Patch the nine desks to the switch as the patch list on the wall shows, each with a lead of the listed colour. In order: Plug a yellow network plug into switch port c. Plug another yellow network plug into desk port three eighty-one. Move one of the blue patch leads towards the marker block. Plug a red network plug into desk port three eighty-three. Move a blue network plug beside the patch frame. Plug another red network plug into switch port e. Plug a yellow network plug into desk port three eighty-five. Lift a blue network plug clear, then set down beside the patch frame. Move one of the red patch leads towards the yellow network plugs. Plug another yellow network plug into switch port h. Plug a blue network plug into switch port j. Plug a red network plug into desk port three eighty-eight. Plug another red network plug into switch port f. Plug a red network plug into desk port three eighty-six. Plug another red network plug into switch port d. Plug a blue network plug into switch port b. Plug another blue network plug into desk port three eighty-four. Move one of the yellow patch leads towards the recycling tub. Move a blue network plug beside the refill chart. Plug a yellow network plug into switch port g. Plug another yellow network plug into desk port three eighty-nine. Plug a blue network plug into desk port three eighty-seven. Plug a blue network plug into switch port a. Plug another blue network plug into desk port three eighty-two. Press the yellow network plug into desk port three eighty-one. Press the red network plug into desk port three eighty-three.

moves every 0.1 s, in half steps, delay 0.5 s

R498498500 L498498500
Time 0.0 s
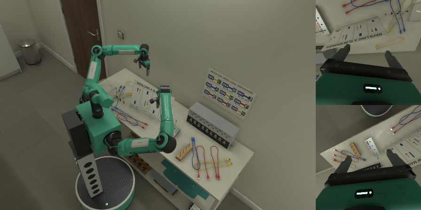C547 R524818531500600500445500584110e523779440 L486816645500600500444500583110e394777650

hold
R495498503502500500500
R490500510506500503500
R486500520509500504500e500498508
R482500529511502506500e498494510
R478498539515502509500e500492512
R472498548518502510500e500492512
R469496555522502512500e499492514
R464492560526504515500e499494516
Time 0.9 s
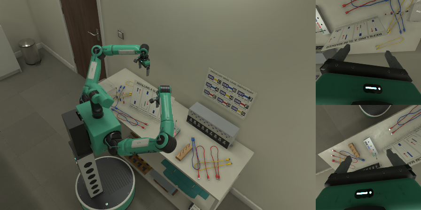C547 R523818533498600502445497583110e524779440 L486816645500600500444500583110e394777650

R460488568529506518500e499492516
R457484573531508520500e500490520
R456478579533510521500e500490522
R457470583534512523500e498490522
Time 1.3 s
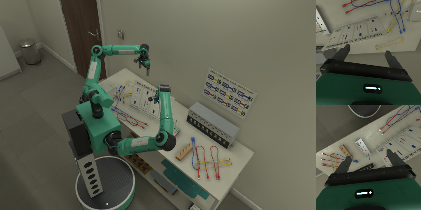C547 R518818542492599514447484583110e523777442 L486816645500600500444500583110e394776650

R456464589538514526500e497490524
R460456590539516528500e497490526
R464450591539520530500e497488526
R472442590541524532500e497488528
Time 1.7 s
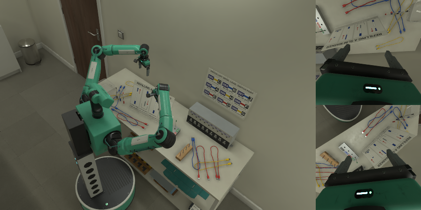C547 R510815557480592534455460580110e522775445 L486816645500600500444500583110e394776650

R481438588541526532500e495488527
R489434586541528532500e494490529
R502430582542532535500e494490531
R516428576542536535500e494490531
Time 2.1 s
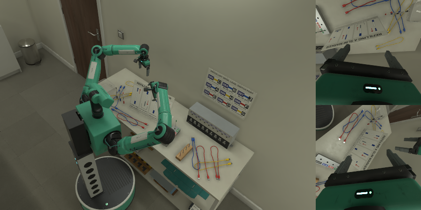C547 R502807577470574560473433570110e521772450 L486816645500600500444500583110e394777650

R530430567540540534500e494490531
R542434557538542534500
R556438548538546534500
R566444537536548534500e493490535
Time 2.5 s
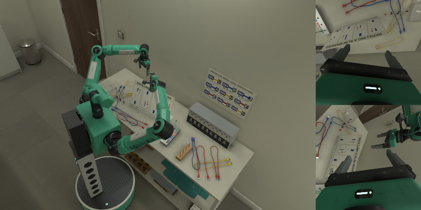C547 R499794596469546583504413549110e519769456 L486816645500600500444500583110e394777650

R573452524536550536500e495492536
R583462512535552538500e495494538
R591470502533554541500e494496540
R598480491533556547500e498500542
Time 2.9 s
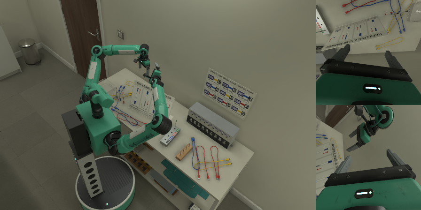C547 R506780610489514598537409517110e517766463 L486816645500600500444500583110e394777650

R600496479534558554500e501502545 L499498496
R602512469535560560500e503506549
R595532462534562566500e504510552
R582550457531560569500
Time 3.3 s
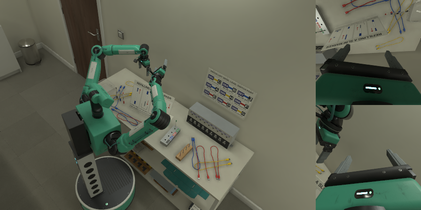C547 R523771615525490596559423477110e515763470 L486816645500600500444500583110e394777650

R564564454529558569500
R544574454526556564500
R527578456523554562500
R510578459517550556500e508520544
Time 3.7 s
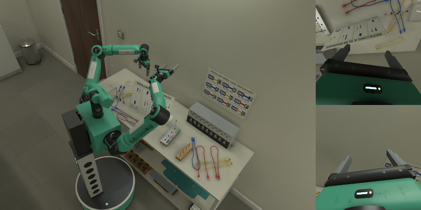C547 R544771611567488573565460435110e514763478 L486816645500600500444500583110e394776650

R498576461514546552500e506518540
R485568464512542545500e507518536
R478562465506540542500e508520534
R476554469503536537500e506520530
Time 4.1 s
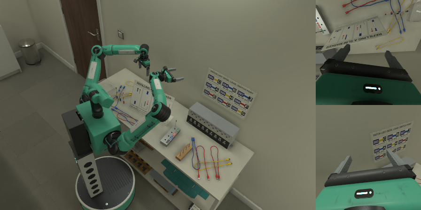C547 R557786602590516540540504408110e516767487 L486816645500600500444500583110e394777650

R472546474502530531500
R472536478501526527500
R473528480500522522500
R477522483498516518500
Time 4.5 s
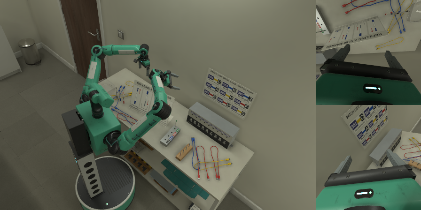C547 R556801595587547513503522403110e518770495 L486816645500600500444500583110e394776650

R482516486497512514500
R488510489498508510500
R493504493
R497500495502502502500
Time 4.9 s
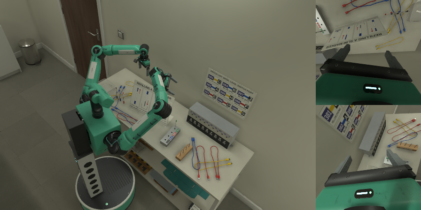C547 R550811590576565496477521405110e519774500 L486816645500600500444500583110e394777650

hold
R501498496500500500500
hold
R498498498
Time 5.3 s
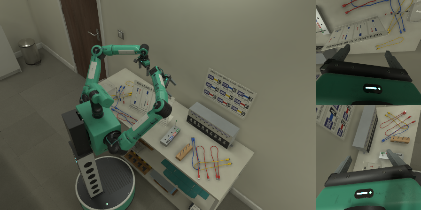C547 R547815588569572489468517407110e519775502 L486816645500600500444500583110e394777650

L499498496
L500500490496498499500
L499500484492494498500
L500500478488492498500
L501500472484490497500e500502502
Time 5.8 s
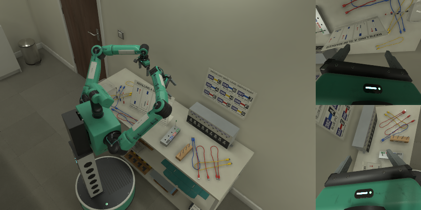C547 R547815588568572489467517407110e519775502 L486816645500600500444500583110e394777650

L501502465480486496500e498500500
L502500460478484498500e498502502
L501498453474482499500e499506506
L502494447468478498500e496506507
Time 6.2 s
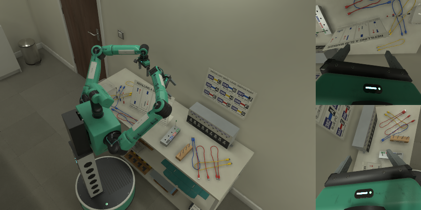C547 R547815588568572489467517407110e519775502 L486817643501600496442504581110e393777651

L503490444464474499500e495508507
L502484439461472502500e495508505
L502478437456470506500e495508507
L504472436451468509500e492508509
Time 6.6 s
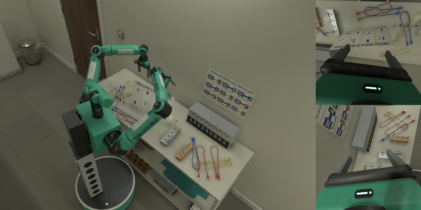C547 R547815588568572489467517407110e519776502 L487817636504598481434517573110e392777651

L504464436449466512500e492510509
L504456438446464516500e490512508
L508444440441462519500e488512510
L508434447436462524500e488512510
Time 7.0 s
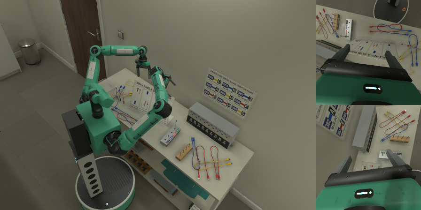C547 R547815589568572489467517407110e519776502 L487815624510590457421533552110e390778652

L509428455433462532500e488512510
L511422465430464537500e487514512
L513416476427466541500e486514511
L514412489422468546500e486516509
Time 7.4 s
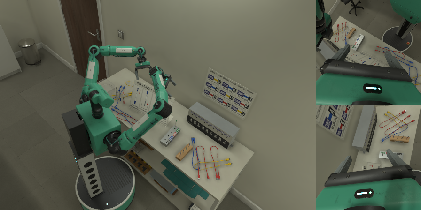C547 R547815588568572489467517407110e519776502 L488807611517568429409538515110e387780654

L518410503419470549500e484516511
L520414520416476553500e484516511
L521420537412480556500e484516511
L524428552409484560500e484518511
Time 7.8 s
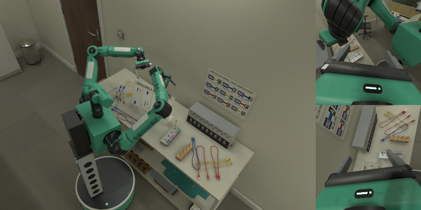C547 R547815589568572489467517407110e519775502 L491792603527532409404511475110e383782656

L532434567407484559500e484518511
L545450582414476554500e482520511
L552470588427466549500
L548492587438462547500
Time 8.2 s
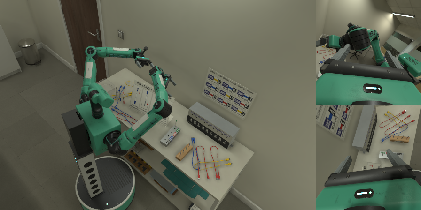C547 R546815588568572489467517407110e519775502 L495773605542489410417455466110e379784657

L541510581444466548500
L532530578445470550500e484522511
L519546567445472552500
L507562556444476554500
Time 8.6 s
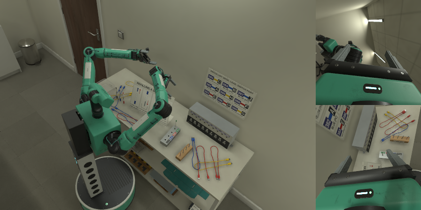C547 R547815589568572489467517407110e519775502 L503761622566460437449414501110e374788659

L496572540446482557500e483516505
L487578526450486555500e485518505
L478584510452488556500e485516505
L469582500459490555500e489516506
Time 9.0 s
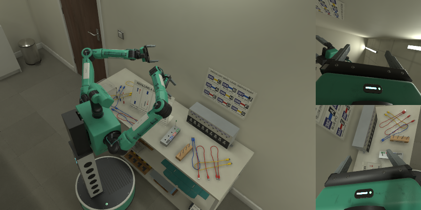C547 R547815588568572489467517407110e519775502 L511765640591469472479408532110e369792661

L467572500470492551500e496518507
L469564504481492547500e504518509
L467556510487490544500e508516510
L463548511490490543500e509514508
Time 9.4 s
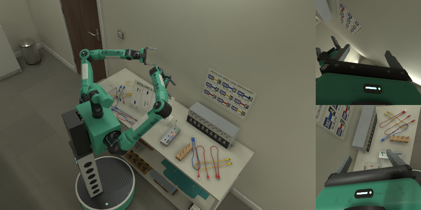C547 R547815588568572489467517407110e519776502 L510782648599502490508425565110e364796662

L457544510490490539500e509512506
L455538510491492537500e509512506
L454534507493492535500e509512506
L454530505493492533500e509512506
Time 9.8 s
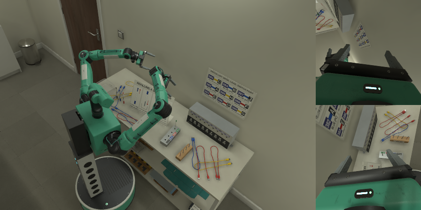C547 R547815589568572489467517407110e519776502 L503797650593536493527447580110e362800664

L454526505494492531500e507510505
L456520506495494527500e507510505
L456518504495494526500e506506503
L458514504495494524500e506506503
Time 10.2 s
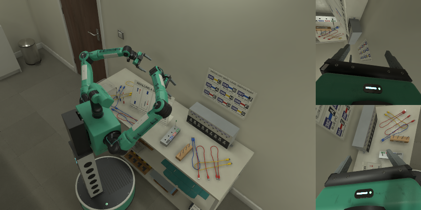C547 R547815588568572489467517407110e519775502 L494806653580560495534462586110e363803665

L463512503498496522500e507508504
L467510502498496518500e507506504
L471506500499496514500e506506503
L476504499498498512500
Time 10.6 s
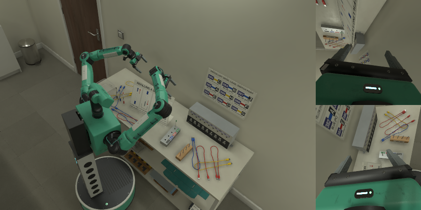C547 R547815588568572489467517407110e519775502 L485812654565576496536474589110e363806666

L482502498498498510500
L488500498499498506500
hold
L496498497502500502500
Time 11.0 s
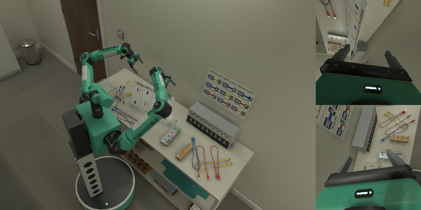C547 R547815589568572489467517407110e519775502 L477815656553585496536481591110e364807667

hold
hold
hold
hold
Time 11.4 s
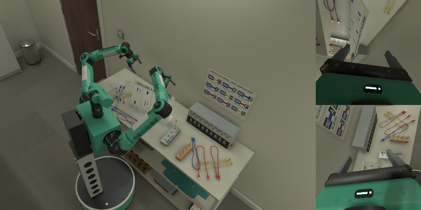C547 R547815588568572489467517407110e519775502 L474816656548587496536484592110e363808667

L499498496
L499496494
L499496494
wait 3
B499504499
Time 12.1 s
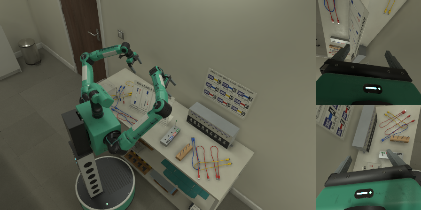C547 R547815589568572489467517407110e519775502 L473816656548588496536484592110e363808667

B497512499
B495521498
B493529496
B491536495
B489543495
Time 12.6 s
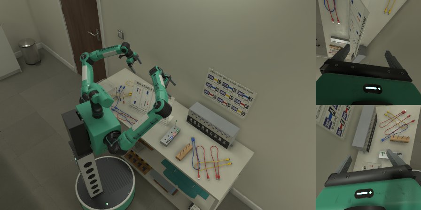C547 R547815589568572489467517407110e519775502 L473816656548588496536484592110e364807667

B487550494
B486555493
B485560492
L498498498 B484564492
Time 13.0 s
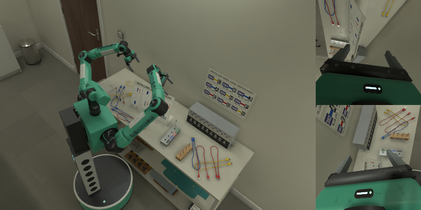C547 R540815594568572489466517407110e513775507 L467816662548588496537484591110e358808673

B484567492
R498498498 B484568492
B483569491
B483568491
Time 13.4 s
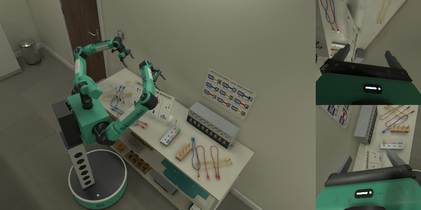C547 R524815606568572487465517408110e497775519 L453816676548588495539484591110e345808688

B484567492
L501496494500500500500 B484564492
B485559493
B486555493
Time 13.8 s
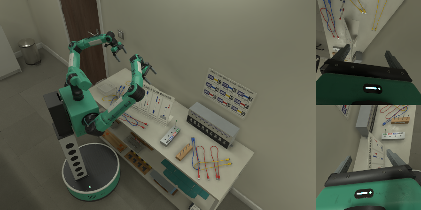C547 R505815624568572486462517409110e476775537 L435816695547588494541484590110e328808709

B488550494
B489543495
B491536496
L499498496 B493528496
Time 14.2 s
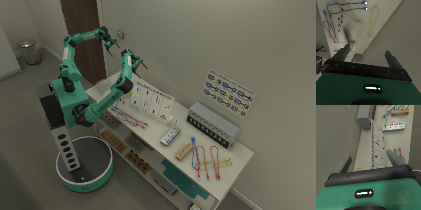C547 R486815641567572484460517410110e455775554 L418816714547588492543484589110e312807731

B495520497
L501498494 B497512498
hold
hold
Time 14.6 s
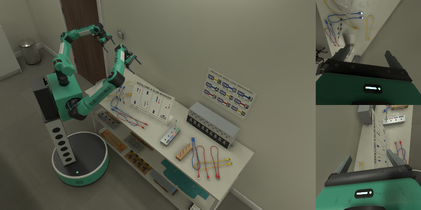C547 R473815654567572483458517411110e439775568 L406816728547588491545484588110e299807748

hold
hold
hold
hold
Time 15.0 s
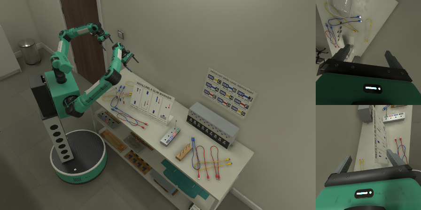C547 R468815658567572482458517411110e432775574 L402816733547588491546484588110e294807755

hold
hold
hold
hold
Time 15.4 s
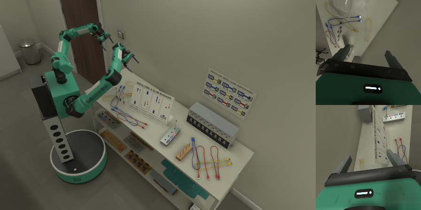C547 R468815658567572482458517411110e432775574 L402816732547588491546484588110e294807755

R498500498 L498500498
R498512498e501518504 L498512498e504514501
R499530496e501534504 L499530496e504532501
R499544496e501546504 L499544496e502544500
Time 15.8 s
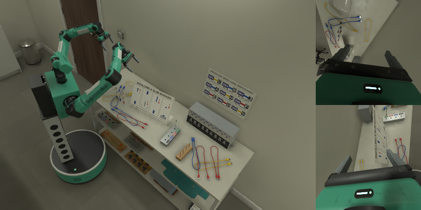C547 R468815658567572482458517411110e432775575 L402816732547588491546484588110e294808755

R500548498e503548505 L500548498e502546500
R498546498e503548505 L498544498e502546500
R499538496e501544504 L499536496e504542501
R499522496e497534504 L499522496e506530499
R499506496 L499506496
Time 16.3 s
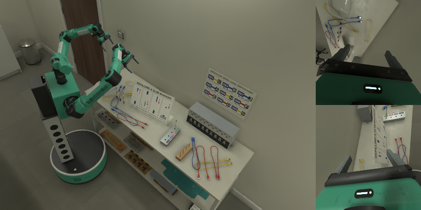C547 R468818658567572482458517411110e432779575 L402819732547588491546484588110e294811755

hold
hold
hold
hold
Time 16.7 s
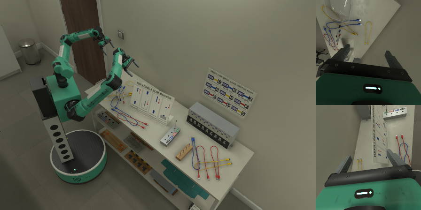C547 R468828658567572482458517411110e433788575 L402829732547588491546484588110e294821755

R504506509500500500460 L498498498500500500460
R509512524500500500460 L498498498500500500460
R519518547500500500460 L498498498500500500460
R526522564500500500460 L500498498500500500460
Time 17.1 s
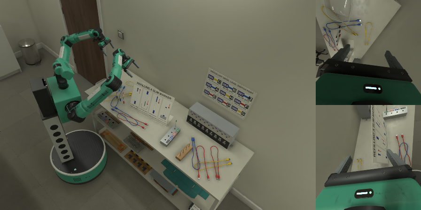C547 R468829658567572482458517411110e432790574 L402830732547588491546484588110e294822755

R532522578500500500466 L501498496500500500462
R533522582
R530530575 L503502496
R528540565e481548576 L510506500
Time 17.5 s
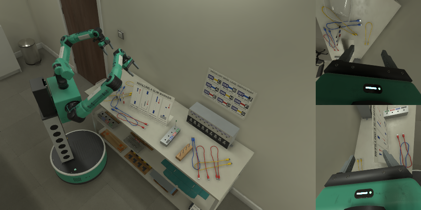C547 R469830661567572482458517411076e432791577 L402830732547588491546484588074e294822755

R521560547e488548559 L526512503
R514578533e502550541 L544516505
R510594520e511552529 L569518510
R507604516e512554523 L587522513
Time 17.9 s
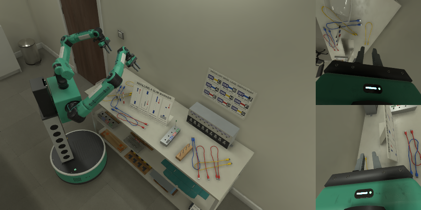C547 R476835677566573482457517411023e430799594 L402830732547588491546485588024e294822755

R506608511e514558521 L585536515
R504606511e512560523 L573550514
R502606511e508562524 L555572511
R502606513e505568525 L540590506
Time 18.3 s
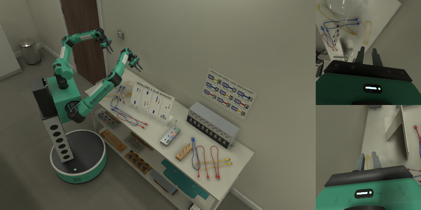C547 R481848688567572482457517411023e428809606 L408833734547588491546485588024e298822755

R504602511e501566527 L528600503
R504598511 L522602502
R502586509 L518594502
R501572506 L514578501
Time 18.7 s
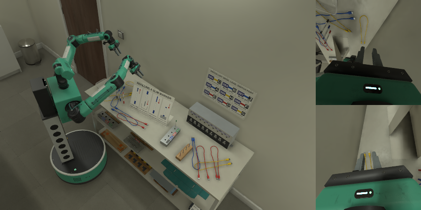C547 R483871692567572482458517411023e431820610 L425841737546588491546485588024e311821754

R502550502 L510554500e510516502
R500532500 L507534497
R498514500 L503514496
L498506498
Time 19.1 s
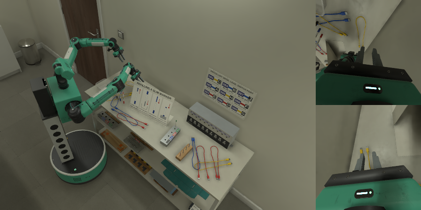C547 R484893695567572482458517411023e432833615 L433862739547588491546485588024e315828756

hold
hold
hold
hold
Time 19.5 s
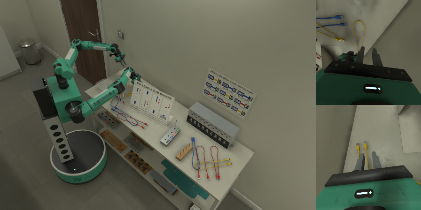C547 R485906697567572482458517411023e431841618 L436875739547588491546485588024e317832756

hold
R499496494
hold
R499496496
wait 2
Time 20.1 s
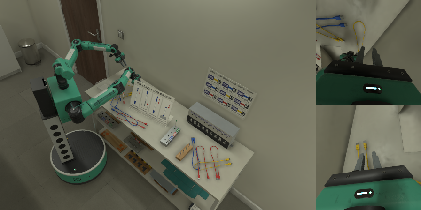C547 R484907697567572482458517411023e431842618 L436876739547588491546485588024e317833757

R507504497
R519514498500498500500
R537528499500496502500e499546504
R551538498500494502500
R554542494
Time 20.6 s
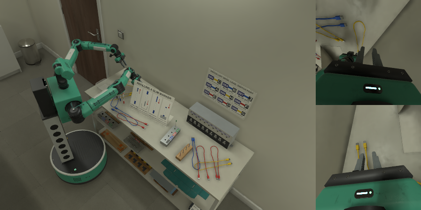C547 R484906697567572482458517411023e432841618 L436876739547588491546485588024e317833757

R546538495500496500500
R534532494
R524526492
R514520493
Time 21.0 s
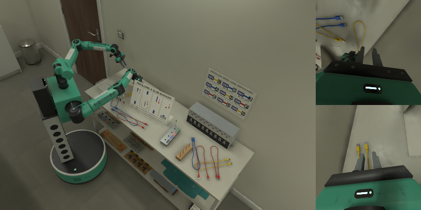C547 R490911697567573483459516410023e432846618 L436876739547588491546485588024e317832757

R507518495
R503514496
R503516494500500500476 L502500498
hold
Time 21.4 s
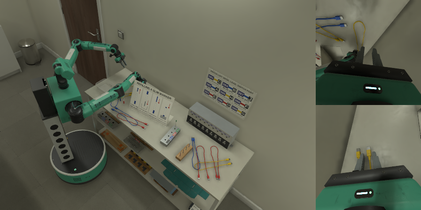C547 R500919696567573484461516409023e431855620 L436876739547588491546485588024e317832757

hold
hold
hold
hold
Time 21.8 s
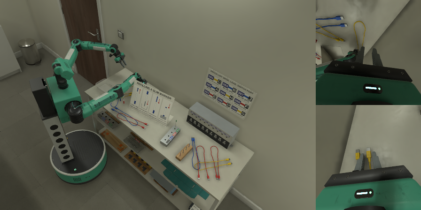C547 R501920696567572484461516409023e429859621 L435876739547588491546484588024e317832757

hold
R506504499504498501500
R504492499
R496472489502498500500
R478454475 L501496494
R456456455496500501500e538438450 L513500484
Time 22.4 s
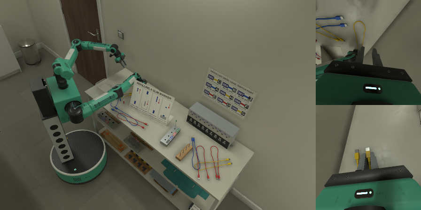C547 R501921696567572483461515409012e429859622 L435876739547588491546485588024e318833757

R435472434493500503500e542438441 L535512476502500500500
R426484422491500504500e539442438 L570530463504500501500
R424490420491500506500 L598540448504502501500
R422492417489500506500 L614546439504502501500
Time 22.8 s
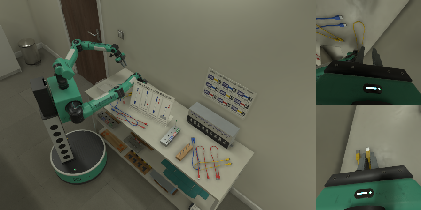C547 R501919695567573484462515409012e432856619 L436877740547588491546485588024e317833757

R421490417489500504500 L618548438504500501500e629514446
R420488419489500504500 L619548436504500501500e629516434
R427490425491500504500 L617548435504500499500e623526426
R444494442493500503500 L616548437504502499500e621536416
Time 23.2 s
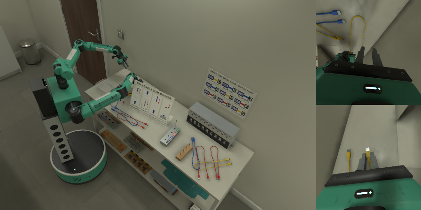C547 R489913684566573482463512408012e441842606 L444880735547588492546484587024e326832755

R465494462495500503500 L609544444504502499500
R482496480 L580532457
L549520471
L523506486502500498500
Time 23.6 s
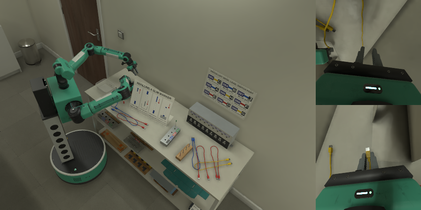C547 R472911667564573478463504407012e446833595 L469890723545589493547483587024e352835744

L509502494
hold
hold
hold
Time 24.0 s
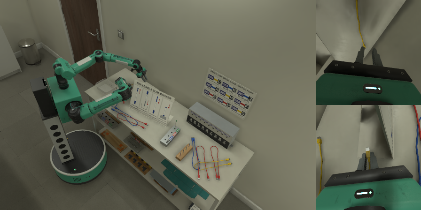C547 R464911658563574476464500407012e448830590 L491900711545589495548481586024e374842727

hold
hold
R496500499 L496496499
L496496501
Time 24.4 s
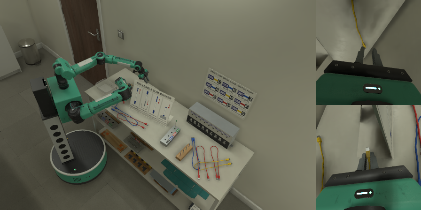C547 R464911658563574476463500407012e448830590 L495901709545589495548480585024e377844724

hold
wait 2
R499486506498490498500
R497470514498476498500 L499498496500498500500
R493448523501456496500e496456477 L504500489500492500500
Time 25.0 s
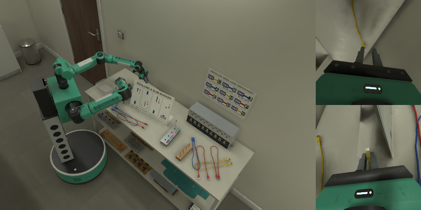C547 R464911658563574475463500407012e448830590 L495901710545589495548480585024e377843724

R489432526501438496500 L512504480500486498500
R482424517501432494500 L523508466500478498500
R477424502498430498500 L528512459500470498500
R478434486502440502500 L523506456500474498500e532500451
R488462487502466500500 L516502469500482498500
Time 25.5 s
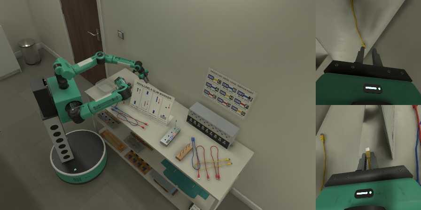C547 R464908660565573480471500404012e447828590 L495901710545589495547480586024e377843724

R494484499500484498500 L508504491500490498500
R497494506500494500500
R498498502500498500500 L498500502
L496496499500500500500
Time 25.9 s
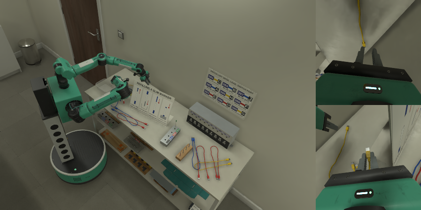C547 R461894665570570511517499401012e447816578 L499904705546589502533480592024e382843718

L496496497
hold
L498500500498498500500
L500506498496492501500
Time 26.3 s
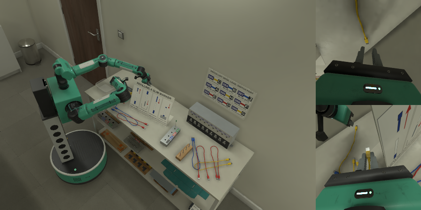C547 R459889663568570524533500406012e448813570 L502905700547588507525480595024e385843713

L505514497491486502500
R498498500 L509528494484472501500
L514540493477462502500
L516546493479462502500
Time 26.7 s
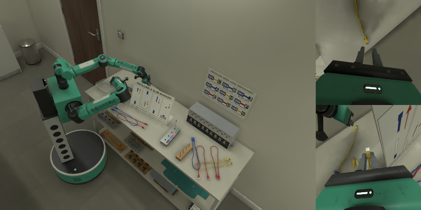C547 R459889663568570524533500406012e448813569 L502904700546588507525480595024e385843713

L517542495484470499500
L515536497490482498500
L510532500
L506526499
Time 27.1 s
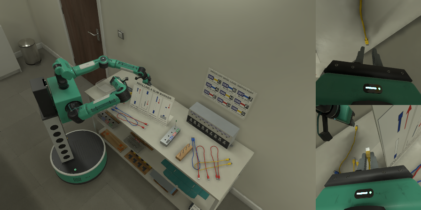C547 R459889663568570524533500406012e448813570 L503908700545589506514487598024e387846710

L504520501
L500512500
R498494500 L496506499500500500476
R497480504500496500500 L496502499
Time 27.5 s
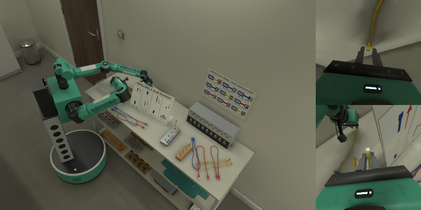C547 R459889663568570524533500406012e448813570 L508918699543590504492500600024e391854703

R496458507500494500500
R494424511500488500500e485462481
R493394517500484500500 L496500501
R492374521500480500500 L496492501
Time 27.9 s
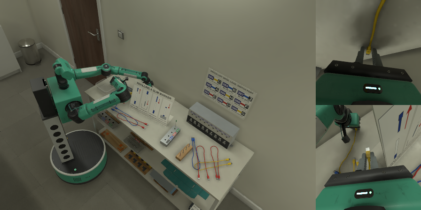C547 R459889663568570524533500406012e448813570 L509922699543590504491500600024e393859699

R492370521500480502500 L496476501
R489366522500480502500e477458473 L496442501e502468500
R488364522500480500500e475460481 L492414500
R486366522500480498500e478470486 L478394510500496500500
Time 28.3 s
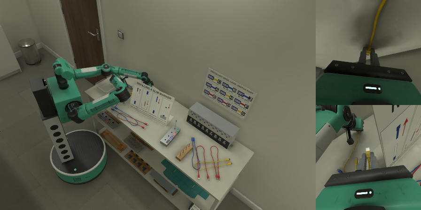C547 R459880664566570527538500407012e447808567 L509922699543590503491500600012e393859699

R488368522500480500500e483476493 L459390522500492500500
R490372520500480500500e484478499 L435398538500486500500
R492382521500482500500e485480505 L415406549498484500500
R491412515500486500500 L404410554498482500500
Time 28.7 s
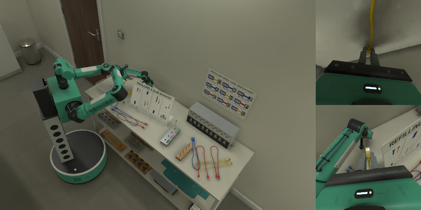C547 R457853669561570536551500414012e442798560 L509918699543590504491500600012e392855700

R492442511500490500500 L401410558500480502500
R497472504 L403412556500480502500e423440558
L405414557500480502500e421442550
L403412556500480502500e418448545
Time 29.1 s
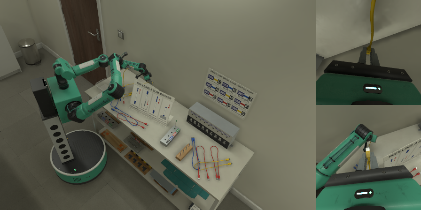C547 R455824674555570545564500423012e437791557 L502895704543590507485499599012e385838712

R498498498 L403412556500480502500e419454539
L403412556500480502500e420460533
L403410556500480502500e419464529
L404412554500480502500e422468523
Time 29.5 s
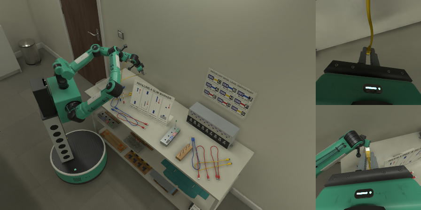C547 R454811676551571549569500428012e435789558 L481877716542590513472500596012e367823729

L406412555500480500500e423472519
L406412555500480500500e426476516
L404412554500480502500e430478513
L403410556500480502500e433480509
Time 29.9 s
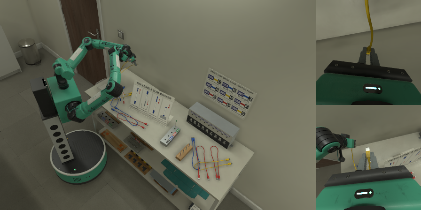C547 R454810676551570549569500428012e435789558 L461858728540590519458500591012e348812738

L404410554500480502500e436482506
L406414553500482500500e442484503
L413418548502482500500
L434438536502486502500
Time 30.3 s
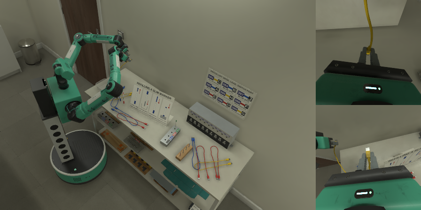C547 R454811676551570549569500428012e435789558 L441840740537590524445500584012e329805743

L459458522500490502500
L482480511
hold
hold
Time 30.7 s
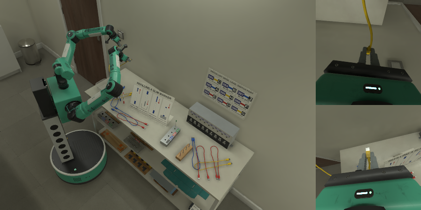C547 R454811676551570549569500428012e435789559 L421821752533590528434501575012e314802744

hold
hold
hold
R499498496
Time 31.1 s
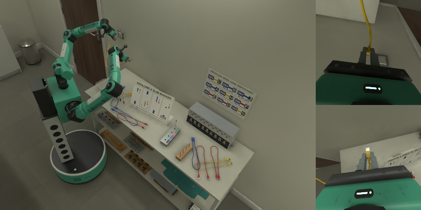C547 R454811676551570549569500428012e435789559 L411812758530590531429500570012e309800744

L499498494
R499498494
hold
hold
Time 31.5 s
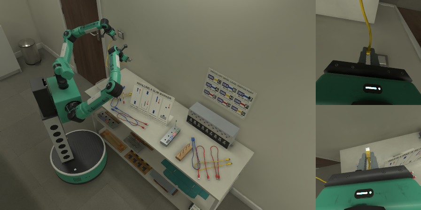C547 R454811676551570549569500428012e435789559 L411812758530590531429500570012e308800744

R498498498
hold
hold
B501498500
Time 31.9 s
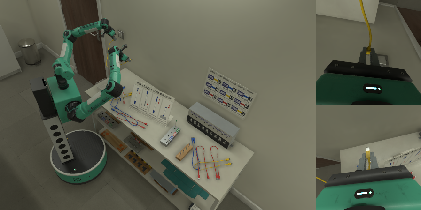C547 R454811676551570549569500428012e435789558 L411812758530590531429500570012e308800744

B502493500
L501496496 B504487500
B506481499
L504496493 B507475499
B509468499
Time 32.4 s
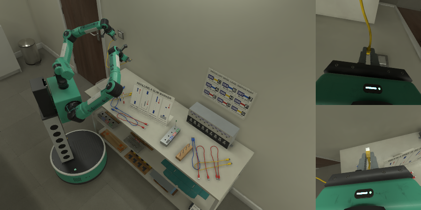C547 R454811676551570549569500428012e435789558 L411812758530590531429500570012e308800744

B511462498
B513457498
B514453498
B515448498
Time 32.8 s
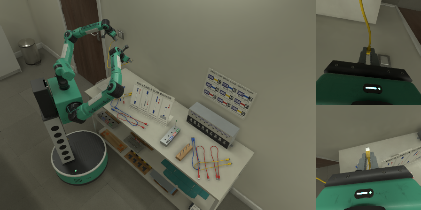C547 R457810672551570549569500428012e439789554 L414812754531590531429500570012e313800741

B516444498
B518441497
B519437497
B519434497
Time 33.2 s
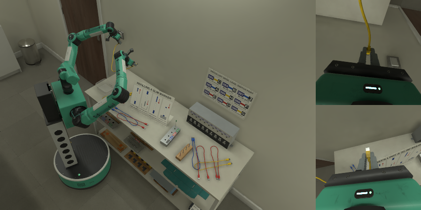C547 R469810660552570549569500427012e450789542 L427812742531590531429500570012e325800729

B520431497
B521430497
B521430497
B521429497
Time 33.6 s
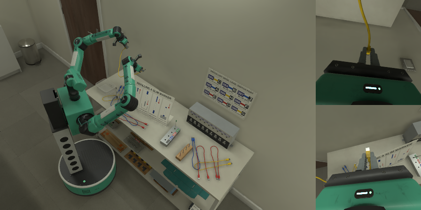C547 R487810641552570548568500427012e467789523 L445812724531590530429500571012e343800711

B520430497
B520430497
B520431497
B520433497
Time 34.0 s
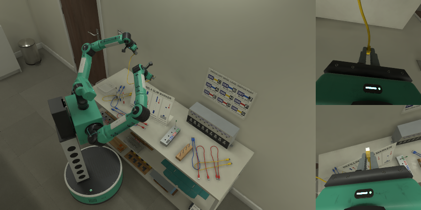C547 R509810618552570548568500426012e488789500 L468812700531590530430500572012e365800689

B519436497
B518438498
B517442498
B516446498
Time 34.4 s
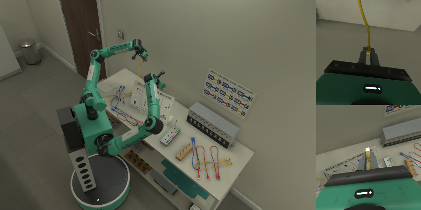C547 R531811593553570548567500426012e509789476 L490812677531590530431500572012e388800666

B515451498
B513455498
B511461498
B510466498
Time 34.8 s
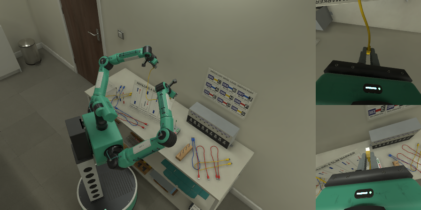C547 R551811571553570547566500425012e528789454 L512812654531590530431500573012e409800645

B509472499
B507478499
B505483500
B503490500
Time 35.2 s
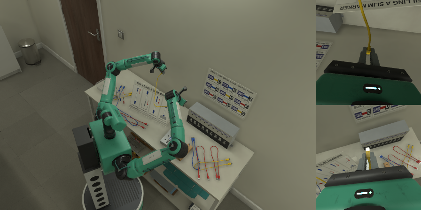C547 R567811553553570547566500425012e543789436 L528812637532590530432500573012e425800628

hold
hold
R500498500 L498500500
R517500497 L509500485
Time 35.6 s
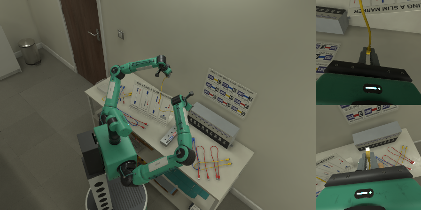C547 R576811543553570547566500425012e552789426 L537812626532590529432500573012e434800618

R540502492500498500500 L525500464500498500500
R574506486500494500500 L547504438500496502500
R603510484502492500500e531540490 L563508417500494502500e566474466
R620512483502492500500e532544494 L574510402500494502500e576470458
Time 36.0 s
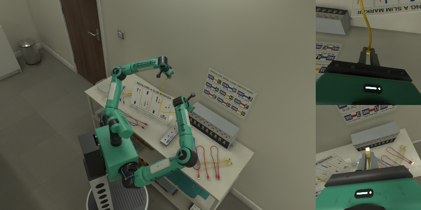C547 R578810541553570547566500425012e553789424 L539812625532590529432500573012e436800616

R624510482500490498500e530546502 L575508399500494500500e583474451
R624510484500490498500e529546510 L575508399498494500500e586480446
R616516488502492498500e527546518 L573512406498494500500e587486444
R584536500502494498500 L566516435e576496454
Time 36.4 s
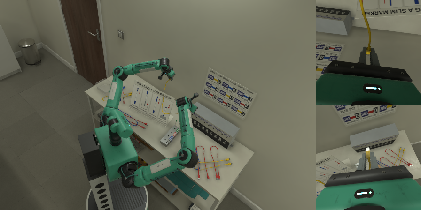C547 R586811540553571547567500426012e556793423 L544813618531590529431500572012e442798614

R544558515500496498500 L556522472500498500500e561508469
R500582533 L539526522e540520492
R469598545 L524530556e523526509
R453608550 L513524558
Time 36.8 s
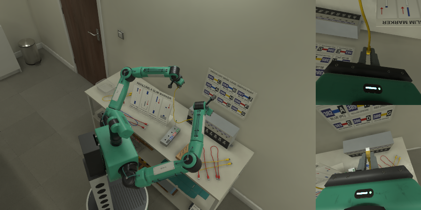C547 R613814537549571551572500431012e563802423 L560815598528591530427500569012e458792604

R451610552 L507516538
R454612548e511536535 L503504515500500500500
R457612544e509534538
R454610546e508538544 L496498497
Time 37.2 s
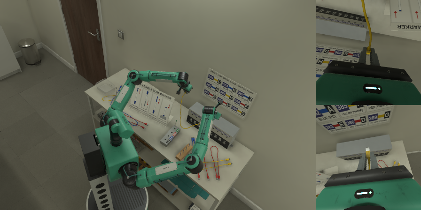C547 R625826540548570553574500433012e567810426 L573820591527591531426499567012e470793597

R454610548e506544550
R456610548e504546552 L498498500
R459612545e504554554
R470608539502500500500e503556549
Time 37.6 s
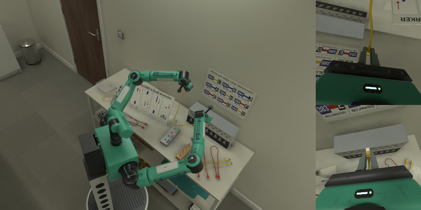C547 R616850551548570553574500433012e569817431 L576824600527591530426500567012e471796599

R482604529
R496592520
R506580513
R510564510
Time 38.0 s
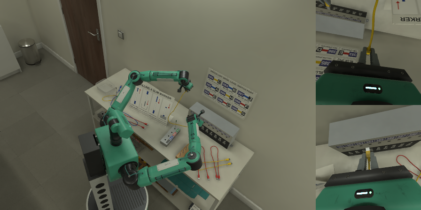C547 R607875561548570553574499433012e570825441 L576824600527591530426500567012e471796599

R511548508
R505530505
R502516502
R502504500
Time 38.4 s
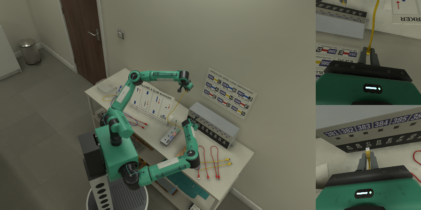C547 R603898569548570553574500433012e571836449 L576824600527591530426500567012e471796599

hold
hold
R498498498
hold
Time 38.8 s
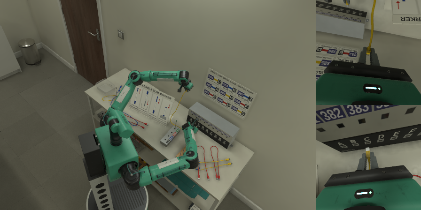C547 R605909571548570553574500433012e571844453 L576824600527591530426500567012e471796599

hold
R504500501
R509500506
R510500510
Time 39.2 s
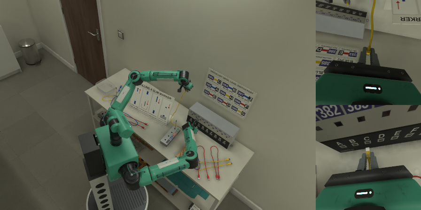C547 R606910571548570553574500433012e571845453 L576824600527591530426500567012e471796599

R510498510
R507498507
R502498500500500500500
R498498498
hold
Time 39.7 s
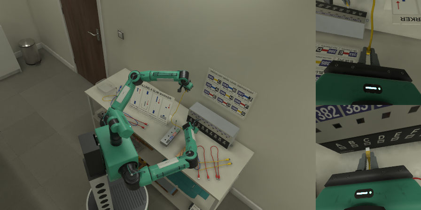C547 R607910573548570553574500433012e571846454 L576824600527591530426500567012e471796599

hold
hold
R502496498
R504496499
R504496501
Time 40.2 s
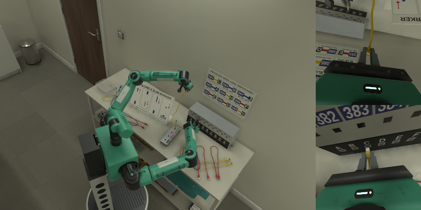C547 R608911574548570553574500433012e570846456 L576824600527591530426500567012e471796599

R504498503
R507498505
R509498508500500500500
R512498513 L498498498
R515498515
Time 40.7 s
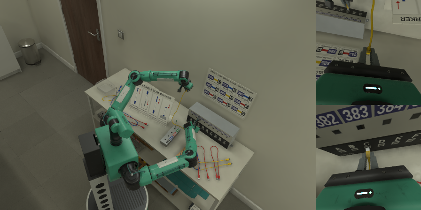C547 R609910574548570553574500433012e570846456 L576824600527591530426500567012e471796599

R517498518
R519498518e489504522
R513498515e492506521
hold
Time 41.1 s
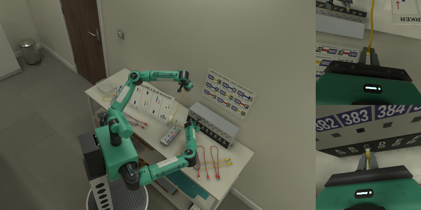C547 R610910576547571553574500433012e569847458 L576824600527591530426500567012e471796599

R510498510
R506498503
R502498500
R498496498
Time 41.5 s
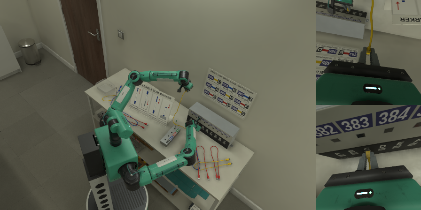C547 R612910577547572552574500433012e568848461 L575824599528591530426500567012e471796599

R496496497
hold
hold
hold
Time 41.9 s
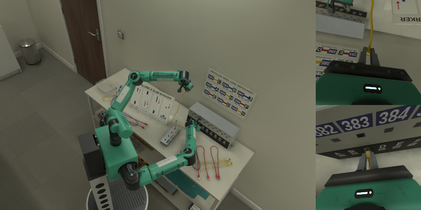C547 R612910577547571552574500433012e568847461 L576824600527591530426500567012e471797599

hold
R498496498500500500512
hold
hold
R500498498
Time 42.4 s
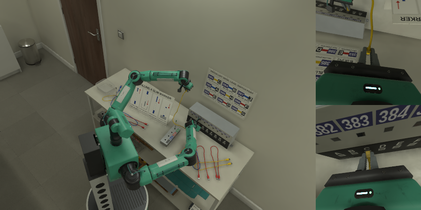C547 R612910577548571553574500433012e569847460 L576824600527591530426500567012e471796600

hold
hold
R496496497
R495494495
R492486490
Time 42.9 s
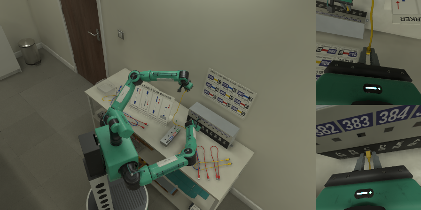C547 R612910577548571552574500433024e568847460 L576824600527591530426500567012e471796599

R485478483
R479466473
R470454466
R466440457e508454457 L499498494
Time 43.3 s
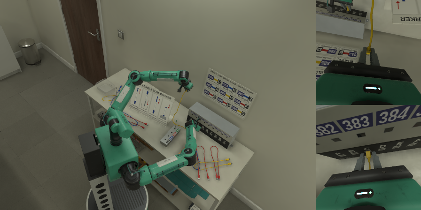C547 R612910577548571552574500433024e568847460 L576824600527591530426500567012e471796599

R459432447e508446451 L504500491
R463426440e507448444 L513504484
R472426435498504502500e503448444 L524510472
R492432427495510505500 L539520457
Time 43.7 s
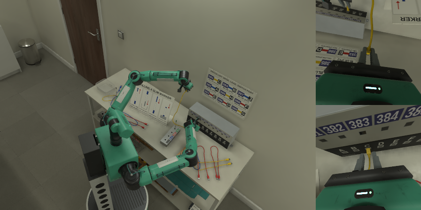C547 R608905573548571552574500433024e570843456 L576824600527591530426500567012e471796599

R515438422493514507500 L556526444
R539444416490518508500 L568534432
R554450413489522512500 L574536425e578520436
R560452412489524512500 L569540428e572522435
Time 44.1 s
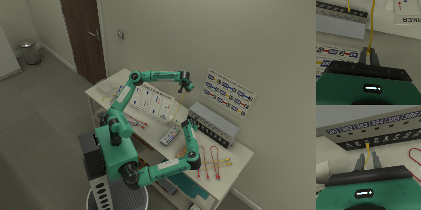C547 R600891562548571552574500433024e572832444 L578825598527591530426500567012e472796599

R561452410491524513500 L560546434e565530441
R558450412491524513500 L541562449e548534465
R558452414491524513500 L521578465e528534491
R557452417492522511500 L502592482e513534515
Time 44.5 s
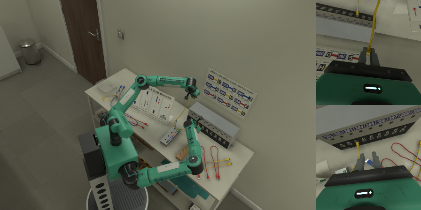C547 R605878545550576543566500425024e572823432 L591832586527592530426500567012e484799591

R555454419492522511500 L487600493e505536527
R547458428494520511500 L476602506e497536538
R538466440496516509500 L468596518e490534543
R527476458497512506500 L462588529e483532546
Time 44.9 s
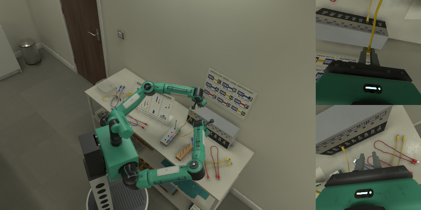C547 R618868526548583529551501414024e571819421 L603844573527591531426500567012e496804580

R515484474497508504500 L458580537e479530547
R505490487498504502500 L461570541e479528543
L467560542e482528537
R498498500 L474550538e486524528
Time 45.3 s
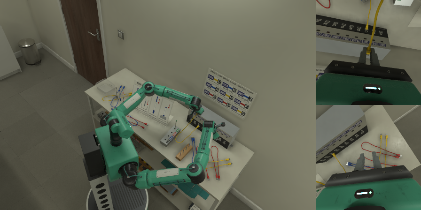C547 R630859510544588519538501407024e569816414 L600866573527591531426500567012e497810585

L482538529
L488528520
L491518513
L495508507
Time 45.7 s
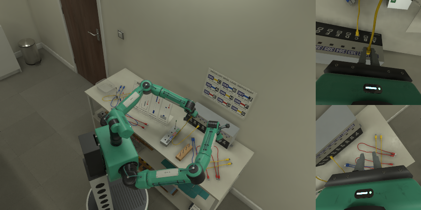C547 R633856505543589515533500406024e569815413 L592883581528591530426500567012e491815596

hold
hold
L498498500
hold
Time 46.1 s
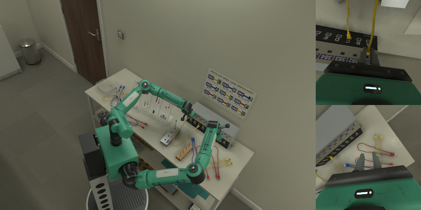C547 R633856505543589515533500406024e569815413 L589891587527591530426500567012e488819601

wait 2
L504492503
L509488504498500502500
L509492504
L505496505
hold
L498498502
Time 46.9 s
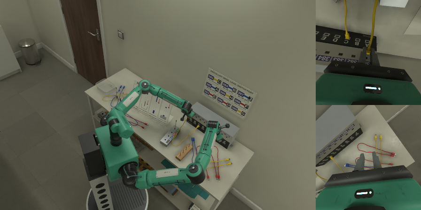C547 R633856505543589515533500406024e569815413 L589892587527591530426500567012e488820601

hold
L498498500
hold
hold
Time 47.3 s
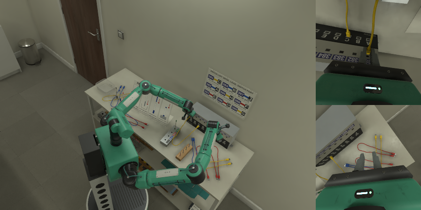C547 R633856505543589515533500406024e569815413 L591890588527592529426500567012e489820601

L500498502502500498500
L502498502
L502498502502500498500
L503498505
L505498507
L506498509
L509498514
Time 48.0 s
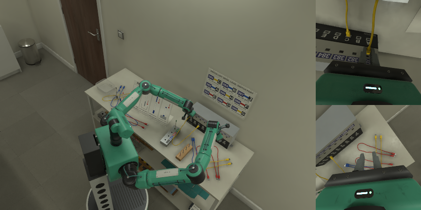C547 R633856505543589515533500406024e569815413 L591890589527592530426500567012e489820601

L513498517
L515498519
L518498522
L518500522
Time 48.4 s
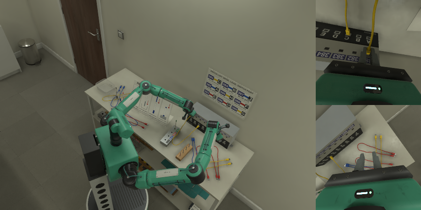C547 R633856505543589515533500406024e569815413 L593890590527591531426500567012e490821600

hold
L506498509
L501498504
L498498500
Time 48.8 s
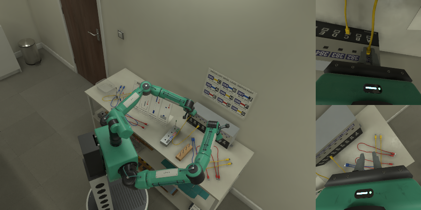C547 R632856504543589515533500406024e569815413 L594890591526592530426499567012e491822600

R498498500 L494498497
hold
L494496497
Le505498495
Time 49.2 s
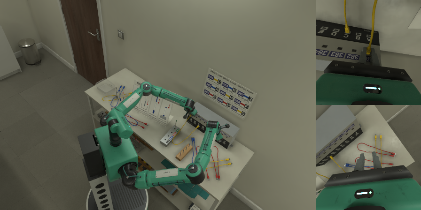C547 R633856505543589515533500406024e569815413 L595890592526592530426499567012e491823599

hold
hold
R487494506499508504490 L494496497500500500512
R475490515499518506500 L496496497
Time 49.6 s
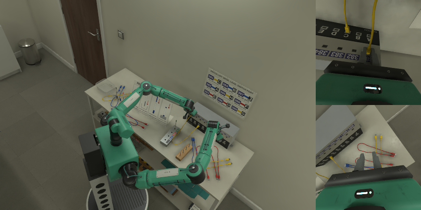C547 R633857505543589515533500406024e569815413 L595890592528591531426500567012e491822600

R457484534498534512500
R441482550497548518500e486476591
R431488560496556520500 L496494499
R425492563498560520500 L493484496
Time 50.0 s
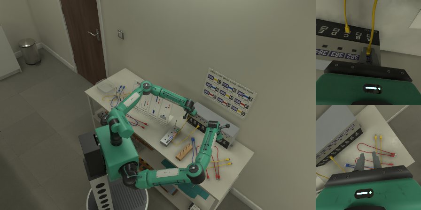C547 R633856505543589515533500406024e569815413 L595890592528591531426500567012e490821600

R425502561502560521500 L488460489
R430512556506560522500e486510581 L483438480
R442536544508560522500e494522560 L480410476e486458489
R457560532510560520500e507536538 L475388473e482448488
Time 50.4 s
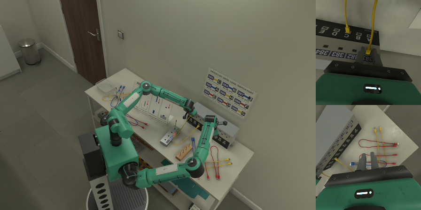C547 R625854511537593505510501401014e567811424 L594890591528591531426500567024e490821600

R469582520513560519500e517548518 L467382471497504504500e475450493
R477590516515560517500e522552502 L453394470492510509500e469460500
R478594516517560516500e522554492 L422422470482522519500e455478522
R478592518518560512500e523550486 L394454469474532528500e446496538
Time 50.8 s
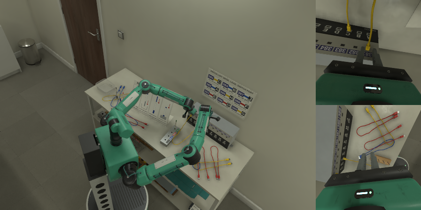C547 R610855525521598493466500406014e564810442 L592883590528591531426500567024e488818600

R480594518520562510500e522550480 L372482469472540537500e446510546
R482592519521560508500e521548478 L363498469473546542500e453518544
R484590517521558506500e516544479 L369516470475546544500e464526538
R487582516520554504500e514538482 L381528474479542543500e476530530
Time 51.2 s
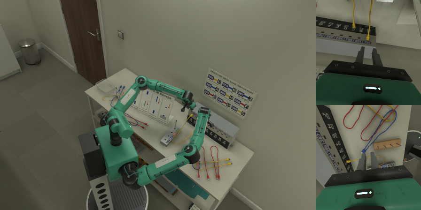C547 R603871531504600496429500430014e567818446 L585860584527592528428500570024e482806599

R489558512516540503500e509528487 L410528482487530534500e490524520
R493534507510524502500e505518493 L443522489491520523500e500518510
R496514501506512501500e502510498 L471514492495510513500
R498506500 L487506495498504508500
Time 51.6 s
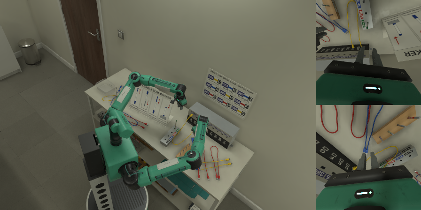C547 R599891535497599511405501468014e571827442 L560854578508600505451499587024e469807608

L494500497
hold
hold
hold
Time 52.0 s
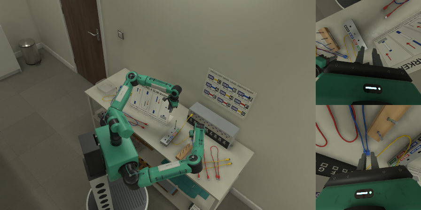C547 R597905538499598522400500498014e573832438 L541859574484599495472500596024e464811614

R500506500
R499518504
R498536510
R499548514
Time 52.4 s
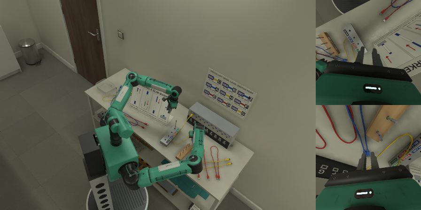C547 R597906539500597523400500500014e573833438 L539860574481598495474500597024e464811614

R500548512
R498538508e500524522
R497528506
R497522506
R500518502
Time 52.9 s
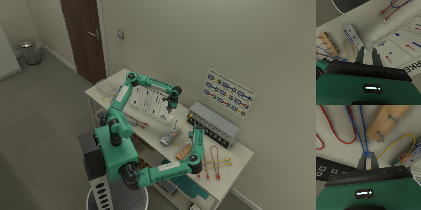C547 R597910540500597523400500500014e573836440 L539860574481598495474500597024e464811614

R500512502
R500508500
R498508500
R498508500500500500500
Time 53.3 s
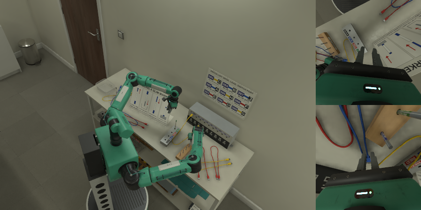C547 R597919542500597523400500500014e573840443 L539860574481598495474500597024e464811614

R498508500500500500486
hold
hold
hold
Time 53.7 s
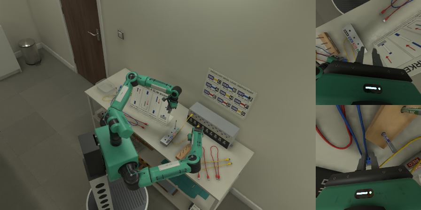C547 R597922543500597523400500500014e573842444 L539860574481598495474500597024e464811614

hold
hold
R496502499
R496500499
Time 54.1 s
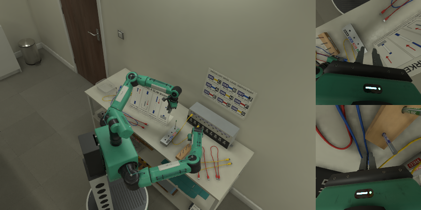C547 R597922543501597523400501500004e573842444 L539860574481598495474500597024e464811614

R496494499
R496486499
R498482500
R500482500
R498488498
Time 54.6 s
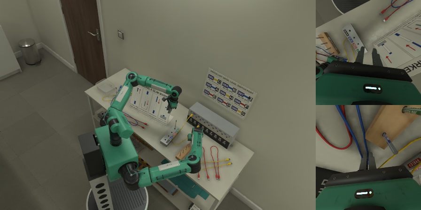C547 R597922543500597523400501500004e573842444 L539860574481598495474500597024e464811614

hold
hold
hold
hold
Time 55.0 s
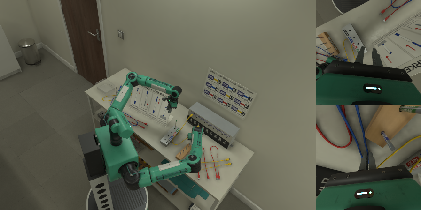C547 R597920543500597523400500500004e573841444 L539860574481598495474500597024e464811614

R499486496
R498472491e499484496
R495450483500498500500e499472485
R492432476500496500500e499466475
R488418469500494500500e498460467
R481414462500492500500e498456459
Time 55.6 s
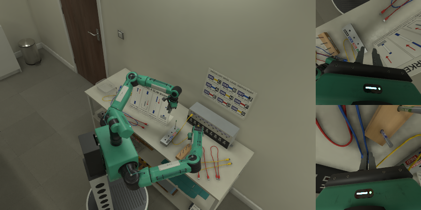C547 R597919543500597523400500500004e573841444 L539860574481598495474500597024e464811614

R470416455500488500500e497458453
R459424451500480502500e496464448
R441442450500466502500
R424462450500454500500
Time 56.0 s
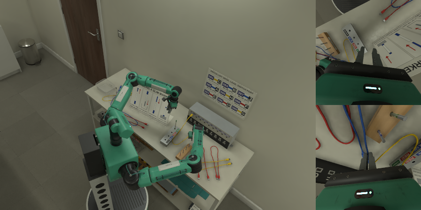C547 R596910540500597523400500499004e573835440 L539860574480598495474500597024e464812614

R412480448498446500500e501498453
R407490443498442502500e501502455
R408498437500442502500e501506453
R415506434500444502500e501512453
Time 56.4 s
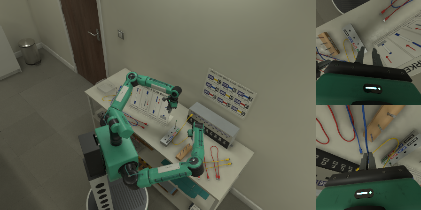C547 R590892532498597524401500489004e572825429 L539860574481598495474500597024e464811614

R421518437500452502500e502516460
R426530443500464502500e501516465
R435540457500476500500e503518476
R445550469498488500500
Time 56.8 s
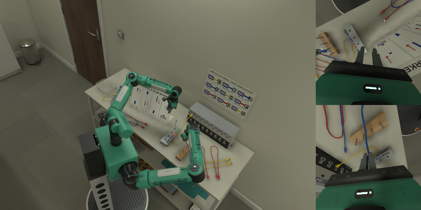C547 R573887521490597521412501453004e572823417 L539860574481598495474500597024e464811614

R460558488500498500500
R473562503500506500500
R481562513500512500500
R487560516500514500500e509522528
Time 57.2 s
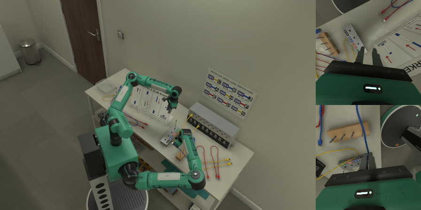C547 R556891508483597516433500426004e572825407 L539860574481598495474500597024e464811614

R495552517500514500500e507518528
R499544516500514500500e505516525
R503538517500514500500
R503532515502514500500
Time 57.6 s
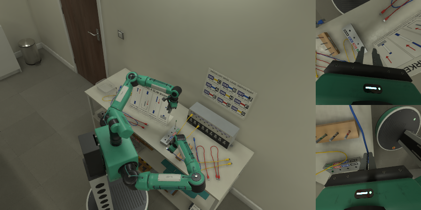C547 R547903505483597515435500424004e573830407 L539860574481598495474500597024e464811614

R504528511502512500500
R502522509500508500500
R501514504500504500500
R500506502500502498500
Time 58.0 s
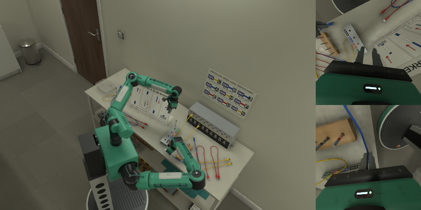C547 R546915508484597516428500431004e575834413 L539860574480598495474500597024e464812614

hold
hold
hold
R498500500500500500520 L499502494500510498500
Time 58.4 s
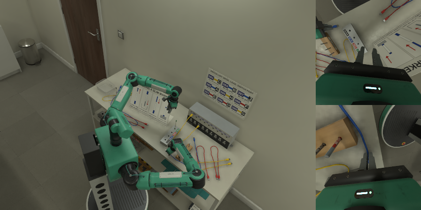C547 R547921511485597518422500437004e576837416 L540860574481598495474500597024e464812613

L501508486501520494500
L501516472500538490500
R500496500 L503522464500552488500
R500490498 L504526458501560486500e515510499
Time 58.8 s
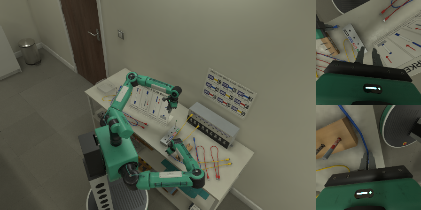C547 R547922511486597518422500438004e576838417 L539860574481598495474500597024e464812613

R501480496 L505528454499564485500e515510499
R502460490 L503528452497566485500e514518501
R501438486 L503528452494564487500e516526503
R498410479498504500500 L504528450492566488500e515528505
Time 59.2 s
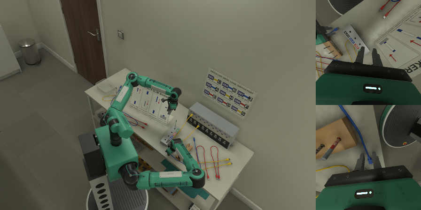C547 R547922512486597518422500438024e576838417 L540862571484599498489500599024e465813614

R494392466494508497500 L504528450490566488500e515530505
R494396438485522491500 L502528449490564488500e515532505
R493410411476536485500 L502526449488564489500e518534503
R494428387469546484500 L500526449487564491500e520538502
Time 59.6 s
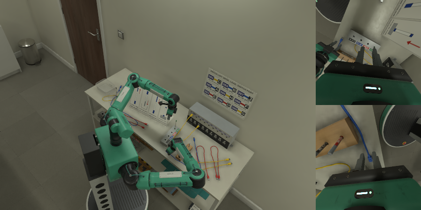C547 R547918511486597518422500438024e575835415 L541869562495600502535500594024e468815614

R495442371462552484500 L501528451487564493500e522540500
R492452362458556488500 L500528449485564495500e525540497
R491460358457556492500 L500526449484564497500e530542494
R487462357456556495500 L497526451486562499500e533540490
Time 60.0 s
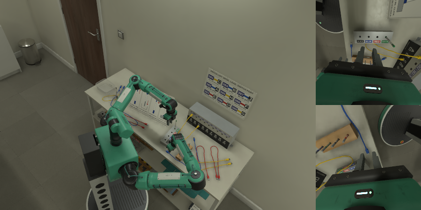C547 R547897503490598515417500445024e571823407 L542875551503600497575500566024e471821615

R485458358455556499500 L497524455488558500500e533540488
R482454362456554504500 L496518467490544500500e527528487
R482454372460550508500 L498512479494528501500
R484464405468540508500 L498504489496514499500
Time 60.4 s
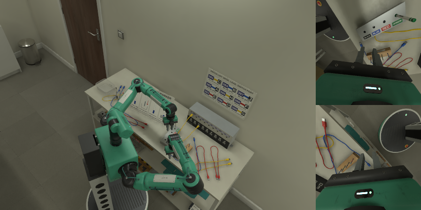C547 R545884477502600491402500479024e562808394 L543881540503599485597500523024e475829615

R488476438478526506500e481502470 L496500497498504500500
R493486472487512504500
hold
R498498500
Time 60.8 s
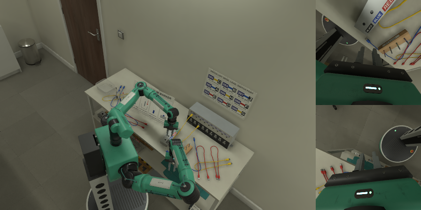C547 R543875447493592462402500519024e554804378 L543886531495597476598500482024e481836612

hold
hold
L498498500
hold
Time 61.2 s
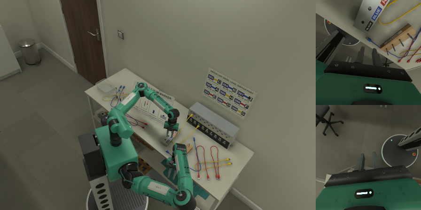C547 R540870433479585451408500539024e549806369 L543887530494596474597500476024e482837612

R498500502
L498500502
R498498502
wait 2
B501498501
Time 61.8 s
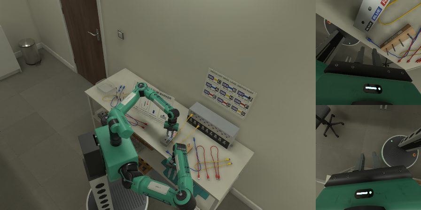C547 R540870432479584450408500539024e549805369 L543887530494596474597500476024e482837612

B502492503
B504484507
L501498496 B507475510
B509467514
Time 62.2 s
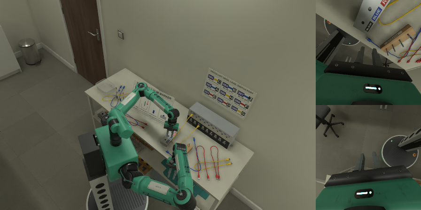C547 R540870433479584450408500539024e549805370 L543887530494596474597500476024e482837612

B511460517
B513454520
B515448522
B517443524
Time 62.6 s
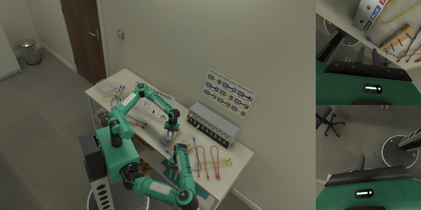C547 R544870431480584449407500537024e552805368 L544887528494596474597500477024e483837610

B519438527
B519435528
B520433528
B520431529
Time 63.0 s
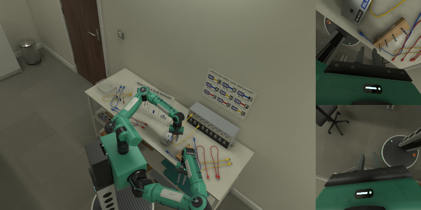C547 R558870423483584449405500532024e569805361 L554887520495596474598500483024e487837599

B520432530
B520433529
B519435528
B518438526
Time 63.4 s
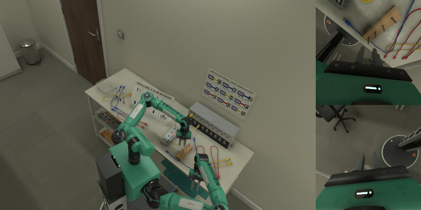C547 R581870412487584447403500525024e595805352 L569887508497596474600500490024e495837583

B517443524
B516448522
B513454520
B511460517
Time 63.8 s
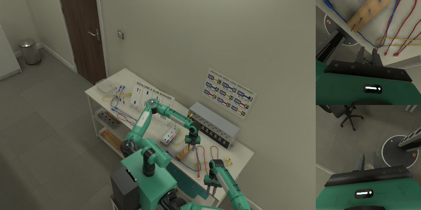C547 R606870402491584446401500516024e625805344 L585887497500596474600500499024e506837566

B509468514
B507476511
B504484507
hold
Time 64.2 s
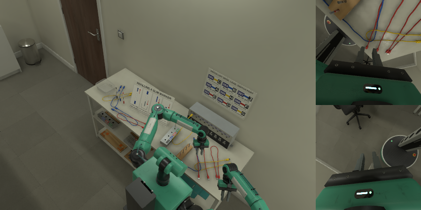C547 R627870396495584446400500509024e651805339 L600887490502596474600500506024e516837551

hold
hold
hold
hold
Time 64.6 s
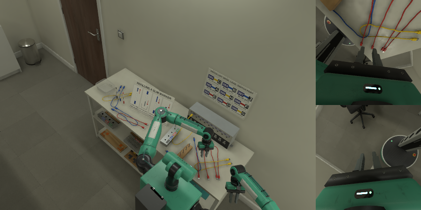C547 R638870394497584446400500505024e666805338 L608887486503596474599500510024e522837544

hold
hold
hold
R487498506 L505508487
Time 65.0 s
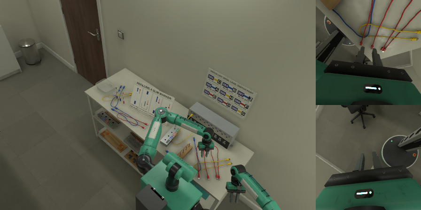C547 R638870394497584446400500505024e668805337 L607887486503596474599500510024e523837543

R473498513 L514520472
R459498521 L525534458
R450498527 L533542447
R448498526 L531544445e557514479
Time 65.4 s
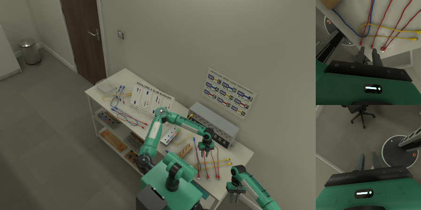C547 R639870394497584446400500505024e668805337 L608887486503596474599500510024e523837543

R451498523 L528538449
R462498517e491480537 L519526463
R475498511e493486525 L513518474
R484500507e499494514 L507508487
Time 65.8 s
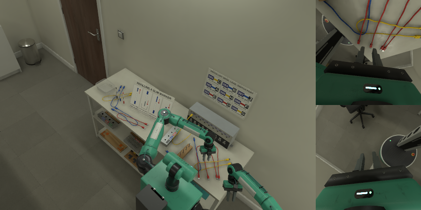C547 R632870397498584446400500505024e668803342 L612893479503596474599500510024e528839541

L502502492
L498500498
R498498500
hold
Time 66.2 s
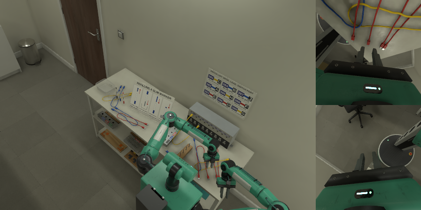C547 R624870402498584446400500505024e666797352 L618900470502596474599500510024e539842537

hold
hold
hold
hold
hold
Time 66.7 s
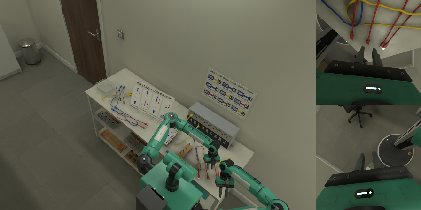C547 R623870402497584446400500505024e665796354 L619901468503596474599500510024e541843536

L497512495
L498530489
L500554482
L498570477
L498568479e520532490
L497552483
L498538489
L497530493
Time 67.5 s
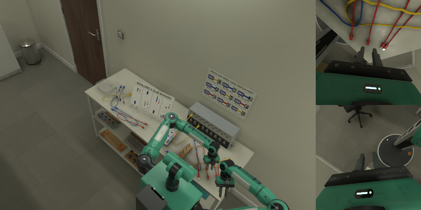C547 R623870402497584446400500505024e665796354 L619905467503596474599500510024e541844536

L498520498
L498510500500500500476
hold
hold
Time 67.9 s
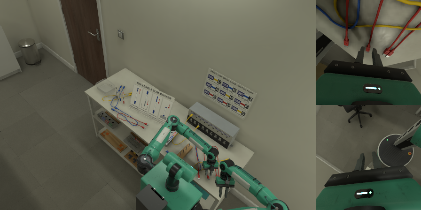C547 R623870402497584446400500505024e665797354 L619918463503596474599500510024e545851535

hold
hold
hold
hold
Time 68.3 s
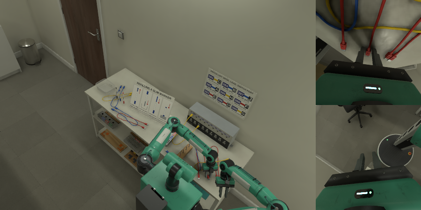C547 R623870402497584446400500505024e665797354 L619923463503596474599500510013e546854534

L496492499
L498480500
L501460504500496500500
L502444511500490500500
L508436524500478500500e484462507
L513432537500466500500e478458510
L519432549500460500500e476460509
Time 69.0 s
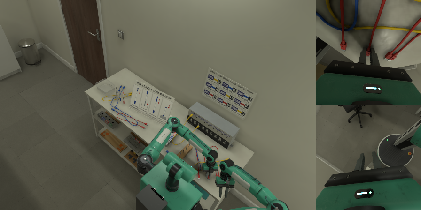C547 R623870402497584446400500505024e665797354 L619923462503596474599500510012e545854534

L523436551500456500500
L530436553502454500500
L535438552502454500500
L537438552500454500500
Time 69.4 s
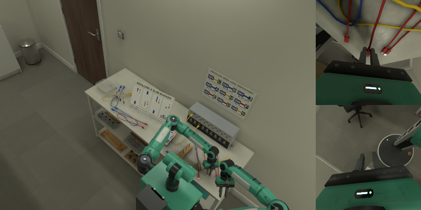C547 R623870402497584446400500505024e665797354 L620912465505596474598500519012e543848535

L537440552500454500500e497464493
L537440552500454498500e502462490
L537440552500454498500e502464490
L534448558500454500500e504470491
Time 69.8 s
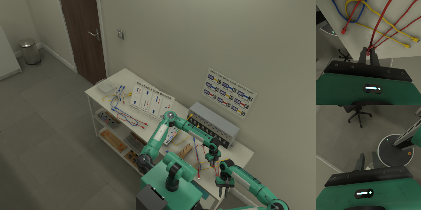C547 R623870402497584446400500505024e665796354 L625898476513597477587500549012e539840537

L530454565502454500500e504474491
L526464574502454500500e502480492
L523470580500454498500e501484494
L521474582500454498500
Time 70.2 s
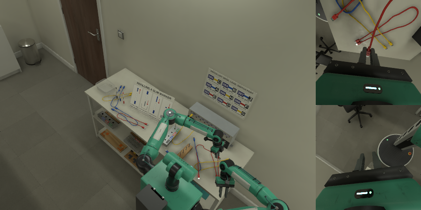C547 R623870402497584446400500505024e665796354 L634886487520597483565500576012e538832536

L519474581502454500500
L519476581502454500500
L518476583502452500500
L506480585500452498500e505488493
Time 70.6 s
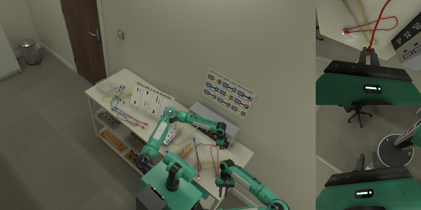C547 R623870402497584446400500505024e665796354 L641876501524597490536500593012e538826534

L490484590500450498500
L474488593502448500500
L463494595502446500500
L460496592500448500500e480498508
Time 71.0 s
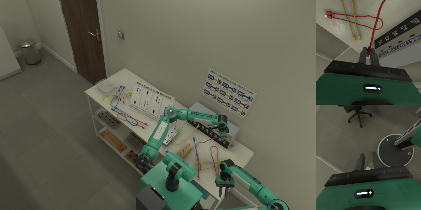C547 R623870402497584446400500505024e665796354 L646871519526597499502500600012e539823533

L461496584500452500500e487496506
L472496562500464500500e491500502
L482498537502480500500
L490498518502490500500
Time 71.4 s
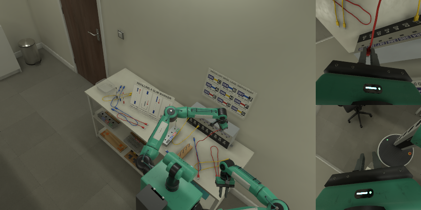C547 R623870402497584446400500505024e665796354 L645868538524597509465500594012e538821532

L495496505
L496498499500498500500
hold
hold
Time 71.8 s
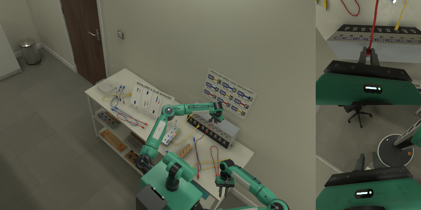C547 R623870403497584446400500505024e665796354 L637867556520597516436501577012e534820534

hold
hold
hold
hold
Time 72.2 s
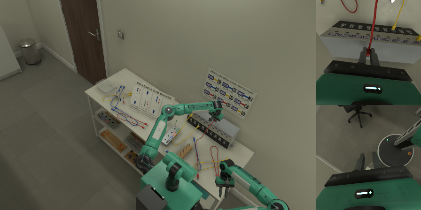C547 R623870402497584446400500505024e665796354 L636867558519596518432500573012e533820534

hold
hold
R495502515504500501500 L503498494500504500500
R491508535508500500500 L512498490500510500500
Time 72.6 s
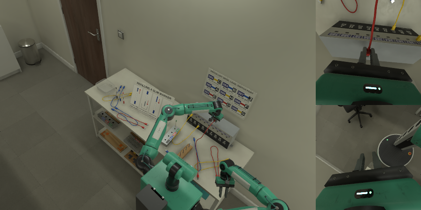C547 R623870402497584446400500505024e665796354 L636867558519597518432500573012e533820534

R488514559513498498500 L522500482500516500500
R486520583516498499500e495494566 L531500476500520500500
R483524599520498500500e493496576 L536500472500524500500
R481524606523498498500e492500580 L536502470500526498500
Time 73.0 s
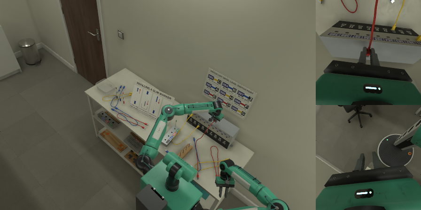C547 R623870402497584446400500505024e665796354 L636867558519597518432500573012e533820534

R480524612525498499500e490504580 L532500474500522498500
R480524614526498501500e489508577 L525500478500518500500
R479520616526498501500e487510575 L518498483500514500500
R479518616525498499500e483512574 L510498490500508500500
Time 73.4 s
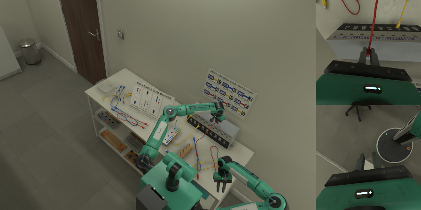C547 R621873415498588453400500505024e665795364 L641867555521597516440500580012e537821533

R479516618525498499500e481514574 L503498494
R479514618527498499500e482516570
R479514616526498501500e481518566
R479514616526498501500e479522567
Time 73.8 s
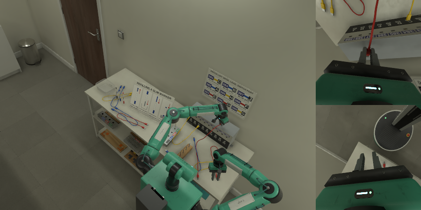C547 R617878439499595468400500503024e662795381 L648868550523597512454500589012e543823530

R481514619526498501500e477524567
R481514619527498499500e475526564
R481518617527500499500e473530564
R480522614526500501500e474534562
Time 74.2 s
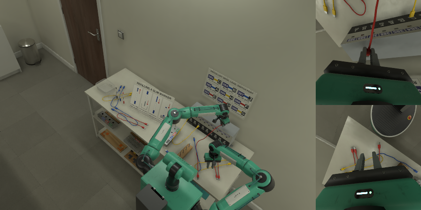C547 R613882464500599485400500501024e658798397 L650868549524597511457500590012e545823529

R482526613526498501500e474538562
R483532609527498499500e472542562
R483536607527498499500e472546560
R482538602524498501500e470550557
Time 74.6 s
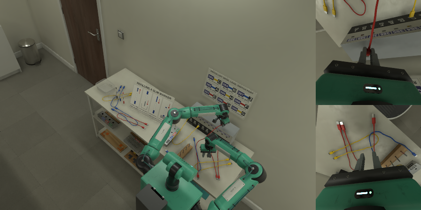C547 R609885489500600503400500500024e652802411 L650868549524597511457500590012e545823529

R486536591522498500500e472550551
R487532577520498500500e475546542
R491522555514500501500e482534531
R495512534510500500500
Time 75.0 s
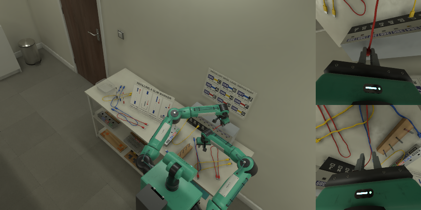C547 R606891514500598521400500499024e646809424 L650868549524597511457500590012e544823529

R499504516
hold
R500498500502500500500
hold
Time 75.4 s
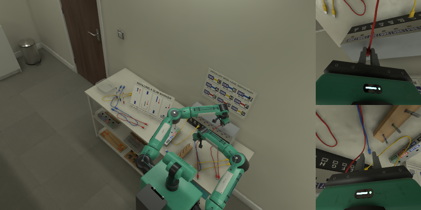C547 R602899534499594535400500497024e640819434 L650868549524597511457500590012e544823529

hold
hold
hold
hold
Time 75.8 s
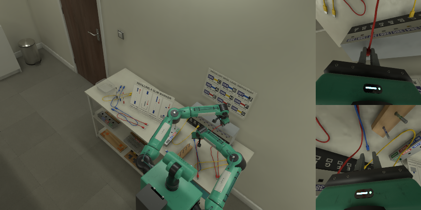C547 R602901539499592539400500497024e638821437 L650868549524597511457500590012e544823529

R503496496 L501498494
hold
hold
R499498496
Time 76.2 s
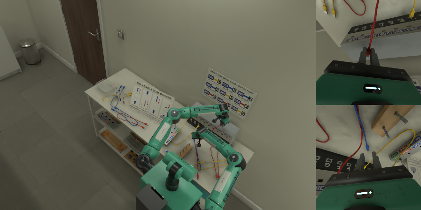C547 R601901539499592539400500497024e638821437 L650868549524597511457500590012e544823529

hold
R500500498
R501508504
R502520511
R502538523502502500500
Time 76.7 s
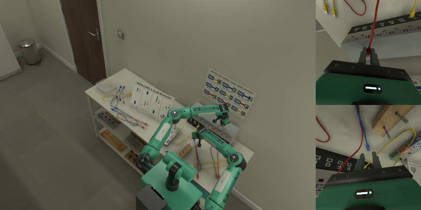C547 R602901539499592539400500497024e638821437 L650868548524597511457500590012e545823529

R502554533
R502558533502502500500e478554530
R500552529
R500542520 L499496496
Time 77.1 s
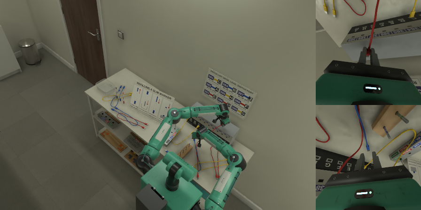C547 R602902539499592539400500497024e638822437 L650868548524597511457500590012e545823529

R499534514
R500526508
R499520504502500500500
R500512500
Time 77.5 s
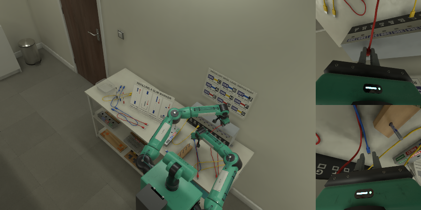C547 R603913546499592540400500498024e635831442 L650868549524597511457500590012e545823529

R500506498
R500506498500500500476
hold
R494506497
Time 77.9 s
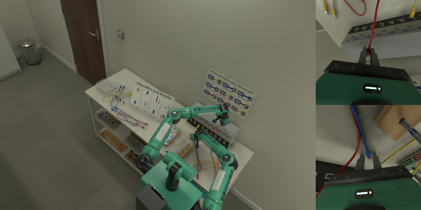C547 R603921550499592540400500498024e632838446 L650868548524597511457500590012e545823529

R494506497500500500500
hold
hold
R494502497
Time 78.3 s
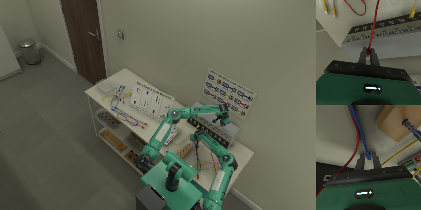C547 R603922550500591541400500499018e632839446 L650868548524597511457500590012e545823529

R494496497
R494482497
R498464498e498484498
R501458496
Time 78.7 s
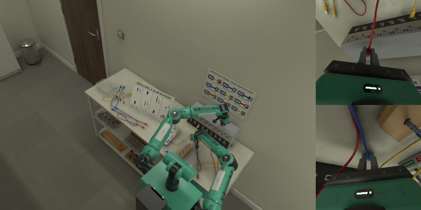C547 R603922550500591541400500499012e632839446 L650868548524597511457500590012e545823529

R501470496
R500482498
hold
hold
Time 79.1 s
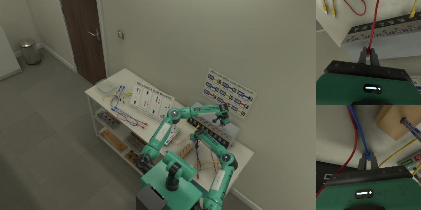C547 R603920550500591541400500499012e632838446 L650868549524597511457500590012e545823529

hold
R501488486
R501476472500498500500
R501458451
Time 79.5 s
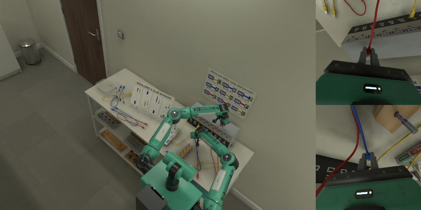C547 R603915550499591541400500499012e632835445 L650868549524597511457500590012e545823529

R503446435500498500500e534442460
R506432430e534434452
R507426432e532438449
R509424434498502500500e528442449
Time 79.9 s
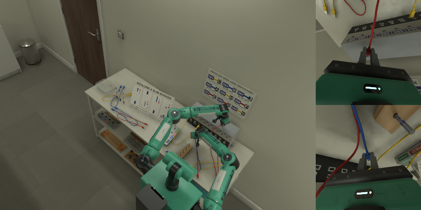C547 R603913549499591541400500499012e633834444 L650868549524597511457500590012e545823529

R512424437500508500500e523442447
R518434438500520500500e514444450
R528444440498534500500e503442454
R539460445498550500500e491442464
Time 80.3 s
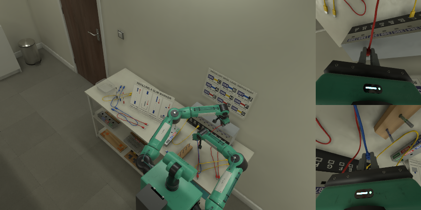C547 R604902536499591542400500497012e640821436 L650868548524597511457500590012e545823529

R548478450498560500500e481448472
R561494459500566500500
R567506468500568500500
R572516473498566498500e482490507
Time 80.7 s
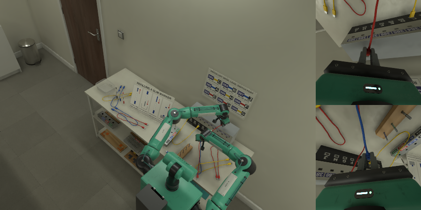C547 R607887523503591542400500508012e644807424 L650868548524597511457500590012e545823529

R573524480498560498500e485500513
R572536488500548498500e513528517
R573546494500536500500e540556516
R575556501500528500500e554576515
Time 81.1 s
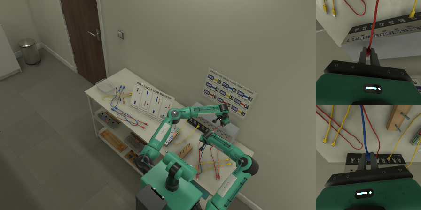C547 R618883514520591536414499550012e641795417 L650868548524597511457500590012e545823529

R575562504500524500500e548578516
R566564505502520498500e544580513
R556564505502516498500e534574515
R546564507500512500500e526570515
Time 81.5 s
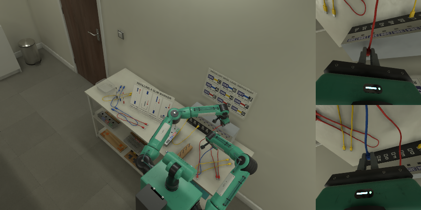C547 R634890510533591524441500581012e640795418 L650868548524597511457500590012e545823529

R535562507500508500500e524572515
R520554504e518562512
R508542502
R500532500
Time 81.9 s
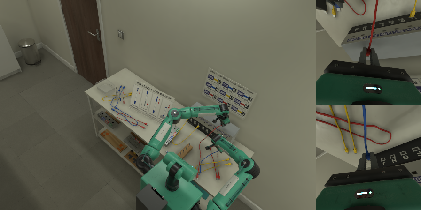C547 R650904512537591518456500590012e650811421 L650868548524597511457500590012e545823529

R498526498
R498516498
R500508498
hold
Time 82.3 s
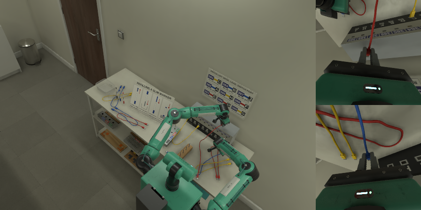C547 R656917513537591516460500592012e655824423 L650868548524597511457500590012e545823529

hold
R498500498500502500500
hold
hold
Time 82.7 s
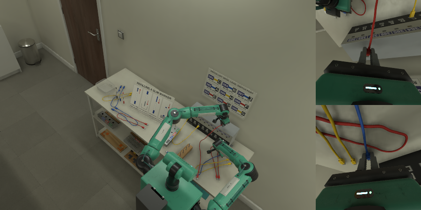C547 R656922513538591516460500592012e655828424 L650868548524597511457500590012e545823529

R502498498
R508498500
R518496502500504500500
R524496501500506500500
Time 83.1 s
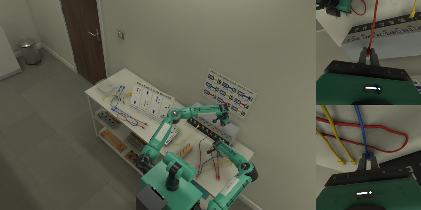C547 R657922513538591516461500592012e655829424 L650868548524597511457500590012e545823529

R528496501500506498500
R529496500500506498500
R526498501500506500500
R522500500502504500500
R516500499e511524498
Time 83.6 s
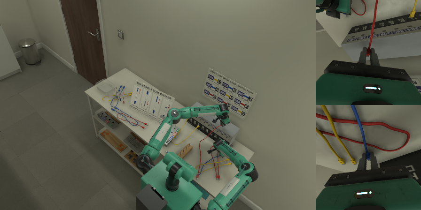C547 R659922513538591515462500592012e656829424 L650868548524597511457500590012e545823529

R511500498500502500512e511528498
R506500499
hold
hold
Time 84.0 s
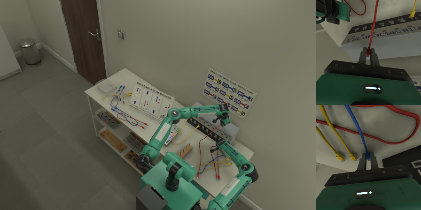C547 R665922514539591514466501594012e657831424 L650868548524597511457500590012e545823529

hold
hold
R498498498
R494490497
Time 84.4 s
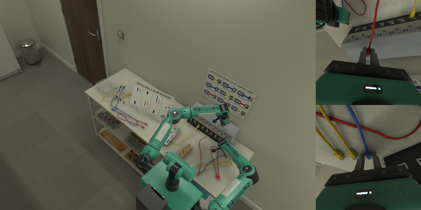C547 R667922514539591513467500594024e659834423 L650868548524597511457500590012e545823529

R491480494 L499498496500502500500
R483460482499496504500 L501504486500508500500
R474440464496488511500 L503514474500518500500
R470426435489478524500 L509534455500532500500e506522503
R466422412483468535500 L514550438500546500500e510526502
R457426400478462540500 L515566436500554500500
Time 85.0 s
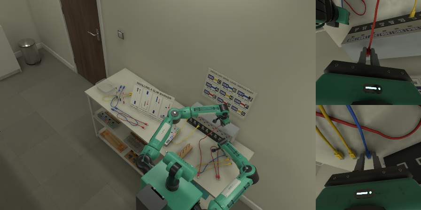C547 R667921514539591513467500594024e659834423 L650868548524597511457500591012e545823529

R442436399474460540500e532490433 L512572441500556498500
R417458404470460539500e518498461 L507578453500554500500
R395478410466458536500e509508487 L505580462500550502500
R382492414462458535500e502518509 L505556473498538500500
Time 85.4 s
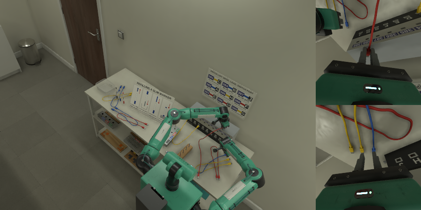C547 R661909504526596512456501590024e663827414 L652874542525597506474500597012e545825530

R378496417461458533500e494522529 L502534482498524498500
R380512438458458528500e483532558 L498514489500512498500
R385528463457458524500e466546589
R391548493457460522500e447562616
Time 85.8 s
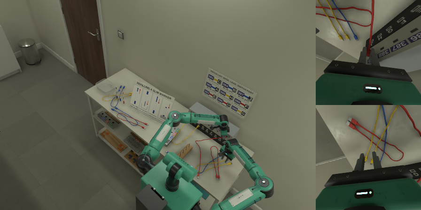C547 R647898484496600497432500573024e671823398 L654890530525597497515500599012e546834532

R402556511460464519500
R426548516467472512500 L498498500
R453530509478482506500
R479514502491492504500
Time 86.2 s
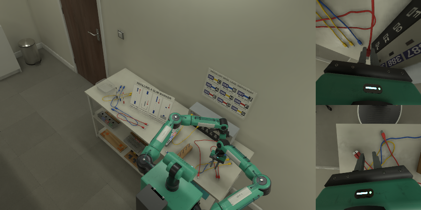C547 R622899469481592465413501549024e669827403 L655896527525596492530500595012e547840532

R492504498
R498500498500500500500
hold
hold
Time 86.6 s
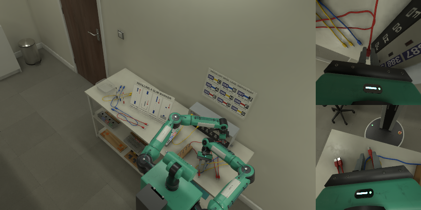C547 R604910471483576438404501527024e657840426 L655897527525596492530500595012e547840532

hold
hold
hold
hold
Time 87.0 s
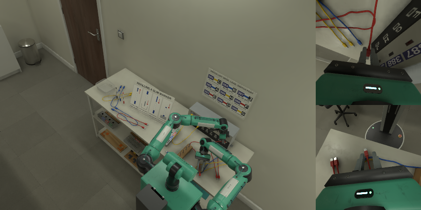C547 R602911472484575435403500524024e654842430 L655896527525596492530500595012e547840532

R502506498500494500500
R507514497502490500500
R510524492502488500500
R509530487502486500500
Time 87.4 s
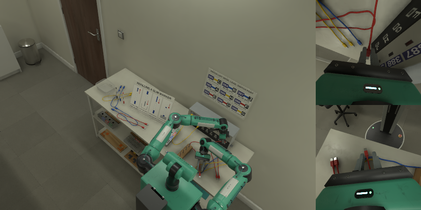C547 R602911472484575435403500525024e654842430 L655897527525596492530500595012e547840532

R503530482
R500526480e502506498
R499522484500500498500e502506498
R498518489
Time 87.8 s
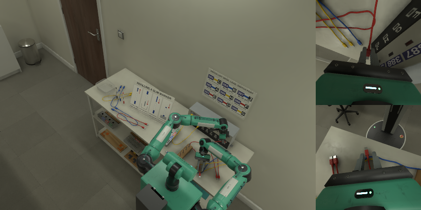C547 R603913472487575435402500520024e654843430 L655897527525596492530500595012e547840532

R497512493
R498506498500500500476 L496498499
L485490505500496502500
L467480512500490502500
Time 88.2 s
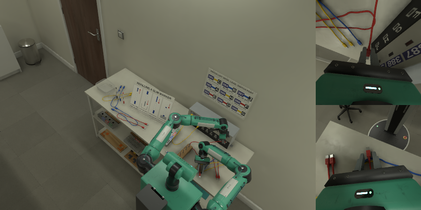C547 R604920468490575435401500515024e654846430 L655897527525596492530500595012e547840532

L437468520502480502500
R498496498 L410456531502472502500
R498488498 L395446538500468502500e408462533
R500476498502498500500 L390444542499464504500e399460527
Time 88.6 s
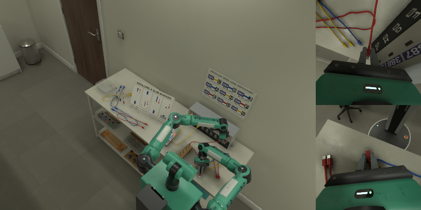C547 R604922467491575435401500515013e655847430 L655896527525596492530500595012e547839532

R513458498504488501500 L388444541499464504500e402466521
R527444499508476500500 L388444539499464506500e405472516
R545440501516460499500e505444483 L393446538499466506500e408476510
R561440502520444502500e503418476 L401450536499468504500e415482506
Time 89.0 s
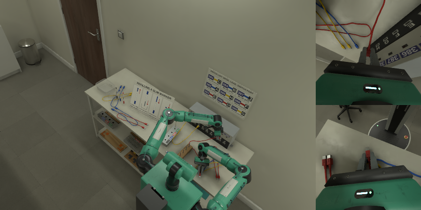C547 R604922467491575435401500515012e655847430 L640889533525597497514500599012e535835538

R575440501516436503500e501416472 L426462524499476504500e441486501
R586440501508434502500e498414467 L452476515499486504500
R598442499500432498500e501430464 L480488506500494502500
R606444500496432497500e508444459
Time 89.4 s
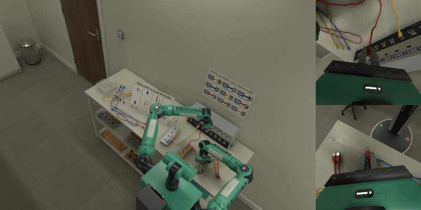C547 R608913468499578438400500502012e656842428 L616878542523597503487500599012e513827543

R608444501495432495500e503438456
R608442501495432493500e504438448
R606442502495430493500e514454438
R607444503495430493500e524468427
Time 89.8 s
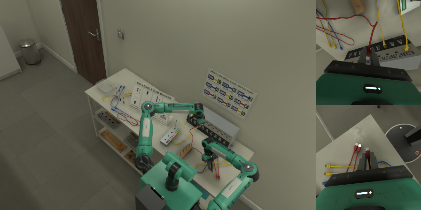C547 R624900468524584451410500456012e656824421 L602871548521598506472500596012e498823543

R607444505498432491500e532480419
R605444504498432491500e540494408
R601444506500432492500
R591450506502438492500
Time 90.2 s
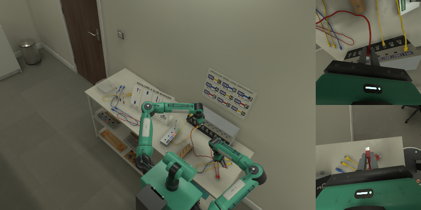C547 R648888469548581467443500418012e658810411 L602871548521598506472500596012e498823543

R569460503501452494500
R544474503501468496500 L498498498
R520486502501484496500
hold
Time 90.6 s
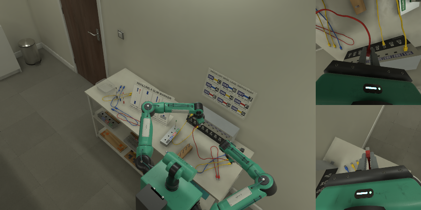C547 R670876470563577494491499400012e664805393 L602871548521598506472500596012e497823543

hold
R498498498
hold
hold
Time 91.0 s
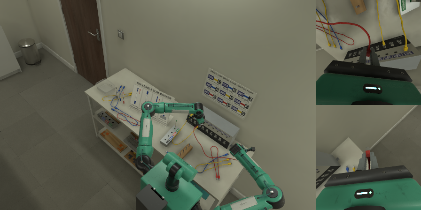C547 R684869471565575514522500402012e670806376 L602871548521598506472500596012e497823543

hold
hold
R489494514500494500500 L493494507500494500500
R475490534500488500500 L484488517500488502500
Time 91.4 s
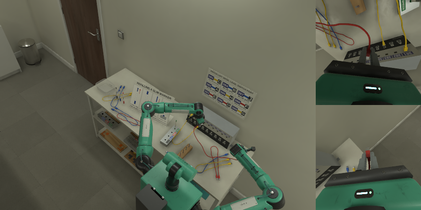C547 R684869471565574515523500403012e670806375 L602871548521598506472500596012e497823543

R455482563500480498500e485490546 L473480535499482504500
R438474586502472498500e478488561 L463472552499474504500
R427468602502466498500e474492570 L457468561499470504500
R424468605503464496500e472496572 L455468561499468506500
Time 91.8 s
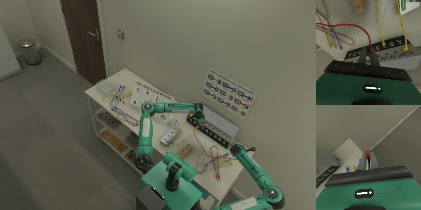C547 R684868472565574515523500403012e670806375 L602871548521598506472500596012e497823543

R424468607503464496500e469498573 L455468561497468506500
R424468607502464498500e467502573 L455468561497468504500
R424470605502464498500e466506571 L460466559499468504500
R423478601505466497500e464510570 L468464559499470504500
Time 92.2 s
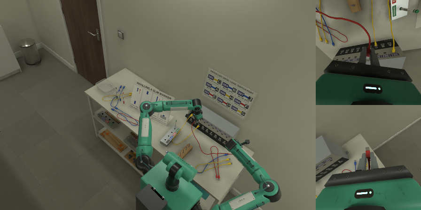C547 R673864487562574526539500408012e667804384 L596866557517598508457500590012e495822543

R419500590504474499500e463518574 L488460561499478504500
R417526579502482498500e460526578 L506458560500486502500
R415552567502490500500e456532581 L517466546
R413572556e451538582 L517476528
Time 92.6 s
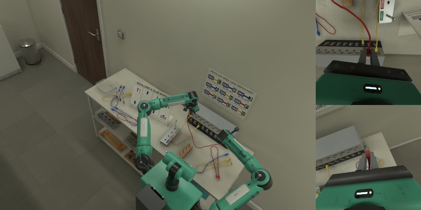C547 R657858511555572542561499421012e660803400 L587860571512599509437501577012e491820542

R413578550e445544583 L510486510502500500500
R413580550e441550582
R427580549e445556573
R446582546e451560564
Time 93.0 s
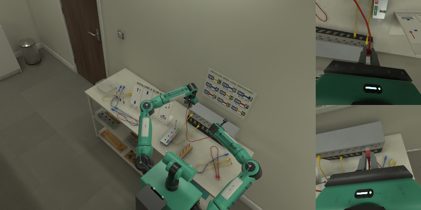C547 R640860530548571552574499433012e651805415 L585852584509599509426501567012e495818541

R478584540
R506586534
R521582527
R524576523
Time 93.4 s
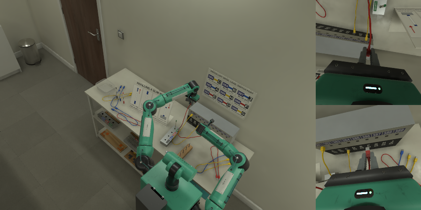C547 R621878542547571552574500433012e640813432 L587850587509599510426500567012e500816541

R521562516
R514548513e489538514
R509530506
R506514501
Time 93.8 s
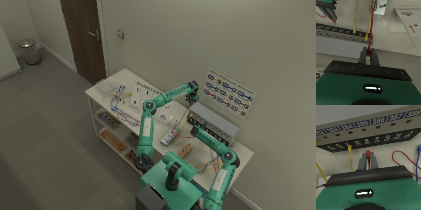C547 R618896551547571552574500433012e632826443 L587850587509599510426500567012e500816541

R504506499
R502502498
hold
hold
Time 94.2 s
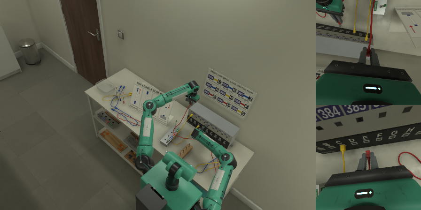C547 R622909556547571552575500433012e631837446 L587850587509599510426500567012e500816541

hold
R501496504
R504498513
R507498518
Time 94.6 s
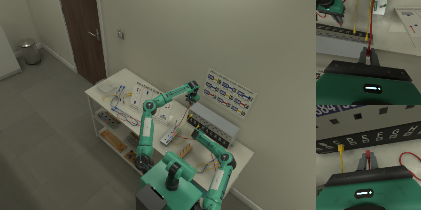C547 R622911556547571552574500433012e630839447 L587850587509599510426500567012e500816541

R513498517
R511498508
Re502520502
R501496496
hold
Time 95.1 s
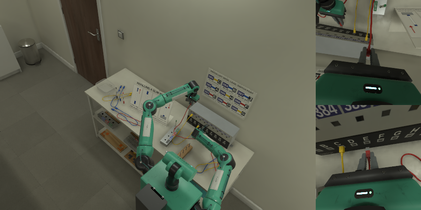C547 R623911558547571552574500433012e629840448 L587850587509599510426500567012e500816541

R500496498
hold
hold
R503496496
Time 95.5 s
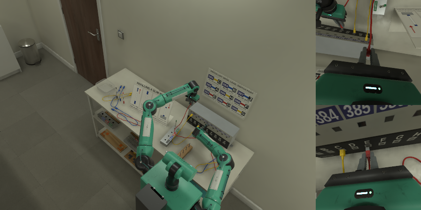C547 R625911560547571552574500433012e629842448 L587850587509599510426500567012e500816541

R507494497502500498500
R508494500
R506496501
R505498505
R509498508
R514496511
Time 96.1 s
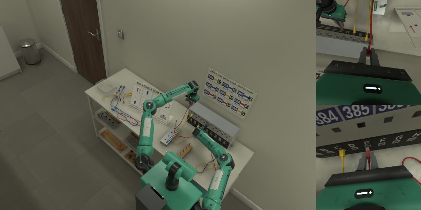C547 R625911560547571553575500433012e629843448 L587850587509599510426500567012e500816541

R517498516
R519498516
R520498520
R522498521
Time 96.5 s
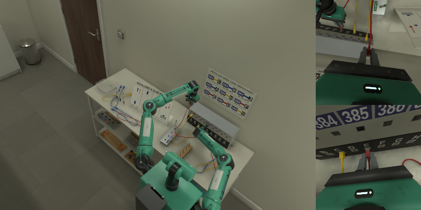C547 R626911561548570553574500433012e629843448 L587850587509599510426500567012e500816541

hold
R511496508
R506496503
R502496498
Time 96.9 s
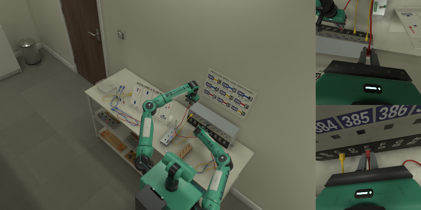C547 R627910562547571552574500433012e628845449 L587849586509599510426500567012e500816541

R499496496
R499496496 L499496496
hold
R499494496500500500500
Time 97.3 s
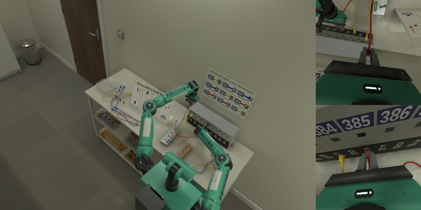C547 R628911563547571552574499433012e627846449 L587850587509599510426500567012e501817541

hold
R499496496500500500512
hold
hold
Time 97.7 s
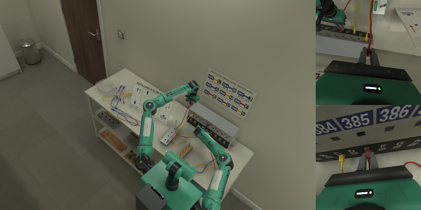C547 R628911563548570553574500433012e628845449 L587850587509599510426500567012e500816541

R500496498
R502498498
hold
R499498496
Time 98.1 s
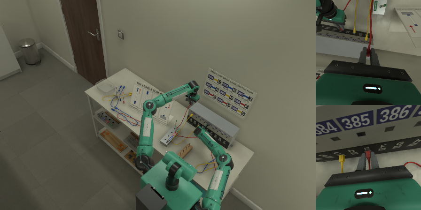C547 R628911563548570553574500433024e628845449 L587850587509599510426500567012e500816541

R495492493
R493482486
R482466476
R470448464e509450487 L501500496
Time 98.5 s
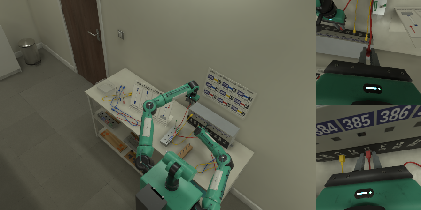C547 R628910563548570553574500433024e628845449 L587850587509599510426500567012e500816541

R457422451 L506510489
R450400441 L514526480
R445390436 L527552467
R448390433500502500500 L539576455
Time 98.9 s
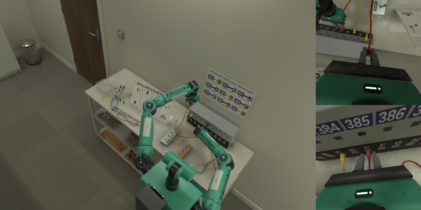C547 R627908561548570553574500433024e629843448 L587850587509599510426500567012e500816541

R464398426495510505500e505428466 L547592450e523532509
R486408416487520512500e509436463 L549598446e527530507
R519426402480534520500e525454458 L547594450e529532508
R546440391476546530500e540472453 L539588459e531532508
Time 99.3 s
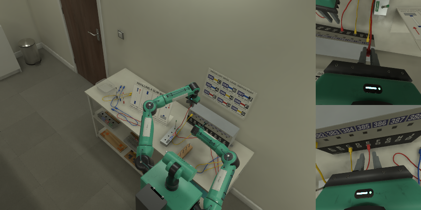C547 R617891551548570553575500433024e632829443 L589854584509599510426500567012e500817541

R558450389477552536500e551484449 L527574477
R555452397479550537500e551492449 L516560491
R540462420484538528500e538496461 L507538497
R524476450490524518500 L502520498
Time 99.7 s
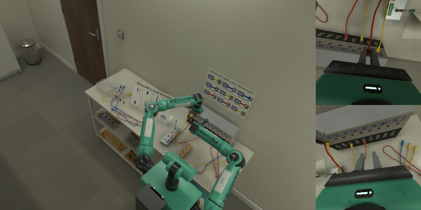C547 R611871535548575544567500426024e635813435 L599875574508599510426500567012e504823543

R511488474494514509500 L500508500
R505494487497506504500
L500498498
hold
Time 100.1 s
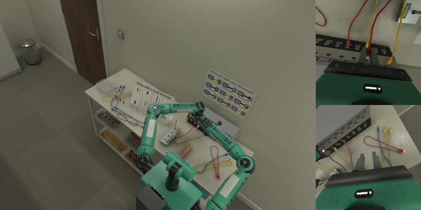C547 R622860513538591516538501407024e645807424 L605890570509599510426500567012e508829544

hold
hold
L497496495490500508500
L495492493483500515500
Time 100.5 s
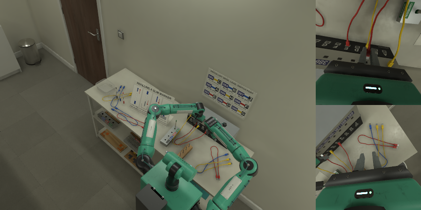C547 R625858508533594510530500405024e648807420 L605892571509599510426500567012e509831544

L496492491480500518500
L496492491482500517500
L497494493487500512500
hold
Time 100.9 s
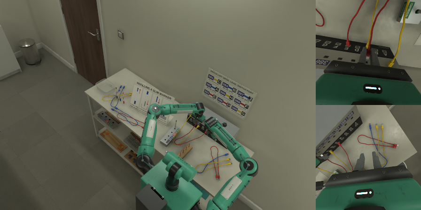C547 R625858508533594510530500405024e648807420 L605892571508599509426500567012e509831544

L498496498500500502500
hold
hold
hold
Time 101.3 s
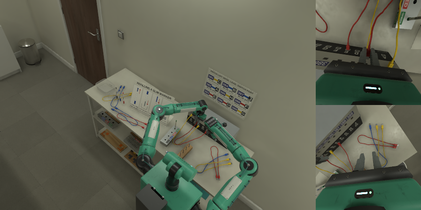C547 R625858508533594510530500405024e648807420 L604891570496600495426500567012e516832543

L504498501
L509498506
L514498511
L514498513
L509498508
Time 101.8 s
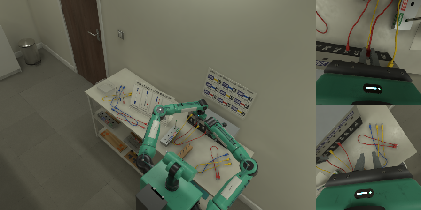C547 R625858508533594510530500405024e648807420 L604891570494600494426500567012e518832543

hold
hold
hold
hold
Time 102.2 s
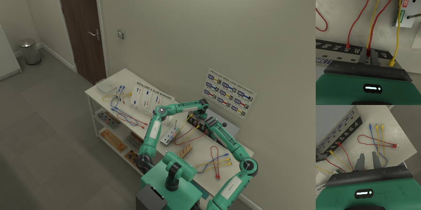C547 R625858508533594510530500405024e648807420 L606891572494600494426500567012e521833542

L502498500502500498500
L506498503
L506496503
L504496501
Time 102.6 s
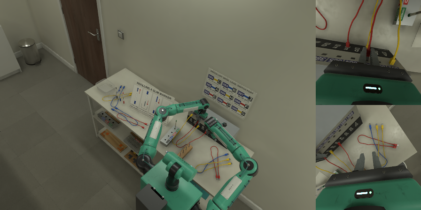C547 R625858508533594510530500405024e648807420 L607891573495600494426500567012e522833542

L506498503
L509498508
L512498511
L515498515
L515498515
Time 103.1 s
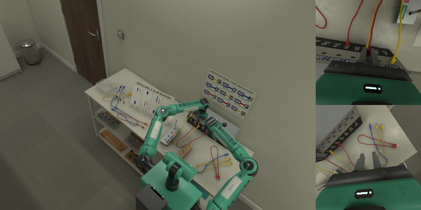C547 R625858508533594510530500405024e648807420 L608891574495600495426500567012e523833542

L515498515
L513498515
Le514494493
L508498510
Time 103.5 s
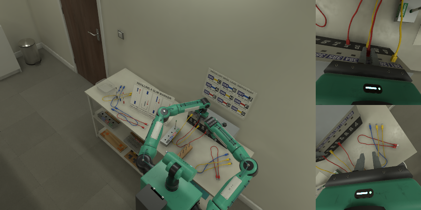C547 R624858508533594510530500405024e648807420 L609891575495600494426500567012e526834541

L503498505
L500498500
L497498495
hold
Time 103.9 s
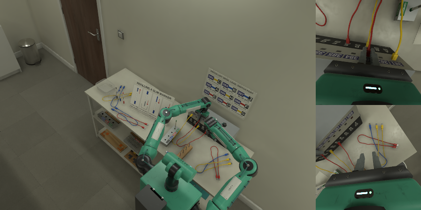C547 R624858508534594510530500405024e648807420 L610891576493600493426500567012e530836540

hold
hold
R514502489 L499496496500500498512
R534510480500502498500
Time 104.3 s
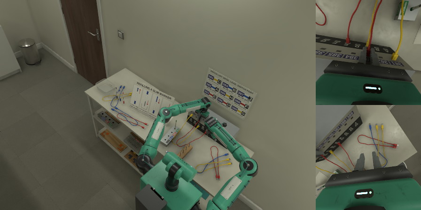C547 R625858508533594510530500405024e649807420 L610891576494600494426500567012e528834540

R566520466503502494500 L500496498500500500500
R590526455504502491500e550512445
R608532446504504489500e551512437 L501492496
R610532446502504488500e549518436 L499480496
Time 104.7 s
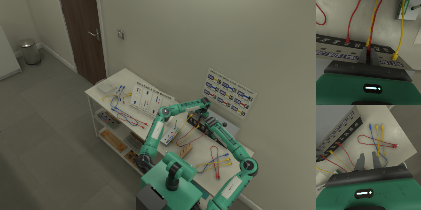C547 R625858508533594510530500405024e649807420 L610891576495600495426500567012e527833541

R611534444502504488500e550522434 L498460498
R611534444502504488500e546524434 L497442495
R613534443504504489500e542526433 L494420487
R613534443504504489500e537528434 L496408477502502500500
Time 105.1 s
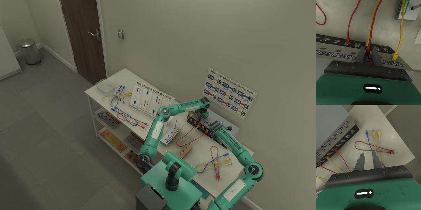C547 R638863502537592511529500404024e656809411 L610891576496600495426500567024e527833541

R613534445502504488500e533528437 L511430455502506498500
R613534445502504488500e530530441 L531468435503512496500
R610534448502504488500e525530444 L553506417505518495500
R599530452502502490500e520526451 L568528403505520495500
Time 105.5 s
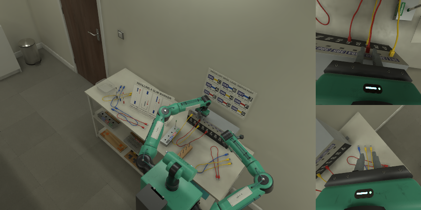C547 R662870491545588512526500403024e667812397 L610884576496600495426500567024e527830540

R573522461502502492500 L573536396505520493500
R546512474501502494500 L573530396505520493500
R518504489 L573524396505522493500e558506475
R505498497 L576522395504522491500e563504470
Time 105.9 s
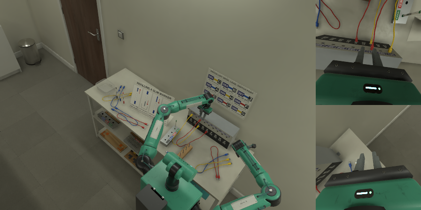C547 R686878479553584512523500403024e674818382 L612870568497600497429500570024e526823538

L576524395504520491500e563510468
L573530398504520491500e566516466
L570542402504522491500e566524466
L565556407504522491500e564532466
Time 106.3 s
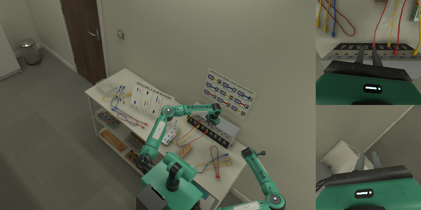C547 R703884471557581512522500402024e678822373 L628877546501600501440499580024e534824535

L559566416502520492500e560540467
L552568425502518492500e553538468
L537552446502514492500
L521530467501508494500
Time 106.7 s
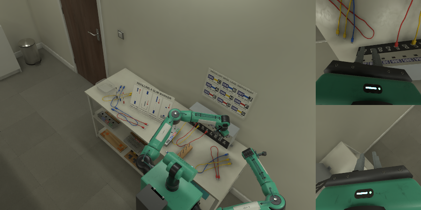C547 R704884471558581512521500402024e678822373 L645882524507600504454500589024e547825528

L507512485500504498500
L501504494
hold
L498498500500500498500
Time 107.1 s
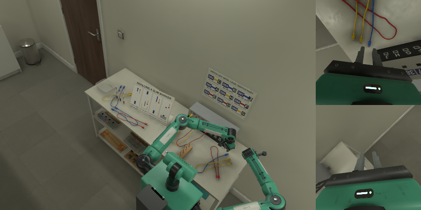C547 R704884471558581512521500402024e678822373 L658896506513599505467500595024e559832521

hold
hold
hold
hold
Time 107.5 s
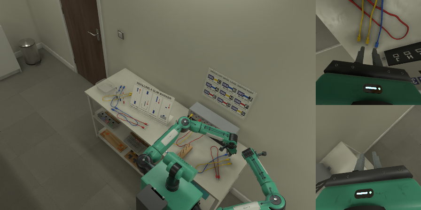C547 R704884471558581512521500402024e678822373 L662901501515599505471500596024e562834519

R496498501
R493498503 L495498503
hold
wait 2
L498512498
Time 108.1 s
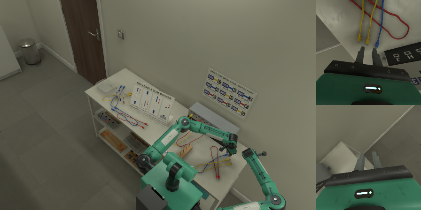C547 R704884471558581512521500402024e678822373 L662901501516599505471500596024e562834519

L500530498501498496500
L502554498501498494500
L506568499501496494500
L506568499501496494500e515538495
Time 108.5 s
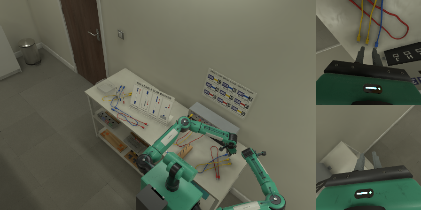C547 R704884471558581512521500402024e678822373 L662901501516599505471500596024e562834520

L506554499e514530493
L504538501e514526493
L502530500
L500518500
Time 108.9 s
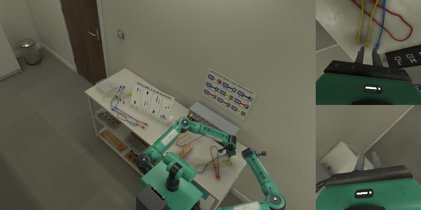C547 R704884471558581512521500402024e678822373 L662907501518598505471500596024e562838520

L498510500
hold
hold
L496498501500500500476
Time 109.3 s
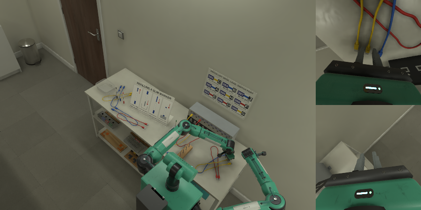C547 R704884471558581512521500402024e678822373 L664920501520598506469500595024e564844519

hold
L498498500
hold
hold
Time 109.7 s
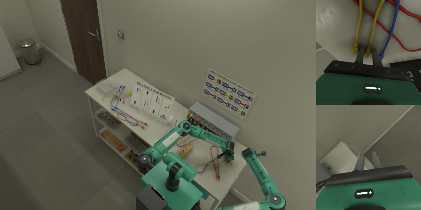C547 R704884471558581512521500402024e678822373 L664923501520598506469500595024e565846519

hold
L496496499
L496488499
L498476502
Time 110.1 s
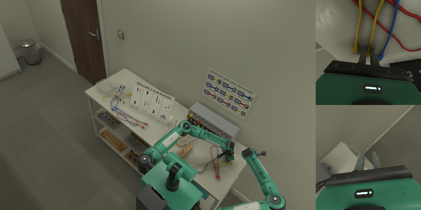C547 R704884471558581512521500402024e678822373 L664923501520598506469500595012e565846519

L495460503500498500500
L491446506500494500500
L480434517500486500500e486462507
L471432525500480500500e475456513
L459436535500474500500
L448446537500470500500
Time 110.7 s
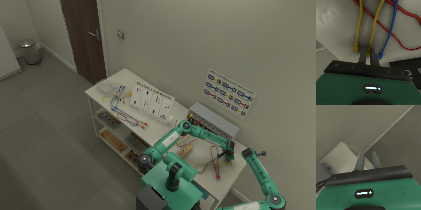C547 R704884471558581512521500402024e678822373 L664921501520598506469500595012e565845519

L441452541500470500500
L437456541500470500500e450466527
L435456542500470502500e446464524
L435458542500470502500e449470523
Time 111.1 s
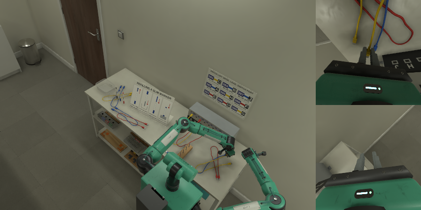C547 R704884471558581512521500402024e678822373 L661908505520598508460500592012e560837522

L430466545500470500500e446478524
L425472548500468500500e440480525
L419482551500466500500e436486526
L414490552500464502500e432490525
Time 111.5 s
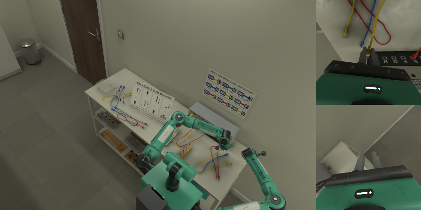C547 R704884471558581512521500402024e678822373 L649898513518598513441500581012e550828528

L415494550500466502500e432494523
L422494546500470502500e437496518
L442494534500478500500e457498512
L466496520500486500500
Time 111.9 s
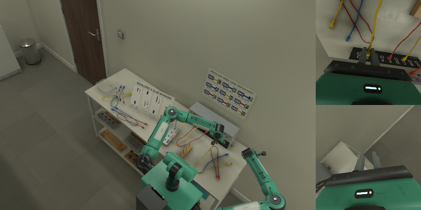C547 R704884471558581512521500402024e678822373 L635891523515598516424500565012e536822533

L482498509500492500500
hold
L498498502
hold
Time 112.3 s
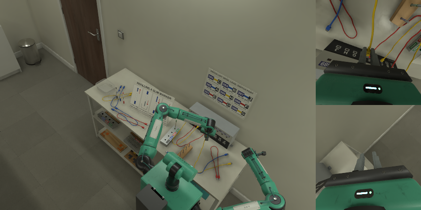C547 R703884471558581512521500402024e678822373 L617889534510598519410500544012e521820538

hold
L498498498
hold
hold
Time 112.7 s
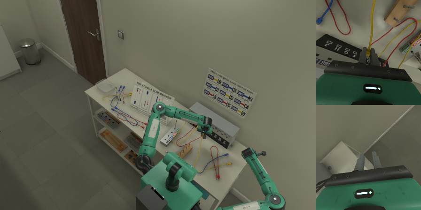C547 R704884471558581512521500402024e678822373 L613889537508598520407501538012e516819539

R498498498 L498498498
L501498496
hold
R500498498
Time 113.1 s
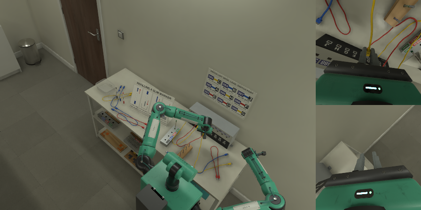C547 R703884471558581512521500402024e678822373 L613889537508598520407500538012e516819539

hold
hold
R486500509
R473502521499498504500
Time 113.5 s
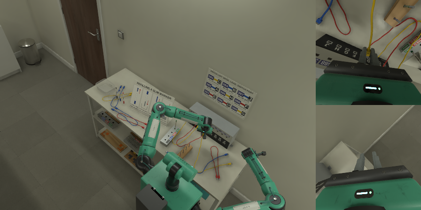C547 R703884471558581512521500402024e678822373 L613889537508598520407500538012e517819539

R456504536498496508500
R444504548498496510500
R432504558498494510500e483496566
R426504565498492512500
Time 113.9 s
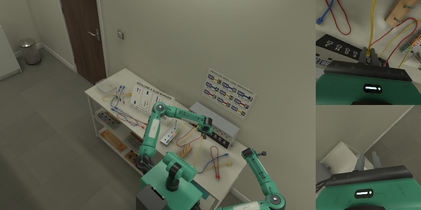C547 R704884471558581512521500402024e678822373 L613889537508598520407500538012e517819539

R421504568497492514500
R419504570497494514500
R421510568495494513500e470510578
R424518565495492513500e468514577
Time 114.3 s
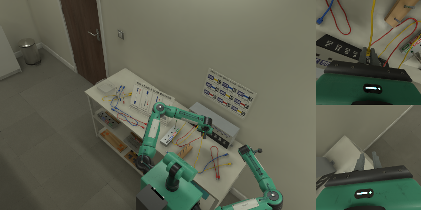C547 R696885478554583513523500403024e676823381 L613889537508598520407500538012e517819539

R429532559495492513500e472526570
R439544551498494512500e475532562
R451546541498496510500e480534551
R461536531498496508500
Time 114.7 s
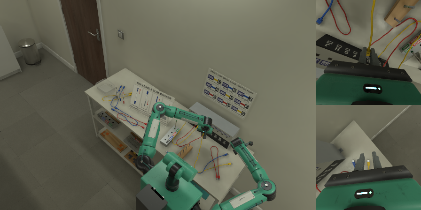C547 R679886493545588513528500404024e672823396 L613889537508598520407500538012e517819539

R472526519499496506500 L498498498
R484516511499498504500
R491510504
R496502501
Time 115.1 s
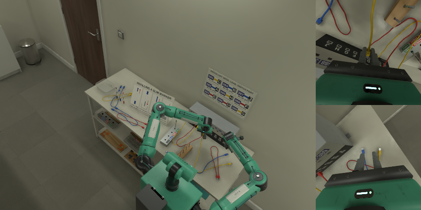C547 R664893507536593512533499406024e666827410 L613889537509598520407501538012e517819539

hold
R498498498
hold
hold
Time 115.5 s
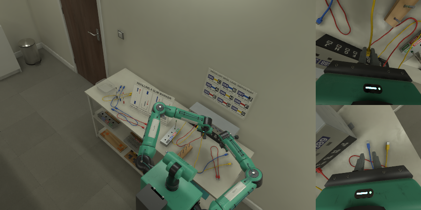C547 R658899512531594511535499406024e663832417 L613889537509598520407501538012e517819539

R500498498
hold
hold
R501498496
hold
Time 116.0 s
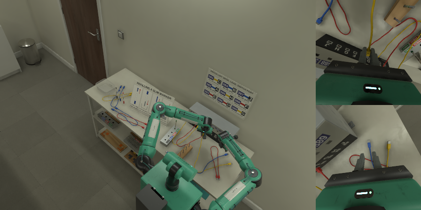C547 R658900512531594511535500406024e663832417 L613889537509598520407501538012e517819539

hold
R500498498
hold
R502506498
R504520499502500498500
R510542500503500496500
R518566500504500493500
R520572502504500493500e497534514
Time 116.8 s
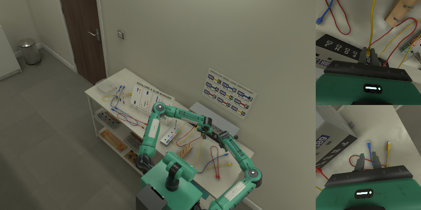C547 R658900512531594511535500406024e663832417 L613889537509598520407501538012e517819539

R518562502
R516544503500500498500
R510536502
R506524501
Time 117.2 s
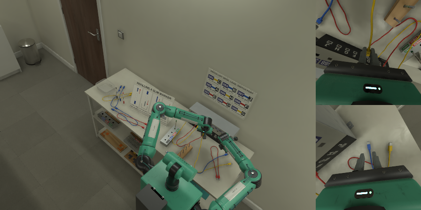C547 R660907513533594512535500406024e663835417 L613889537509598520407501538012e517819539

R502514498
hold
R498500498
hold
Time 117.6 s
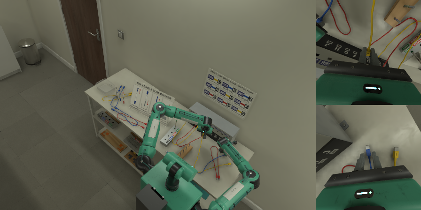C547 R664920514535593513535500406024e663841419 L613889537509598520407501538012e517820539

R498500498500500500476
hold
hold
hold
hold
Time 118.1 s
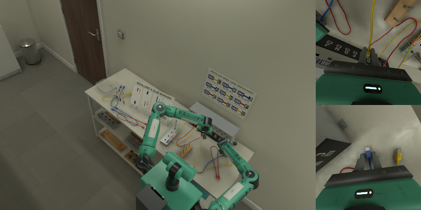C547 R665922514536592513535500406024e663844420 L613889537509598520407501538012e517819539

hold
R501496496
R501490496
R498476498
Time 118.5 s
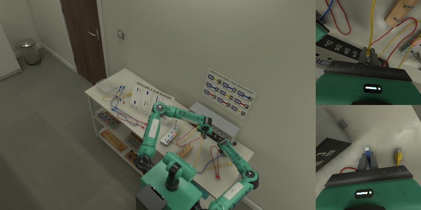C547 R664922514536592513535500406012e663844420 L613889537509598519407501538012e517820539

R498462498
R498460498
R500470498
R500482498
hold
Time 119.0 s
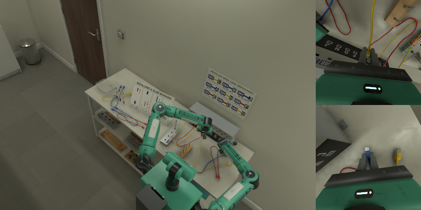C547 R665921514536593513535500406012e663844419 L613889537508598519407501538012e517820539

hold
hold
hold
hold
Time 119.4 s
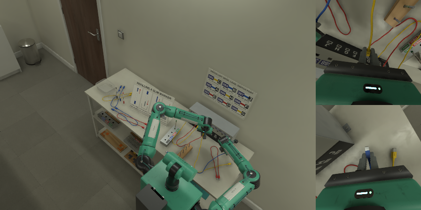C547 R664915514536593513535500406012e663840418 L613889537509598520407501538012e517820539

R498498498
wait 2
R498488491500502500500
R495476483500504500500
R492456470500508500500e505468483
R490440457500512500500
R488434447500516500500
R490438439500518500500
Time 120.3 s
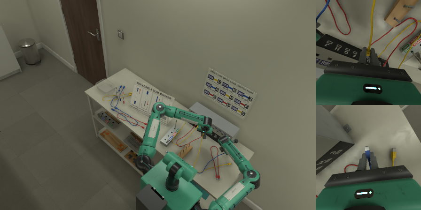C547 R664914514536593513535500406012e663840418 L613889537509598520407501538012e517820539

R492440435500520500500
R493442433498524500500
R491444431498524500500e507462463
R492444429498524500500e506460458
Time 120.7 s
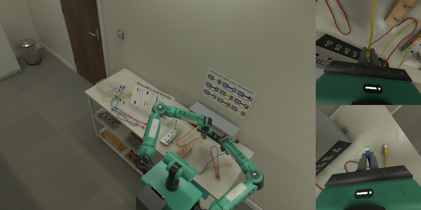C547 R663904507537592511529500404012e665833414 L613889537509598519407501538012e517819539

R490448429498526500500
R488454426500528500500
R482466423500534500500
R475478418500540502500e505480464
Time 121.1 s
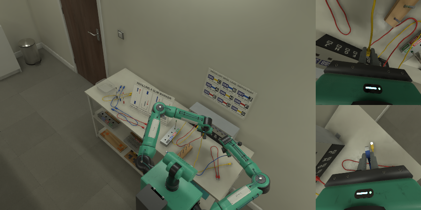C547 R661892493538592505513500401012e668825405 L613889537508598519407501538012e517819539

R471488417498542500500
R470494415498544500500
R470500417498542500500
R471506417500538502500e507496465
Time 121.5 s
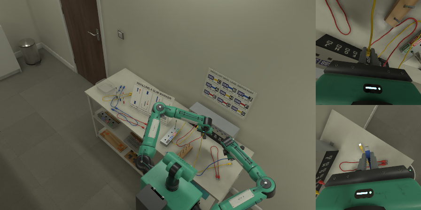C547 R658882478539592498494501400012e670818395 L613889537509598519407501538012e517819539

R473520421500530502500
R476532426500524500500
R479542431498514500500
R483548440
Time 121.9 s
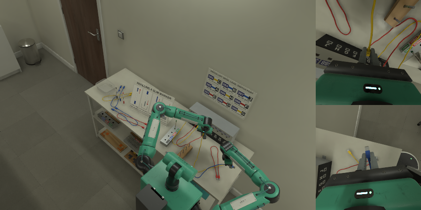C547 R652880460536592486463501407012e671814386 L613889537509598519407501538012e517819539

R494554460500484502500
R504558480500462502500e514530482
R513560498500446500500e513530486
R518560510500436500500e513534484
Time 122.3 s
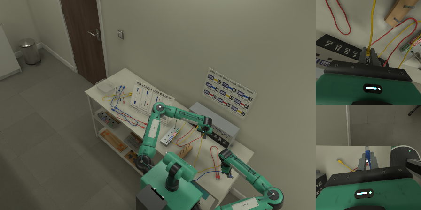C547 R647885444533592479445501416012e674814378 L613889537509598520407501538012e517819539

R522550525500432500500e513532484
R523540539502432500500e511528486
R525532550502432500500e508524489
R526528554502432500500e506522489
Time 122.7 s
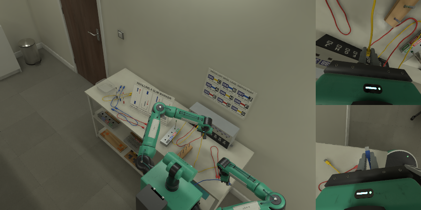C547 R647898437535592485461499408012e677820373 L613889537508598520407500538012e517820539

R524526552500438500500
R522526545500448500500
R513528529502464500500
R505530515502480500500
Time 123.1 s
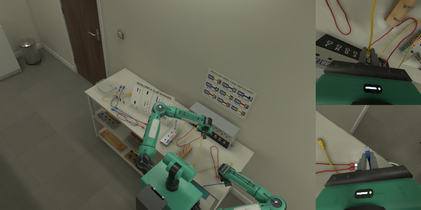C547 R652908444538592503509499400012e679826370 L613889537508598520407500538012e517819539

R501530504
R500526500
R498516500
R498508500
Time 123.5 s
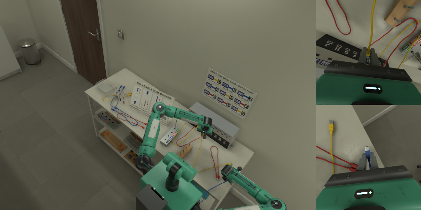C547 R657915454533593518550499413012e680830368 L613889537508598520407500538012e517820539

hold
hold
hold
hold
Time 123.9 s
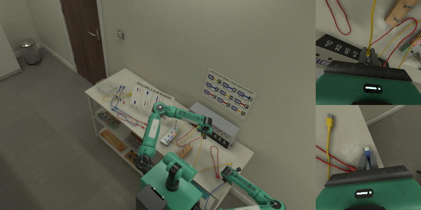C547 R658921455532593520555500416012e681834369 L613889537508598520407500538012e517820539

hold
R498498500
hold
hold
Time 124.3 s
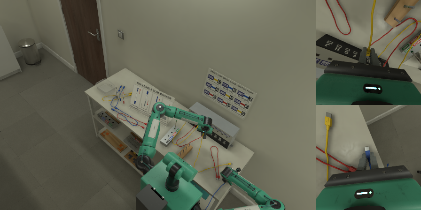C547 R658922455532593520554500416012e681835369 L613889537508598520407500538012e517820539

R498498500
hold
hold
hold
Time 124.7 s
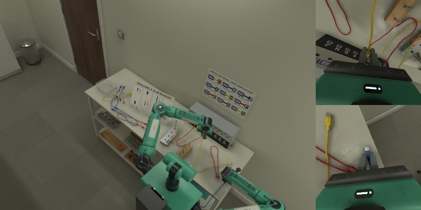C547 R658922455532593520554500416012e681835369 L613889537508598520407500538012e517820539

hold
hold
hold
hold
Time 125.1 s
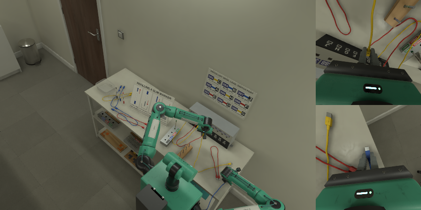C547 R657922455532593520554500416012e681835370 L613889537508598520407500538012e517820539

hold
hold
hold
hold
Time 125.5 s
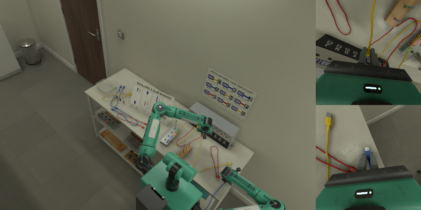C547 R658922455532593520554500416012e681835370 L613889537508598520407500538012e517820539

hold
hold
hold
hold
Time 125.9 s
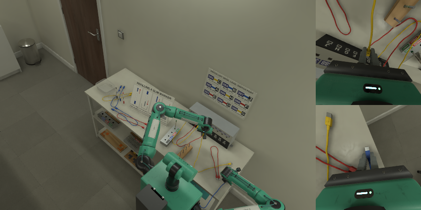C547 R658922455532593520554500416012e681835370 L613889537508598520407500538012e517820539

hold
hold
hold
hold
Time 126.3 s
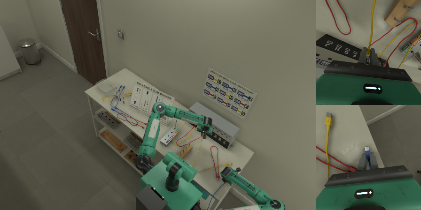C547 R657922455532593520554500416012e681835370 L613889537508598520407500538012e517820539

hold
hold
hold
hold
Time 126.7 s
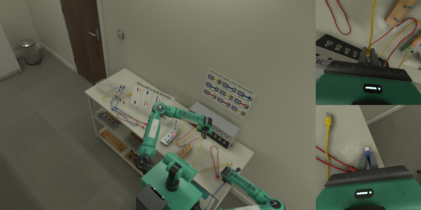C547 R658922455532593520554500416012e681835370 L613889537508598520407500538012e517820539

hold
hold
hold
hold
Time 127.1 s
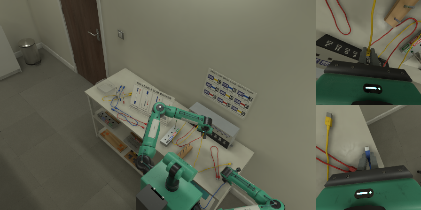C547 R658922455532593520554500416012e681835370 L613889537508598520407500538012e517820539

hold
hold
hold
hold
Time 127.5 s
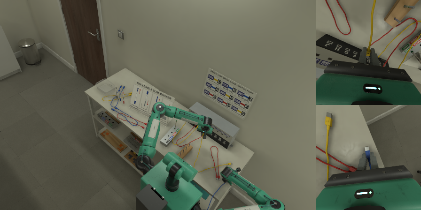C547 R658922455532593520554500416012e681835370 L613889537508598520407500538012e517820539

hold
hold
hold
hold
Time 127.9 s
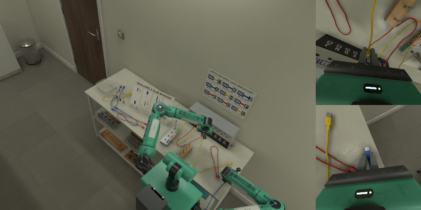C547 R658922455532593520554500416012e681835370 L613889537508598520407500538012e517820539

hold
hold
hold
hold
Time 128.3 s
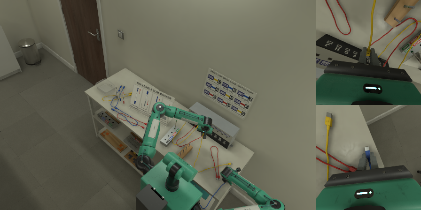C547 R658922455532593520554500416012e681835370 L613889537508598520407500538012e517820539

R502486492502500498500 L500494508502508500500
R507472485503502496500 L504486523502516500500
R513450474504504493500 L508478542504530499500
R517432467506504491500e496470448 L514474556505542497500
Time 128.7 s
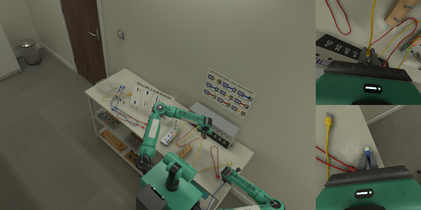C547 R658922455532593520554500416012e681835370 L613889537508598520407500538012e517820539

R520420459506504489500e492464437 L517486558505538495500
R523416458506506489500e491468433 L518502553505528497500
R525412458507506487500e486470436 L521520541502516498500
R526406460507506487500 L521528529
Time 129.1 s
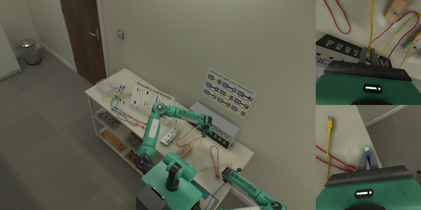C547 R659918453534592521554500416012e681834367 L614887540510598520411500545012e516820540

R524400462507508487500 L515526517
R524394462507508487500 L508514510
R524392462507506485500 L504506503
R524392462507506485500e476478446 L500500500
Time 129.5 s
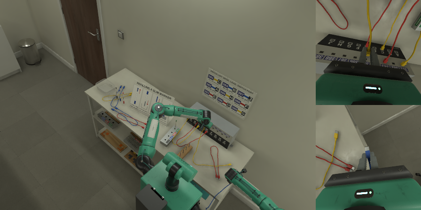C547 R663901445542587525551500414012e680827353 L618886552517597519425500566012e515823541

R524392462505508485500e477476453
R523392464505508485500e479484459
R523394468505508487500e482486466
R522392472507506487500e481484474
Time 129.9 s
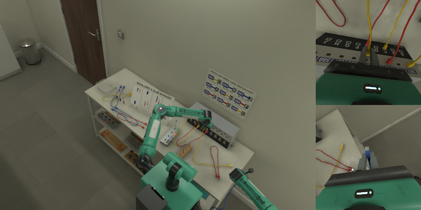C547 R669879437551582527547501411012e676822339 L621891556517597519426500567012e518827541

R516386481507506485500e483474484
R511386488505508485500e484466499
R509384494505508485500e484462507
R507384495505506485500e484462509
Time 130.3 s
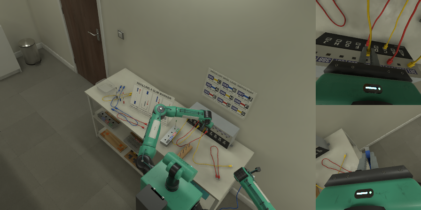C547 R674856429561574528542500409012e671818327 L621891556517597519426500567012e518827541

R507384495505506485500e484460511
R507384495505506485500e481458515
R507384495505506485500e481458515
R507382495505508485500e480458517
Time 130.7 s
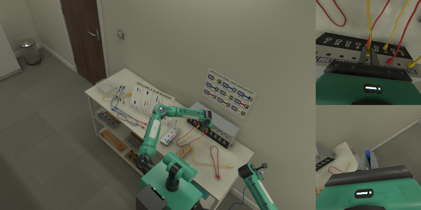C547 R678832425569567528538500407012e667813322 L621891556517597519426500567012e519827541

R507382495505508485500e480458518
R505386495505506485500e478460518
R505382495505506485500e476458520
R507382493505506485500e475458522
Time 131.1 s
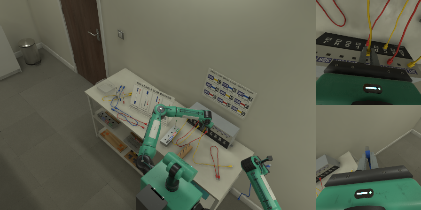C547 R680808424577558527534500406012e663805324 L621891556517597519426500567012e519827541

R507384493505506485500e475460524
R505384493505506485500e473460525
R505386495503506484500e472460529
R505396497503506484500e472464527
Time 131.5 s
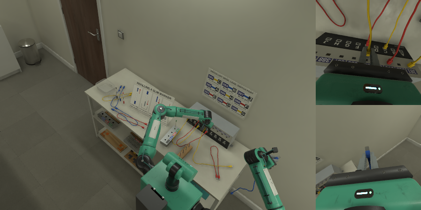C547 R682783423584548525529500404012e658796327 L621891556517597519426500567012e519827541

R503422496502504488500
R501452496502502492500
R501476496
R500490498
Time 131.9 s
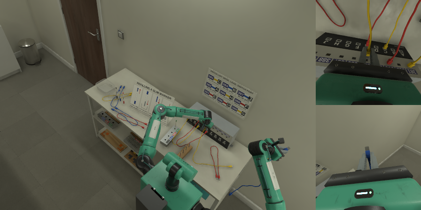C547 R684758422589539523525500403012e652787332 L621891556517597519426500567012e519827541

hold
hold
R496498499
hold
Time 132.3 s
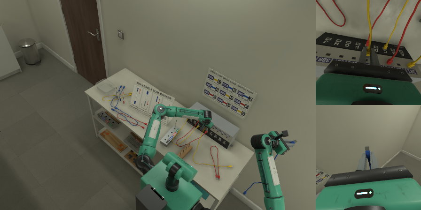C547 R685744421592532521522500402012e647781336 L621891556517597519426500567012e519827541

hold
hold
hold
R496500497
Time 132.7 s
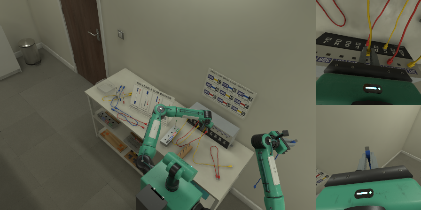C547 R685743421593532521522500402012e647780336 L621891556517597519426500567012e519827541

hold
R496498497
hold
hold
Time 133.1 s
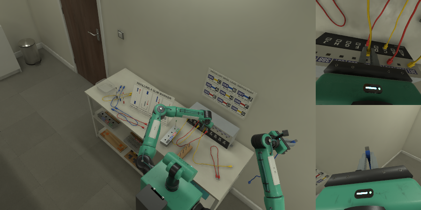C547 R685743421592532521522500402012e647780336 L621891556517597519426500567012e519827541

hold
hold
hold
hold
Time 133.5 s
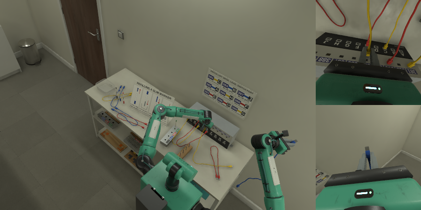C547 R685743421592532521522500402012e647780336 L621891556517597519426500567012e519827541

hold
hold
hold
hold
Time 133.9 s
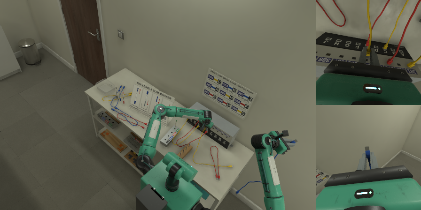C547 R685743421592532521522500402012e647780336 L621891556517597519426500567012e519827541

hold
hold
hold
hold
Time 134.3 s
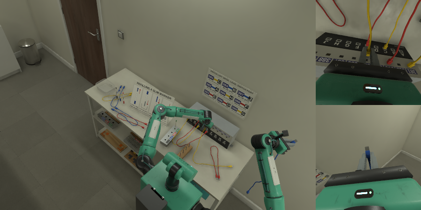C547 R685743421592532521522500402012e647780336 L621891556517597519426500567012e519827541

hold
hold
hold
hold
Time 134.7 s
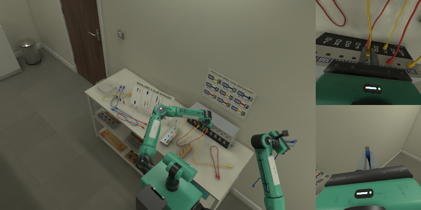C547 R685743421592532521522500402012e647780336 L621891556517597519426500567012e519827541

hold
hold
hold
hold
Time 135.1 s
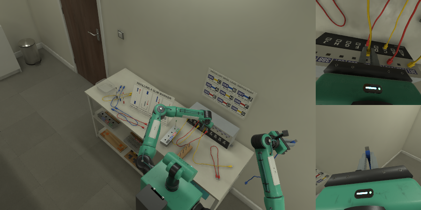C547 R685743421592532521522500402012e647780336 L621891556517597519426500567012e519827541

hold
hold
L502498502498500502500
L507498507495500503500
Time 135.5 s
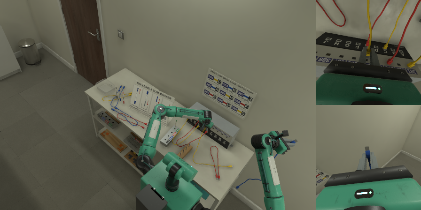C547 R685743421592532521522500402012e647780336 L621891556517597519426500567012e519827541

L510500512
L510500512500500502500e522500494
L508498510
L507496507
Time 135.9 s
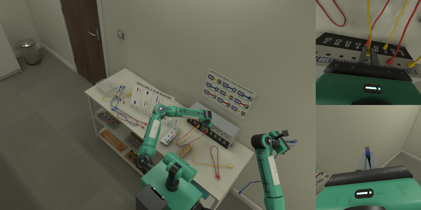C547 R685743421592532521522500402012e647780336 L621891556517597519426500567012e519827541

L504498509
L508498510
L511500514
L513500517
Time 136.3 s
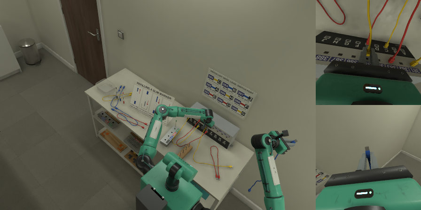C547 R685743421592532521522500402012e647780336 L623891558515597517426500567012e522828541

L513500519
L515500519
L511500516
hold
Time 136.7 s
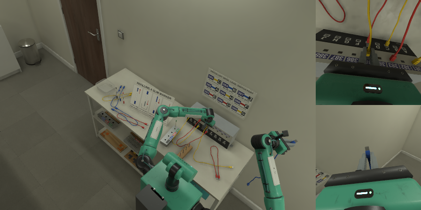C547 R685743421592532521522500402012e647780336 L625891560515597517426500567012e524828540

L506500511
L503500507
L498500502
L496500499
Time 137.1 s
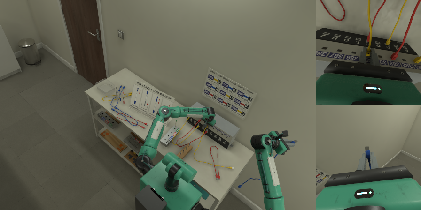C547 R684743420593532521522500402012e647780336 L626891561514598516426500567012e527829539

L496498497
L496498497
hold
hold
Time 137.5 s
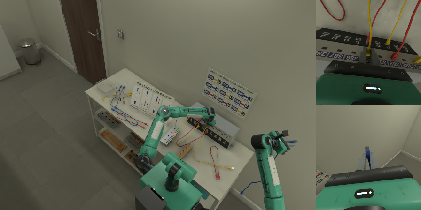C547 R685743421592532521522500402012e647780336 L626891562514598516426500567012e527829540

hold
hold
hold
hold
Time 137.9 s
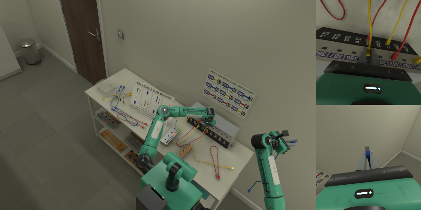C547 R685743421592532521522500402012e647780336 L626891561515597517426500567012e525829540

L496498499500500500512
hold
hold
L498496500500500500490
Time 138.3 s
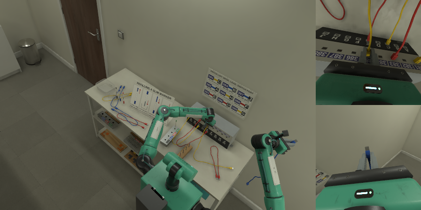C547 R685743421592532521522500402012e647780336 L626891561515597517426500567012e525829540

L498492498
L497482495
L491460492e499480496
L488436487500502500500e495468493
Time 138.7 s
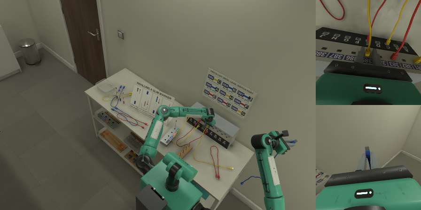C547 R685743421592532521522500402012e647780336 L626891561515597517426500567024e525829540

L489412475498508500500e492462490
L492398460498516502500e493460486
L500398439497534504500e499464485
L508408418497552504500e509468485
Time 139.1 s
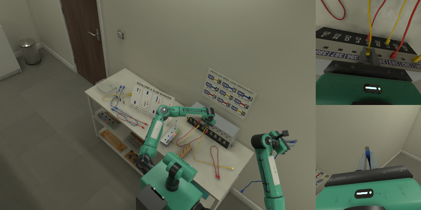C547 R685743421592532521522500402012e647780336 L626889561515597517426500567014e525828540

L513422403497562506500e518472483
L515436393497566506500e526476481
L516458385497568506500
L516478379498568508500
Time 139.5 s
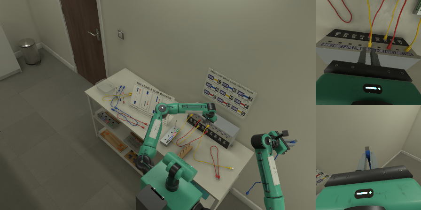C547 R685743421592532521522500402012e647780336 L624870555516597515432500573014e522820538

L514492374498568508500
L517498373499568506500e549498477
L516506377501566506500e552500476
L513518384503566507500e556508476
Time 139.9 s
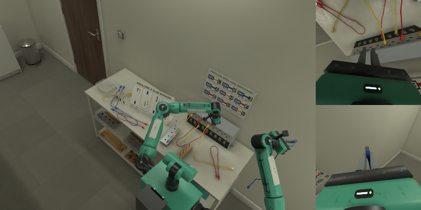C547 R685743421592532521522500402012e647780336 L627854533517598505473500596014e524813535

L509548404501568506500e552526486
L506578426501568504500e548544493
L505600446503566505500e543556498
L503612454506568503500e543560498
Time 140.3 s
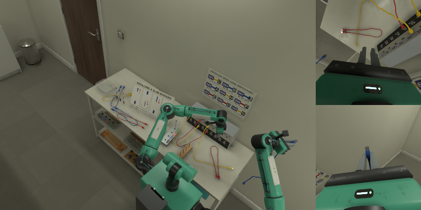C547 R685743421592532521522500402012e647780336 L631853507513599497523500597014e533812531

L503616454506568503500e542562496
L503616454506568503500e542564492
L503612454506566501500e541560488
L502602460504560501500e537558487
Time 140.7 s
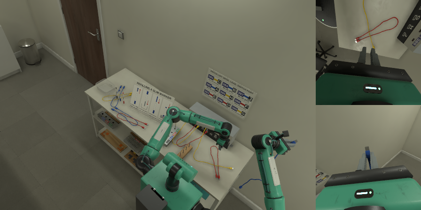C547 R685743421592532521522500402012e647780336 L634866487506600495567500574014e543816527

L500574469504544501500e527542489
L500546482502528498500e518526491
L500522492500514498500
L498508498
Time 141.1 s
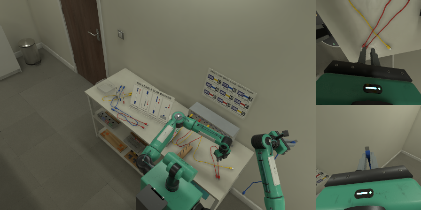C547 R685743421592532521522500402012e647780336 L635891478501600497595500532014e552829526

L498500500500500500500
hold
hold
hold
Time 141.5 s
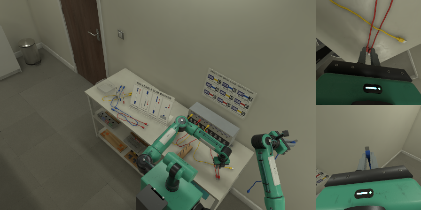C547 R685743421592532521522500402012e647780336 L636906472500600500600500503014e558838524

hold
L496498501
hold
L496498501
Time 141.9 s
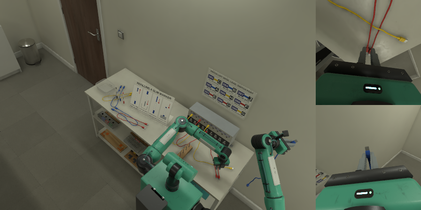C547 R685743421592532521522500402012e647780336 L636906472500600500600500502014e559839524

hold
hold
hold
hold
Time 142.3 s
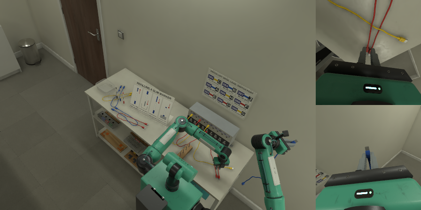C547 R685743421592532521522500402012e647780336 L636906472500600500600500502014e559839524

hold
L498500500
L498508500
L498518500
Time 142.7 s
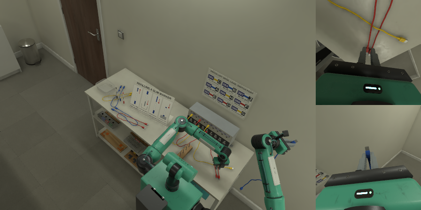C547 R685743421592532521522500402012e647780336 L635906472500600500600500502014e558839524

L498534500
L498548500
L498550500
L498540502
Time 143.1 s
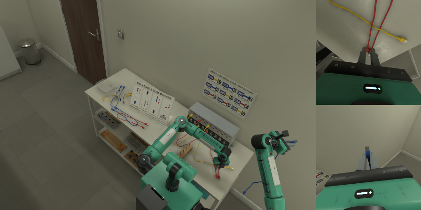C547 R685743421592532521522500402012e647780336 L636907472500600500600500502014e559839524

L496530499
L496524499e505508497
L498518500e505508497
L498512500e502508498
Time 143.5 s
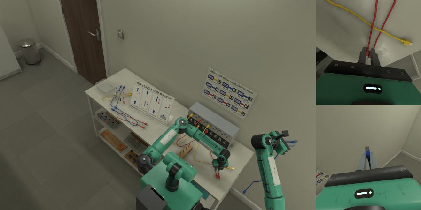C547 R685743421592532521522500402012e647780336 L636915472500600499600500502014e559843524

L498508500
L498504500
hold
L496498499500502500486
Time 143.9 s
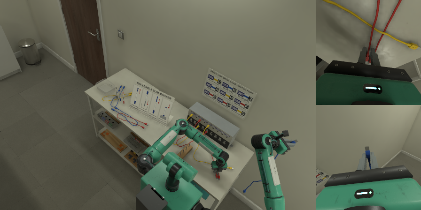C547 R685743421592532521522500402012e647780336 L635922472500600500600500502014e560847524

hold
hold
hold
hold
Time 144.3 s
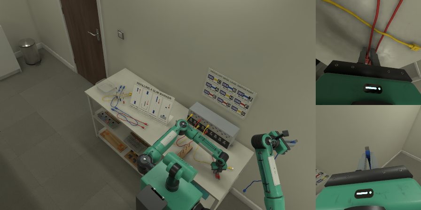C547 R685743421592532521522500402012e647780336 L636924472500600500600500502014e560848523

hold
hold
L498496502
L498490502
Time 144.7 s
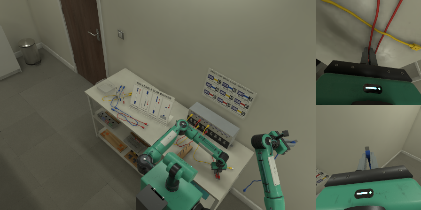C547 R685743421592532521522500402012e647780336 L636924472500600500600500501004e560848524

L498484500
L498482500
L498484500
L498486500
hold
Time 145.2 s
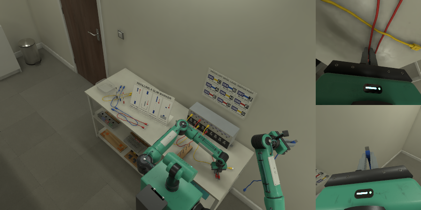C547 R685743421592532521522500402012e647780336 L636923472500600500600500501004e560848524

hold
hold
L501490504500494500500
L507480507500486500500
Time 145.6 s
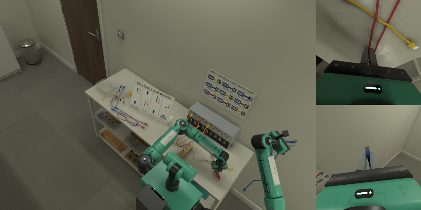C547 R685743421592532521522500402012e647780336 L636920472500600499600500501004e560847524

L518466512500474500500
L527456518500464500500
L538454526500454498500e515478485
L546460534502446498500e516476481
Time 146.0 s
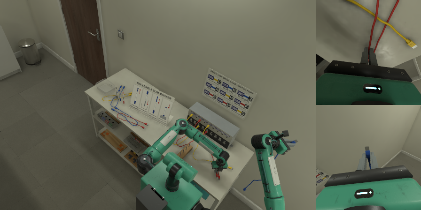C547 R685743421592532521522500402012e647780336 L636920472500600500600500501004e560846524

L553470539502440500500
L557480542500436500500
L557490544500438498500
L552500545500442498500
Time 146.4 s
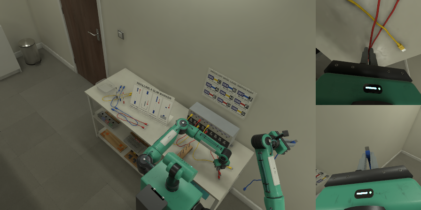C547 R685743421592532521522500402012e647780336 L640913474500600499598501519004e561844523

L544514547500446498500e530516473
L537524548500450498500e527518475
L532528545502456498500
L525528538502462498500
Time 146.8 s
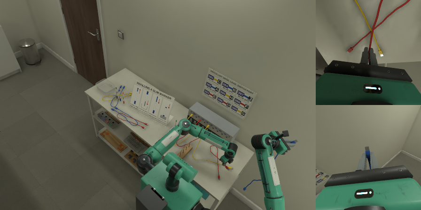C547 R685743421592532521522500402012e647780336 L651907482499600500581501559004e565841518

L515532529500472500500
L506532520500480500500
L499530514500486498500
L496530511500490498500
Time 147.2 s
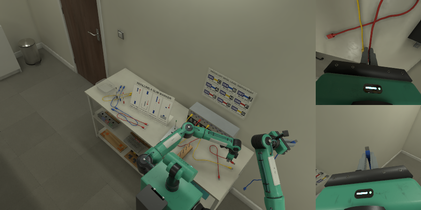C547 R685743421592532521522500402012e647780336 L662910492500600499550501586004e571844513

L496524507500494500500
L497518504500496500500
L498512500
hold
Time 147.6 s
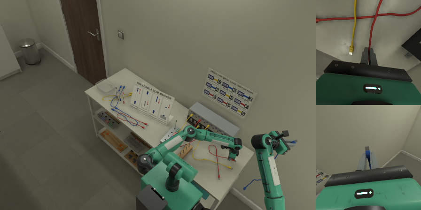C547 R685743421592532521522500402012e647780336 L666917499500600500530501595004e574849509

L496500499
hold
hold
hold
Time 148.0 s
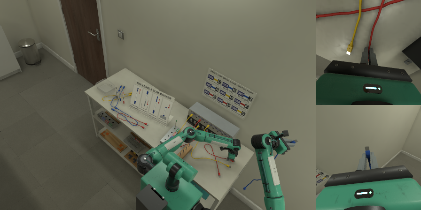C547 R685743421592532521522500402012e647780336 L666922501500600500525500597004e574852510

L498498500500500500520
hold
hold
hold
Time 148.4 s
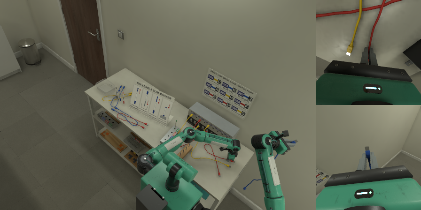C547 R685743421592532521522500402012e647780336 L666923501500600500524500597004e574853510

hold
hold
hold
hold
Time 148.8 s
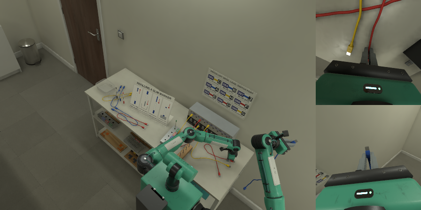C547 R685743421592532521522500402012e647780336 L666924501500600500524500597004e574853510

hold
hold
hold
L498492500
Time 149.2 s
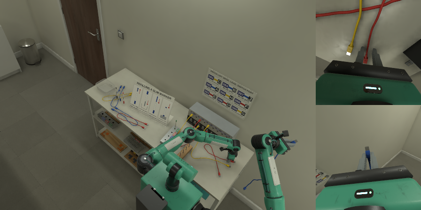C547 R685743421592532521522500402012e647780336 L666924501500600500524500597024e574853510

L498484500
L498466502e505480495
L499444504
L503416507
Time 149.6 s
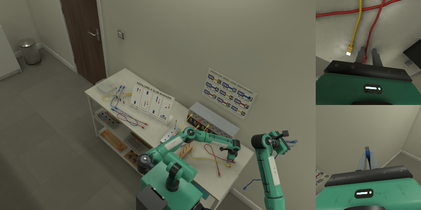C547 R685743421592532521522500402012e647780336 L666923501500600500524500597024e574853510

L506394511500502500500
L504392509502512502500e511452478
L497408506503526507500e514456472
L487432502504542509500e515468476
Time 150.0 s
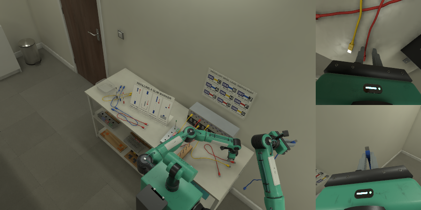C547 R685743421592532521522500402012e647780336 L666919501500600500524500597024e574851510

L482452498506556511500e510478482
L478464496507564514500e507482483
L476466495510566512500e504480491
L474468495512566511500e494476499
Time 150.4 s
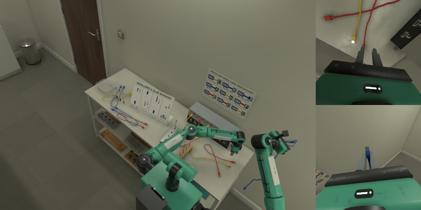C547 R685743421592532521522500402012e647780336 L668898503499600501530500595024e574841508

L474472497515564509500e489476506
L473482495515566509500e481476513
L469490492513566507500e475476522
L467496490513566505500
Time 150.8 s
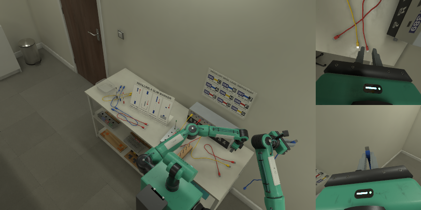C547 R685743421592532521522500402012e647780336 L664888502492599507567500574024e575834505

L467496491516564501500
L469498490516564499500
L469498490515566499500e461480533
L478508489515566497500e461484531
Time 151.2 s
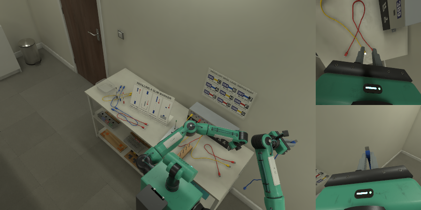C547 R685743421592532521522500402012e647780336 L659883501492597522594500534024e572828506

L485516493513564494500
L491524494514564493500
L493530495512566492500
L495532493510566490500
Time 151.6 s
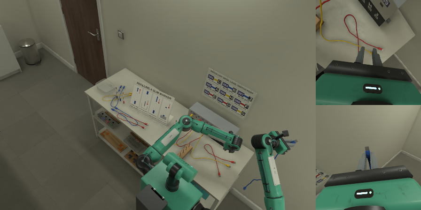C547 R685743421592532521522500402012e647780336 L653883499506594534599500485024e564824514

L496532491511564488500e460526539
L496534489509564485500e456524538
L496532489507566485500
L494532489505566485500
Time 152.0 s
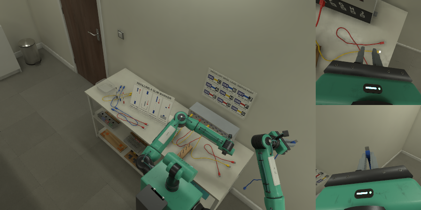C547 R685743421592532521522500402012e647780336 L650887498527589537580500440024e556822521

L492532488501566484500
L493530486499564484500
L491528486499560485500
L492522488498548487500
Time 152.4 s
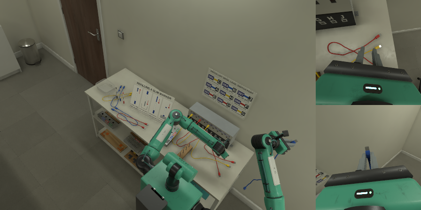C547 R685743421592532521522500402012e647780336 L650895496550583524543500410024e547827529

L495514493498532491500
L497506495499518496500
L496502497500508498500
L496500499
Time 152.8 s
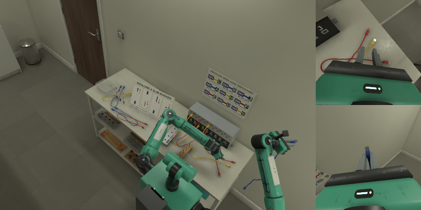C547 R685743421592532521522500402012e647780336 L649902493564576497496500400024e536836538

hold
hold
L507510495
L520524494
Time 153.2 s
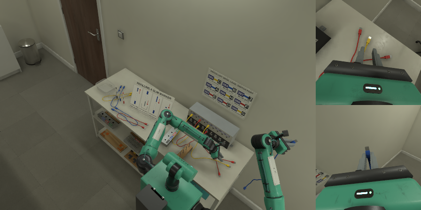C547 R685743421592532521522500402012e647780336 L648905491566573482474500403024e531841540

L536540491500498502500e546520483
L547552487500496502500
L545550487
L535540489
L522530492
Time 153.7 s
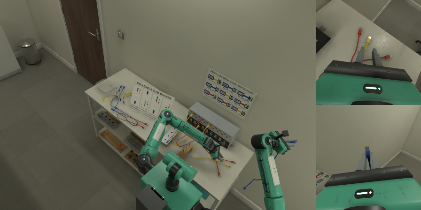C547 R685743421592532521522500402012e647780336 L649906491566573482474500403024e531841540

L513524496
L504516499
L500508500
hold
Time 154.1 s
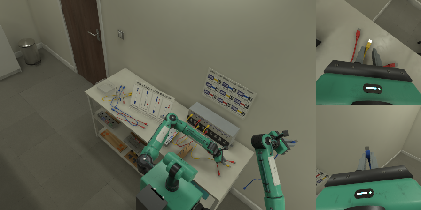C547 R685743421592532521522500402012e647780336 L658916489566574483476499403024e541847536

L498502500
L498502500500500500476
hold
hold
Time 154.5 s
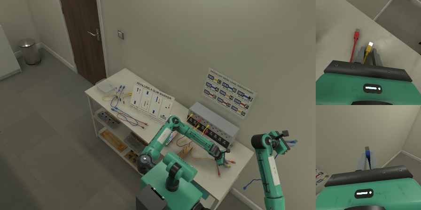C547 R685743421592532521522500402012e647780336 L662922488566574483476500403024e546851534

hold
hold
hold
hold
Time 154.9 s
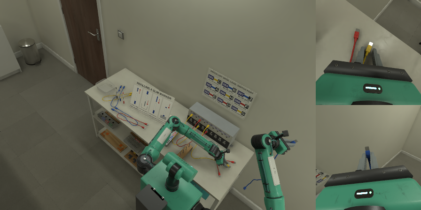C547 R685743421592532521522500402012e647780336 L662922488566573483476500403022e546851534

L498492500
L498480500
L498456500
L498440500
L496446497
L496464497
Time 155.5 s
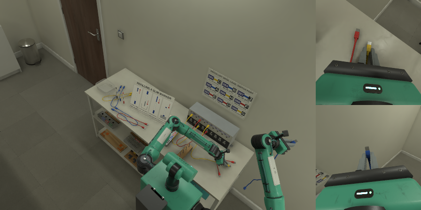C547 R685743421592532521522500402012e647780336 L662922488566573483476500403012e545851534

L498480500
hold
L498496500
L498496500
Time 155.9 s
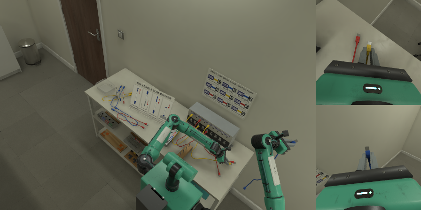C547 R685743421592532521522500402012e647780336 L662913488566573483476500403012e545847535

hold
hold
L495480507500490500500
L491456517500478500500e494466499
L486420532500460500500
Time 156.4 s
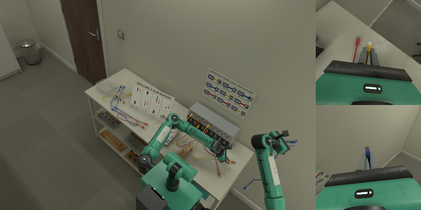C547 R685743421592532521522500402012e647780336 L662910488566573483476500403012e544844535

L479398547502444500500
L471394564502436500500
L464408579500432500500
L454438601500432500500e474454499
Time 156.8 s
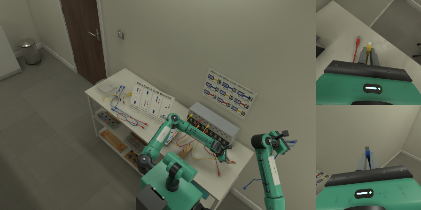C547 R685743421592532521522500402012e647780336 L662908489566573485478500402012e544843535

L442466617500432502500e469468504
L442480619500436502500e475482505
L452488609500444502500e483492505
L476516583502462502500e502508502
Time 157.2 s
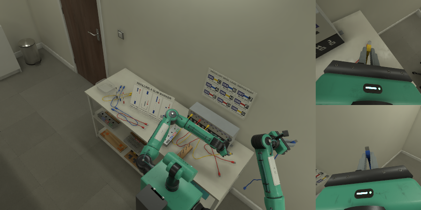C547 R685743421592532521522500402012e647780336 L658889498567573510515500401012e540830534

L499546557502478500500e516526501
L508570532e524540503
L507578516500498500500e517544505
L501580506e515542505
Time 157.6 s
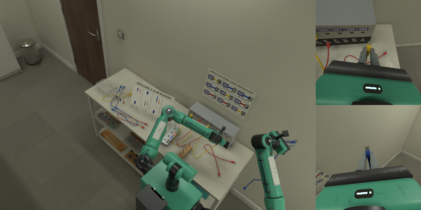C547 R685743421592532521522500402012e647780336 L648880521554574540560499420012e533823535

L498574500
L496566497
L496558499
L498538500
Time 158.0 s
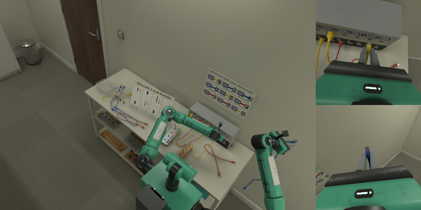C547 R685743421592532521522500402012e647780336 L646888535545574550574500433012e534827536

L498522500
hold
L498502500
hold
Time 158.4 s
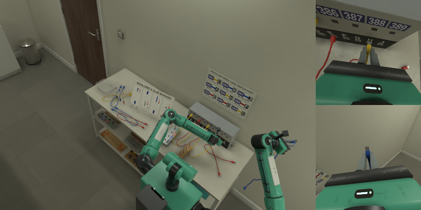C547 R685743421592532521522500402012e647780336 L646904536545574550574500433012e537835537

hold
hold
L502498500500500502500
L507498504498500502500
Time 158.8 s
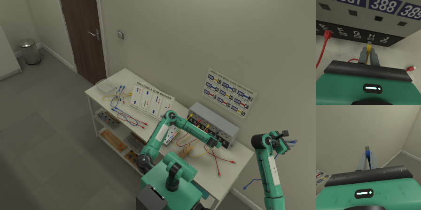C547 R685743421592532521522500402012e647780336 L646910536545574550574500433012e538839537

hold
hold
L498498500
hold
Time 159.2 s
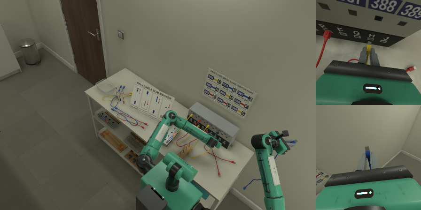C547 R685743421592532521522500402012e647780336 L647911536545574550574500433012e538839537

hold
L500498502
L501498506
L501498506
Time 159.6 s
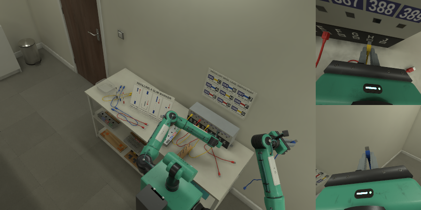C547 R685743421592532521522500402012e647780336 L648911536545575549574500433012e539839537

L501498504
L505498505
L508498510
L511498514
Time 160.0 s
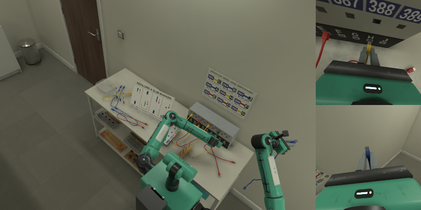C547 R685743421592532521522500402012e647780336 L648911536545575549574500433012e539839536

L513500519
L515498519
L518498524
L516498523
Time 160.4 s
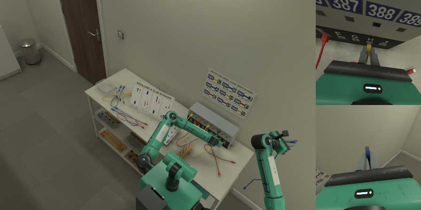C547 R685743421592532521522500402012e647780336 L649911538544575549574500433012e540839536

hold
L506498513
L502498509
L497498504
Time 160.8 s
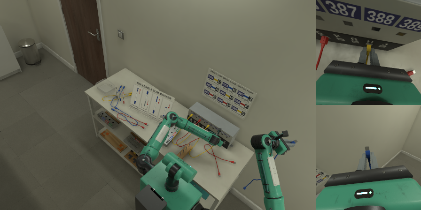C547 R684743420592532521522500402012e647780336 L651911539544576548574500433012e541840536

L496496499
L496496499
L496496499
hold
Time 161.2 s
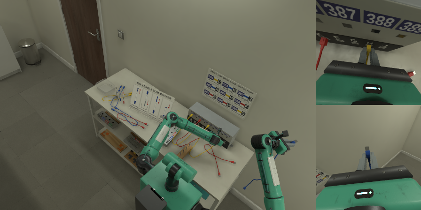C547 R685743421592532521522500402012e647780336 L651911539544576548574500433012e541840536

hold
L496496499500500500512
L498496502
hold
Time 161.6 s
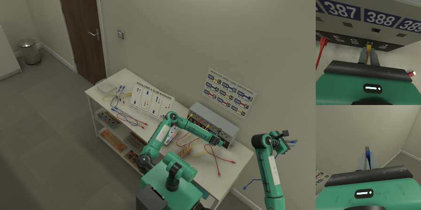C547 R685743421592532521522500402012e647780336 L651911539545575549574500433012e541840536

L496498497
L495494495
L491484492
L485466485e494476499
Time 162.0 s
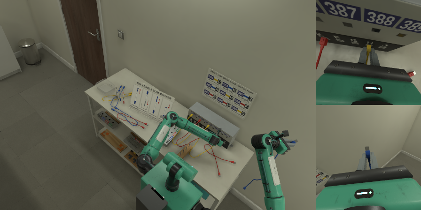C547 R685743421592532521522500402012e647780336 L651911540545575549574500433022e540840536

L476446477
L473416472
L472396468500498502500
L474394458495492505500
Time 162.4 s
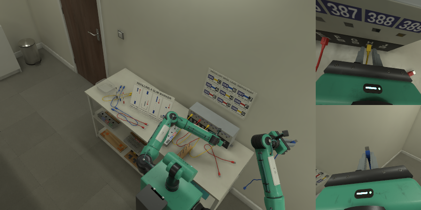C547 R685743421592532521522500402012e647780336 L650910539545575549574500433024e540840536

L477412449488484508500e511446478
L485442432479470514500
L490470418469458520500
L493486409463452521500
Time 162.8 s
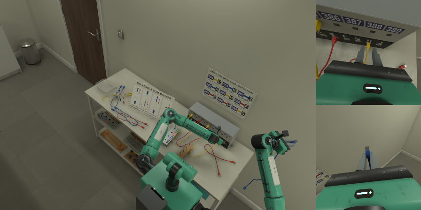C547 R685743421592532521522500402012e647780336 L646896534545575549574500433024e536833537

L497490404459448521500
L497492402456448516500e560510463
L497492400457448510500e544512472
L499490400456448506500e536520481
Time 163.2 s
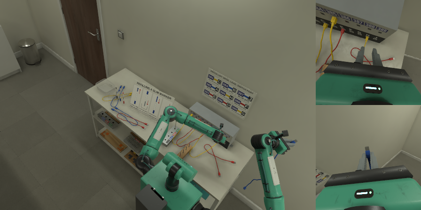C547 R685743421592532521522500402012e647780336 L642881522531583546584499446024e538821532

L501492400455450501500e526526491
L505496401456450497500e515530499
L509498402456448493500e507532505
L511500402456448487500e500532512
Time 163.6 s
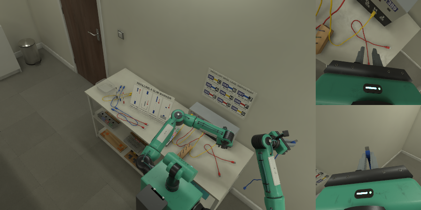C547 R685743421592532521522500402012e647780336 L641879501505597525598500481024e551821524

L513500403456450483500
L515500405459450480500
L517498405462450476500
L518500408465448471500e487514514
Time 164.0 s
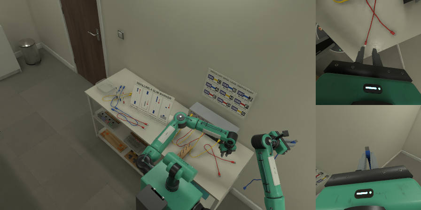C547 R685743421592532521522500402012e647780336 L643878480502600494598500519024e556825522

L520498410468448467500e491496506
L519496416470452466500
L515494422474456466500
L508494440481468474500
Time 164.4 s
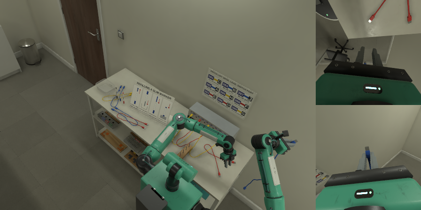C547 R685743421592532521522500402012e647780336 L646878459521592468584500555024e555832525

L503494462489480482500
L502498482494490491500
L500498492497496495500
hold
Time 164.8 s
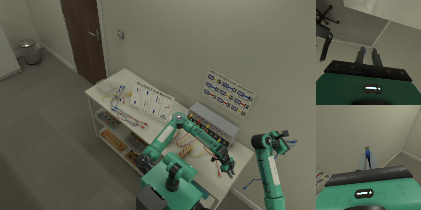C547 R685743421592532521522500402012e647780336 L651878440554576463558499582024e554831526

L496498499
hold
hold
L501498494502492498500
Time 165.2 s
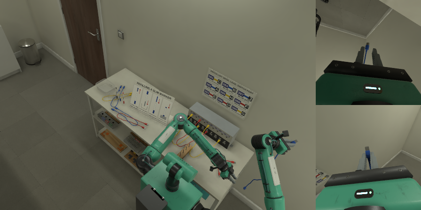C547 R685743421592532521522500402012e647780336 L652877433566566466546501589024e556830523

L507496487502480498500
L515496474504462499500
L523494468508446500500e566472423
L526492462508440500500e574466402
L521492463509442498500e569470397
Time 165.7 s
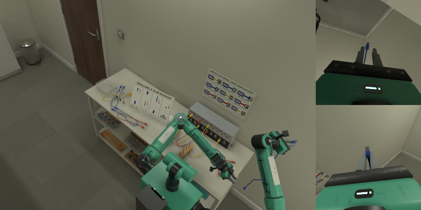C547 R685743421592532521522500402012e647780336 L652877433567566466545500589024e556830523

L513494474506456499500e551480416
L507494485504472499500
L501496494502486500500
L498498498500494500500
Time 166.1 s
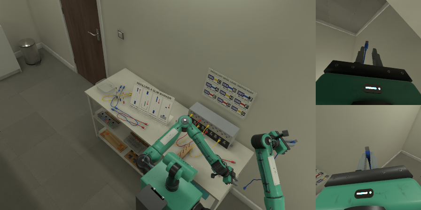C547 R685743421592532521522500402012e647780336 L656877428573567486521497598024e566827513

hold
hold
L504504501500500498500
L509510504
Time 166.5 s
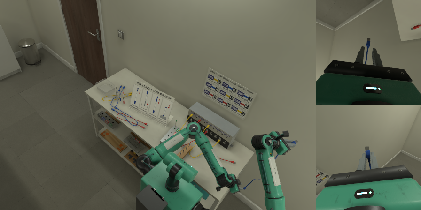C547 R685743421592532521522500402012e647780336 L660876423574566514488492599024e577822496

L521520508499500496500
L529528510499498494500
L529528510499498494500
L525522507499498496500
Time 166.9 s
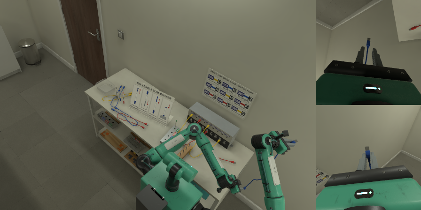C547 R685743421592532521522500402012e647780336 L660876422573566516486492599024e577822495

L515514505
L506506501
L500500502
L498498502500500498500
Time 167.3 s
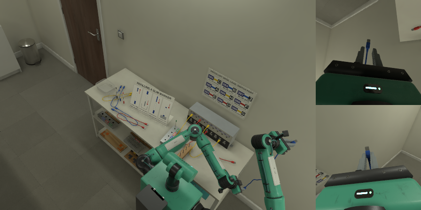C547 R685743421592532521522500402012e647780336 L665880424575564516485493599024e579825494

L498498502500500498476
hold
L498498500
hold
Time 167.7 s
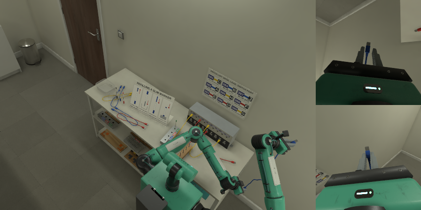C547 R685743421592532521522500402012e647780336 L669884425576563516484494598024e580829494

hold
hold
hold
hold
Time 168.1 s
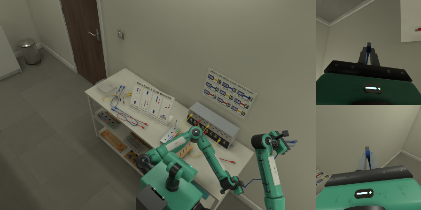C547 R685743421592532521522500402012e647780336 L669884425576563516484494598013e580829494

R496514501500500502500 L495492507499508504500e489492514
R493534503499498506500 L491486517498518512500
R493564507498496510500 L488474532498530522500
R492588509497496516500e525530485 L483464544499542528500
R492604509494494519500e528534481 L479458553502548533500
R490610508494492521500e532538484 L477456557503552535500
R493612507494492521500e531540486 L475456556508554534500
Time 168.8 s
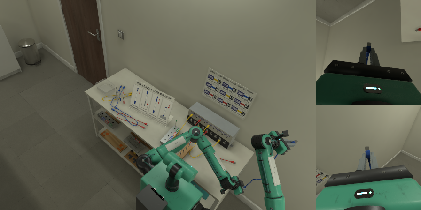C547 R685745421592532521522500402012e648781336 L669884425576563515486494599012e580828495

R493612507494494521500e531540488 L474462560511554535500
R490610508494494521500e528540491 L473474566516554534500
R490606510494494519500e526538493 L472486572518554532500
R489598516494494519500e523532498 L472494578523554529500
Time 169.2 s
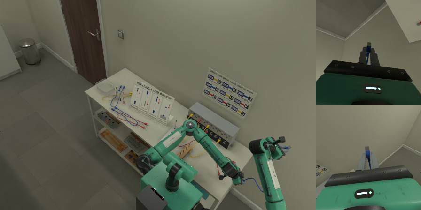C547 R684762423588542523526500403012e652787333 L666878434563577495515494599012e570825507

R486584520495494517500e519524506 L472498582526552525500
R481572523493494515500e516516513 L471502584530552524500
R480564527493494515500e515512517 L472502588533554521500
R480560529495494515500e514510521 L476500589535554519500
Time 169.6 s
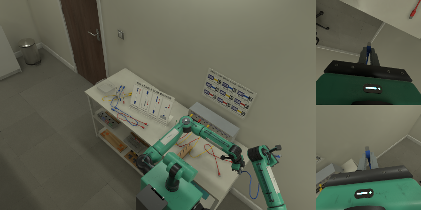C547 R683787425579556525530500405012e659795329 L661870447537591482553496584012e566825513

R482562529495494515500e516512522 L478498589536554515500
R482562527495494513500e514510523 L479498588537554511500
R480562527495494513500 L480500590537554507500
R480562527493494513500 L483506586538554503500
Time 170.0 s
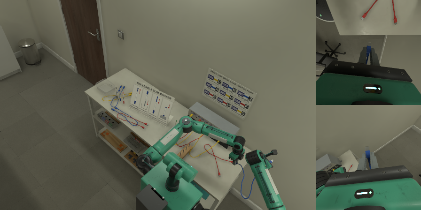C547 R681806429570566526535500406012e663800330 L656869464512599489583497556012e566825512

R482560529493496513500 L486514583537554499500
R482560529493496515500 L487526577538554495500
R480562527493494515500e513510527 L489534575536554493500
R480560527493494513500e511510527 L492538572535554489500
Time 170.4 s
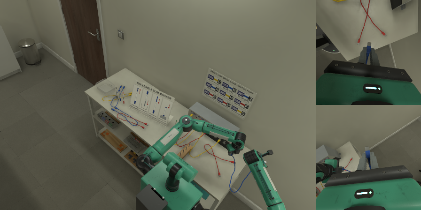C547 R678820435562574526539500408012e665802334 L652870483500599511598498518012e565822512

R480560527495494513500e512512531 L493538568531554486500
R483558525493496513500 L496544562527548485500
R483554523493496513500 L503554556521538486500
R486542518496496509500 L512570545512524490500e481542525
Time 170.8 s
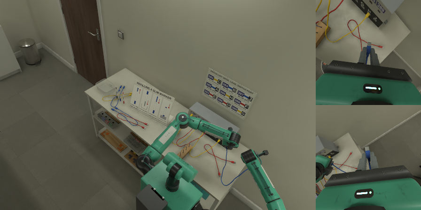C547 R675834441553582524542500409012e669805340 L649873501510593537597498477012e557820519

R492524511499498506500 L518580534505512495500e504546511
R495510503 L519580526
R496500499 L518576522
L515562519
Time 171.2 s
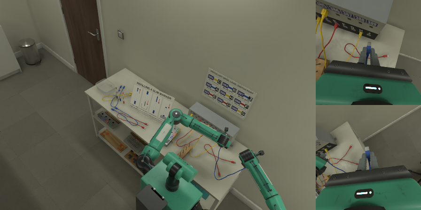C547 R671847447543587522545500411012e671807346 L648882516535580549582500442012e545823529

L509548514
L506530509
L503516505
L500506502
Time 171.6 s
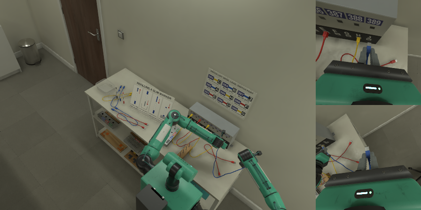C547 R670854450539590520547500411012e672809349 L652899524544575549574500433012e544833532

L498502502
hold
hold
hold
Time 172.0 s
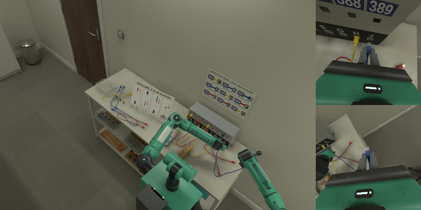C547 R670854450539590521547500412012e672809349 L655910528544575549574500433012e547840532

hold
hold
R498498502
hold
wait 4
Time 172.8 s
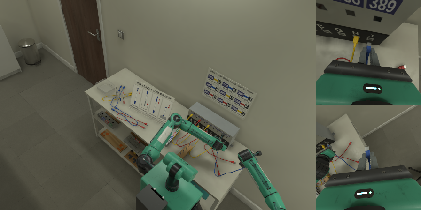C547 R670854450539590521547500412012e672809349 L655911528544575549574500433012e547841532

L503496505
L507496507
L505496505
hold
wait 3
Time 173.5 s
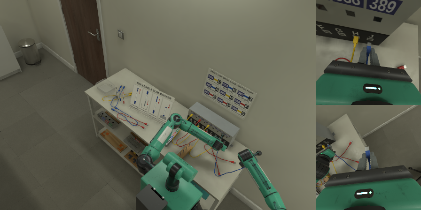C547 R670854450539590521547500412012e672809349 L656911529544575549574500433012e548841532

hold
L499500504
L501500506
L501498504
L502498502
L505498507
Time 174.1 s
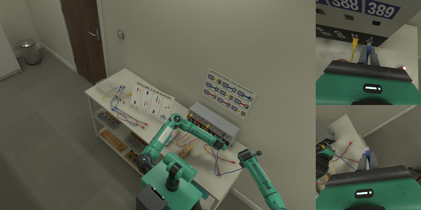C547 R670854450539590521547500412012e672809349 L657911529544575549574500433012e548841532

L506498509
L509496514500500500500
L513496519
L515498519
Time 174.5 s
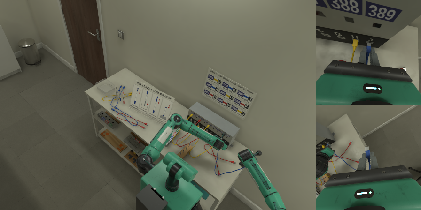C547 R670854450539590521547500412012e672809349 L657911530544575549574500433012e548841532

L516498522
L511498516
hold
L507498514
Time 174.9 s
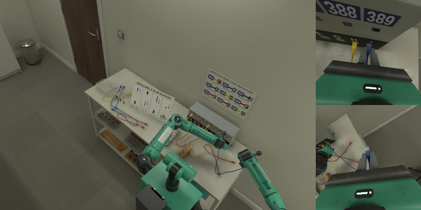C547 R670854450539590521547500412012e672809349 L659911532543576548574500433012e549842531

L502498509e502496498
L499498504
L496498499
R496496499
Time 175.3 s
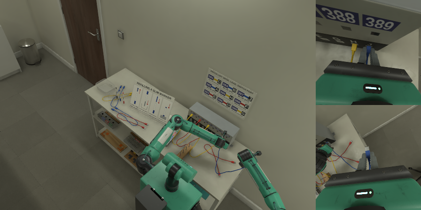C547 R669854449539590521547500412012e672809349 L660911533543577548574500433012e550843531

hold
hold
hold
L498496502500500500512
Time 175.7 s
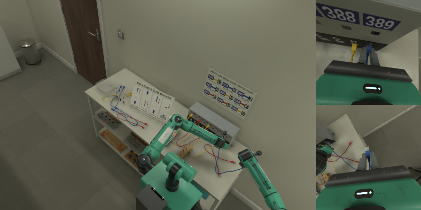C547 R670854450539590520547500412012e672809349 L660911533543576548574500433012e550842531

hold
hold
hold
L495494495
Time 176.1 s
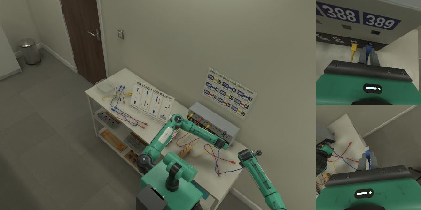C547 R670854450539590521547500412012e672809349 L660911533544576549574500433012e550842531

R496498501 L491486492
R483498505500498500500 L485468485
R467500514500494500500 L478448477
R440500527500492500500e494480540 L473420472
R417502539500490500500e488472559 L469396473
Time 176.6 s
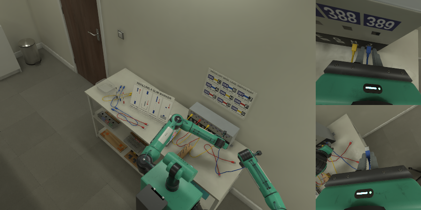C547 R670854450539590521547500412012e672809349 L660911533544576548574500433024e549841531

R404502544500488500500e485470568 L457392481498498500500
R399502545500486500500e483474574 L444400493498496502500
R399502545500486500500e481476578 L421420517497492504500
R399504545500486502500e476476581 L399440537495488505500
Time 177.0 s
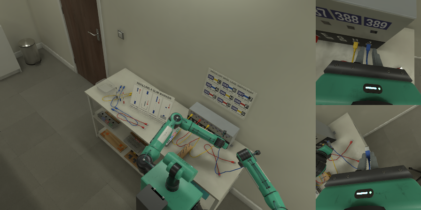C547 R667854451538590521548500412012e672808351 L657905530544576549574500433024e547838532

R399504547500488502500e472478580 L384456551493486505500
R403502546500488500500e468480581 L379460556493484505500
R412508544500488500500e468486577 L379462556493484507500
R428516543500490502500e472494570 L379460556493484507500
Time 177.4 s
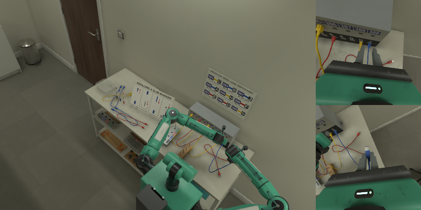C547 R648855460537590524555500417012e669802364 L648883526543576549575500434024e539825533

R466532540 L379462554493484505500
R502548539500498502500 L381462554493484505500e391500505
R527560538499500504500 L386464551493486505500
R538564536499502504500 L395464547493486505500
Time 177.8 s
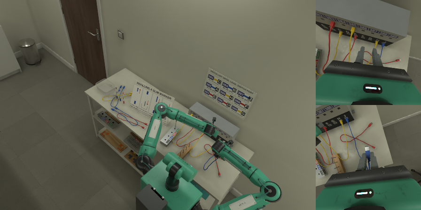C547 R627856470534590527563499422012e662796381 L625873535536579549581500441024e518819539

R542566537500504502500 L420474535495488505500
R542566537500504502500e511540529 L449482523497492504500
R546566536500504502500 L476492509
R546562534500504502500 L491496502
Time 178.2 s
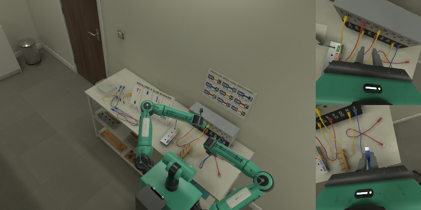C547 R619863480532591528566499425012e659797394 L600864547528583549587499451024e494819542

R549558530500506502500
R556554527500508500500
R558552526500510500500
R558552526500510500500e507536518
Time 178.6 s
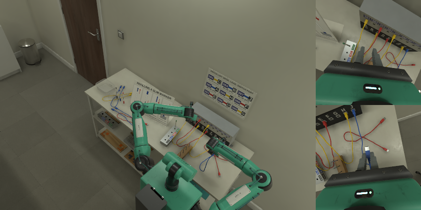C547 R627877489531592526564500423012e662807400 L582859555523585547590500457024e478821541

R558552526500510500500e504536519
R560550526500510500500e505538517
R560548524502510500500e505542517
R560544524502512500500e502540519
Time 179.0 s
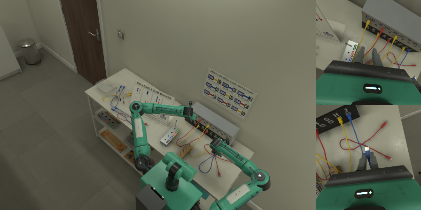C547 R638890496531592523561500421012e665816404 L581859556522585547591500458024e477821541

R559536522500514500500e498534520
R559530522500514500500
R557528519500514498500
R554528517502514498500
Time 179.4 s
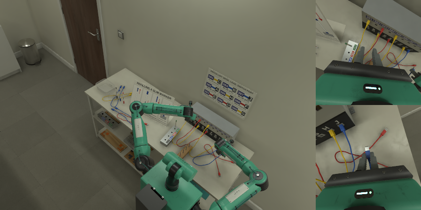C547 R651902502532593520555499416012e666823408 L581859556522585548591500458024e477821541

R540528512502510500500
R529528508500506500500
R516526503
R508524500
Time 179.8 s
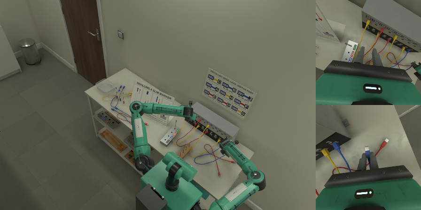C547 R664911508533593517546500411012e666831412 L581859556522585548591500458024e477821541

R504516499
R502508498
hold
hold
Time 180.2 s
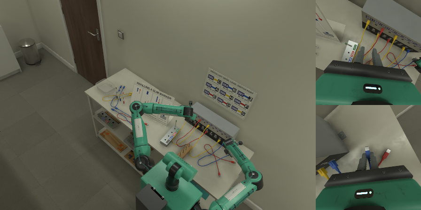C547 R674917511535593515539500408012e665837415 L581859556522585548591500458024e477821541

R498498498
hold
hold
hold
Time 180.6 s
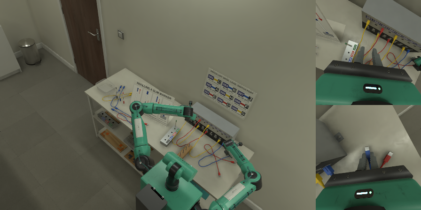C547 R675921511535593514539499408012e665840416 L581859556522585547591500458024e477821541

R501498496 L501498494
hold
L503498494
R501498496
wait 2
R500498498502500500512 L498504487502510498500
L501514476505522497500
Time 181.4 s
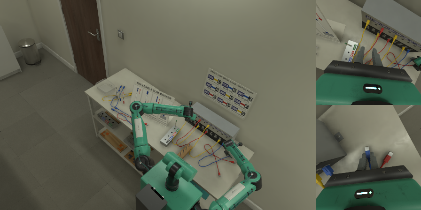C547 R675921511535593514539499408012e665840416 L582859556522585547591500458024e477821541

L501526455507538495500
R498496498 L504536440509552494500e457530500
R497490495 L504544429510562490500e452538497
R493482493 L504546425511566488500e444548497
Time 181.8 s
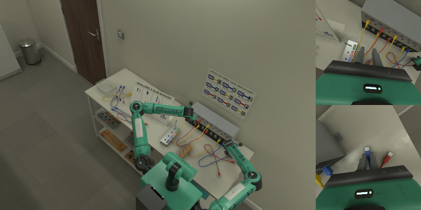C547 R675921511535593514539499408012e665840416 L582859555522585547591500458024e477821541

R486466487e499476496 L503546421509568487500e446550495
R476448479e500462488 L501546421507566487500e451546492
R462424464e505450474 L501544421505566487500
R453410450500502500500e505440464 L500540427503560486500
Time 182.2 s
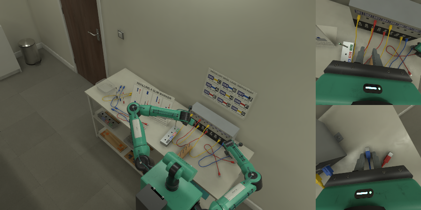C547 R675921511535592515539500408024e666840415 L582864547537582544577500436024e471826541

R450408445500508498500e501436465 L499532443500546490500
R451416448498520498500e492442478 L499520463499530494500
R459430459499538496500e480450500 L502508480499516496500
R465442469501554496500e472460519 L502502492
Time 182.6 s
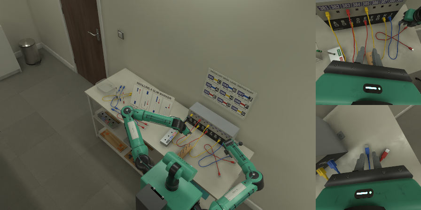C547 R672915509535592515539500408024e666834413 L583875531561575525537500407024e459835539

R470454476499562494500e465470532
R470458476499566494500e462474537
R465472473500568492500e464482540 L498498498
R457482469498568491500e466488540
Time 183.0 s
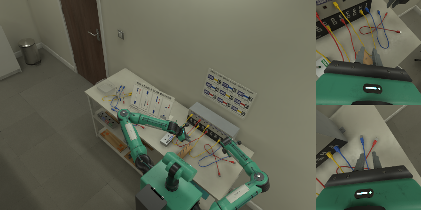C547 R662896498537592513533500406024e666821405 L583882520571570503504500400024e453841538

R451492468495566493500e468496541
R449496470497568495500e470500537
R447498467497568495500e475504534
R447498467495566495500e478506528
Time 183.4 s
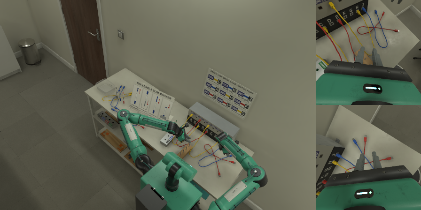C547 R655886493543590496490500401024e660813410 L583883519572569501501500400024e452842538

R447498469493564495500e481506525
R450496472494560497500e486506520
R463496479496546497500
R476498485496530499500
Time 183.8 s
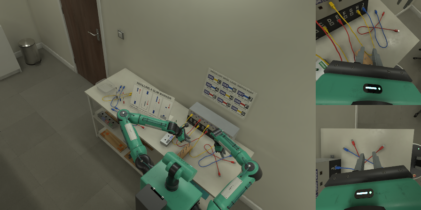C547 R644884487539588473443500418024e653811417 L583882519572569501501500400024e452842538

R487500491498514500500
hold
hold
hold
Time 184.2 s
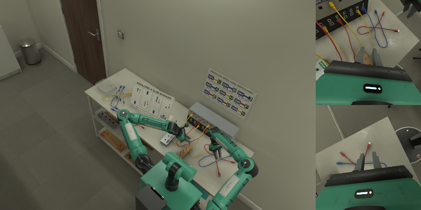C547 R633883481524585454412500453024e649811422 L583882519572569501501500400024e452842538

B499503496
B498512484
B497525467
B495538452
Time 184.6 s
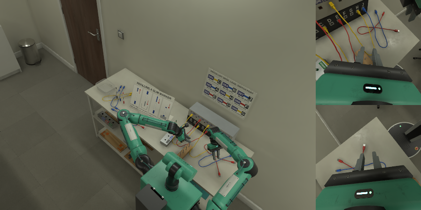C547 R630884480518585450406500466024e649811423 L583882519572569501501500400024e452842538

R496498501 B494547441
B494551435
B494553432
B494550436
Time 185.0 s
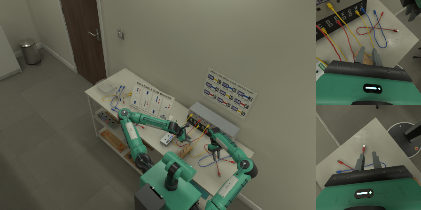C547 R630884478517585450405500469024e647811421 L585882519572570498498500400024e453842540

B495542446
B496532458
R501498494 B497519475
hold
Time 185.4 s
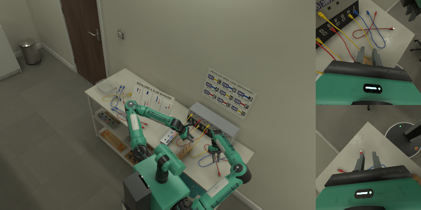C547 R628883472508585447401500486024e636811413 L590882520571569485480500402024e465842562

hold
hold
hold
hold
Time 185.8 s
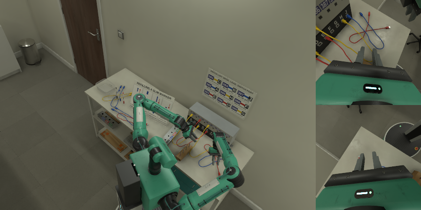C547 R626884467500585447400500501024e624811406 L596883520568569475466499406024e480842582

R505506505
R516516511 L501498496
R528532522 L513500498
R539546532 L527500505
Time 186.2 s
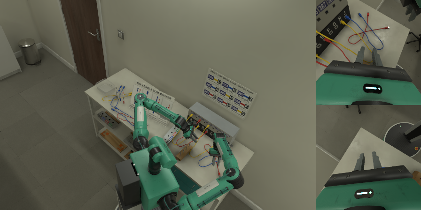C547 R626883466499585447400500502024e623811406 L596882519567570475465500406024e481842584

R546554538 L546504513
R547556540e494554554 L560504516
R542550537e490550551 L566504517
R537542532e489548545 L564504517
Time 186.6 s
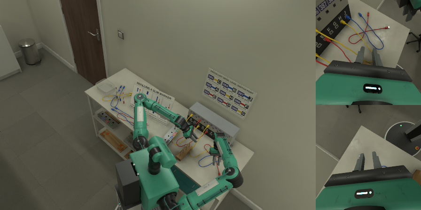C547 R628886468499585447400500502024e623813408 L597882520567569475465500406024e481842584

R527530520 L549504512
R516518511 L533500507
R505506505 L516498501
R500502500 L506498501
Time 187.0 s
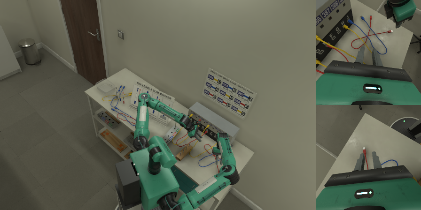C547 R638897477499584446400500502024e623823417 L608883523567570475465499406024e489841584

R500500498
hold
hold
hold
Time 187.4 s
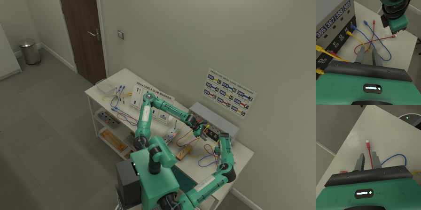C547 R643903481499585447400500502024e622831423 L617885526567570475465500406024e498839583

R498510487
R496524477502498500500
R497546463502496500500 L499498496
R499558455502496500500e520516473
R498556457500496500500
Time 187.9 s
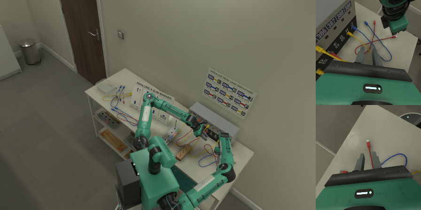C547 R644904482500585447400501502024e621832424 L618885526567569475465500406024e499839583

R498544467
R497536475
R499528484
R500518492
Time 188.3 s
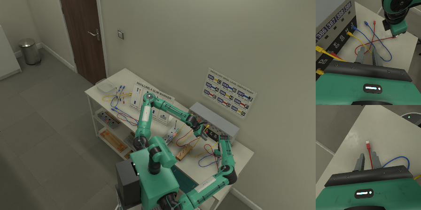C547 R643909478500585447400500500024e624833420 L618885526567569475465500406024e499839583

R498510498502500500476
R498506498
hold
hold
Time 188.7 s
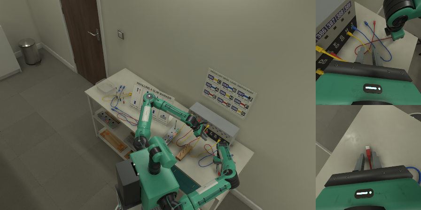C547 R643920470501585447400501498024e627836416 L618885526567569475465500406024e498840583

hold
hold
R498504498
R498496498
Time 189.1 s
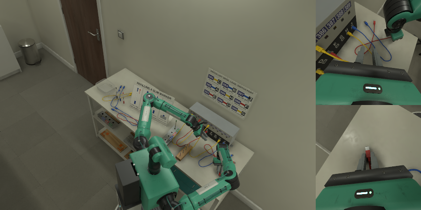C547 R643922470501585448400501498012e628837415 L618885526567569475465500406024e498840583

R499484496500498500500
R496464491500492500500e497472493
R489452482500482500500 L501498496
R479458463500464500500 L515506487
R472472448500448500500 L535516476
R467480439500440500500e505448446 L567532458e589494483
R466486442500440502500e502452449 L594546445e620498471
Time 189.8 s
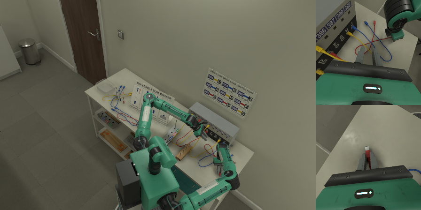C547 R643921469501585447400500498012e628836414 L618885526567569475465500406024e499840583

R472490456500452502500 L608554436
R481492472500470500500 L613556435
R491496486500486500500 L610554438
L603550441
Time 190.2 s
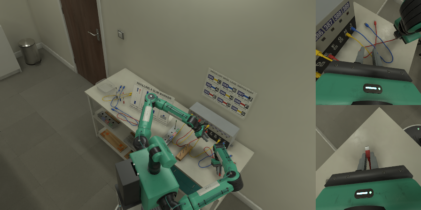C547 R639913463515585450404501473012e629826407 L622887524567569475465500406024e504839583

R498498498 L576536454
L547522470
L521508486e529502479
L507502493e514496489
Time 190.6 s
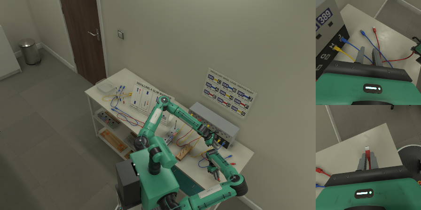C547 R634911453531585458419500441012e629818398 L644898511567570475465499406024e530841575

L502498498e507504495
hold
hold
hold
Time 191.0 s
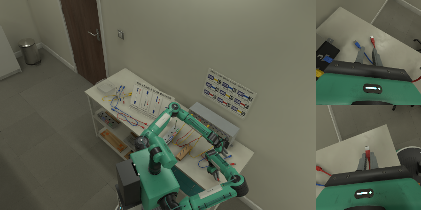C547 R634911453532585458420500440012e629817397 L661907502567570475465499406024e547846565

R499498494500490500500 L498500489502492500500
R500498488500478500500 L500504482502486500500
R500498478500460500500 L500510467500476500500
R499498473500450500500e504484458 L502514460500468500500
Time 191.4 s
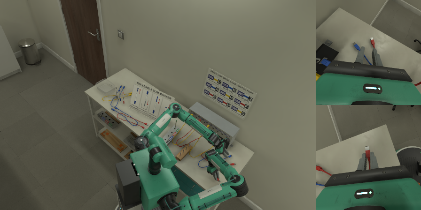C547 R633911453532585458420500440012e629817397 L662907501567570475465500406024e549846564

R498498477502456500500e501484465 L503512464500472500500
R499498485500472500500 L500506478500482500500
R499498494500484500500 L498504489500490500500
R498498498
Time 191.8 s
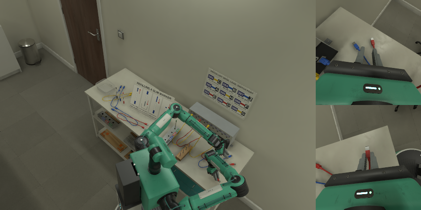C547 R634911452535585461425500434012e629817395 L662908500568570479470500405024e550846563

L498498498
hold
hold
hold
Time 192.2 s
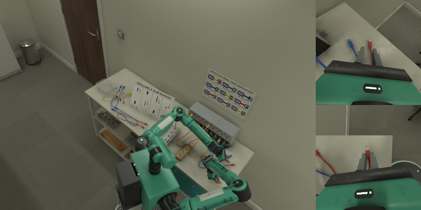C547 R634911447545585473448500414012e630813388 L663910493571570492489500401024e556850558

L505506495500496500500
L513514488500490500500
L522524482500488500500
L530530483500488500500
L529532489500490500500
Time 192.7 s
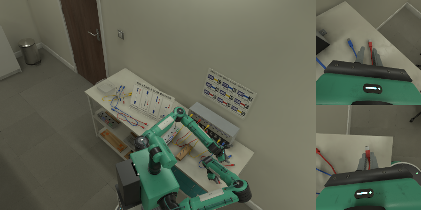C547 R634911447546585474451500413012e630813387 L663911492571570493490500400024e557850558

L524526494
L515522499
L508516500
L504512499
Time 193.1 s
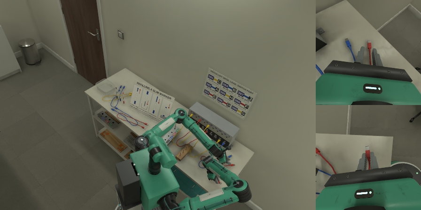C547 R634911447546585474451500413012e630813387 L666914490571570497496499400024e561853554

L500506500
L498502500
L498502500502500500476
hold
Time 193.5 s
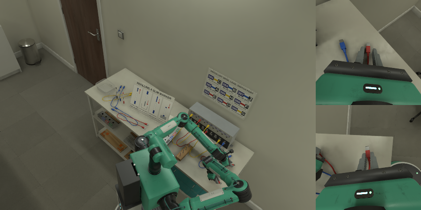C547 R634911447546585474451500413012e630813387 L671920489571570500500499400024e565857549

L498502500500500500500
hold
hold
hold
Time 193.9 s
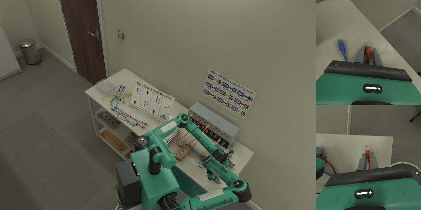C547 R634911447546585474451500413012e630813387 L672922489572570500500500400024e565858549

R503498494 L498496502
R513498488 L498486502
R527498475 L505474495
R543498459 L515462485
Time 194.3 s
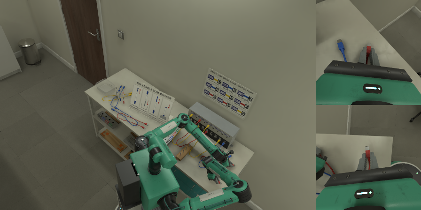C547 R634911447546585474451500413012e630813387 L672922489572569500500500400012e565858549

R553498447e513518433 L529466469
R561498441e518534418 L543476456
R565500437e514534417 L556488446
R570502436e511542414 L562490443
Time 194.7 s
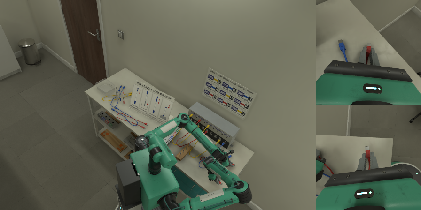C547 R636911446546585474451500413012e630813386 L672920489572570500500500400012e565858549

R570502436e506540420 L563490439
R567500438e501540421 L565488437
R555500448e501540435 L565486437
R538500463e500530459 L565486439
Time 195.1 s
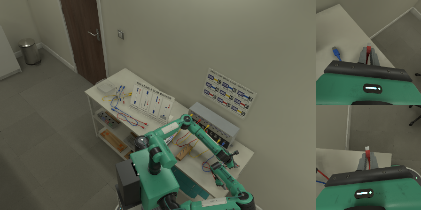C547 R648911434546585474451500413012e633816372 L680915482571570500500500400012e570855543

R520498480 L555488450
L535490466
L518494483
L505496495
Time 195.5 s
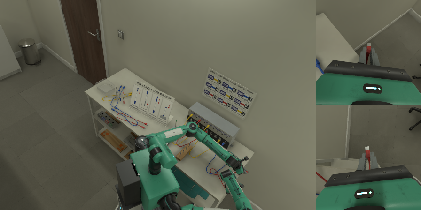C547 R663912421545585474451500413012e634824353 L694913469571570500500500400012e580856526

hold
R498498500
hold
hold
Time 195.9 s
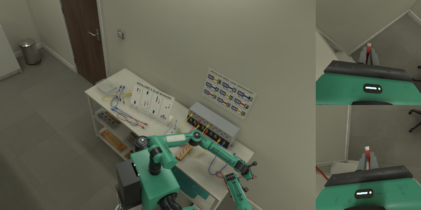C547 R667912417546585475451500413012e633828347 L705911459571570500500500400012e586858508

hold
R497498504 L495496503
hold
L495498503
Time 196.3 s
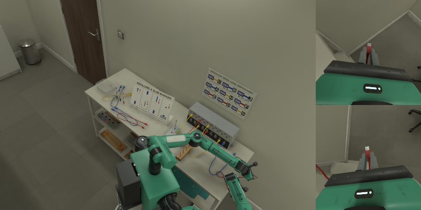C547 R667912417546585474451500413012e633828347 L706911458572570500500500400012e586858506

R498496502
hold
R498494502 L495494503
R506486503500494500500 L492484511500496500500
R515472505500490500500 L486470520500492500500
R529454506500484500500 L477452532500486500500
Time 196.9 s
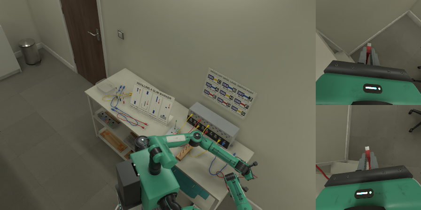C547 R667912417546585474451500413012e633828347 L705911459572570500500500400012e586858506

R539438510500476500500 L473438546500482500500e489454535
R547424511500472498500 L467424553500480500500
R553418512500470498500e485474481 L462418558500478502500
R557414513498466500500e487474485 L461414562500474502500
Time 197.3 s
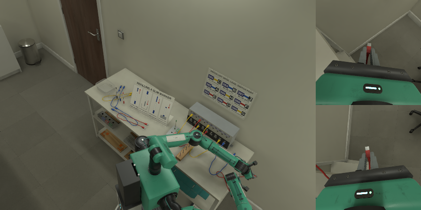C547 R668910417546585476453500412012e633827347 L705910460571570502502500400012e586857507

R558410514498466500500e488478487 L461412564500474502500
R557410513500466500500e490484490 L459412563500474502500
R557410513500466500500e493488495 L459412561500474502500
R556410515500466498500e496490501 L459412561500474502500
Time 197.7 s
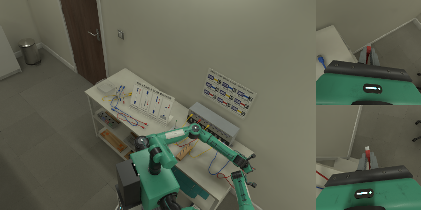C547 R677897419550585484469500405012e631823342 L699896470571570511515500401012e584848515

R556412515500466498500e498490508 L461410564500474500500
R554414515500466500500e501492515 L459412561500474500500
R552414514500468500500e504494519 L462416560500476502500
R547422511500470498500e508496524 L463424556500478502500
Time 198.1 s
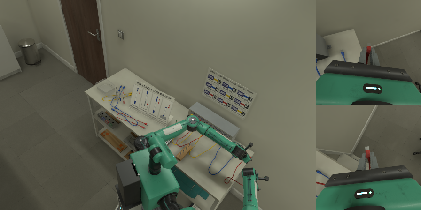C547 R690878422552585497494500400012e628818339 L691878483567570524534500406012e579836524

R541432510500474498500e507496526 L466432548500480500500
R531448508500480500500e507498526 L475446536500484500500
R519464506500486500500 L482462527500488500500
R509482504 L489480514
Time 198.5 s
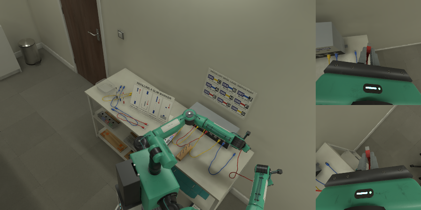C547 R703860425551585510520500402012e627815339 L683859496561571536551500414012e573825530

hold
hold
hold
R488500518500494500500 L482500511500498500500
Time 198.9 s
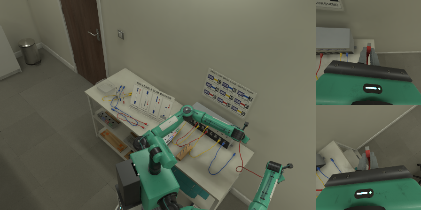C547 R711847427549585519536500407012e627814343 L677846505556571543562500421012e568817533

R480502541500488500500 L463504521
R465508577500482500500e511502539 L433508542500494500500
R453512605500474500500e514502554 L407510557500492502500
R445516622500468498500e516504564 L391512566498490502500
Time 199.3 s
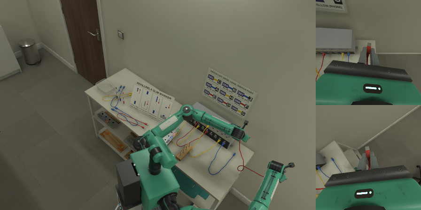C547 R712845427549585520538500407012e628814345 L676845506555571544563500422012e568816533

R445516626500468498500e515508570 L387514567498488502500
R445518626500468500500e515512580 L387516567500488502500
R445516624502470500500e512514582 L389518568500490502500
R446512618502476500500e508510585 L401532568500490502500
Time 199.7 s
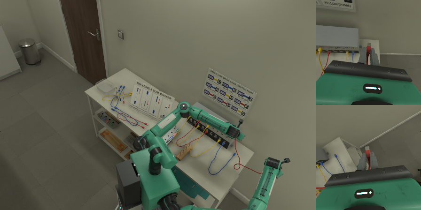C547 R708847439546585525547500412012e629814348 L666847512554571546565500424012e563816540

R446506610500482500500e501506586 L418548565500492502500
R449500602500490500500e495502587 L447574563500494502500
R452498597e489498586 L472594560
R453496593e485498587 L492604553
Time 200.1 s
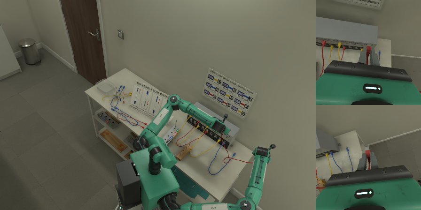C547 R696851466540585535567499425012e631815362 L643850526550571549571499429012e546816557

R457496583e484500580 L504600544
R467494563 L512592533
R481494537 L514582521
R489498514 L510578510
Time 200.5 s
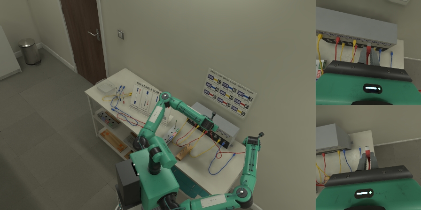C547 R686852489535585539574500433012e632815380 L628863541547572552574499433012e531822570

L506576503
L500572498
L498568498e515528497
L497560495
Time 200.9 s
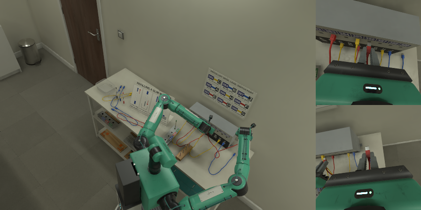C547 R678852506535585539574499433012e628814396 L630884550547572552574500433012e528833574

L497548495
L497532495
L497516495
L496508497
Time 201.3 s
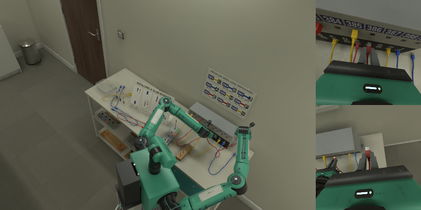C547 R677852507536585539574500433012e628814398 L631901551547572552574500433012e530841575

L498502498
hold
hold
hold
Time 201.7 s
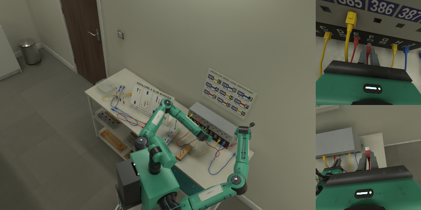C547 R677852507535585539574500433012e628814398 L631910551547572552574499433012e532845575

hold
R499498494 L501496496
R502498492
L501498496
hold
L498498498
hold
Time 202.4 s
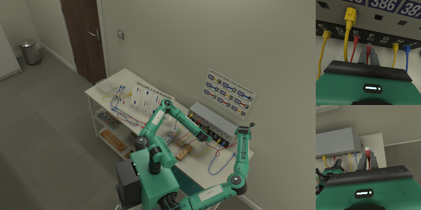C547 R677852507536585539574500433012e628814398 L631911551547572551574500433012e532846575

L504496503
L509496508
L507496507
hold
hold
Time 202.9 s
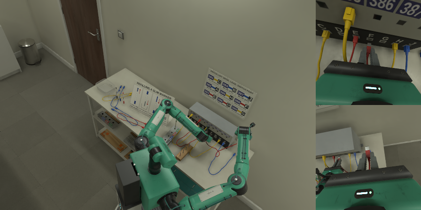C547 R678852507535585539574500433012e628814397 L631911550547572552574500433012e532846574

L500498498
L500498498
hold
hold
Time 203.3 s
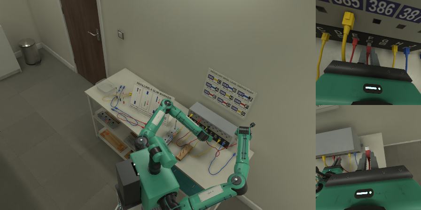C547 R678852507535585539574500433012e628814397 L632911552547572551574500433012e532846574

L500496500
L502496502
L504496503
L504498503
L505498505
L507498507
L512498513
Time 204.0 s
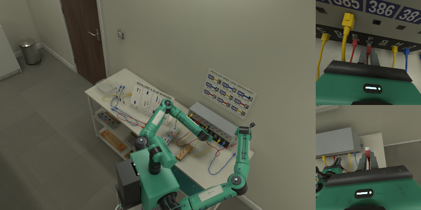C547 R678852507536585539574500433012e628814397 L633911552547572552574500433012e532846574

R498498498 L515498517
L517498518502500498500
L520498522
L520498522
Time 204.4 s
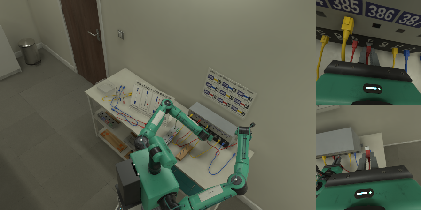C547 R677852507536585539574500433012e628814397 L634911553547572551574500433012e532846574

hold
L515498517
L506498509
L500498500
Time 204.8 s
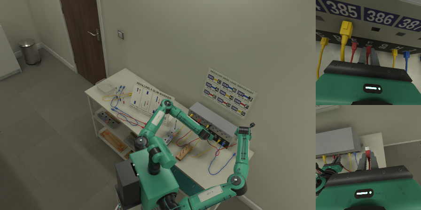C547 R677851506536585539574500433012e628815397 L635911554546573551574500433012e533846574

L496496497
L495496495
hold
hold
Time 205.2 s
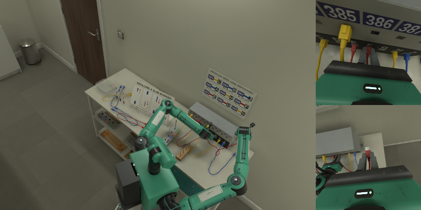C547 R677852506535585539574500433012e628815398 L636911555546573551574500433012e533846574

hold
L496496497500500500512
hold
hold
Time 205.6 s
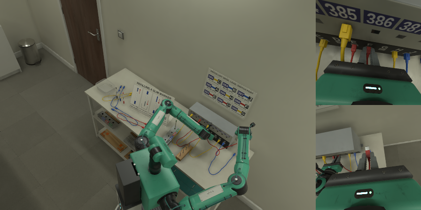C547 R678852507535585539574500433012e628814397 L636911555547572552574500433012e533847574

hold
L497494495
R496500497 L492486490
R481504494 L482470480
R461512492 L472452468e494476501
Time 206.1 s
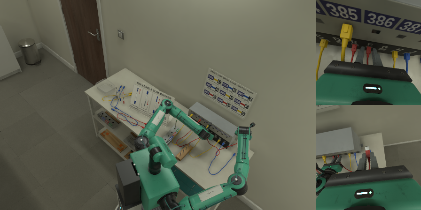C547 R677852507536585539574500433012e628814397 L635911555547572551574500433024e532847574

R427526490e500488478 L460430453e492462500
R399536486e497482473 L452412446
R383544483e496482477 L443404446500498502500
R382548489e496488489 L435408457500496502500
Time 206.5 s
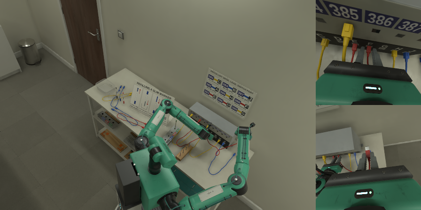C547 R677852507535585539574500433012e628814397 L634910554547572551574500433024e532846574

R395556508e495498517 L420426490495492503500
R416560534e491508547 L407446529493486507500
R443564564e489524575 L395462557490482508500
R468564581500500500500e489538589 L390470570490480508500
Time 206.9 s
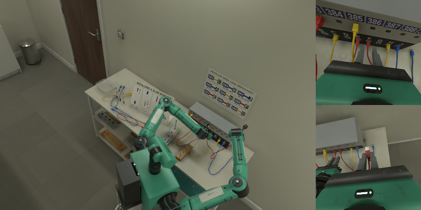C547 R663858505536585539574500433012e628811392 L627896546547572551574500433024e529839575

R493556578e490546582 L392474573488480508500
R512542564e491544566 L399476566490482508500
R527532550e494544552 L423480548493486507500
R534526543e493542546 L451486529495490505500
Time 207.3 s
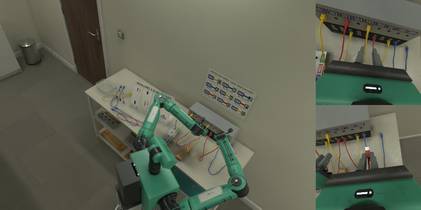C547 R641870507535585539574500433012e626809394 L610880544543574552578500437024e518832578

R537524540 L477494514
R533522537
R523514529
R513508517
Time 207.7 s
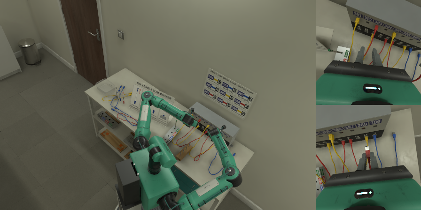C547 R639882524535585538574500433012e623817411 L588875559532580551585499448024e493835583

R507500505
hold
R500498498
L498498498
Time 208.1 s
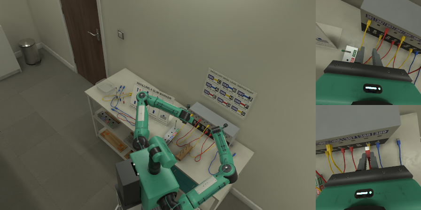C547 R646888533535585539574500433012e622826420 L581873563528582550588500452024e486836583

hold
hold
R500498500
R504500503
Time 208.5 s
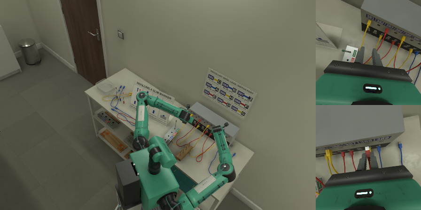C547 R648889536536585539574500433012e621828423 L581873563528582550588500452024e486836583

hold
R500500500
hold
hold
hold
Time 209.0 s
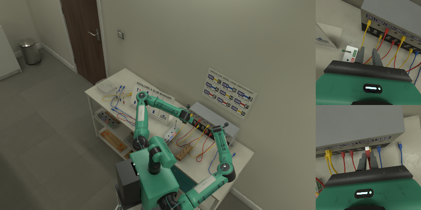C547 R648889536536585539574500433012e621828423 L581873563528582550588500452024e486836583

R503496496
R507496497
R506496499
R504496503
R505498505
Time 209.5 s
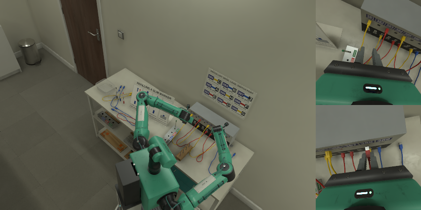C547 R649890537536585539574500433012e621829424 L581873563528582550588500452024e486836583

R507498507
R510498510
R515500515
R515500515
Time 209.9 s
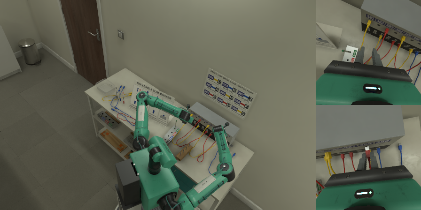C547 R650890537536585539574500433012e621829424 L581873563528582550588500452024e486836583

R517500516
R514500513502500498500
hold
R509500508
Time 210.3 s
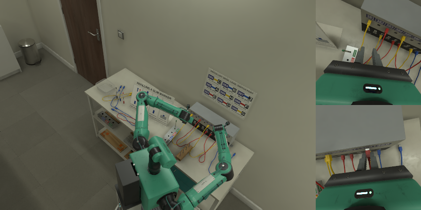C547 R651889539535585538574499433012e620831426 L581873563528582550588500452024e486836583

R506500503e501494496
R500500498
R497498495
R497498495
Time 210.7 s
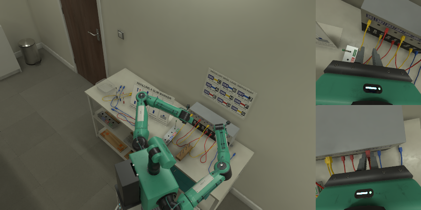C547 R652889540534586537574499433012e618833429 L581873562528582550588500452024e487836583

hold
hold
hold
R498498498500500500512 L505496487500508498500
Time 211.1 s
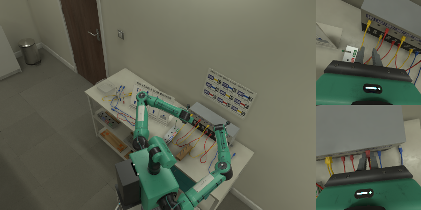C547 R652890540535585539574499433012e619831428 L581873563528582550588500452024e486836583

L511496474502520498500
L521498453505538497500
L531500435505552495500
R497492495 L535500423505560493500
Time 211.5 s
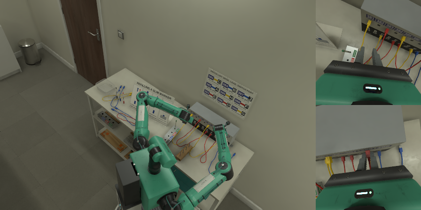C547 R652890540536585539574500433012e619831427 L581873563528582550588500452024e486836583

R494484491 L537498418505564493500e502500500
R489466486 L535498415505566493500
R485446481 L535498413504568491500
R484422478e497458483 L533498413502568490500
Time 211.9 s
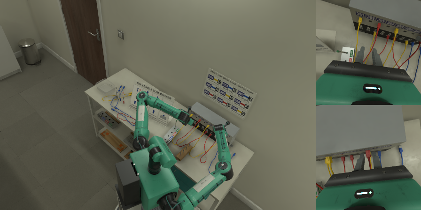C547 R652890540536585539574500433024e619831427 L585873556539580545576500435024e487837583

R485406475500504500500e494450480 L533498413500566490500
R490416457500516500500e493444474 L532498410500566490500
R496442438500530500500 L530498412498566491500
R503474413500546500500 L529498414498564491500
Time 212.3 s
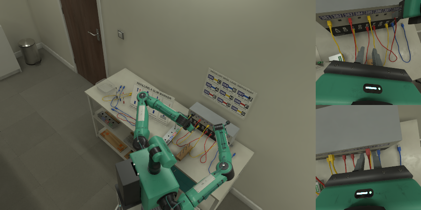C547 R651885538536585539574500433024e620829425 L593874539559576525539501408024e487837583

R504500395500558500500e501456455 L526498421498560491500
R506514385500564500500e500460457 L520498441497544493500
R507516383498564500500e499466461 L512498462497528495500
R505516383498564500500e499474465 L504498480498514498500
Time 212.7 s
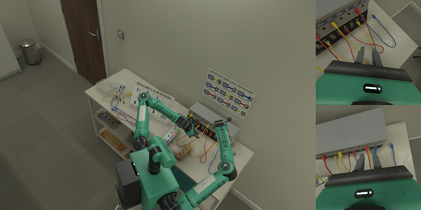C547 R648868531539585536568500427024e619817419 L599874521569572494491500400024e490838583

R503516382498566500500e498478467 L500498492
R503516382500566500500e502482468
R502516384500564500500e504486468
R502516388498562502500e504490468
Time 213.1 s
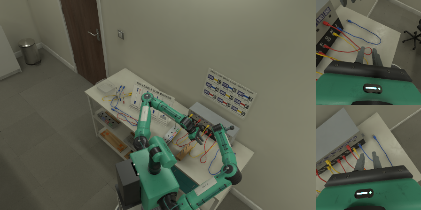C547 R649868509550585518533501405024e619807409 L605874507565568467455500411024e496839583

R500514396498558502500e506496471
R499510422498544500500e506500479
R498506449498530500500e504502489
R499502475e503502496
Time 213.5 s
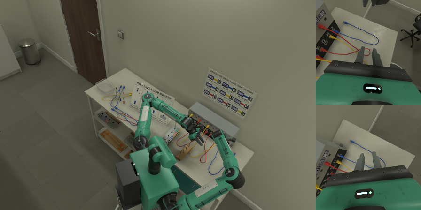C547 R650872485553585493485501401024e619801400 L605873506564568464451500413024e497840583

Re502502500
R499500496500502500500
hold
hold
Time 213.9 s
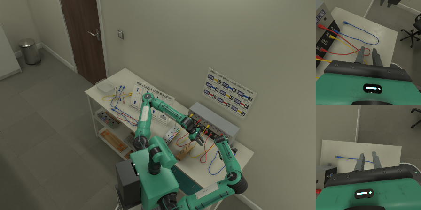C547 R650875466547585474451500413024e620798393 L605874505564568464451500413024e497840583

hold
hold
B499501500
B497504500
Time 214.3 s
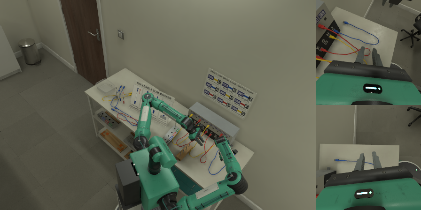C547 R650875464545585472447500415024e620798392 L605874506564568464451500413024e497840583

B494509500
B491515500
B488520500
B485524500
R498498500 B481529501
B478534501
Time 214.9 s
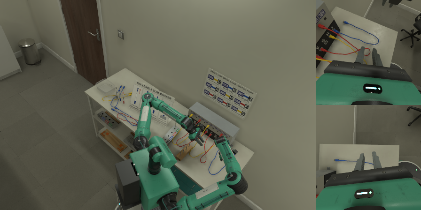C547 R650875464545585472447500415024e619798392 L604874506564568464451500413024e496840584

B476538501
B474541501
B471545501
B469549501
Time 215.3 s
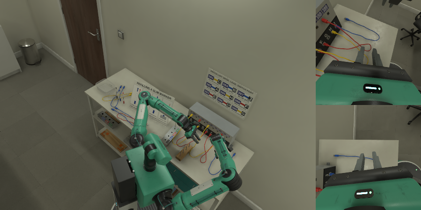C547 R642875470545585472447500415024e612798398 L596874511564568464451500413024e488840589

B467552501
B465554501
B463557501
B462559502
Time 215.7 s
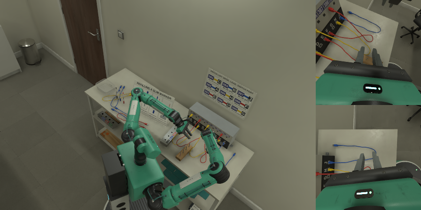C547 R626875481545585472448500415024e596798408 L580874522564568465452500412024e472840599

B461560502
B460562501
B460563501
B460563502
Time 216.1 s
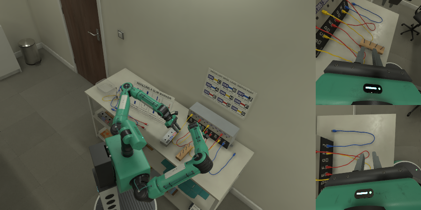C547 R604875495545585472448500415024e574798423 L558874536564568465452500412024e450840613

B460563502
B460562501
B460561501
B462560501
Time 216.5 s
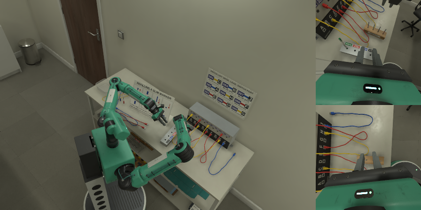C547 R577875513545585472448500415024e548798440 L532874553565568465452500412024e423840630

B463559502
B463557501
B465554501
B467551501
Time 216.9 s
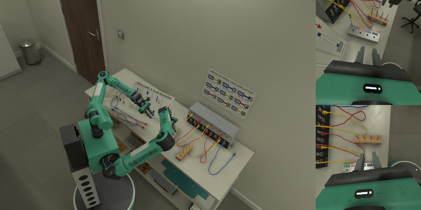C547 R550875531546585473448500414024e521798458 L504874571565568465453500412024e395840648

B469549502
B471546501
B474541501
B476537501
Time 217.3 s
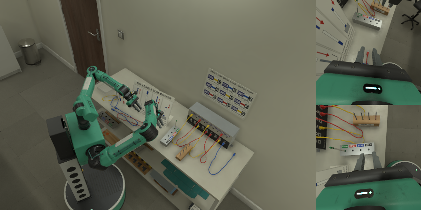C547 R525875548546585473449500414024e496798475 L479874588565568466453500412024e369840664

B479533501
B481529500
B484524500
B488519501
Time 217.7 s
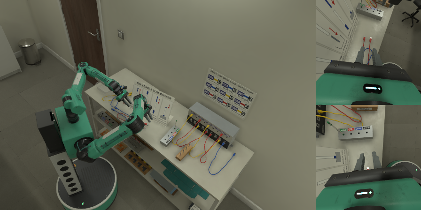C547 R503875561546585473449500414024e475798488 L457874602565568466453500412024e348840677

B491514501
B494509500
B497504500
hold
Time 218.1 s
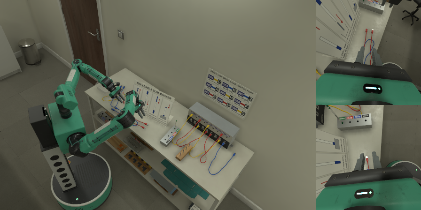C547 R488875571546585473449500414024e460798498 L442874611565568466453500411024e333839686

hold
hold
hold
hold
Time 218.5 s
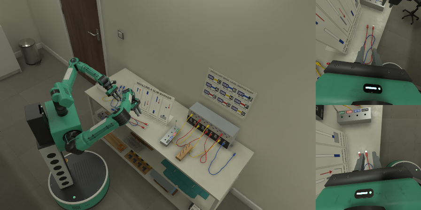C547 R481875575546585473449500414024e453798502 L435874615565568466454500411024e326839690

hold
hold
R500512500
R499530504 L498500498
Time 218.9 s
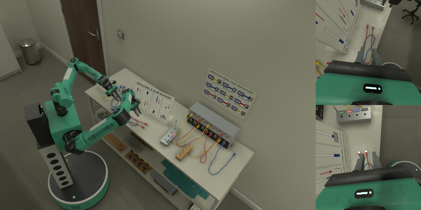C547 R481875575546585473449500414024e453798502 L435874615565568466454500411024e325840690

R498554510 L503512496
R499572514e514538533 L505530493
R499586516e513544537 L510554490
R499590516e515552540 L513570488
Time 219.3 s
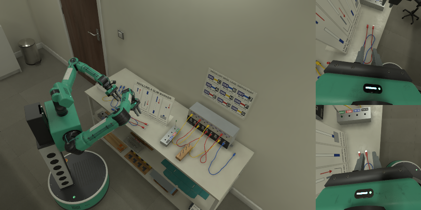C547 R481875575546585473449500414024e453798502 L435874615565568466454500411024e325840690

R499584514e513550535 L515578487
R498570512502498500500e510544531 L515576487
R498548508e506532522 L511558488
R497530506 L506538491
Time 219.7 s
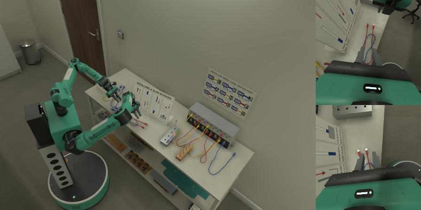C547 R481888578546585473449500414024e455804507 L436878615565568466454500411024e326841690

R498514502 L503518494
L501508496
hold
hold
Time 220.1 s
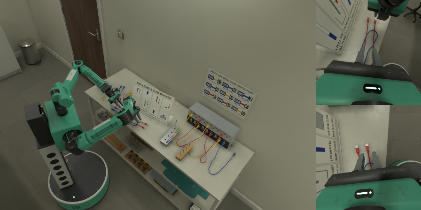C547 R482905581546585473450500414024e458813514 L439895612565568466454500411024e332846690

hold
hold
hold
L498498500
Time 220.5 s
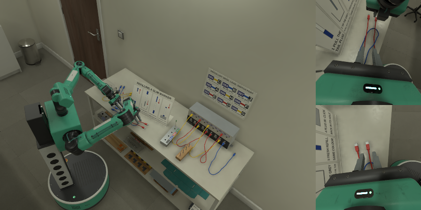C547 R481908582546585474450500413024e458816516 L440899612565568466454500411024e334849690

R500500500
hold
R498498498
hold
R501500496
R505508495
R512518492502498502500
R521530488
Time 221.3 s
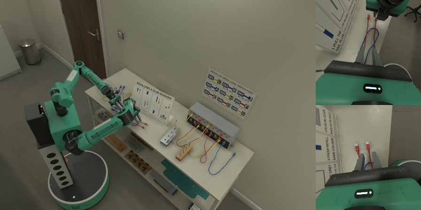C547 R481908582546585474450500413024e458816516 L440899612565568466454500411024e334849690

R526540483502498502500e521540486
R523538484e526552483
R516534489
R510528492
R505522495
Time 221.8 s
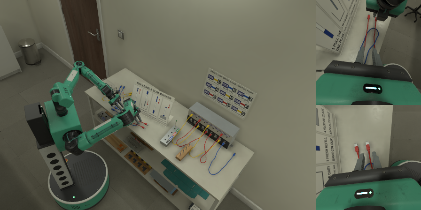C547 R483911582546585474451500413024e459818515 L440899612565568466454500411024e334849690

R503512496
R501506496500498500476
hold
hold
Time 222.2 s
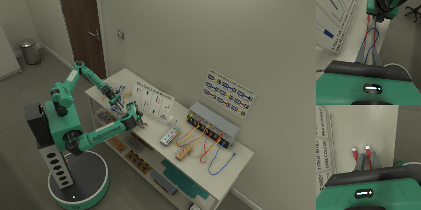C547 R488919579545586475451500413024e463826512 L440899612565568466454500411024e334849690

hold
hold
hold
hold
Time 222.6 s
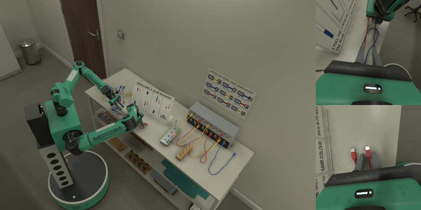C547 R489922579545586475452500412024e464828512 L440899612565568466454500411024e334849690

R499494496
R499482494 L501500496
R507464493502498500500 L514502489
R519452487502494500500 L534506482
R541454476500488500500 L567516468502500502500
R564462466500482500500e508480451 L594524457502498502500
R580470457500476500500e510484441 L610528448504498503500
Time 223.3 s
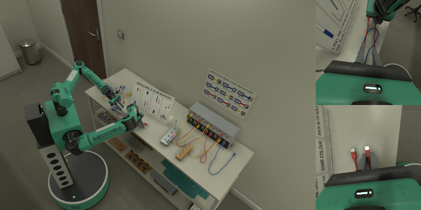C547 R489922579545586475452500412012e464828512 L440899612565568466454500411024e334849690

R585472453500474500500e513498433 L614528447504498503500
R582472455500474498500e519520424 L612526449502496502500
R576474458500476498500e518526430 L603524453502496502500
R555482468500482500500e511518453 L576518466
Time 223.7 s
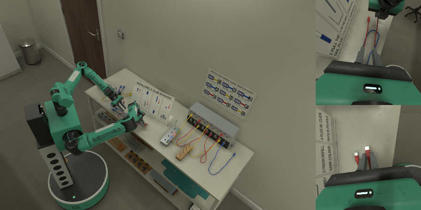C547 R493914576546586478456500410012e465823506 L448901609565568466454500411024e344850688

R532488480500490500500e504506478 L545510480502498500500
R514492493 L520502494
R504494499500498498500 L507500497
hold
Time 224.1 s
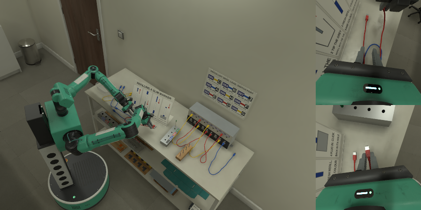C547 R511908567549586487474500404012e467822491 L472907598563571468455500411024e370852678

L498498498
hold
hold
hold
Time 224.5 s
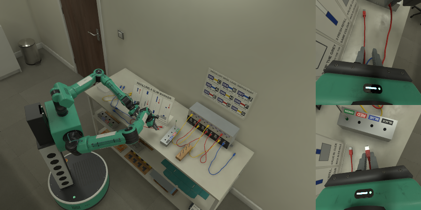C547 R520905562550586491482500402012e469824484 L484910593563572470456500410024e381853670

hold
L498498502
R496498501
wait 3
R491496492500504500500
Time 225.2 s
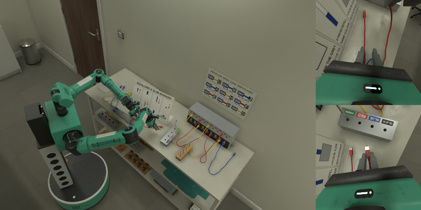C547 R520905562551586491483500401012e469824484 L484910593563572470456500410024e381853670

R484492487500510500500
R476488479500518500500
R465486473500526500500
R458484467500530500500
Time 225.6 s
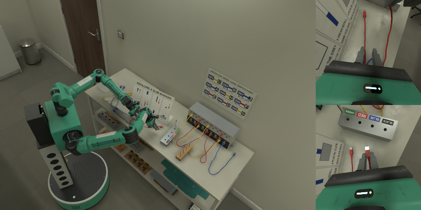C547 R520905563551586491483500401012e469824484 L484910593563572470456500410024e381853670

R452482464500534500500e494482499
R450482462500536502500e494484499
R448482461500536502500e494486497
R449482459498536500500e495486495
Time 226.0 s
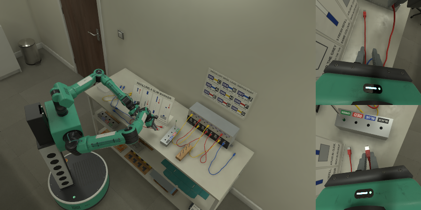C547 R517904560550586488476500403012e468823483 L484910593563572470456500410024e381853670

R449482459498536500500e495486495
R448482461500536500500e495490493
R452484464500536500500e496490491
R459484470500530502500
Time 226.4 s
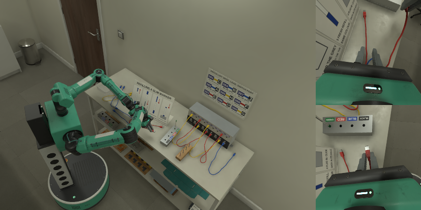C547 R507901553545586477453501412012e467819481 L484910593563572470456500410024e381853670

R466488475500522502500
R475492483500516500500
R484494489498510500500
R491496494500506500500
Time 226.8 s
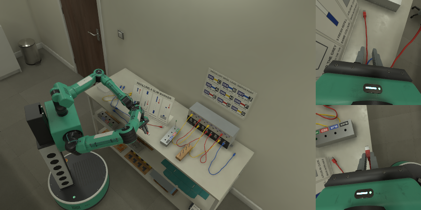C547 R497898544538586465431501427012e466815478 L484910593563572470456500410024e381853670

hold
hold
hold
L511498494500498500500
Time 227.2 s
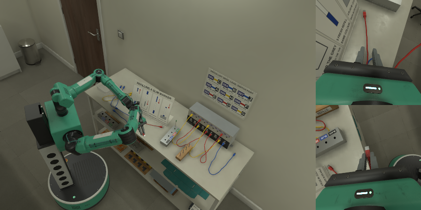C547 R490895539531586459420501441012e465813476 L484910593563572470456500410024e381853670

L533498490498494498500
L563496480499486496500
L589494475499480496500
L602492469499478494500
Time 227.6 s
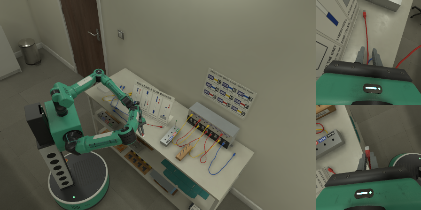C547 R489895538529586459418501443012e465813475 L484910593563572470456500410024e381853670

L601492471497478493500
L574494478499482494500
L543494488499488496500
R496496501 L519494496
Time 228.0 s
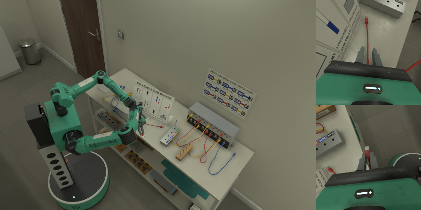C547 R489895539530586458418501443012e465813475 L494910590566570473463500407024e386854666

L506496499500498498500
hold
hold
hold
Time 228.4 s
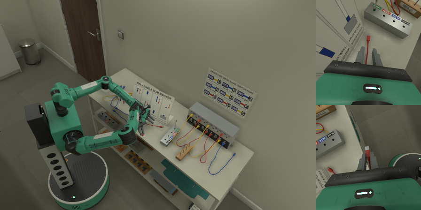C547 R489895538529586459418500443012e465813475 L513910585571568482476500403024e399857651

L509504498500498500500
L522514494500498502500
L539528489501498504500
L549534487501496504500
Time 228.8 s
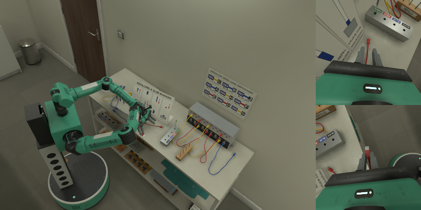C547 R489895538529586459418501443012e465813475 L515909584572567483477500403024e401858649

L545534487
L533530490
L519524496
L510520500
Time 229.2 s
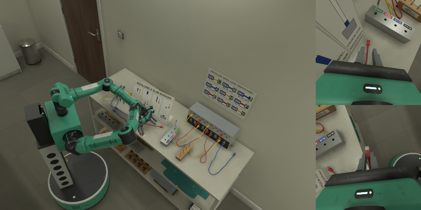C547 R489895538530586459418501443012e465813475 L518911583571568484478500402024e403859647

L504514501
L500508500
hold
hold
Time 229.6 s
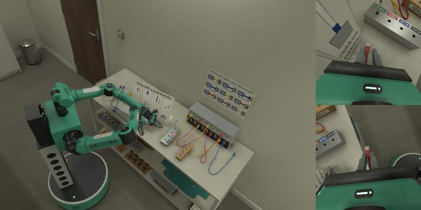C547 R489895538529586459418501443012e465813475 L528919581570569485480500402024e408863636

hold
L496500499500500502476
hold
hold
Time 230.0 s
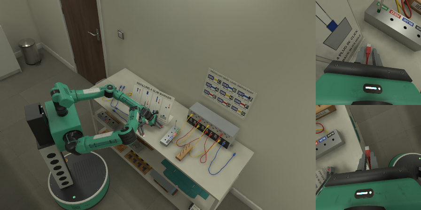C547 R489895538530586459418501443012e465813475 L529922581571569485480500402024e409866633

hold
hold
hold
R501498496 L498496500500500500500
R506498489 L498488500
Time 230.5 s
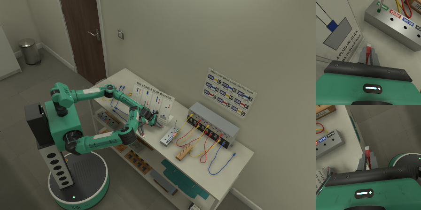C547 R489895538529586459418501443012e465813475 L529922581570570485480500402012e409866633

R518502479 L501474494
R529510467 L509460487e509478483
R537520458e503514472 L519456477
R539530455 L531456465
R534530464 L537452458
R521524476e509528485 L537446458
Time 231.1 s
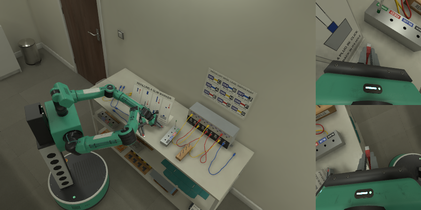C547 R490895537529586459418501443012e465813474 L529921581570570485480500402012e409865633

R511512488e507524493 L529450467
Re504514499 L518462479
L508476489
hold
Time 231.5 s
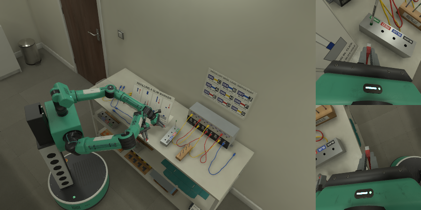C547 R498900528529586459418500443012e465816468 L534912575570570485480500402012e412861627

hold
hold
hold
hold
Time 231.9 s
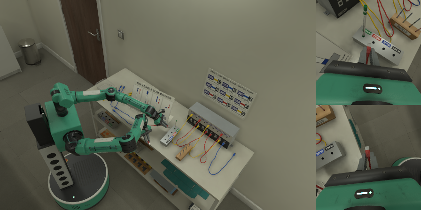C547 R501903526529586459418501443012e466820465 L541903569570570485480500402012e416858615

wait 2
R506482503500492500500 L486486509500498500500
R513460507500480500500 L474472519500494498500
R526428513500462500500 L455448534500488498500
R537400518498448500500 L438430547500484500500
R544384517500440500500e477462463 L428418555500480502500
R545382519500436500500e475464460 L426416557500480502500
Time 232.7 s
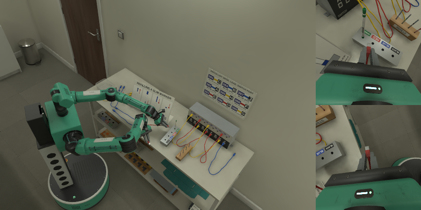C547 R501903526530586459418501443012e466820465 L541903568570570485480500402012e417857614

R547380521500434498500e477474463 L423414558500480500500
R544380523500434498500e480482466 L423414560500478500500
R543382521500436500500e485488473 L423414562500478502500
R539392520500440500500e489492482 L423412560500478502500
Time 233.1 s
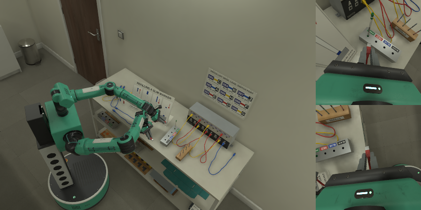C547 R507889528539586467436500423012e464815460 L533893575572569491488500401012e412849628

R528420516500456500500 L423414560500478500500
R514448511500472498500 L425414561500480500500e447446541
R505474505500486498500 L427418559500480502500e446448536
L431424552500482502500
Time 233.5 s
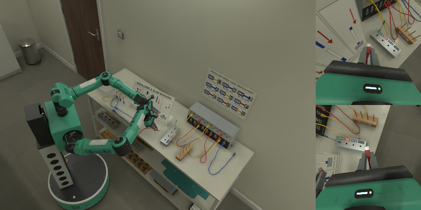C547 R517864532550586489479500402012e458808451 L517876587573569502503500400012e403836643

R498498500 L448442539500486500500
L469464524500490500500
L486482511
hold
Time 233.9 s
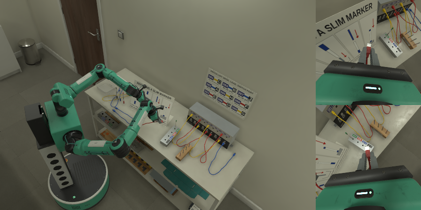C547 R523847535551586506512500401012e456807448 L501858600572568513519500402012e391823654

hold
hold
hold
hold
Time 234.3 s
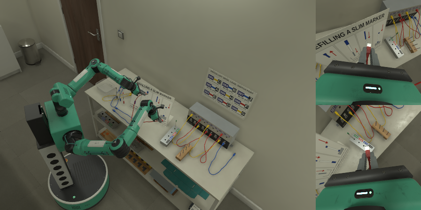C547 R524845536551586508514500401012e456807448 L490846608570568521529500404012e382817659

hold
hold
hold
hold
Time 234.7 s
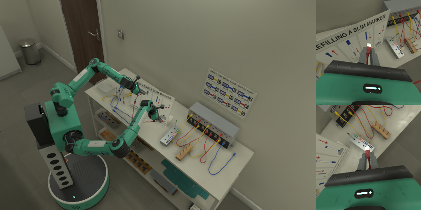C547 R524846536551586508514500401012e456807448 L489845609570569521530500404012e382816660

hold
hold
hold
hold
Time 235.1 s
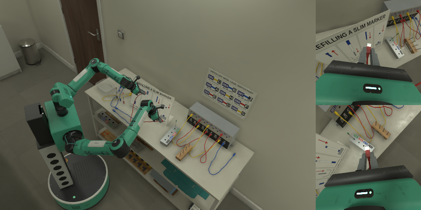C547 R524846536551586508514500401012e456807448 L489845609570569521529500404012e382816660

B502496501
B506490501
B510484502
B513479502
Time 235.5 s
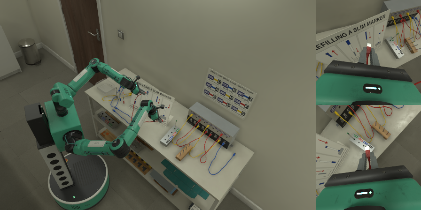C547 R524846536551586508514500401012e456807448 L489845609570569521529500404012e382816659

L500500498 B516473503
B519467504
B523462504
B526457504
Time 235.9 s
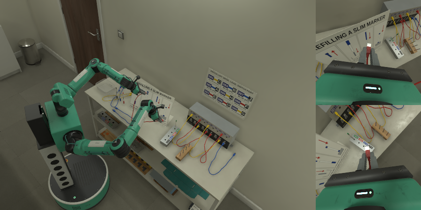C547 R525845535551586507514500401012e458807447 L490844608570568521530499404012e384816658

B529453505
B531450506
B532447506
B534443506
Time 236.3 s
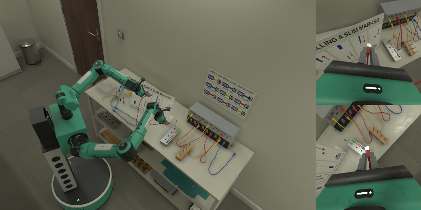C547 R536846530551586508515500401012e470807441 L501845603569569522530500405012e393816652

B536440507
B537439507
B538437507
B538437507
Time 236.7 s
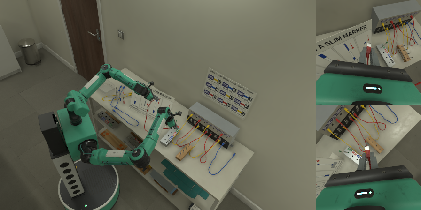C547 R556846520551586509516500401012e491807430 L520845592569569523532500405012e411816640

B538438507
B538438507
B537439506
B536440507
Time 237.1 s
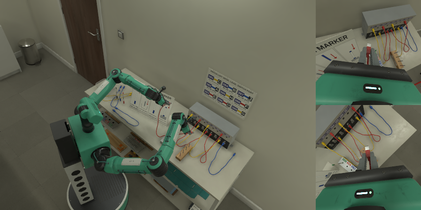C547 R580846508551586510518500402012e517807417 L543845580569569524534500406012e433816626

B534444506
B533446506
B531449506
L495498503500500500500 B528453505
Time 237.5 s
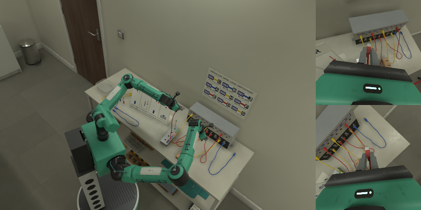C547 R608846496550586511520501402012e546807404 L568845567568569526536500407012e458816611

B525458504
B523463504
B520467504
B516473503
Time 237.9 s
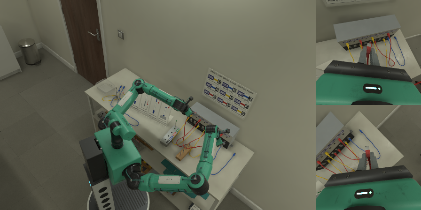C547 R632846486550586512522501403012e572807393 L592845556567569527537500407012e480816597

B513479502
B509485502
B506490501
hold
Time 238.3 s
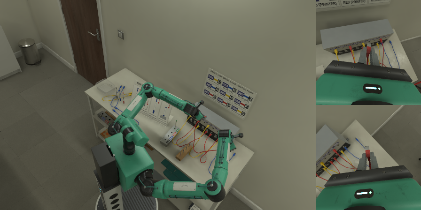C547 R651846478550586513524501403012e593807384 L610845548567569528539500408012e498816588

hold
hold
hold
hold
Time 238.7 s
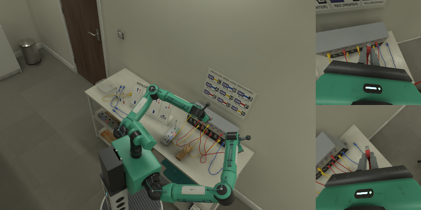C547 R661846474550586513524501403012e603807380 L619845544567569529540500408012e506816583

hold
hold
hold
R502502513500492500500 L490502508500494500500
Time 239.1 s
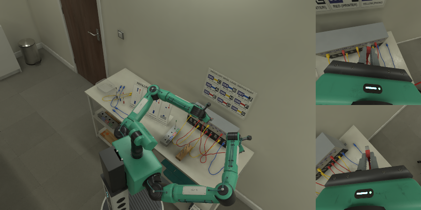C547 R662846474550586513524500403012e604807379 L620845544567569529540500408012e508816582

R511506527500480500500 L485506515500484500500
R523516551500462498500 L474514530500470500500
R531522569500448498500 L466522540500460500500
R531524581502442498500 L461530545500458500500
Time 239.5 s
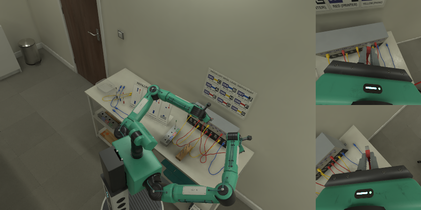C547 R662846474550586513524500403012e604807379 L620845543567569529540500408012e508816582

R524522584503444496500e523534551 L461540541500460500500
R498520583503458496500e515520556 L465568532502470500500
R468514581502472498500e510512555 L475596524502482500500
R442510576e504502552 L489610522500492500500
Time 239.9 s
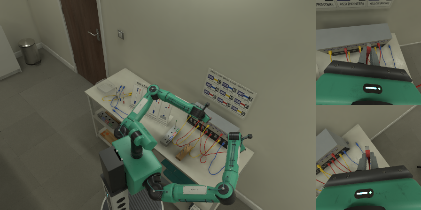C547 R665847480548586520539500408012e606810382 L617847547563569536550500413012e507816582

R433508570e499492549 L505610525
R445504552 L520598534
R463502531500498500500 L529584538500500500500
R483500515 L525578529e516540499
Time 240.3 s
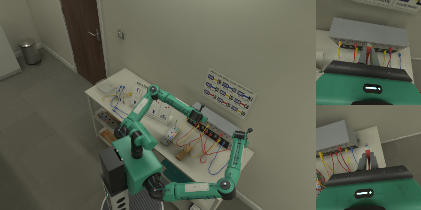C547 R670853497538585537570500429012e611816392 L610857555551569552572500430012e507818583

L513576515
L506574503
L498576500
R496498499 L495566495
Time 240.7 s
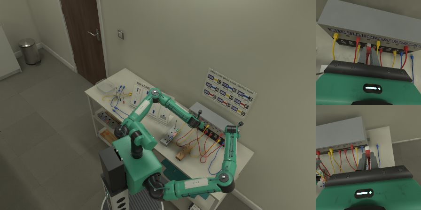C547 R658855512536585539574500433012e610814401 L611880561549569554574500433012e510829586

L491554492
L491534492
L493520495
L494508497
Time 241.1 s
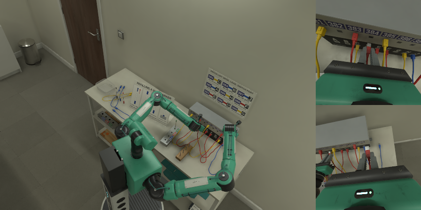C547 R656855514536585540575500433012e610814403 L615897566548569554575500433012e513838586

hold
hold
hold
hold
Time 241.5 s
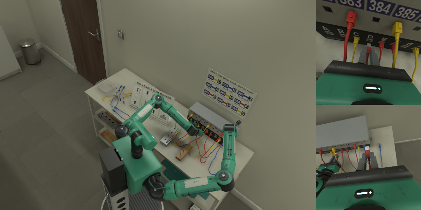C547 R656856514536585540575500433012e610814403 L614910565549569554575500433012e514844586

hold
L500498500
L500498498
hold
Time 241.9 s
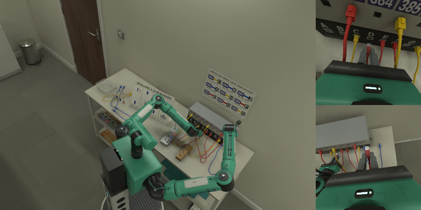C547 R656855514536585540575500433012e610814403 L614911564549569554575500433012e514845586

hold
hold
hold
hold
L503498505
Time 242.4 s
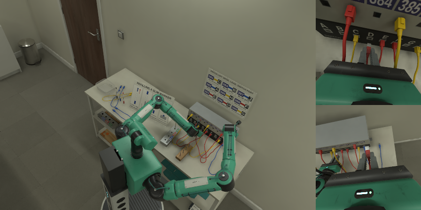C547 R656855514536585540575500433012e610814403 L614911564549569554575500433012e514845586

L508496510
L512496513498500502500
L510498512
L508498512
L505498507
L507498507
L508498510
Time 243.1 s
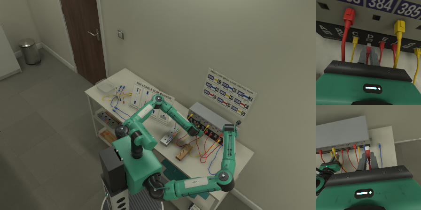C547 R656855514536585540575500433012e610814403 L615911565548569554575500433012e515845586

L513498515
L517498518
L517498518
L518498520
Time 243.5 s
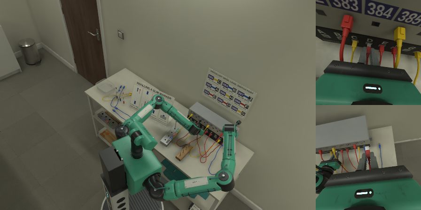C547 R656855514536585540575500433012e610814403 L617911568548570554575500433012e515846586

L515498517503502496500
hold
L510498512
L505498507
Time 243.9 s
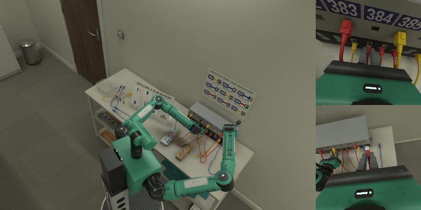C547 R656855513536584540575500433012e610814403 L619911569547570553575500434012e515846585

L502498502e502498498
L498498498e502498498
Le503496496
hold
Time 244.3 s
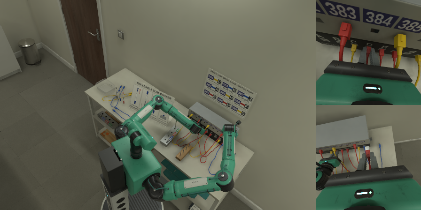C547 R656855513536584540575500433012e610815403 L619911570547570553574501433012e515846585

hold
hold
L498498498500500500512
hold
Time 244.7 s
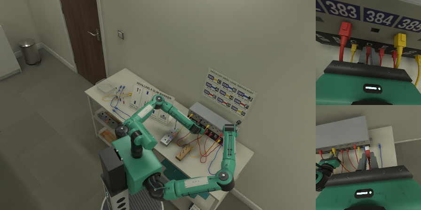C547 R656856514536585540575500433012e611814403 L619911570548569554574500433012e515846585

L500498500
hold
hold
hold
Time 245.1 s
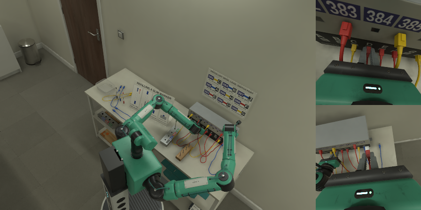C547 R656855514536585540575500433012e610815403 L619911570548569554574500433012e515845585

hold
L496494497
L491488492
R488506510 L485470485
R477516524 L478450477
R456536548e501502545 L473420472
R437554571e499504565 L468394475500498500500
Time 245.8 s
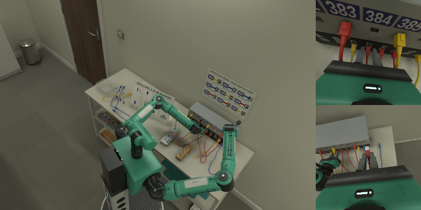C547 R656855514536585540575500433012e610815403 L619911570548569554574500433024e515845585

R426564587e496510583 L451390490495490503500
R423568593e492518590 L429406508488480508500
R425568589e490524592 L404426532481468513500
R431568582e487526587 L382444548475458515500
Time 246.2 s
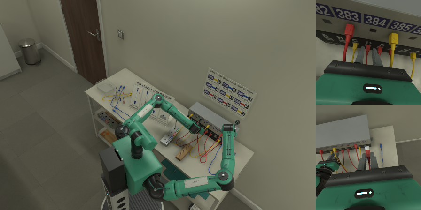C547 R654857516536585540575500433012e610815404 L617905567548569554574500433024e514842586

R451566562e490530569 L375454557472452517500
R474560538e495530548 L377460555471454515500
R493546517 L407468539478464510500
R499530504 L438478523484476507500
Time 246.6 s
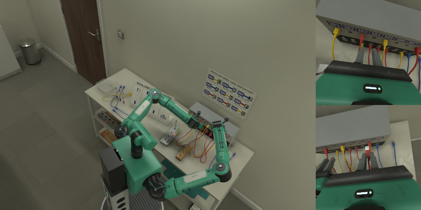C547 R640871534536585539574500433012e609816420 L606884564543572554579500439024e507830588

R502514498 L469488510493486505500
R501504496 L487494506
L496498499500498502500
hold
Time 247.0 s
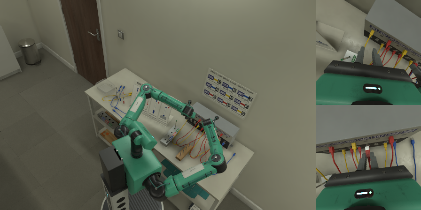C547 R630885548536585539574499433012e607821434 L582873576518586548594499466024e491825596

L498498498
hold
hold
hold
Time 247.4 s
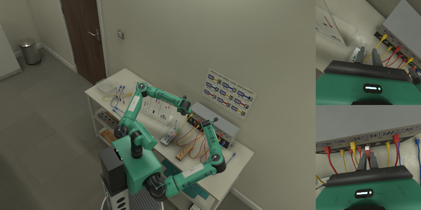C547 R630890549536585539574500433012e607824436 L573870579510589544597500477024e484825598

hold
R501498496 L501498496
hold
L499498496
R499498496
hold
R500496500
R503496505
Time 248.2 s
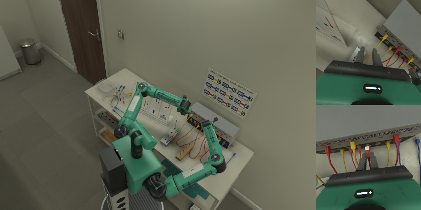C547 R630890548536585539575500433012e608824436 L573870579510590543597500478024e485825598

R506498509
R512498513
R512498513
R508498510
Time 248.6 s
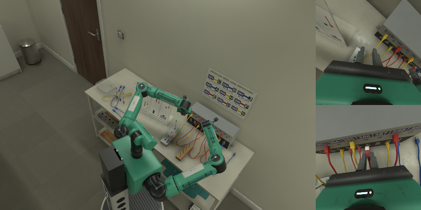C547 R630890548536585539575500433012e608824435 L573871579510590543597500478024e485825598

R507498507
R507498507
R509498508
R512498513
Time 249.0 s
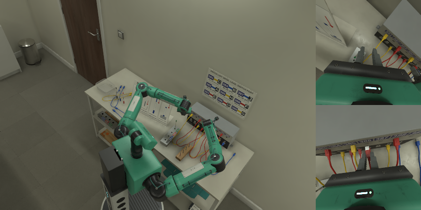C547 R632890551536585539575500433012e607825438 L573871579510590543597500478024e485825598

R515498515
R515498515
R517498518
R515498515
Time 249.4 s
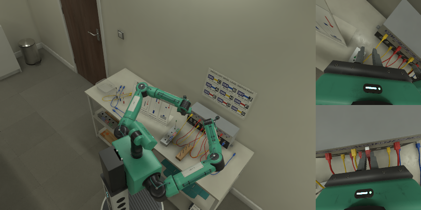C547 R634890553536585539574499433012e607826440 L573870579510590543597500478024e485825598

R510498510
R507498505505500497500
R502498500
R498498498
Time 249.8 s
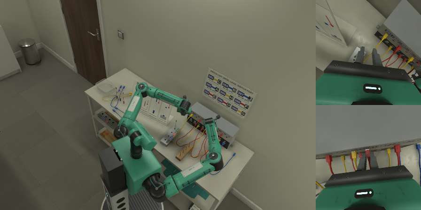C547 R636890554535585539574500433012e606828442 L573870579510589544597500478024e485825598

R495498495
hold
hold
R496496497500500500512 L502496482502500498500
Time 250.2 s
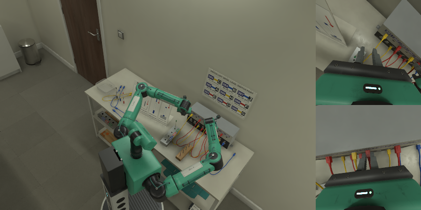C547 R636890555535585538574500433012e606829443 L573870579510590543597500478024e485825598

L509498463507502497500
L519500434513506496500
L526502409519508496500
R499494494e498496502 L532500390522510494500e583476449
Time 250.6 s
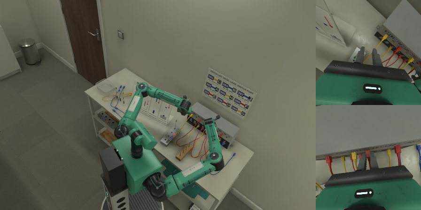C547 R636890555536584540574500433012e607828441 L573871579510590543597500478024e485825598

R494484489 L533500384522512492500e585450431
R487460485 L530500390522510494500e581444422
R483438482 L526500397520510494500e572440414
R483410480 L519500424513508494500e552458431
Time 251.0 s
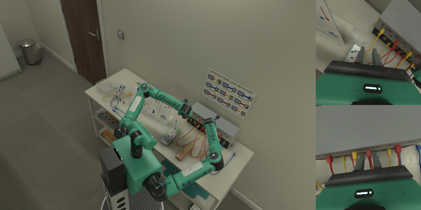C547 R635889555536584539574499433024e606828441 L576871570513586549597500475024e490824596

R484390478 L511498453509504496500
R485388473498510502500 L504500480
R489402461493522505500e480448488
R495430442492538509500e478448486
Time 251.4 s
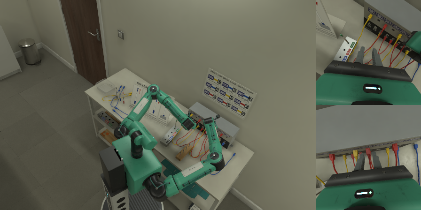C547 R634884552536584540574500433024e606824440 L583872546521576561595500468024e507815582

R499456424489554512500
R501470414489562516500
R501474411490564518500
R501478411494566519500e494478478
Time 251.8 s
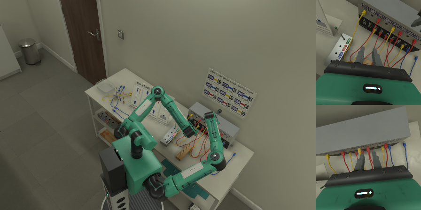C547 R631862547537585537571500429024e604814434 L585872537524572565594500465024e515809572

R499476412495568517500e492478476
R497476414497568518500e498484471
R497476414500566520500e503488464
R496476416502566519500e505492456
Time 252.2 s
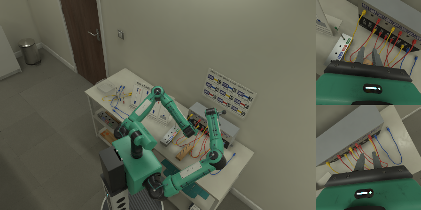C547 R630853531538591516538500408024e600804430 L585872537524572565594500465024e515809572

R496474416504566519500e505494452 L498498498
R496476418507566518500e505496444
R498474418509568516500e504496436
R497474420511566514500e504498429
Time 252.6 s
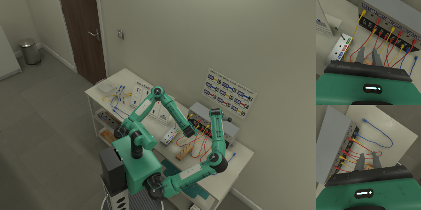C547 R630848512528596498490501401024e599799423 L585872538524572565594500465024e515809572

R497474422513566515500e501498425
R497474424514566513500e495500420
R498472426517566509500e492502415
R498472426517564507500e487504412
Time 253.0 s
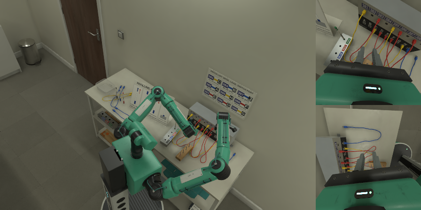C547 R630843495512599493444501417024e600797411 L585872537524572565594500465024e515809572

R500474427517564505500e483506411
R502474429518564502500e479508412
R503474435516560499500e477510418
R499478451512544500500e483508442
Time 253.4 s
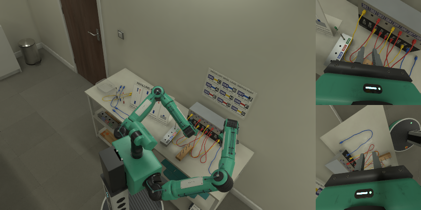C547 R630838478500600501411501454024e600796393 L585872537524572565594500465024e515809572

R500486469508528500500e489506465
R498494487
R496496497500504500500
hold
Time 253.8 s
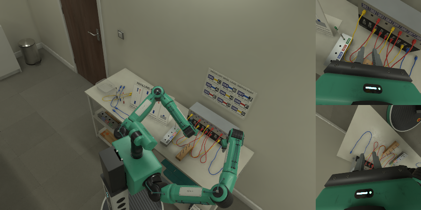C547 R631832463501599515400501500024e596797373 L585872537524572565594500465024e515809572

hold
hold
hold
R495498503
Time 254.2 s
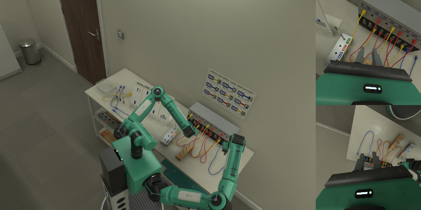C547 R631830457504598520402500518024e592798363 L585872537524572565594500465024e515809572

L495498503
R495498503
hold
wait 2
B500500502
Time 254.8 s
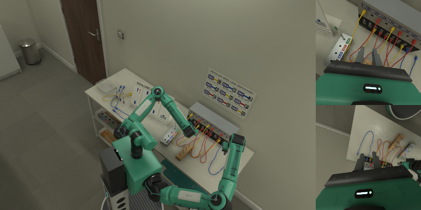C547 R631830457504598520402500518024e592798363 L585872537524572565594500465024e515809572

B500501508
B500503516
B500505525
B500507534
B500509542
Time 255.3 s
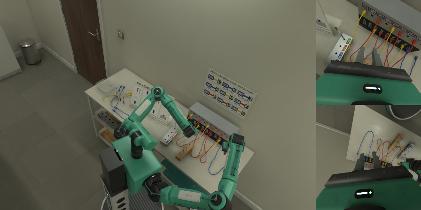C547 R631830457504598520402500518024e592798364 L585872537524572565594500465024e515809572

B500510550
B500511557
B499512563
B499514569
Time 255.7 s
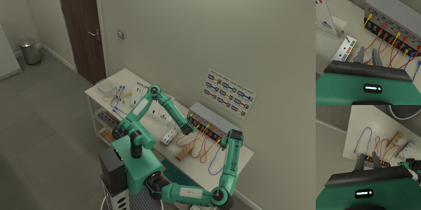C547 R629830468503598520401500512024e595798370 L579872545520572566596500471024e508809575

B499515574
B499515577
B499516581
B500516582
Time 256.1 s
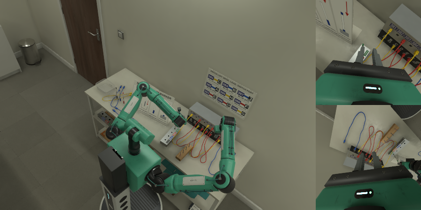C547 R621830496499598520400500497024e603798393 L560872564510572568599500486024e487809583

B499516583
B499516583
L496498497 B499516582
B499516580
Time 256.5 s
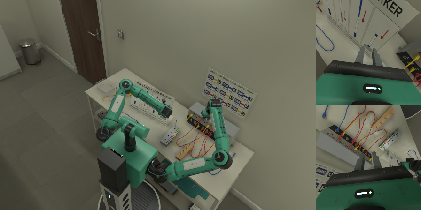C547 R602830533495598520403500475024e607798427 L527872586495572569600500508024e453809588

B499516577
B500515574
B500513568
B499512563
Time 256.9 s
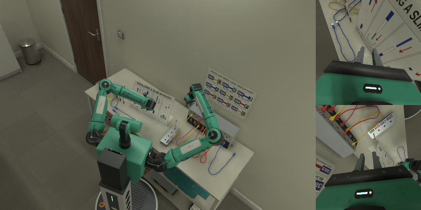C547 R572830568490598518413500451024e603798467 L486872601478572565595500532024e414809584

B499511556
B500510550
B500508542
B500507533
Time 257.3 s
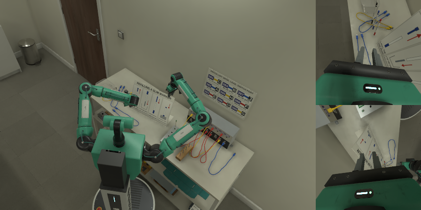C547 R538830593487598515426500433024e591798502 L446872606464572559585500553024e380809573

B500505526
B500503517
hold
hold
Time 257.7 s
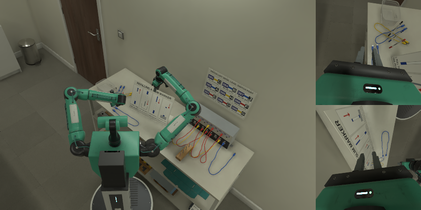C547 R510830605484598513438500422024e576798526 L418872604455572552575500566024e356809559

hold
hold
hold
R479498502 L502508500
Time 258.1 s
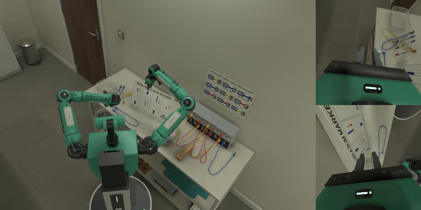C547 R498830610484598512443500418024e568798536 L406872601451572549570500571024e346809552

R460498506 L511518504
R438500512 L520530510
R424498516e444478534 L528540516
R415498516e438476535 L537550521
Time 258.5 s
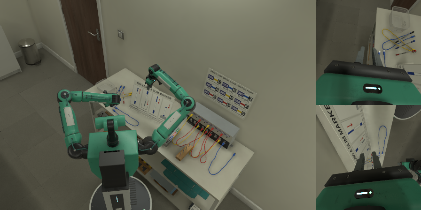C547 R499830610483598512443500418024e568798536 L407872601451572549571500571024e346809551

R417498516e438480537 L542556523
R434498514e449486531 L546560523500502500500
R451500509e463492521 L548562524
R473498503502500502500 L543564521
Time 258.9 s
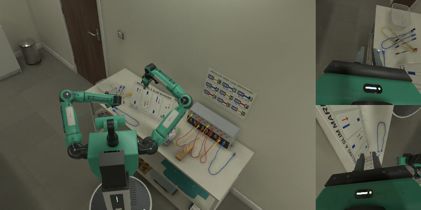C547 R489830612483598512443500418024e563796540 L410877603451572549570500571024e349811554

L533562517
L524550511
L517538507
L511526504
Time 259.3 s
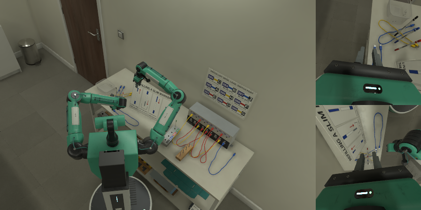C547 R474830616484598511443500418024e551791546 L419889609451572549571500571024e359818560

L506516503
L502508500
hold
hold
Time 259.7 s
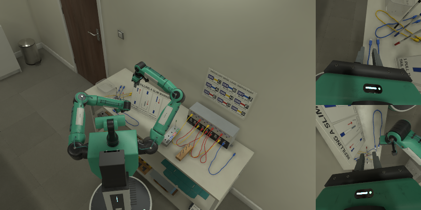C547 R472830616483598512443500418024e549791547 L427902613451572549571500571024e368828564

L498498498
hold
hold
hold
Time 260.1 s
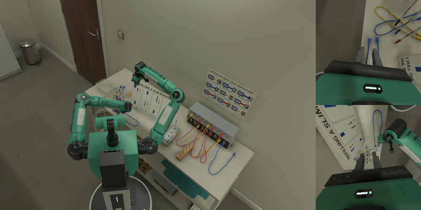C547 R472830616483598512443500418024e549791547 L428905614451572549571500570024e371831565

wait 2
R496498497 L496498499
hold
L498498498
hold
L498500500
L491508506
L482520517502502500500
L471538531504502503500e497520504
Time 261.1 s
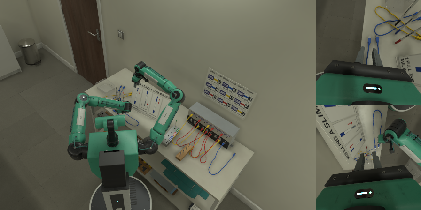C547 R472830616483598512443500418024e549791548 L428905614451572549571500570024e370831565

L464552540504500503500
L466548538502500502500
L472540529
L480530518502500500500
L486524509
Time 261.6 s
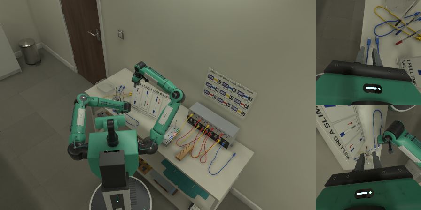C547 R472830616483598512443500418024e549791548 L426909617451572550572500570024e370832566

L493516503
L496510499500502500476
hold
L498500498500500500500
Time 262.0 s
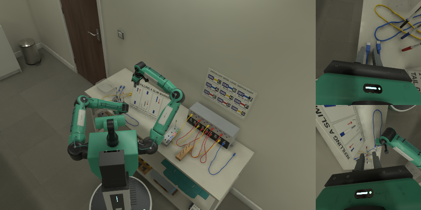C547 R472830616483598512443500418024e549791547 L419919624450570550571501570024e368838567

hold
hold
hold
R496500497
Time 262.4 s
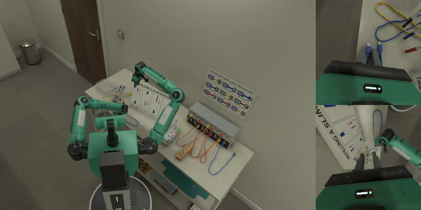C547 R472830616483598512443500418024e549791547 L418922626450570551572500569012e368841567

R488514500 L498492498
R475534505 L497480495
R455568512e475514532 L494462491
R440594517502500500500e465520542 L490452480
R429608519502500502500e456528548 L480450455500498500500
R425614520502500502500e449534553 L468458433500496500500
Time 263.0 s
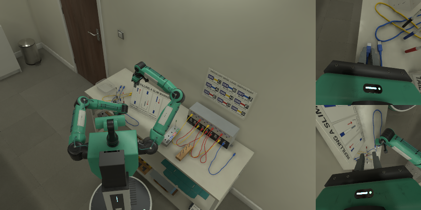C547 R472830616483598512443500418024e549791548 L418922626450570551572500570012e368841567

R425614520502500502500e444538554 L462464421
R424614522e438542555 L462470421500496500500
R426616522504500503500e434546554 L472478437
R428614523e433550550 L481486462
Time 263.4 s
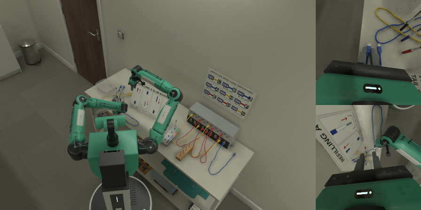C547 R463844619483598512443500418024e544794553 L417915624450570551572500570012e366836566

R429612521502500502500e429558549 L492492480
R433602519502500502500e432560544
R450578515502500502500e447546530
R470546508
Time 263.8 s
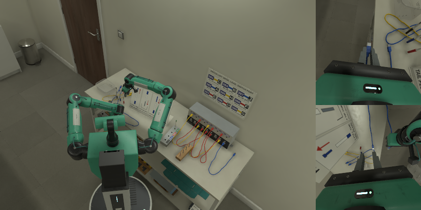C547 R447869624482598513443500418024e532801564 L410908608450570551571499571012e356829562

R485518503
R494506499
hold
hold
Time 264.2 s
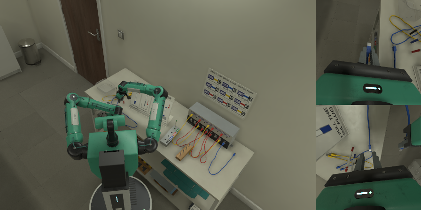C547 R432893629481597513443500418024e518812574 L408906603449570550570500571012e353827561

hold
R500498498
hold
R502498498
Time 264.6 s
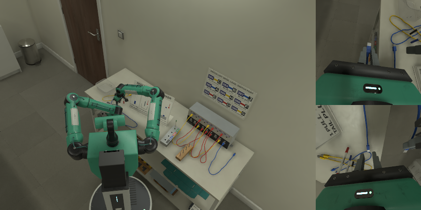C547 R428900631480597514443500418024e513815576 L408906603449570550570500571012e353827561

L502498498
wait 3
R496508501502502500500
R493522503502506500500
R486544507500510500500
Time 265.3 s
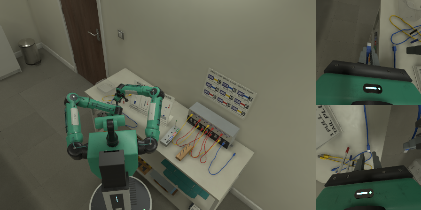C547 R428900631480597514443500418024e513816576 L408906603449570550570500571012e353827561

R481558513500512500500e462536517
R481562513500512500500e466544518
R484556511502510502500e480554518
R489546506e489552516
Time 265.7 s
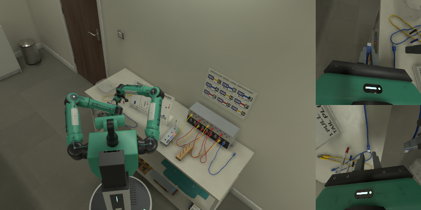C547 R428901631480597515442501419024e513816576 L408906603449570550570500571012e354827561

R493534505e487538512 L500498498
R496526501500500500500e486526507
R498522500
R500514500
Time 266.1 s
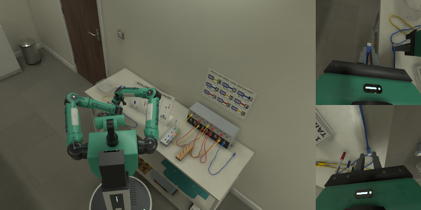C547 R424913634482597516435500424024e507822579 L408906603449570550570500571012e354827561

R500506500500500500476 L498496498
L494482499500502500500
L483464503500506500500e478474486
L468434506500512500500e455454471
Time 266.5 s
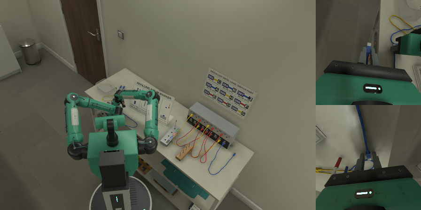C547 R423921635481597516434500425024e505829581 L408906603449570550570500571012e354827561

R499498496 L458406508500516500500e435444457
R497490495 L451388509500518500500e423440444
R499476496 L447382510500520500500e421444436
R500444498 L447380510500520500500e422452432
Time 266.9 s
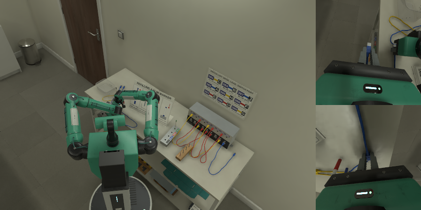C547 R423922636481597516434500425012e505831582 L407904604450570551571500571012e353826561

R503414496 L447382508500520500500e426460430
R512388490500504500500 L447382510500522500500e430468429
R522376484500510498500 L449384510502520500500e438476433
R534372474500516498500 L451386509502520500500e447484439
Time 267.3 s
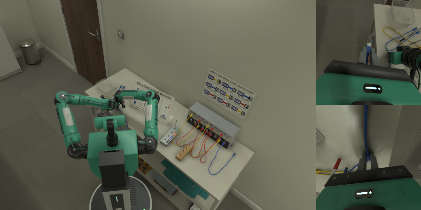C547 R423921635481597516434500425012e505831582 L398884606456570557579500561012e340814552

R543374466500522500500 L456394508500518500500e456490446
R550372463500524500500 L466420506500514500500e469494461
R550374463500524500500 L481450504502508500500
R550374463500524500500e541436449 L491476502
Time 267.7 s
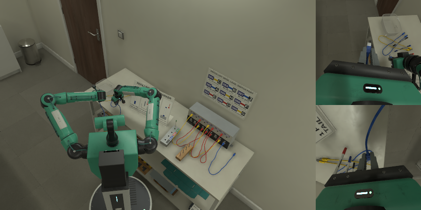C547 R424902634482597517433500426012e508821579 L386858608466570563588500548012e324805536

R550376463498526500500e535438446 L498492500
R548378463498524498500e531444447
R546384464498522498500e528454452
R534414472500518500500e517468465
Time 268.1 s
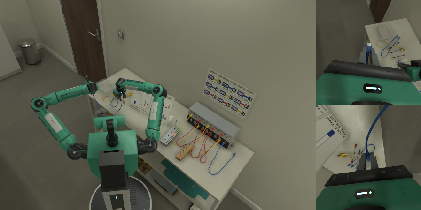C547 R433875627484597520422501438012e518804570 L378839610474570566593499537012e314802524

R524444482500512500500e509480477
R512474490
R505490497
L500498498500502500500
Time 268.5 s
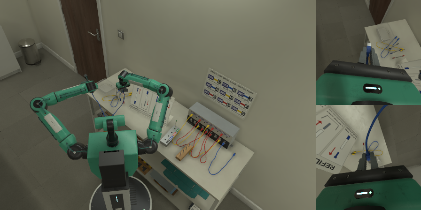C547 R443849619488597523412500452012e527790558 L377837610474570567593499537012e313802523

hold
hold
hold
hold
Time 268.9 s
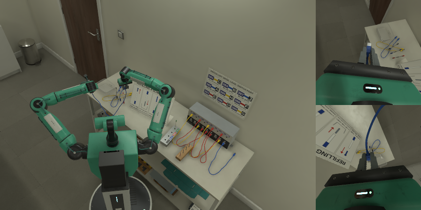C547 R447839616490597523409500459012e530785552 L377837610474570567593499537012e313802523

hold
hold
hold
hold
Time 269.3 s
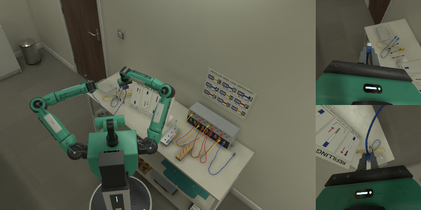C547 R447839616490597523409500459012e530785552 L377837610474570567593499536012e313802522

hold
hold
hold
hold
hold
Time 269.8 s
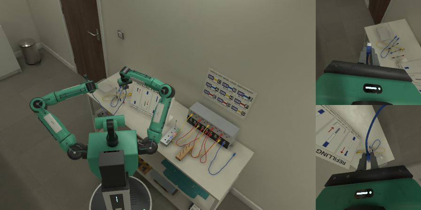C547 R447839616490597523409500459012e530785552 L377837610474570567593499536012e313802522

B500500499
B500499494
B501498485
B502498475
L506498499 B502497466
B502495458
B503494450
B503494442
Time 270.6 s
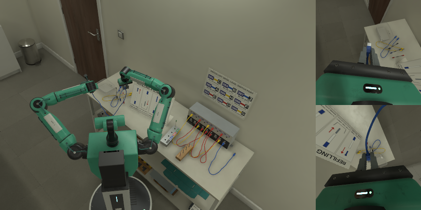C547 R448839616490597523409500459012e531785551 L378837611475570567593499535012e313802523

B504493436
B504493431
B504492425
B504492422
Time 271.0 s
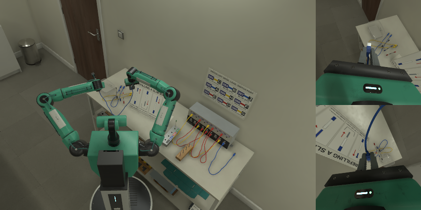C547 R465839616492597524405500468012e541785543 L394838617482570569596499526012e322802537

B504491419
B504491417
B505491418
B505491418
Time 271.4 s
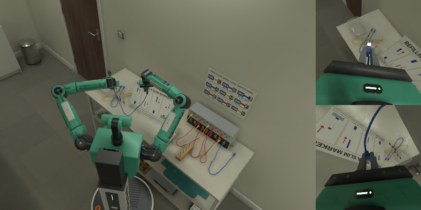C547 R497839611497597525401500487012e558785525 L428837626495570571600499508012e341802560

B504491419
B504492422
B504492426
B504492431
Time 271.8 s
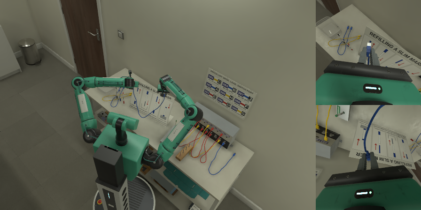C547 R535839596503597525401500511012e574785498 L471838627512570571599500484012e371802583

B503493438
B503494444
B503495451
B503496460
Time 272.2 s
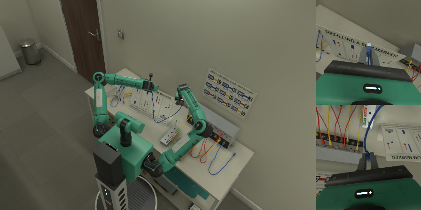C547 R569839572509597524406500534012e583785468 L514838617528570566592500461012e407802599

B502497468
B501498477
B501499486
hold
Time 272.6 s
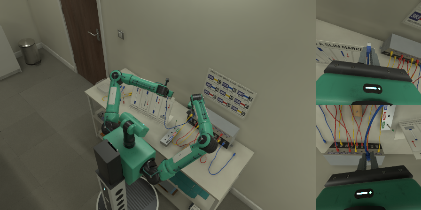C547 R591839548513597522414500551012e585785443 L546837602540570559583500444012e437802605

hold
hold
hold
hold
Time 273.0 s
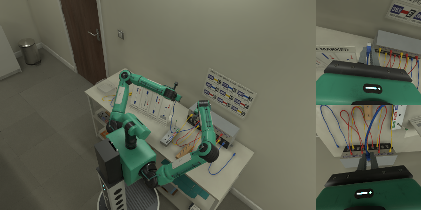C547 R601839534515597520420500560012e584785430 L561838592546570555577500436012e453802606

hold
R518492493500502500500 L509492483
R539486487500506502500 L521486463500502500500
R565474478498508502500 L543480435502504500500
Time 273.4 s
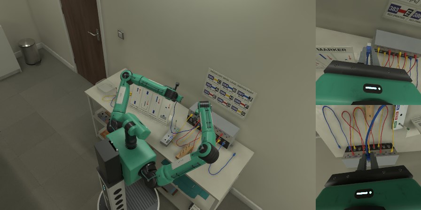C547 R601839533515597520420500560012e584785429 L563837592547570554576499435012e455802606

R579462473498510502500e507508504 L559482418e578470456
R548446475498510502500e495496503 L562514423502502500500e581482459
R504438480e485486503 L556554442e577508472
R475446491e483482503 L548592465500502498500e572532488
R472462499 L543616480e568544497
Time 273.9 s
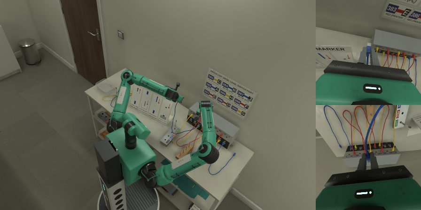C547 R605837532515597519422500562012e585786429 L565836588547570554576499435012e458800605

R482480500500502500500 L543624488e565552499
L544622494e564560498
L545608509e553558500
L544594527
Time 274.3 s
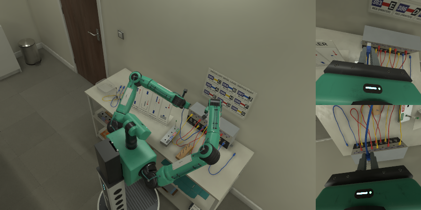C547 R615827527515597517425500566012e584785428 L578840573547569554575501434012e474797597

L539582538
L533578541
L523576529
L511576516
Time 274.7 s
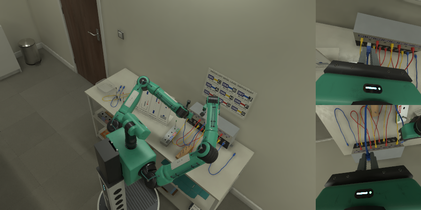C547 R612823527515597517426500567012e582783428 L588866571548569554575500433012e488807596

L503574505e518538500
L498572500
L493564495
L491552494
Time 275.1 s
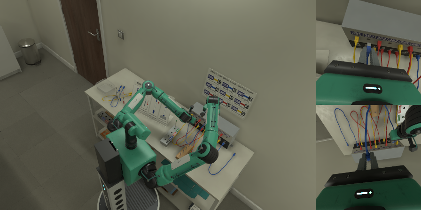C547 R612823527515597517426500567012e582783428 L597885578548569554575500433012e496819597

L491536492
L493520495
L494508497
hold
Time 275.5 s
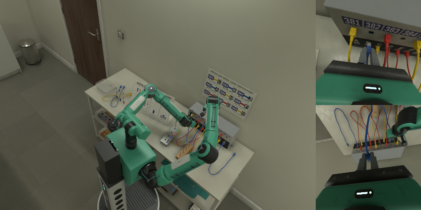C547 R612823527515597517426500567012e582783428 L599902579548569554574500433012e500828597

hold
hold
L503500505
L506500509502500498500
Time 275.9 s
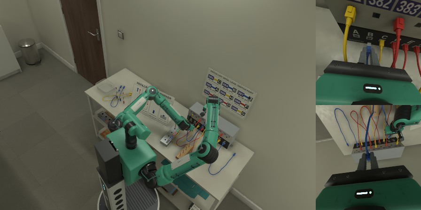C547 R612823527515597517426500567012e582783428 L597911578548569554574500433012e501833597

L510500512
L510500512
L508498510
L506498509
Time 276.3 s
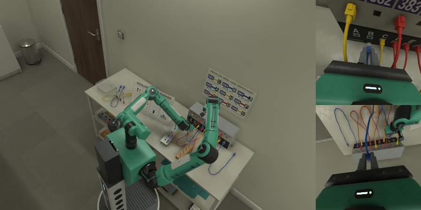C547 R612823527515597517426500567012e582783428 L597911578548569554574500433012e501833597

L506498509
L508498510
L511500514
L515500517
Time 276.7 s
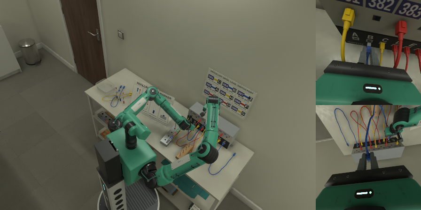C547 R612823527515597517426500567012e582783428 L600911581549568554574500433012e502834597

L515500519
L518500522
L518500522
hold
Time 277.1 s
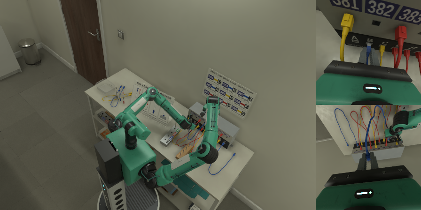C547 R611822526515597517426500567012e582783428 L601911583548568554575500433012e502834597

L508500510
L503500505
L500500500
L496500497
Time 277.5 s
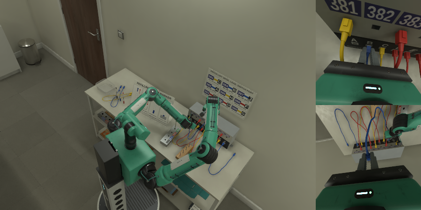C547 R611822526515597517426500567012e582783428 L603911584548569554574500433012e502835597

L496500497
L496498497
hold
hold
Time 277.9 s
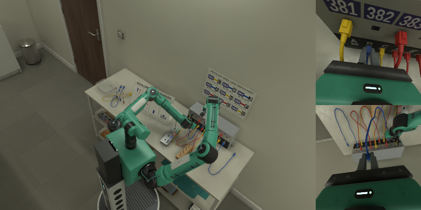C547 R612823527515597517426500567012e582783428 L603911584548569554575500433012e502835597

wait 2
L496498497500500500512
hold
L498498498
hold
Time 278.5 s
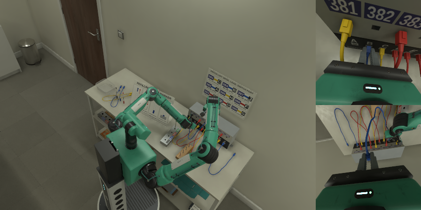C547 R612823527515597517426500567012e582783428 L603911584549568554574500433012e502835597

hold
hold
L496494499
L494484497e498488498
L495476493
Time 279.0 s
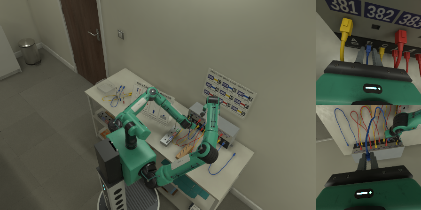C547 R612822526515597517426500567012e582783428 L602911584549568554574500433024e502835597

L503476486
L510482482
L516490479498500502500
L523494476
L527498475498500502500
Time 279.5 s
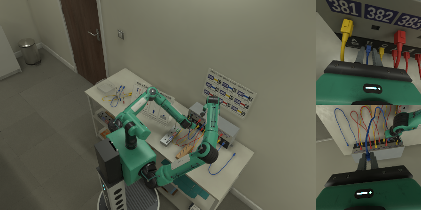C547 R612823527515597517426500567012e582783428 L602910584549568554574500433024e502834597

L525504478
L519512487
L511518496
L504518499
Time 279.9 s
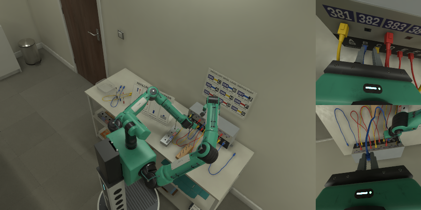C547 R612823527515597517426500567012e582783428 L604907580548569554574500433024e504832595

L502512500
L500506502
hold
L498500500
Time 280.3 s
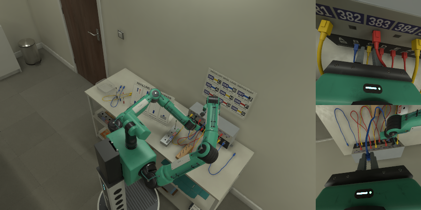C547 R612823527515597517426500567012e582783428 L609908576548570553575500433024e508834591

L498500500502500500476
hold
L498498500
hold
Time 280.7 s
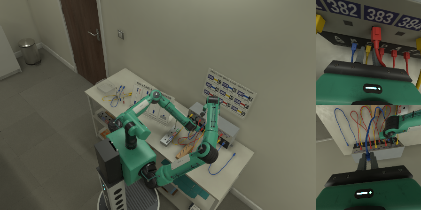C547 R612823527515597517426500567012e582783428 L610911577548570553574500433024e509836591

hold
hold
hold
hold
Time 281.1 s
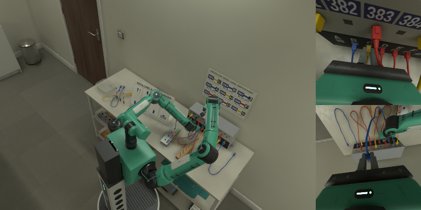C547 R612823527515597517426500567012e582783428 L610911577548570554574500433013e510836591

L502498502
L505498507
L510498512
L513498515
L513498517
hold
L510498512
L507498507e503496496
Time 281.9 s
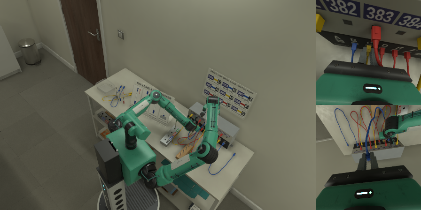C547 R611822526515597517426500567012e582783428 L610911577547570553574501433012e510837590

L501498504
L498498500
hold
hold
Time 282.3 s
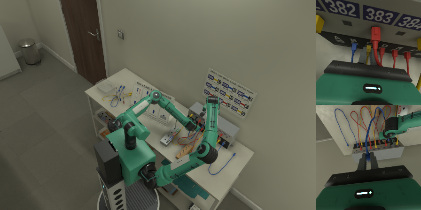C547 R611822526515597517426500567012e582783428 L610911577547571553574501433012e510837590

hold
hold
hold
L500498500500500500512
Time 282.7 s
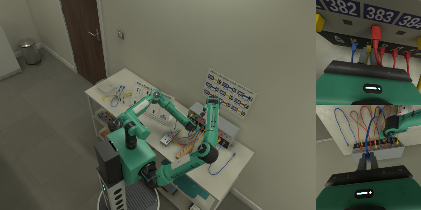C547 R612823527515597517426500567012e582783428 L610911577548570554574501433012e510836590

hold
hold
hold
hold
hold
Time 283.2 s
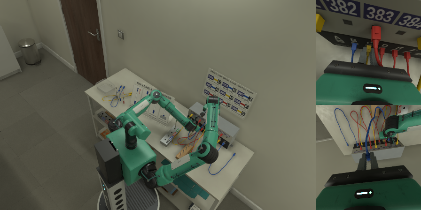C547 R612823527515597517426500567012e582783428 L610911577548570553574501433012e510836590

hold
L496494497
L491486492
L483468482
L475450473
L468422465
R494500499 L465396460
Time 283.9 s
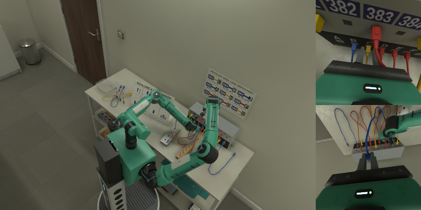C547 R612823527515597517426500567012e582783428 L610911577548570553574500433024e510836590

R485510503 L461380460e474430495
R469524510 L457378461e469426494
R447550520 L439394478496498501500e456438508
R423576530 L416416500493496505500e435452528
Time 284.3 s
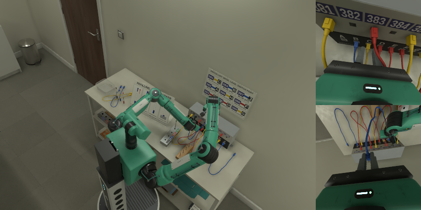C547 R612823527515597517426500567012e582783428 L607903573548570553574500433024e508832591

R409590537 L393444528490494508500e416466545
R409592539 L379462544490492510500
R425592540e501510549 L372470550488492510500
R449594541e503516558 L370472550488492510500
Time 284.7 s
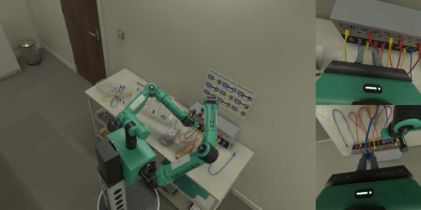C547 R608827528515597517426500567012e582783428 L598879564548570553574500433024e502817590

R495594548e516534564 L368472549487492512500
R540592555e528552567 L368472547487492512500
R572588559e534566568 L370472548487492512500
R586584560e532572567 L370472548488492510500
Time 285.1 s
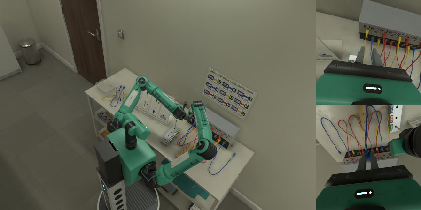C547 R590846536516597517426500567012e581783434 L575868570542576550577500436024e484809599

R585572555502498500500e526572562 L371472546488492510500
R576564548 L371470546488492510500
R560556536 L373470544488494510500
R539552528 L380472542488494510500
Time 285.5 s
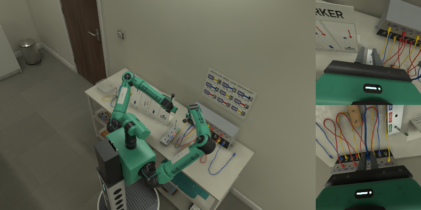C547 R592867548515598516426500567012e583789447 L548862581534583545580500440024e457809610

R523536517 L408480531490494508500
R513522509 L441486519493496507500
R508510502 L472490507
R504504499 L487494502
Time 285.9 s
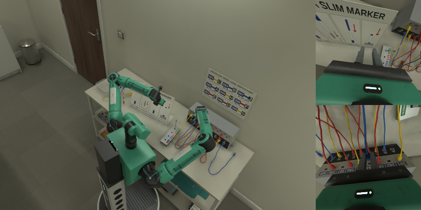C547 R609883559514598516425500567012e589804460 L521856592527588539583499444024e428816614

hold
hold
hold
hold
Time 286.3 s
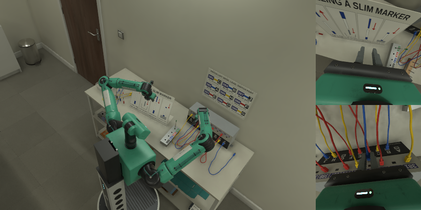C547 R613890563515597517425500567012e591812465 L504853598521592533585500447024e409825614

hold
hold
R501498496 L501498496e500492498
R501496494 L501498494
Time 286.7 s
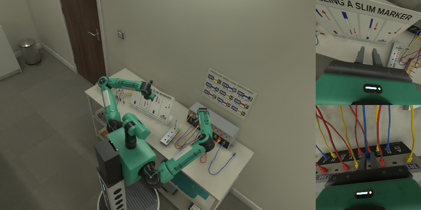C547 R613891564515597517425500567012e591812465 L503853598521592533585500447024e408826614

hold
R501498496 L501498494
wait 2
R504496501
R509496506
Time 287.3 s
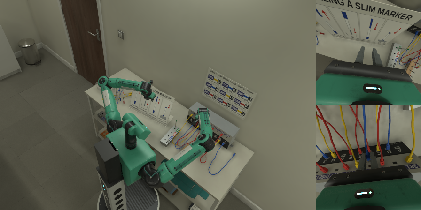C547 R614890563515597517425500567012e591812465 L503853598521592533585500447024e408825613

R514498511e494512521
R514498513
R509498508
R502498500500500500500
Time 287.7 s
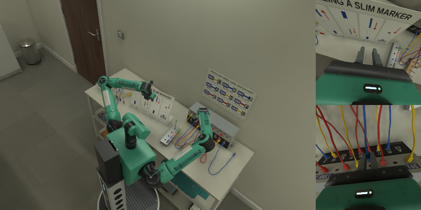C547 R614890563515597517425500567012e591812465 L503853598521592533585500447024e408825613

hold
hold
R500498498
hold
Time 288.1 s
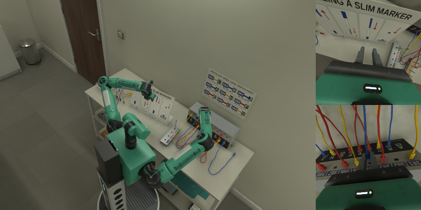C547 R617890566515597517425500567012e590814468 L503853598521592533585500447024e408825613

hold
R500498500
R502496502
R502498502498500502500
R504498503
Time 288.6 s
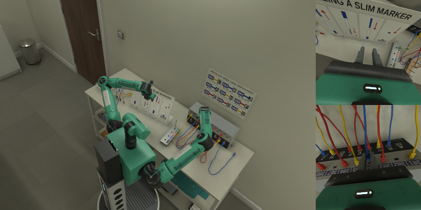C547 R617890566515598517425500567012e590814468 L503853598521592534585500447024e408825613

R505498505500500500500
R509498508
R512498511
R516498513
R517498516
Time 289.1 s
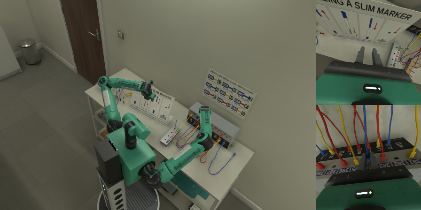C547 R617890567514598516425500567012e590815470 L503853598521592533585500447024e408825613

R521500518
R521500518
hold
R509498506
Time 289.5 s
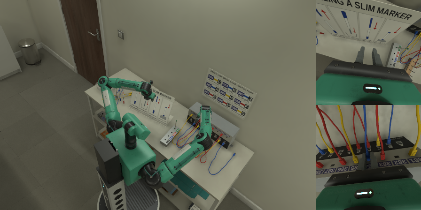C547 R619890569514598515425500567012e590817472 L503852597521592534585500447024e408825613

R504498501
R501498496
R497496493
R495496493
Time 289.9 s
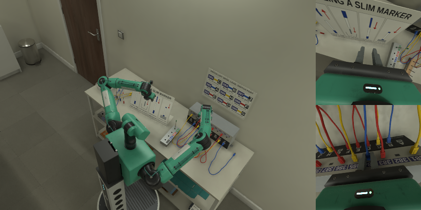C547 R620890570513598514425500567013e589820475 L503852597521592534585500447024e408825613

hold
hold
hold
R502496498
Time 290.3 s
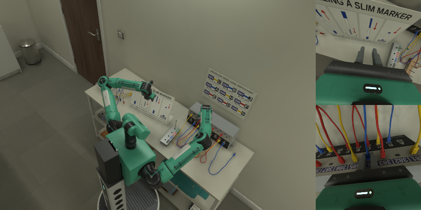C547 R620890570514598515426500567012e590819473 L503853598521592533585500447024e408825613

R506496503e493508517
R509496508
R513496509
R509498506
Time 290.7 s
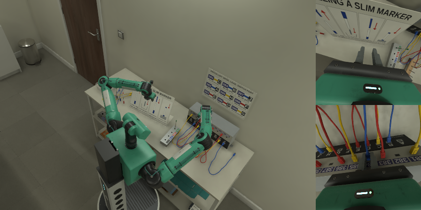C547 R620890570515598516426500567012e590818472 L503853598521592533585500447024e408825613

R504498501
R503498496
R499496494
hold
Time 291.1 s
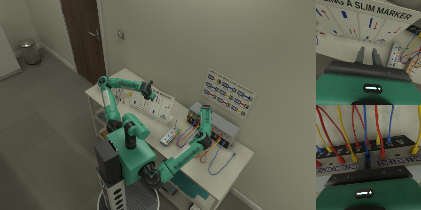C547 R620890570513598515425500567012e589819474 L503852597521592534585500447024e408825613

R499496496
hold
hold
R499496496500500500512 L514486491498502502490
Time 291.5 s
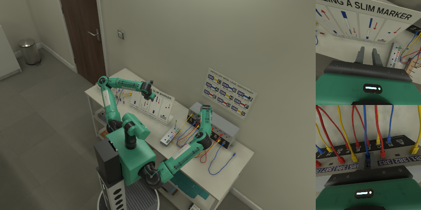C547 R620890570514598515425500567012e589818473 L503853598521592533585500447024e408825613

L534470484495504503500
L562448475491510506500
L586434468488516510500
R500494498 L608440460486518511500e614430488
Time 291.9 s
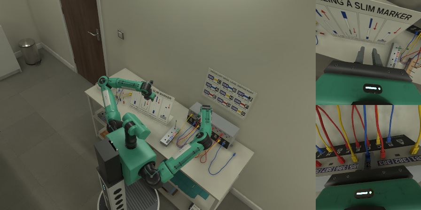C547 R620890570514598516425500567012e589818473 L503853598521592533585500447024e408825613

R499484496 L619456456486518511500e626438482
R495462493 L623478455486518511500e633454479
R493440493 L627492454486518511500e640470474
R493414493 L630500452486518511500e643482467
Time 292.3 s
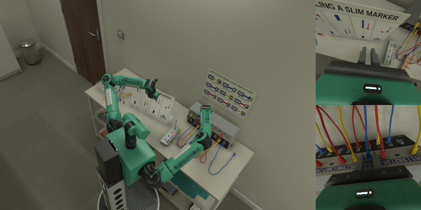C547 R620890570514598516426500567024e590818472 L513845594519594527582500443014e416819613

R496394491 L629500454487518512500e645490457
R498384477500492502500 L627500456487518514500e645498449
R500388459498480502500 L619500456489516512500e637506443
R505400434495464503500 L590500465492512509500e603510451
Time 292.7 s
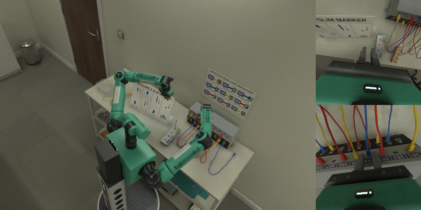C547 R619885569514598516426500567024e589816472 L538837586512598514573501432014e443805610

R508414410493450505500 L555500478495508505500
R509422394489440506500 L524498492
R508428387487436506500e519484424
R509442382487436504500e517486422
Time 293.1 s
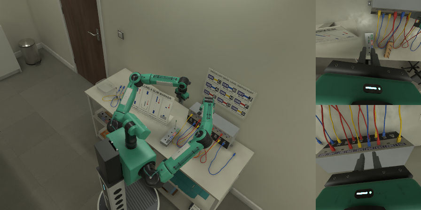C547 R619863566513598516423500563024e586807468 L566837576503600503564500423014e473802601

R512458378487436502500e519494416 L496498499
R515478372487436502500e520504410
R516492367488436500500e521510404
R516500365488436498500e517516401
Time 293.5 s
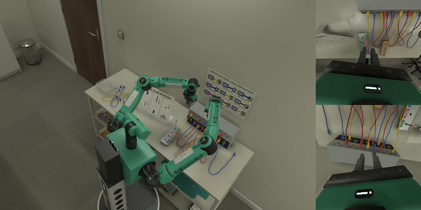C547 R621845547504599513405500530024e590800453 L577838572499600499560500420014e488803593

R517498363487436495500e511518400
R516500365487436493500e508522400
R516498365489436494500e502524398
R518500367489436494500e496530397
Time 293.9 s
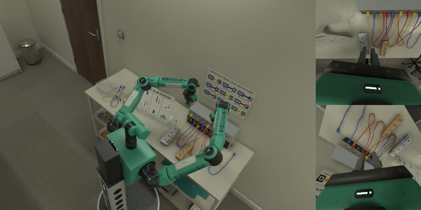C547 R623837520499600506401500483024e594798433 L577838572500600500560500420014e488803593

R518500367489436492500e492536396
R518498369492436490500e486542395
R517498371494438491500e480548396
R519498373494440491500e477554400
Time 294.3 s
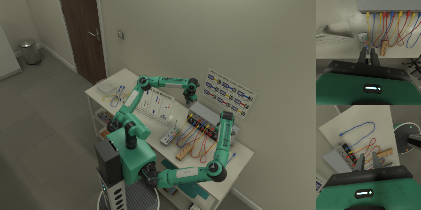C547 R627837492503600498420501440024e596801410 L577837572500600500560500420014e488803593

R516498385496444489500e477556412
R510498416498458491500e480544437
R506498448497474495500
R500496478498488498500
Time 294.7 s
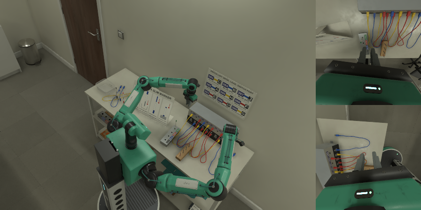C547 R631837463511599496457501410024e594808386 L577838572500600500560500420014e488803593

R499498494498496500500
R498498500
hold
hold
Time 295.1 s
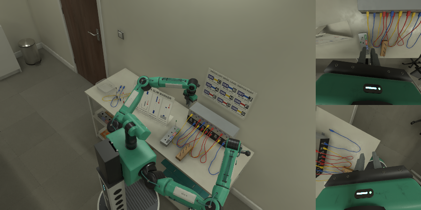C547 R635838442519598499492501400024e588820366 L577837572500600500560500420014e488803593

hold
R495498503 L496498501
R493498505 L495498503
hold
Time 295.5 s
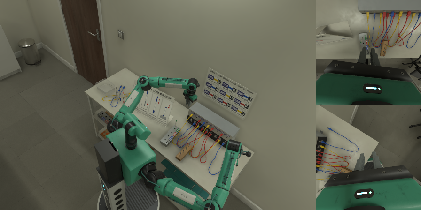C547 R635838440519598499496500400024e588822364 L577838572500600500560500420014e488804593

L495498503
hold
hold
hold
B499503499
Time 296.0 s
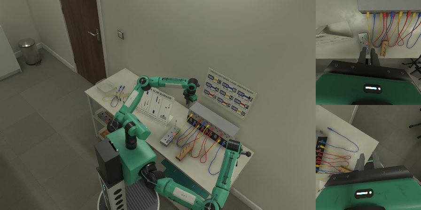C547 R635838440519598499495500400024e588821364 L577837572500600500560500420014e488803593

B497508498
B495513497
L491498502 B493517496
B491522495
B490526494
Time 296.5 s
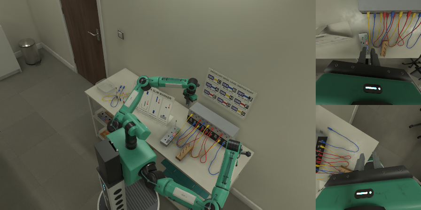C547 R635838440519598499495500400024e588821364 L577837573500600500560500420014e488804593

B488531492
B487535491
B485540491
B483544490
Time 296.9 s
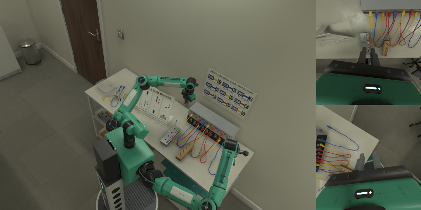C547 R630838442519598499494500400024e582821366 L573838575499600500559500420014e484804596

B481548489
B480551488
B480554488
B479557487
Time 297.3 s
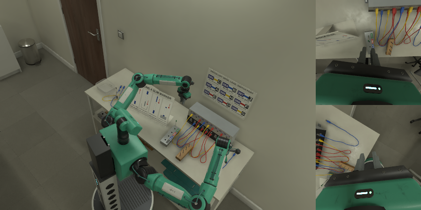C547 R618838445519598498492500400024e569821371 L564838579499600500558500418014e476804603

B477560486
B476562485
B476564485
B475567484
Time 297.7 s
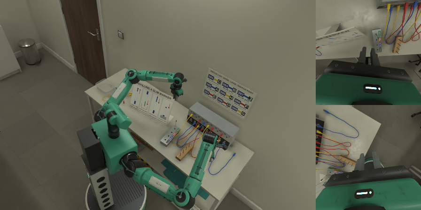C547 R599838452519598498489500401024e548821380 L550838588499600500555500416014e462804615

B474568484
B474570484
B473571484
B473570484
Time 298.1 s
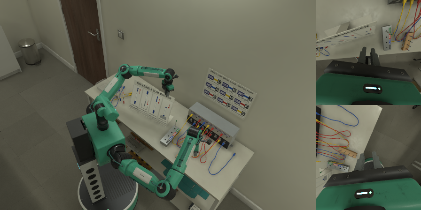C547 R577838462519598497485500401024e522821391 L532838600500600500551500414014e446804630

B473570483
B474570483
R498498500 B474570484
B474570484
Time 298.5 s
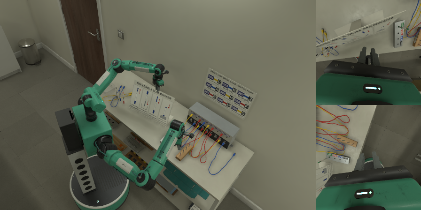C547 R551838474519598496480500402024e492821406 L513838614499600500547500412014e428804648

B474569484
B475567484
B475565485
B476563485
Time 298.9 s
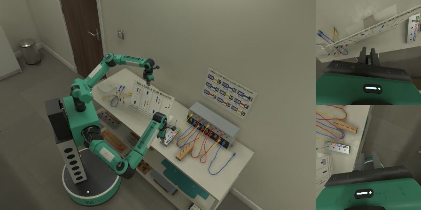C547 R524838488519598495475500403024e463821423 L494837629500600500543500410014e411804667

B477561486
B478558487
B479555487
B480552488
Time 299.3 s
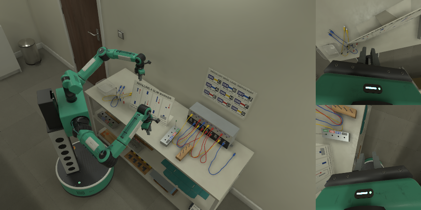C547 R499837503519598494471500404024e435821441 L475837645500600500538500408014e395804687

B481549489
B483545489
B485541490
B486537491
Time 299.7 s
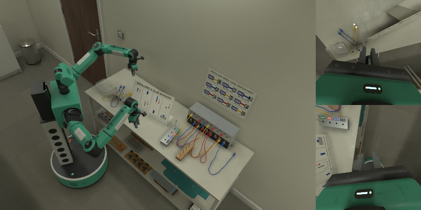C547 R478838517518598493467500406024e411821458 L460838660499600500534500406014e381804706

B487532493
B489528494
B491524494
B493519495
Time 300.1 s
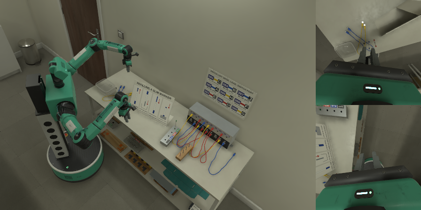C547 R460837529518598493463500407024e392821472 L448837673500600500531500405014e371804721

B494514497
B496509498
B498505499
hold
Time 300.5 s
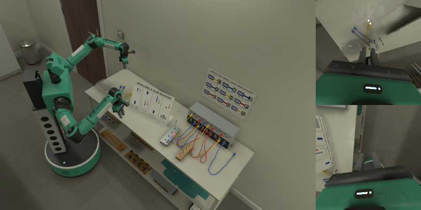C547 R449838537518598492461500408024e379821482 L440838682500600500529500404014e364804731

hold
hold
hold
hold
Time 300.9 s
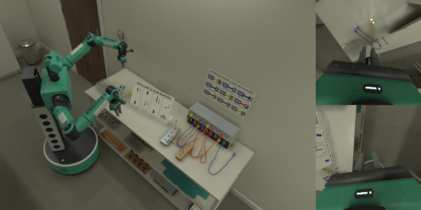C547 R444837541518598492460500408024e373821487 L437838686500600500528500404014e361804736

hold
hold
L500514502
L502534502
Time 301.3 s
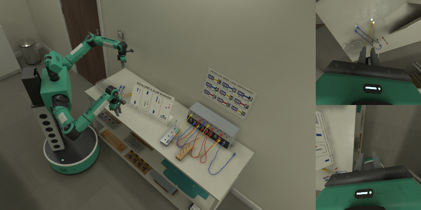C547 R444838541518598492460500408024e373821487 L437838686499600500528500404014e361804737

L504558503
L506576501e512532513
L507590504e514536513
L509598504e516542511
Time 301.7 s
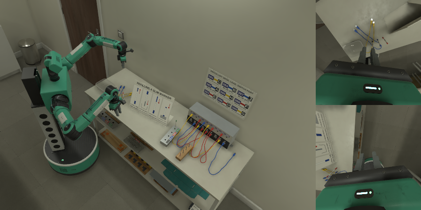C547 R444838541518598492460500408024e373821487 L436838686500600500528500404014e361804737

L510606502e518550510
L510608502e521552508
L510608502e521554506
L510606502e520552502
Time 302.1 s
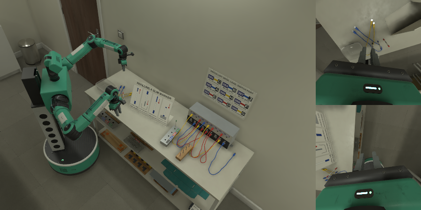C547 R444838541518598492460500408024e373821487 L438849686499600500528500404014e362809739

L508604502e520554500
L508600502e519550498
L508586502e517544495
L506568503e513538496
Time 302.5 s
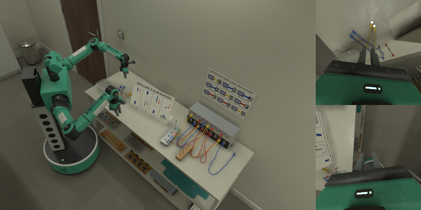C547 R444838541518598492460500408024e373821487 L441872686499600500528500404014e366818742

L504544503e511526494
L502528502
L500514502
L498506502
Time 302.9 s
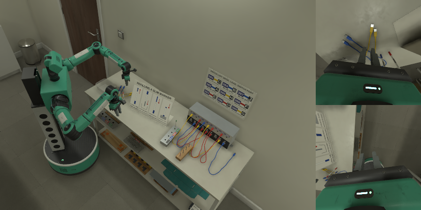C547 R444838541518598492460500408024e373821487 L443895686499600500528500404014e369829743

hold
hold
hold
L498508500
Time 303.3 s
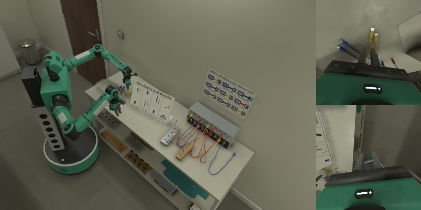C547 R444838541518598492460500408024e373822487 L445906686499600500528500404014e371834742

L496520497
L497536495
L497548495
L497548495e510524492
L496540497e510516490
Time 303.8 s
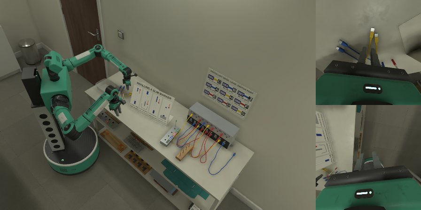C547 R444838541518598492460500408024e373822487 L445907686500600500528500404014e371835742

L496532499
L498526502
L498516502
L498512502
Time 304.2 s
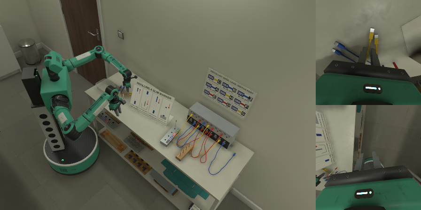C547 R444838541518598492460500408024e373822487 L444914685499600500528500404014e372839742

L498508500
L498504500
L498504500500500500486
hold
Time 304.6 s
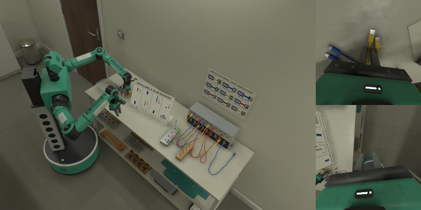C547 R444838541518598492460500408024e373821487 L444922685499600500528500404014e373842741

hold
hold
hold
hold
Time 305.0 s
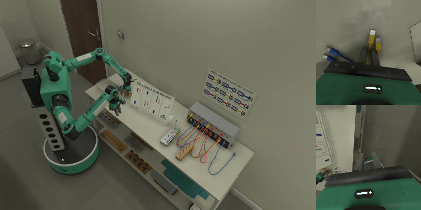C547 R444837541518598492460500408024e373821487 L444924685500600500528500404014e374843741

hold
L498500502
L498494502
L498484502
L498480502
L498484502
L498490502
hold
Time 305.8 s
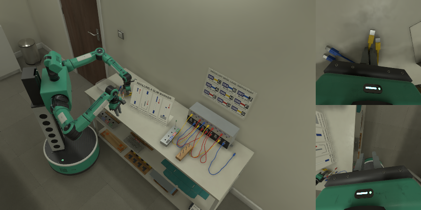C547 R444838541518598492460500408024e373821487 L444924685500600500528500404004e374843741

hold
hold
hold
L491490502500496500500
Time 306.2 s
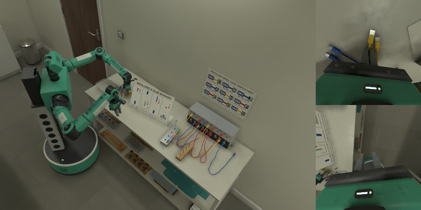C547 R444838541518598492460500408024e373821487 L444921685500600500528500404004e373842741

L485480505500490500500
L476462509500482500500
L467450514500474500500e480466520
L460442515500468500500e473460525
L456438516500466502500e470462527
L448436516500462502500e466462530
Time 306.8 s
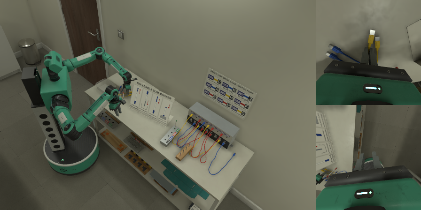C547 R444838541518598492460500408024e373821487 L444920685499600500529500404004e373841741

L444434517500458500500e459458533
L438432516500456500500e455456532
L434430516500456502500e453458532
L432430515500454502500e449460531
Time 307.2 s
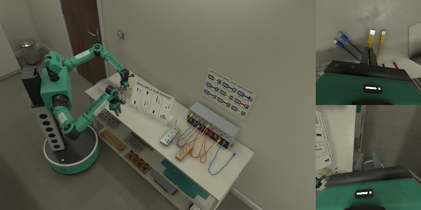C547 R444838541518598492460500408024e373822487 L438910688500600500546500411004e368834747

L432430515500454502500e448460528
L428436512500454502500e448464526
L425444510500452502500e446466524
L418456502500452502500e447470522
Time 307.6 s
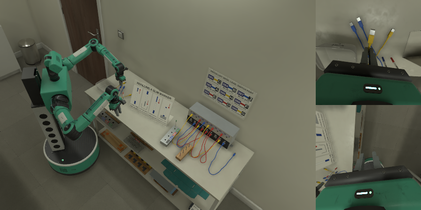C547 R444838541518598492460500408024e373821487 L426897691500600500570500429004e359825754

L411464497500450502500e447472522
L407470494500448500500e445474520
L407474494500448500500e446478518
L408476492500450502500e448480516
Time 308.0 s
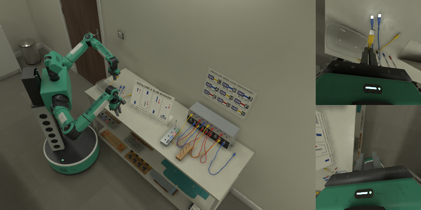C547 R444838541518598492460500408024e373821487 L412882694500600499590500457004e347816760

L412480491500452502500e451480513
L418492490500454502500e457484510
L423502489500458502500e466488508
L429506488500462502500e470490506
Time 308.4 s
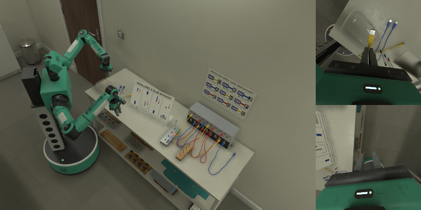C547 R444838541518598492460500408024e373821487 L394874693501600499600499493004e334810765

L435506487500466502500e473490505
L449504490500474502500
L467502493500484500500
hold
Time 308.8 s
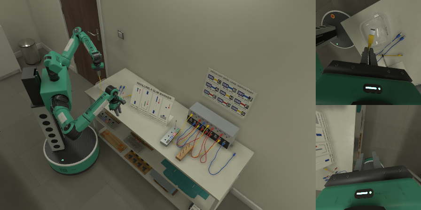C547 R444838541518598492460500408024e373822487 L375871691501600500596499529004e323805768

L494500501498498500500
hold
L498500502500500500500
hold
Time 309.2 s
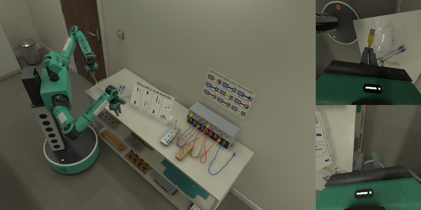C547 R444838541518598492460500408024e373822487 L362872689500600500586500552004e317803769

R495502513500496500500 L498498500
R493510533500492500500
R491522566500482500500
R487536599500472500500e528484526
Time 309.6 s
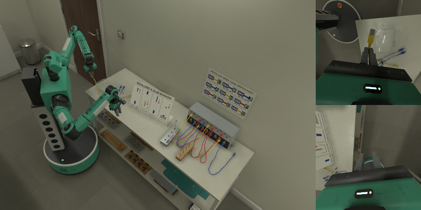C547 R444838541518598492460500408024e373821487 L360873689500600499584500554004e316803770

R483544619500468500500e536478536
R483546629500464498500e544476545
R482542633500464498500e550476555
R482536633502464500500e554474566
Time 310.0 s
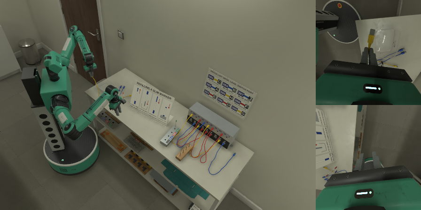C547 R444839544518598493463500407024e374821488 L360873688500600500584500554004e316803770

R481524637502464500500e555472574
R481512639502464500500e555468584
R479504639502464498500e553470592
R481502639502464498500e552474598
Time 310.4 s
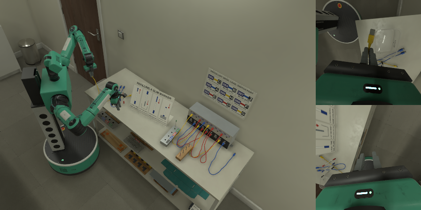C547 R441848568520598496485499401024e381817495 L360873689500600500584500554004e316803770

R480502641502462500500e549478605
R480502641502464500500e545484611
R481502639502464498500e539490612
R481502639502464498500e534496615
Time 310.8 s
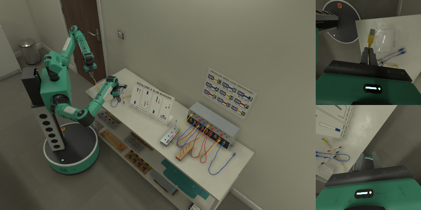C547 R438854597520598501511499401024e393811511 L360873689500600500584500554004e316803770

R481504637502464500500e530502618
R482508635502464500500e525508619
R481528627502464498500e523522611
R483554617502464498500e521536600
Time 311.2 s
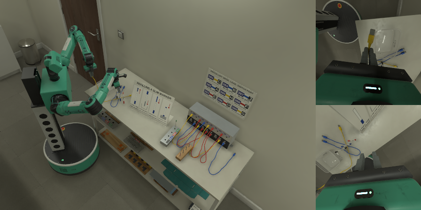C547 R434854627519598507537499407024e403805533 L360873689500600500584500554004e316803770

R486576603502464500500e521550592
R487590595502464500500e520560585
R486598591504464499500e518566585
R486600591504464499500e512570584
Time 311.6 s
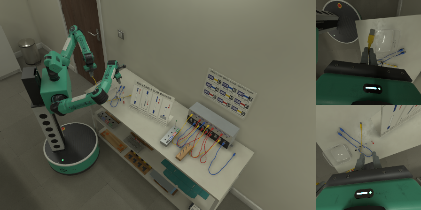C547 R430856656516598512560499420024e409805558 L360873689500600499584500554004e316803770

R487596589502464498500e506572585
R487594587502466498500e499574587
R491574567502474498500e495558566
R493548544502482498500
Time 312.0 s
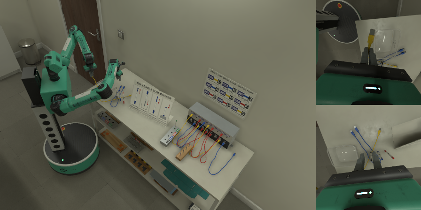C547 R427871680512598516579500439024e413814578 L360873689500600499584500554004e316803770

R498522520
R498508508502496500500
hold
hold
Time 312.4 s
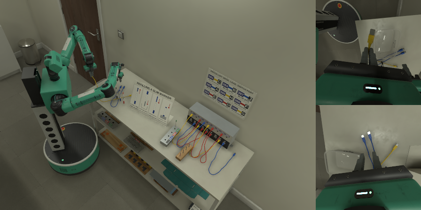C547 R424893699508598519592500462024e414829596 L360873689500600499584500554004e316803770

hold
hold
R499498496
R501498494
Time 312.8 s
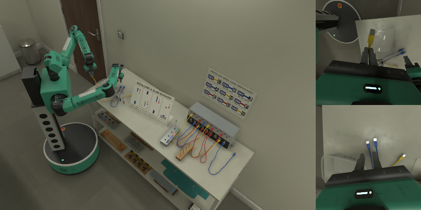C547 R424900706507598521595500470024e413834602 L360873689500600499584500554004e316803769

hold
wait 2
R498510498501504504500
R500524498502506509500
R502546500505510515500
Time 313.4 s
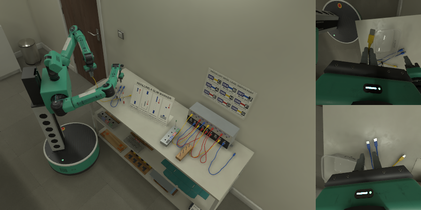C547 R424900706506598521595500470024e414834602 L360873689500600499584500554004e316803770

R504562503506514522500e508560502
R501566504506514522500e506560503
R499558506507510516500e503552505
R497548506504506509500e499540504
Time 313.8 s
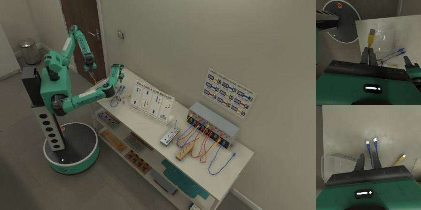C547 R424901706505598521595501469024e414835602 L360873689500600499584500554004e316803770

R497536504
R497524506
R497520504
R498514500
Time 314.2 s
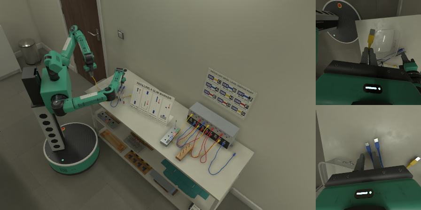C547 R425913707494597525591516461024e415846602 L360873689500600499584500554004e316803770

R496514499500500500476
hold
hold
hold
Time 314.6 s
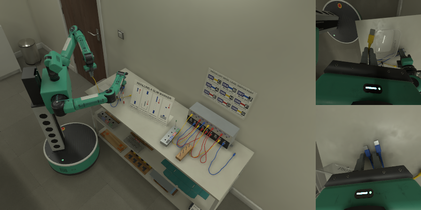C547 R424922708491596526589520459024e415852603 L360873689500600499584500554004e316803770

hold
hold
R489512502
hold
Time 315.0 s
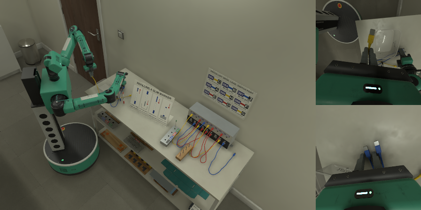C547 R425922708492596526589519459024e415853603 L360873689500600499584500554004e316803770

hold
hold
hold
R489504502
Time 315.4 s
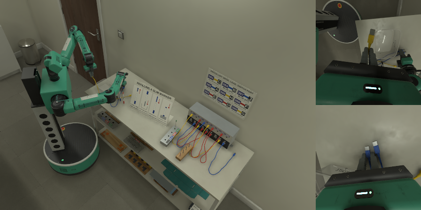C547 R425922708492596526589519459013e415853603 L360873689500600499584500554004e316803770

R489496502
R492480500
R496464499
R499462496
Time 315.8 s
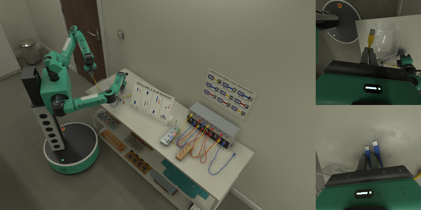C547 R425922708492596526589519459013e415853603 L360873689500600499584500554004e316803770

R499476496e499486504
R498486498
hold
hold
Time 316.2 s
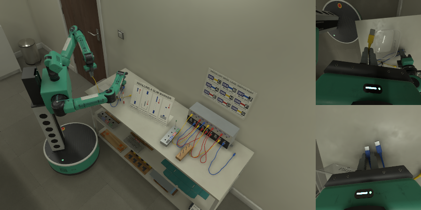C547 R424920709491596526589520459013e415852603 L360873689500600499584500554004e316803770

hold
R499486494
R498472489500502500500
R496452479500504500500
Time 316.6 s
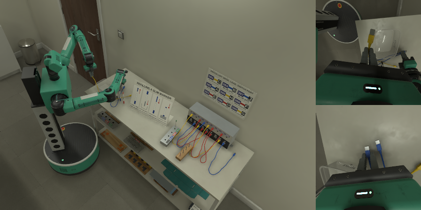C547 R424915708491596526589520459013e415849603 L360873689500600499584500554004e316802770

R494438468500504500500e507462467
R492430458500504500500e508456461
R489430453e507458454
R489430453500502500500e505458454
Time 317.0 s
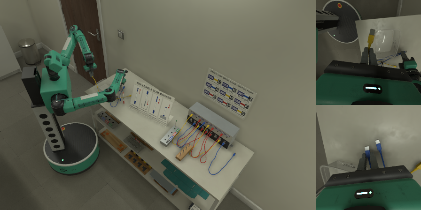C547 R424914708491596526589520459013e415848602 L360873689500600499584500554004e316802770

R489430451500502500500
R488430449500506500500
R486434446500510500500
R483442442500516500500e497456444
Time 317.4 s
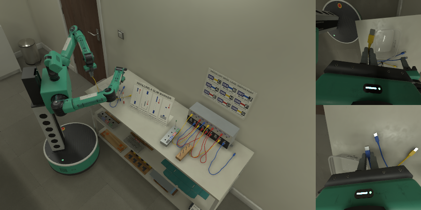C547 R423901701492596527588520456013e417841595 L360873689500600499584500554004e316803770

R482448437498522502500
R484454434498530502500
R490460435500536500500
R506470440500546500500e487462442
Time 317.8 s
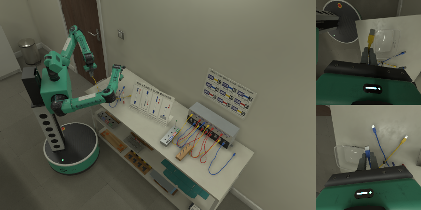C547 R421886691493596528586520453013e418831584 L360873689500600499584500554004e316803770

R523482443500554500500
R537488446498562500500
R543494447498564500500e486474467
R544498443500566500500e484472466
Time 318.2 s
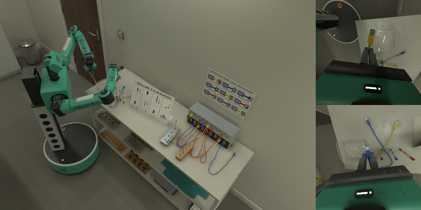C547 R417876678498596528576520438013e417822571 L360873689500600499584500554004e316803770

R543502439500568500500e485476464
R544506433500568500500e486482467
R542510431498566498500
R541516428498564500500
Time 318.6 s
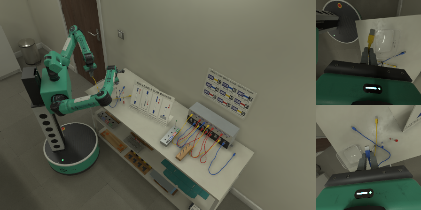C547 R423872666510596526544520412013e414815560 L360873689500600499584500554004e316803770

R536522432500560500500
R533536435500552500500e494500476
R528546440498544500500
R525554444498540500500
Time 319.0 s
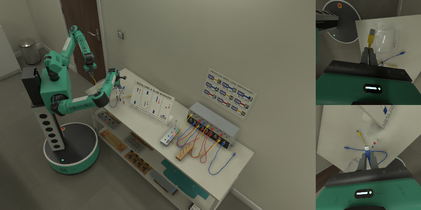C547 R433873652521596519496520402013e410810552 L360873689500600499584500554004e316803770

R523558443500538500500
R525560444500536498500
R525558446500534498500e505520485
R525558448500530500500
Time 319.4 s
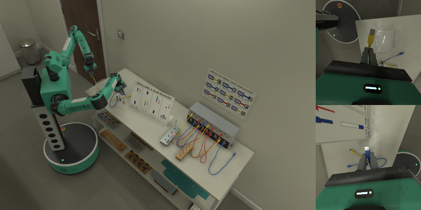C547 R441880638527596509456520412013e409809545 L360873689500600499584500554004e316803770

R527560448500524500500
R530562451500516500500
R531558455500510500500
R528556459500506500500e507530487
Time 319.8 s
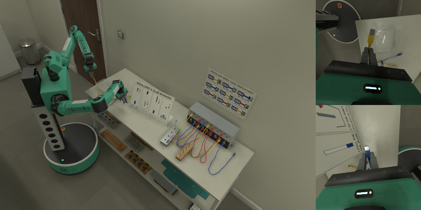C547 R447893626528596501433520428013e409813540 L360873689500600499584500554004e316803770

R523554464500504498500e506530489
R515546476e508540489
R506540489500502500500e512550492
R501532496
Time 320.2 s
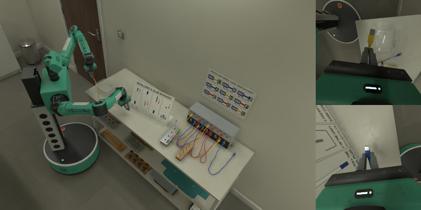C547 R453906616528596496423520440012e411819536 L360873689500600499584500554004e316803770

R498526498
R498516500
R498508500
hold
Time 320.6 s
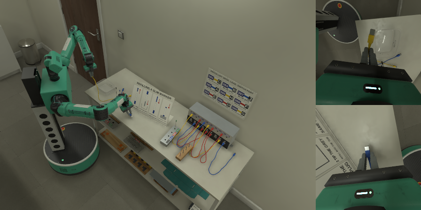C547 R458918610528596495421520442012e412826533 L360873689500600499584500554004e316803770

hold
R496506501 L512498500500506500500
R493506505 L527496499500514500500
R488506510 L549494497500526500500
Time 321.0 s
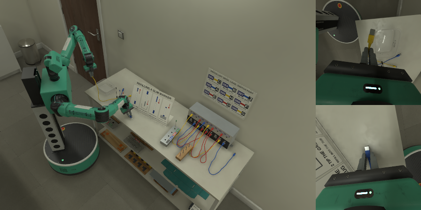C547 R458922609528596495421520442012e413831533 L360873689500600499584500554004e316803770

R483506515 L570492497500538498500e546504485
R478506516 L584492500500544498500e553506482
R476506518 L587492501500546498500e555510480
R476506518 L587496503500548500500e555514480
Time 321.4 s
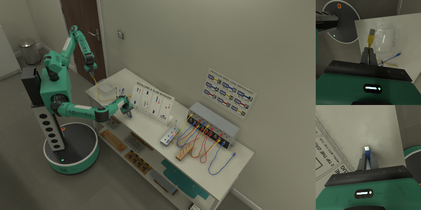C547 R458922609528596495421520442012e413832533 L362873689500600499586500552004e317803770

R476506518 L587500505500548498500e553518480
R481506513 L586508509500546498500e550522483
R486506507 L585514515500544498500e550526485
R491506504 L584518517500544498500e548528485
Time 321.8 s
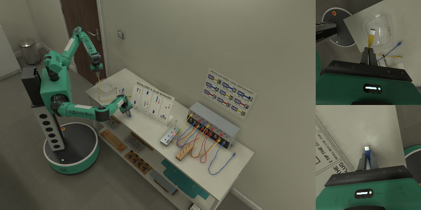C547 R455922612528596495421520442012e414831534 L377871689500600499597500526004e325804767

L584518519500544498500e546528483
L582520518500544498500e546530483
L578524519500542498500e544530482
L569536522500536498500e540532483
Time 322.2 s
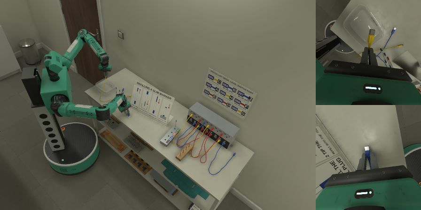C547 R452922615528596495421520442012e414831536 L396872690499600499600501491004e337808763

L559544524500530498500e533536490
L552552527498524498500e528538493
L548556528498522498500
L544558527500522498500
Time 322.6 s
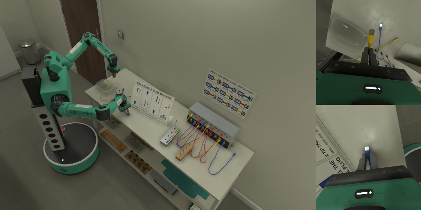C547 R452922615528596495421520442012e415831536 L415877694499600500591501459004e347814759

L546558527500522498500
L544558527500522500500
L544558527500520500500e528534483
L540554524500518498500
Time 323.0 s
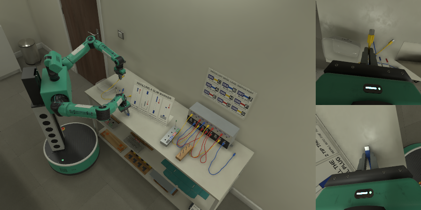C547 R452922615528596495421520442012e415831537 L428887699499600499580500440004e354821757

L536550523500516498500
L531546520500514498500
L529542518500512498500
L525540517502512498500
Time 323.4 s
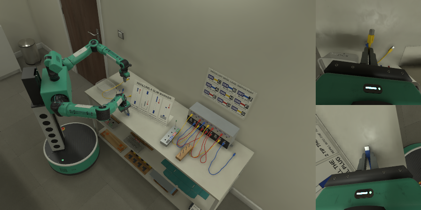C547 R452922615528596495421520442012e414831536 L437900705499600499569500428004e359830755

L523538517502510500500
L518532514500508500500
L513526509
L507520505500502498500e510510490
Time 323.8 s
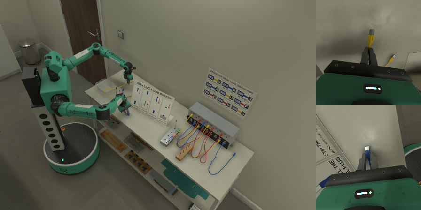C547 R452922615528596495421520442012e415831536 L445911710499600499560500420004e364837753

L502518500
L500516500
L500516500
L500510500
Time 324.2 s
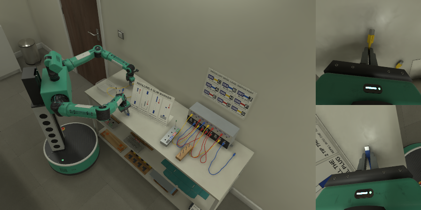C547 R452922615528596495421520442012e415831536 L450919713499600500555500416004e367843750

L500504500
hold
hold
R496506499500500500511 L498494498500498500500
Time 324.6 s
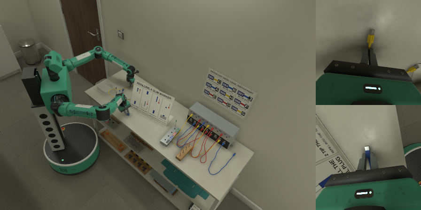C547 R452922615528596495421520442012e415831536 L451923713499600500554500416004e368844749

L495482495500496500500
L492462490500494500500
R494506497 L489444484500494500500
R493498496 L488434479500492500500e497462495
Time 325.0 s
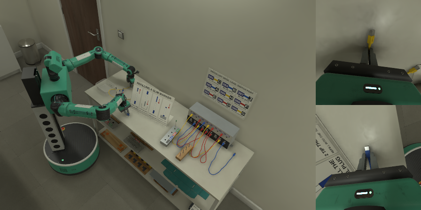C547 R452922615528596495421520442012e415831536 L451924713500600500554500416004e368845749

R488486498 L486432479500490500500
R486458499 L483424474500490500500
R485428501 L480418469500488500500
R484398501500500502500e482450490 L476410465500486500500e496454491
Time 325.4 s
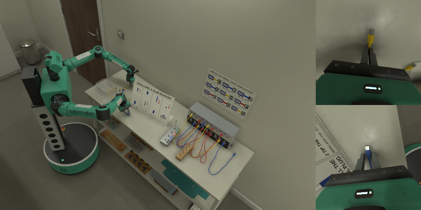C547 R452922616529596495421521442022e415831536 L450918712500600500557500418004e367843750

R484378501499500504500e476442489 L473408462500486502500e496450487
R478366500498500508500e474444487 L471406462500486502500e495452485
R472362497499498514500e472450486 L473408460500486500500e495456485
R468360496500498518500e473452491 L475408460500486500500e495456483
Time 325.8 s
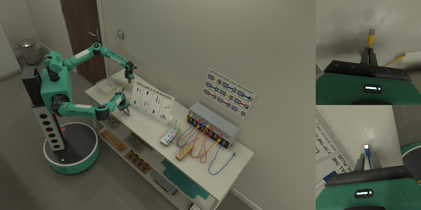C547 R450917615528596495421520442023e414829535 L448903707500600500563500422004e365835750

R466360495500500520500e476456495 L475406460500484502500e496456481
R464366495500500520500e479460502 L477406463498482502500e496456479
R466374495500500520500e482462509 L477406463498482500500e494458476
R474402497499500516500e487472512 L477404461498482500500e493458474
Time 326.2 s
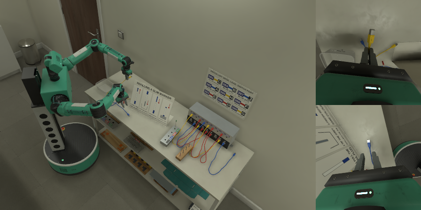C547 R446890615524597495420517442023e408817532 L442884699500600500571500429004e363824749

R482436498500500510500e494482511 L479406463498482500500e493458472
R492470500499500506500 L484404468496480499500e493458472
L488400477496478497500e491458472
L494400489496478497500e492460470
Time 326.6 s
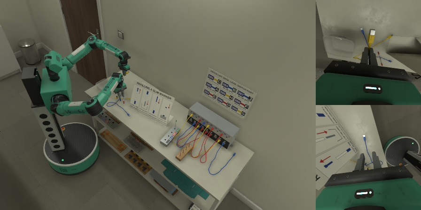C547 R439861614510599496419506441023e402807529 L437864690499600499579500439004e361814745

L498400498497476495500e492462470
L505402507497474495500e494466470
R496498499 L509410516499476494500e496472471
L519428536499478494500e498480477
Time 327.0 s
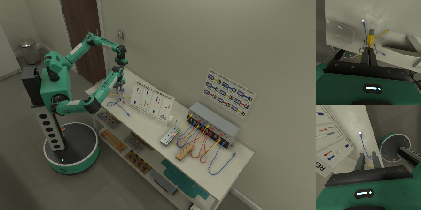C547 R436849614503600496419500441023e400802530 L434843683501600497587498451004e359804740

L528444554500478492500
L534456564500478492500
L534462566500480492500
L525472550501486494500
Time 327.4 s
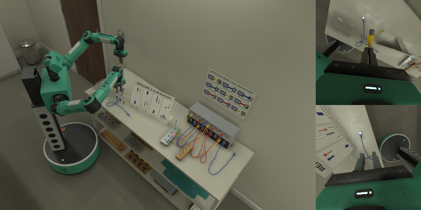C547 R436850614503600496419500441023e400802531 L434822683504600495594494467004e356795734

L514482531501490496500
L506492513
L499498504500498498500
hold
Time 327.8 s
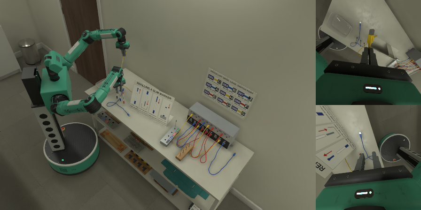C547 R436850614503600496419500441023e400802530 L441811694510599496598489483004e355792731

hold
hold
L498498500
R498500502
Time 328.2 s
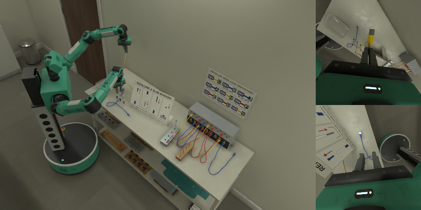C547 R436850614503600496419500441023e400802530 L444808700513599497599487489004e356792729

hold
hold
R498498502
hold
hold
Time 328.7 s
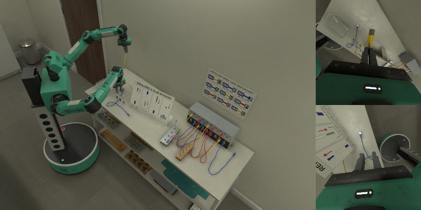C547 R436850614503600496419500441023e400802530 L444808700513599497598486489004e356792730

L497490504496496497500
L498478510493492496500
L498460518485484491500e492494500
L500448522480476488500e487492506
L498442530478468486500e484492511
L496446540482462488500e484490511
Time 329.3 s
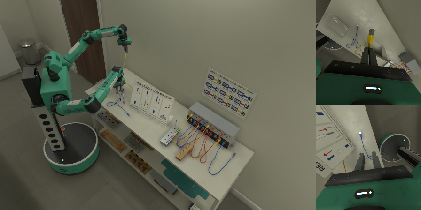C547 R436850614503600496419500441023e400802531 L444808700513599497598486489004e356792730

L492458551489452492500e482488511
L488468561494442497500e480486508
L485474566498436500500e483488503
L483476568498436502500e486488497
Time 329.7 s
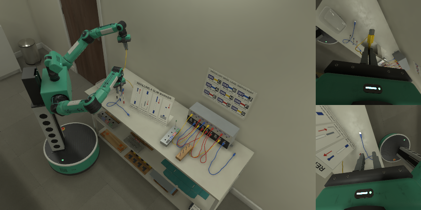C547 R436850614503600496419500441023e400802531 L445801703520597489598480502004e354790731

L479484567498440502500
L475488566498444502500
L470494568500448502500
L470498568500454502500
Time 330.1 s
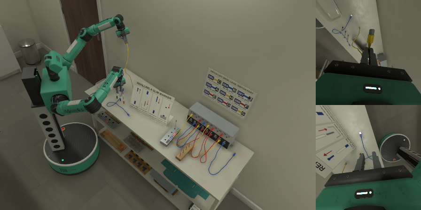C547 R436850614503600496419500441023e400802531 L444791714530595489589476538004e348787734

L469498563498456502500e486496511
L472498560498458502500e488496508
L477498544498468502500e495498505
L484498528498480500500
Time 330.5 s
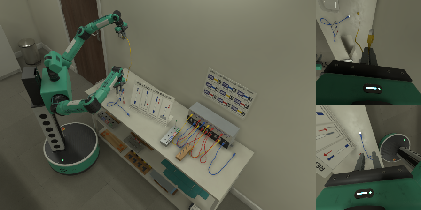C547 R436850614503600496419500441023e400802531 L440788729531595501564478574004e344785736

L491498513500490500500
hold
hold
hold
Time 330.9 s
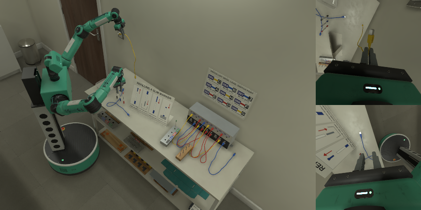C547 R436850615503600496419500441023e400802531 L434788743528596510536480591004e339784739

hold
L496498497
hold
hold
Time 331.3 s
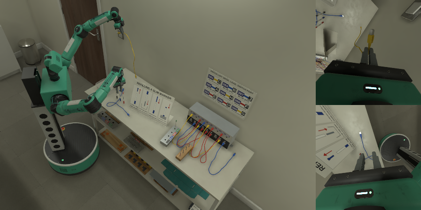C547 R436850615503600496419500441023e400802531 L433788747526596512527481594004e338784740

hold
hold
hold
hold
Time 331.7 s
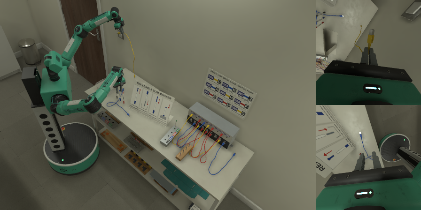C547 R436850615503600496419500441023e400802531 L433788747526596512527481594004e338784740

hold
hold
hold
hold
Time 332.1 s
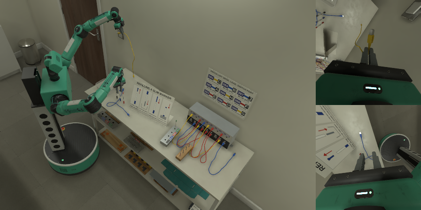C547 R436850614503600496419500441023e400802531 L433788746526596512527481594004e338784740

hold
hold
hold
hold
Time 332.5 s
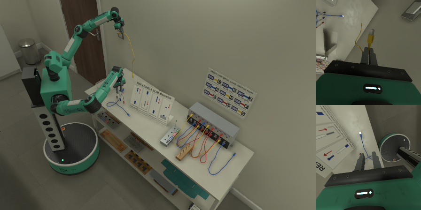C547 R436850614503600496419500441023e400802531 L433788746526596512527481594004e338784740

hold
hold
hold
hold
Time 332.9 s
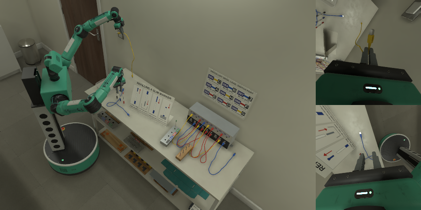C547 R436850614503600496419500441023e400802531 L433788746526596512527481594004e338784740

hold
hold
hold
hold
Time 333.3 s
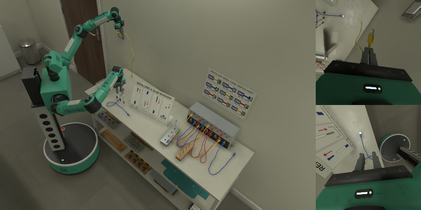C547 R436850614503600496419500441023e400802531 L433788746526596512527481594004e338784740

hold
hold
hold
hold
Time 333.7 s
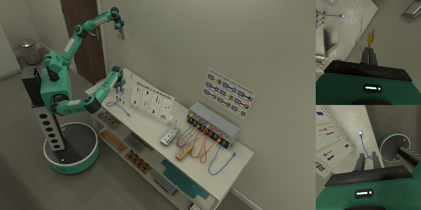C547 R436850614503600496419500441023e400802531 L433788746526596512527481594004e338784740

hold
hold
hold
hold
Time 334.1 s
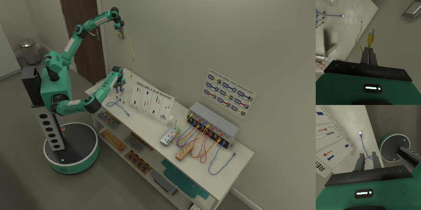C547 R436850614503600496419500441023e400802531 L433788746526596512527481594004e338784740

L490500500498500500500
L479500504494500499500
L463498511490502498500
L450498515486502497500
L444498517483500495500
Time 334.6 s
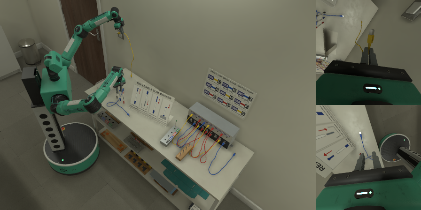C547 R436850614503600496419500441023e400802531 L433788746526596512527481594004e338784740

L444498517483500495500
L446502516484502497500e455516540
L451508513486502499500
L464520509492504500500
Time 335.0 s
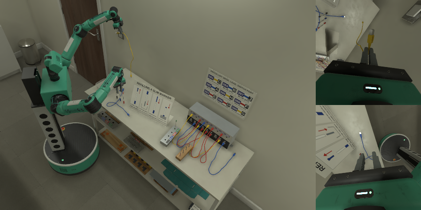C547 R436850614503600496419500441023e400802531 L429788747527596508527484595004e334784744

L476534506497506504500
L492544498499510504500
L504548491501510504500
L518550479503512505500e516512503
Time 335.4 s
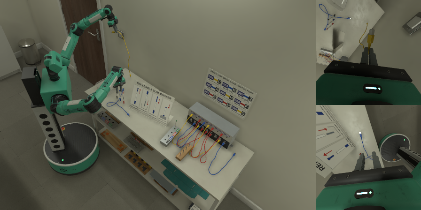C547 R436850615503600496419500441023e400802531 L418788751530595497528495596004e323788755

L531550467503512505500e527506495
L540550461501512504500e538508491
L543550459501514504500
L543552459503514505500
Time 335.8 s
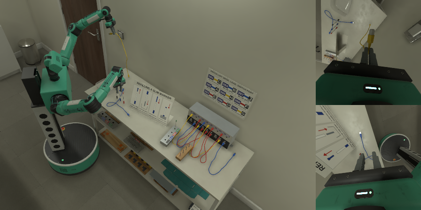C547 R436850615503600496419500441023e400802531 L412795753529595492532499595004e318793761

L542550461504512503500
L542550461502512502500
L542550461502514502500e547510479
L543552459503512505500
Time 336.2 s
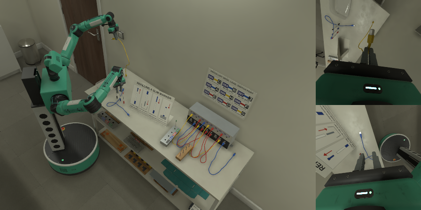C547 R436850615503600496419500441023e400802531 L419806747524597491540498592004e322795762

L541552457505512505500
L541554457505512505500
L539556459503510505500
L539556459503510507500e553516468
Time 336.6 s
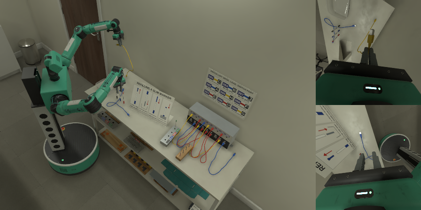C547 R436850615503600496419500441023e400802531 L429818739520597491549498587004e331798759

L539556459505510507500
L539556457505510505500
L537558456505510505500
L530558459505512505500
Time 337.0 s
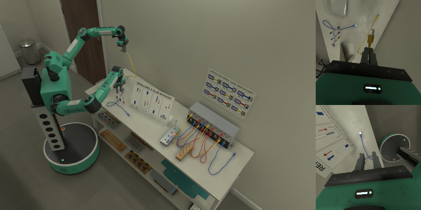C547 R436850614503600496419500441023e400802531 L438830731515598492557498582004e341800754

L520560461503512505500e538522471
L502564460503512505500
L485566460504512503500
L479568463502514502500
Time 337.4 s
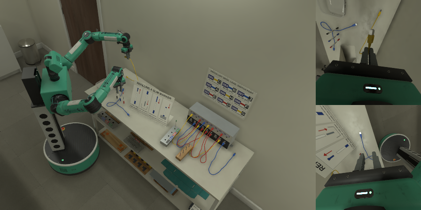C547 R436850614503600496419500441023e400802531 L447842722510599494563499577004e352804748

L476570465502514502500e509520506
L476572469501512504500
L474568475501512504500
L469570494502510502500
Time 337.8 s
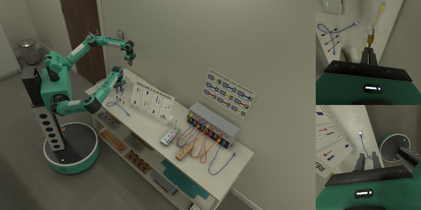C547 R436850614503600496419500441023e400802531 L452856713505600496570499572004e359808742

L465568511502508500500e491522525
L463568523502506500500e486522530
L462568529502506500500e486526532
L464568530500506502500e486530532
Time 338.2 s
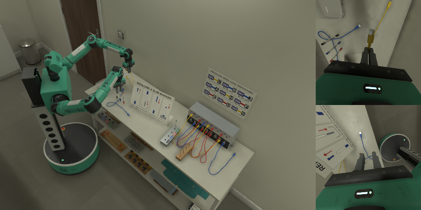C547 R436850614503600496419500441023e400802531 L448872706503600498576500564004e360812744

L464568530500504502500e486532530
L467562532502504500500e487528526
L471556533e485526526
L477548534500502500500e488524522
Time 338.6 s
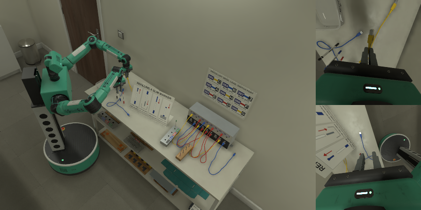C547 R436850614503600496419500441023e400802531 L441887707501600499581499559004e358817750

L479546535
L481542535500502500500
L481542537
L484538531
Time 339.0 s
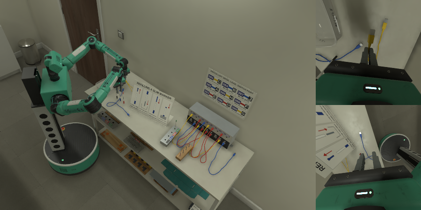C547 R436850614503600496419500441023e400802531 L434902713500600500583500556004e354823757

L485532526500502500500
L488526518
L489522514e497508504
L492516511
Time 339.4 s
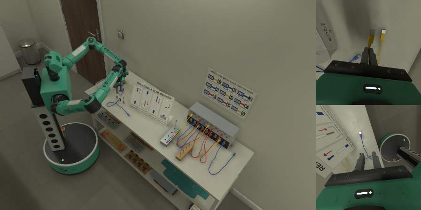C547 R436850614503600496419500441023e400802531 L430912721500600500583500555004e351828762

L492514509
L495512505
L495506503
hold
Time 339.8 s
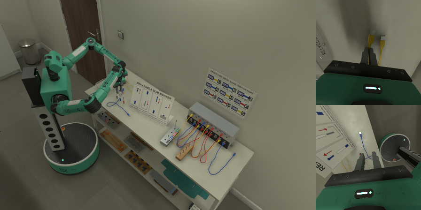C547 R436850615503600496419500441023e400802531 L427920727500600499584500554004e348832766

L497504504
hold
hold
R502490490506504503500 L497504504500500500520
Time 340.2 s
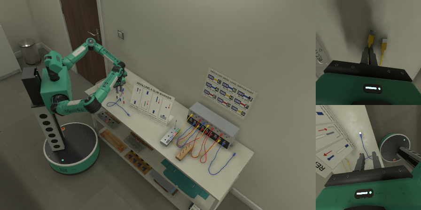C547 R436850615503600496419500441023e400802531 L426924729500600499584500554004e347833766

R510478480513508509500
R520458459524518515500
R532444443531526518500 L498502500
R535436434537528519500e479526439 L498496500
R533436437537528518500e480524447 L498486500
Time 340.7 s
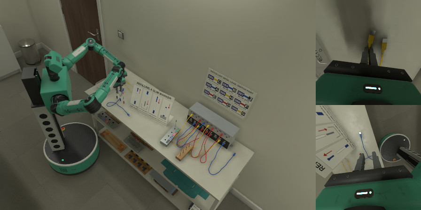C547 R436850614503600496419500441023e400802531 L426924729500600499584500554004e347833767

R523450454528522514500e487520463 L498460500
R514468472517512507500e495512483 L498434500
R506484489508506502500 L498406502
R501494496 L498384502e482454497
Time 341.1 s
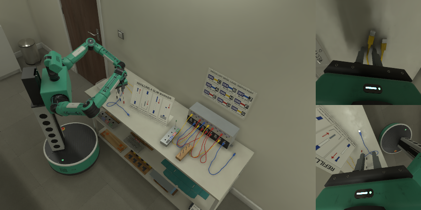C547 R440842606494599512412500452023e398807521 L425924729501600499584500554024e347833767

R498498500500500500500 L498366500e483444491
L500366498502500502500e489448486
L504388491509504506500e510452471
L508418479518510512500e536456454
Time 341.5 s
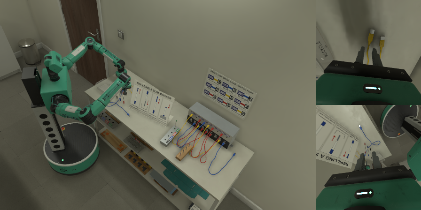C547 R446831596487593534406500466023e394811512 L425916729501600499584500554024e345830767

L516458462533520519500e568460426
L520494449544528523500e591468400
L526512442555532523500e598476383
L528512442557532521500e594486374
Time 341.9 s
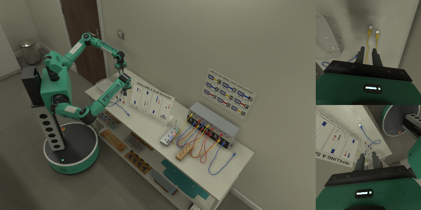C547 R447831596488593535406500467023e394811512 L425889729500600500584500554024e340819766

L528512442556530517500e584496372
L527510448553528512500e571504379
L522506461541522508500e551508406
L513504476526516505500e532508439
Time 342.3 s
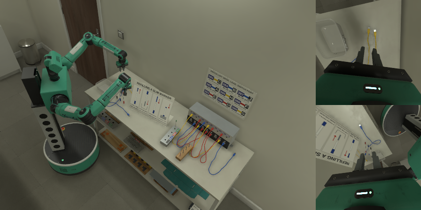C547 R447831596488593535406500467023e394811512 L429879722490597522591500542024e352810752

L504502491512508502500
hold
hold
hold
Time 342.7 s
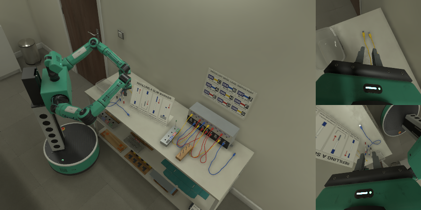C547 R447831595488593535406500467023e394811512 L435882710487578561598500521024e369807726

hold
hold
hold
L497498504
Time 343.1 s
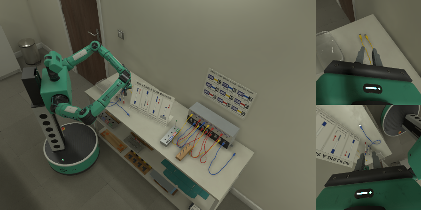C547 R447831596488593535406500467023e394811512 L437883706490569571599500514024e373808718

hold
hold
R496498501
hold
B501498504
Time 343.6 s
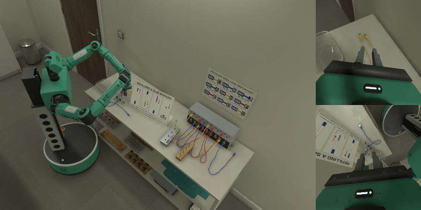C547 R447831595488593535406500467023e394811512 L437883706490570571599500514024e373808718

B502493514
L500500502 B505486529
B508479544
B511472557
B513468565
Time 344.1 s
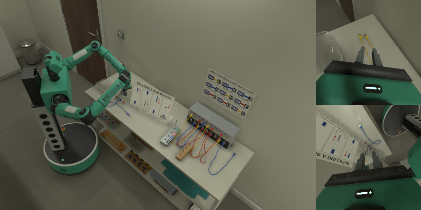C547 R447831595488593535406500467023e394811512 L437883707490570571599500514024e373808718

B514467570
B514466572
B513467568
B512470562
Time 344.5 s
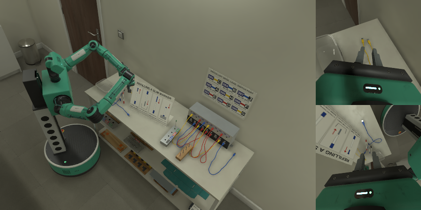C547 R453831606484593534410500457023e406811516 L432883716482570570597500524024e369808720

B510475552
B507482539
B504489524
hold
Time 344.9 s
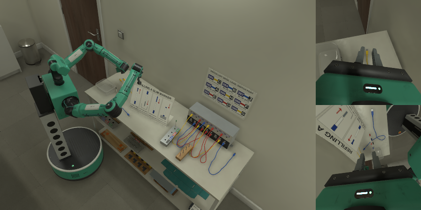C547 R463831628477593530420500439023e435811530 L420883731468570565590500544024e357808722

hold
hold
hold
hold
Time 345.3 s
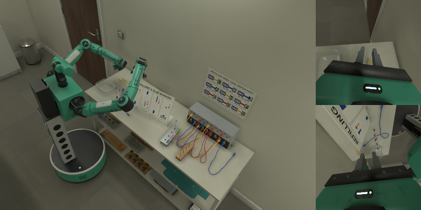C547 R467831644473593526430500429023e455811545 L410883740460570559583500556024e347808723

L508510491
L518522481
L535542468
L551556457
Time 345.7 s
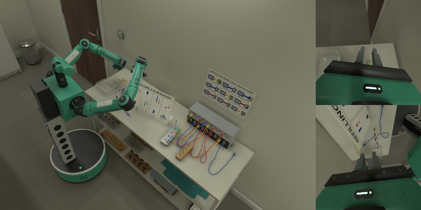C547 R466831645473593526430500428023e456811547 L409883741459570559583500556024e346808723

L559566448e570562455
R496498501 L559568446e569564448
R491496506 L550558455e558562454
R482496517 L537546467500500498500e544554464
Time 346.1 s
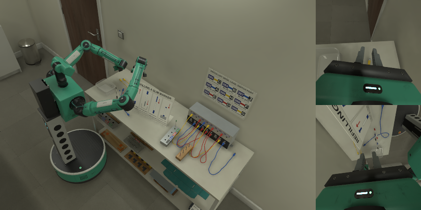C547 R467831645473593526430500428023e456811547 L412886738459570559583500556024e349810722

R471498535 L523530478
R461498553 L513516488
R452500568e499484557 L505506495
R446500577e496480564
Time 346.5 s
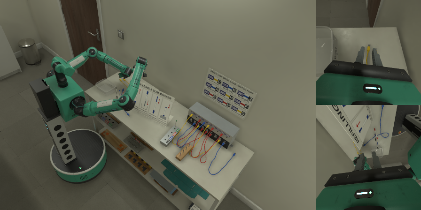C547 R467831645473593526430500428023e456811547 L425901727459569559582501557024e363822713

R445498575e493480566
R450498568e494486562
R462500550e495492548
R476500530
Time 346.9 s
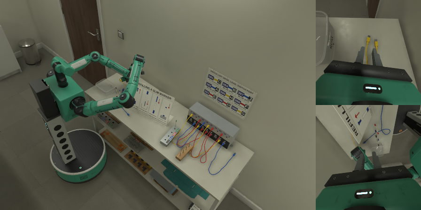C547 R461831654473593526430500428023e457809552 L431907723459570559582500557024e369830708

R487498514
hold
hold
L496498501
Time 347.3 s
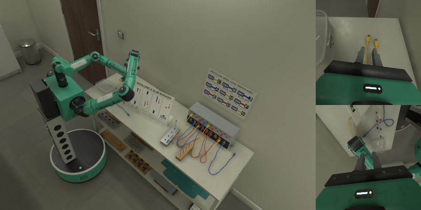C547 R450831669473593526430500428023e455805565 L431907723459570559582500557024e369830707

R496498501
hold
hold
hold
hold
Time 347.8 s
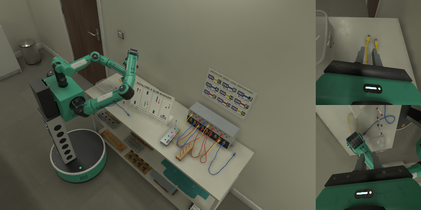C547 R448831672473593526430500428023e454804568 L431907723459570559582500557024e369830707

R496496501
hold
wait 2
L493504507500502500500
L485512515500504500500
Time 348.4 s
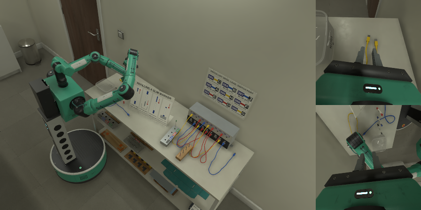C547 R448831672473593526430500428023e454804568 L431907723459570559582500557024e369830707

L472526529498506498500
L464536540496510497500
L463538542496510497500e472518550
L468536537498506500500e475528544
L478532530
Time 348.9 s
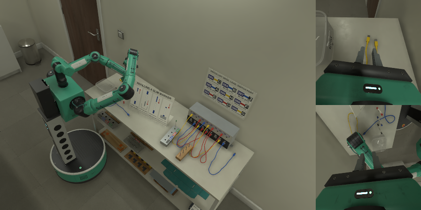C547 R448831672473593526430500428023e454804569 L430908724460570560583500556024e369830708

L484526521500502500500
L489520512
L493518507
L495512505
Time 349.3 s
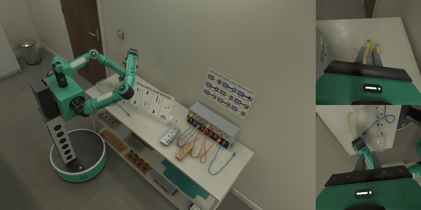C547 R448831672473593526430500428023e454804569 L423915732465571561586500550024e363831716

L497504504500500500476e499518506
L498502502
hold
hold
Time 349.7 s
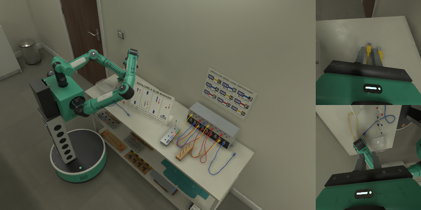C547 R448831672473593526430500428023e454804568 L421921736465571561587500549024e361835721

hold
hold
L496500501
L496490501
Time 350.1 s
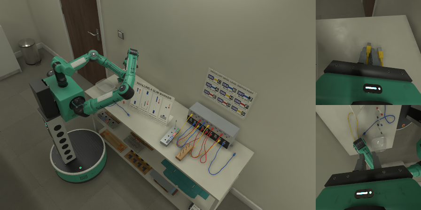C547 R448831672473593526430500428023e454804568 L421922736465571561587500549012e360837722

R495500503 L494478501
R494512511 L484462501500502498500
R491528525 L469450502500506498500
R488554551 L442456505498512500500
R484578572e506524564 L417470508498516502500e435448542
R481594584e504530574 L402478511500520502500e424450544
R483596586e501536580 L402480509500520500500e425456540
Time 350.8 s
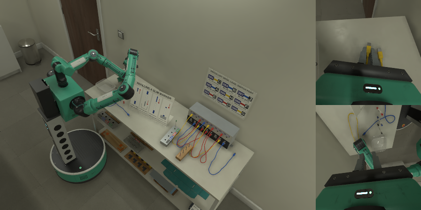C547 R448831673473593526430500428023e454804569 L420920737465571561587500549012e360836723

R483596586502502500500e500542584 L424486505500514500500e439472531
R483596584e496546585 L451490503500508502500e458496526
R485598585e491550588 L477494502500504502500e480508517
R485598587e486556591 L492498500
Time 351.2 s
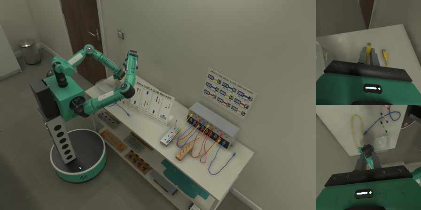C547 R447843683473593526430500428023e455807577 L409912737471572564591500542012e349825730

R483598586e480558592
R483598586502502500500e474566593
R484594582e466564589
R485588575
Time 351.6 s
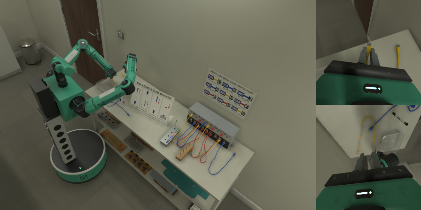C547 R443863701473593526430500429023e455815594 L393909739479571567595500531012e335818737

R489564557
R493538533
R497516514
R497504504500502500500
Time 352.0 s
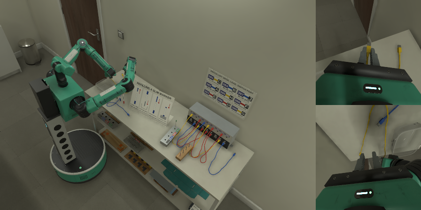C547 R440885720473593526429499429023e451827613 L392909739479571567595500530012e334818738

hold
hold
hold
R500498498
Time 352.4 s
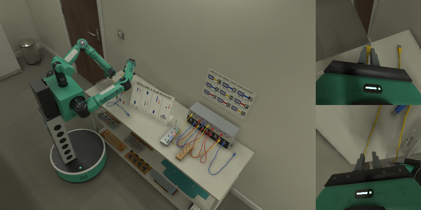C547 R438900733473593526429500429023e445837626 L392909740479572567595500530012e334819738

hold
L501498496
hold
hold
hold
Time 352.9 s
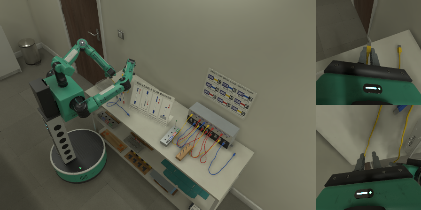C547 R438900734473593527429500430023e444838627 L392909739479572567595500530012e334819738

R495482503502504500500 L493490495
R492466511502510500500 L486480489
R485454524502520502500 L479466484
R479454537504526503500e473478525 L471460480
R473476546504530503500e467488532 L473462480
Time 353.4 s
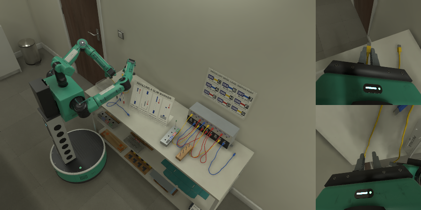C547 R438900734473593527429500430023e444838627 L393909739479572567595500530012e334819738

R472500548506532503500e471502535 L477468483
R475528542506528503500 L484474487
R483538533504524503500 L490484490
R488538522504518503500 L495492493
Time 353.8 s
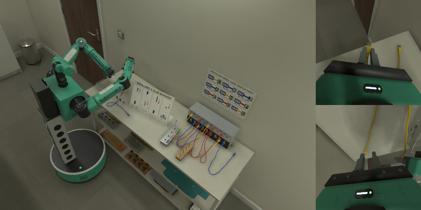C547 R436893738475592530422499438023e443835628 L390904737479571567595500530012e332816738

R492528511504512501500
R498516502502506500500
R498504498
R498500498
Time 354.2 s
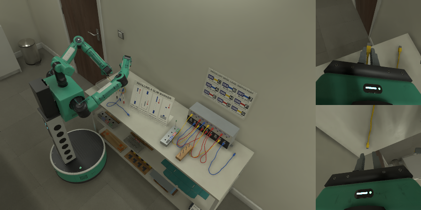C547 R431895748480590538410499456023e437834634 L385898734479572567595500530012e328811738

hold
hold
hold
hold
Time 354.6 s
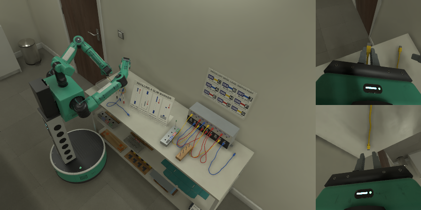C547 R430901751482590541407499463023e435837636 L385898733479572567595500530012e328811738

R501496496
R501496494
R501496494
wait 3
R495508503500504500500
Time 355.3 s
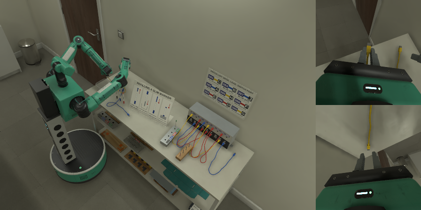C547 R430901751482590541407499463023e435838636 L385898733479571567595500530012e328811738

R491520513500510500500
R485538524498518500500e470524531
R481554533498522500500e455528542
R481560535500522500500e455540544
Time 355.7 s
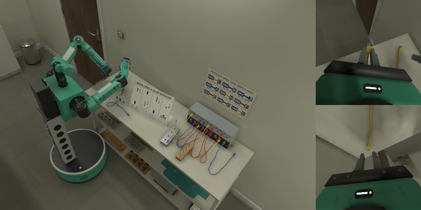C547 R430901750482590541407499463023e436837636 L385898733479571567595500530012e328811738

R484554531500518498500
R489544522500512498500
R493534513
R497526506
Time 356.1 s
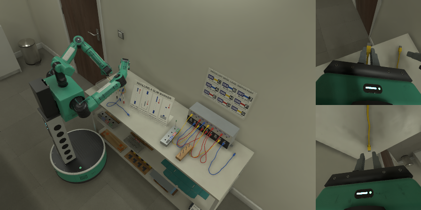C547 R428907754486590541404498472023e433840639 L385898733479571567595500530012e328811738

R499520504
R498514500
R498510498500500500477 L500494500
L500484510
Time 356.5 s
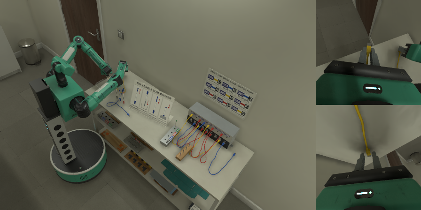C547 R425919761491590542402499483023e424847646 L385898734479572567595500530012e328811738

L502466521500502500500
L501434539500504500500
R491508496 L501408555502504500500e447462502
R490500498 L501392565502504500500e443458499
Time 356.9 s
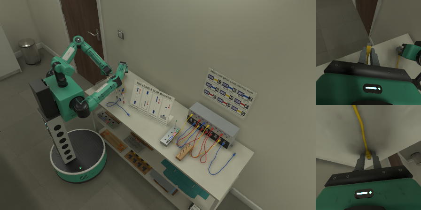C547 R425922762492590543401499483023e422851648 L385897733479571567595500530012e328811738

R490484498 L503386568502504500500e444462497
R494450497 L503384568500506500500e450466496
R504412493 L503386566502506500500e456472495
R510386482500502500500 L505382566502506498500e465474493
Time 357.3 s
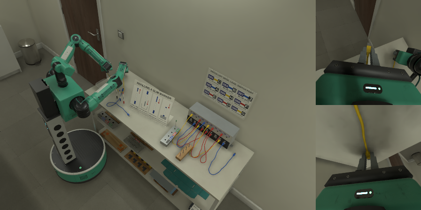C547 R426922762492590543401500483012e422851648 L385887740480572567596500529012e322808739

R516378469500504500500 L505384566e473478491
R532376453500506500500e533416456 L503386568502504500500e482480490
R540380441500508500500e537418444 L503386568504506501500e490484490
R544382433500508500500e537422438 L505386568504506501500e496484487
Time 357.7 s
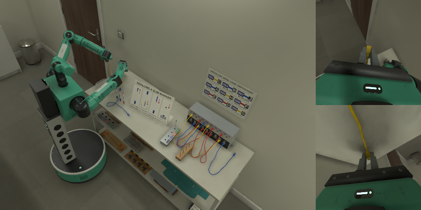C547 R425915762491590542401499483012e422849648 L386864755482572567597501525012e310799738

R542384431500508500500e531430437 L503386566502506500500e507484485
R544382431500508500500e524434440 L504388564502506498500e515486485
R544382433498510500500e519442443 L503398560e523490486
R544382433498510500500e515446444 L503424545504504499500e525492489
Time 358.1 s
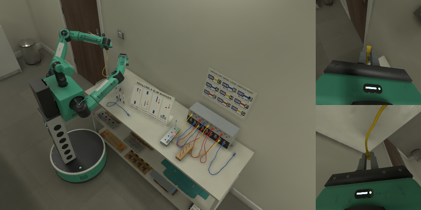C547 R430890755493590543401499487012e428831641 L387839770484571568598500522012e302794736

R546384432500510500500e511450445 L503450527
R546386432500508500500e506454448 L500476510
R544382433500508500500e501458453 L500490500500500500500
R544382433500510500500e498462459
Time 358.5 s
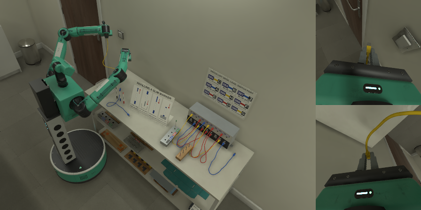C547 R439865741496590544400499493012e436814626 L387816785487571569598500518012e302790733

R544386433498510500500e495466464
R543388435498508500500e489468473
R538396440500508500500e487474481
R530420453500508500500e490484490
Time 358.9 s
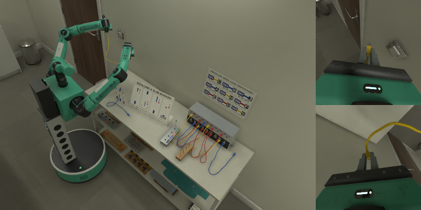C547 R449840727499590544400499500012e438801612 L388807791489570571599500516012e305788731

R518450471e492492500
R509476485
R501492494
hold
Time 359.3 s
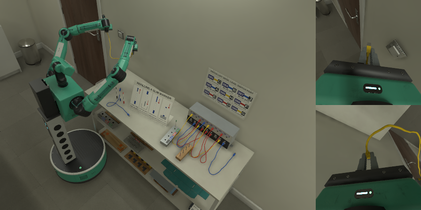C547 R458816713502590543400499506012e437792603 L388807790488570570599500516012e305788731

hold
hold
hold
R498500498 L497498495
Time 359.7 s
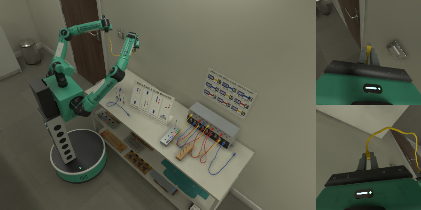C547 R461807708503590543400499509012e435789600 L388807790488570570599500516012e305788731

hold
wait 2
B500499500
B500496500
B501491500
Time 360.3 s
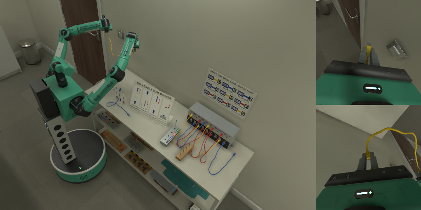C547 R461807708503590543400499509012e435789600 L388807790488570570599500516012e305788731

L501496494 B502486500
B502482499
B502477498
B502473498
B503468499
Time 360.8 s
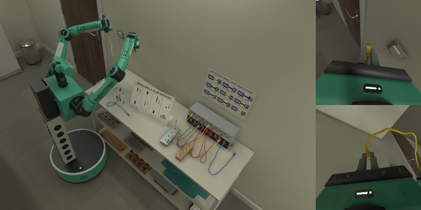C547 R462807708503590543400499509012e436789600 L388807790489570570599500517012e305788731

B503465498
B503460498
B504456497
B505452497
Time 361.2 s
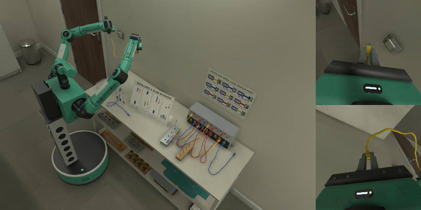C547 R469807701503590543400499510012e441789594 L395807784489570570599500516012e311788725

B505449497
B504446497
B505442497
B505439497
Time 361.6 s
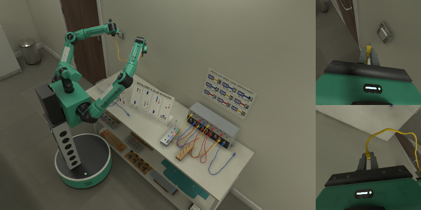C547 R480807689504590543401499510012e452789583 L408807772489570570599500516012e323788715

B506436497
B506433496
B506432496
B506430496
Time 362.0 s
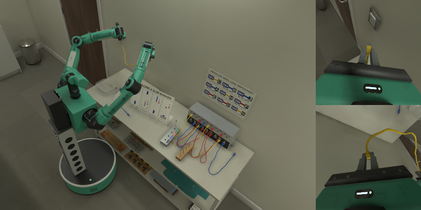C547 R498807672504590543401499511012e468789567 L426807756490570570599500515012e340788700

B506429496
B506427496
B506426496
B507425496
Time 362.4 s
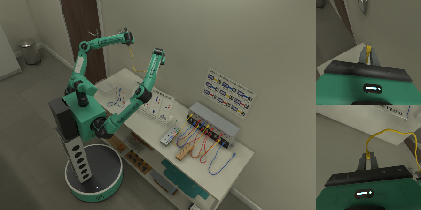C547 R519807651505590543401499512012e487789546 L448807735491570571599500514012e360788681

B507425496
B506424495
B506423495
B507425496
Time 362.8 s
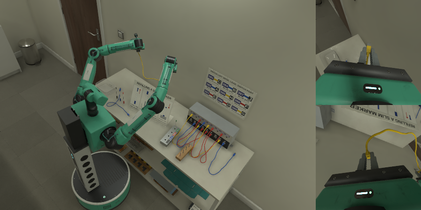C547 R542807627505590543401499513012e509789523 L472807712491570571599500513012e383788659

B507425496
B506426496
B506427496
B506429496
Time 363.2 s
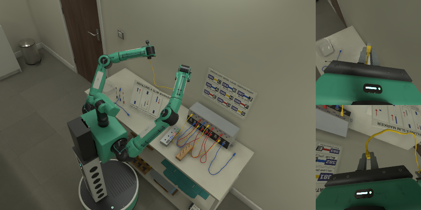C547 R566807601505590543401499515012e531789498 L497807687492570571599500511012e408788635

R496498497 B506430496
B506433496
B506435496
B506438497
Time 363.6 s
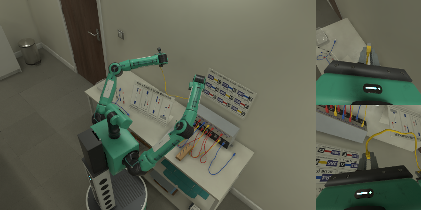C547 R589807576506590543401499516012e553789472 L521807662493570571599500510012e432788611

B505440497
B505443497
B505447497
B504450497
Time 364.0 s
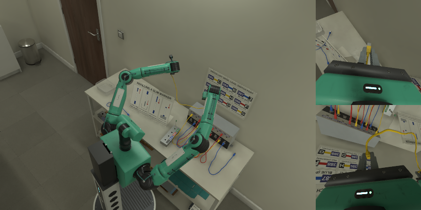C547 R611807551507590543401499517012e574789448 L544807639494570571600500509012e454788589

B504454497
B504458498
B503461498
B503465498
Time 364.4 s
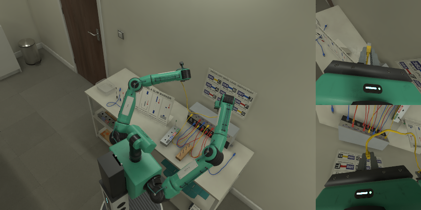C547 R628807531507590543402499518012e591789428 L562807619494570571600500508012e472788570

B503470498
B502475498
B501479499
B502483499
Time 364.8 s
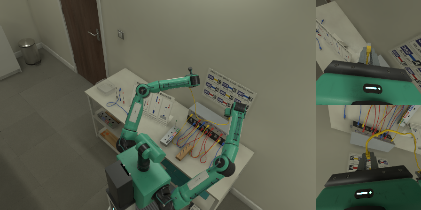C547 R642807515507590543402499519012e604789412 L577807604495570571600500507012e487788555

B501488499
B501493500
hold
hold
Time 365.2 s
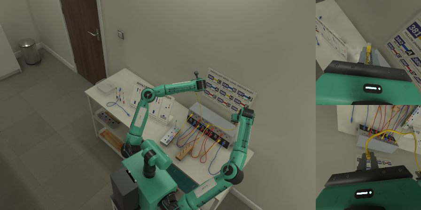C547 R651807505507590543402499519012e613789401 L586807594495570571600500507012e496788544

hold
hold
hold
R501500494 L501498494
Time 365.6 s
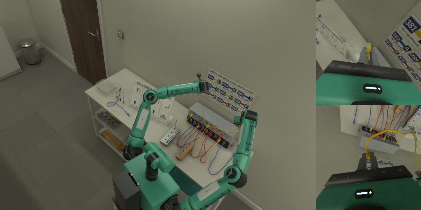C547 R654807501507590543402499519012e617789396 L589807590495570571600500506012e500788540

R509506487500504500500 L508506481500506500500
R523516476500508500500 L519516463502514500500
R546530454498516500500 L535528436502526500500
R568544436498524500500e525512458 L553540408502536500500e500504502
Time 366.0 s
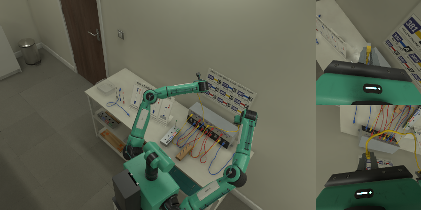C547 R653807502508590543402499519012e617789396 L589807591496570571600500506012e500788540

R580552426498528502500e526514452 L562550392502542498500e506504501
R583554421498530502500e525518454 L565552388502544498500e512506500
R583556421496530499500e525522456 L565554388500546498500e520510502
R583556422496530499500e524522462 L565554388500546500500e528512501
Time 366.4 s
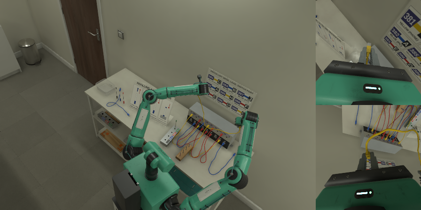C547 R657810499509590542403499523012e618790394 L592809586501570572600500499012e500788540

R582556426496530501500e523524468 L563554388502546498500e535514499
R577558430498530502500e521528474 L562560390502544498500e539516498
R558556452498524500500e525538487 L557572409500536498500e543524498
R538554485498518500500e524538505 L548586430500526498500e549532501
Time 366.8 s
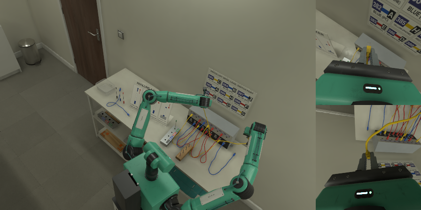C547 R675821483517591538410499544012e623792383 L605820563523568570595500469012e500789541

R509556528498510500500 L539608459500514498500e554540506
R486556560 L532622484500506500500e556546507
R473556576 L528622501e554552506
R470556578 L531612510e552556506
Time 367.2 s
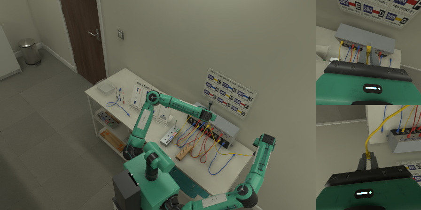C547 R692834468524592531422499562012e628797374 L619833540544567560580501440012e506791540

R471552574 L534598523e545558509
R474548568 L536590536e541558508
R480536551 L531584539e537558507
R486520530 L526582534e533556507
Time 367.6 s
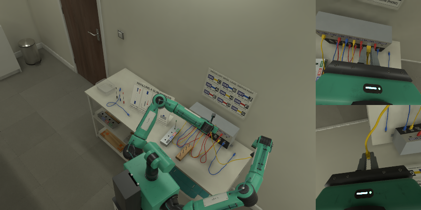C547 R694847475525592529426500567012e631803378 L628857532550566556574501433012e516798541

R491506513 L517578520e527552505
L507576507e526548503
L502574502e522546502
L498570500e520544502
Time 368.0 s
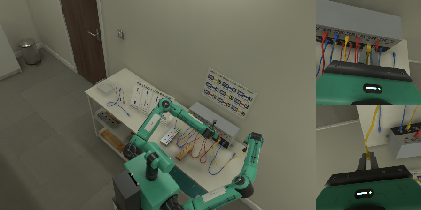C547 R688858491525592529425500567012e631807391 L636879538550567556574501433012e526809542

R498498498 L493564495e518542502
L491552492e514532501
L491534492
L493518495
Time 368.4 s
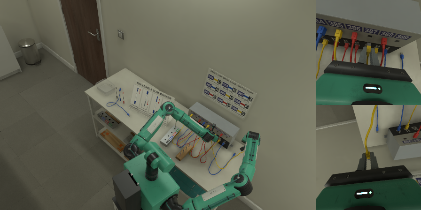C547 R687860494526592529425500567012e631808394 L639896542550566556574500433012e532820543

L494508497
hold
hold
L498498498
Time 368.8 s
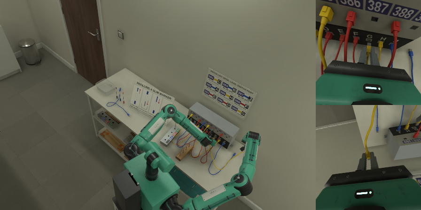C547 R687860494526592529425500567012e631808394 L638909541550566556574500433012e535827544

hold
hold
hold
hold
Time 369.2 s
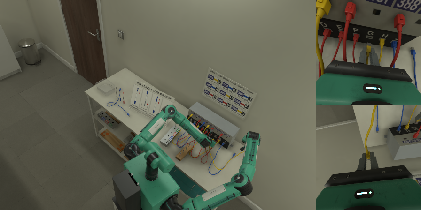C547 R687860494526592529425500567012e631808394 L638911541550566556574500433012e536829544

hold
L500498502
hold
L498498500
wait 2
L503496505
L506496511
L510498512
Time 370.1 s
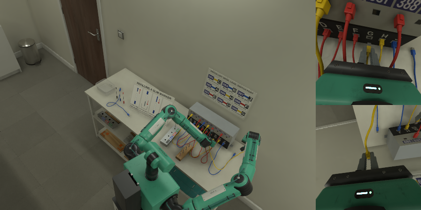C547 R687860494526592529425500567012e631808394 L638911541550566556574500433012e536829544

L510498512e501520504
Le498528510
L499498504
hold
hold
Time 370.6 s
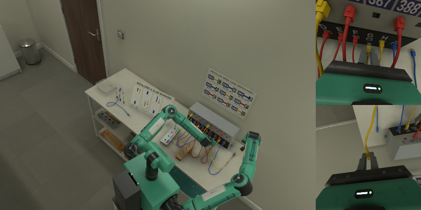C547 R687860494526592529425500567012e631808394 L639911543550566556574500433012e536829544

hold
L500498502498500500500
L501498506498500502500
L501498506
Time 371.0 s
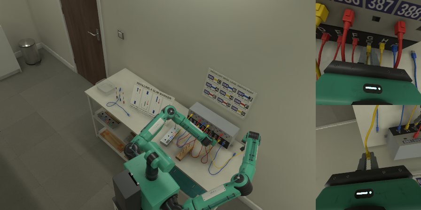C547 R687860494526592529425500567012e631808394 L640911544550567556574500433012e535833545

L503498505
L505498507
L508498510
L511500514
L515500519
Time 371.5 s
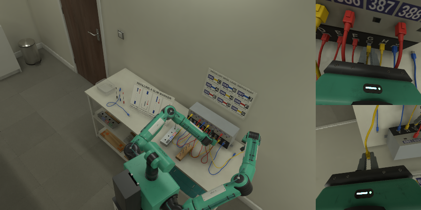C547 R687860494526592529425500567012e631808394 L641911545550567555574500433012e535833545

L514500521
L518500524
L518500524
hold
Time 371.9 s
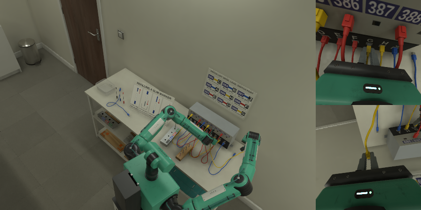C547 R687860493526592529425500567012e631808394 L642911546549568555574500433012e535833545

L508498512
L502498509
L499498504
L496498499
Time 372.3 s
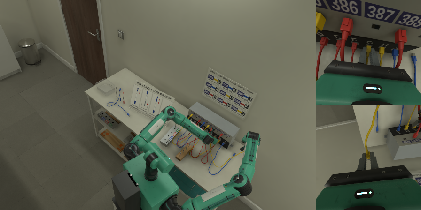C547 R687860493526592529425500567012e631808395 L643911547549569554574500433012e536834545

hold
hold
L496498499500500500512
L498498500
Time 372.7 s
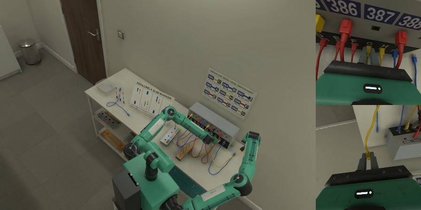C547 R687860493526592529425500567012e631809395 L643911547549568554574500433012e536834545

hold
hold
hold
hold
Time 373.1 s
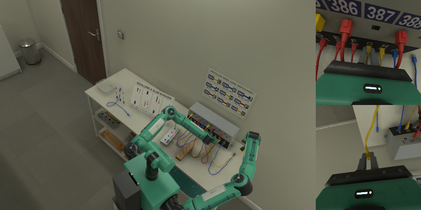C547 R687860494526592529425500567012e631808394 L643911547549568555574500433012e536834545

R496498499
R491502504 L496496499
R485506513 L494492497
R473514525 L490486490
R458522537 L485478485
R443530550 L480462480
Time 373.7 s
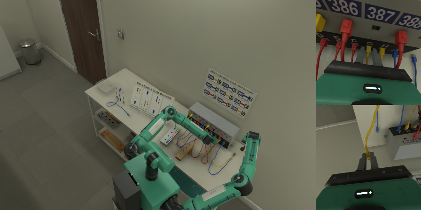C547 R687860494526592529425500567012e631808394 L643911547549568555574500433024e536834545

R431536562e483510554 L473450472
R423542568e477510563 L463434468
R423544570e477516567 L455420471498500502500
R428544567e477522567 L443422489495498503500
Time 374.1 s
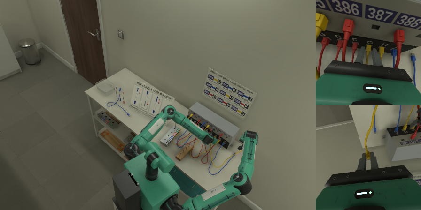C547 R684863498526592529425500567012e631809396 L642909546549568555574500433024e535833545

R435544563 L431436511495498505500
R447548551 L420446531493498507500
R464544538 L421454541490498508500
R481540525 L426462543490498508500
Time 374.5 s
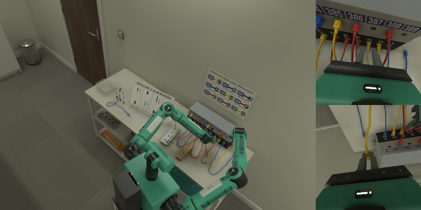C547 R669871511526592529425500567012e627809406 L635898540550568554574500433024e531826546

R491532515 L435470538492498509500e435488522
R499524504 L454478528495498507500
R500514500 L470484517
R500508498 L484492507
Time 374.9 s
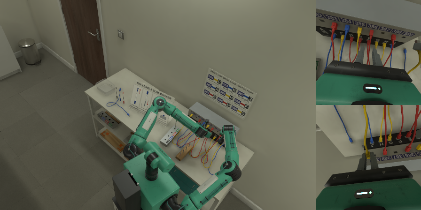C547 R657882524526592528425500567012e622813418 L620884544546572552575500434024e517817552

L493494503
hold
hold
L498498498
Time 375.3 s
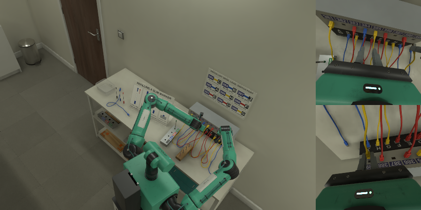C547 R655888527526592529425500567012e622818422 L608879551542577548575500434024e502814557

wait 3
R501498496 L501498496
R501496494
hold
hold
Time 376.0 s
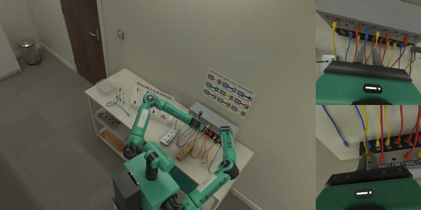C547 R655889528526592529425500567012e622819423 L607878552542577548576500435024e499814558

hold
R506498501
R511496506
R511496508
R509498508
R505498505e491510517
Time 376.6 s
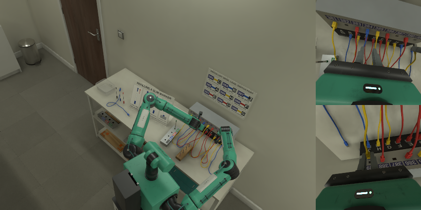C547 R656889527526592529425500567012e622819422 L607878552542577548576500435024e499814558

R502498500
hold
hold
hold
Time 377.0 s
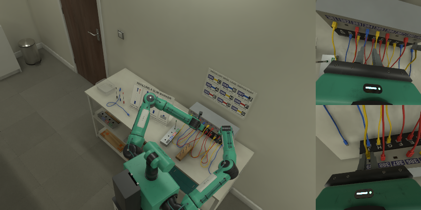C547 R658889529525592529425500567012e622821424 L607879552542577548576500435024e499814558

R500498500
R502498502
R502498502
R502498502
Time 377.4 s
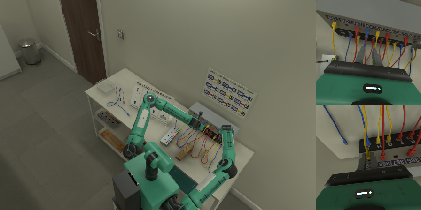C547 R658889530526592529425500567012e621821425 L607878552542577548576500435024e499814557

R505498505
R509498508500502502500
R512498511
R516498513
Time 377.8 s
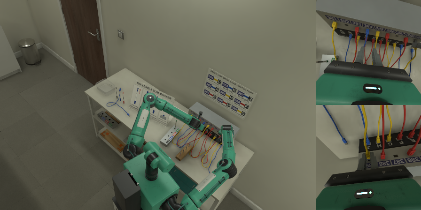C547 R659889530526592529425500567012e620821426 L607878552542577548576500435024e499814557

R517498516
R521498516
R521498516505500495500
hold
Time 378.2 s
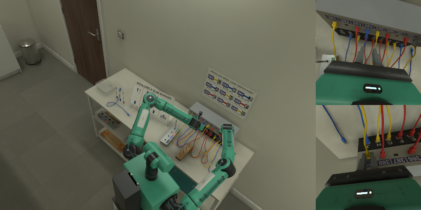C547 R660889532525593528426500567012e620824428 L607878552542577548576500435024e499814557

R513498509
R506498501
R503498496
R499498494 L500498498
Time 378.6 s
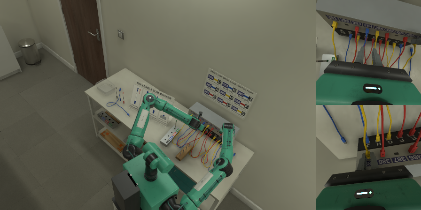C547 R661889533523594526426500567013e618828432 L607878552542577548576500435024e499814557

R497498493
hold
hold
R502496498
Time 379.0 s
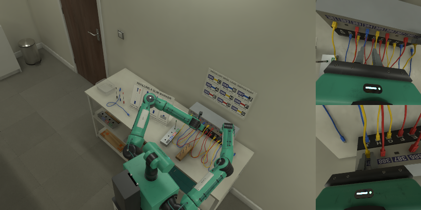C547 R661889534525593527426500567012e618827431 L607878552542577548576500435024e499814557

R507496504
R512498511
R518498514
R518498514
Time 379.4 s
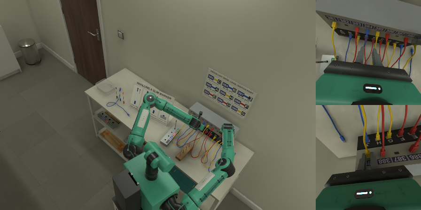C547 R661889534526592529426500567012e619825429 L607879552542577548576500435024e499814558

hold
R513498507
R508498502
R503498496
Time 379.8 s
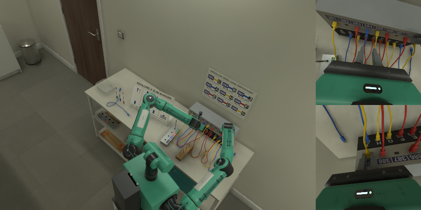C547 R661889534524593527426500567012e618827431 L607878552542577549576500435024e499814557

R497498493e504486491
R497498493
hold
hold
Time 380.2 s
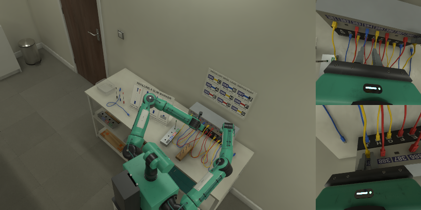C547 R661889534524593527426500567012e618829432 L607878552542577548576500435024e500814557

R497496493
hold
hold
R492496488
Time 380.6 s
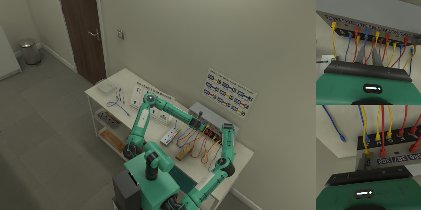C547 R661889534526592529426500567012e619825430 L607879552542577548576500435024e499814558

R484496478
R482496476
R486496479
R490498488
R493498493
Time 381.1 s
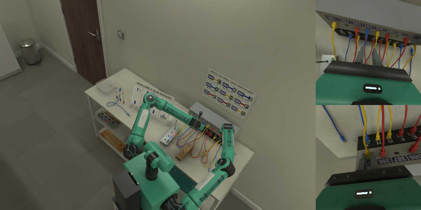C547 R661889533526592529426500567012e619825429 L607879552542577548576500435024e499814557

hold
R497498495
hold
hold
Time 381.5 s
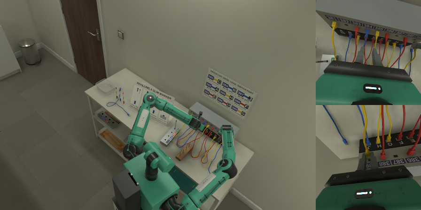C547 R658889529526592528426500567012e621821425 L607878552542577548576500435024e499814557

hold
R504500501502500498500
R509502506505500497500
R510500510505500497500
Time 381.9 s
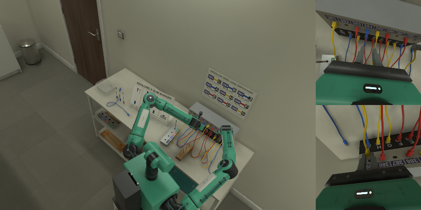C547 R657889529525592528426500567012e621820424 L607879552542577548576500435024e499814557

R509498508
R506498503
R502498500
hold
hold
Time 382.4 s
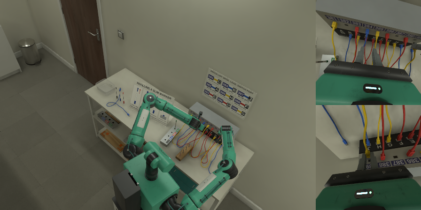C547 R658889530526592530426500567012e621821424 L607878552542577548576500435024e499814557

hold
R500498500
R502500502
R503500505
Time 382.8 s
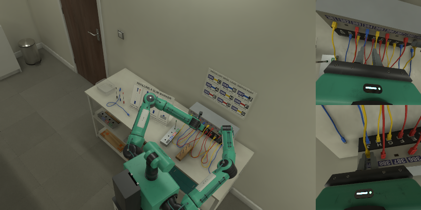C547 R660889531527591530426500567012e621822426 L607878552542577548576500435024e499814557

R503498505
hold
hold
hold
hold
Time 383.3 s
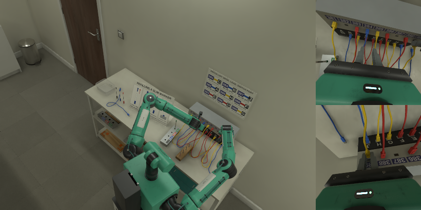C547 R660889532527591530426500567012e621823426 L607878552542577548576500435024e499814557

R504500501
R506498503
R511498508
R514498513
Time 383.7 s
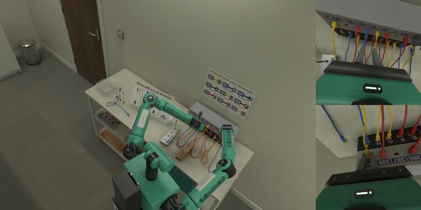C547 R660889533527591530426500567012e620824427 L607878552542577548576500435024e499814557

R515500515
R519500518
R521500518
R521500518505498495500
R518500514e495500505
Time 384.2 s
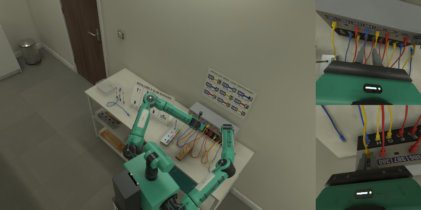C547 R661889534527592530426500567012e620825429 L607878552542577548576500435024e499814557

R513500509
R507500505
R504500503
R504500503
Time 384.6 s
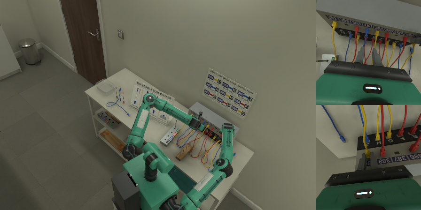C547 R661889534525593528426500568012e618829432 L607878551542577549576500434024e500814557

hold
hold
R504498503505500497512
R505498505507500495500
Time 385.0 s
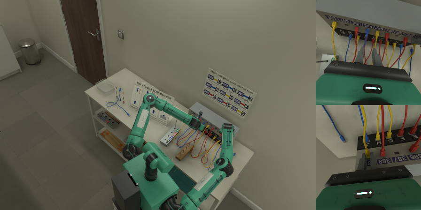C547 R661889534526592528426500567012e618826431 L607878552542577548576500435024e500814557

R506498503507498495500
R509498496
R499496485
R489496473502502498477
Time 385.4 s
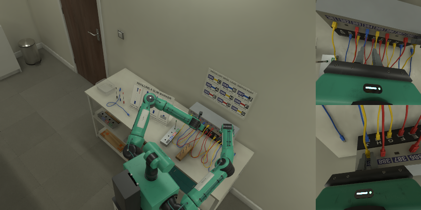C547 R661889534527592529426500567012e619825430 L607878552542577548576500435024e499814557

R484496477
R490494488500500498500
hold
hold
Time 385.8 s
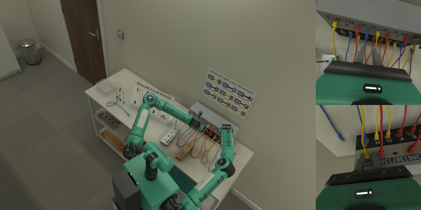C547 R660889534528591532425500566023e620824428 L607878552542577548576500435024e499814557

hold
hold
hold
R498496498
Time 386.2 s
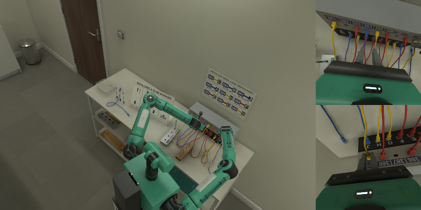C547 R659889531529590532426500567012e621820424 L607878552542577548576500435024e499814557

R504496503
R508496510
R514496513
R517496516
R517496516
R514496513
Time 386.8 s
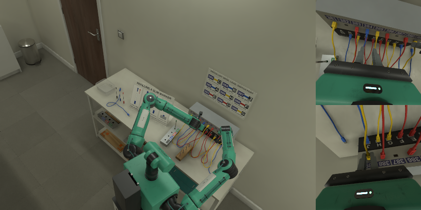C547 R659889531529590532426500567012e621820424 L607878552542577548576500435024e499814557

R511496508
R507498504
R502496500e501490496
R498496498
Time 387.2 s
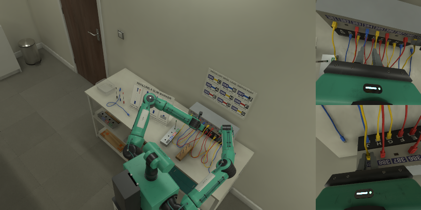C547 R660889532528591531426500567012e620824427 L607878552542577548576500435024e499814557

R498496498
hold
hold
R500496498502498500512
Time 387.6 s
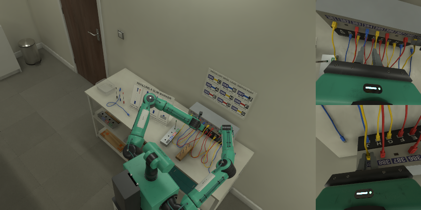C547 R660889532528591531426500567012e620824427 L607878552542577548576500435024e499814557

hold
R500496498500500498500
hold
hold
hold
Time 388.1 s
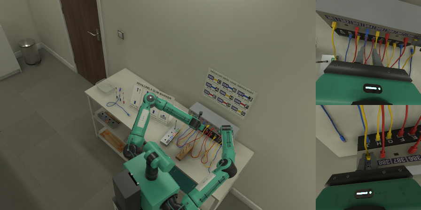C547 R660889532529590532426500567012e620822426 L607879552542577548576500435024e499814558

hold
R497494495
R495486493
R495474493
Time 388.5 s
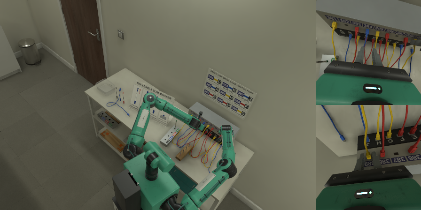C547 R660889533529590532426500567024e620822426 L607878552542577548576500435024e499814557

R496462491
R498450489
R505442487500500502500e494484497
R515436485e496486499
R530450469497500504500e506494491
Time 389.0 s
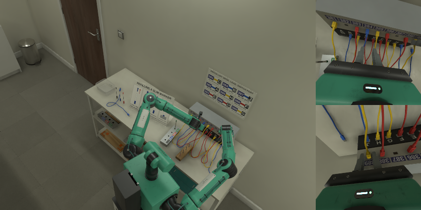C547 R660887532529590532426500567024e620821426 L607879552542577548576500435024e499814557

R551478447493500507500e518508479
R560512434492500509500
R554538435492500509500
R543558445490500508500
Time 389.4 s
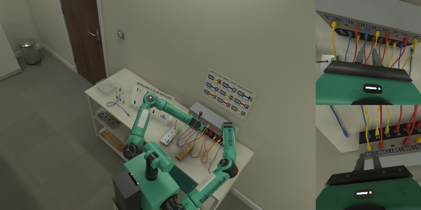C547 R660876530529590532426500567024e620816423 L607879552542577548576500435024e499814557

R533574456491500506500e521546496
R523582466493500507500e516546503
R513580474493500507500
R510566482493500505500
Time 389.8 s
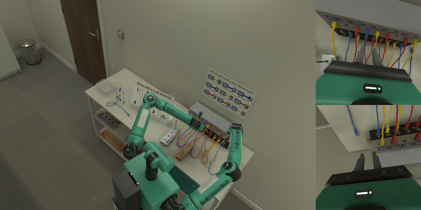C547 R671874520524593528426499567024e623816418 L607878552542577548576500435024e499814557

R507544487495500503500
R502522492
R499510494
R499502496
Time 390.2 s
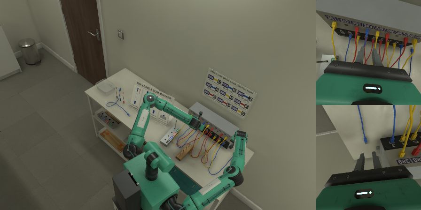C547 R678891511519596522426500567024e629824415 L607878552542577548576500435024e499814557

hold
hold
R500508500
R504522503
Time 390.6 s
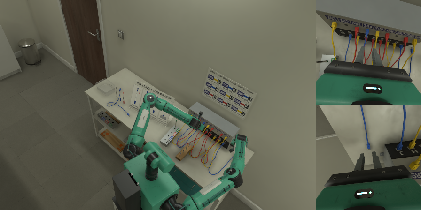C547 R679900509517597519426500567024e630830416 L607878552542577548576500435024e499814557

R507544507
R510560510502500498500e494548529
R510564512
R510556512
R507546507
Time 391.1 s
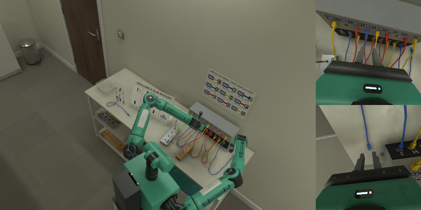C547 R679901509517597519426500567024e631831416 L607878552542577548576500435024e499814557

R504536503
R504526501
R502520500
R498514500
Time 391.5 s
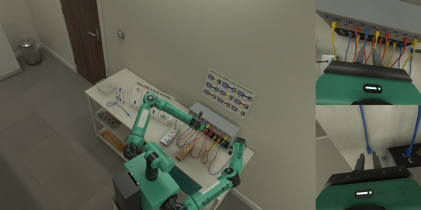C547 R682912512518596520425500567024e630839420 L607879552542577548576500435024e499814557

R496510497
hold
R496510497500500500476
hold
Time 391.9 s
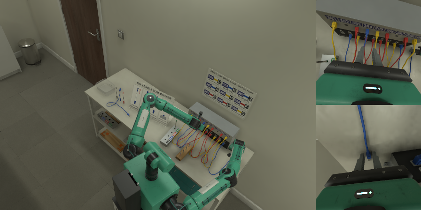C547 R683921514518596520426500567024e629847423 L607878552542577548576500435024e499814557

hold
R498510498
hold
hold
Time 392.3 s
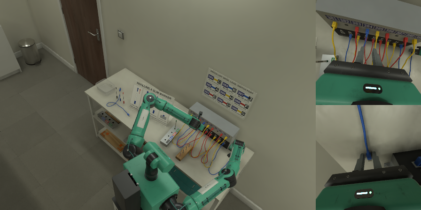C547 R684922514518596520426500567024e628848424 L607878552542577548576500435024e499814557

R498506498
R498496498
R498476498
R498450498e495474503
R497440495
R497450495
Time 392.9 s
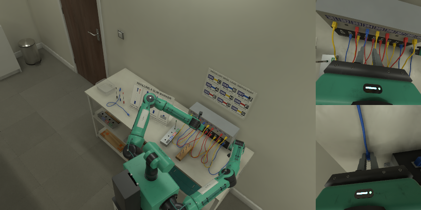C547 R683922514518596520426500567012e628848424 L607878552542577548576500435024e499814557

R499472496
R500486498
R498494498
hold
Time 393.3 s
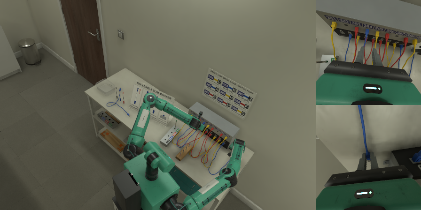C547 R684918514518596520426500567012e629845423 L608879552542577548576500435024e499814557

hold
hold
hold
B504499500
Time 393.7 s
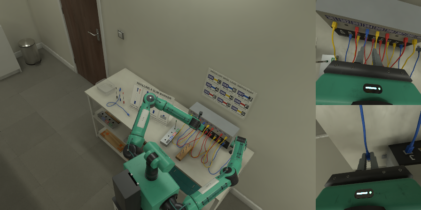C547 R684911514518596520426500567012e628841423 L607878552542577548576500435024e499814557

R498498498 B513495500
B524491499
B530490499
B528491499
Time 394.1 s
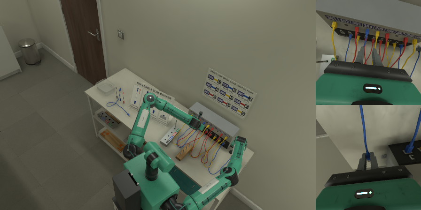C547 R683910514518596520426500567012e628840422 L607878552542577548576500435024e499814557

B518494500
hold
hold
hold
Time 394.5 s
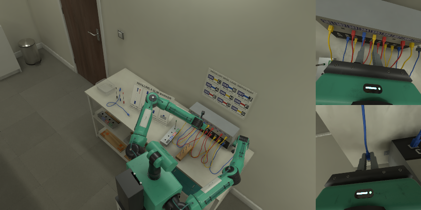C547 R691910515518596520426500567012e634841424 L614878554542577548575500434024e505814559

hold
hold
hold
hold
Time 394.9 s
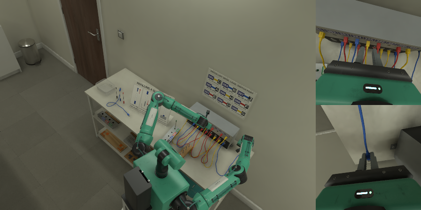C547 R697910518518596520426500567012e642840426 L621878556542577548576500434024e513814561

hold
hold
hold
R492484498 L488490500
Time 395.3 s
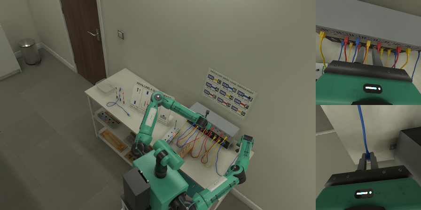C547 R697911518518596520426500567012e642841426 L621879556542577548575500434024e513814561

R486464499 L473478503498500502500
R477436502 L452462507495500503500
R469416504 L437450510495500505500
R462404507e485448505 L426442516495500505500
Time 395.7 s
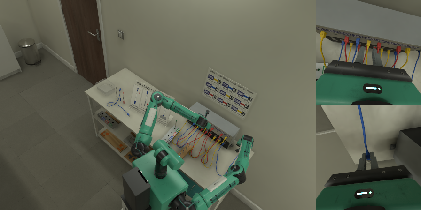C547 R697910517518596520426500567012e642840426 L621878556542577548576500434024e513814561

R462398509e478446508 L419438517495500505500
R457398510e478450510 L415436516493498505500
R453402509498500502500 L415434516493498507500
R445414510 L415432516493500507500
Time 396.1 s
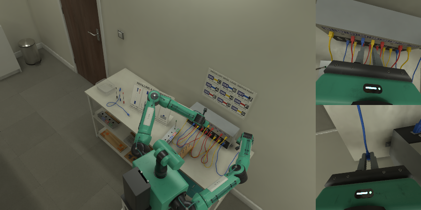C547 R694901518518596520426500567012e642836425 L614873557541579547575500434024e507813563

R434430514 L415432518493500507500e425504496
R419454519 L415432518495500507500
R406472522e473466511 L415434516495500507500
R397490525e471470515 L417436516495498507500
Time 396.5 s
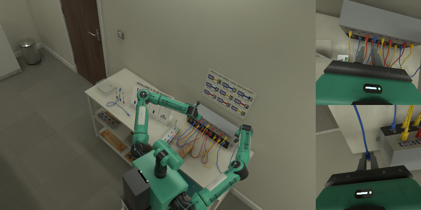C547 R685880521518596520426500567012e638823424 L596860561538582543576499435024e488812564

R391500525e470478519 L426440516495498507500
R391514523e473486523 L443454509495500505500
R400524523e474494528 L464470505497500504500
R418536523e475504532 L483484503
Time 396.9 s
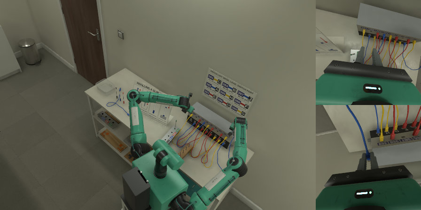C547 R669867525518597519426500567012e634813425 L578846565534585539575500434024e471813563

R438542523e481516535 L494492501500498502500
R463544521e489526535
R484544521e491532533 L499496496
R504544521e496538532
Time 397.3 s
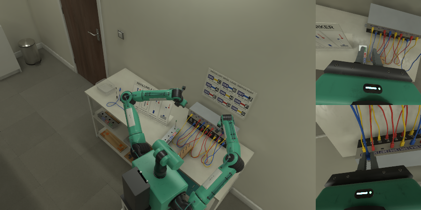C547 R647869531518597519426500567012e627807427 L564835568531588535575499434024e460816562

R512542521e496542530
R517536518e497540526
R516530513e497536524
R511520508500500500500
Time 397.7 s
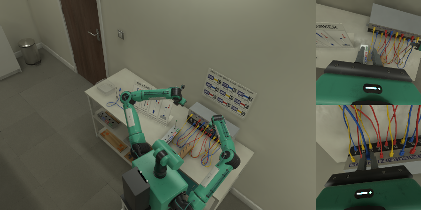C547 R635878536517597519426500567012e623808433 L562834569530589535576500435024e459816562

R506514503
R502504500
R500500498
hold
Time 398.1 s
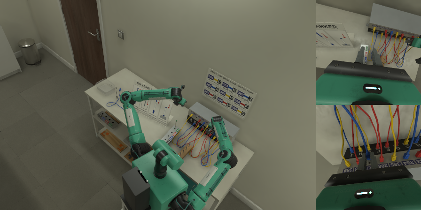C547 R638887541517597519426500567012e622816439 L562834569530589535576500435024e459816562

hold
hold
R504498503
R507498507500500502500
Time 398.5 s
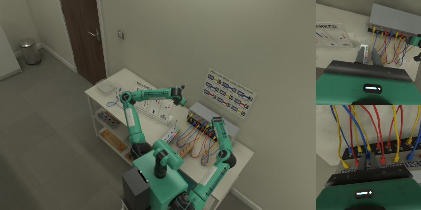C547 R639890543517597519426500567012e622819441 L562834569530589535576500435024e459816562

R508500510
R510498510
R509498508
R507498505
R507498505
R509496508
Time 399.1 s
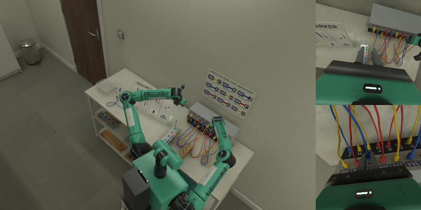C547 R640890544516597519426500567012e622821442 L562834569530589535576500435024e459816562

R514498513
R515498517e489538522
R515498517
R519500518
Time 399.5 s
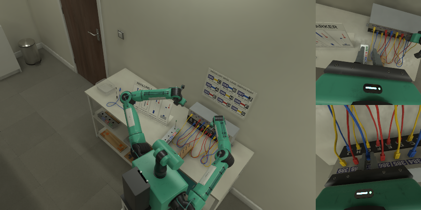C547 R642890546516597518426500567012e621824444 L562834569530589535576500435024e459816562

R520500520
hold
R509498508
R504498503
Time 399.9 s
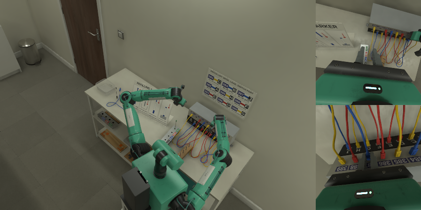C547 R644890547516597517426501567012e619828447 L562834569530589535576500435024e459816562

R498498498
R495496495
R495496495
R495496495
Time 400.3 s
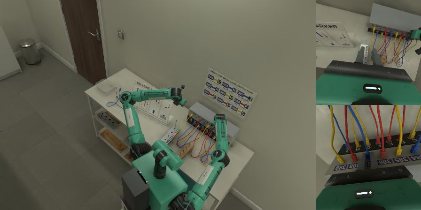C547 R645890549515598516426500567012e618831449 L562834569530589535576500435024e459816562

hold
hold
R497496495500500500512 L506502481500506500500
R496496497 L514506460500514498500
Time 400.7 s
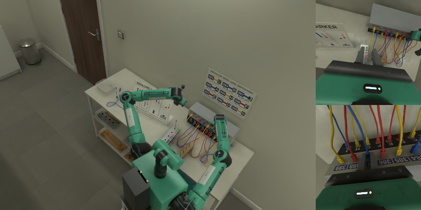C547 R645890549516597518426500567012e620829447 L563834569530589535576500435024e459816562

L526512430503526496500
R499496496 L537520403503538496500e518490502
R499492494 L545526386503544496500e526486501
R497482493 L548526379503546496500e535482501
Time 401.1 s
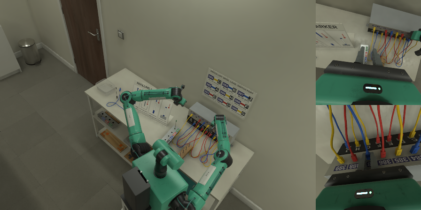C547 R645890549517597519426500567012e620828446 L562834569530589535576500435024e459816562

R494462491 L547526375503546494500e543480500
R491438486 L547526375501548494500e549480501
R488412479 L545526374499548494500e557480499
R487394471500498500500 L545528372499548496500e565480499
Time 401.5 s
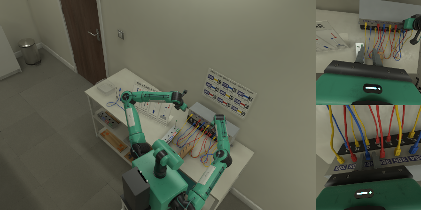C547 R644890549517597518426500567024e620828446 L568837556537588530563500422024e461815562

R488398447500492500500 L545526374501548494500e574482498
R491410421500484502500 L547526373499548494500e580482495
R497430393498478502500 L548526371499548494500e587484493
R498444377498476502500e551442384 L545526372499548494500e594490490
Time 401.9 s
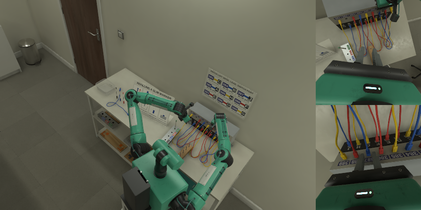C547 R643883547517597518426500567024e620823445 L578843530548586518534501406024e469810562

R497450371498474502500e549452377 L543528374497548495500e600496487
R495450369498472502500e543464374 L543528374497548495500e605500482
R495450371498472502500e536476379 L543528376497548495500e611506477
R497450371498472502500e530484379 L543526376497548493500e614514471
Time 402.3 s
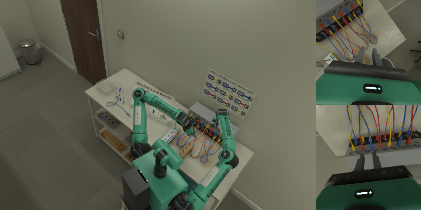C547 R641862537516597519422500562024e624809433 L588850504554584500499500400024e485805561

R497450369496472501500e524492380 L540526379497546495500e612522469
R497452369496474501500e519500381 L536524389495542495500e602528467
R497452369495474503500e513506384 L527518416497530495500
R497450371496472501500e508510385 L514510448496520497500
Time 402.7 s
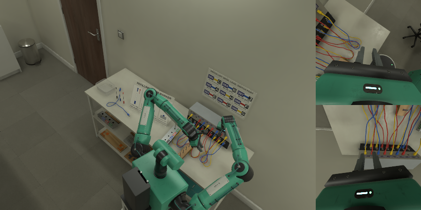C547 R640851510511597521411500546024e634797406 L597856478553582480465500406024e506802557

R494450373496472501500e503516391 L505502476
R494450375496474501500e498520394 L501498494
R496452373496474501500e495526399
R496452373496474501500e491528402
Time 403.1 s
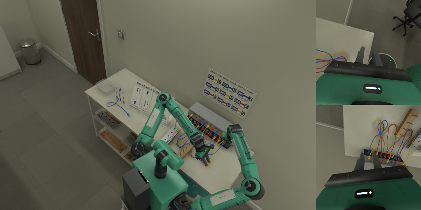C547 R639840483507597522404501528024e639794379 L606862453546580462436500423024e529805550

R496454375496474501500e487530410 L498500500
R496456385496476499500e487530422
R497466414498480500500e490524445
R497478444498488502500
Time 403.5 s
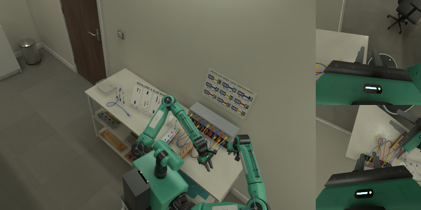C547 R639830456502598521400500508024e640797354 L608863446543579457429500429024e535807548

R497488475496494501500
R497496493
hold
hold
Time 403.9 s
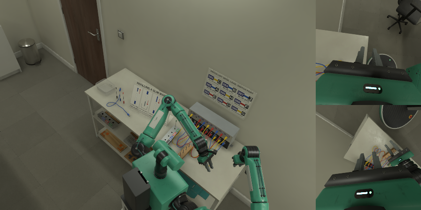C547 R638821429498598520401501489024e637803334 L608863445543579456429500429024e535807548

hold
hold
R495498503 L496498501
L495500503
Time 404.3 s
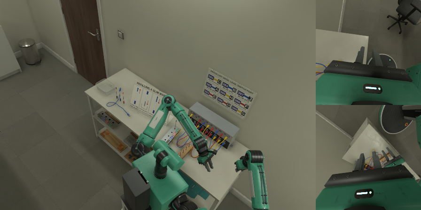C547 R638818422497598518401500483024e636805329 L608863446543579456429500429024e535807548

R495498503
L496498501
hold
hold
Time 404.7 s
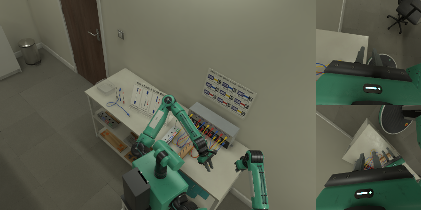C547 R638818422497598518401500483024e636805329 L608863445543579456429500429024e535807548

B500501500
B499505500
B499510501
B498515502
B497520502
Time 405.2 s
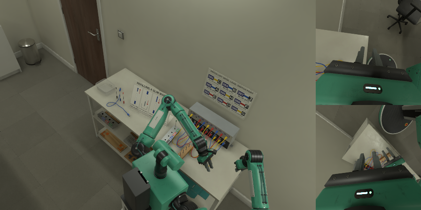C547 R638818422497598518401500483024e636805330 L608863446543579456429500429024e535807548

B496526503
B496531503
B495535504
B494540504
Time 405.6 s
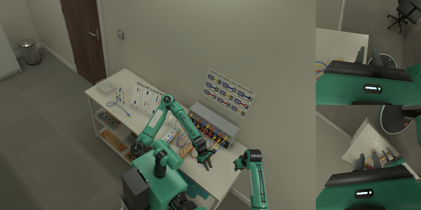C547 R636818424497598518401500483024e635805331 L606863448543579457430500429024e533807550

B493544505
B493549505
B492553506
B492556506
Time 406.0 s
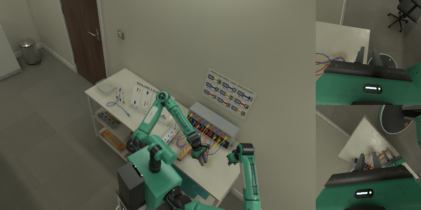C547 R627818434497598518402500482024e628805340 L597863457544579457430500428024e525807558

B491560507
B491563507
B490566507
B490568507
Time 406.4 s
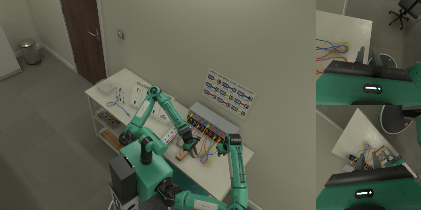C547 R613818450496598518402500481024e616805356 L583863473544579458431500427024e509807571

B489570508
B489572508
B489573508
B489574508
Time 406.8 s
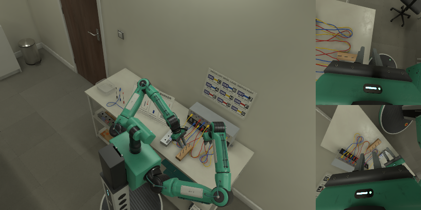C547 R594818471496598518402500479024e599805376 L563863494545579458433500426024e488807590

B489574508
B489574508
B489575508
B489573508
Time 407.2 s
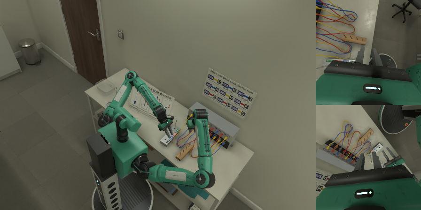C547 R571818495496598518403500476024e579805400 L540863517546579459434500425024e463807611

B489572508
B489572508
B490570508
B490568507
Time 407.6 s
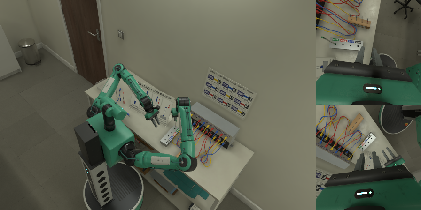C547 R547818520495598518403500474024e556805425 L515863541547579461436500423024e436807633

B490566507
B491562507
B491560507
B491556506
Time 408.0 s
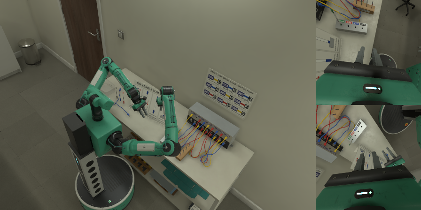C547 R522818544495598518404500472024e534805449 L490863564548579462438500421024e409807654

B492553505
B493548505
B494544505
B494539505
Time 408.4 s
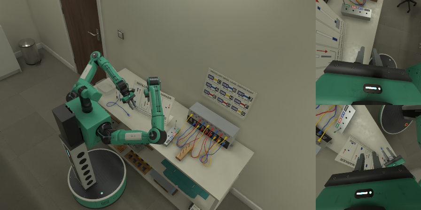C547 R500818564494598517405500470024e513805470 L467863584549579463440500420024e384807673

B495535504
B496530503
B496526502
B497520502
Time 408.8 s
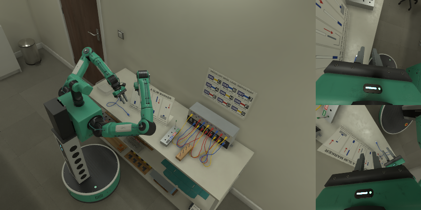C547 R481818580494598517405500468024e496805486 L448863599549579463441500419024e363807687

B498515502
B499510501
L500500498
hold
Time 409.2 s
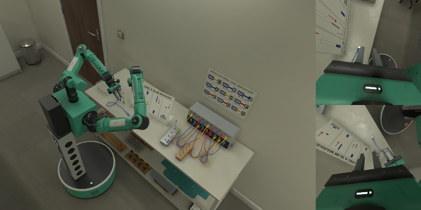C547 R470818591494598517406500467024e484805498 L436863609550579464442500419024e349807697

hold
hold
hold
hold
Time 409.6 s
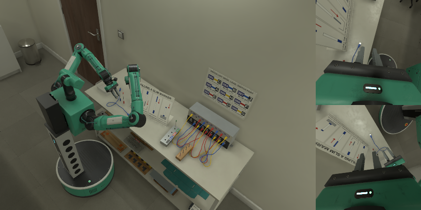C547 R465818595494598517406500467024e479805503 L431863613550579464442500418024e343807701

R507498518 L499510504
R518496534 L503526507
R522496543500498500500 L506548513
R520496543 L509566518e512532511
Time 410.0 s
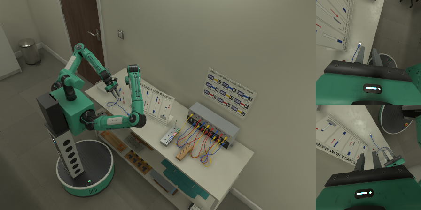C547 R465818594494598517406500467024e479805503 L432863613550579464442500418024e343808701

R514498531 L510580520e516536511
R507498518 L512588523e520544510
R501498506 L512592523
L512590523
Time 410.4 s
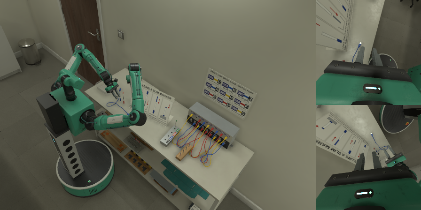C547 R468817599494598517406500467024e479804506 L433867614550579464442500418024e343809702

L512578521
L509566518
L504544511
L502526509e506512499
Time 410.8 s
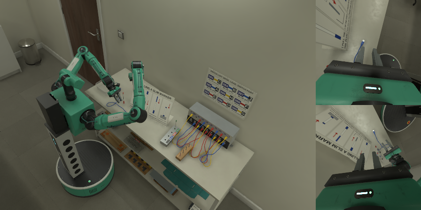C547 R471817605494598517406500466024e480803512 L436885618550579464442499418024e347817704

L499512504e502502500
L498504502
L498500500
hold
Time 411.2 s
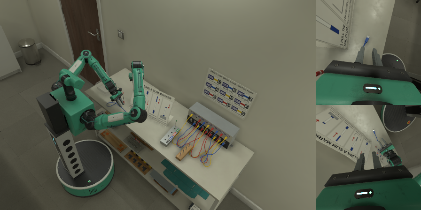C547 R472817605494598517406500466024e480803512 L438902622550579464442499418024e350828706

hold
hold
L503506494
L512516490500502500500
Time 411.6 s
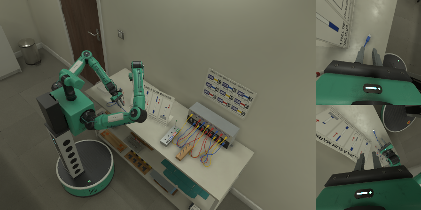C547 R471817605494598517406500466024e480803512 L439904623550579464442500418024e351830706

R498498500 L526532483500506500500
L537544477500508498500
L538548475500506498500
L533544476500504500500
L524536480
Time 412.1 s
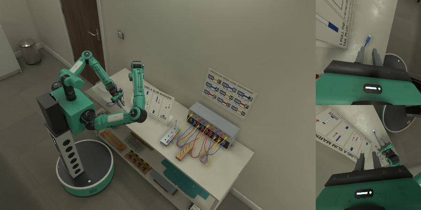C547 R471817605494598517406500466024e480803512 L440905623550579464442500418024e352830706

L515528487
L508524491500500498500
L503518494
L500512498
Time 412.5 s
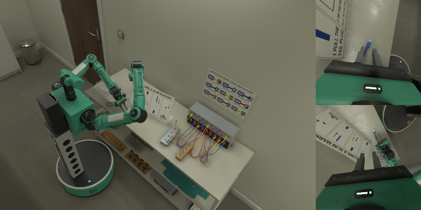C547 R472817605494598517406500466024e480803512 L448915618548579462438500421024e361837703

L498506500500500500476
L498502500
hold
hold
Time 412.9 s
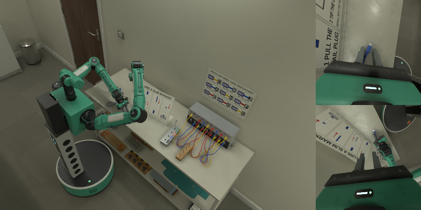C547 R472817605494598517406500466024e480803512 L451921615548579462438500422024e366842700

hold
hold
hold
L498494498
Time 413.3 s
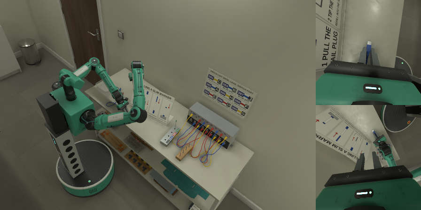C547 R471817605494598517406500466024e480803512 L452922615548579462438500422012e367843700

L498480500
L495458503500496500500
L490442508500490500500
L484430519500478500500
L478428528500466500500
L473426535500458500500
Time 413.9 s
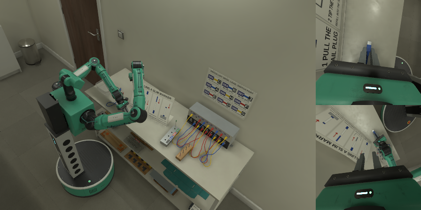C547 R472818605494598517406500466024e480803512 L452922615548579462438500422012e367843699

L468428541500454500500
L462434546500454500500
L458436549500452500500
L457438551500452500500
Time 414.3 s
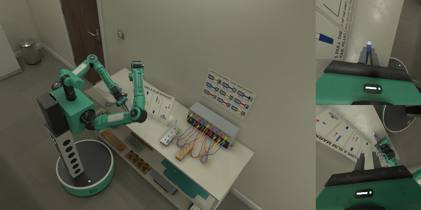C547 R472817605494598517406500466024e480803512 L450909618552579468448500415012e363836701

L455438552502452500500
L453442552502454500500e460448498
L453444554500452500500
L450452557500452502500
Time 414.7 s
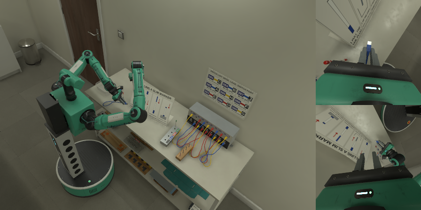C547 R472817605494598517406500466024e480803512 L443894627560579486479499402012e354827704

L445462561502454502500
L442472568502452502500
L439480570500452502500
L437484571500452502500
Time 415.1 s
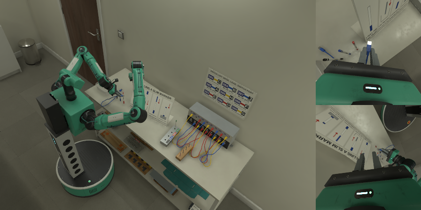C547 R472817605494598517406500466024e480803512 L433882638562578508514500401012e345817705

L435488571502452500500e453484503
L434494567502452502500e455486503
L431500562500452502500e458496506
L427510559500452502500e462502509
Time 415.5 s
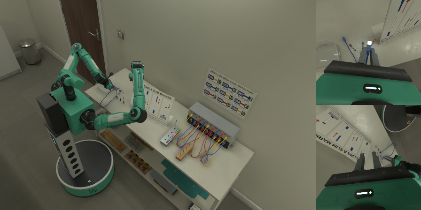C547 R472817605494598517406500466024e480803512 L422874652555579529547500412012e335810705

L423514558500452502500e462506509
L424518554500454502500e462510509
L424520552500452502500
L423522550500452502500
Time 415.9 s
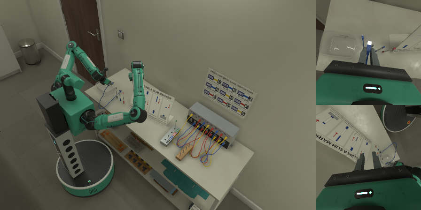C547 R471817605494598517406500466024e480803512 L408872667541579546575500434012e324807706

L423526548502452502500
L424534544502452502500
L425540540500452502500e469524510
L424542536500452502500
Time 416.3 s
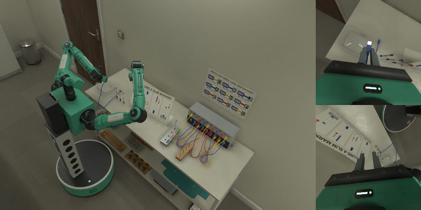C547 R471817605494598517406500466024e480803512 L393875679523579557593499464012e315808708

L424542534500452502500
L426544534500454500500
L426546534500452500500
L426548536500450500500
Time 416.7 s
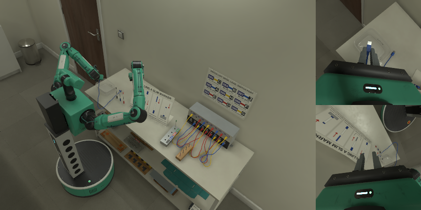C547 R471817605494598517406500466024e480803512 L377881689501579562600500498012e307813711

L426552534500448502500e454538507
L428554533500448502500e456536504
L433554532500452500500e455540501
L449540523500464500500e465530499
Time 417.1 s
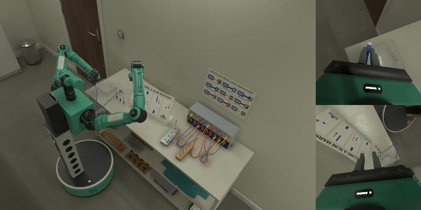C547 R471817605494598517406500466024e480803512 L361891697480579558594500533012e298820713

L467524512502478500500
L487508506502490500500
L496502501500496500500
hold
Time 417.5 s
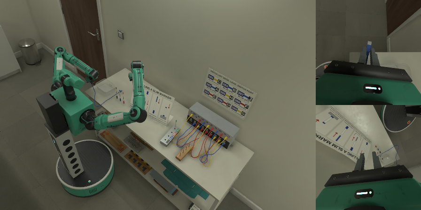C547 R471817605494598517406500466024e480803512 L346903705459579546575500566012e288828714

hold
hold
hold
hold
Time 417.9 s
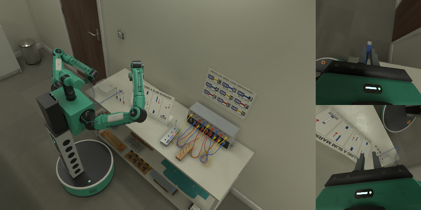C547 R471817605494598517406500466024e480803512 L340907708453579540564500577012e283833714

R499498496
L500498498
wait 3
R494508509500504500500
R486520520500508500500
R476536538500512500500e499492524
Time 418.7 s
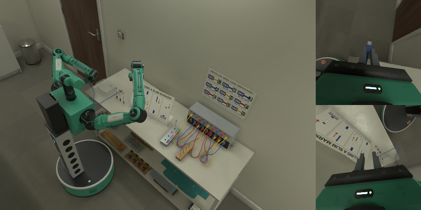C547 R471817605494598517406500466024e480803512 L340908708453579539564500577012e282833714

R467550553500516498500e499488536
R461556564500520498500e501486549
R458560569500524500500e500486561
R454554577500524500500e496482573
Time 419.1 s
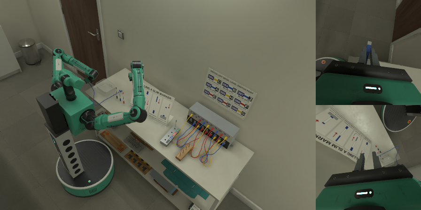C547 R471819606494598517405500468024e480803512 L340907708453579539564500577012e283833714

R452546580500524500500e488478583
R449532586500524500500e480474590
R446522589500526500500e475474597
R445514591500526500500e468474602 L498498498
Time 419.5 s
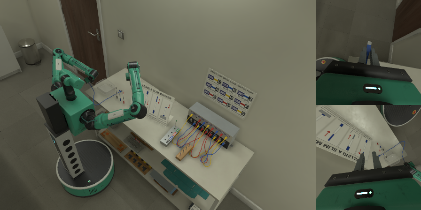C547 R464830618497598517402500480024e480801519 L340907708453579539564500577012e283833714

R445510591500524500500e461478602
R445510593500524500500e455482603
R446512589500524500500e452490601
R451524582500524500500e455498593
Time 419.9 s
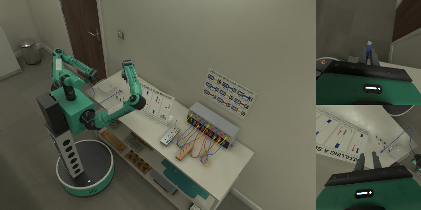C547 R454839637500599516400500499024e478796536 L340908708453579539564500577012e283833714

R455538573500524500500e459506586
R464560558502524500500e470514571
R472580548502526500500e477522563
R478590539500526502500e482528560
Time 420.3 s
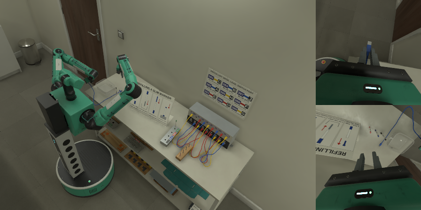C547 R442842657503599514402501518024e469790558 L340908708453579539564500577012e283833714

R479598535500524502500e484534560
R477600534500524500500e482538560
R477598534500524500500e480540561
R477598534500524500500e478544561
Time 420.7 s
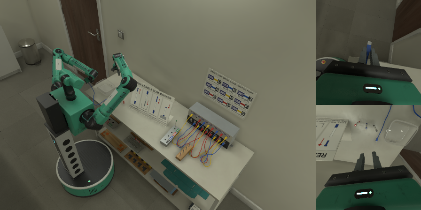C547 R433852672506599513406501535024e460791575 L340908708453579539564500577012e283833714

R479594533500522500500e476546559
R480584527502520500500e478546551
R483570523502518500500e479540543
R489550516500514500500e483532533
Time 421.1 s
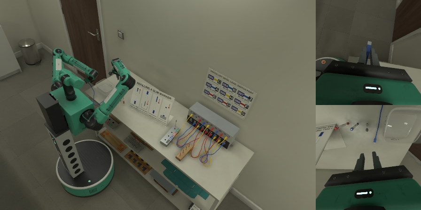C547 R429874681507599511415501552024e456797588 L340908708453579539564500577012e283833714

R492530509500508500500e489522522
R497514504e496514511
R500506500502502500500e499510506
Re500506502
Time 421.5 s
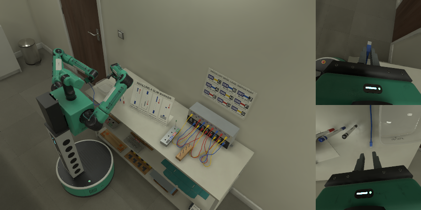C547 R424893688508599509424500565024e451806600 L340908708453579539564500577012e283833714

hold
hold
hold
hold
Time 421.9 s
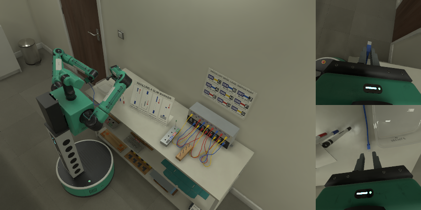C547 R423900691509599508428501569024e448810605 L340908708453579539564500577012e283833714

hold
R501496496
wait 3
R502514498502502502500
R504532501503504505500
R507558504505508507500
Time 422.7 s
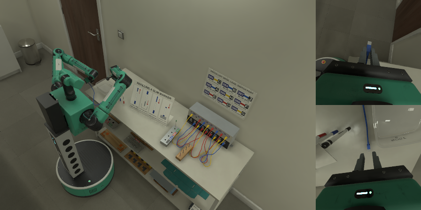C547 R423900691509599509428500570024e448811605 L340908708453579539564500577012e283833714

R507572504507512507500e511542514
R506570503505508505500e505540517
R504556503504504503500e501536516
R502542502e502534513
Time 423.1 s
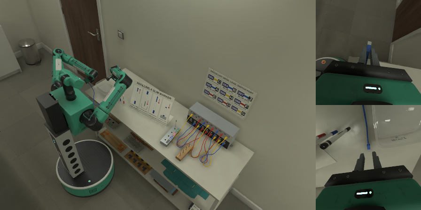C547 R423902691508599509429499570024e449811605 L340908708453579539564500577012e283833714

R502532500e509536508
R502518500e511534504
R500510498500500500476e510526502
Re506516501
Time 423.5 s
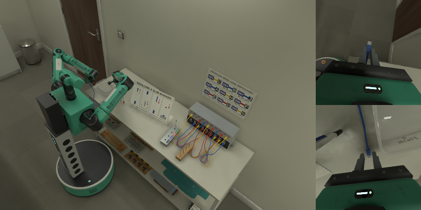C547 R425916692504599512433494574024e451819607 L340908708453579539564500577012e283833714

hold
hold
hold
hold
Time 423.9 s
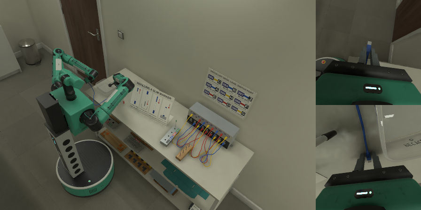C547 R425923693504599513434493575024e453825609 L340908708453579539564500577012e283833714

R498500498
R498490498
R498476498
R498446498
R495418493e499458484 L501494496
R489394486e496442477 L503478496500508500500
R481384474e496434469 L508454500500520500500
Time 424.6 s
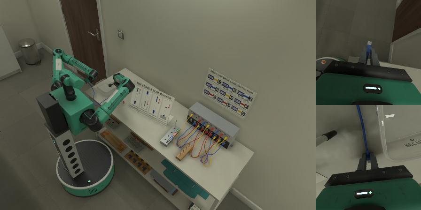C547 R426923693504599512434493575012e453826608 L340908708453579539564500577012e283833714

R462388454e495430462 L514418501500538498500
R447396437e494426458 L522388500500554498500
R441402427e491428453 L527370499500562500500
R445404426e491434451 L529364500500564500500
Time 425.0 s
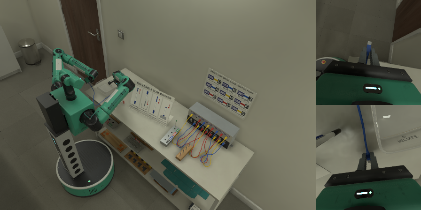C547 R425913692504599513434493575012e454821606 L340908708453579539564500577012e283833714

R467400428498498500500e499440443 L529364500498566500500
R490392429498496498500 L529362500498566500500
R514388431496496497500 L529362496500566500500
R529386434496494497500e517462426 L532362494500566500500e465488479
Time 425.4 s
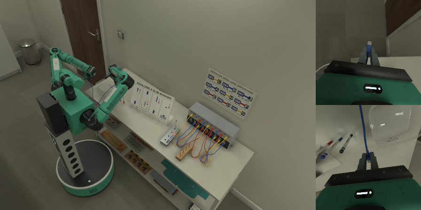C547 R417889684504599513434493575012e453804597 L343892708466580550582500557012e276828711

R535384436496494497500e515464425 L532362494498566500500e473486480
R535380434496494497500e510468427 L530362494498566500500e483486484
R535382434494494497500e508472430 L526368493500564500500e494482489
R535384436496494497500e504476436 L526376491500560500500e504478493
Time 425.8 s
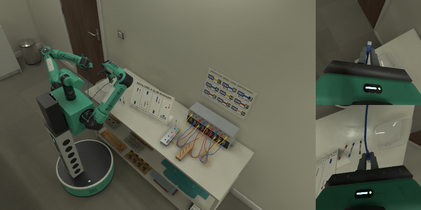C547 R409868669505599513433493574012e453790584 L349863708493580559599500512012e265823704

R535386438496494497500e502478439 L520406492500546500500e507480495
R534392441496496497500e500482449 L513440494500530498500
R525418456496496497500e497488465 L507470497500514498500
R516448471 L503490496500504500500
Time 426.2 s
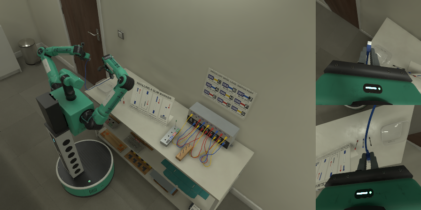C547 R416843655506599511430496571012e456782567 L355833707521581555593500464012e259820700

R507476485 L500498498
R503490494
hold
hold
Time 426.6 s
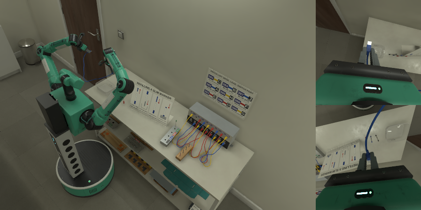C547 R423819642507599510427499568012e457777553 L359813706538581544575500434012e260816699

R499500496
hold
hold
L501498494
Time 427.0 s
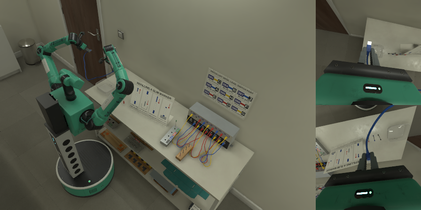C547 R425812638508599509426500567012e456776550 L359812706539581543574500433012e260816699

hold
hold
hold
B501498499
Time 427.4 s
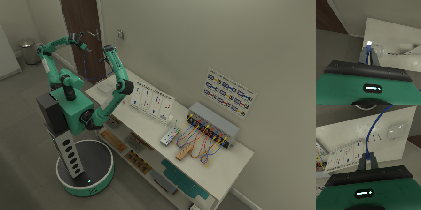C547 R424812638508599509426500567012e456776550 L359812706539581543574500433012e260816699

B503491496
B505482492
B508472488
B511463485
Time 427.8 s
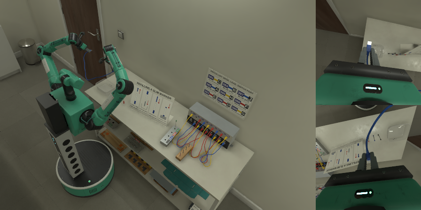C547 R425812638508599509426500567012e456776550 L360812706539581543574500433012e260815699

B514455481
B515448478
B516442475
L499498496 B518438474
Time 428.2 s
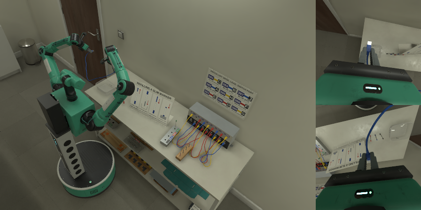C547 R430812635509599508427501568012e459776546 L366812703540581542573499432012e265815698

B519435472
B519434472
B518434472
B518435472
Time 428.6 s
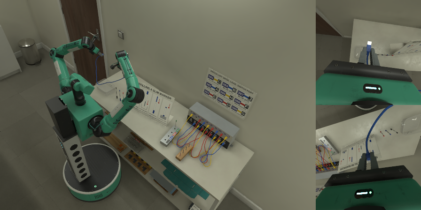C547 R453812619509599508431500573012e476776530 L393812691542581540569500428012e290815692

B518439473
B516444476
B514450479
B513457482
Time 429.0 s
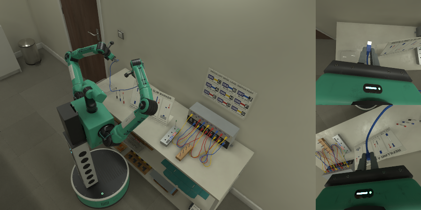C547 R483812594509599507437500578012e497776505 L429812671545581537563500422012e325815682

B511465485
B508474488
B505484493
B502493497
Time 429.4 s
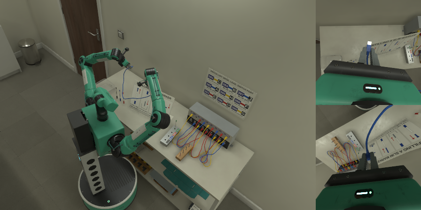C547 R508812570510599507444500583012e516776480 L460812651548581533557500418012e358816669

hold
hold
hold
hold
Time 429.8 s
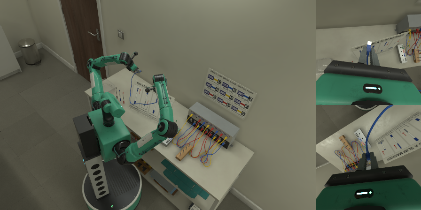C547 R521812556510599506447500585012e526776464 L477812638549581531553500415012e377816660

hold
hold
hold
R513504494500498500500 L513502486500498500500
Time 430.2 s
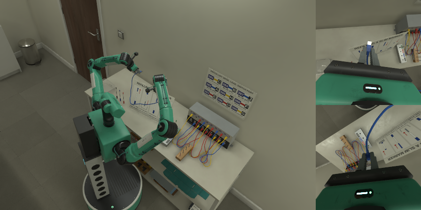C547 R520812556510599506447500585012e527776462 L477812639550581531553500415012e380816659

R534510490500496500500 L534508472500496500500
R569522483500494502500 L567518452502494500500
R594530478500490502500 L590526436502492500500e576442484
R607534476500488502500e540540481 L604532427500490498500e592434475
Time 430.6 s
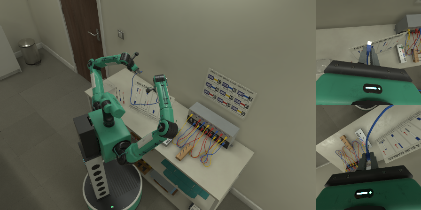C547 R521812555510599506447500585012e527776462 L477812638550581531553500415012e380816659

R607536476500488500500e538538483 L604532425500488498500e604438469
R606534478500488500500e537540487 L603532424500488498500e615442464
R606536478500488500500e536542491 L604530425501488496500e619450456
R609536477500490500500e534542494 L606532425500488498500e623458447
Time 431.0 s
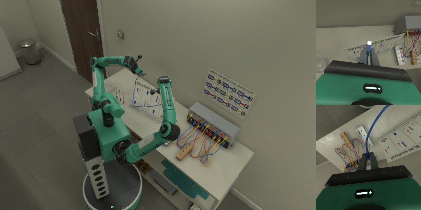C547 R531816554509599506444500583012e531779460 L487815632548581533556500417012e386811658

R609536477498490500500e533542500 L606534425500490498500e624466441
R610534479498488500500e531540506 L607532423500490498500e625474433
R608536480500488500500e528540512 L606532425501490496500e622484428
R606536480500490500500e525540517 L604534429500488498500e621498424
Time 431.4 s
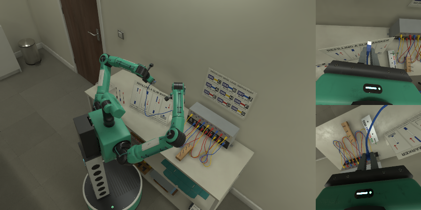C547 R555823549508599507437500577012e539788456 L510823616545581538563500423012e408797651

R605536484500490500500e523538527 L603538433500490498500e615510423
R603536494500492500500e522536543 L605550443500494498500e610522428
R601536504e521536557 L603564455500496498500
R598534509e519536571 L600576467
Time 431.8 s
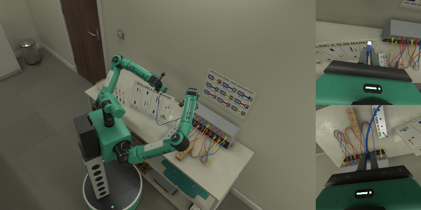C547 R579832545506600506430500572012e546797455 L533830600543580542570500428012e434788639

R588532511 L599580473
R565522511 L599584475
R539512508 L599584475
R515504505 L589584481e570574444
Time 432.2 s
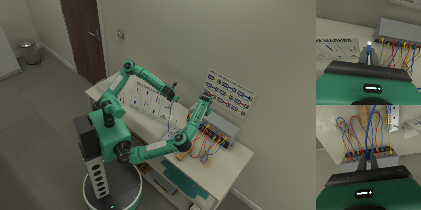C547 R602840542505600507426499567012e551805460 L556841587540580545574501433012e459789622

L573586490e558572452
L552588506e544570474
L533592519e530566492
L520590522e522560500
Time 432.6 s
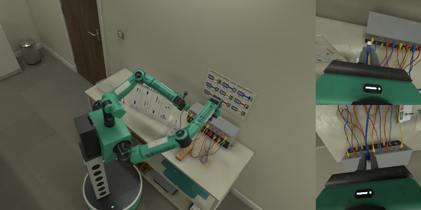C547 R620846543505600506426499567012e554812473 L578859580539580545575501434012e478801610

L509586516e518554502
L502580509
L497576506
L490566508
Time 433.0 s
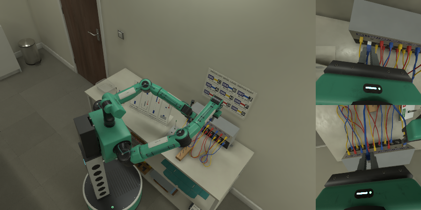C547 R621847543506600507426500567012e554813475 L593879578540580545575500433012e491816601

L483554515
R496496501 L475542522e499514516
L471530523e494506521
L476518518
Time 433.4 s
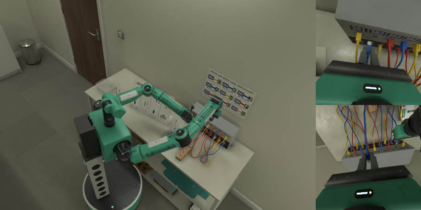C547 R621847544506600507426500567012e554813475 L596897581540580545574500433012e494827601

L483512513500500500500
hold
L495500503
hold
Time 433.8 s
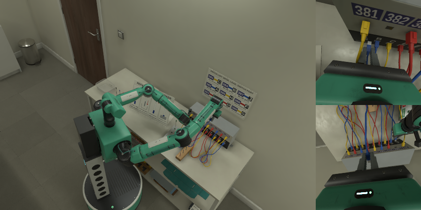C547 R621847544506600507426500567012e554813475 L592909585540580545574500433012e495832604

hold
hold
hold
R493498503
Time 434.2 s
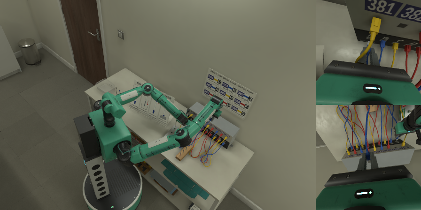C547 R621847544506600507426500567012e554813475 L590911587540580545574500433012e494832607

hold
hold
R496496501
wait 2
L499498504
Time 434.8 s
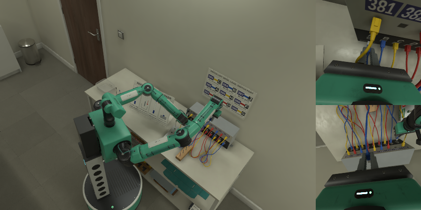C547 R621847544506600507426500567012e554813475 L590911587540580545574500433012e493832607

L503496505
L503496505
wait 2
L501496506
L504496511
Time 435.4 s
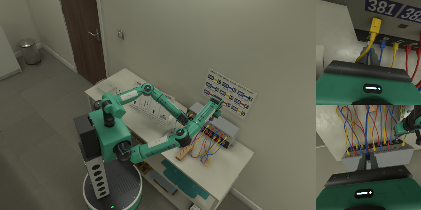C547 R621847544506600507426500567012e554813475 L590911587540580545574500433012e493832607

L504498509
L505498507
L506498509
L510496512
L513496517
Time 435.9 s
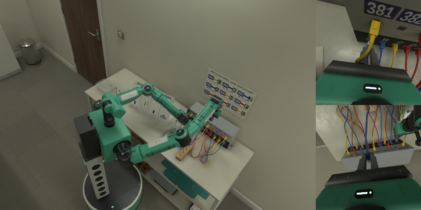C547 R621847544506600507426500567012e554813475 L591911588540580545574500433012e494832607

L515496519
L518498522
L519498526
L518498522
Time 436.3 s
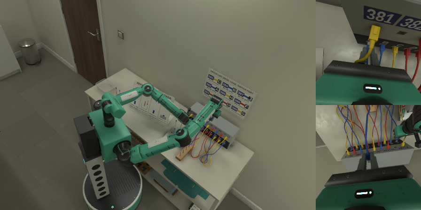C547 R621847544506600507426500567012e554813475 L592911589540580545575500434012e494833607

hold
L513498517
L508498512
L503498507
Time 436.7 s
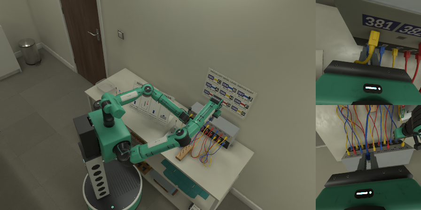C547 R621846544506600507426500567012e554813476 L594911591539581544575500434012e494835607

L501498504
L499496504
hold
hold
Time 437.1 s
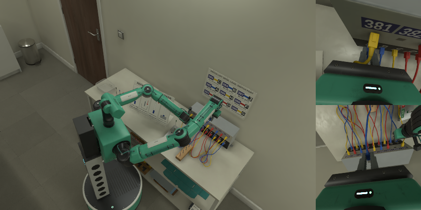C547 R621846544506600507426500567012e554813476 L594911591539581544575501434012e494835607

hold
L502496502500500498512
L504496503e504502491
L500500502
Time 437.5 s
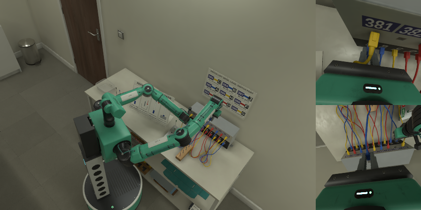C547 R621847544506600507426500567012e554813476 L594911591540580545575500433012e494835608

hold
L496494501
R496496501 L494490499
R496490501 L489480494
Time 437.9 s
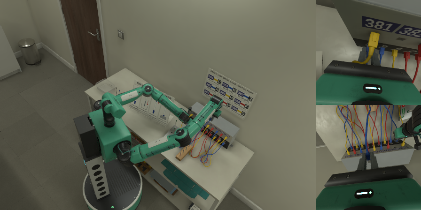C547 R621847544506600507426500567012e554813476 L594911591540580545575500433024e494834608

R493478503 L486468489
R491460506 L485448485
R487444512 L483432484
R482432521 L481414484e486452497
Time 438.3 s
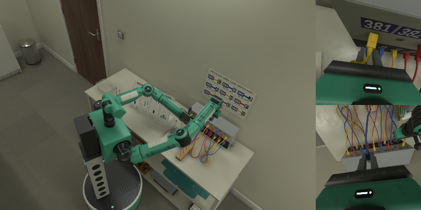C547 R621847544506600507426500567012e554813476 L594911591540579545575500433024e494834607

R472432529498500500500 L477402483e482444497
R457446543 L470392486500500502500e479446502
R442466556 L462390488498498502500e474446507
R430490566 L447394492495496503500e466444516
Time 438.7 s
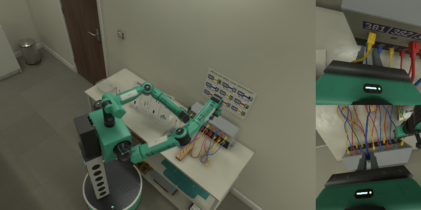C547 R621842545506600507426500567012e553812478 L592904589541579545574500433024e493829608

R427512569 L429408496493494507500e460448525
R439538563 L414424499490494510500e454454536
R453562552 L405436504489492512500e449462543
R470584537e515526497 L403442507487492512500e444464544
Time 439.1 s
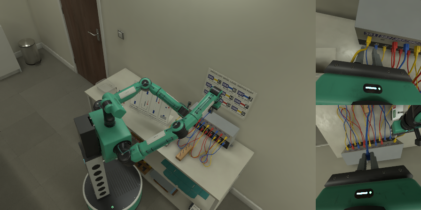C547 R616829551506600506426500567012e548807488 L588886585540580545574500433024e488818608

R480598527e520534494 L401442505487492512500e442466544
R486604520e524542494 L400440503486492511500e441470541
R488606518e523546498 L400440503486492511500e441474539
R490602518e519546506 L399440505486490511500e440476537
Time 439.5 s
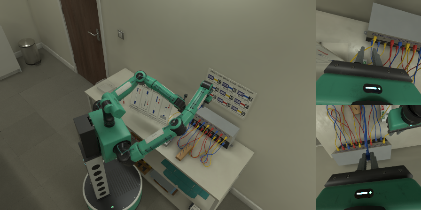C547 R602832565506600506426501567012e546806491 L574866584535584541577499436024e479805614

R492594519e516544511 L399440505486490511500e440480535
R497582518e511542514 L401442505487492512500e440484533
R499572516e509540518 L405442504487492512500e441486529
R502560513e506536520 L416448502488492510500e448490524
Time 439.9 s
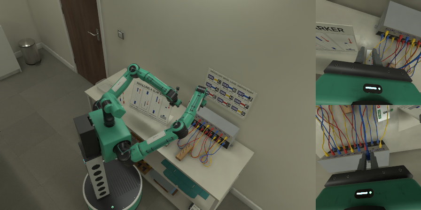C547 R598852572506600506426500567012e550811488 L554853585527590535580499440024e465796624

R504552511e504534521 L431458501488494508500e459494521
R506544511e500530518 L451470501493496507500
R506538509e500528520 L467482500495498505500
R505526505 L484492499497498504500
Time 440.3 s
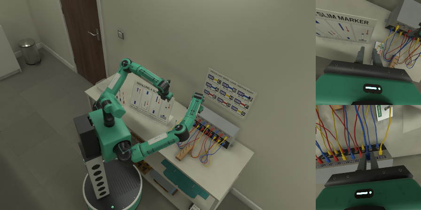C547 R597873577506600506426500567012e554820489 L533840586519594527584499445024e451791631

R502516502
hold
R498500500
hold
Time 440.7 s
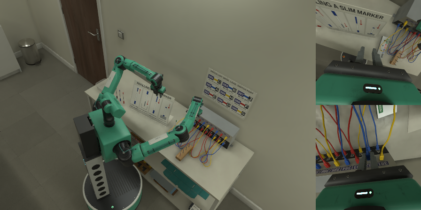C547 R598885580506600506426500567012e555826493 L518830587513597521586499448024e440788636

hold
hold
hold
R499498496
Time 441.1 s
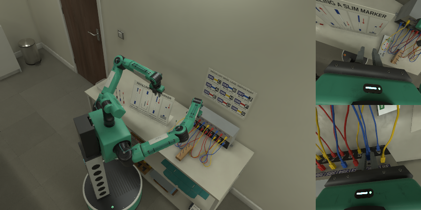C547 R599890581506600506426500567012e555829494 L516829587512597520586500449024e439788636

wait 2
R498496498
hold
R500498498
R502500500
R503500505502498498500
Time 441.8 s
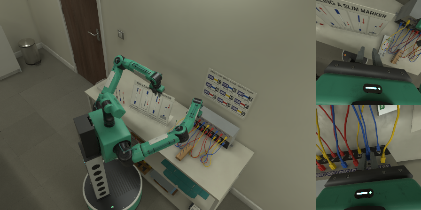C547 R599890581506600506426500567012e555829494 L516829587512597520586500449024e439788636

R505498505
R505498505
R505498507
R508498510
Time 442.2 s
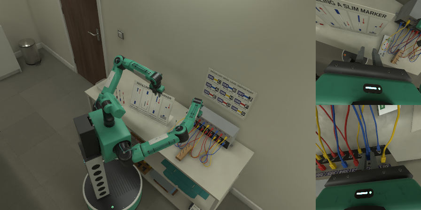C547 R600890581506600506426500567012e555829494 L516829587512597520586500449024e439788636

R512498513
R513498517
R513498517
R517498520
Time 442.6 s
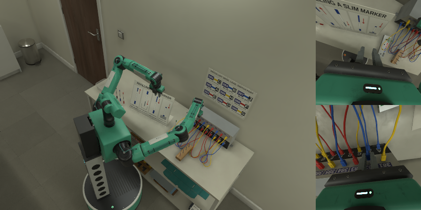C547 R601890582506600507425500567012e555830495 L516829587512597520586500449024e439788636

R517498518
R510498512502502498500
R507498507
R502498502
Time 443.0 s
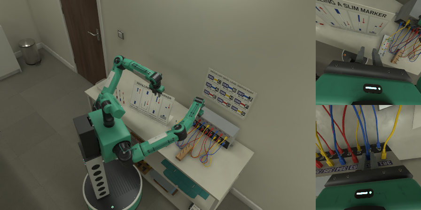C547 R602890584505600505426500567012e553832500 L516829586512597520586500449024e439788636

R498498498
R495496495
R493496495
hold
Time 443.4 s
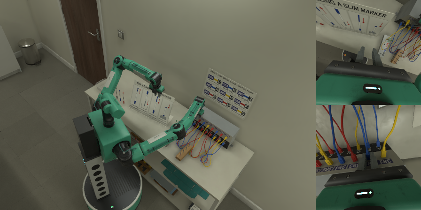C547 R603890585504600505426500567012e552834503 L516829587512597520586500449024e439789636

R494496497
hold
hold
R494496497500498500512
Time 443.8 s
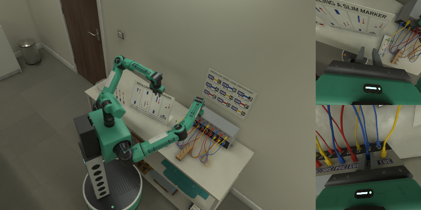C547 R603890585506600507426500567012e554832500 L516829588511597520586500449024e439789636

hold
hold
R500498498
R500494498
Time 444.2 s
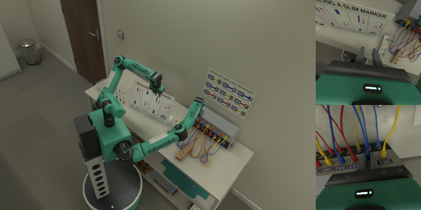C547 R603890585506600507426500567012e554832499 L516829587512597520586500449024e439788636

R498486498e494492509
R495468495
R491450494
R487434491500500498500
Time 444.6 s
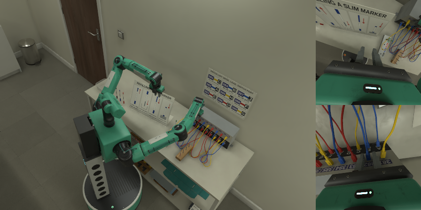C547 R603890584506600507426500567024e554832499 L516829587512597520586500449024e439788636

R479424494505500495500
R463436503513500488500
R449454512520500483500e502454449
R452476515520500483500
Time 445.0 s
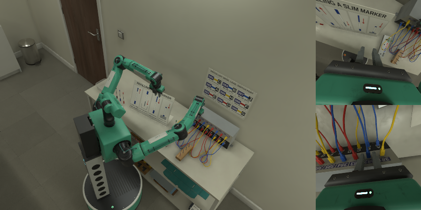C547 R603885584506600507426500567024e553829499 L516829587512597520586500449024e439788636

R465492511514500489500
R482502507507500495500
R493502505502500498500
hold
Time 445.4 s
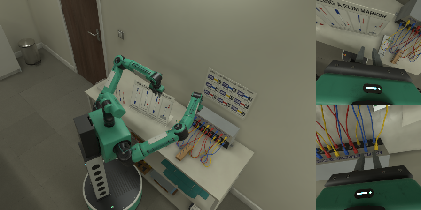C547 R597872584512598513426500567024e553821493 L516829587512597520586500449024e439788636

hold
hold
R500510500
R503526505
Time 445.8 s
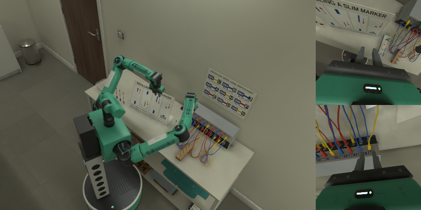C547 R591870587520596521426500567024e553816486 L516829587512597520586500449024e439788636

R508546512
R509558516e504532523
R507558514e504532521
R508546510502500498500e505528517
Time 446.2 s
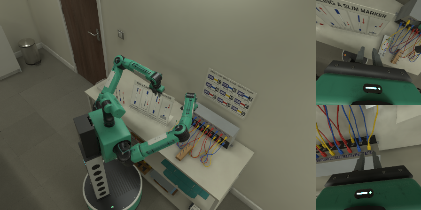C547 R591871587520596522426500567024e553816486 L516829587512597520586500449024e439788636

R505534505
R503526505
R502516502
R500510502
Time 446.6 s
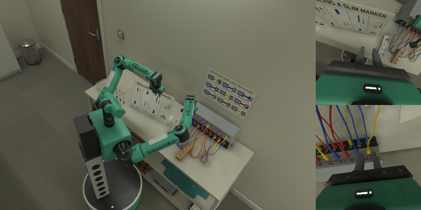C547 R593882590519596521426500567024e554821489 L516829587512597520586500449024e439788636

R500502500
hold
hold
R498496498500500500476
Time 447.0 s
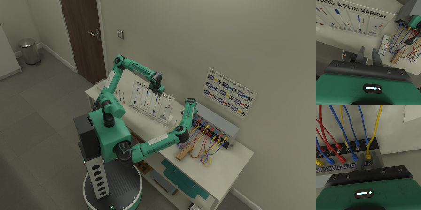C547 R594889591520595522426500567024e555825491 L516829587512597520586500449024e439788636

hold
hold
hold
hold
hold
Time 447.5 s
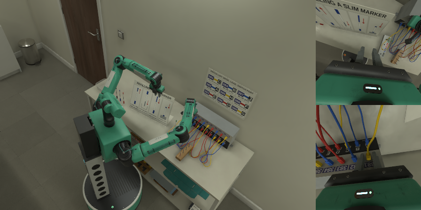C547 R594890592520595522426500567024e555826491 L516829587512597520586500449024e439788636

hold
R497498504
R501498506
R506498511
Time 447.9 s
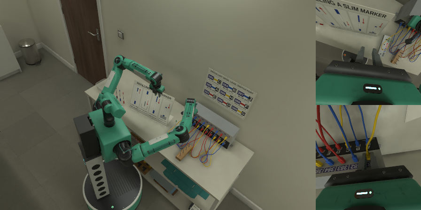C547 R595890591520595522426500567012e555826491 L516829587512597520586500449024e439788636

R507498514
R508498512
R506498509
R505498507
R501498504
R498498502
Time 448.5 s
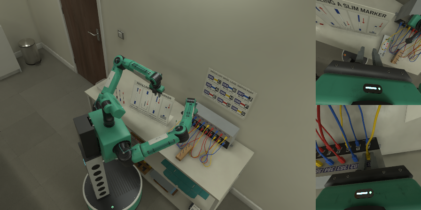C547 R595890592520596521426500567012e555827493 L516829587512597520586500449024e439788636

R494498499
R494498497
hold
hold
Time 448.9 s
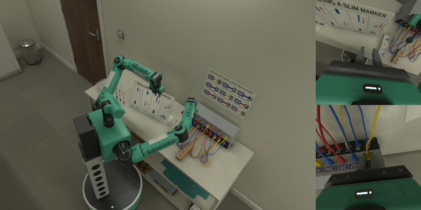C547 R595890592519596521426500567012e555827494 L516829587512597520586500449024e439788636

hold
hold
R494498499500500502512
hold
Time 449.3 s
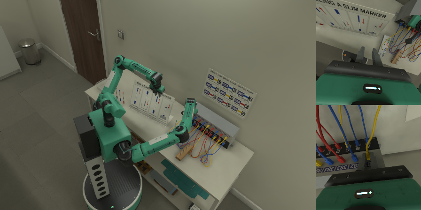C547 R595890592520595522426500567012e555826492 L516829587511597520586500449024e439788636

hold
hold
hold
hold
R498494498
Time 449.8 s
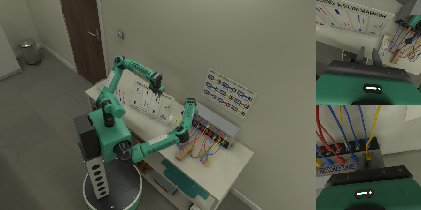C547 R595890592520595522426500567024e555826492 L516829587512597520586500449024e439788636

R496490497
R495478495
R491466492
R493450486e494474491
R496438479e493468484
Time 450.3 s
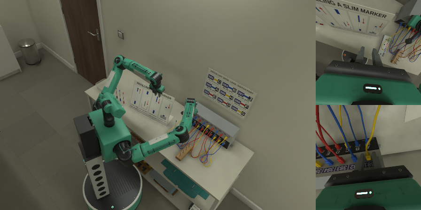C547 R595890592520596522426500567024e555827492 L516829587512597520586500449024e439788636

R507434467e497472475
R521442455e501480465
R537458446
R551476439
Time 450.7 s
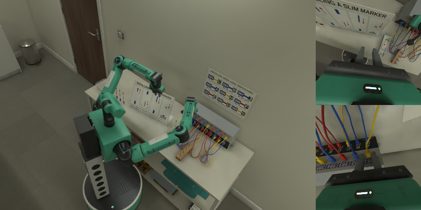C547 R594885591520596522426500567024e555825491 L516829587512597520586500449024e439788636

R550492445
R536500460
R521500478
R508498489
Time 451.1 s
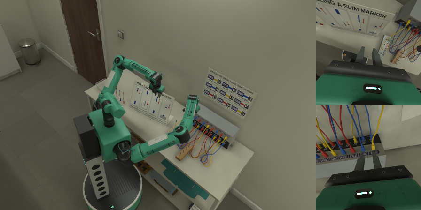C547 R597872583520595522426500567024e554818485 L516829587512597520586500449024e439788636

hold
R498498498
hold
hold
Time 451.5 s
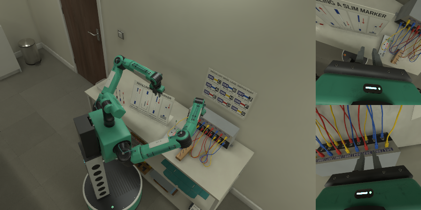C547 R606871573519596522426499567024e557819477 L516829587511597520586500449024e439788636

hold
R502510502
R505526505e501512515
R509546508
R512558511
R510558510
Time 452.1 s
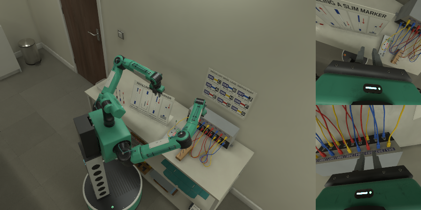C547 R607871572520596522426500567024e557819476 L516829587512597520586500449024e439788636

R506546509
R505532507
R503524505
R502516502
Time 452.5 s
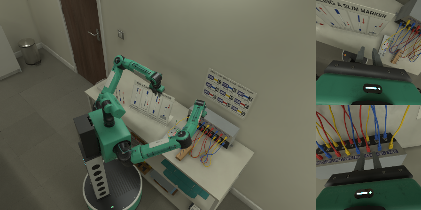C547 R609878574519596522426500567024e557821477 L516829587512597520586500449024e439788636

R500510502
Re496498507
hold
hold
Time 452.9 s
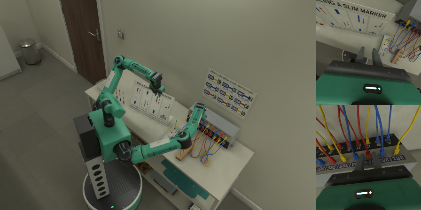C547 R611888576520596522426500567024e559828480 L516829587512597520586500449024e439788636

R498498498500500500476
R498498498
hold
hold
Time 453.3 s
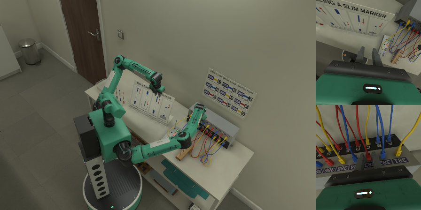C547 R611890577520596522426500567024e559829481 L516829587512597520586500449024e439788636

hold
hold
hold
R500498500
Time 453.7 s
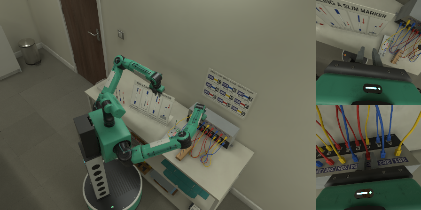C547 R611890577520596522426500567013e559828481 L516829587512597520586500449024e439788636

R503498505
R507498507
R510500512
R510500510
hold
R507500505
R504500503
R500500500
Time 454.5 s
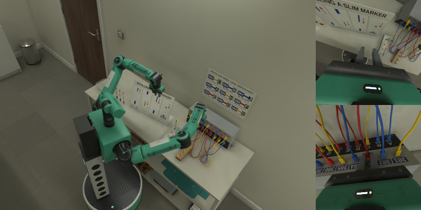C547 R611890577519596521426500567012e558829483 L516829587512597520586500449024e439788636

R496498497
R496498497
R496498497
R496498497
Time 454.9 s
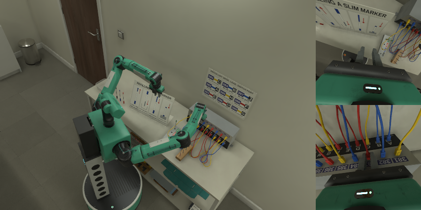C547 R611889577519596521426500567012e558829484 L516829587512597520586500449024e439788636

hold
hold
R496498497500500500512
hold
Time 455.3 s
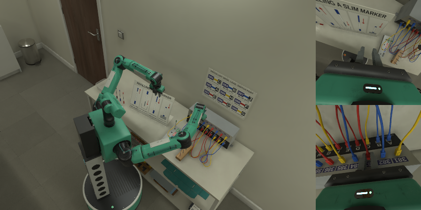C547 R611890577520595522426500567012e559829482 L516829587511597520586500449024e439788636

R498498498
hold
R497492495
R493482493
R490460490
R485440485
R478416475500498500500e491458476
R466404465498494500500e488448467
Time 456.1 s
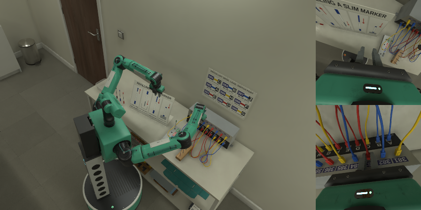C547 R611890577520595523426500567012e559829481 L516829587512597520586500449024e439788636

R451416450498486502500e491456443
R434438432497474504500e497470422
R419470415495460505500e499488402
R409490405493450505500e498500396
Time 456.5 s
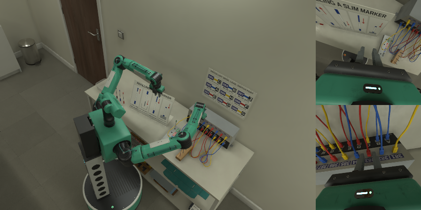C547 R610882575520595522426500567024e558825478 L516829587512597520586500449024e439788636

R407500402491448504500e495508399
R414500410491452502500e491512409
R432502432493462503500e493512433
R456502457495476503500e495510462
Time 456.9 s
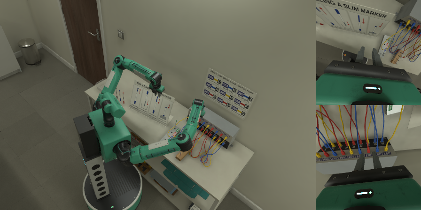C547 R600866565517596523419500559024e556815465 L516829587512597520586500449024e439788636

R478500479497488504500
R491500494
hold
hold
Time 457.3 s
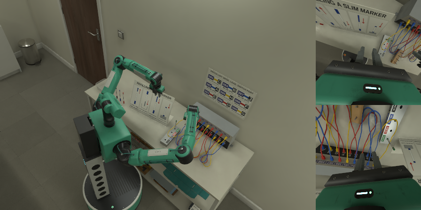C547 R581865545507597522404501527024e555815442 L516829587512597520586500449024e439788636

hold
hold
hold
R496500501
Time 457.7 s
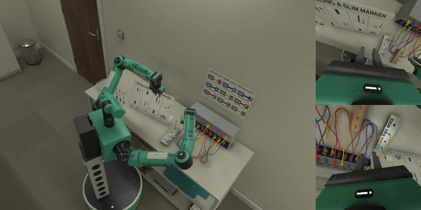C547 R575865539503598521401500516024e554817437 L516829587511597520586500449024e439789636

hold
hold
hold
hold
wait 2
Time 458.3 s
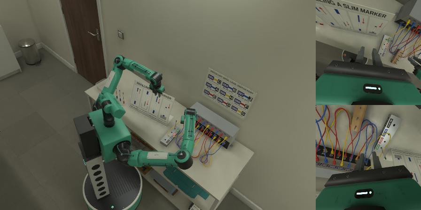C547 R575865539503598521401500516024e554817437 L516829587512597520586500449024e439788636

hold
hold
hold
hold
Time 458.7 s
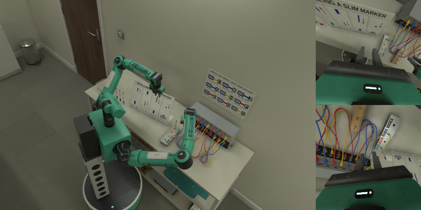C547 R575865539503598521401500516024e554817437 L516829587512597520586500449024e439788636

hold
hold
hold
hold
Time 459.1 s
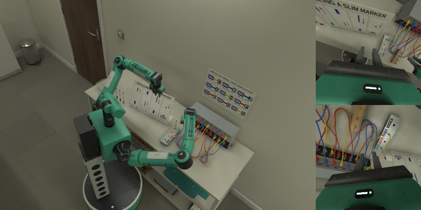C547 R575865539503598521401500516024e554817437 L516829587512597520586500449024e439788636

done
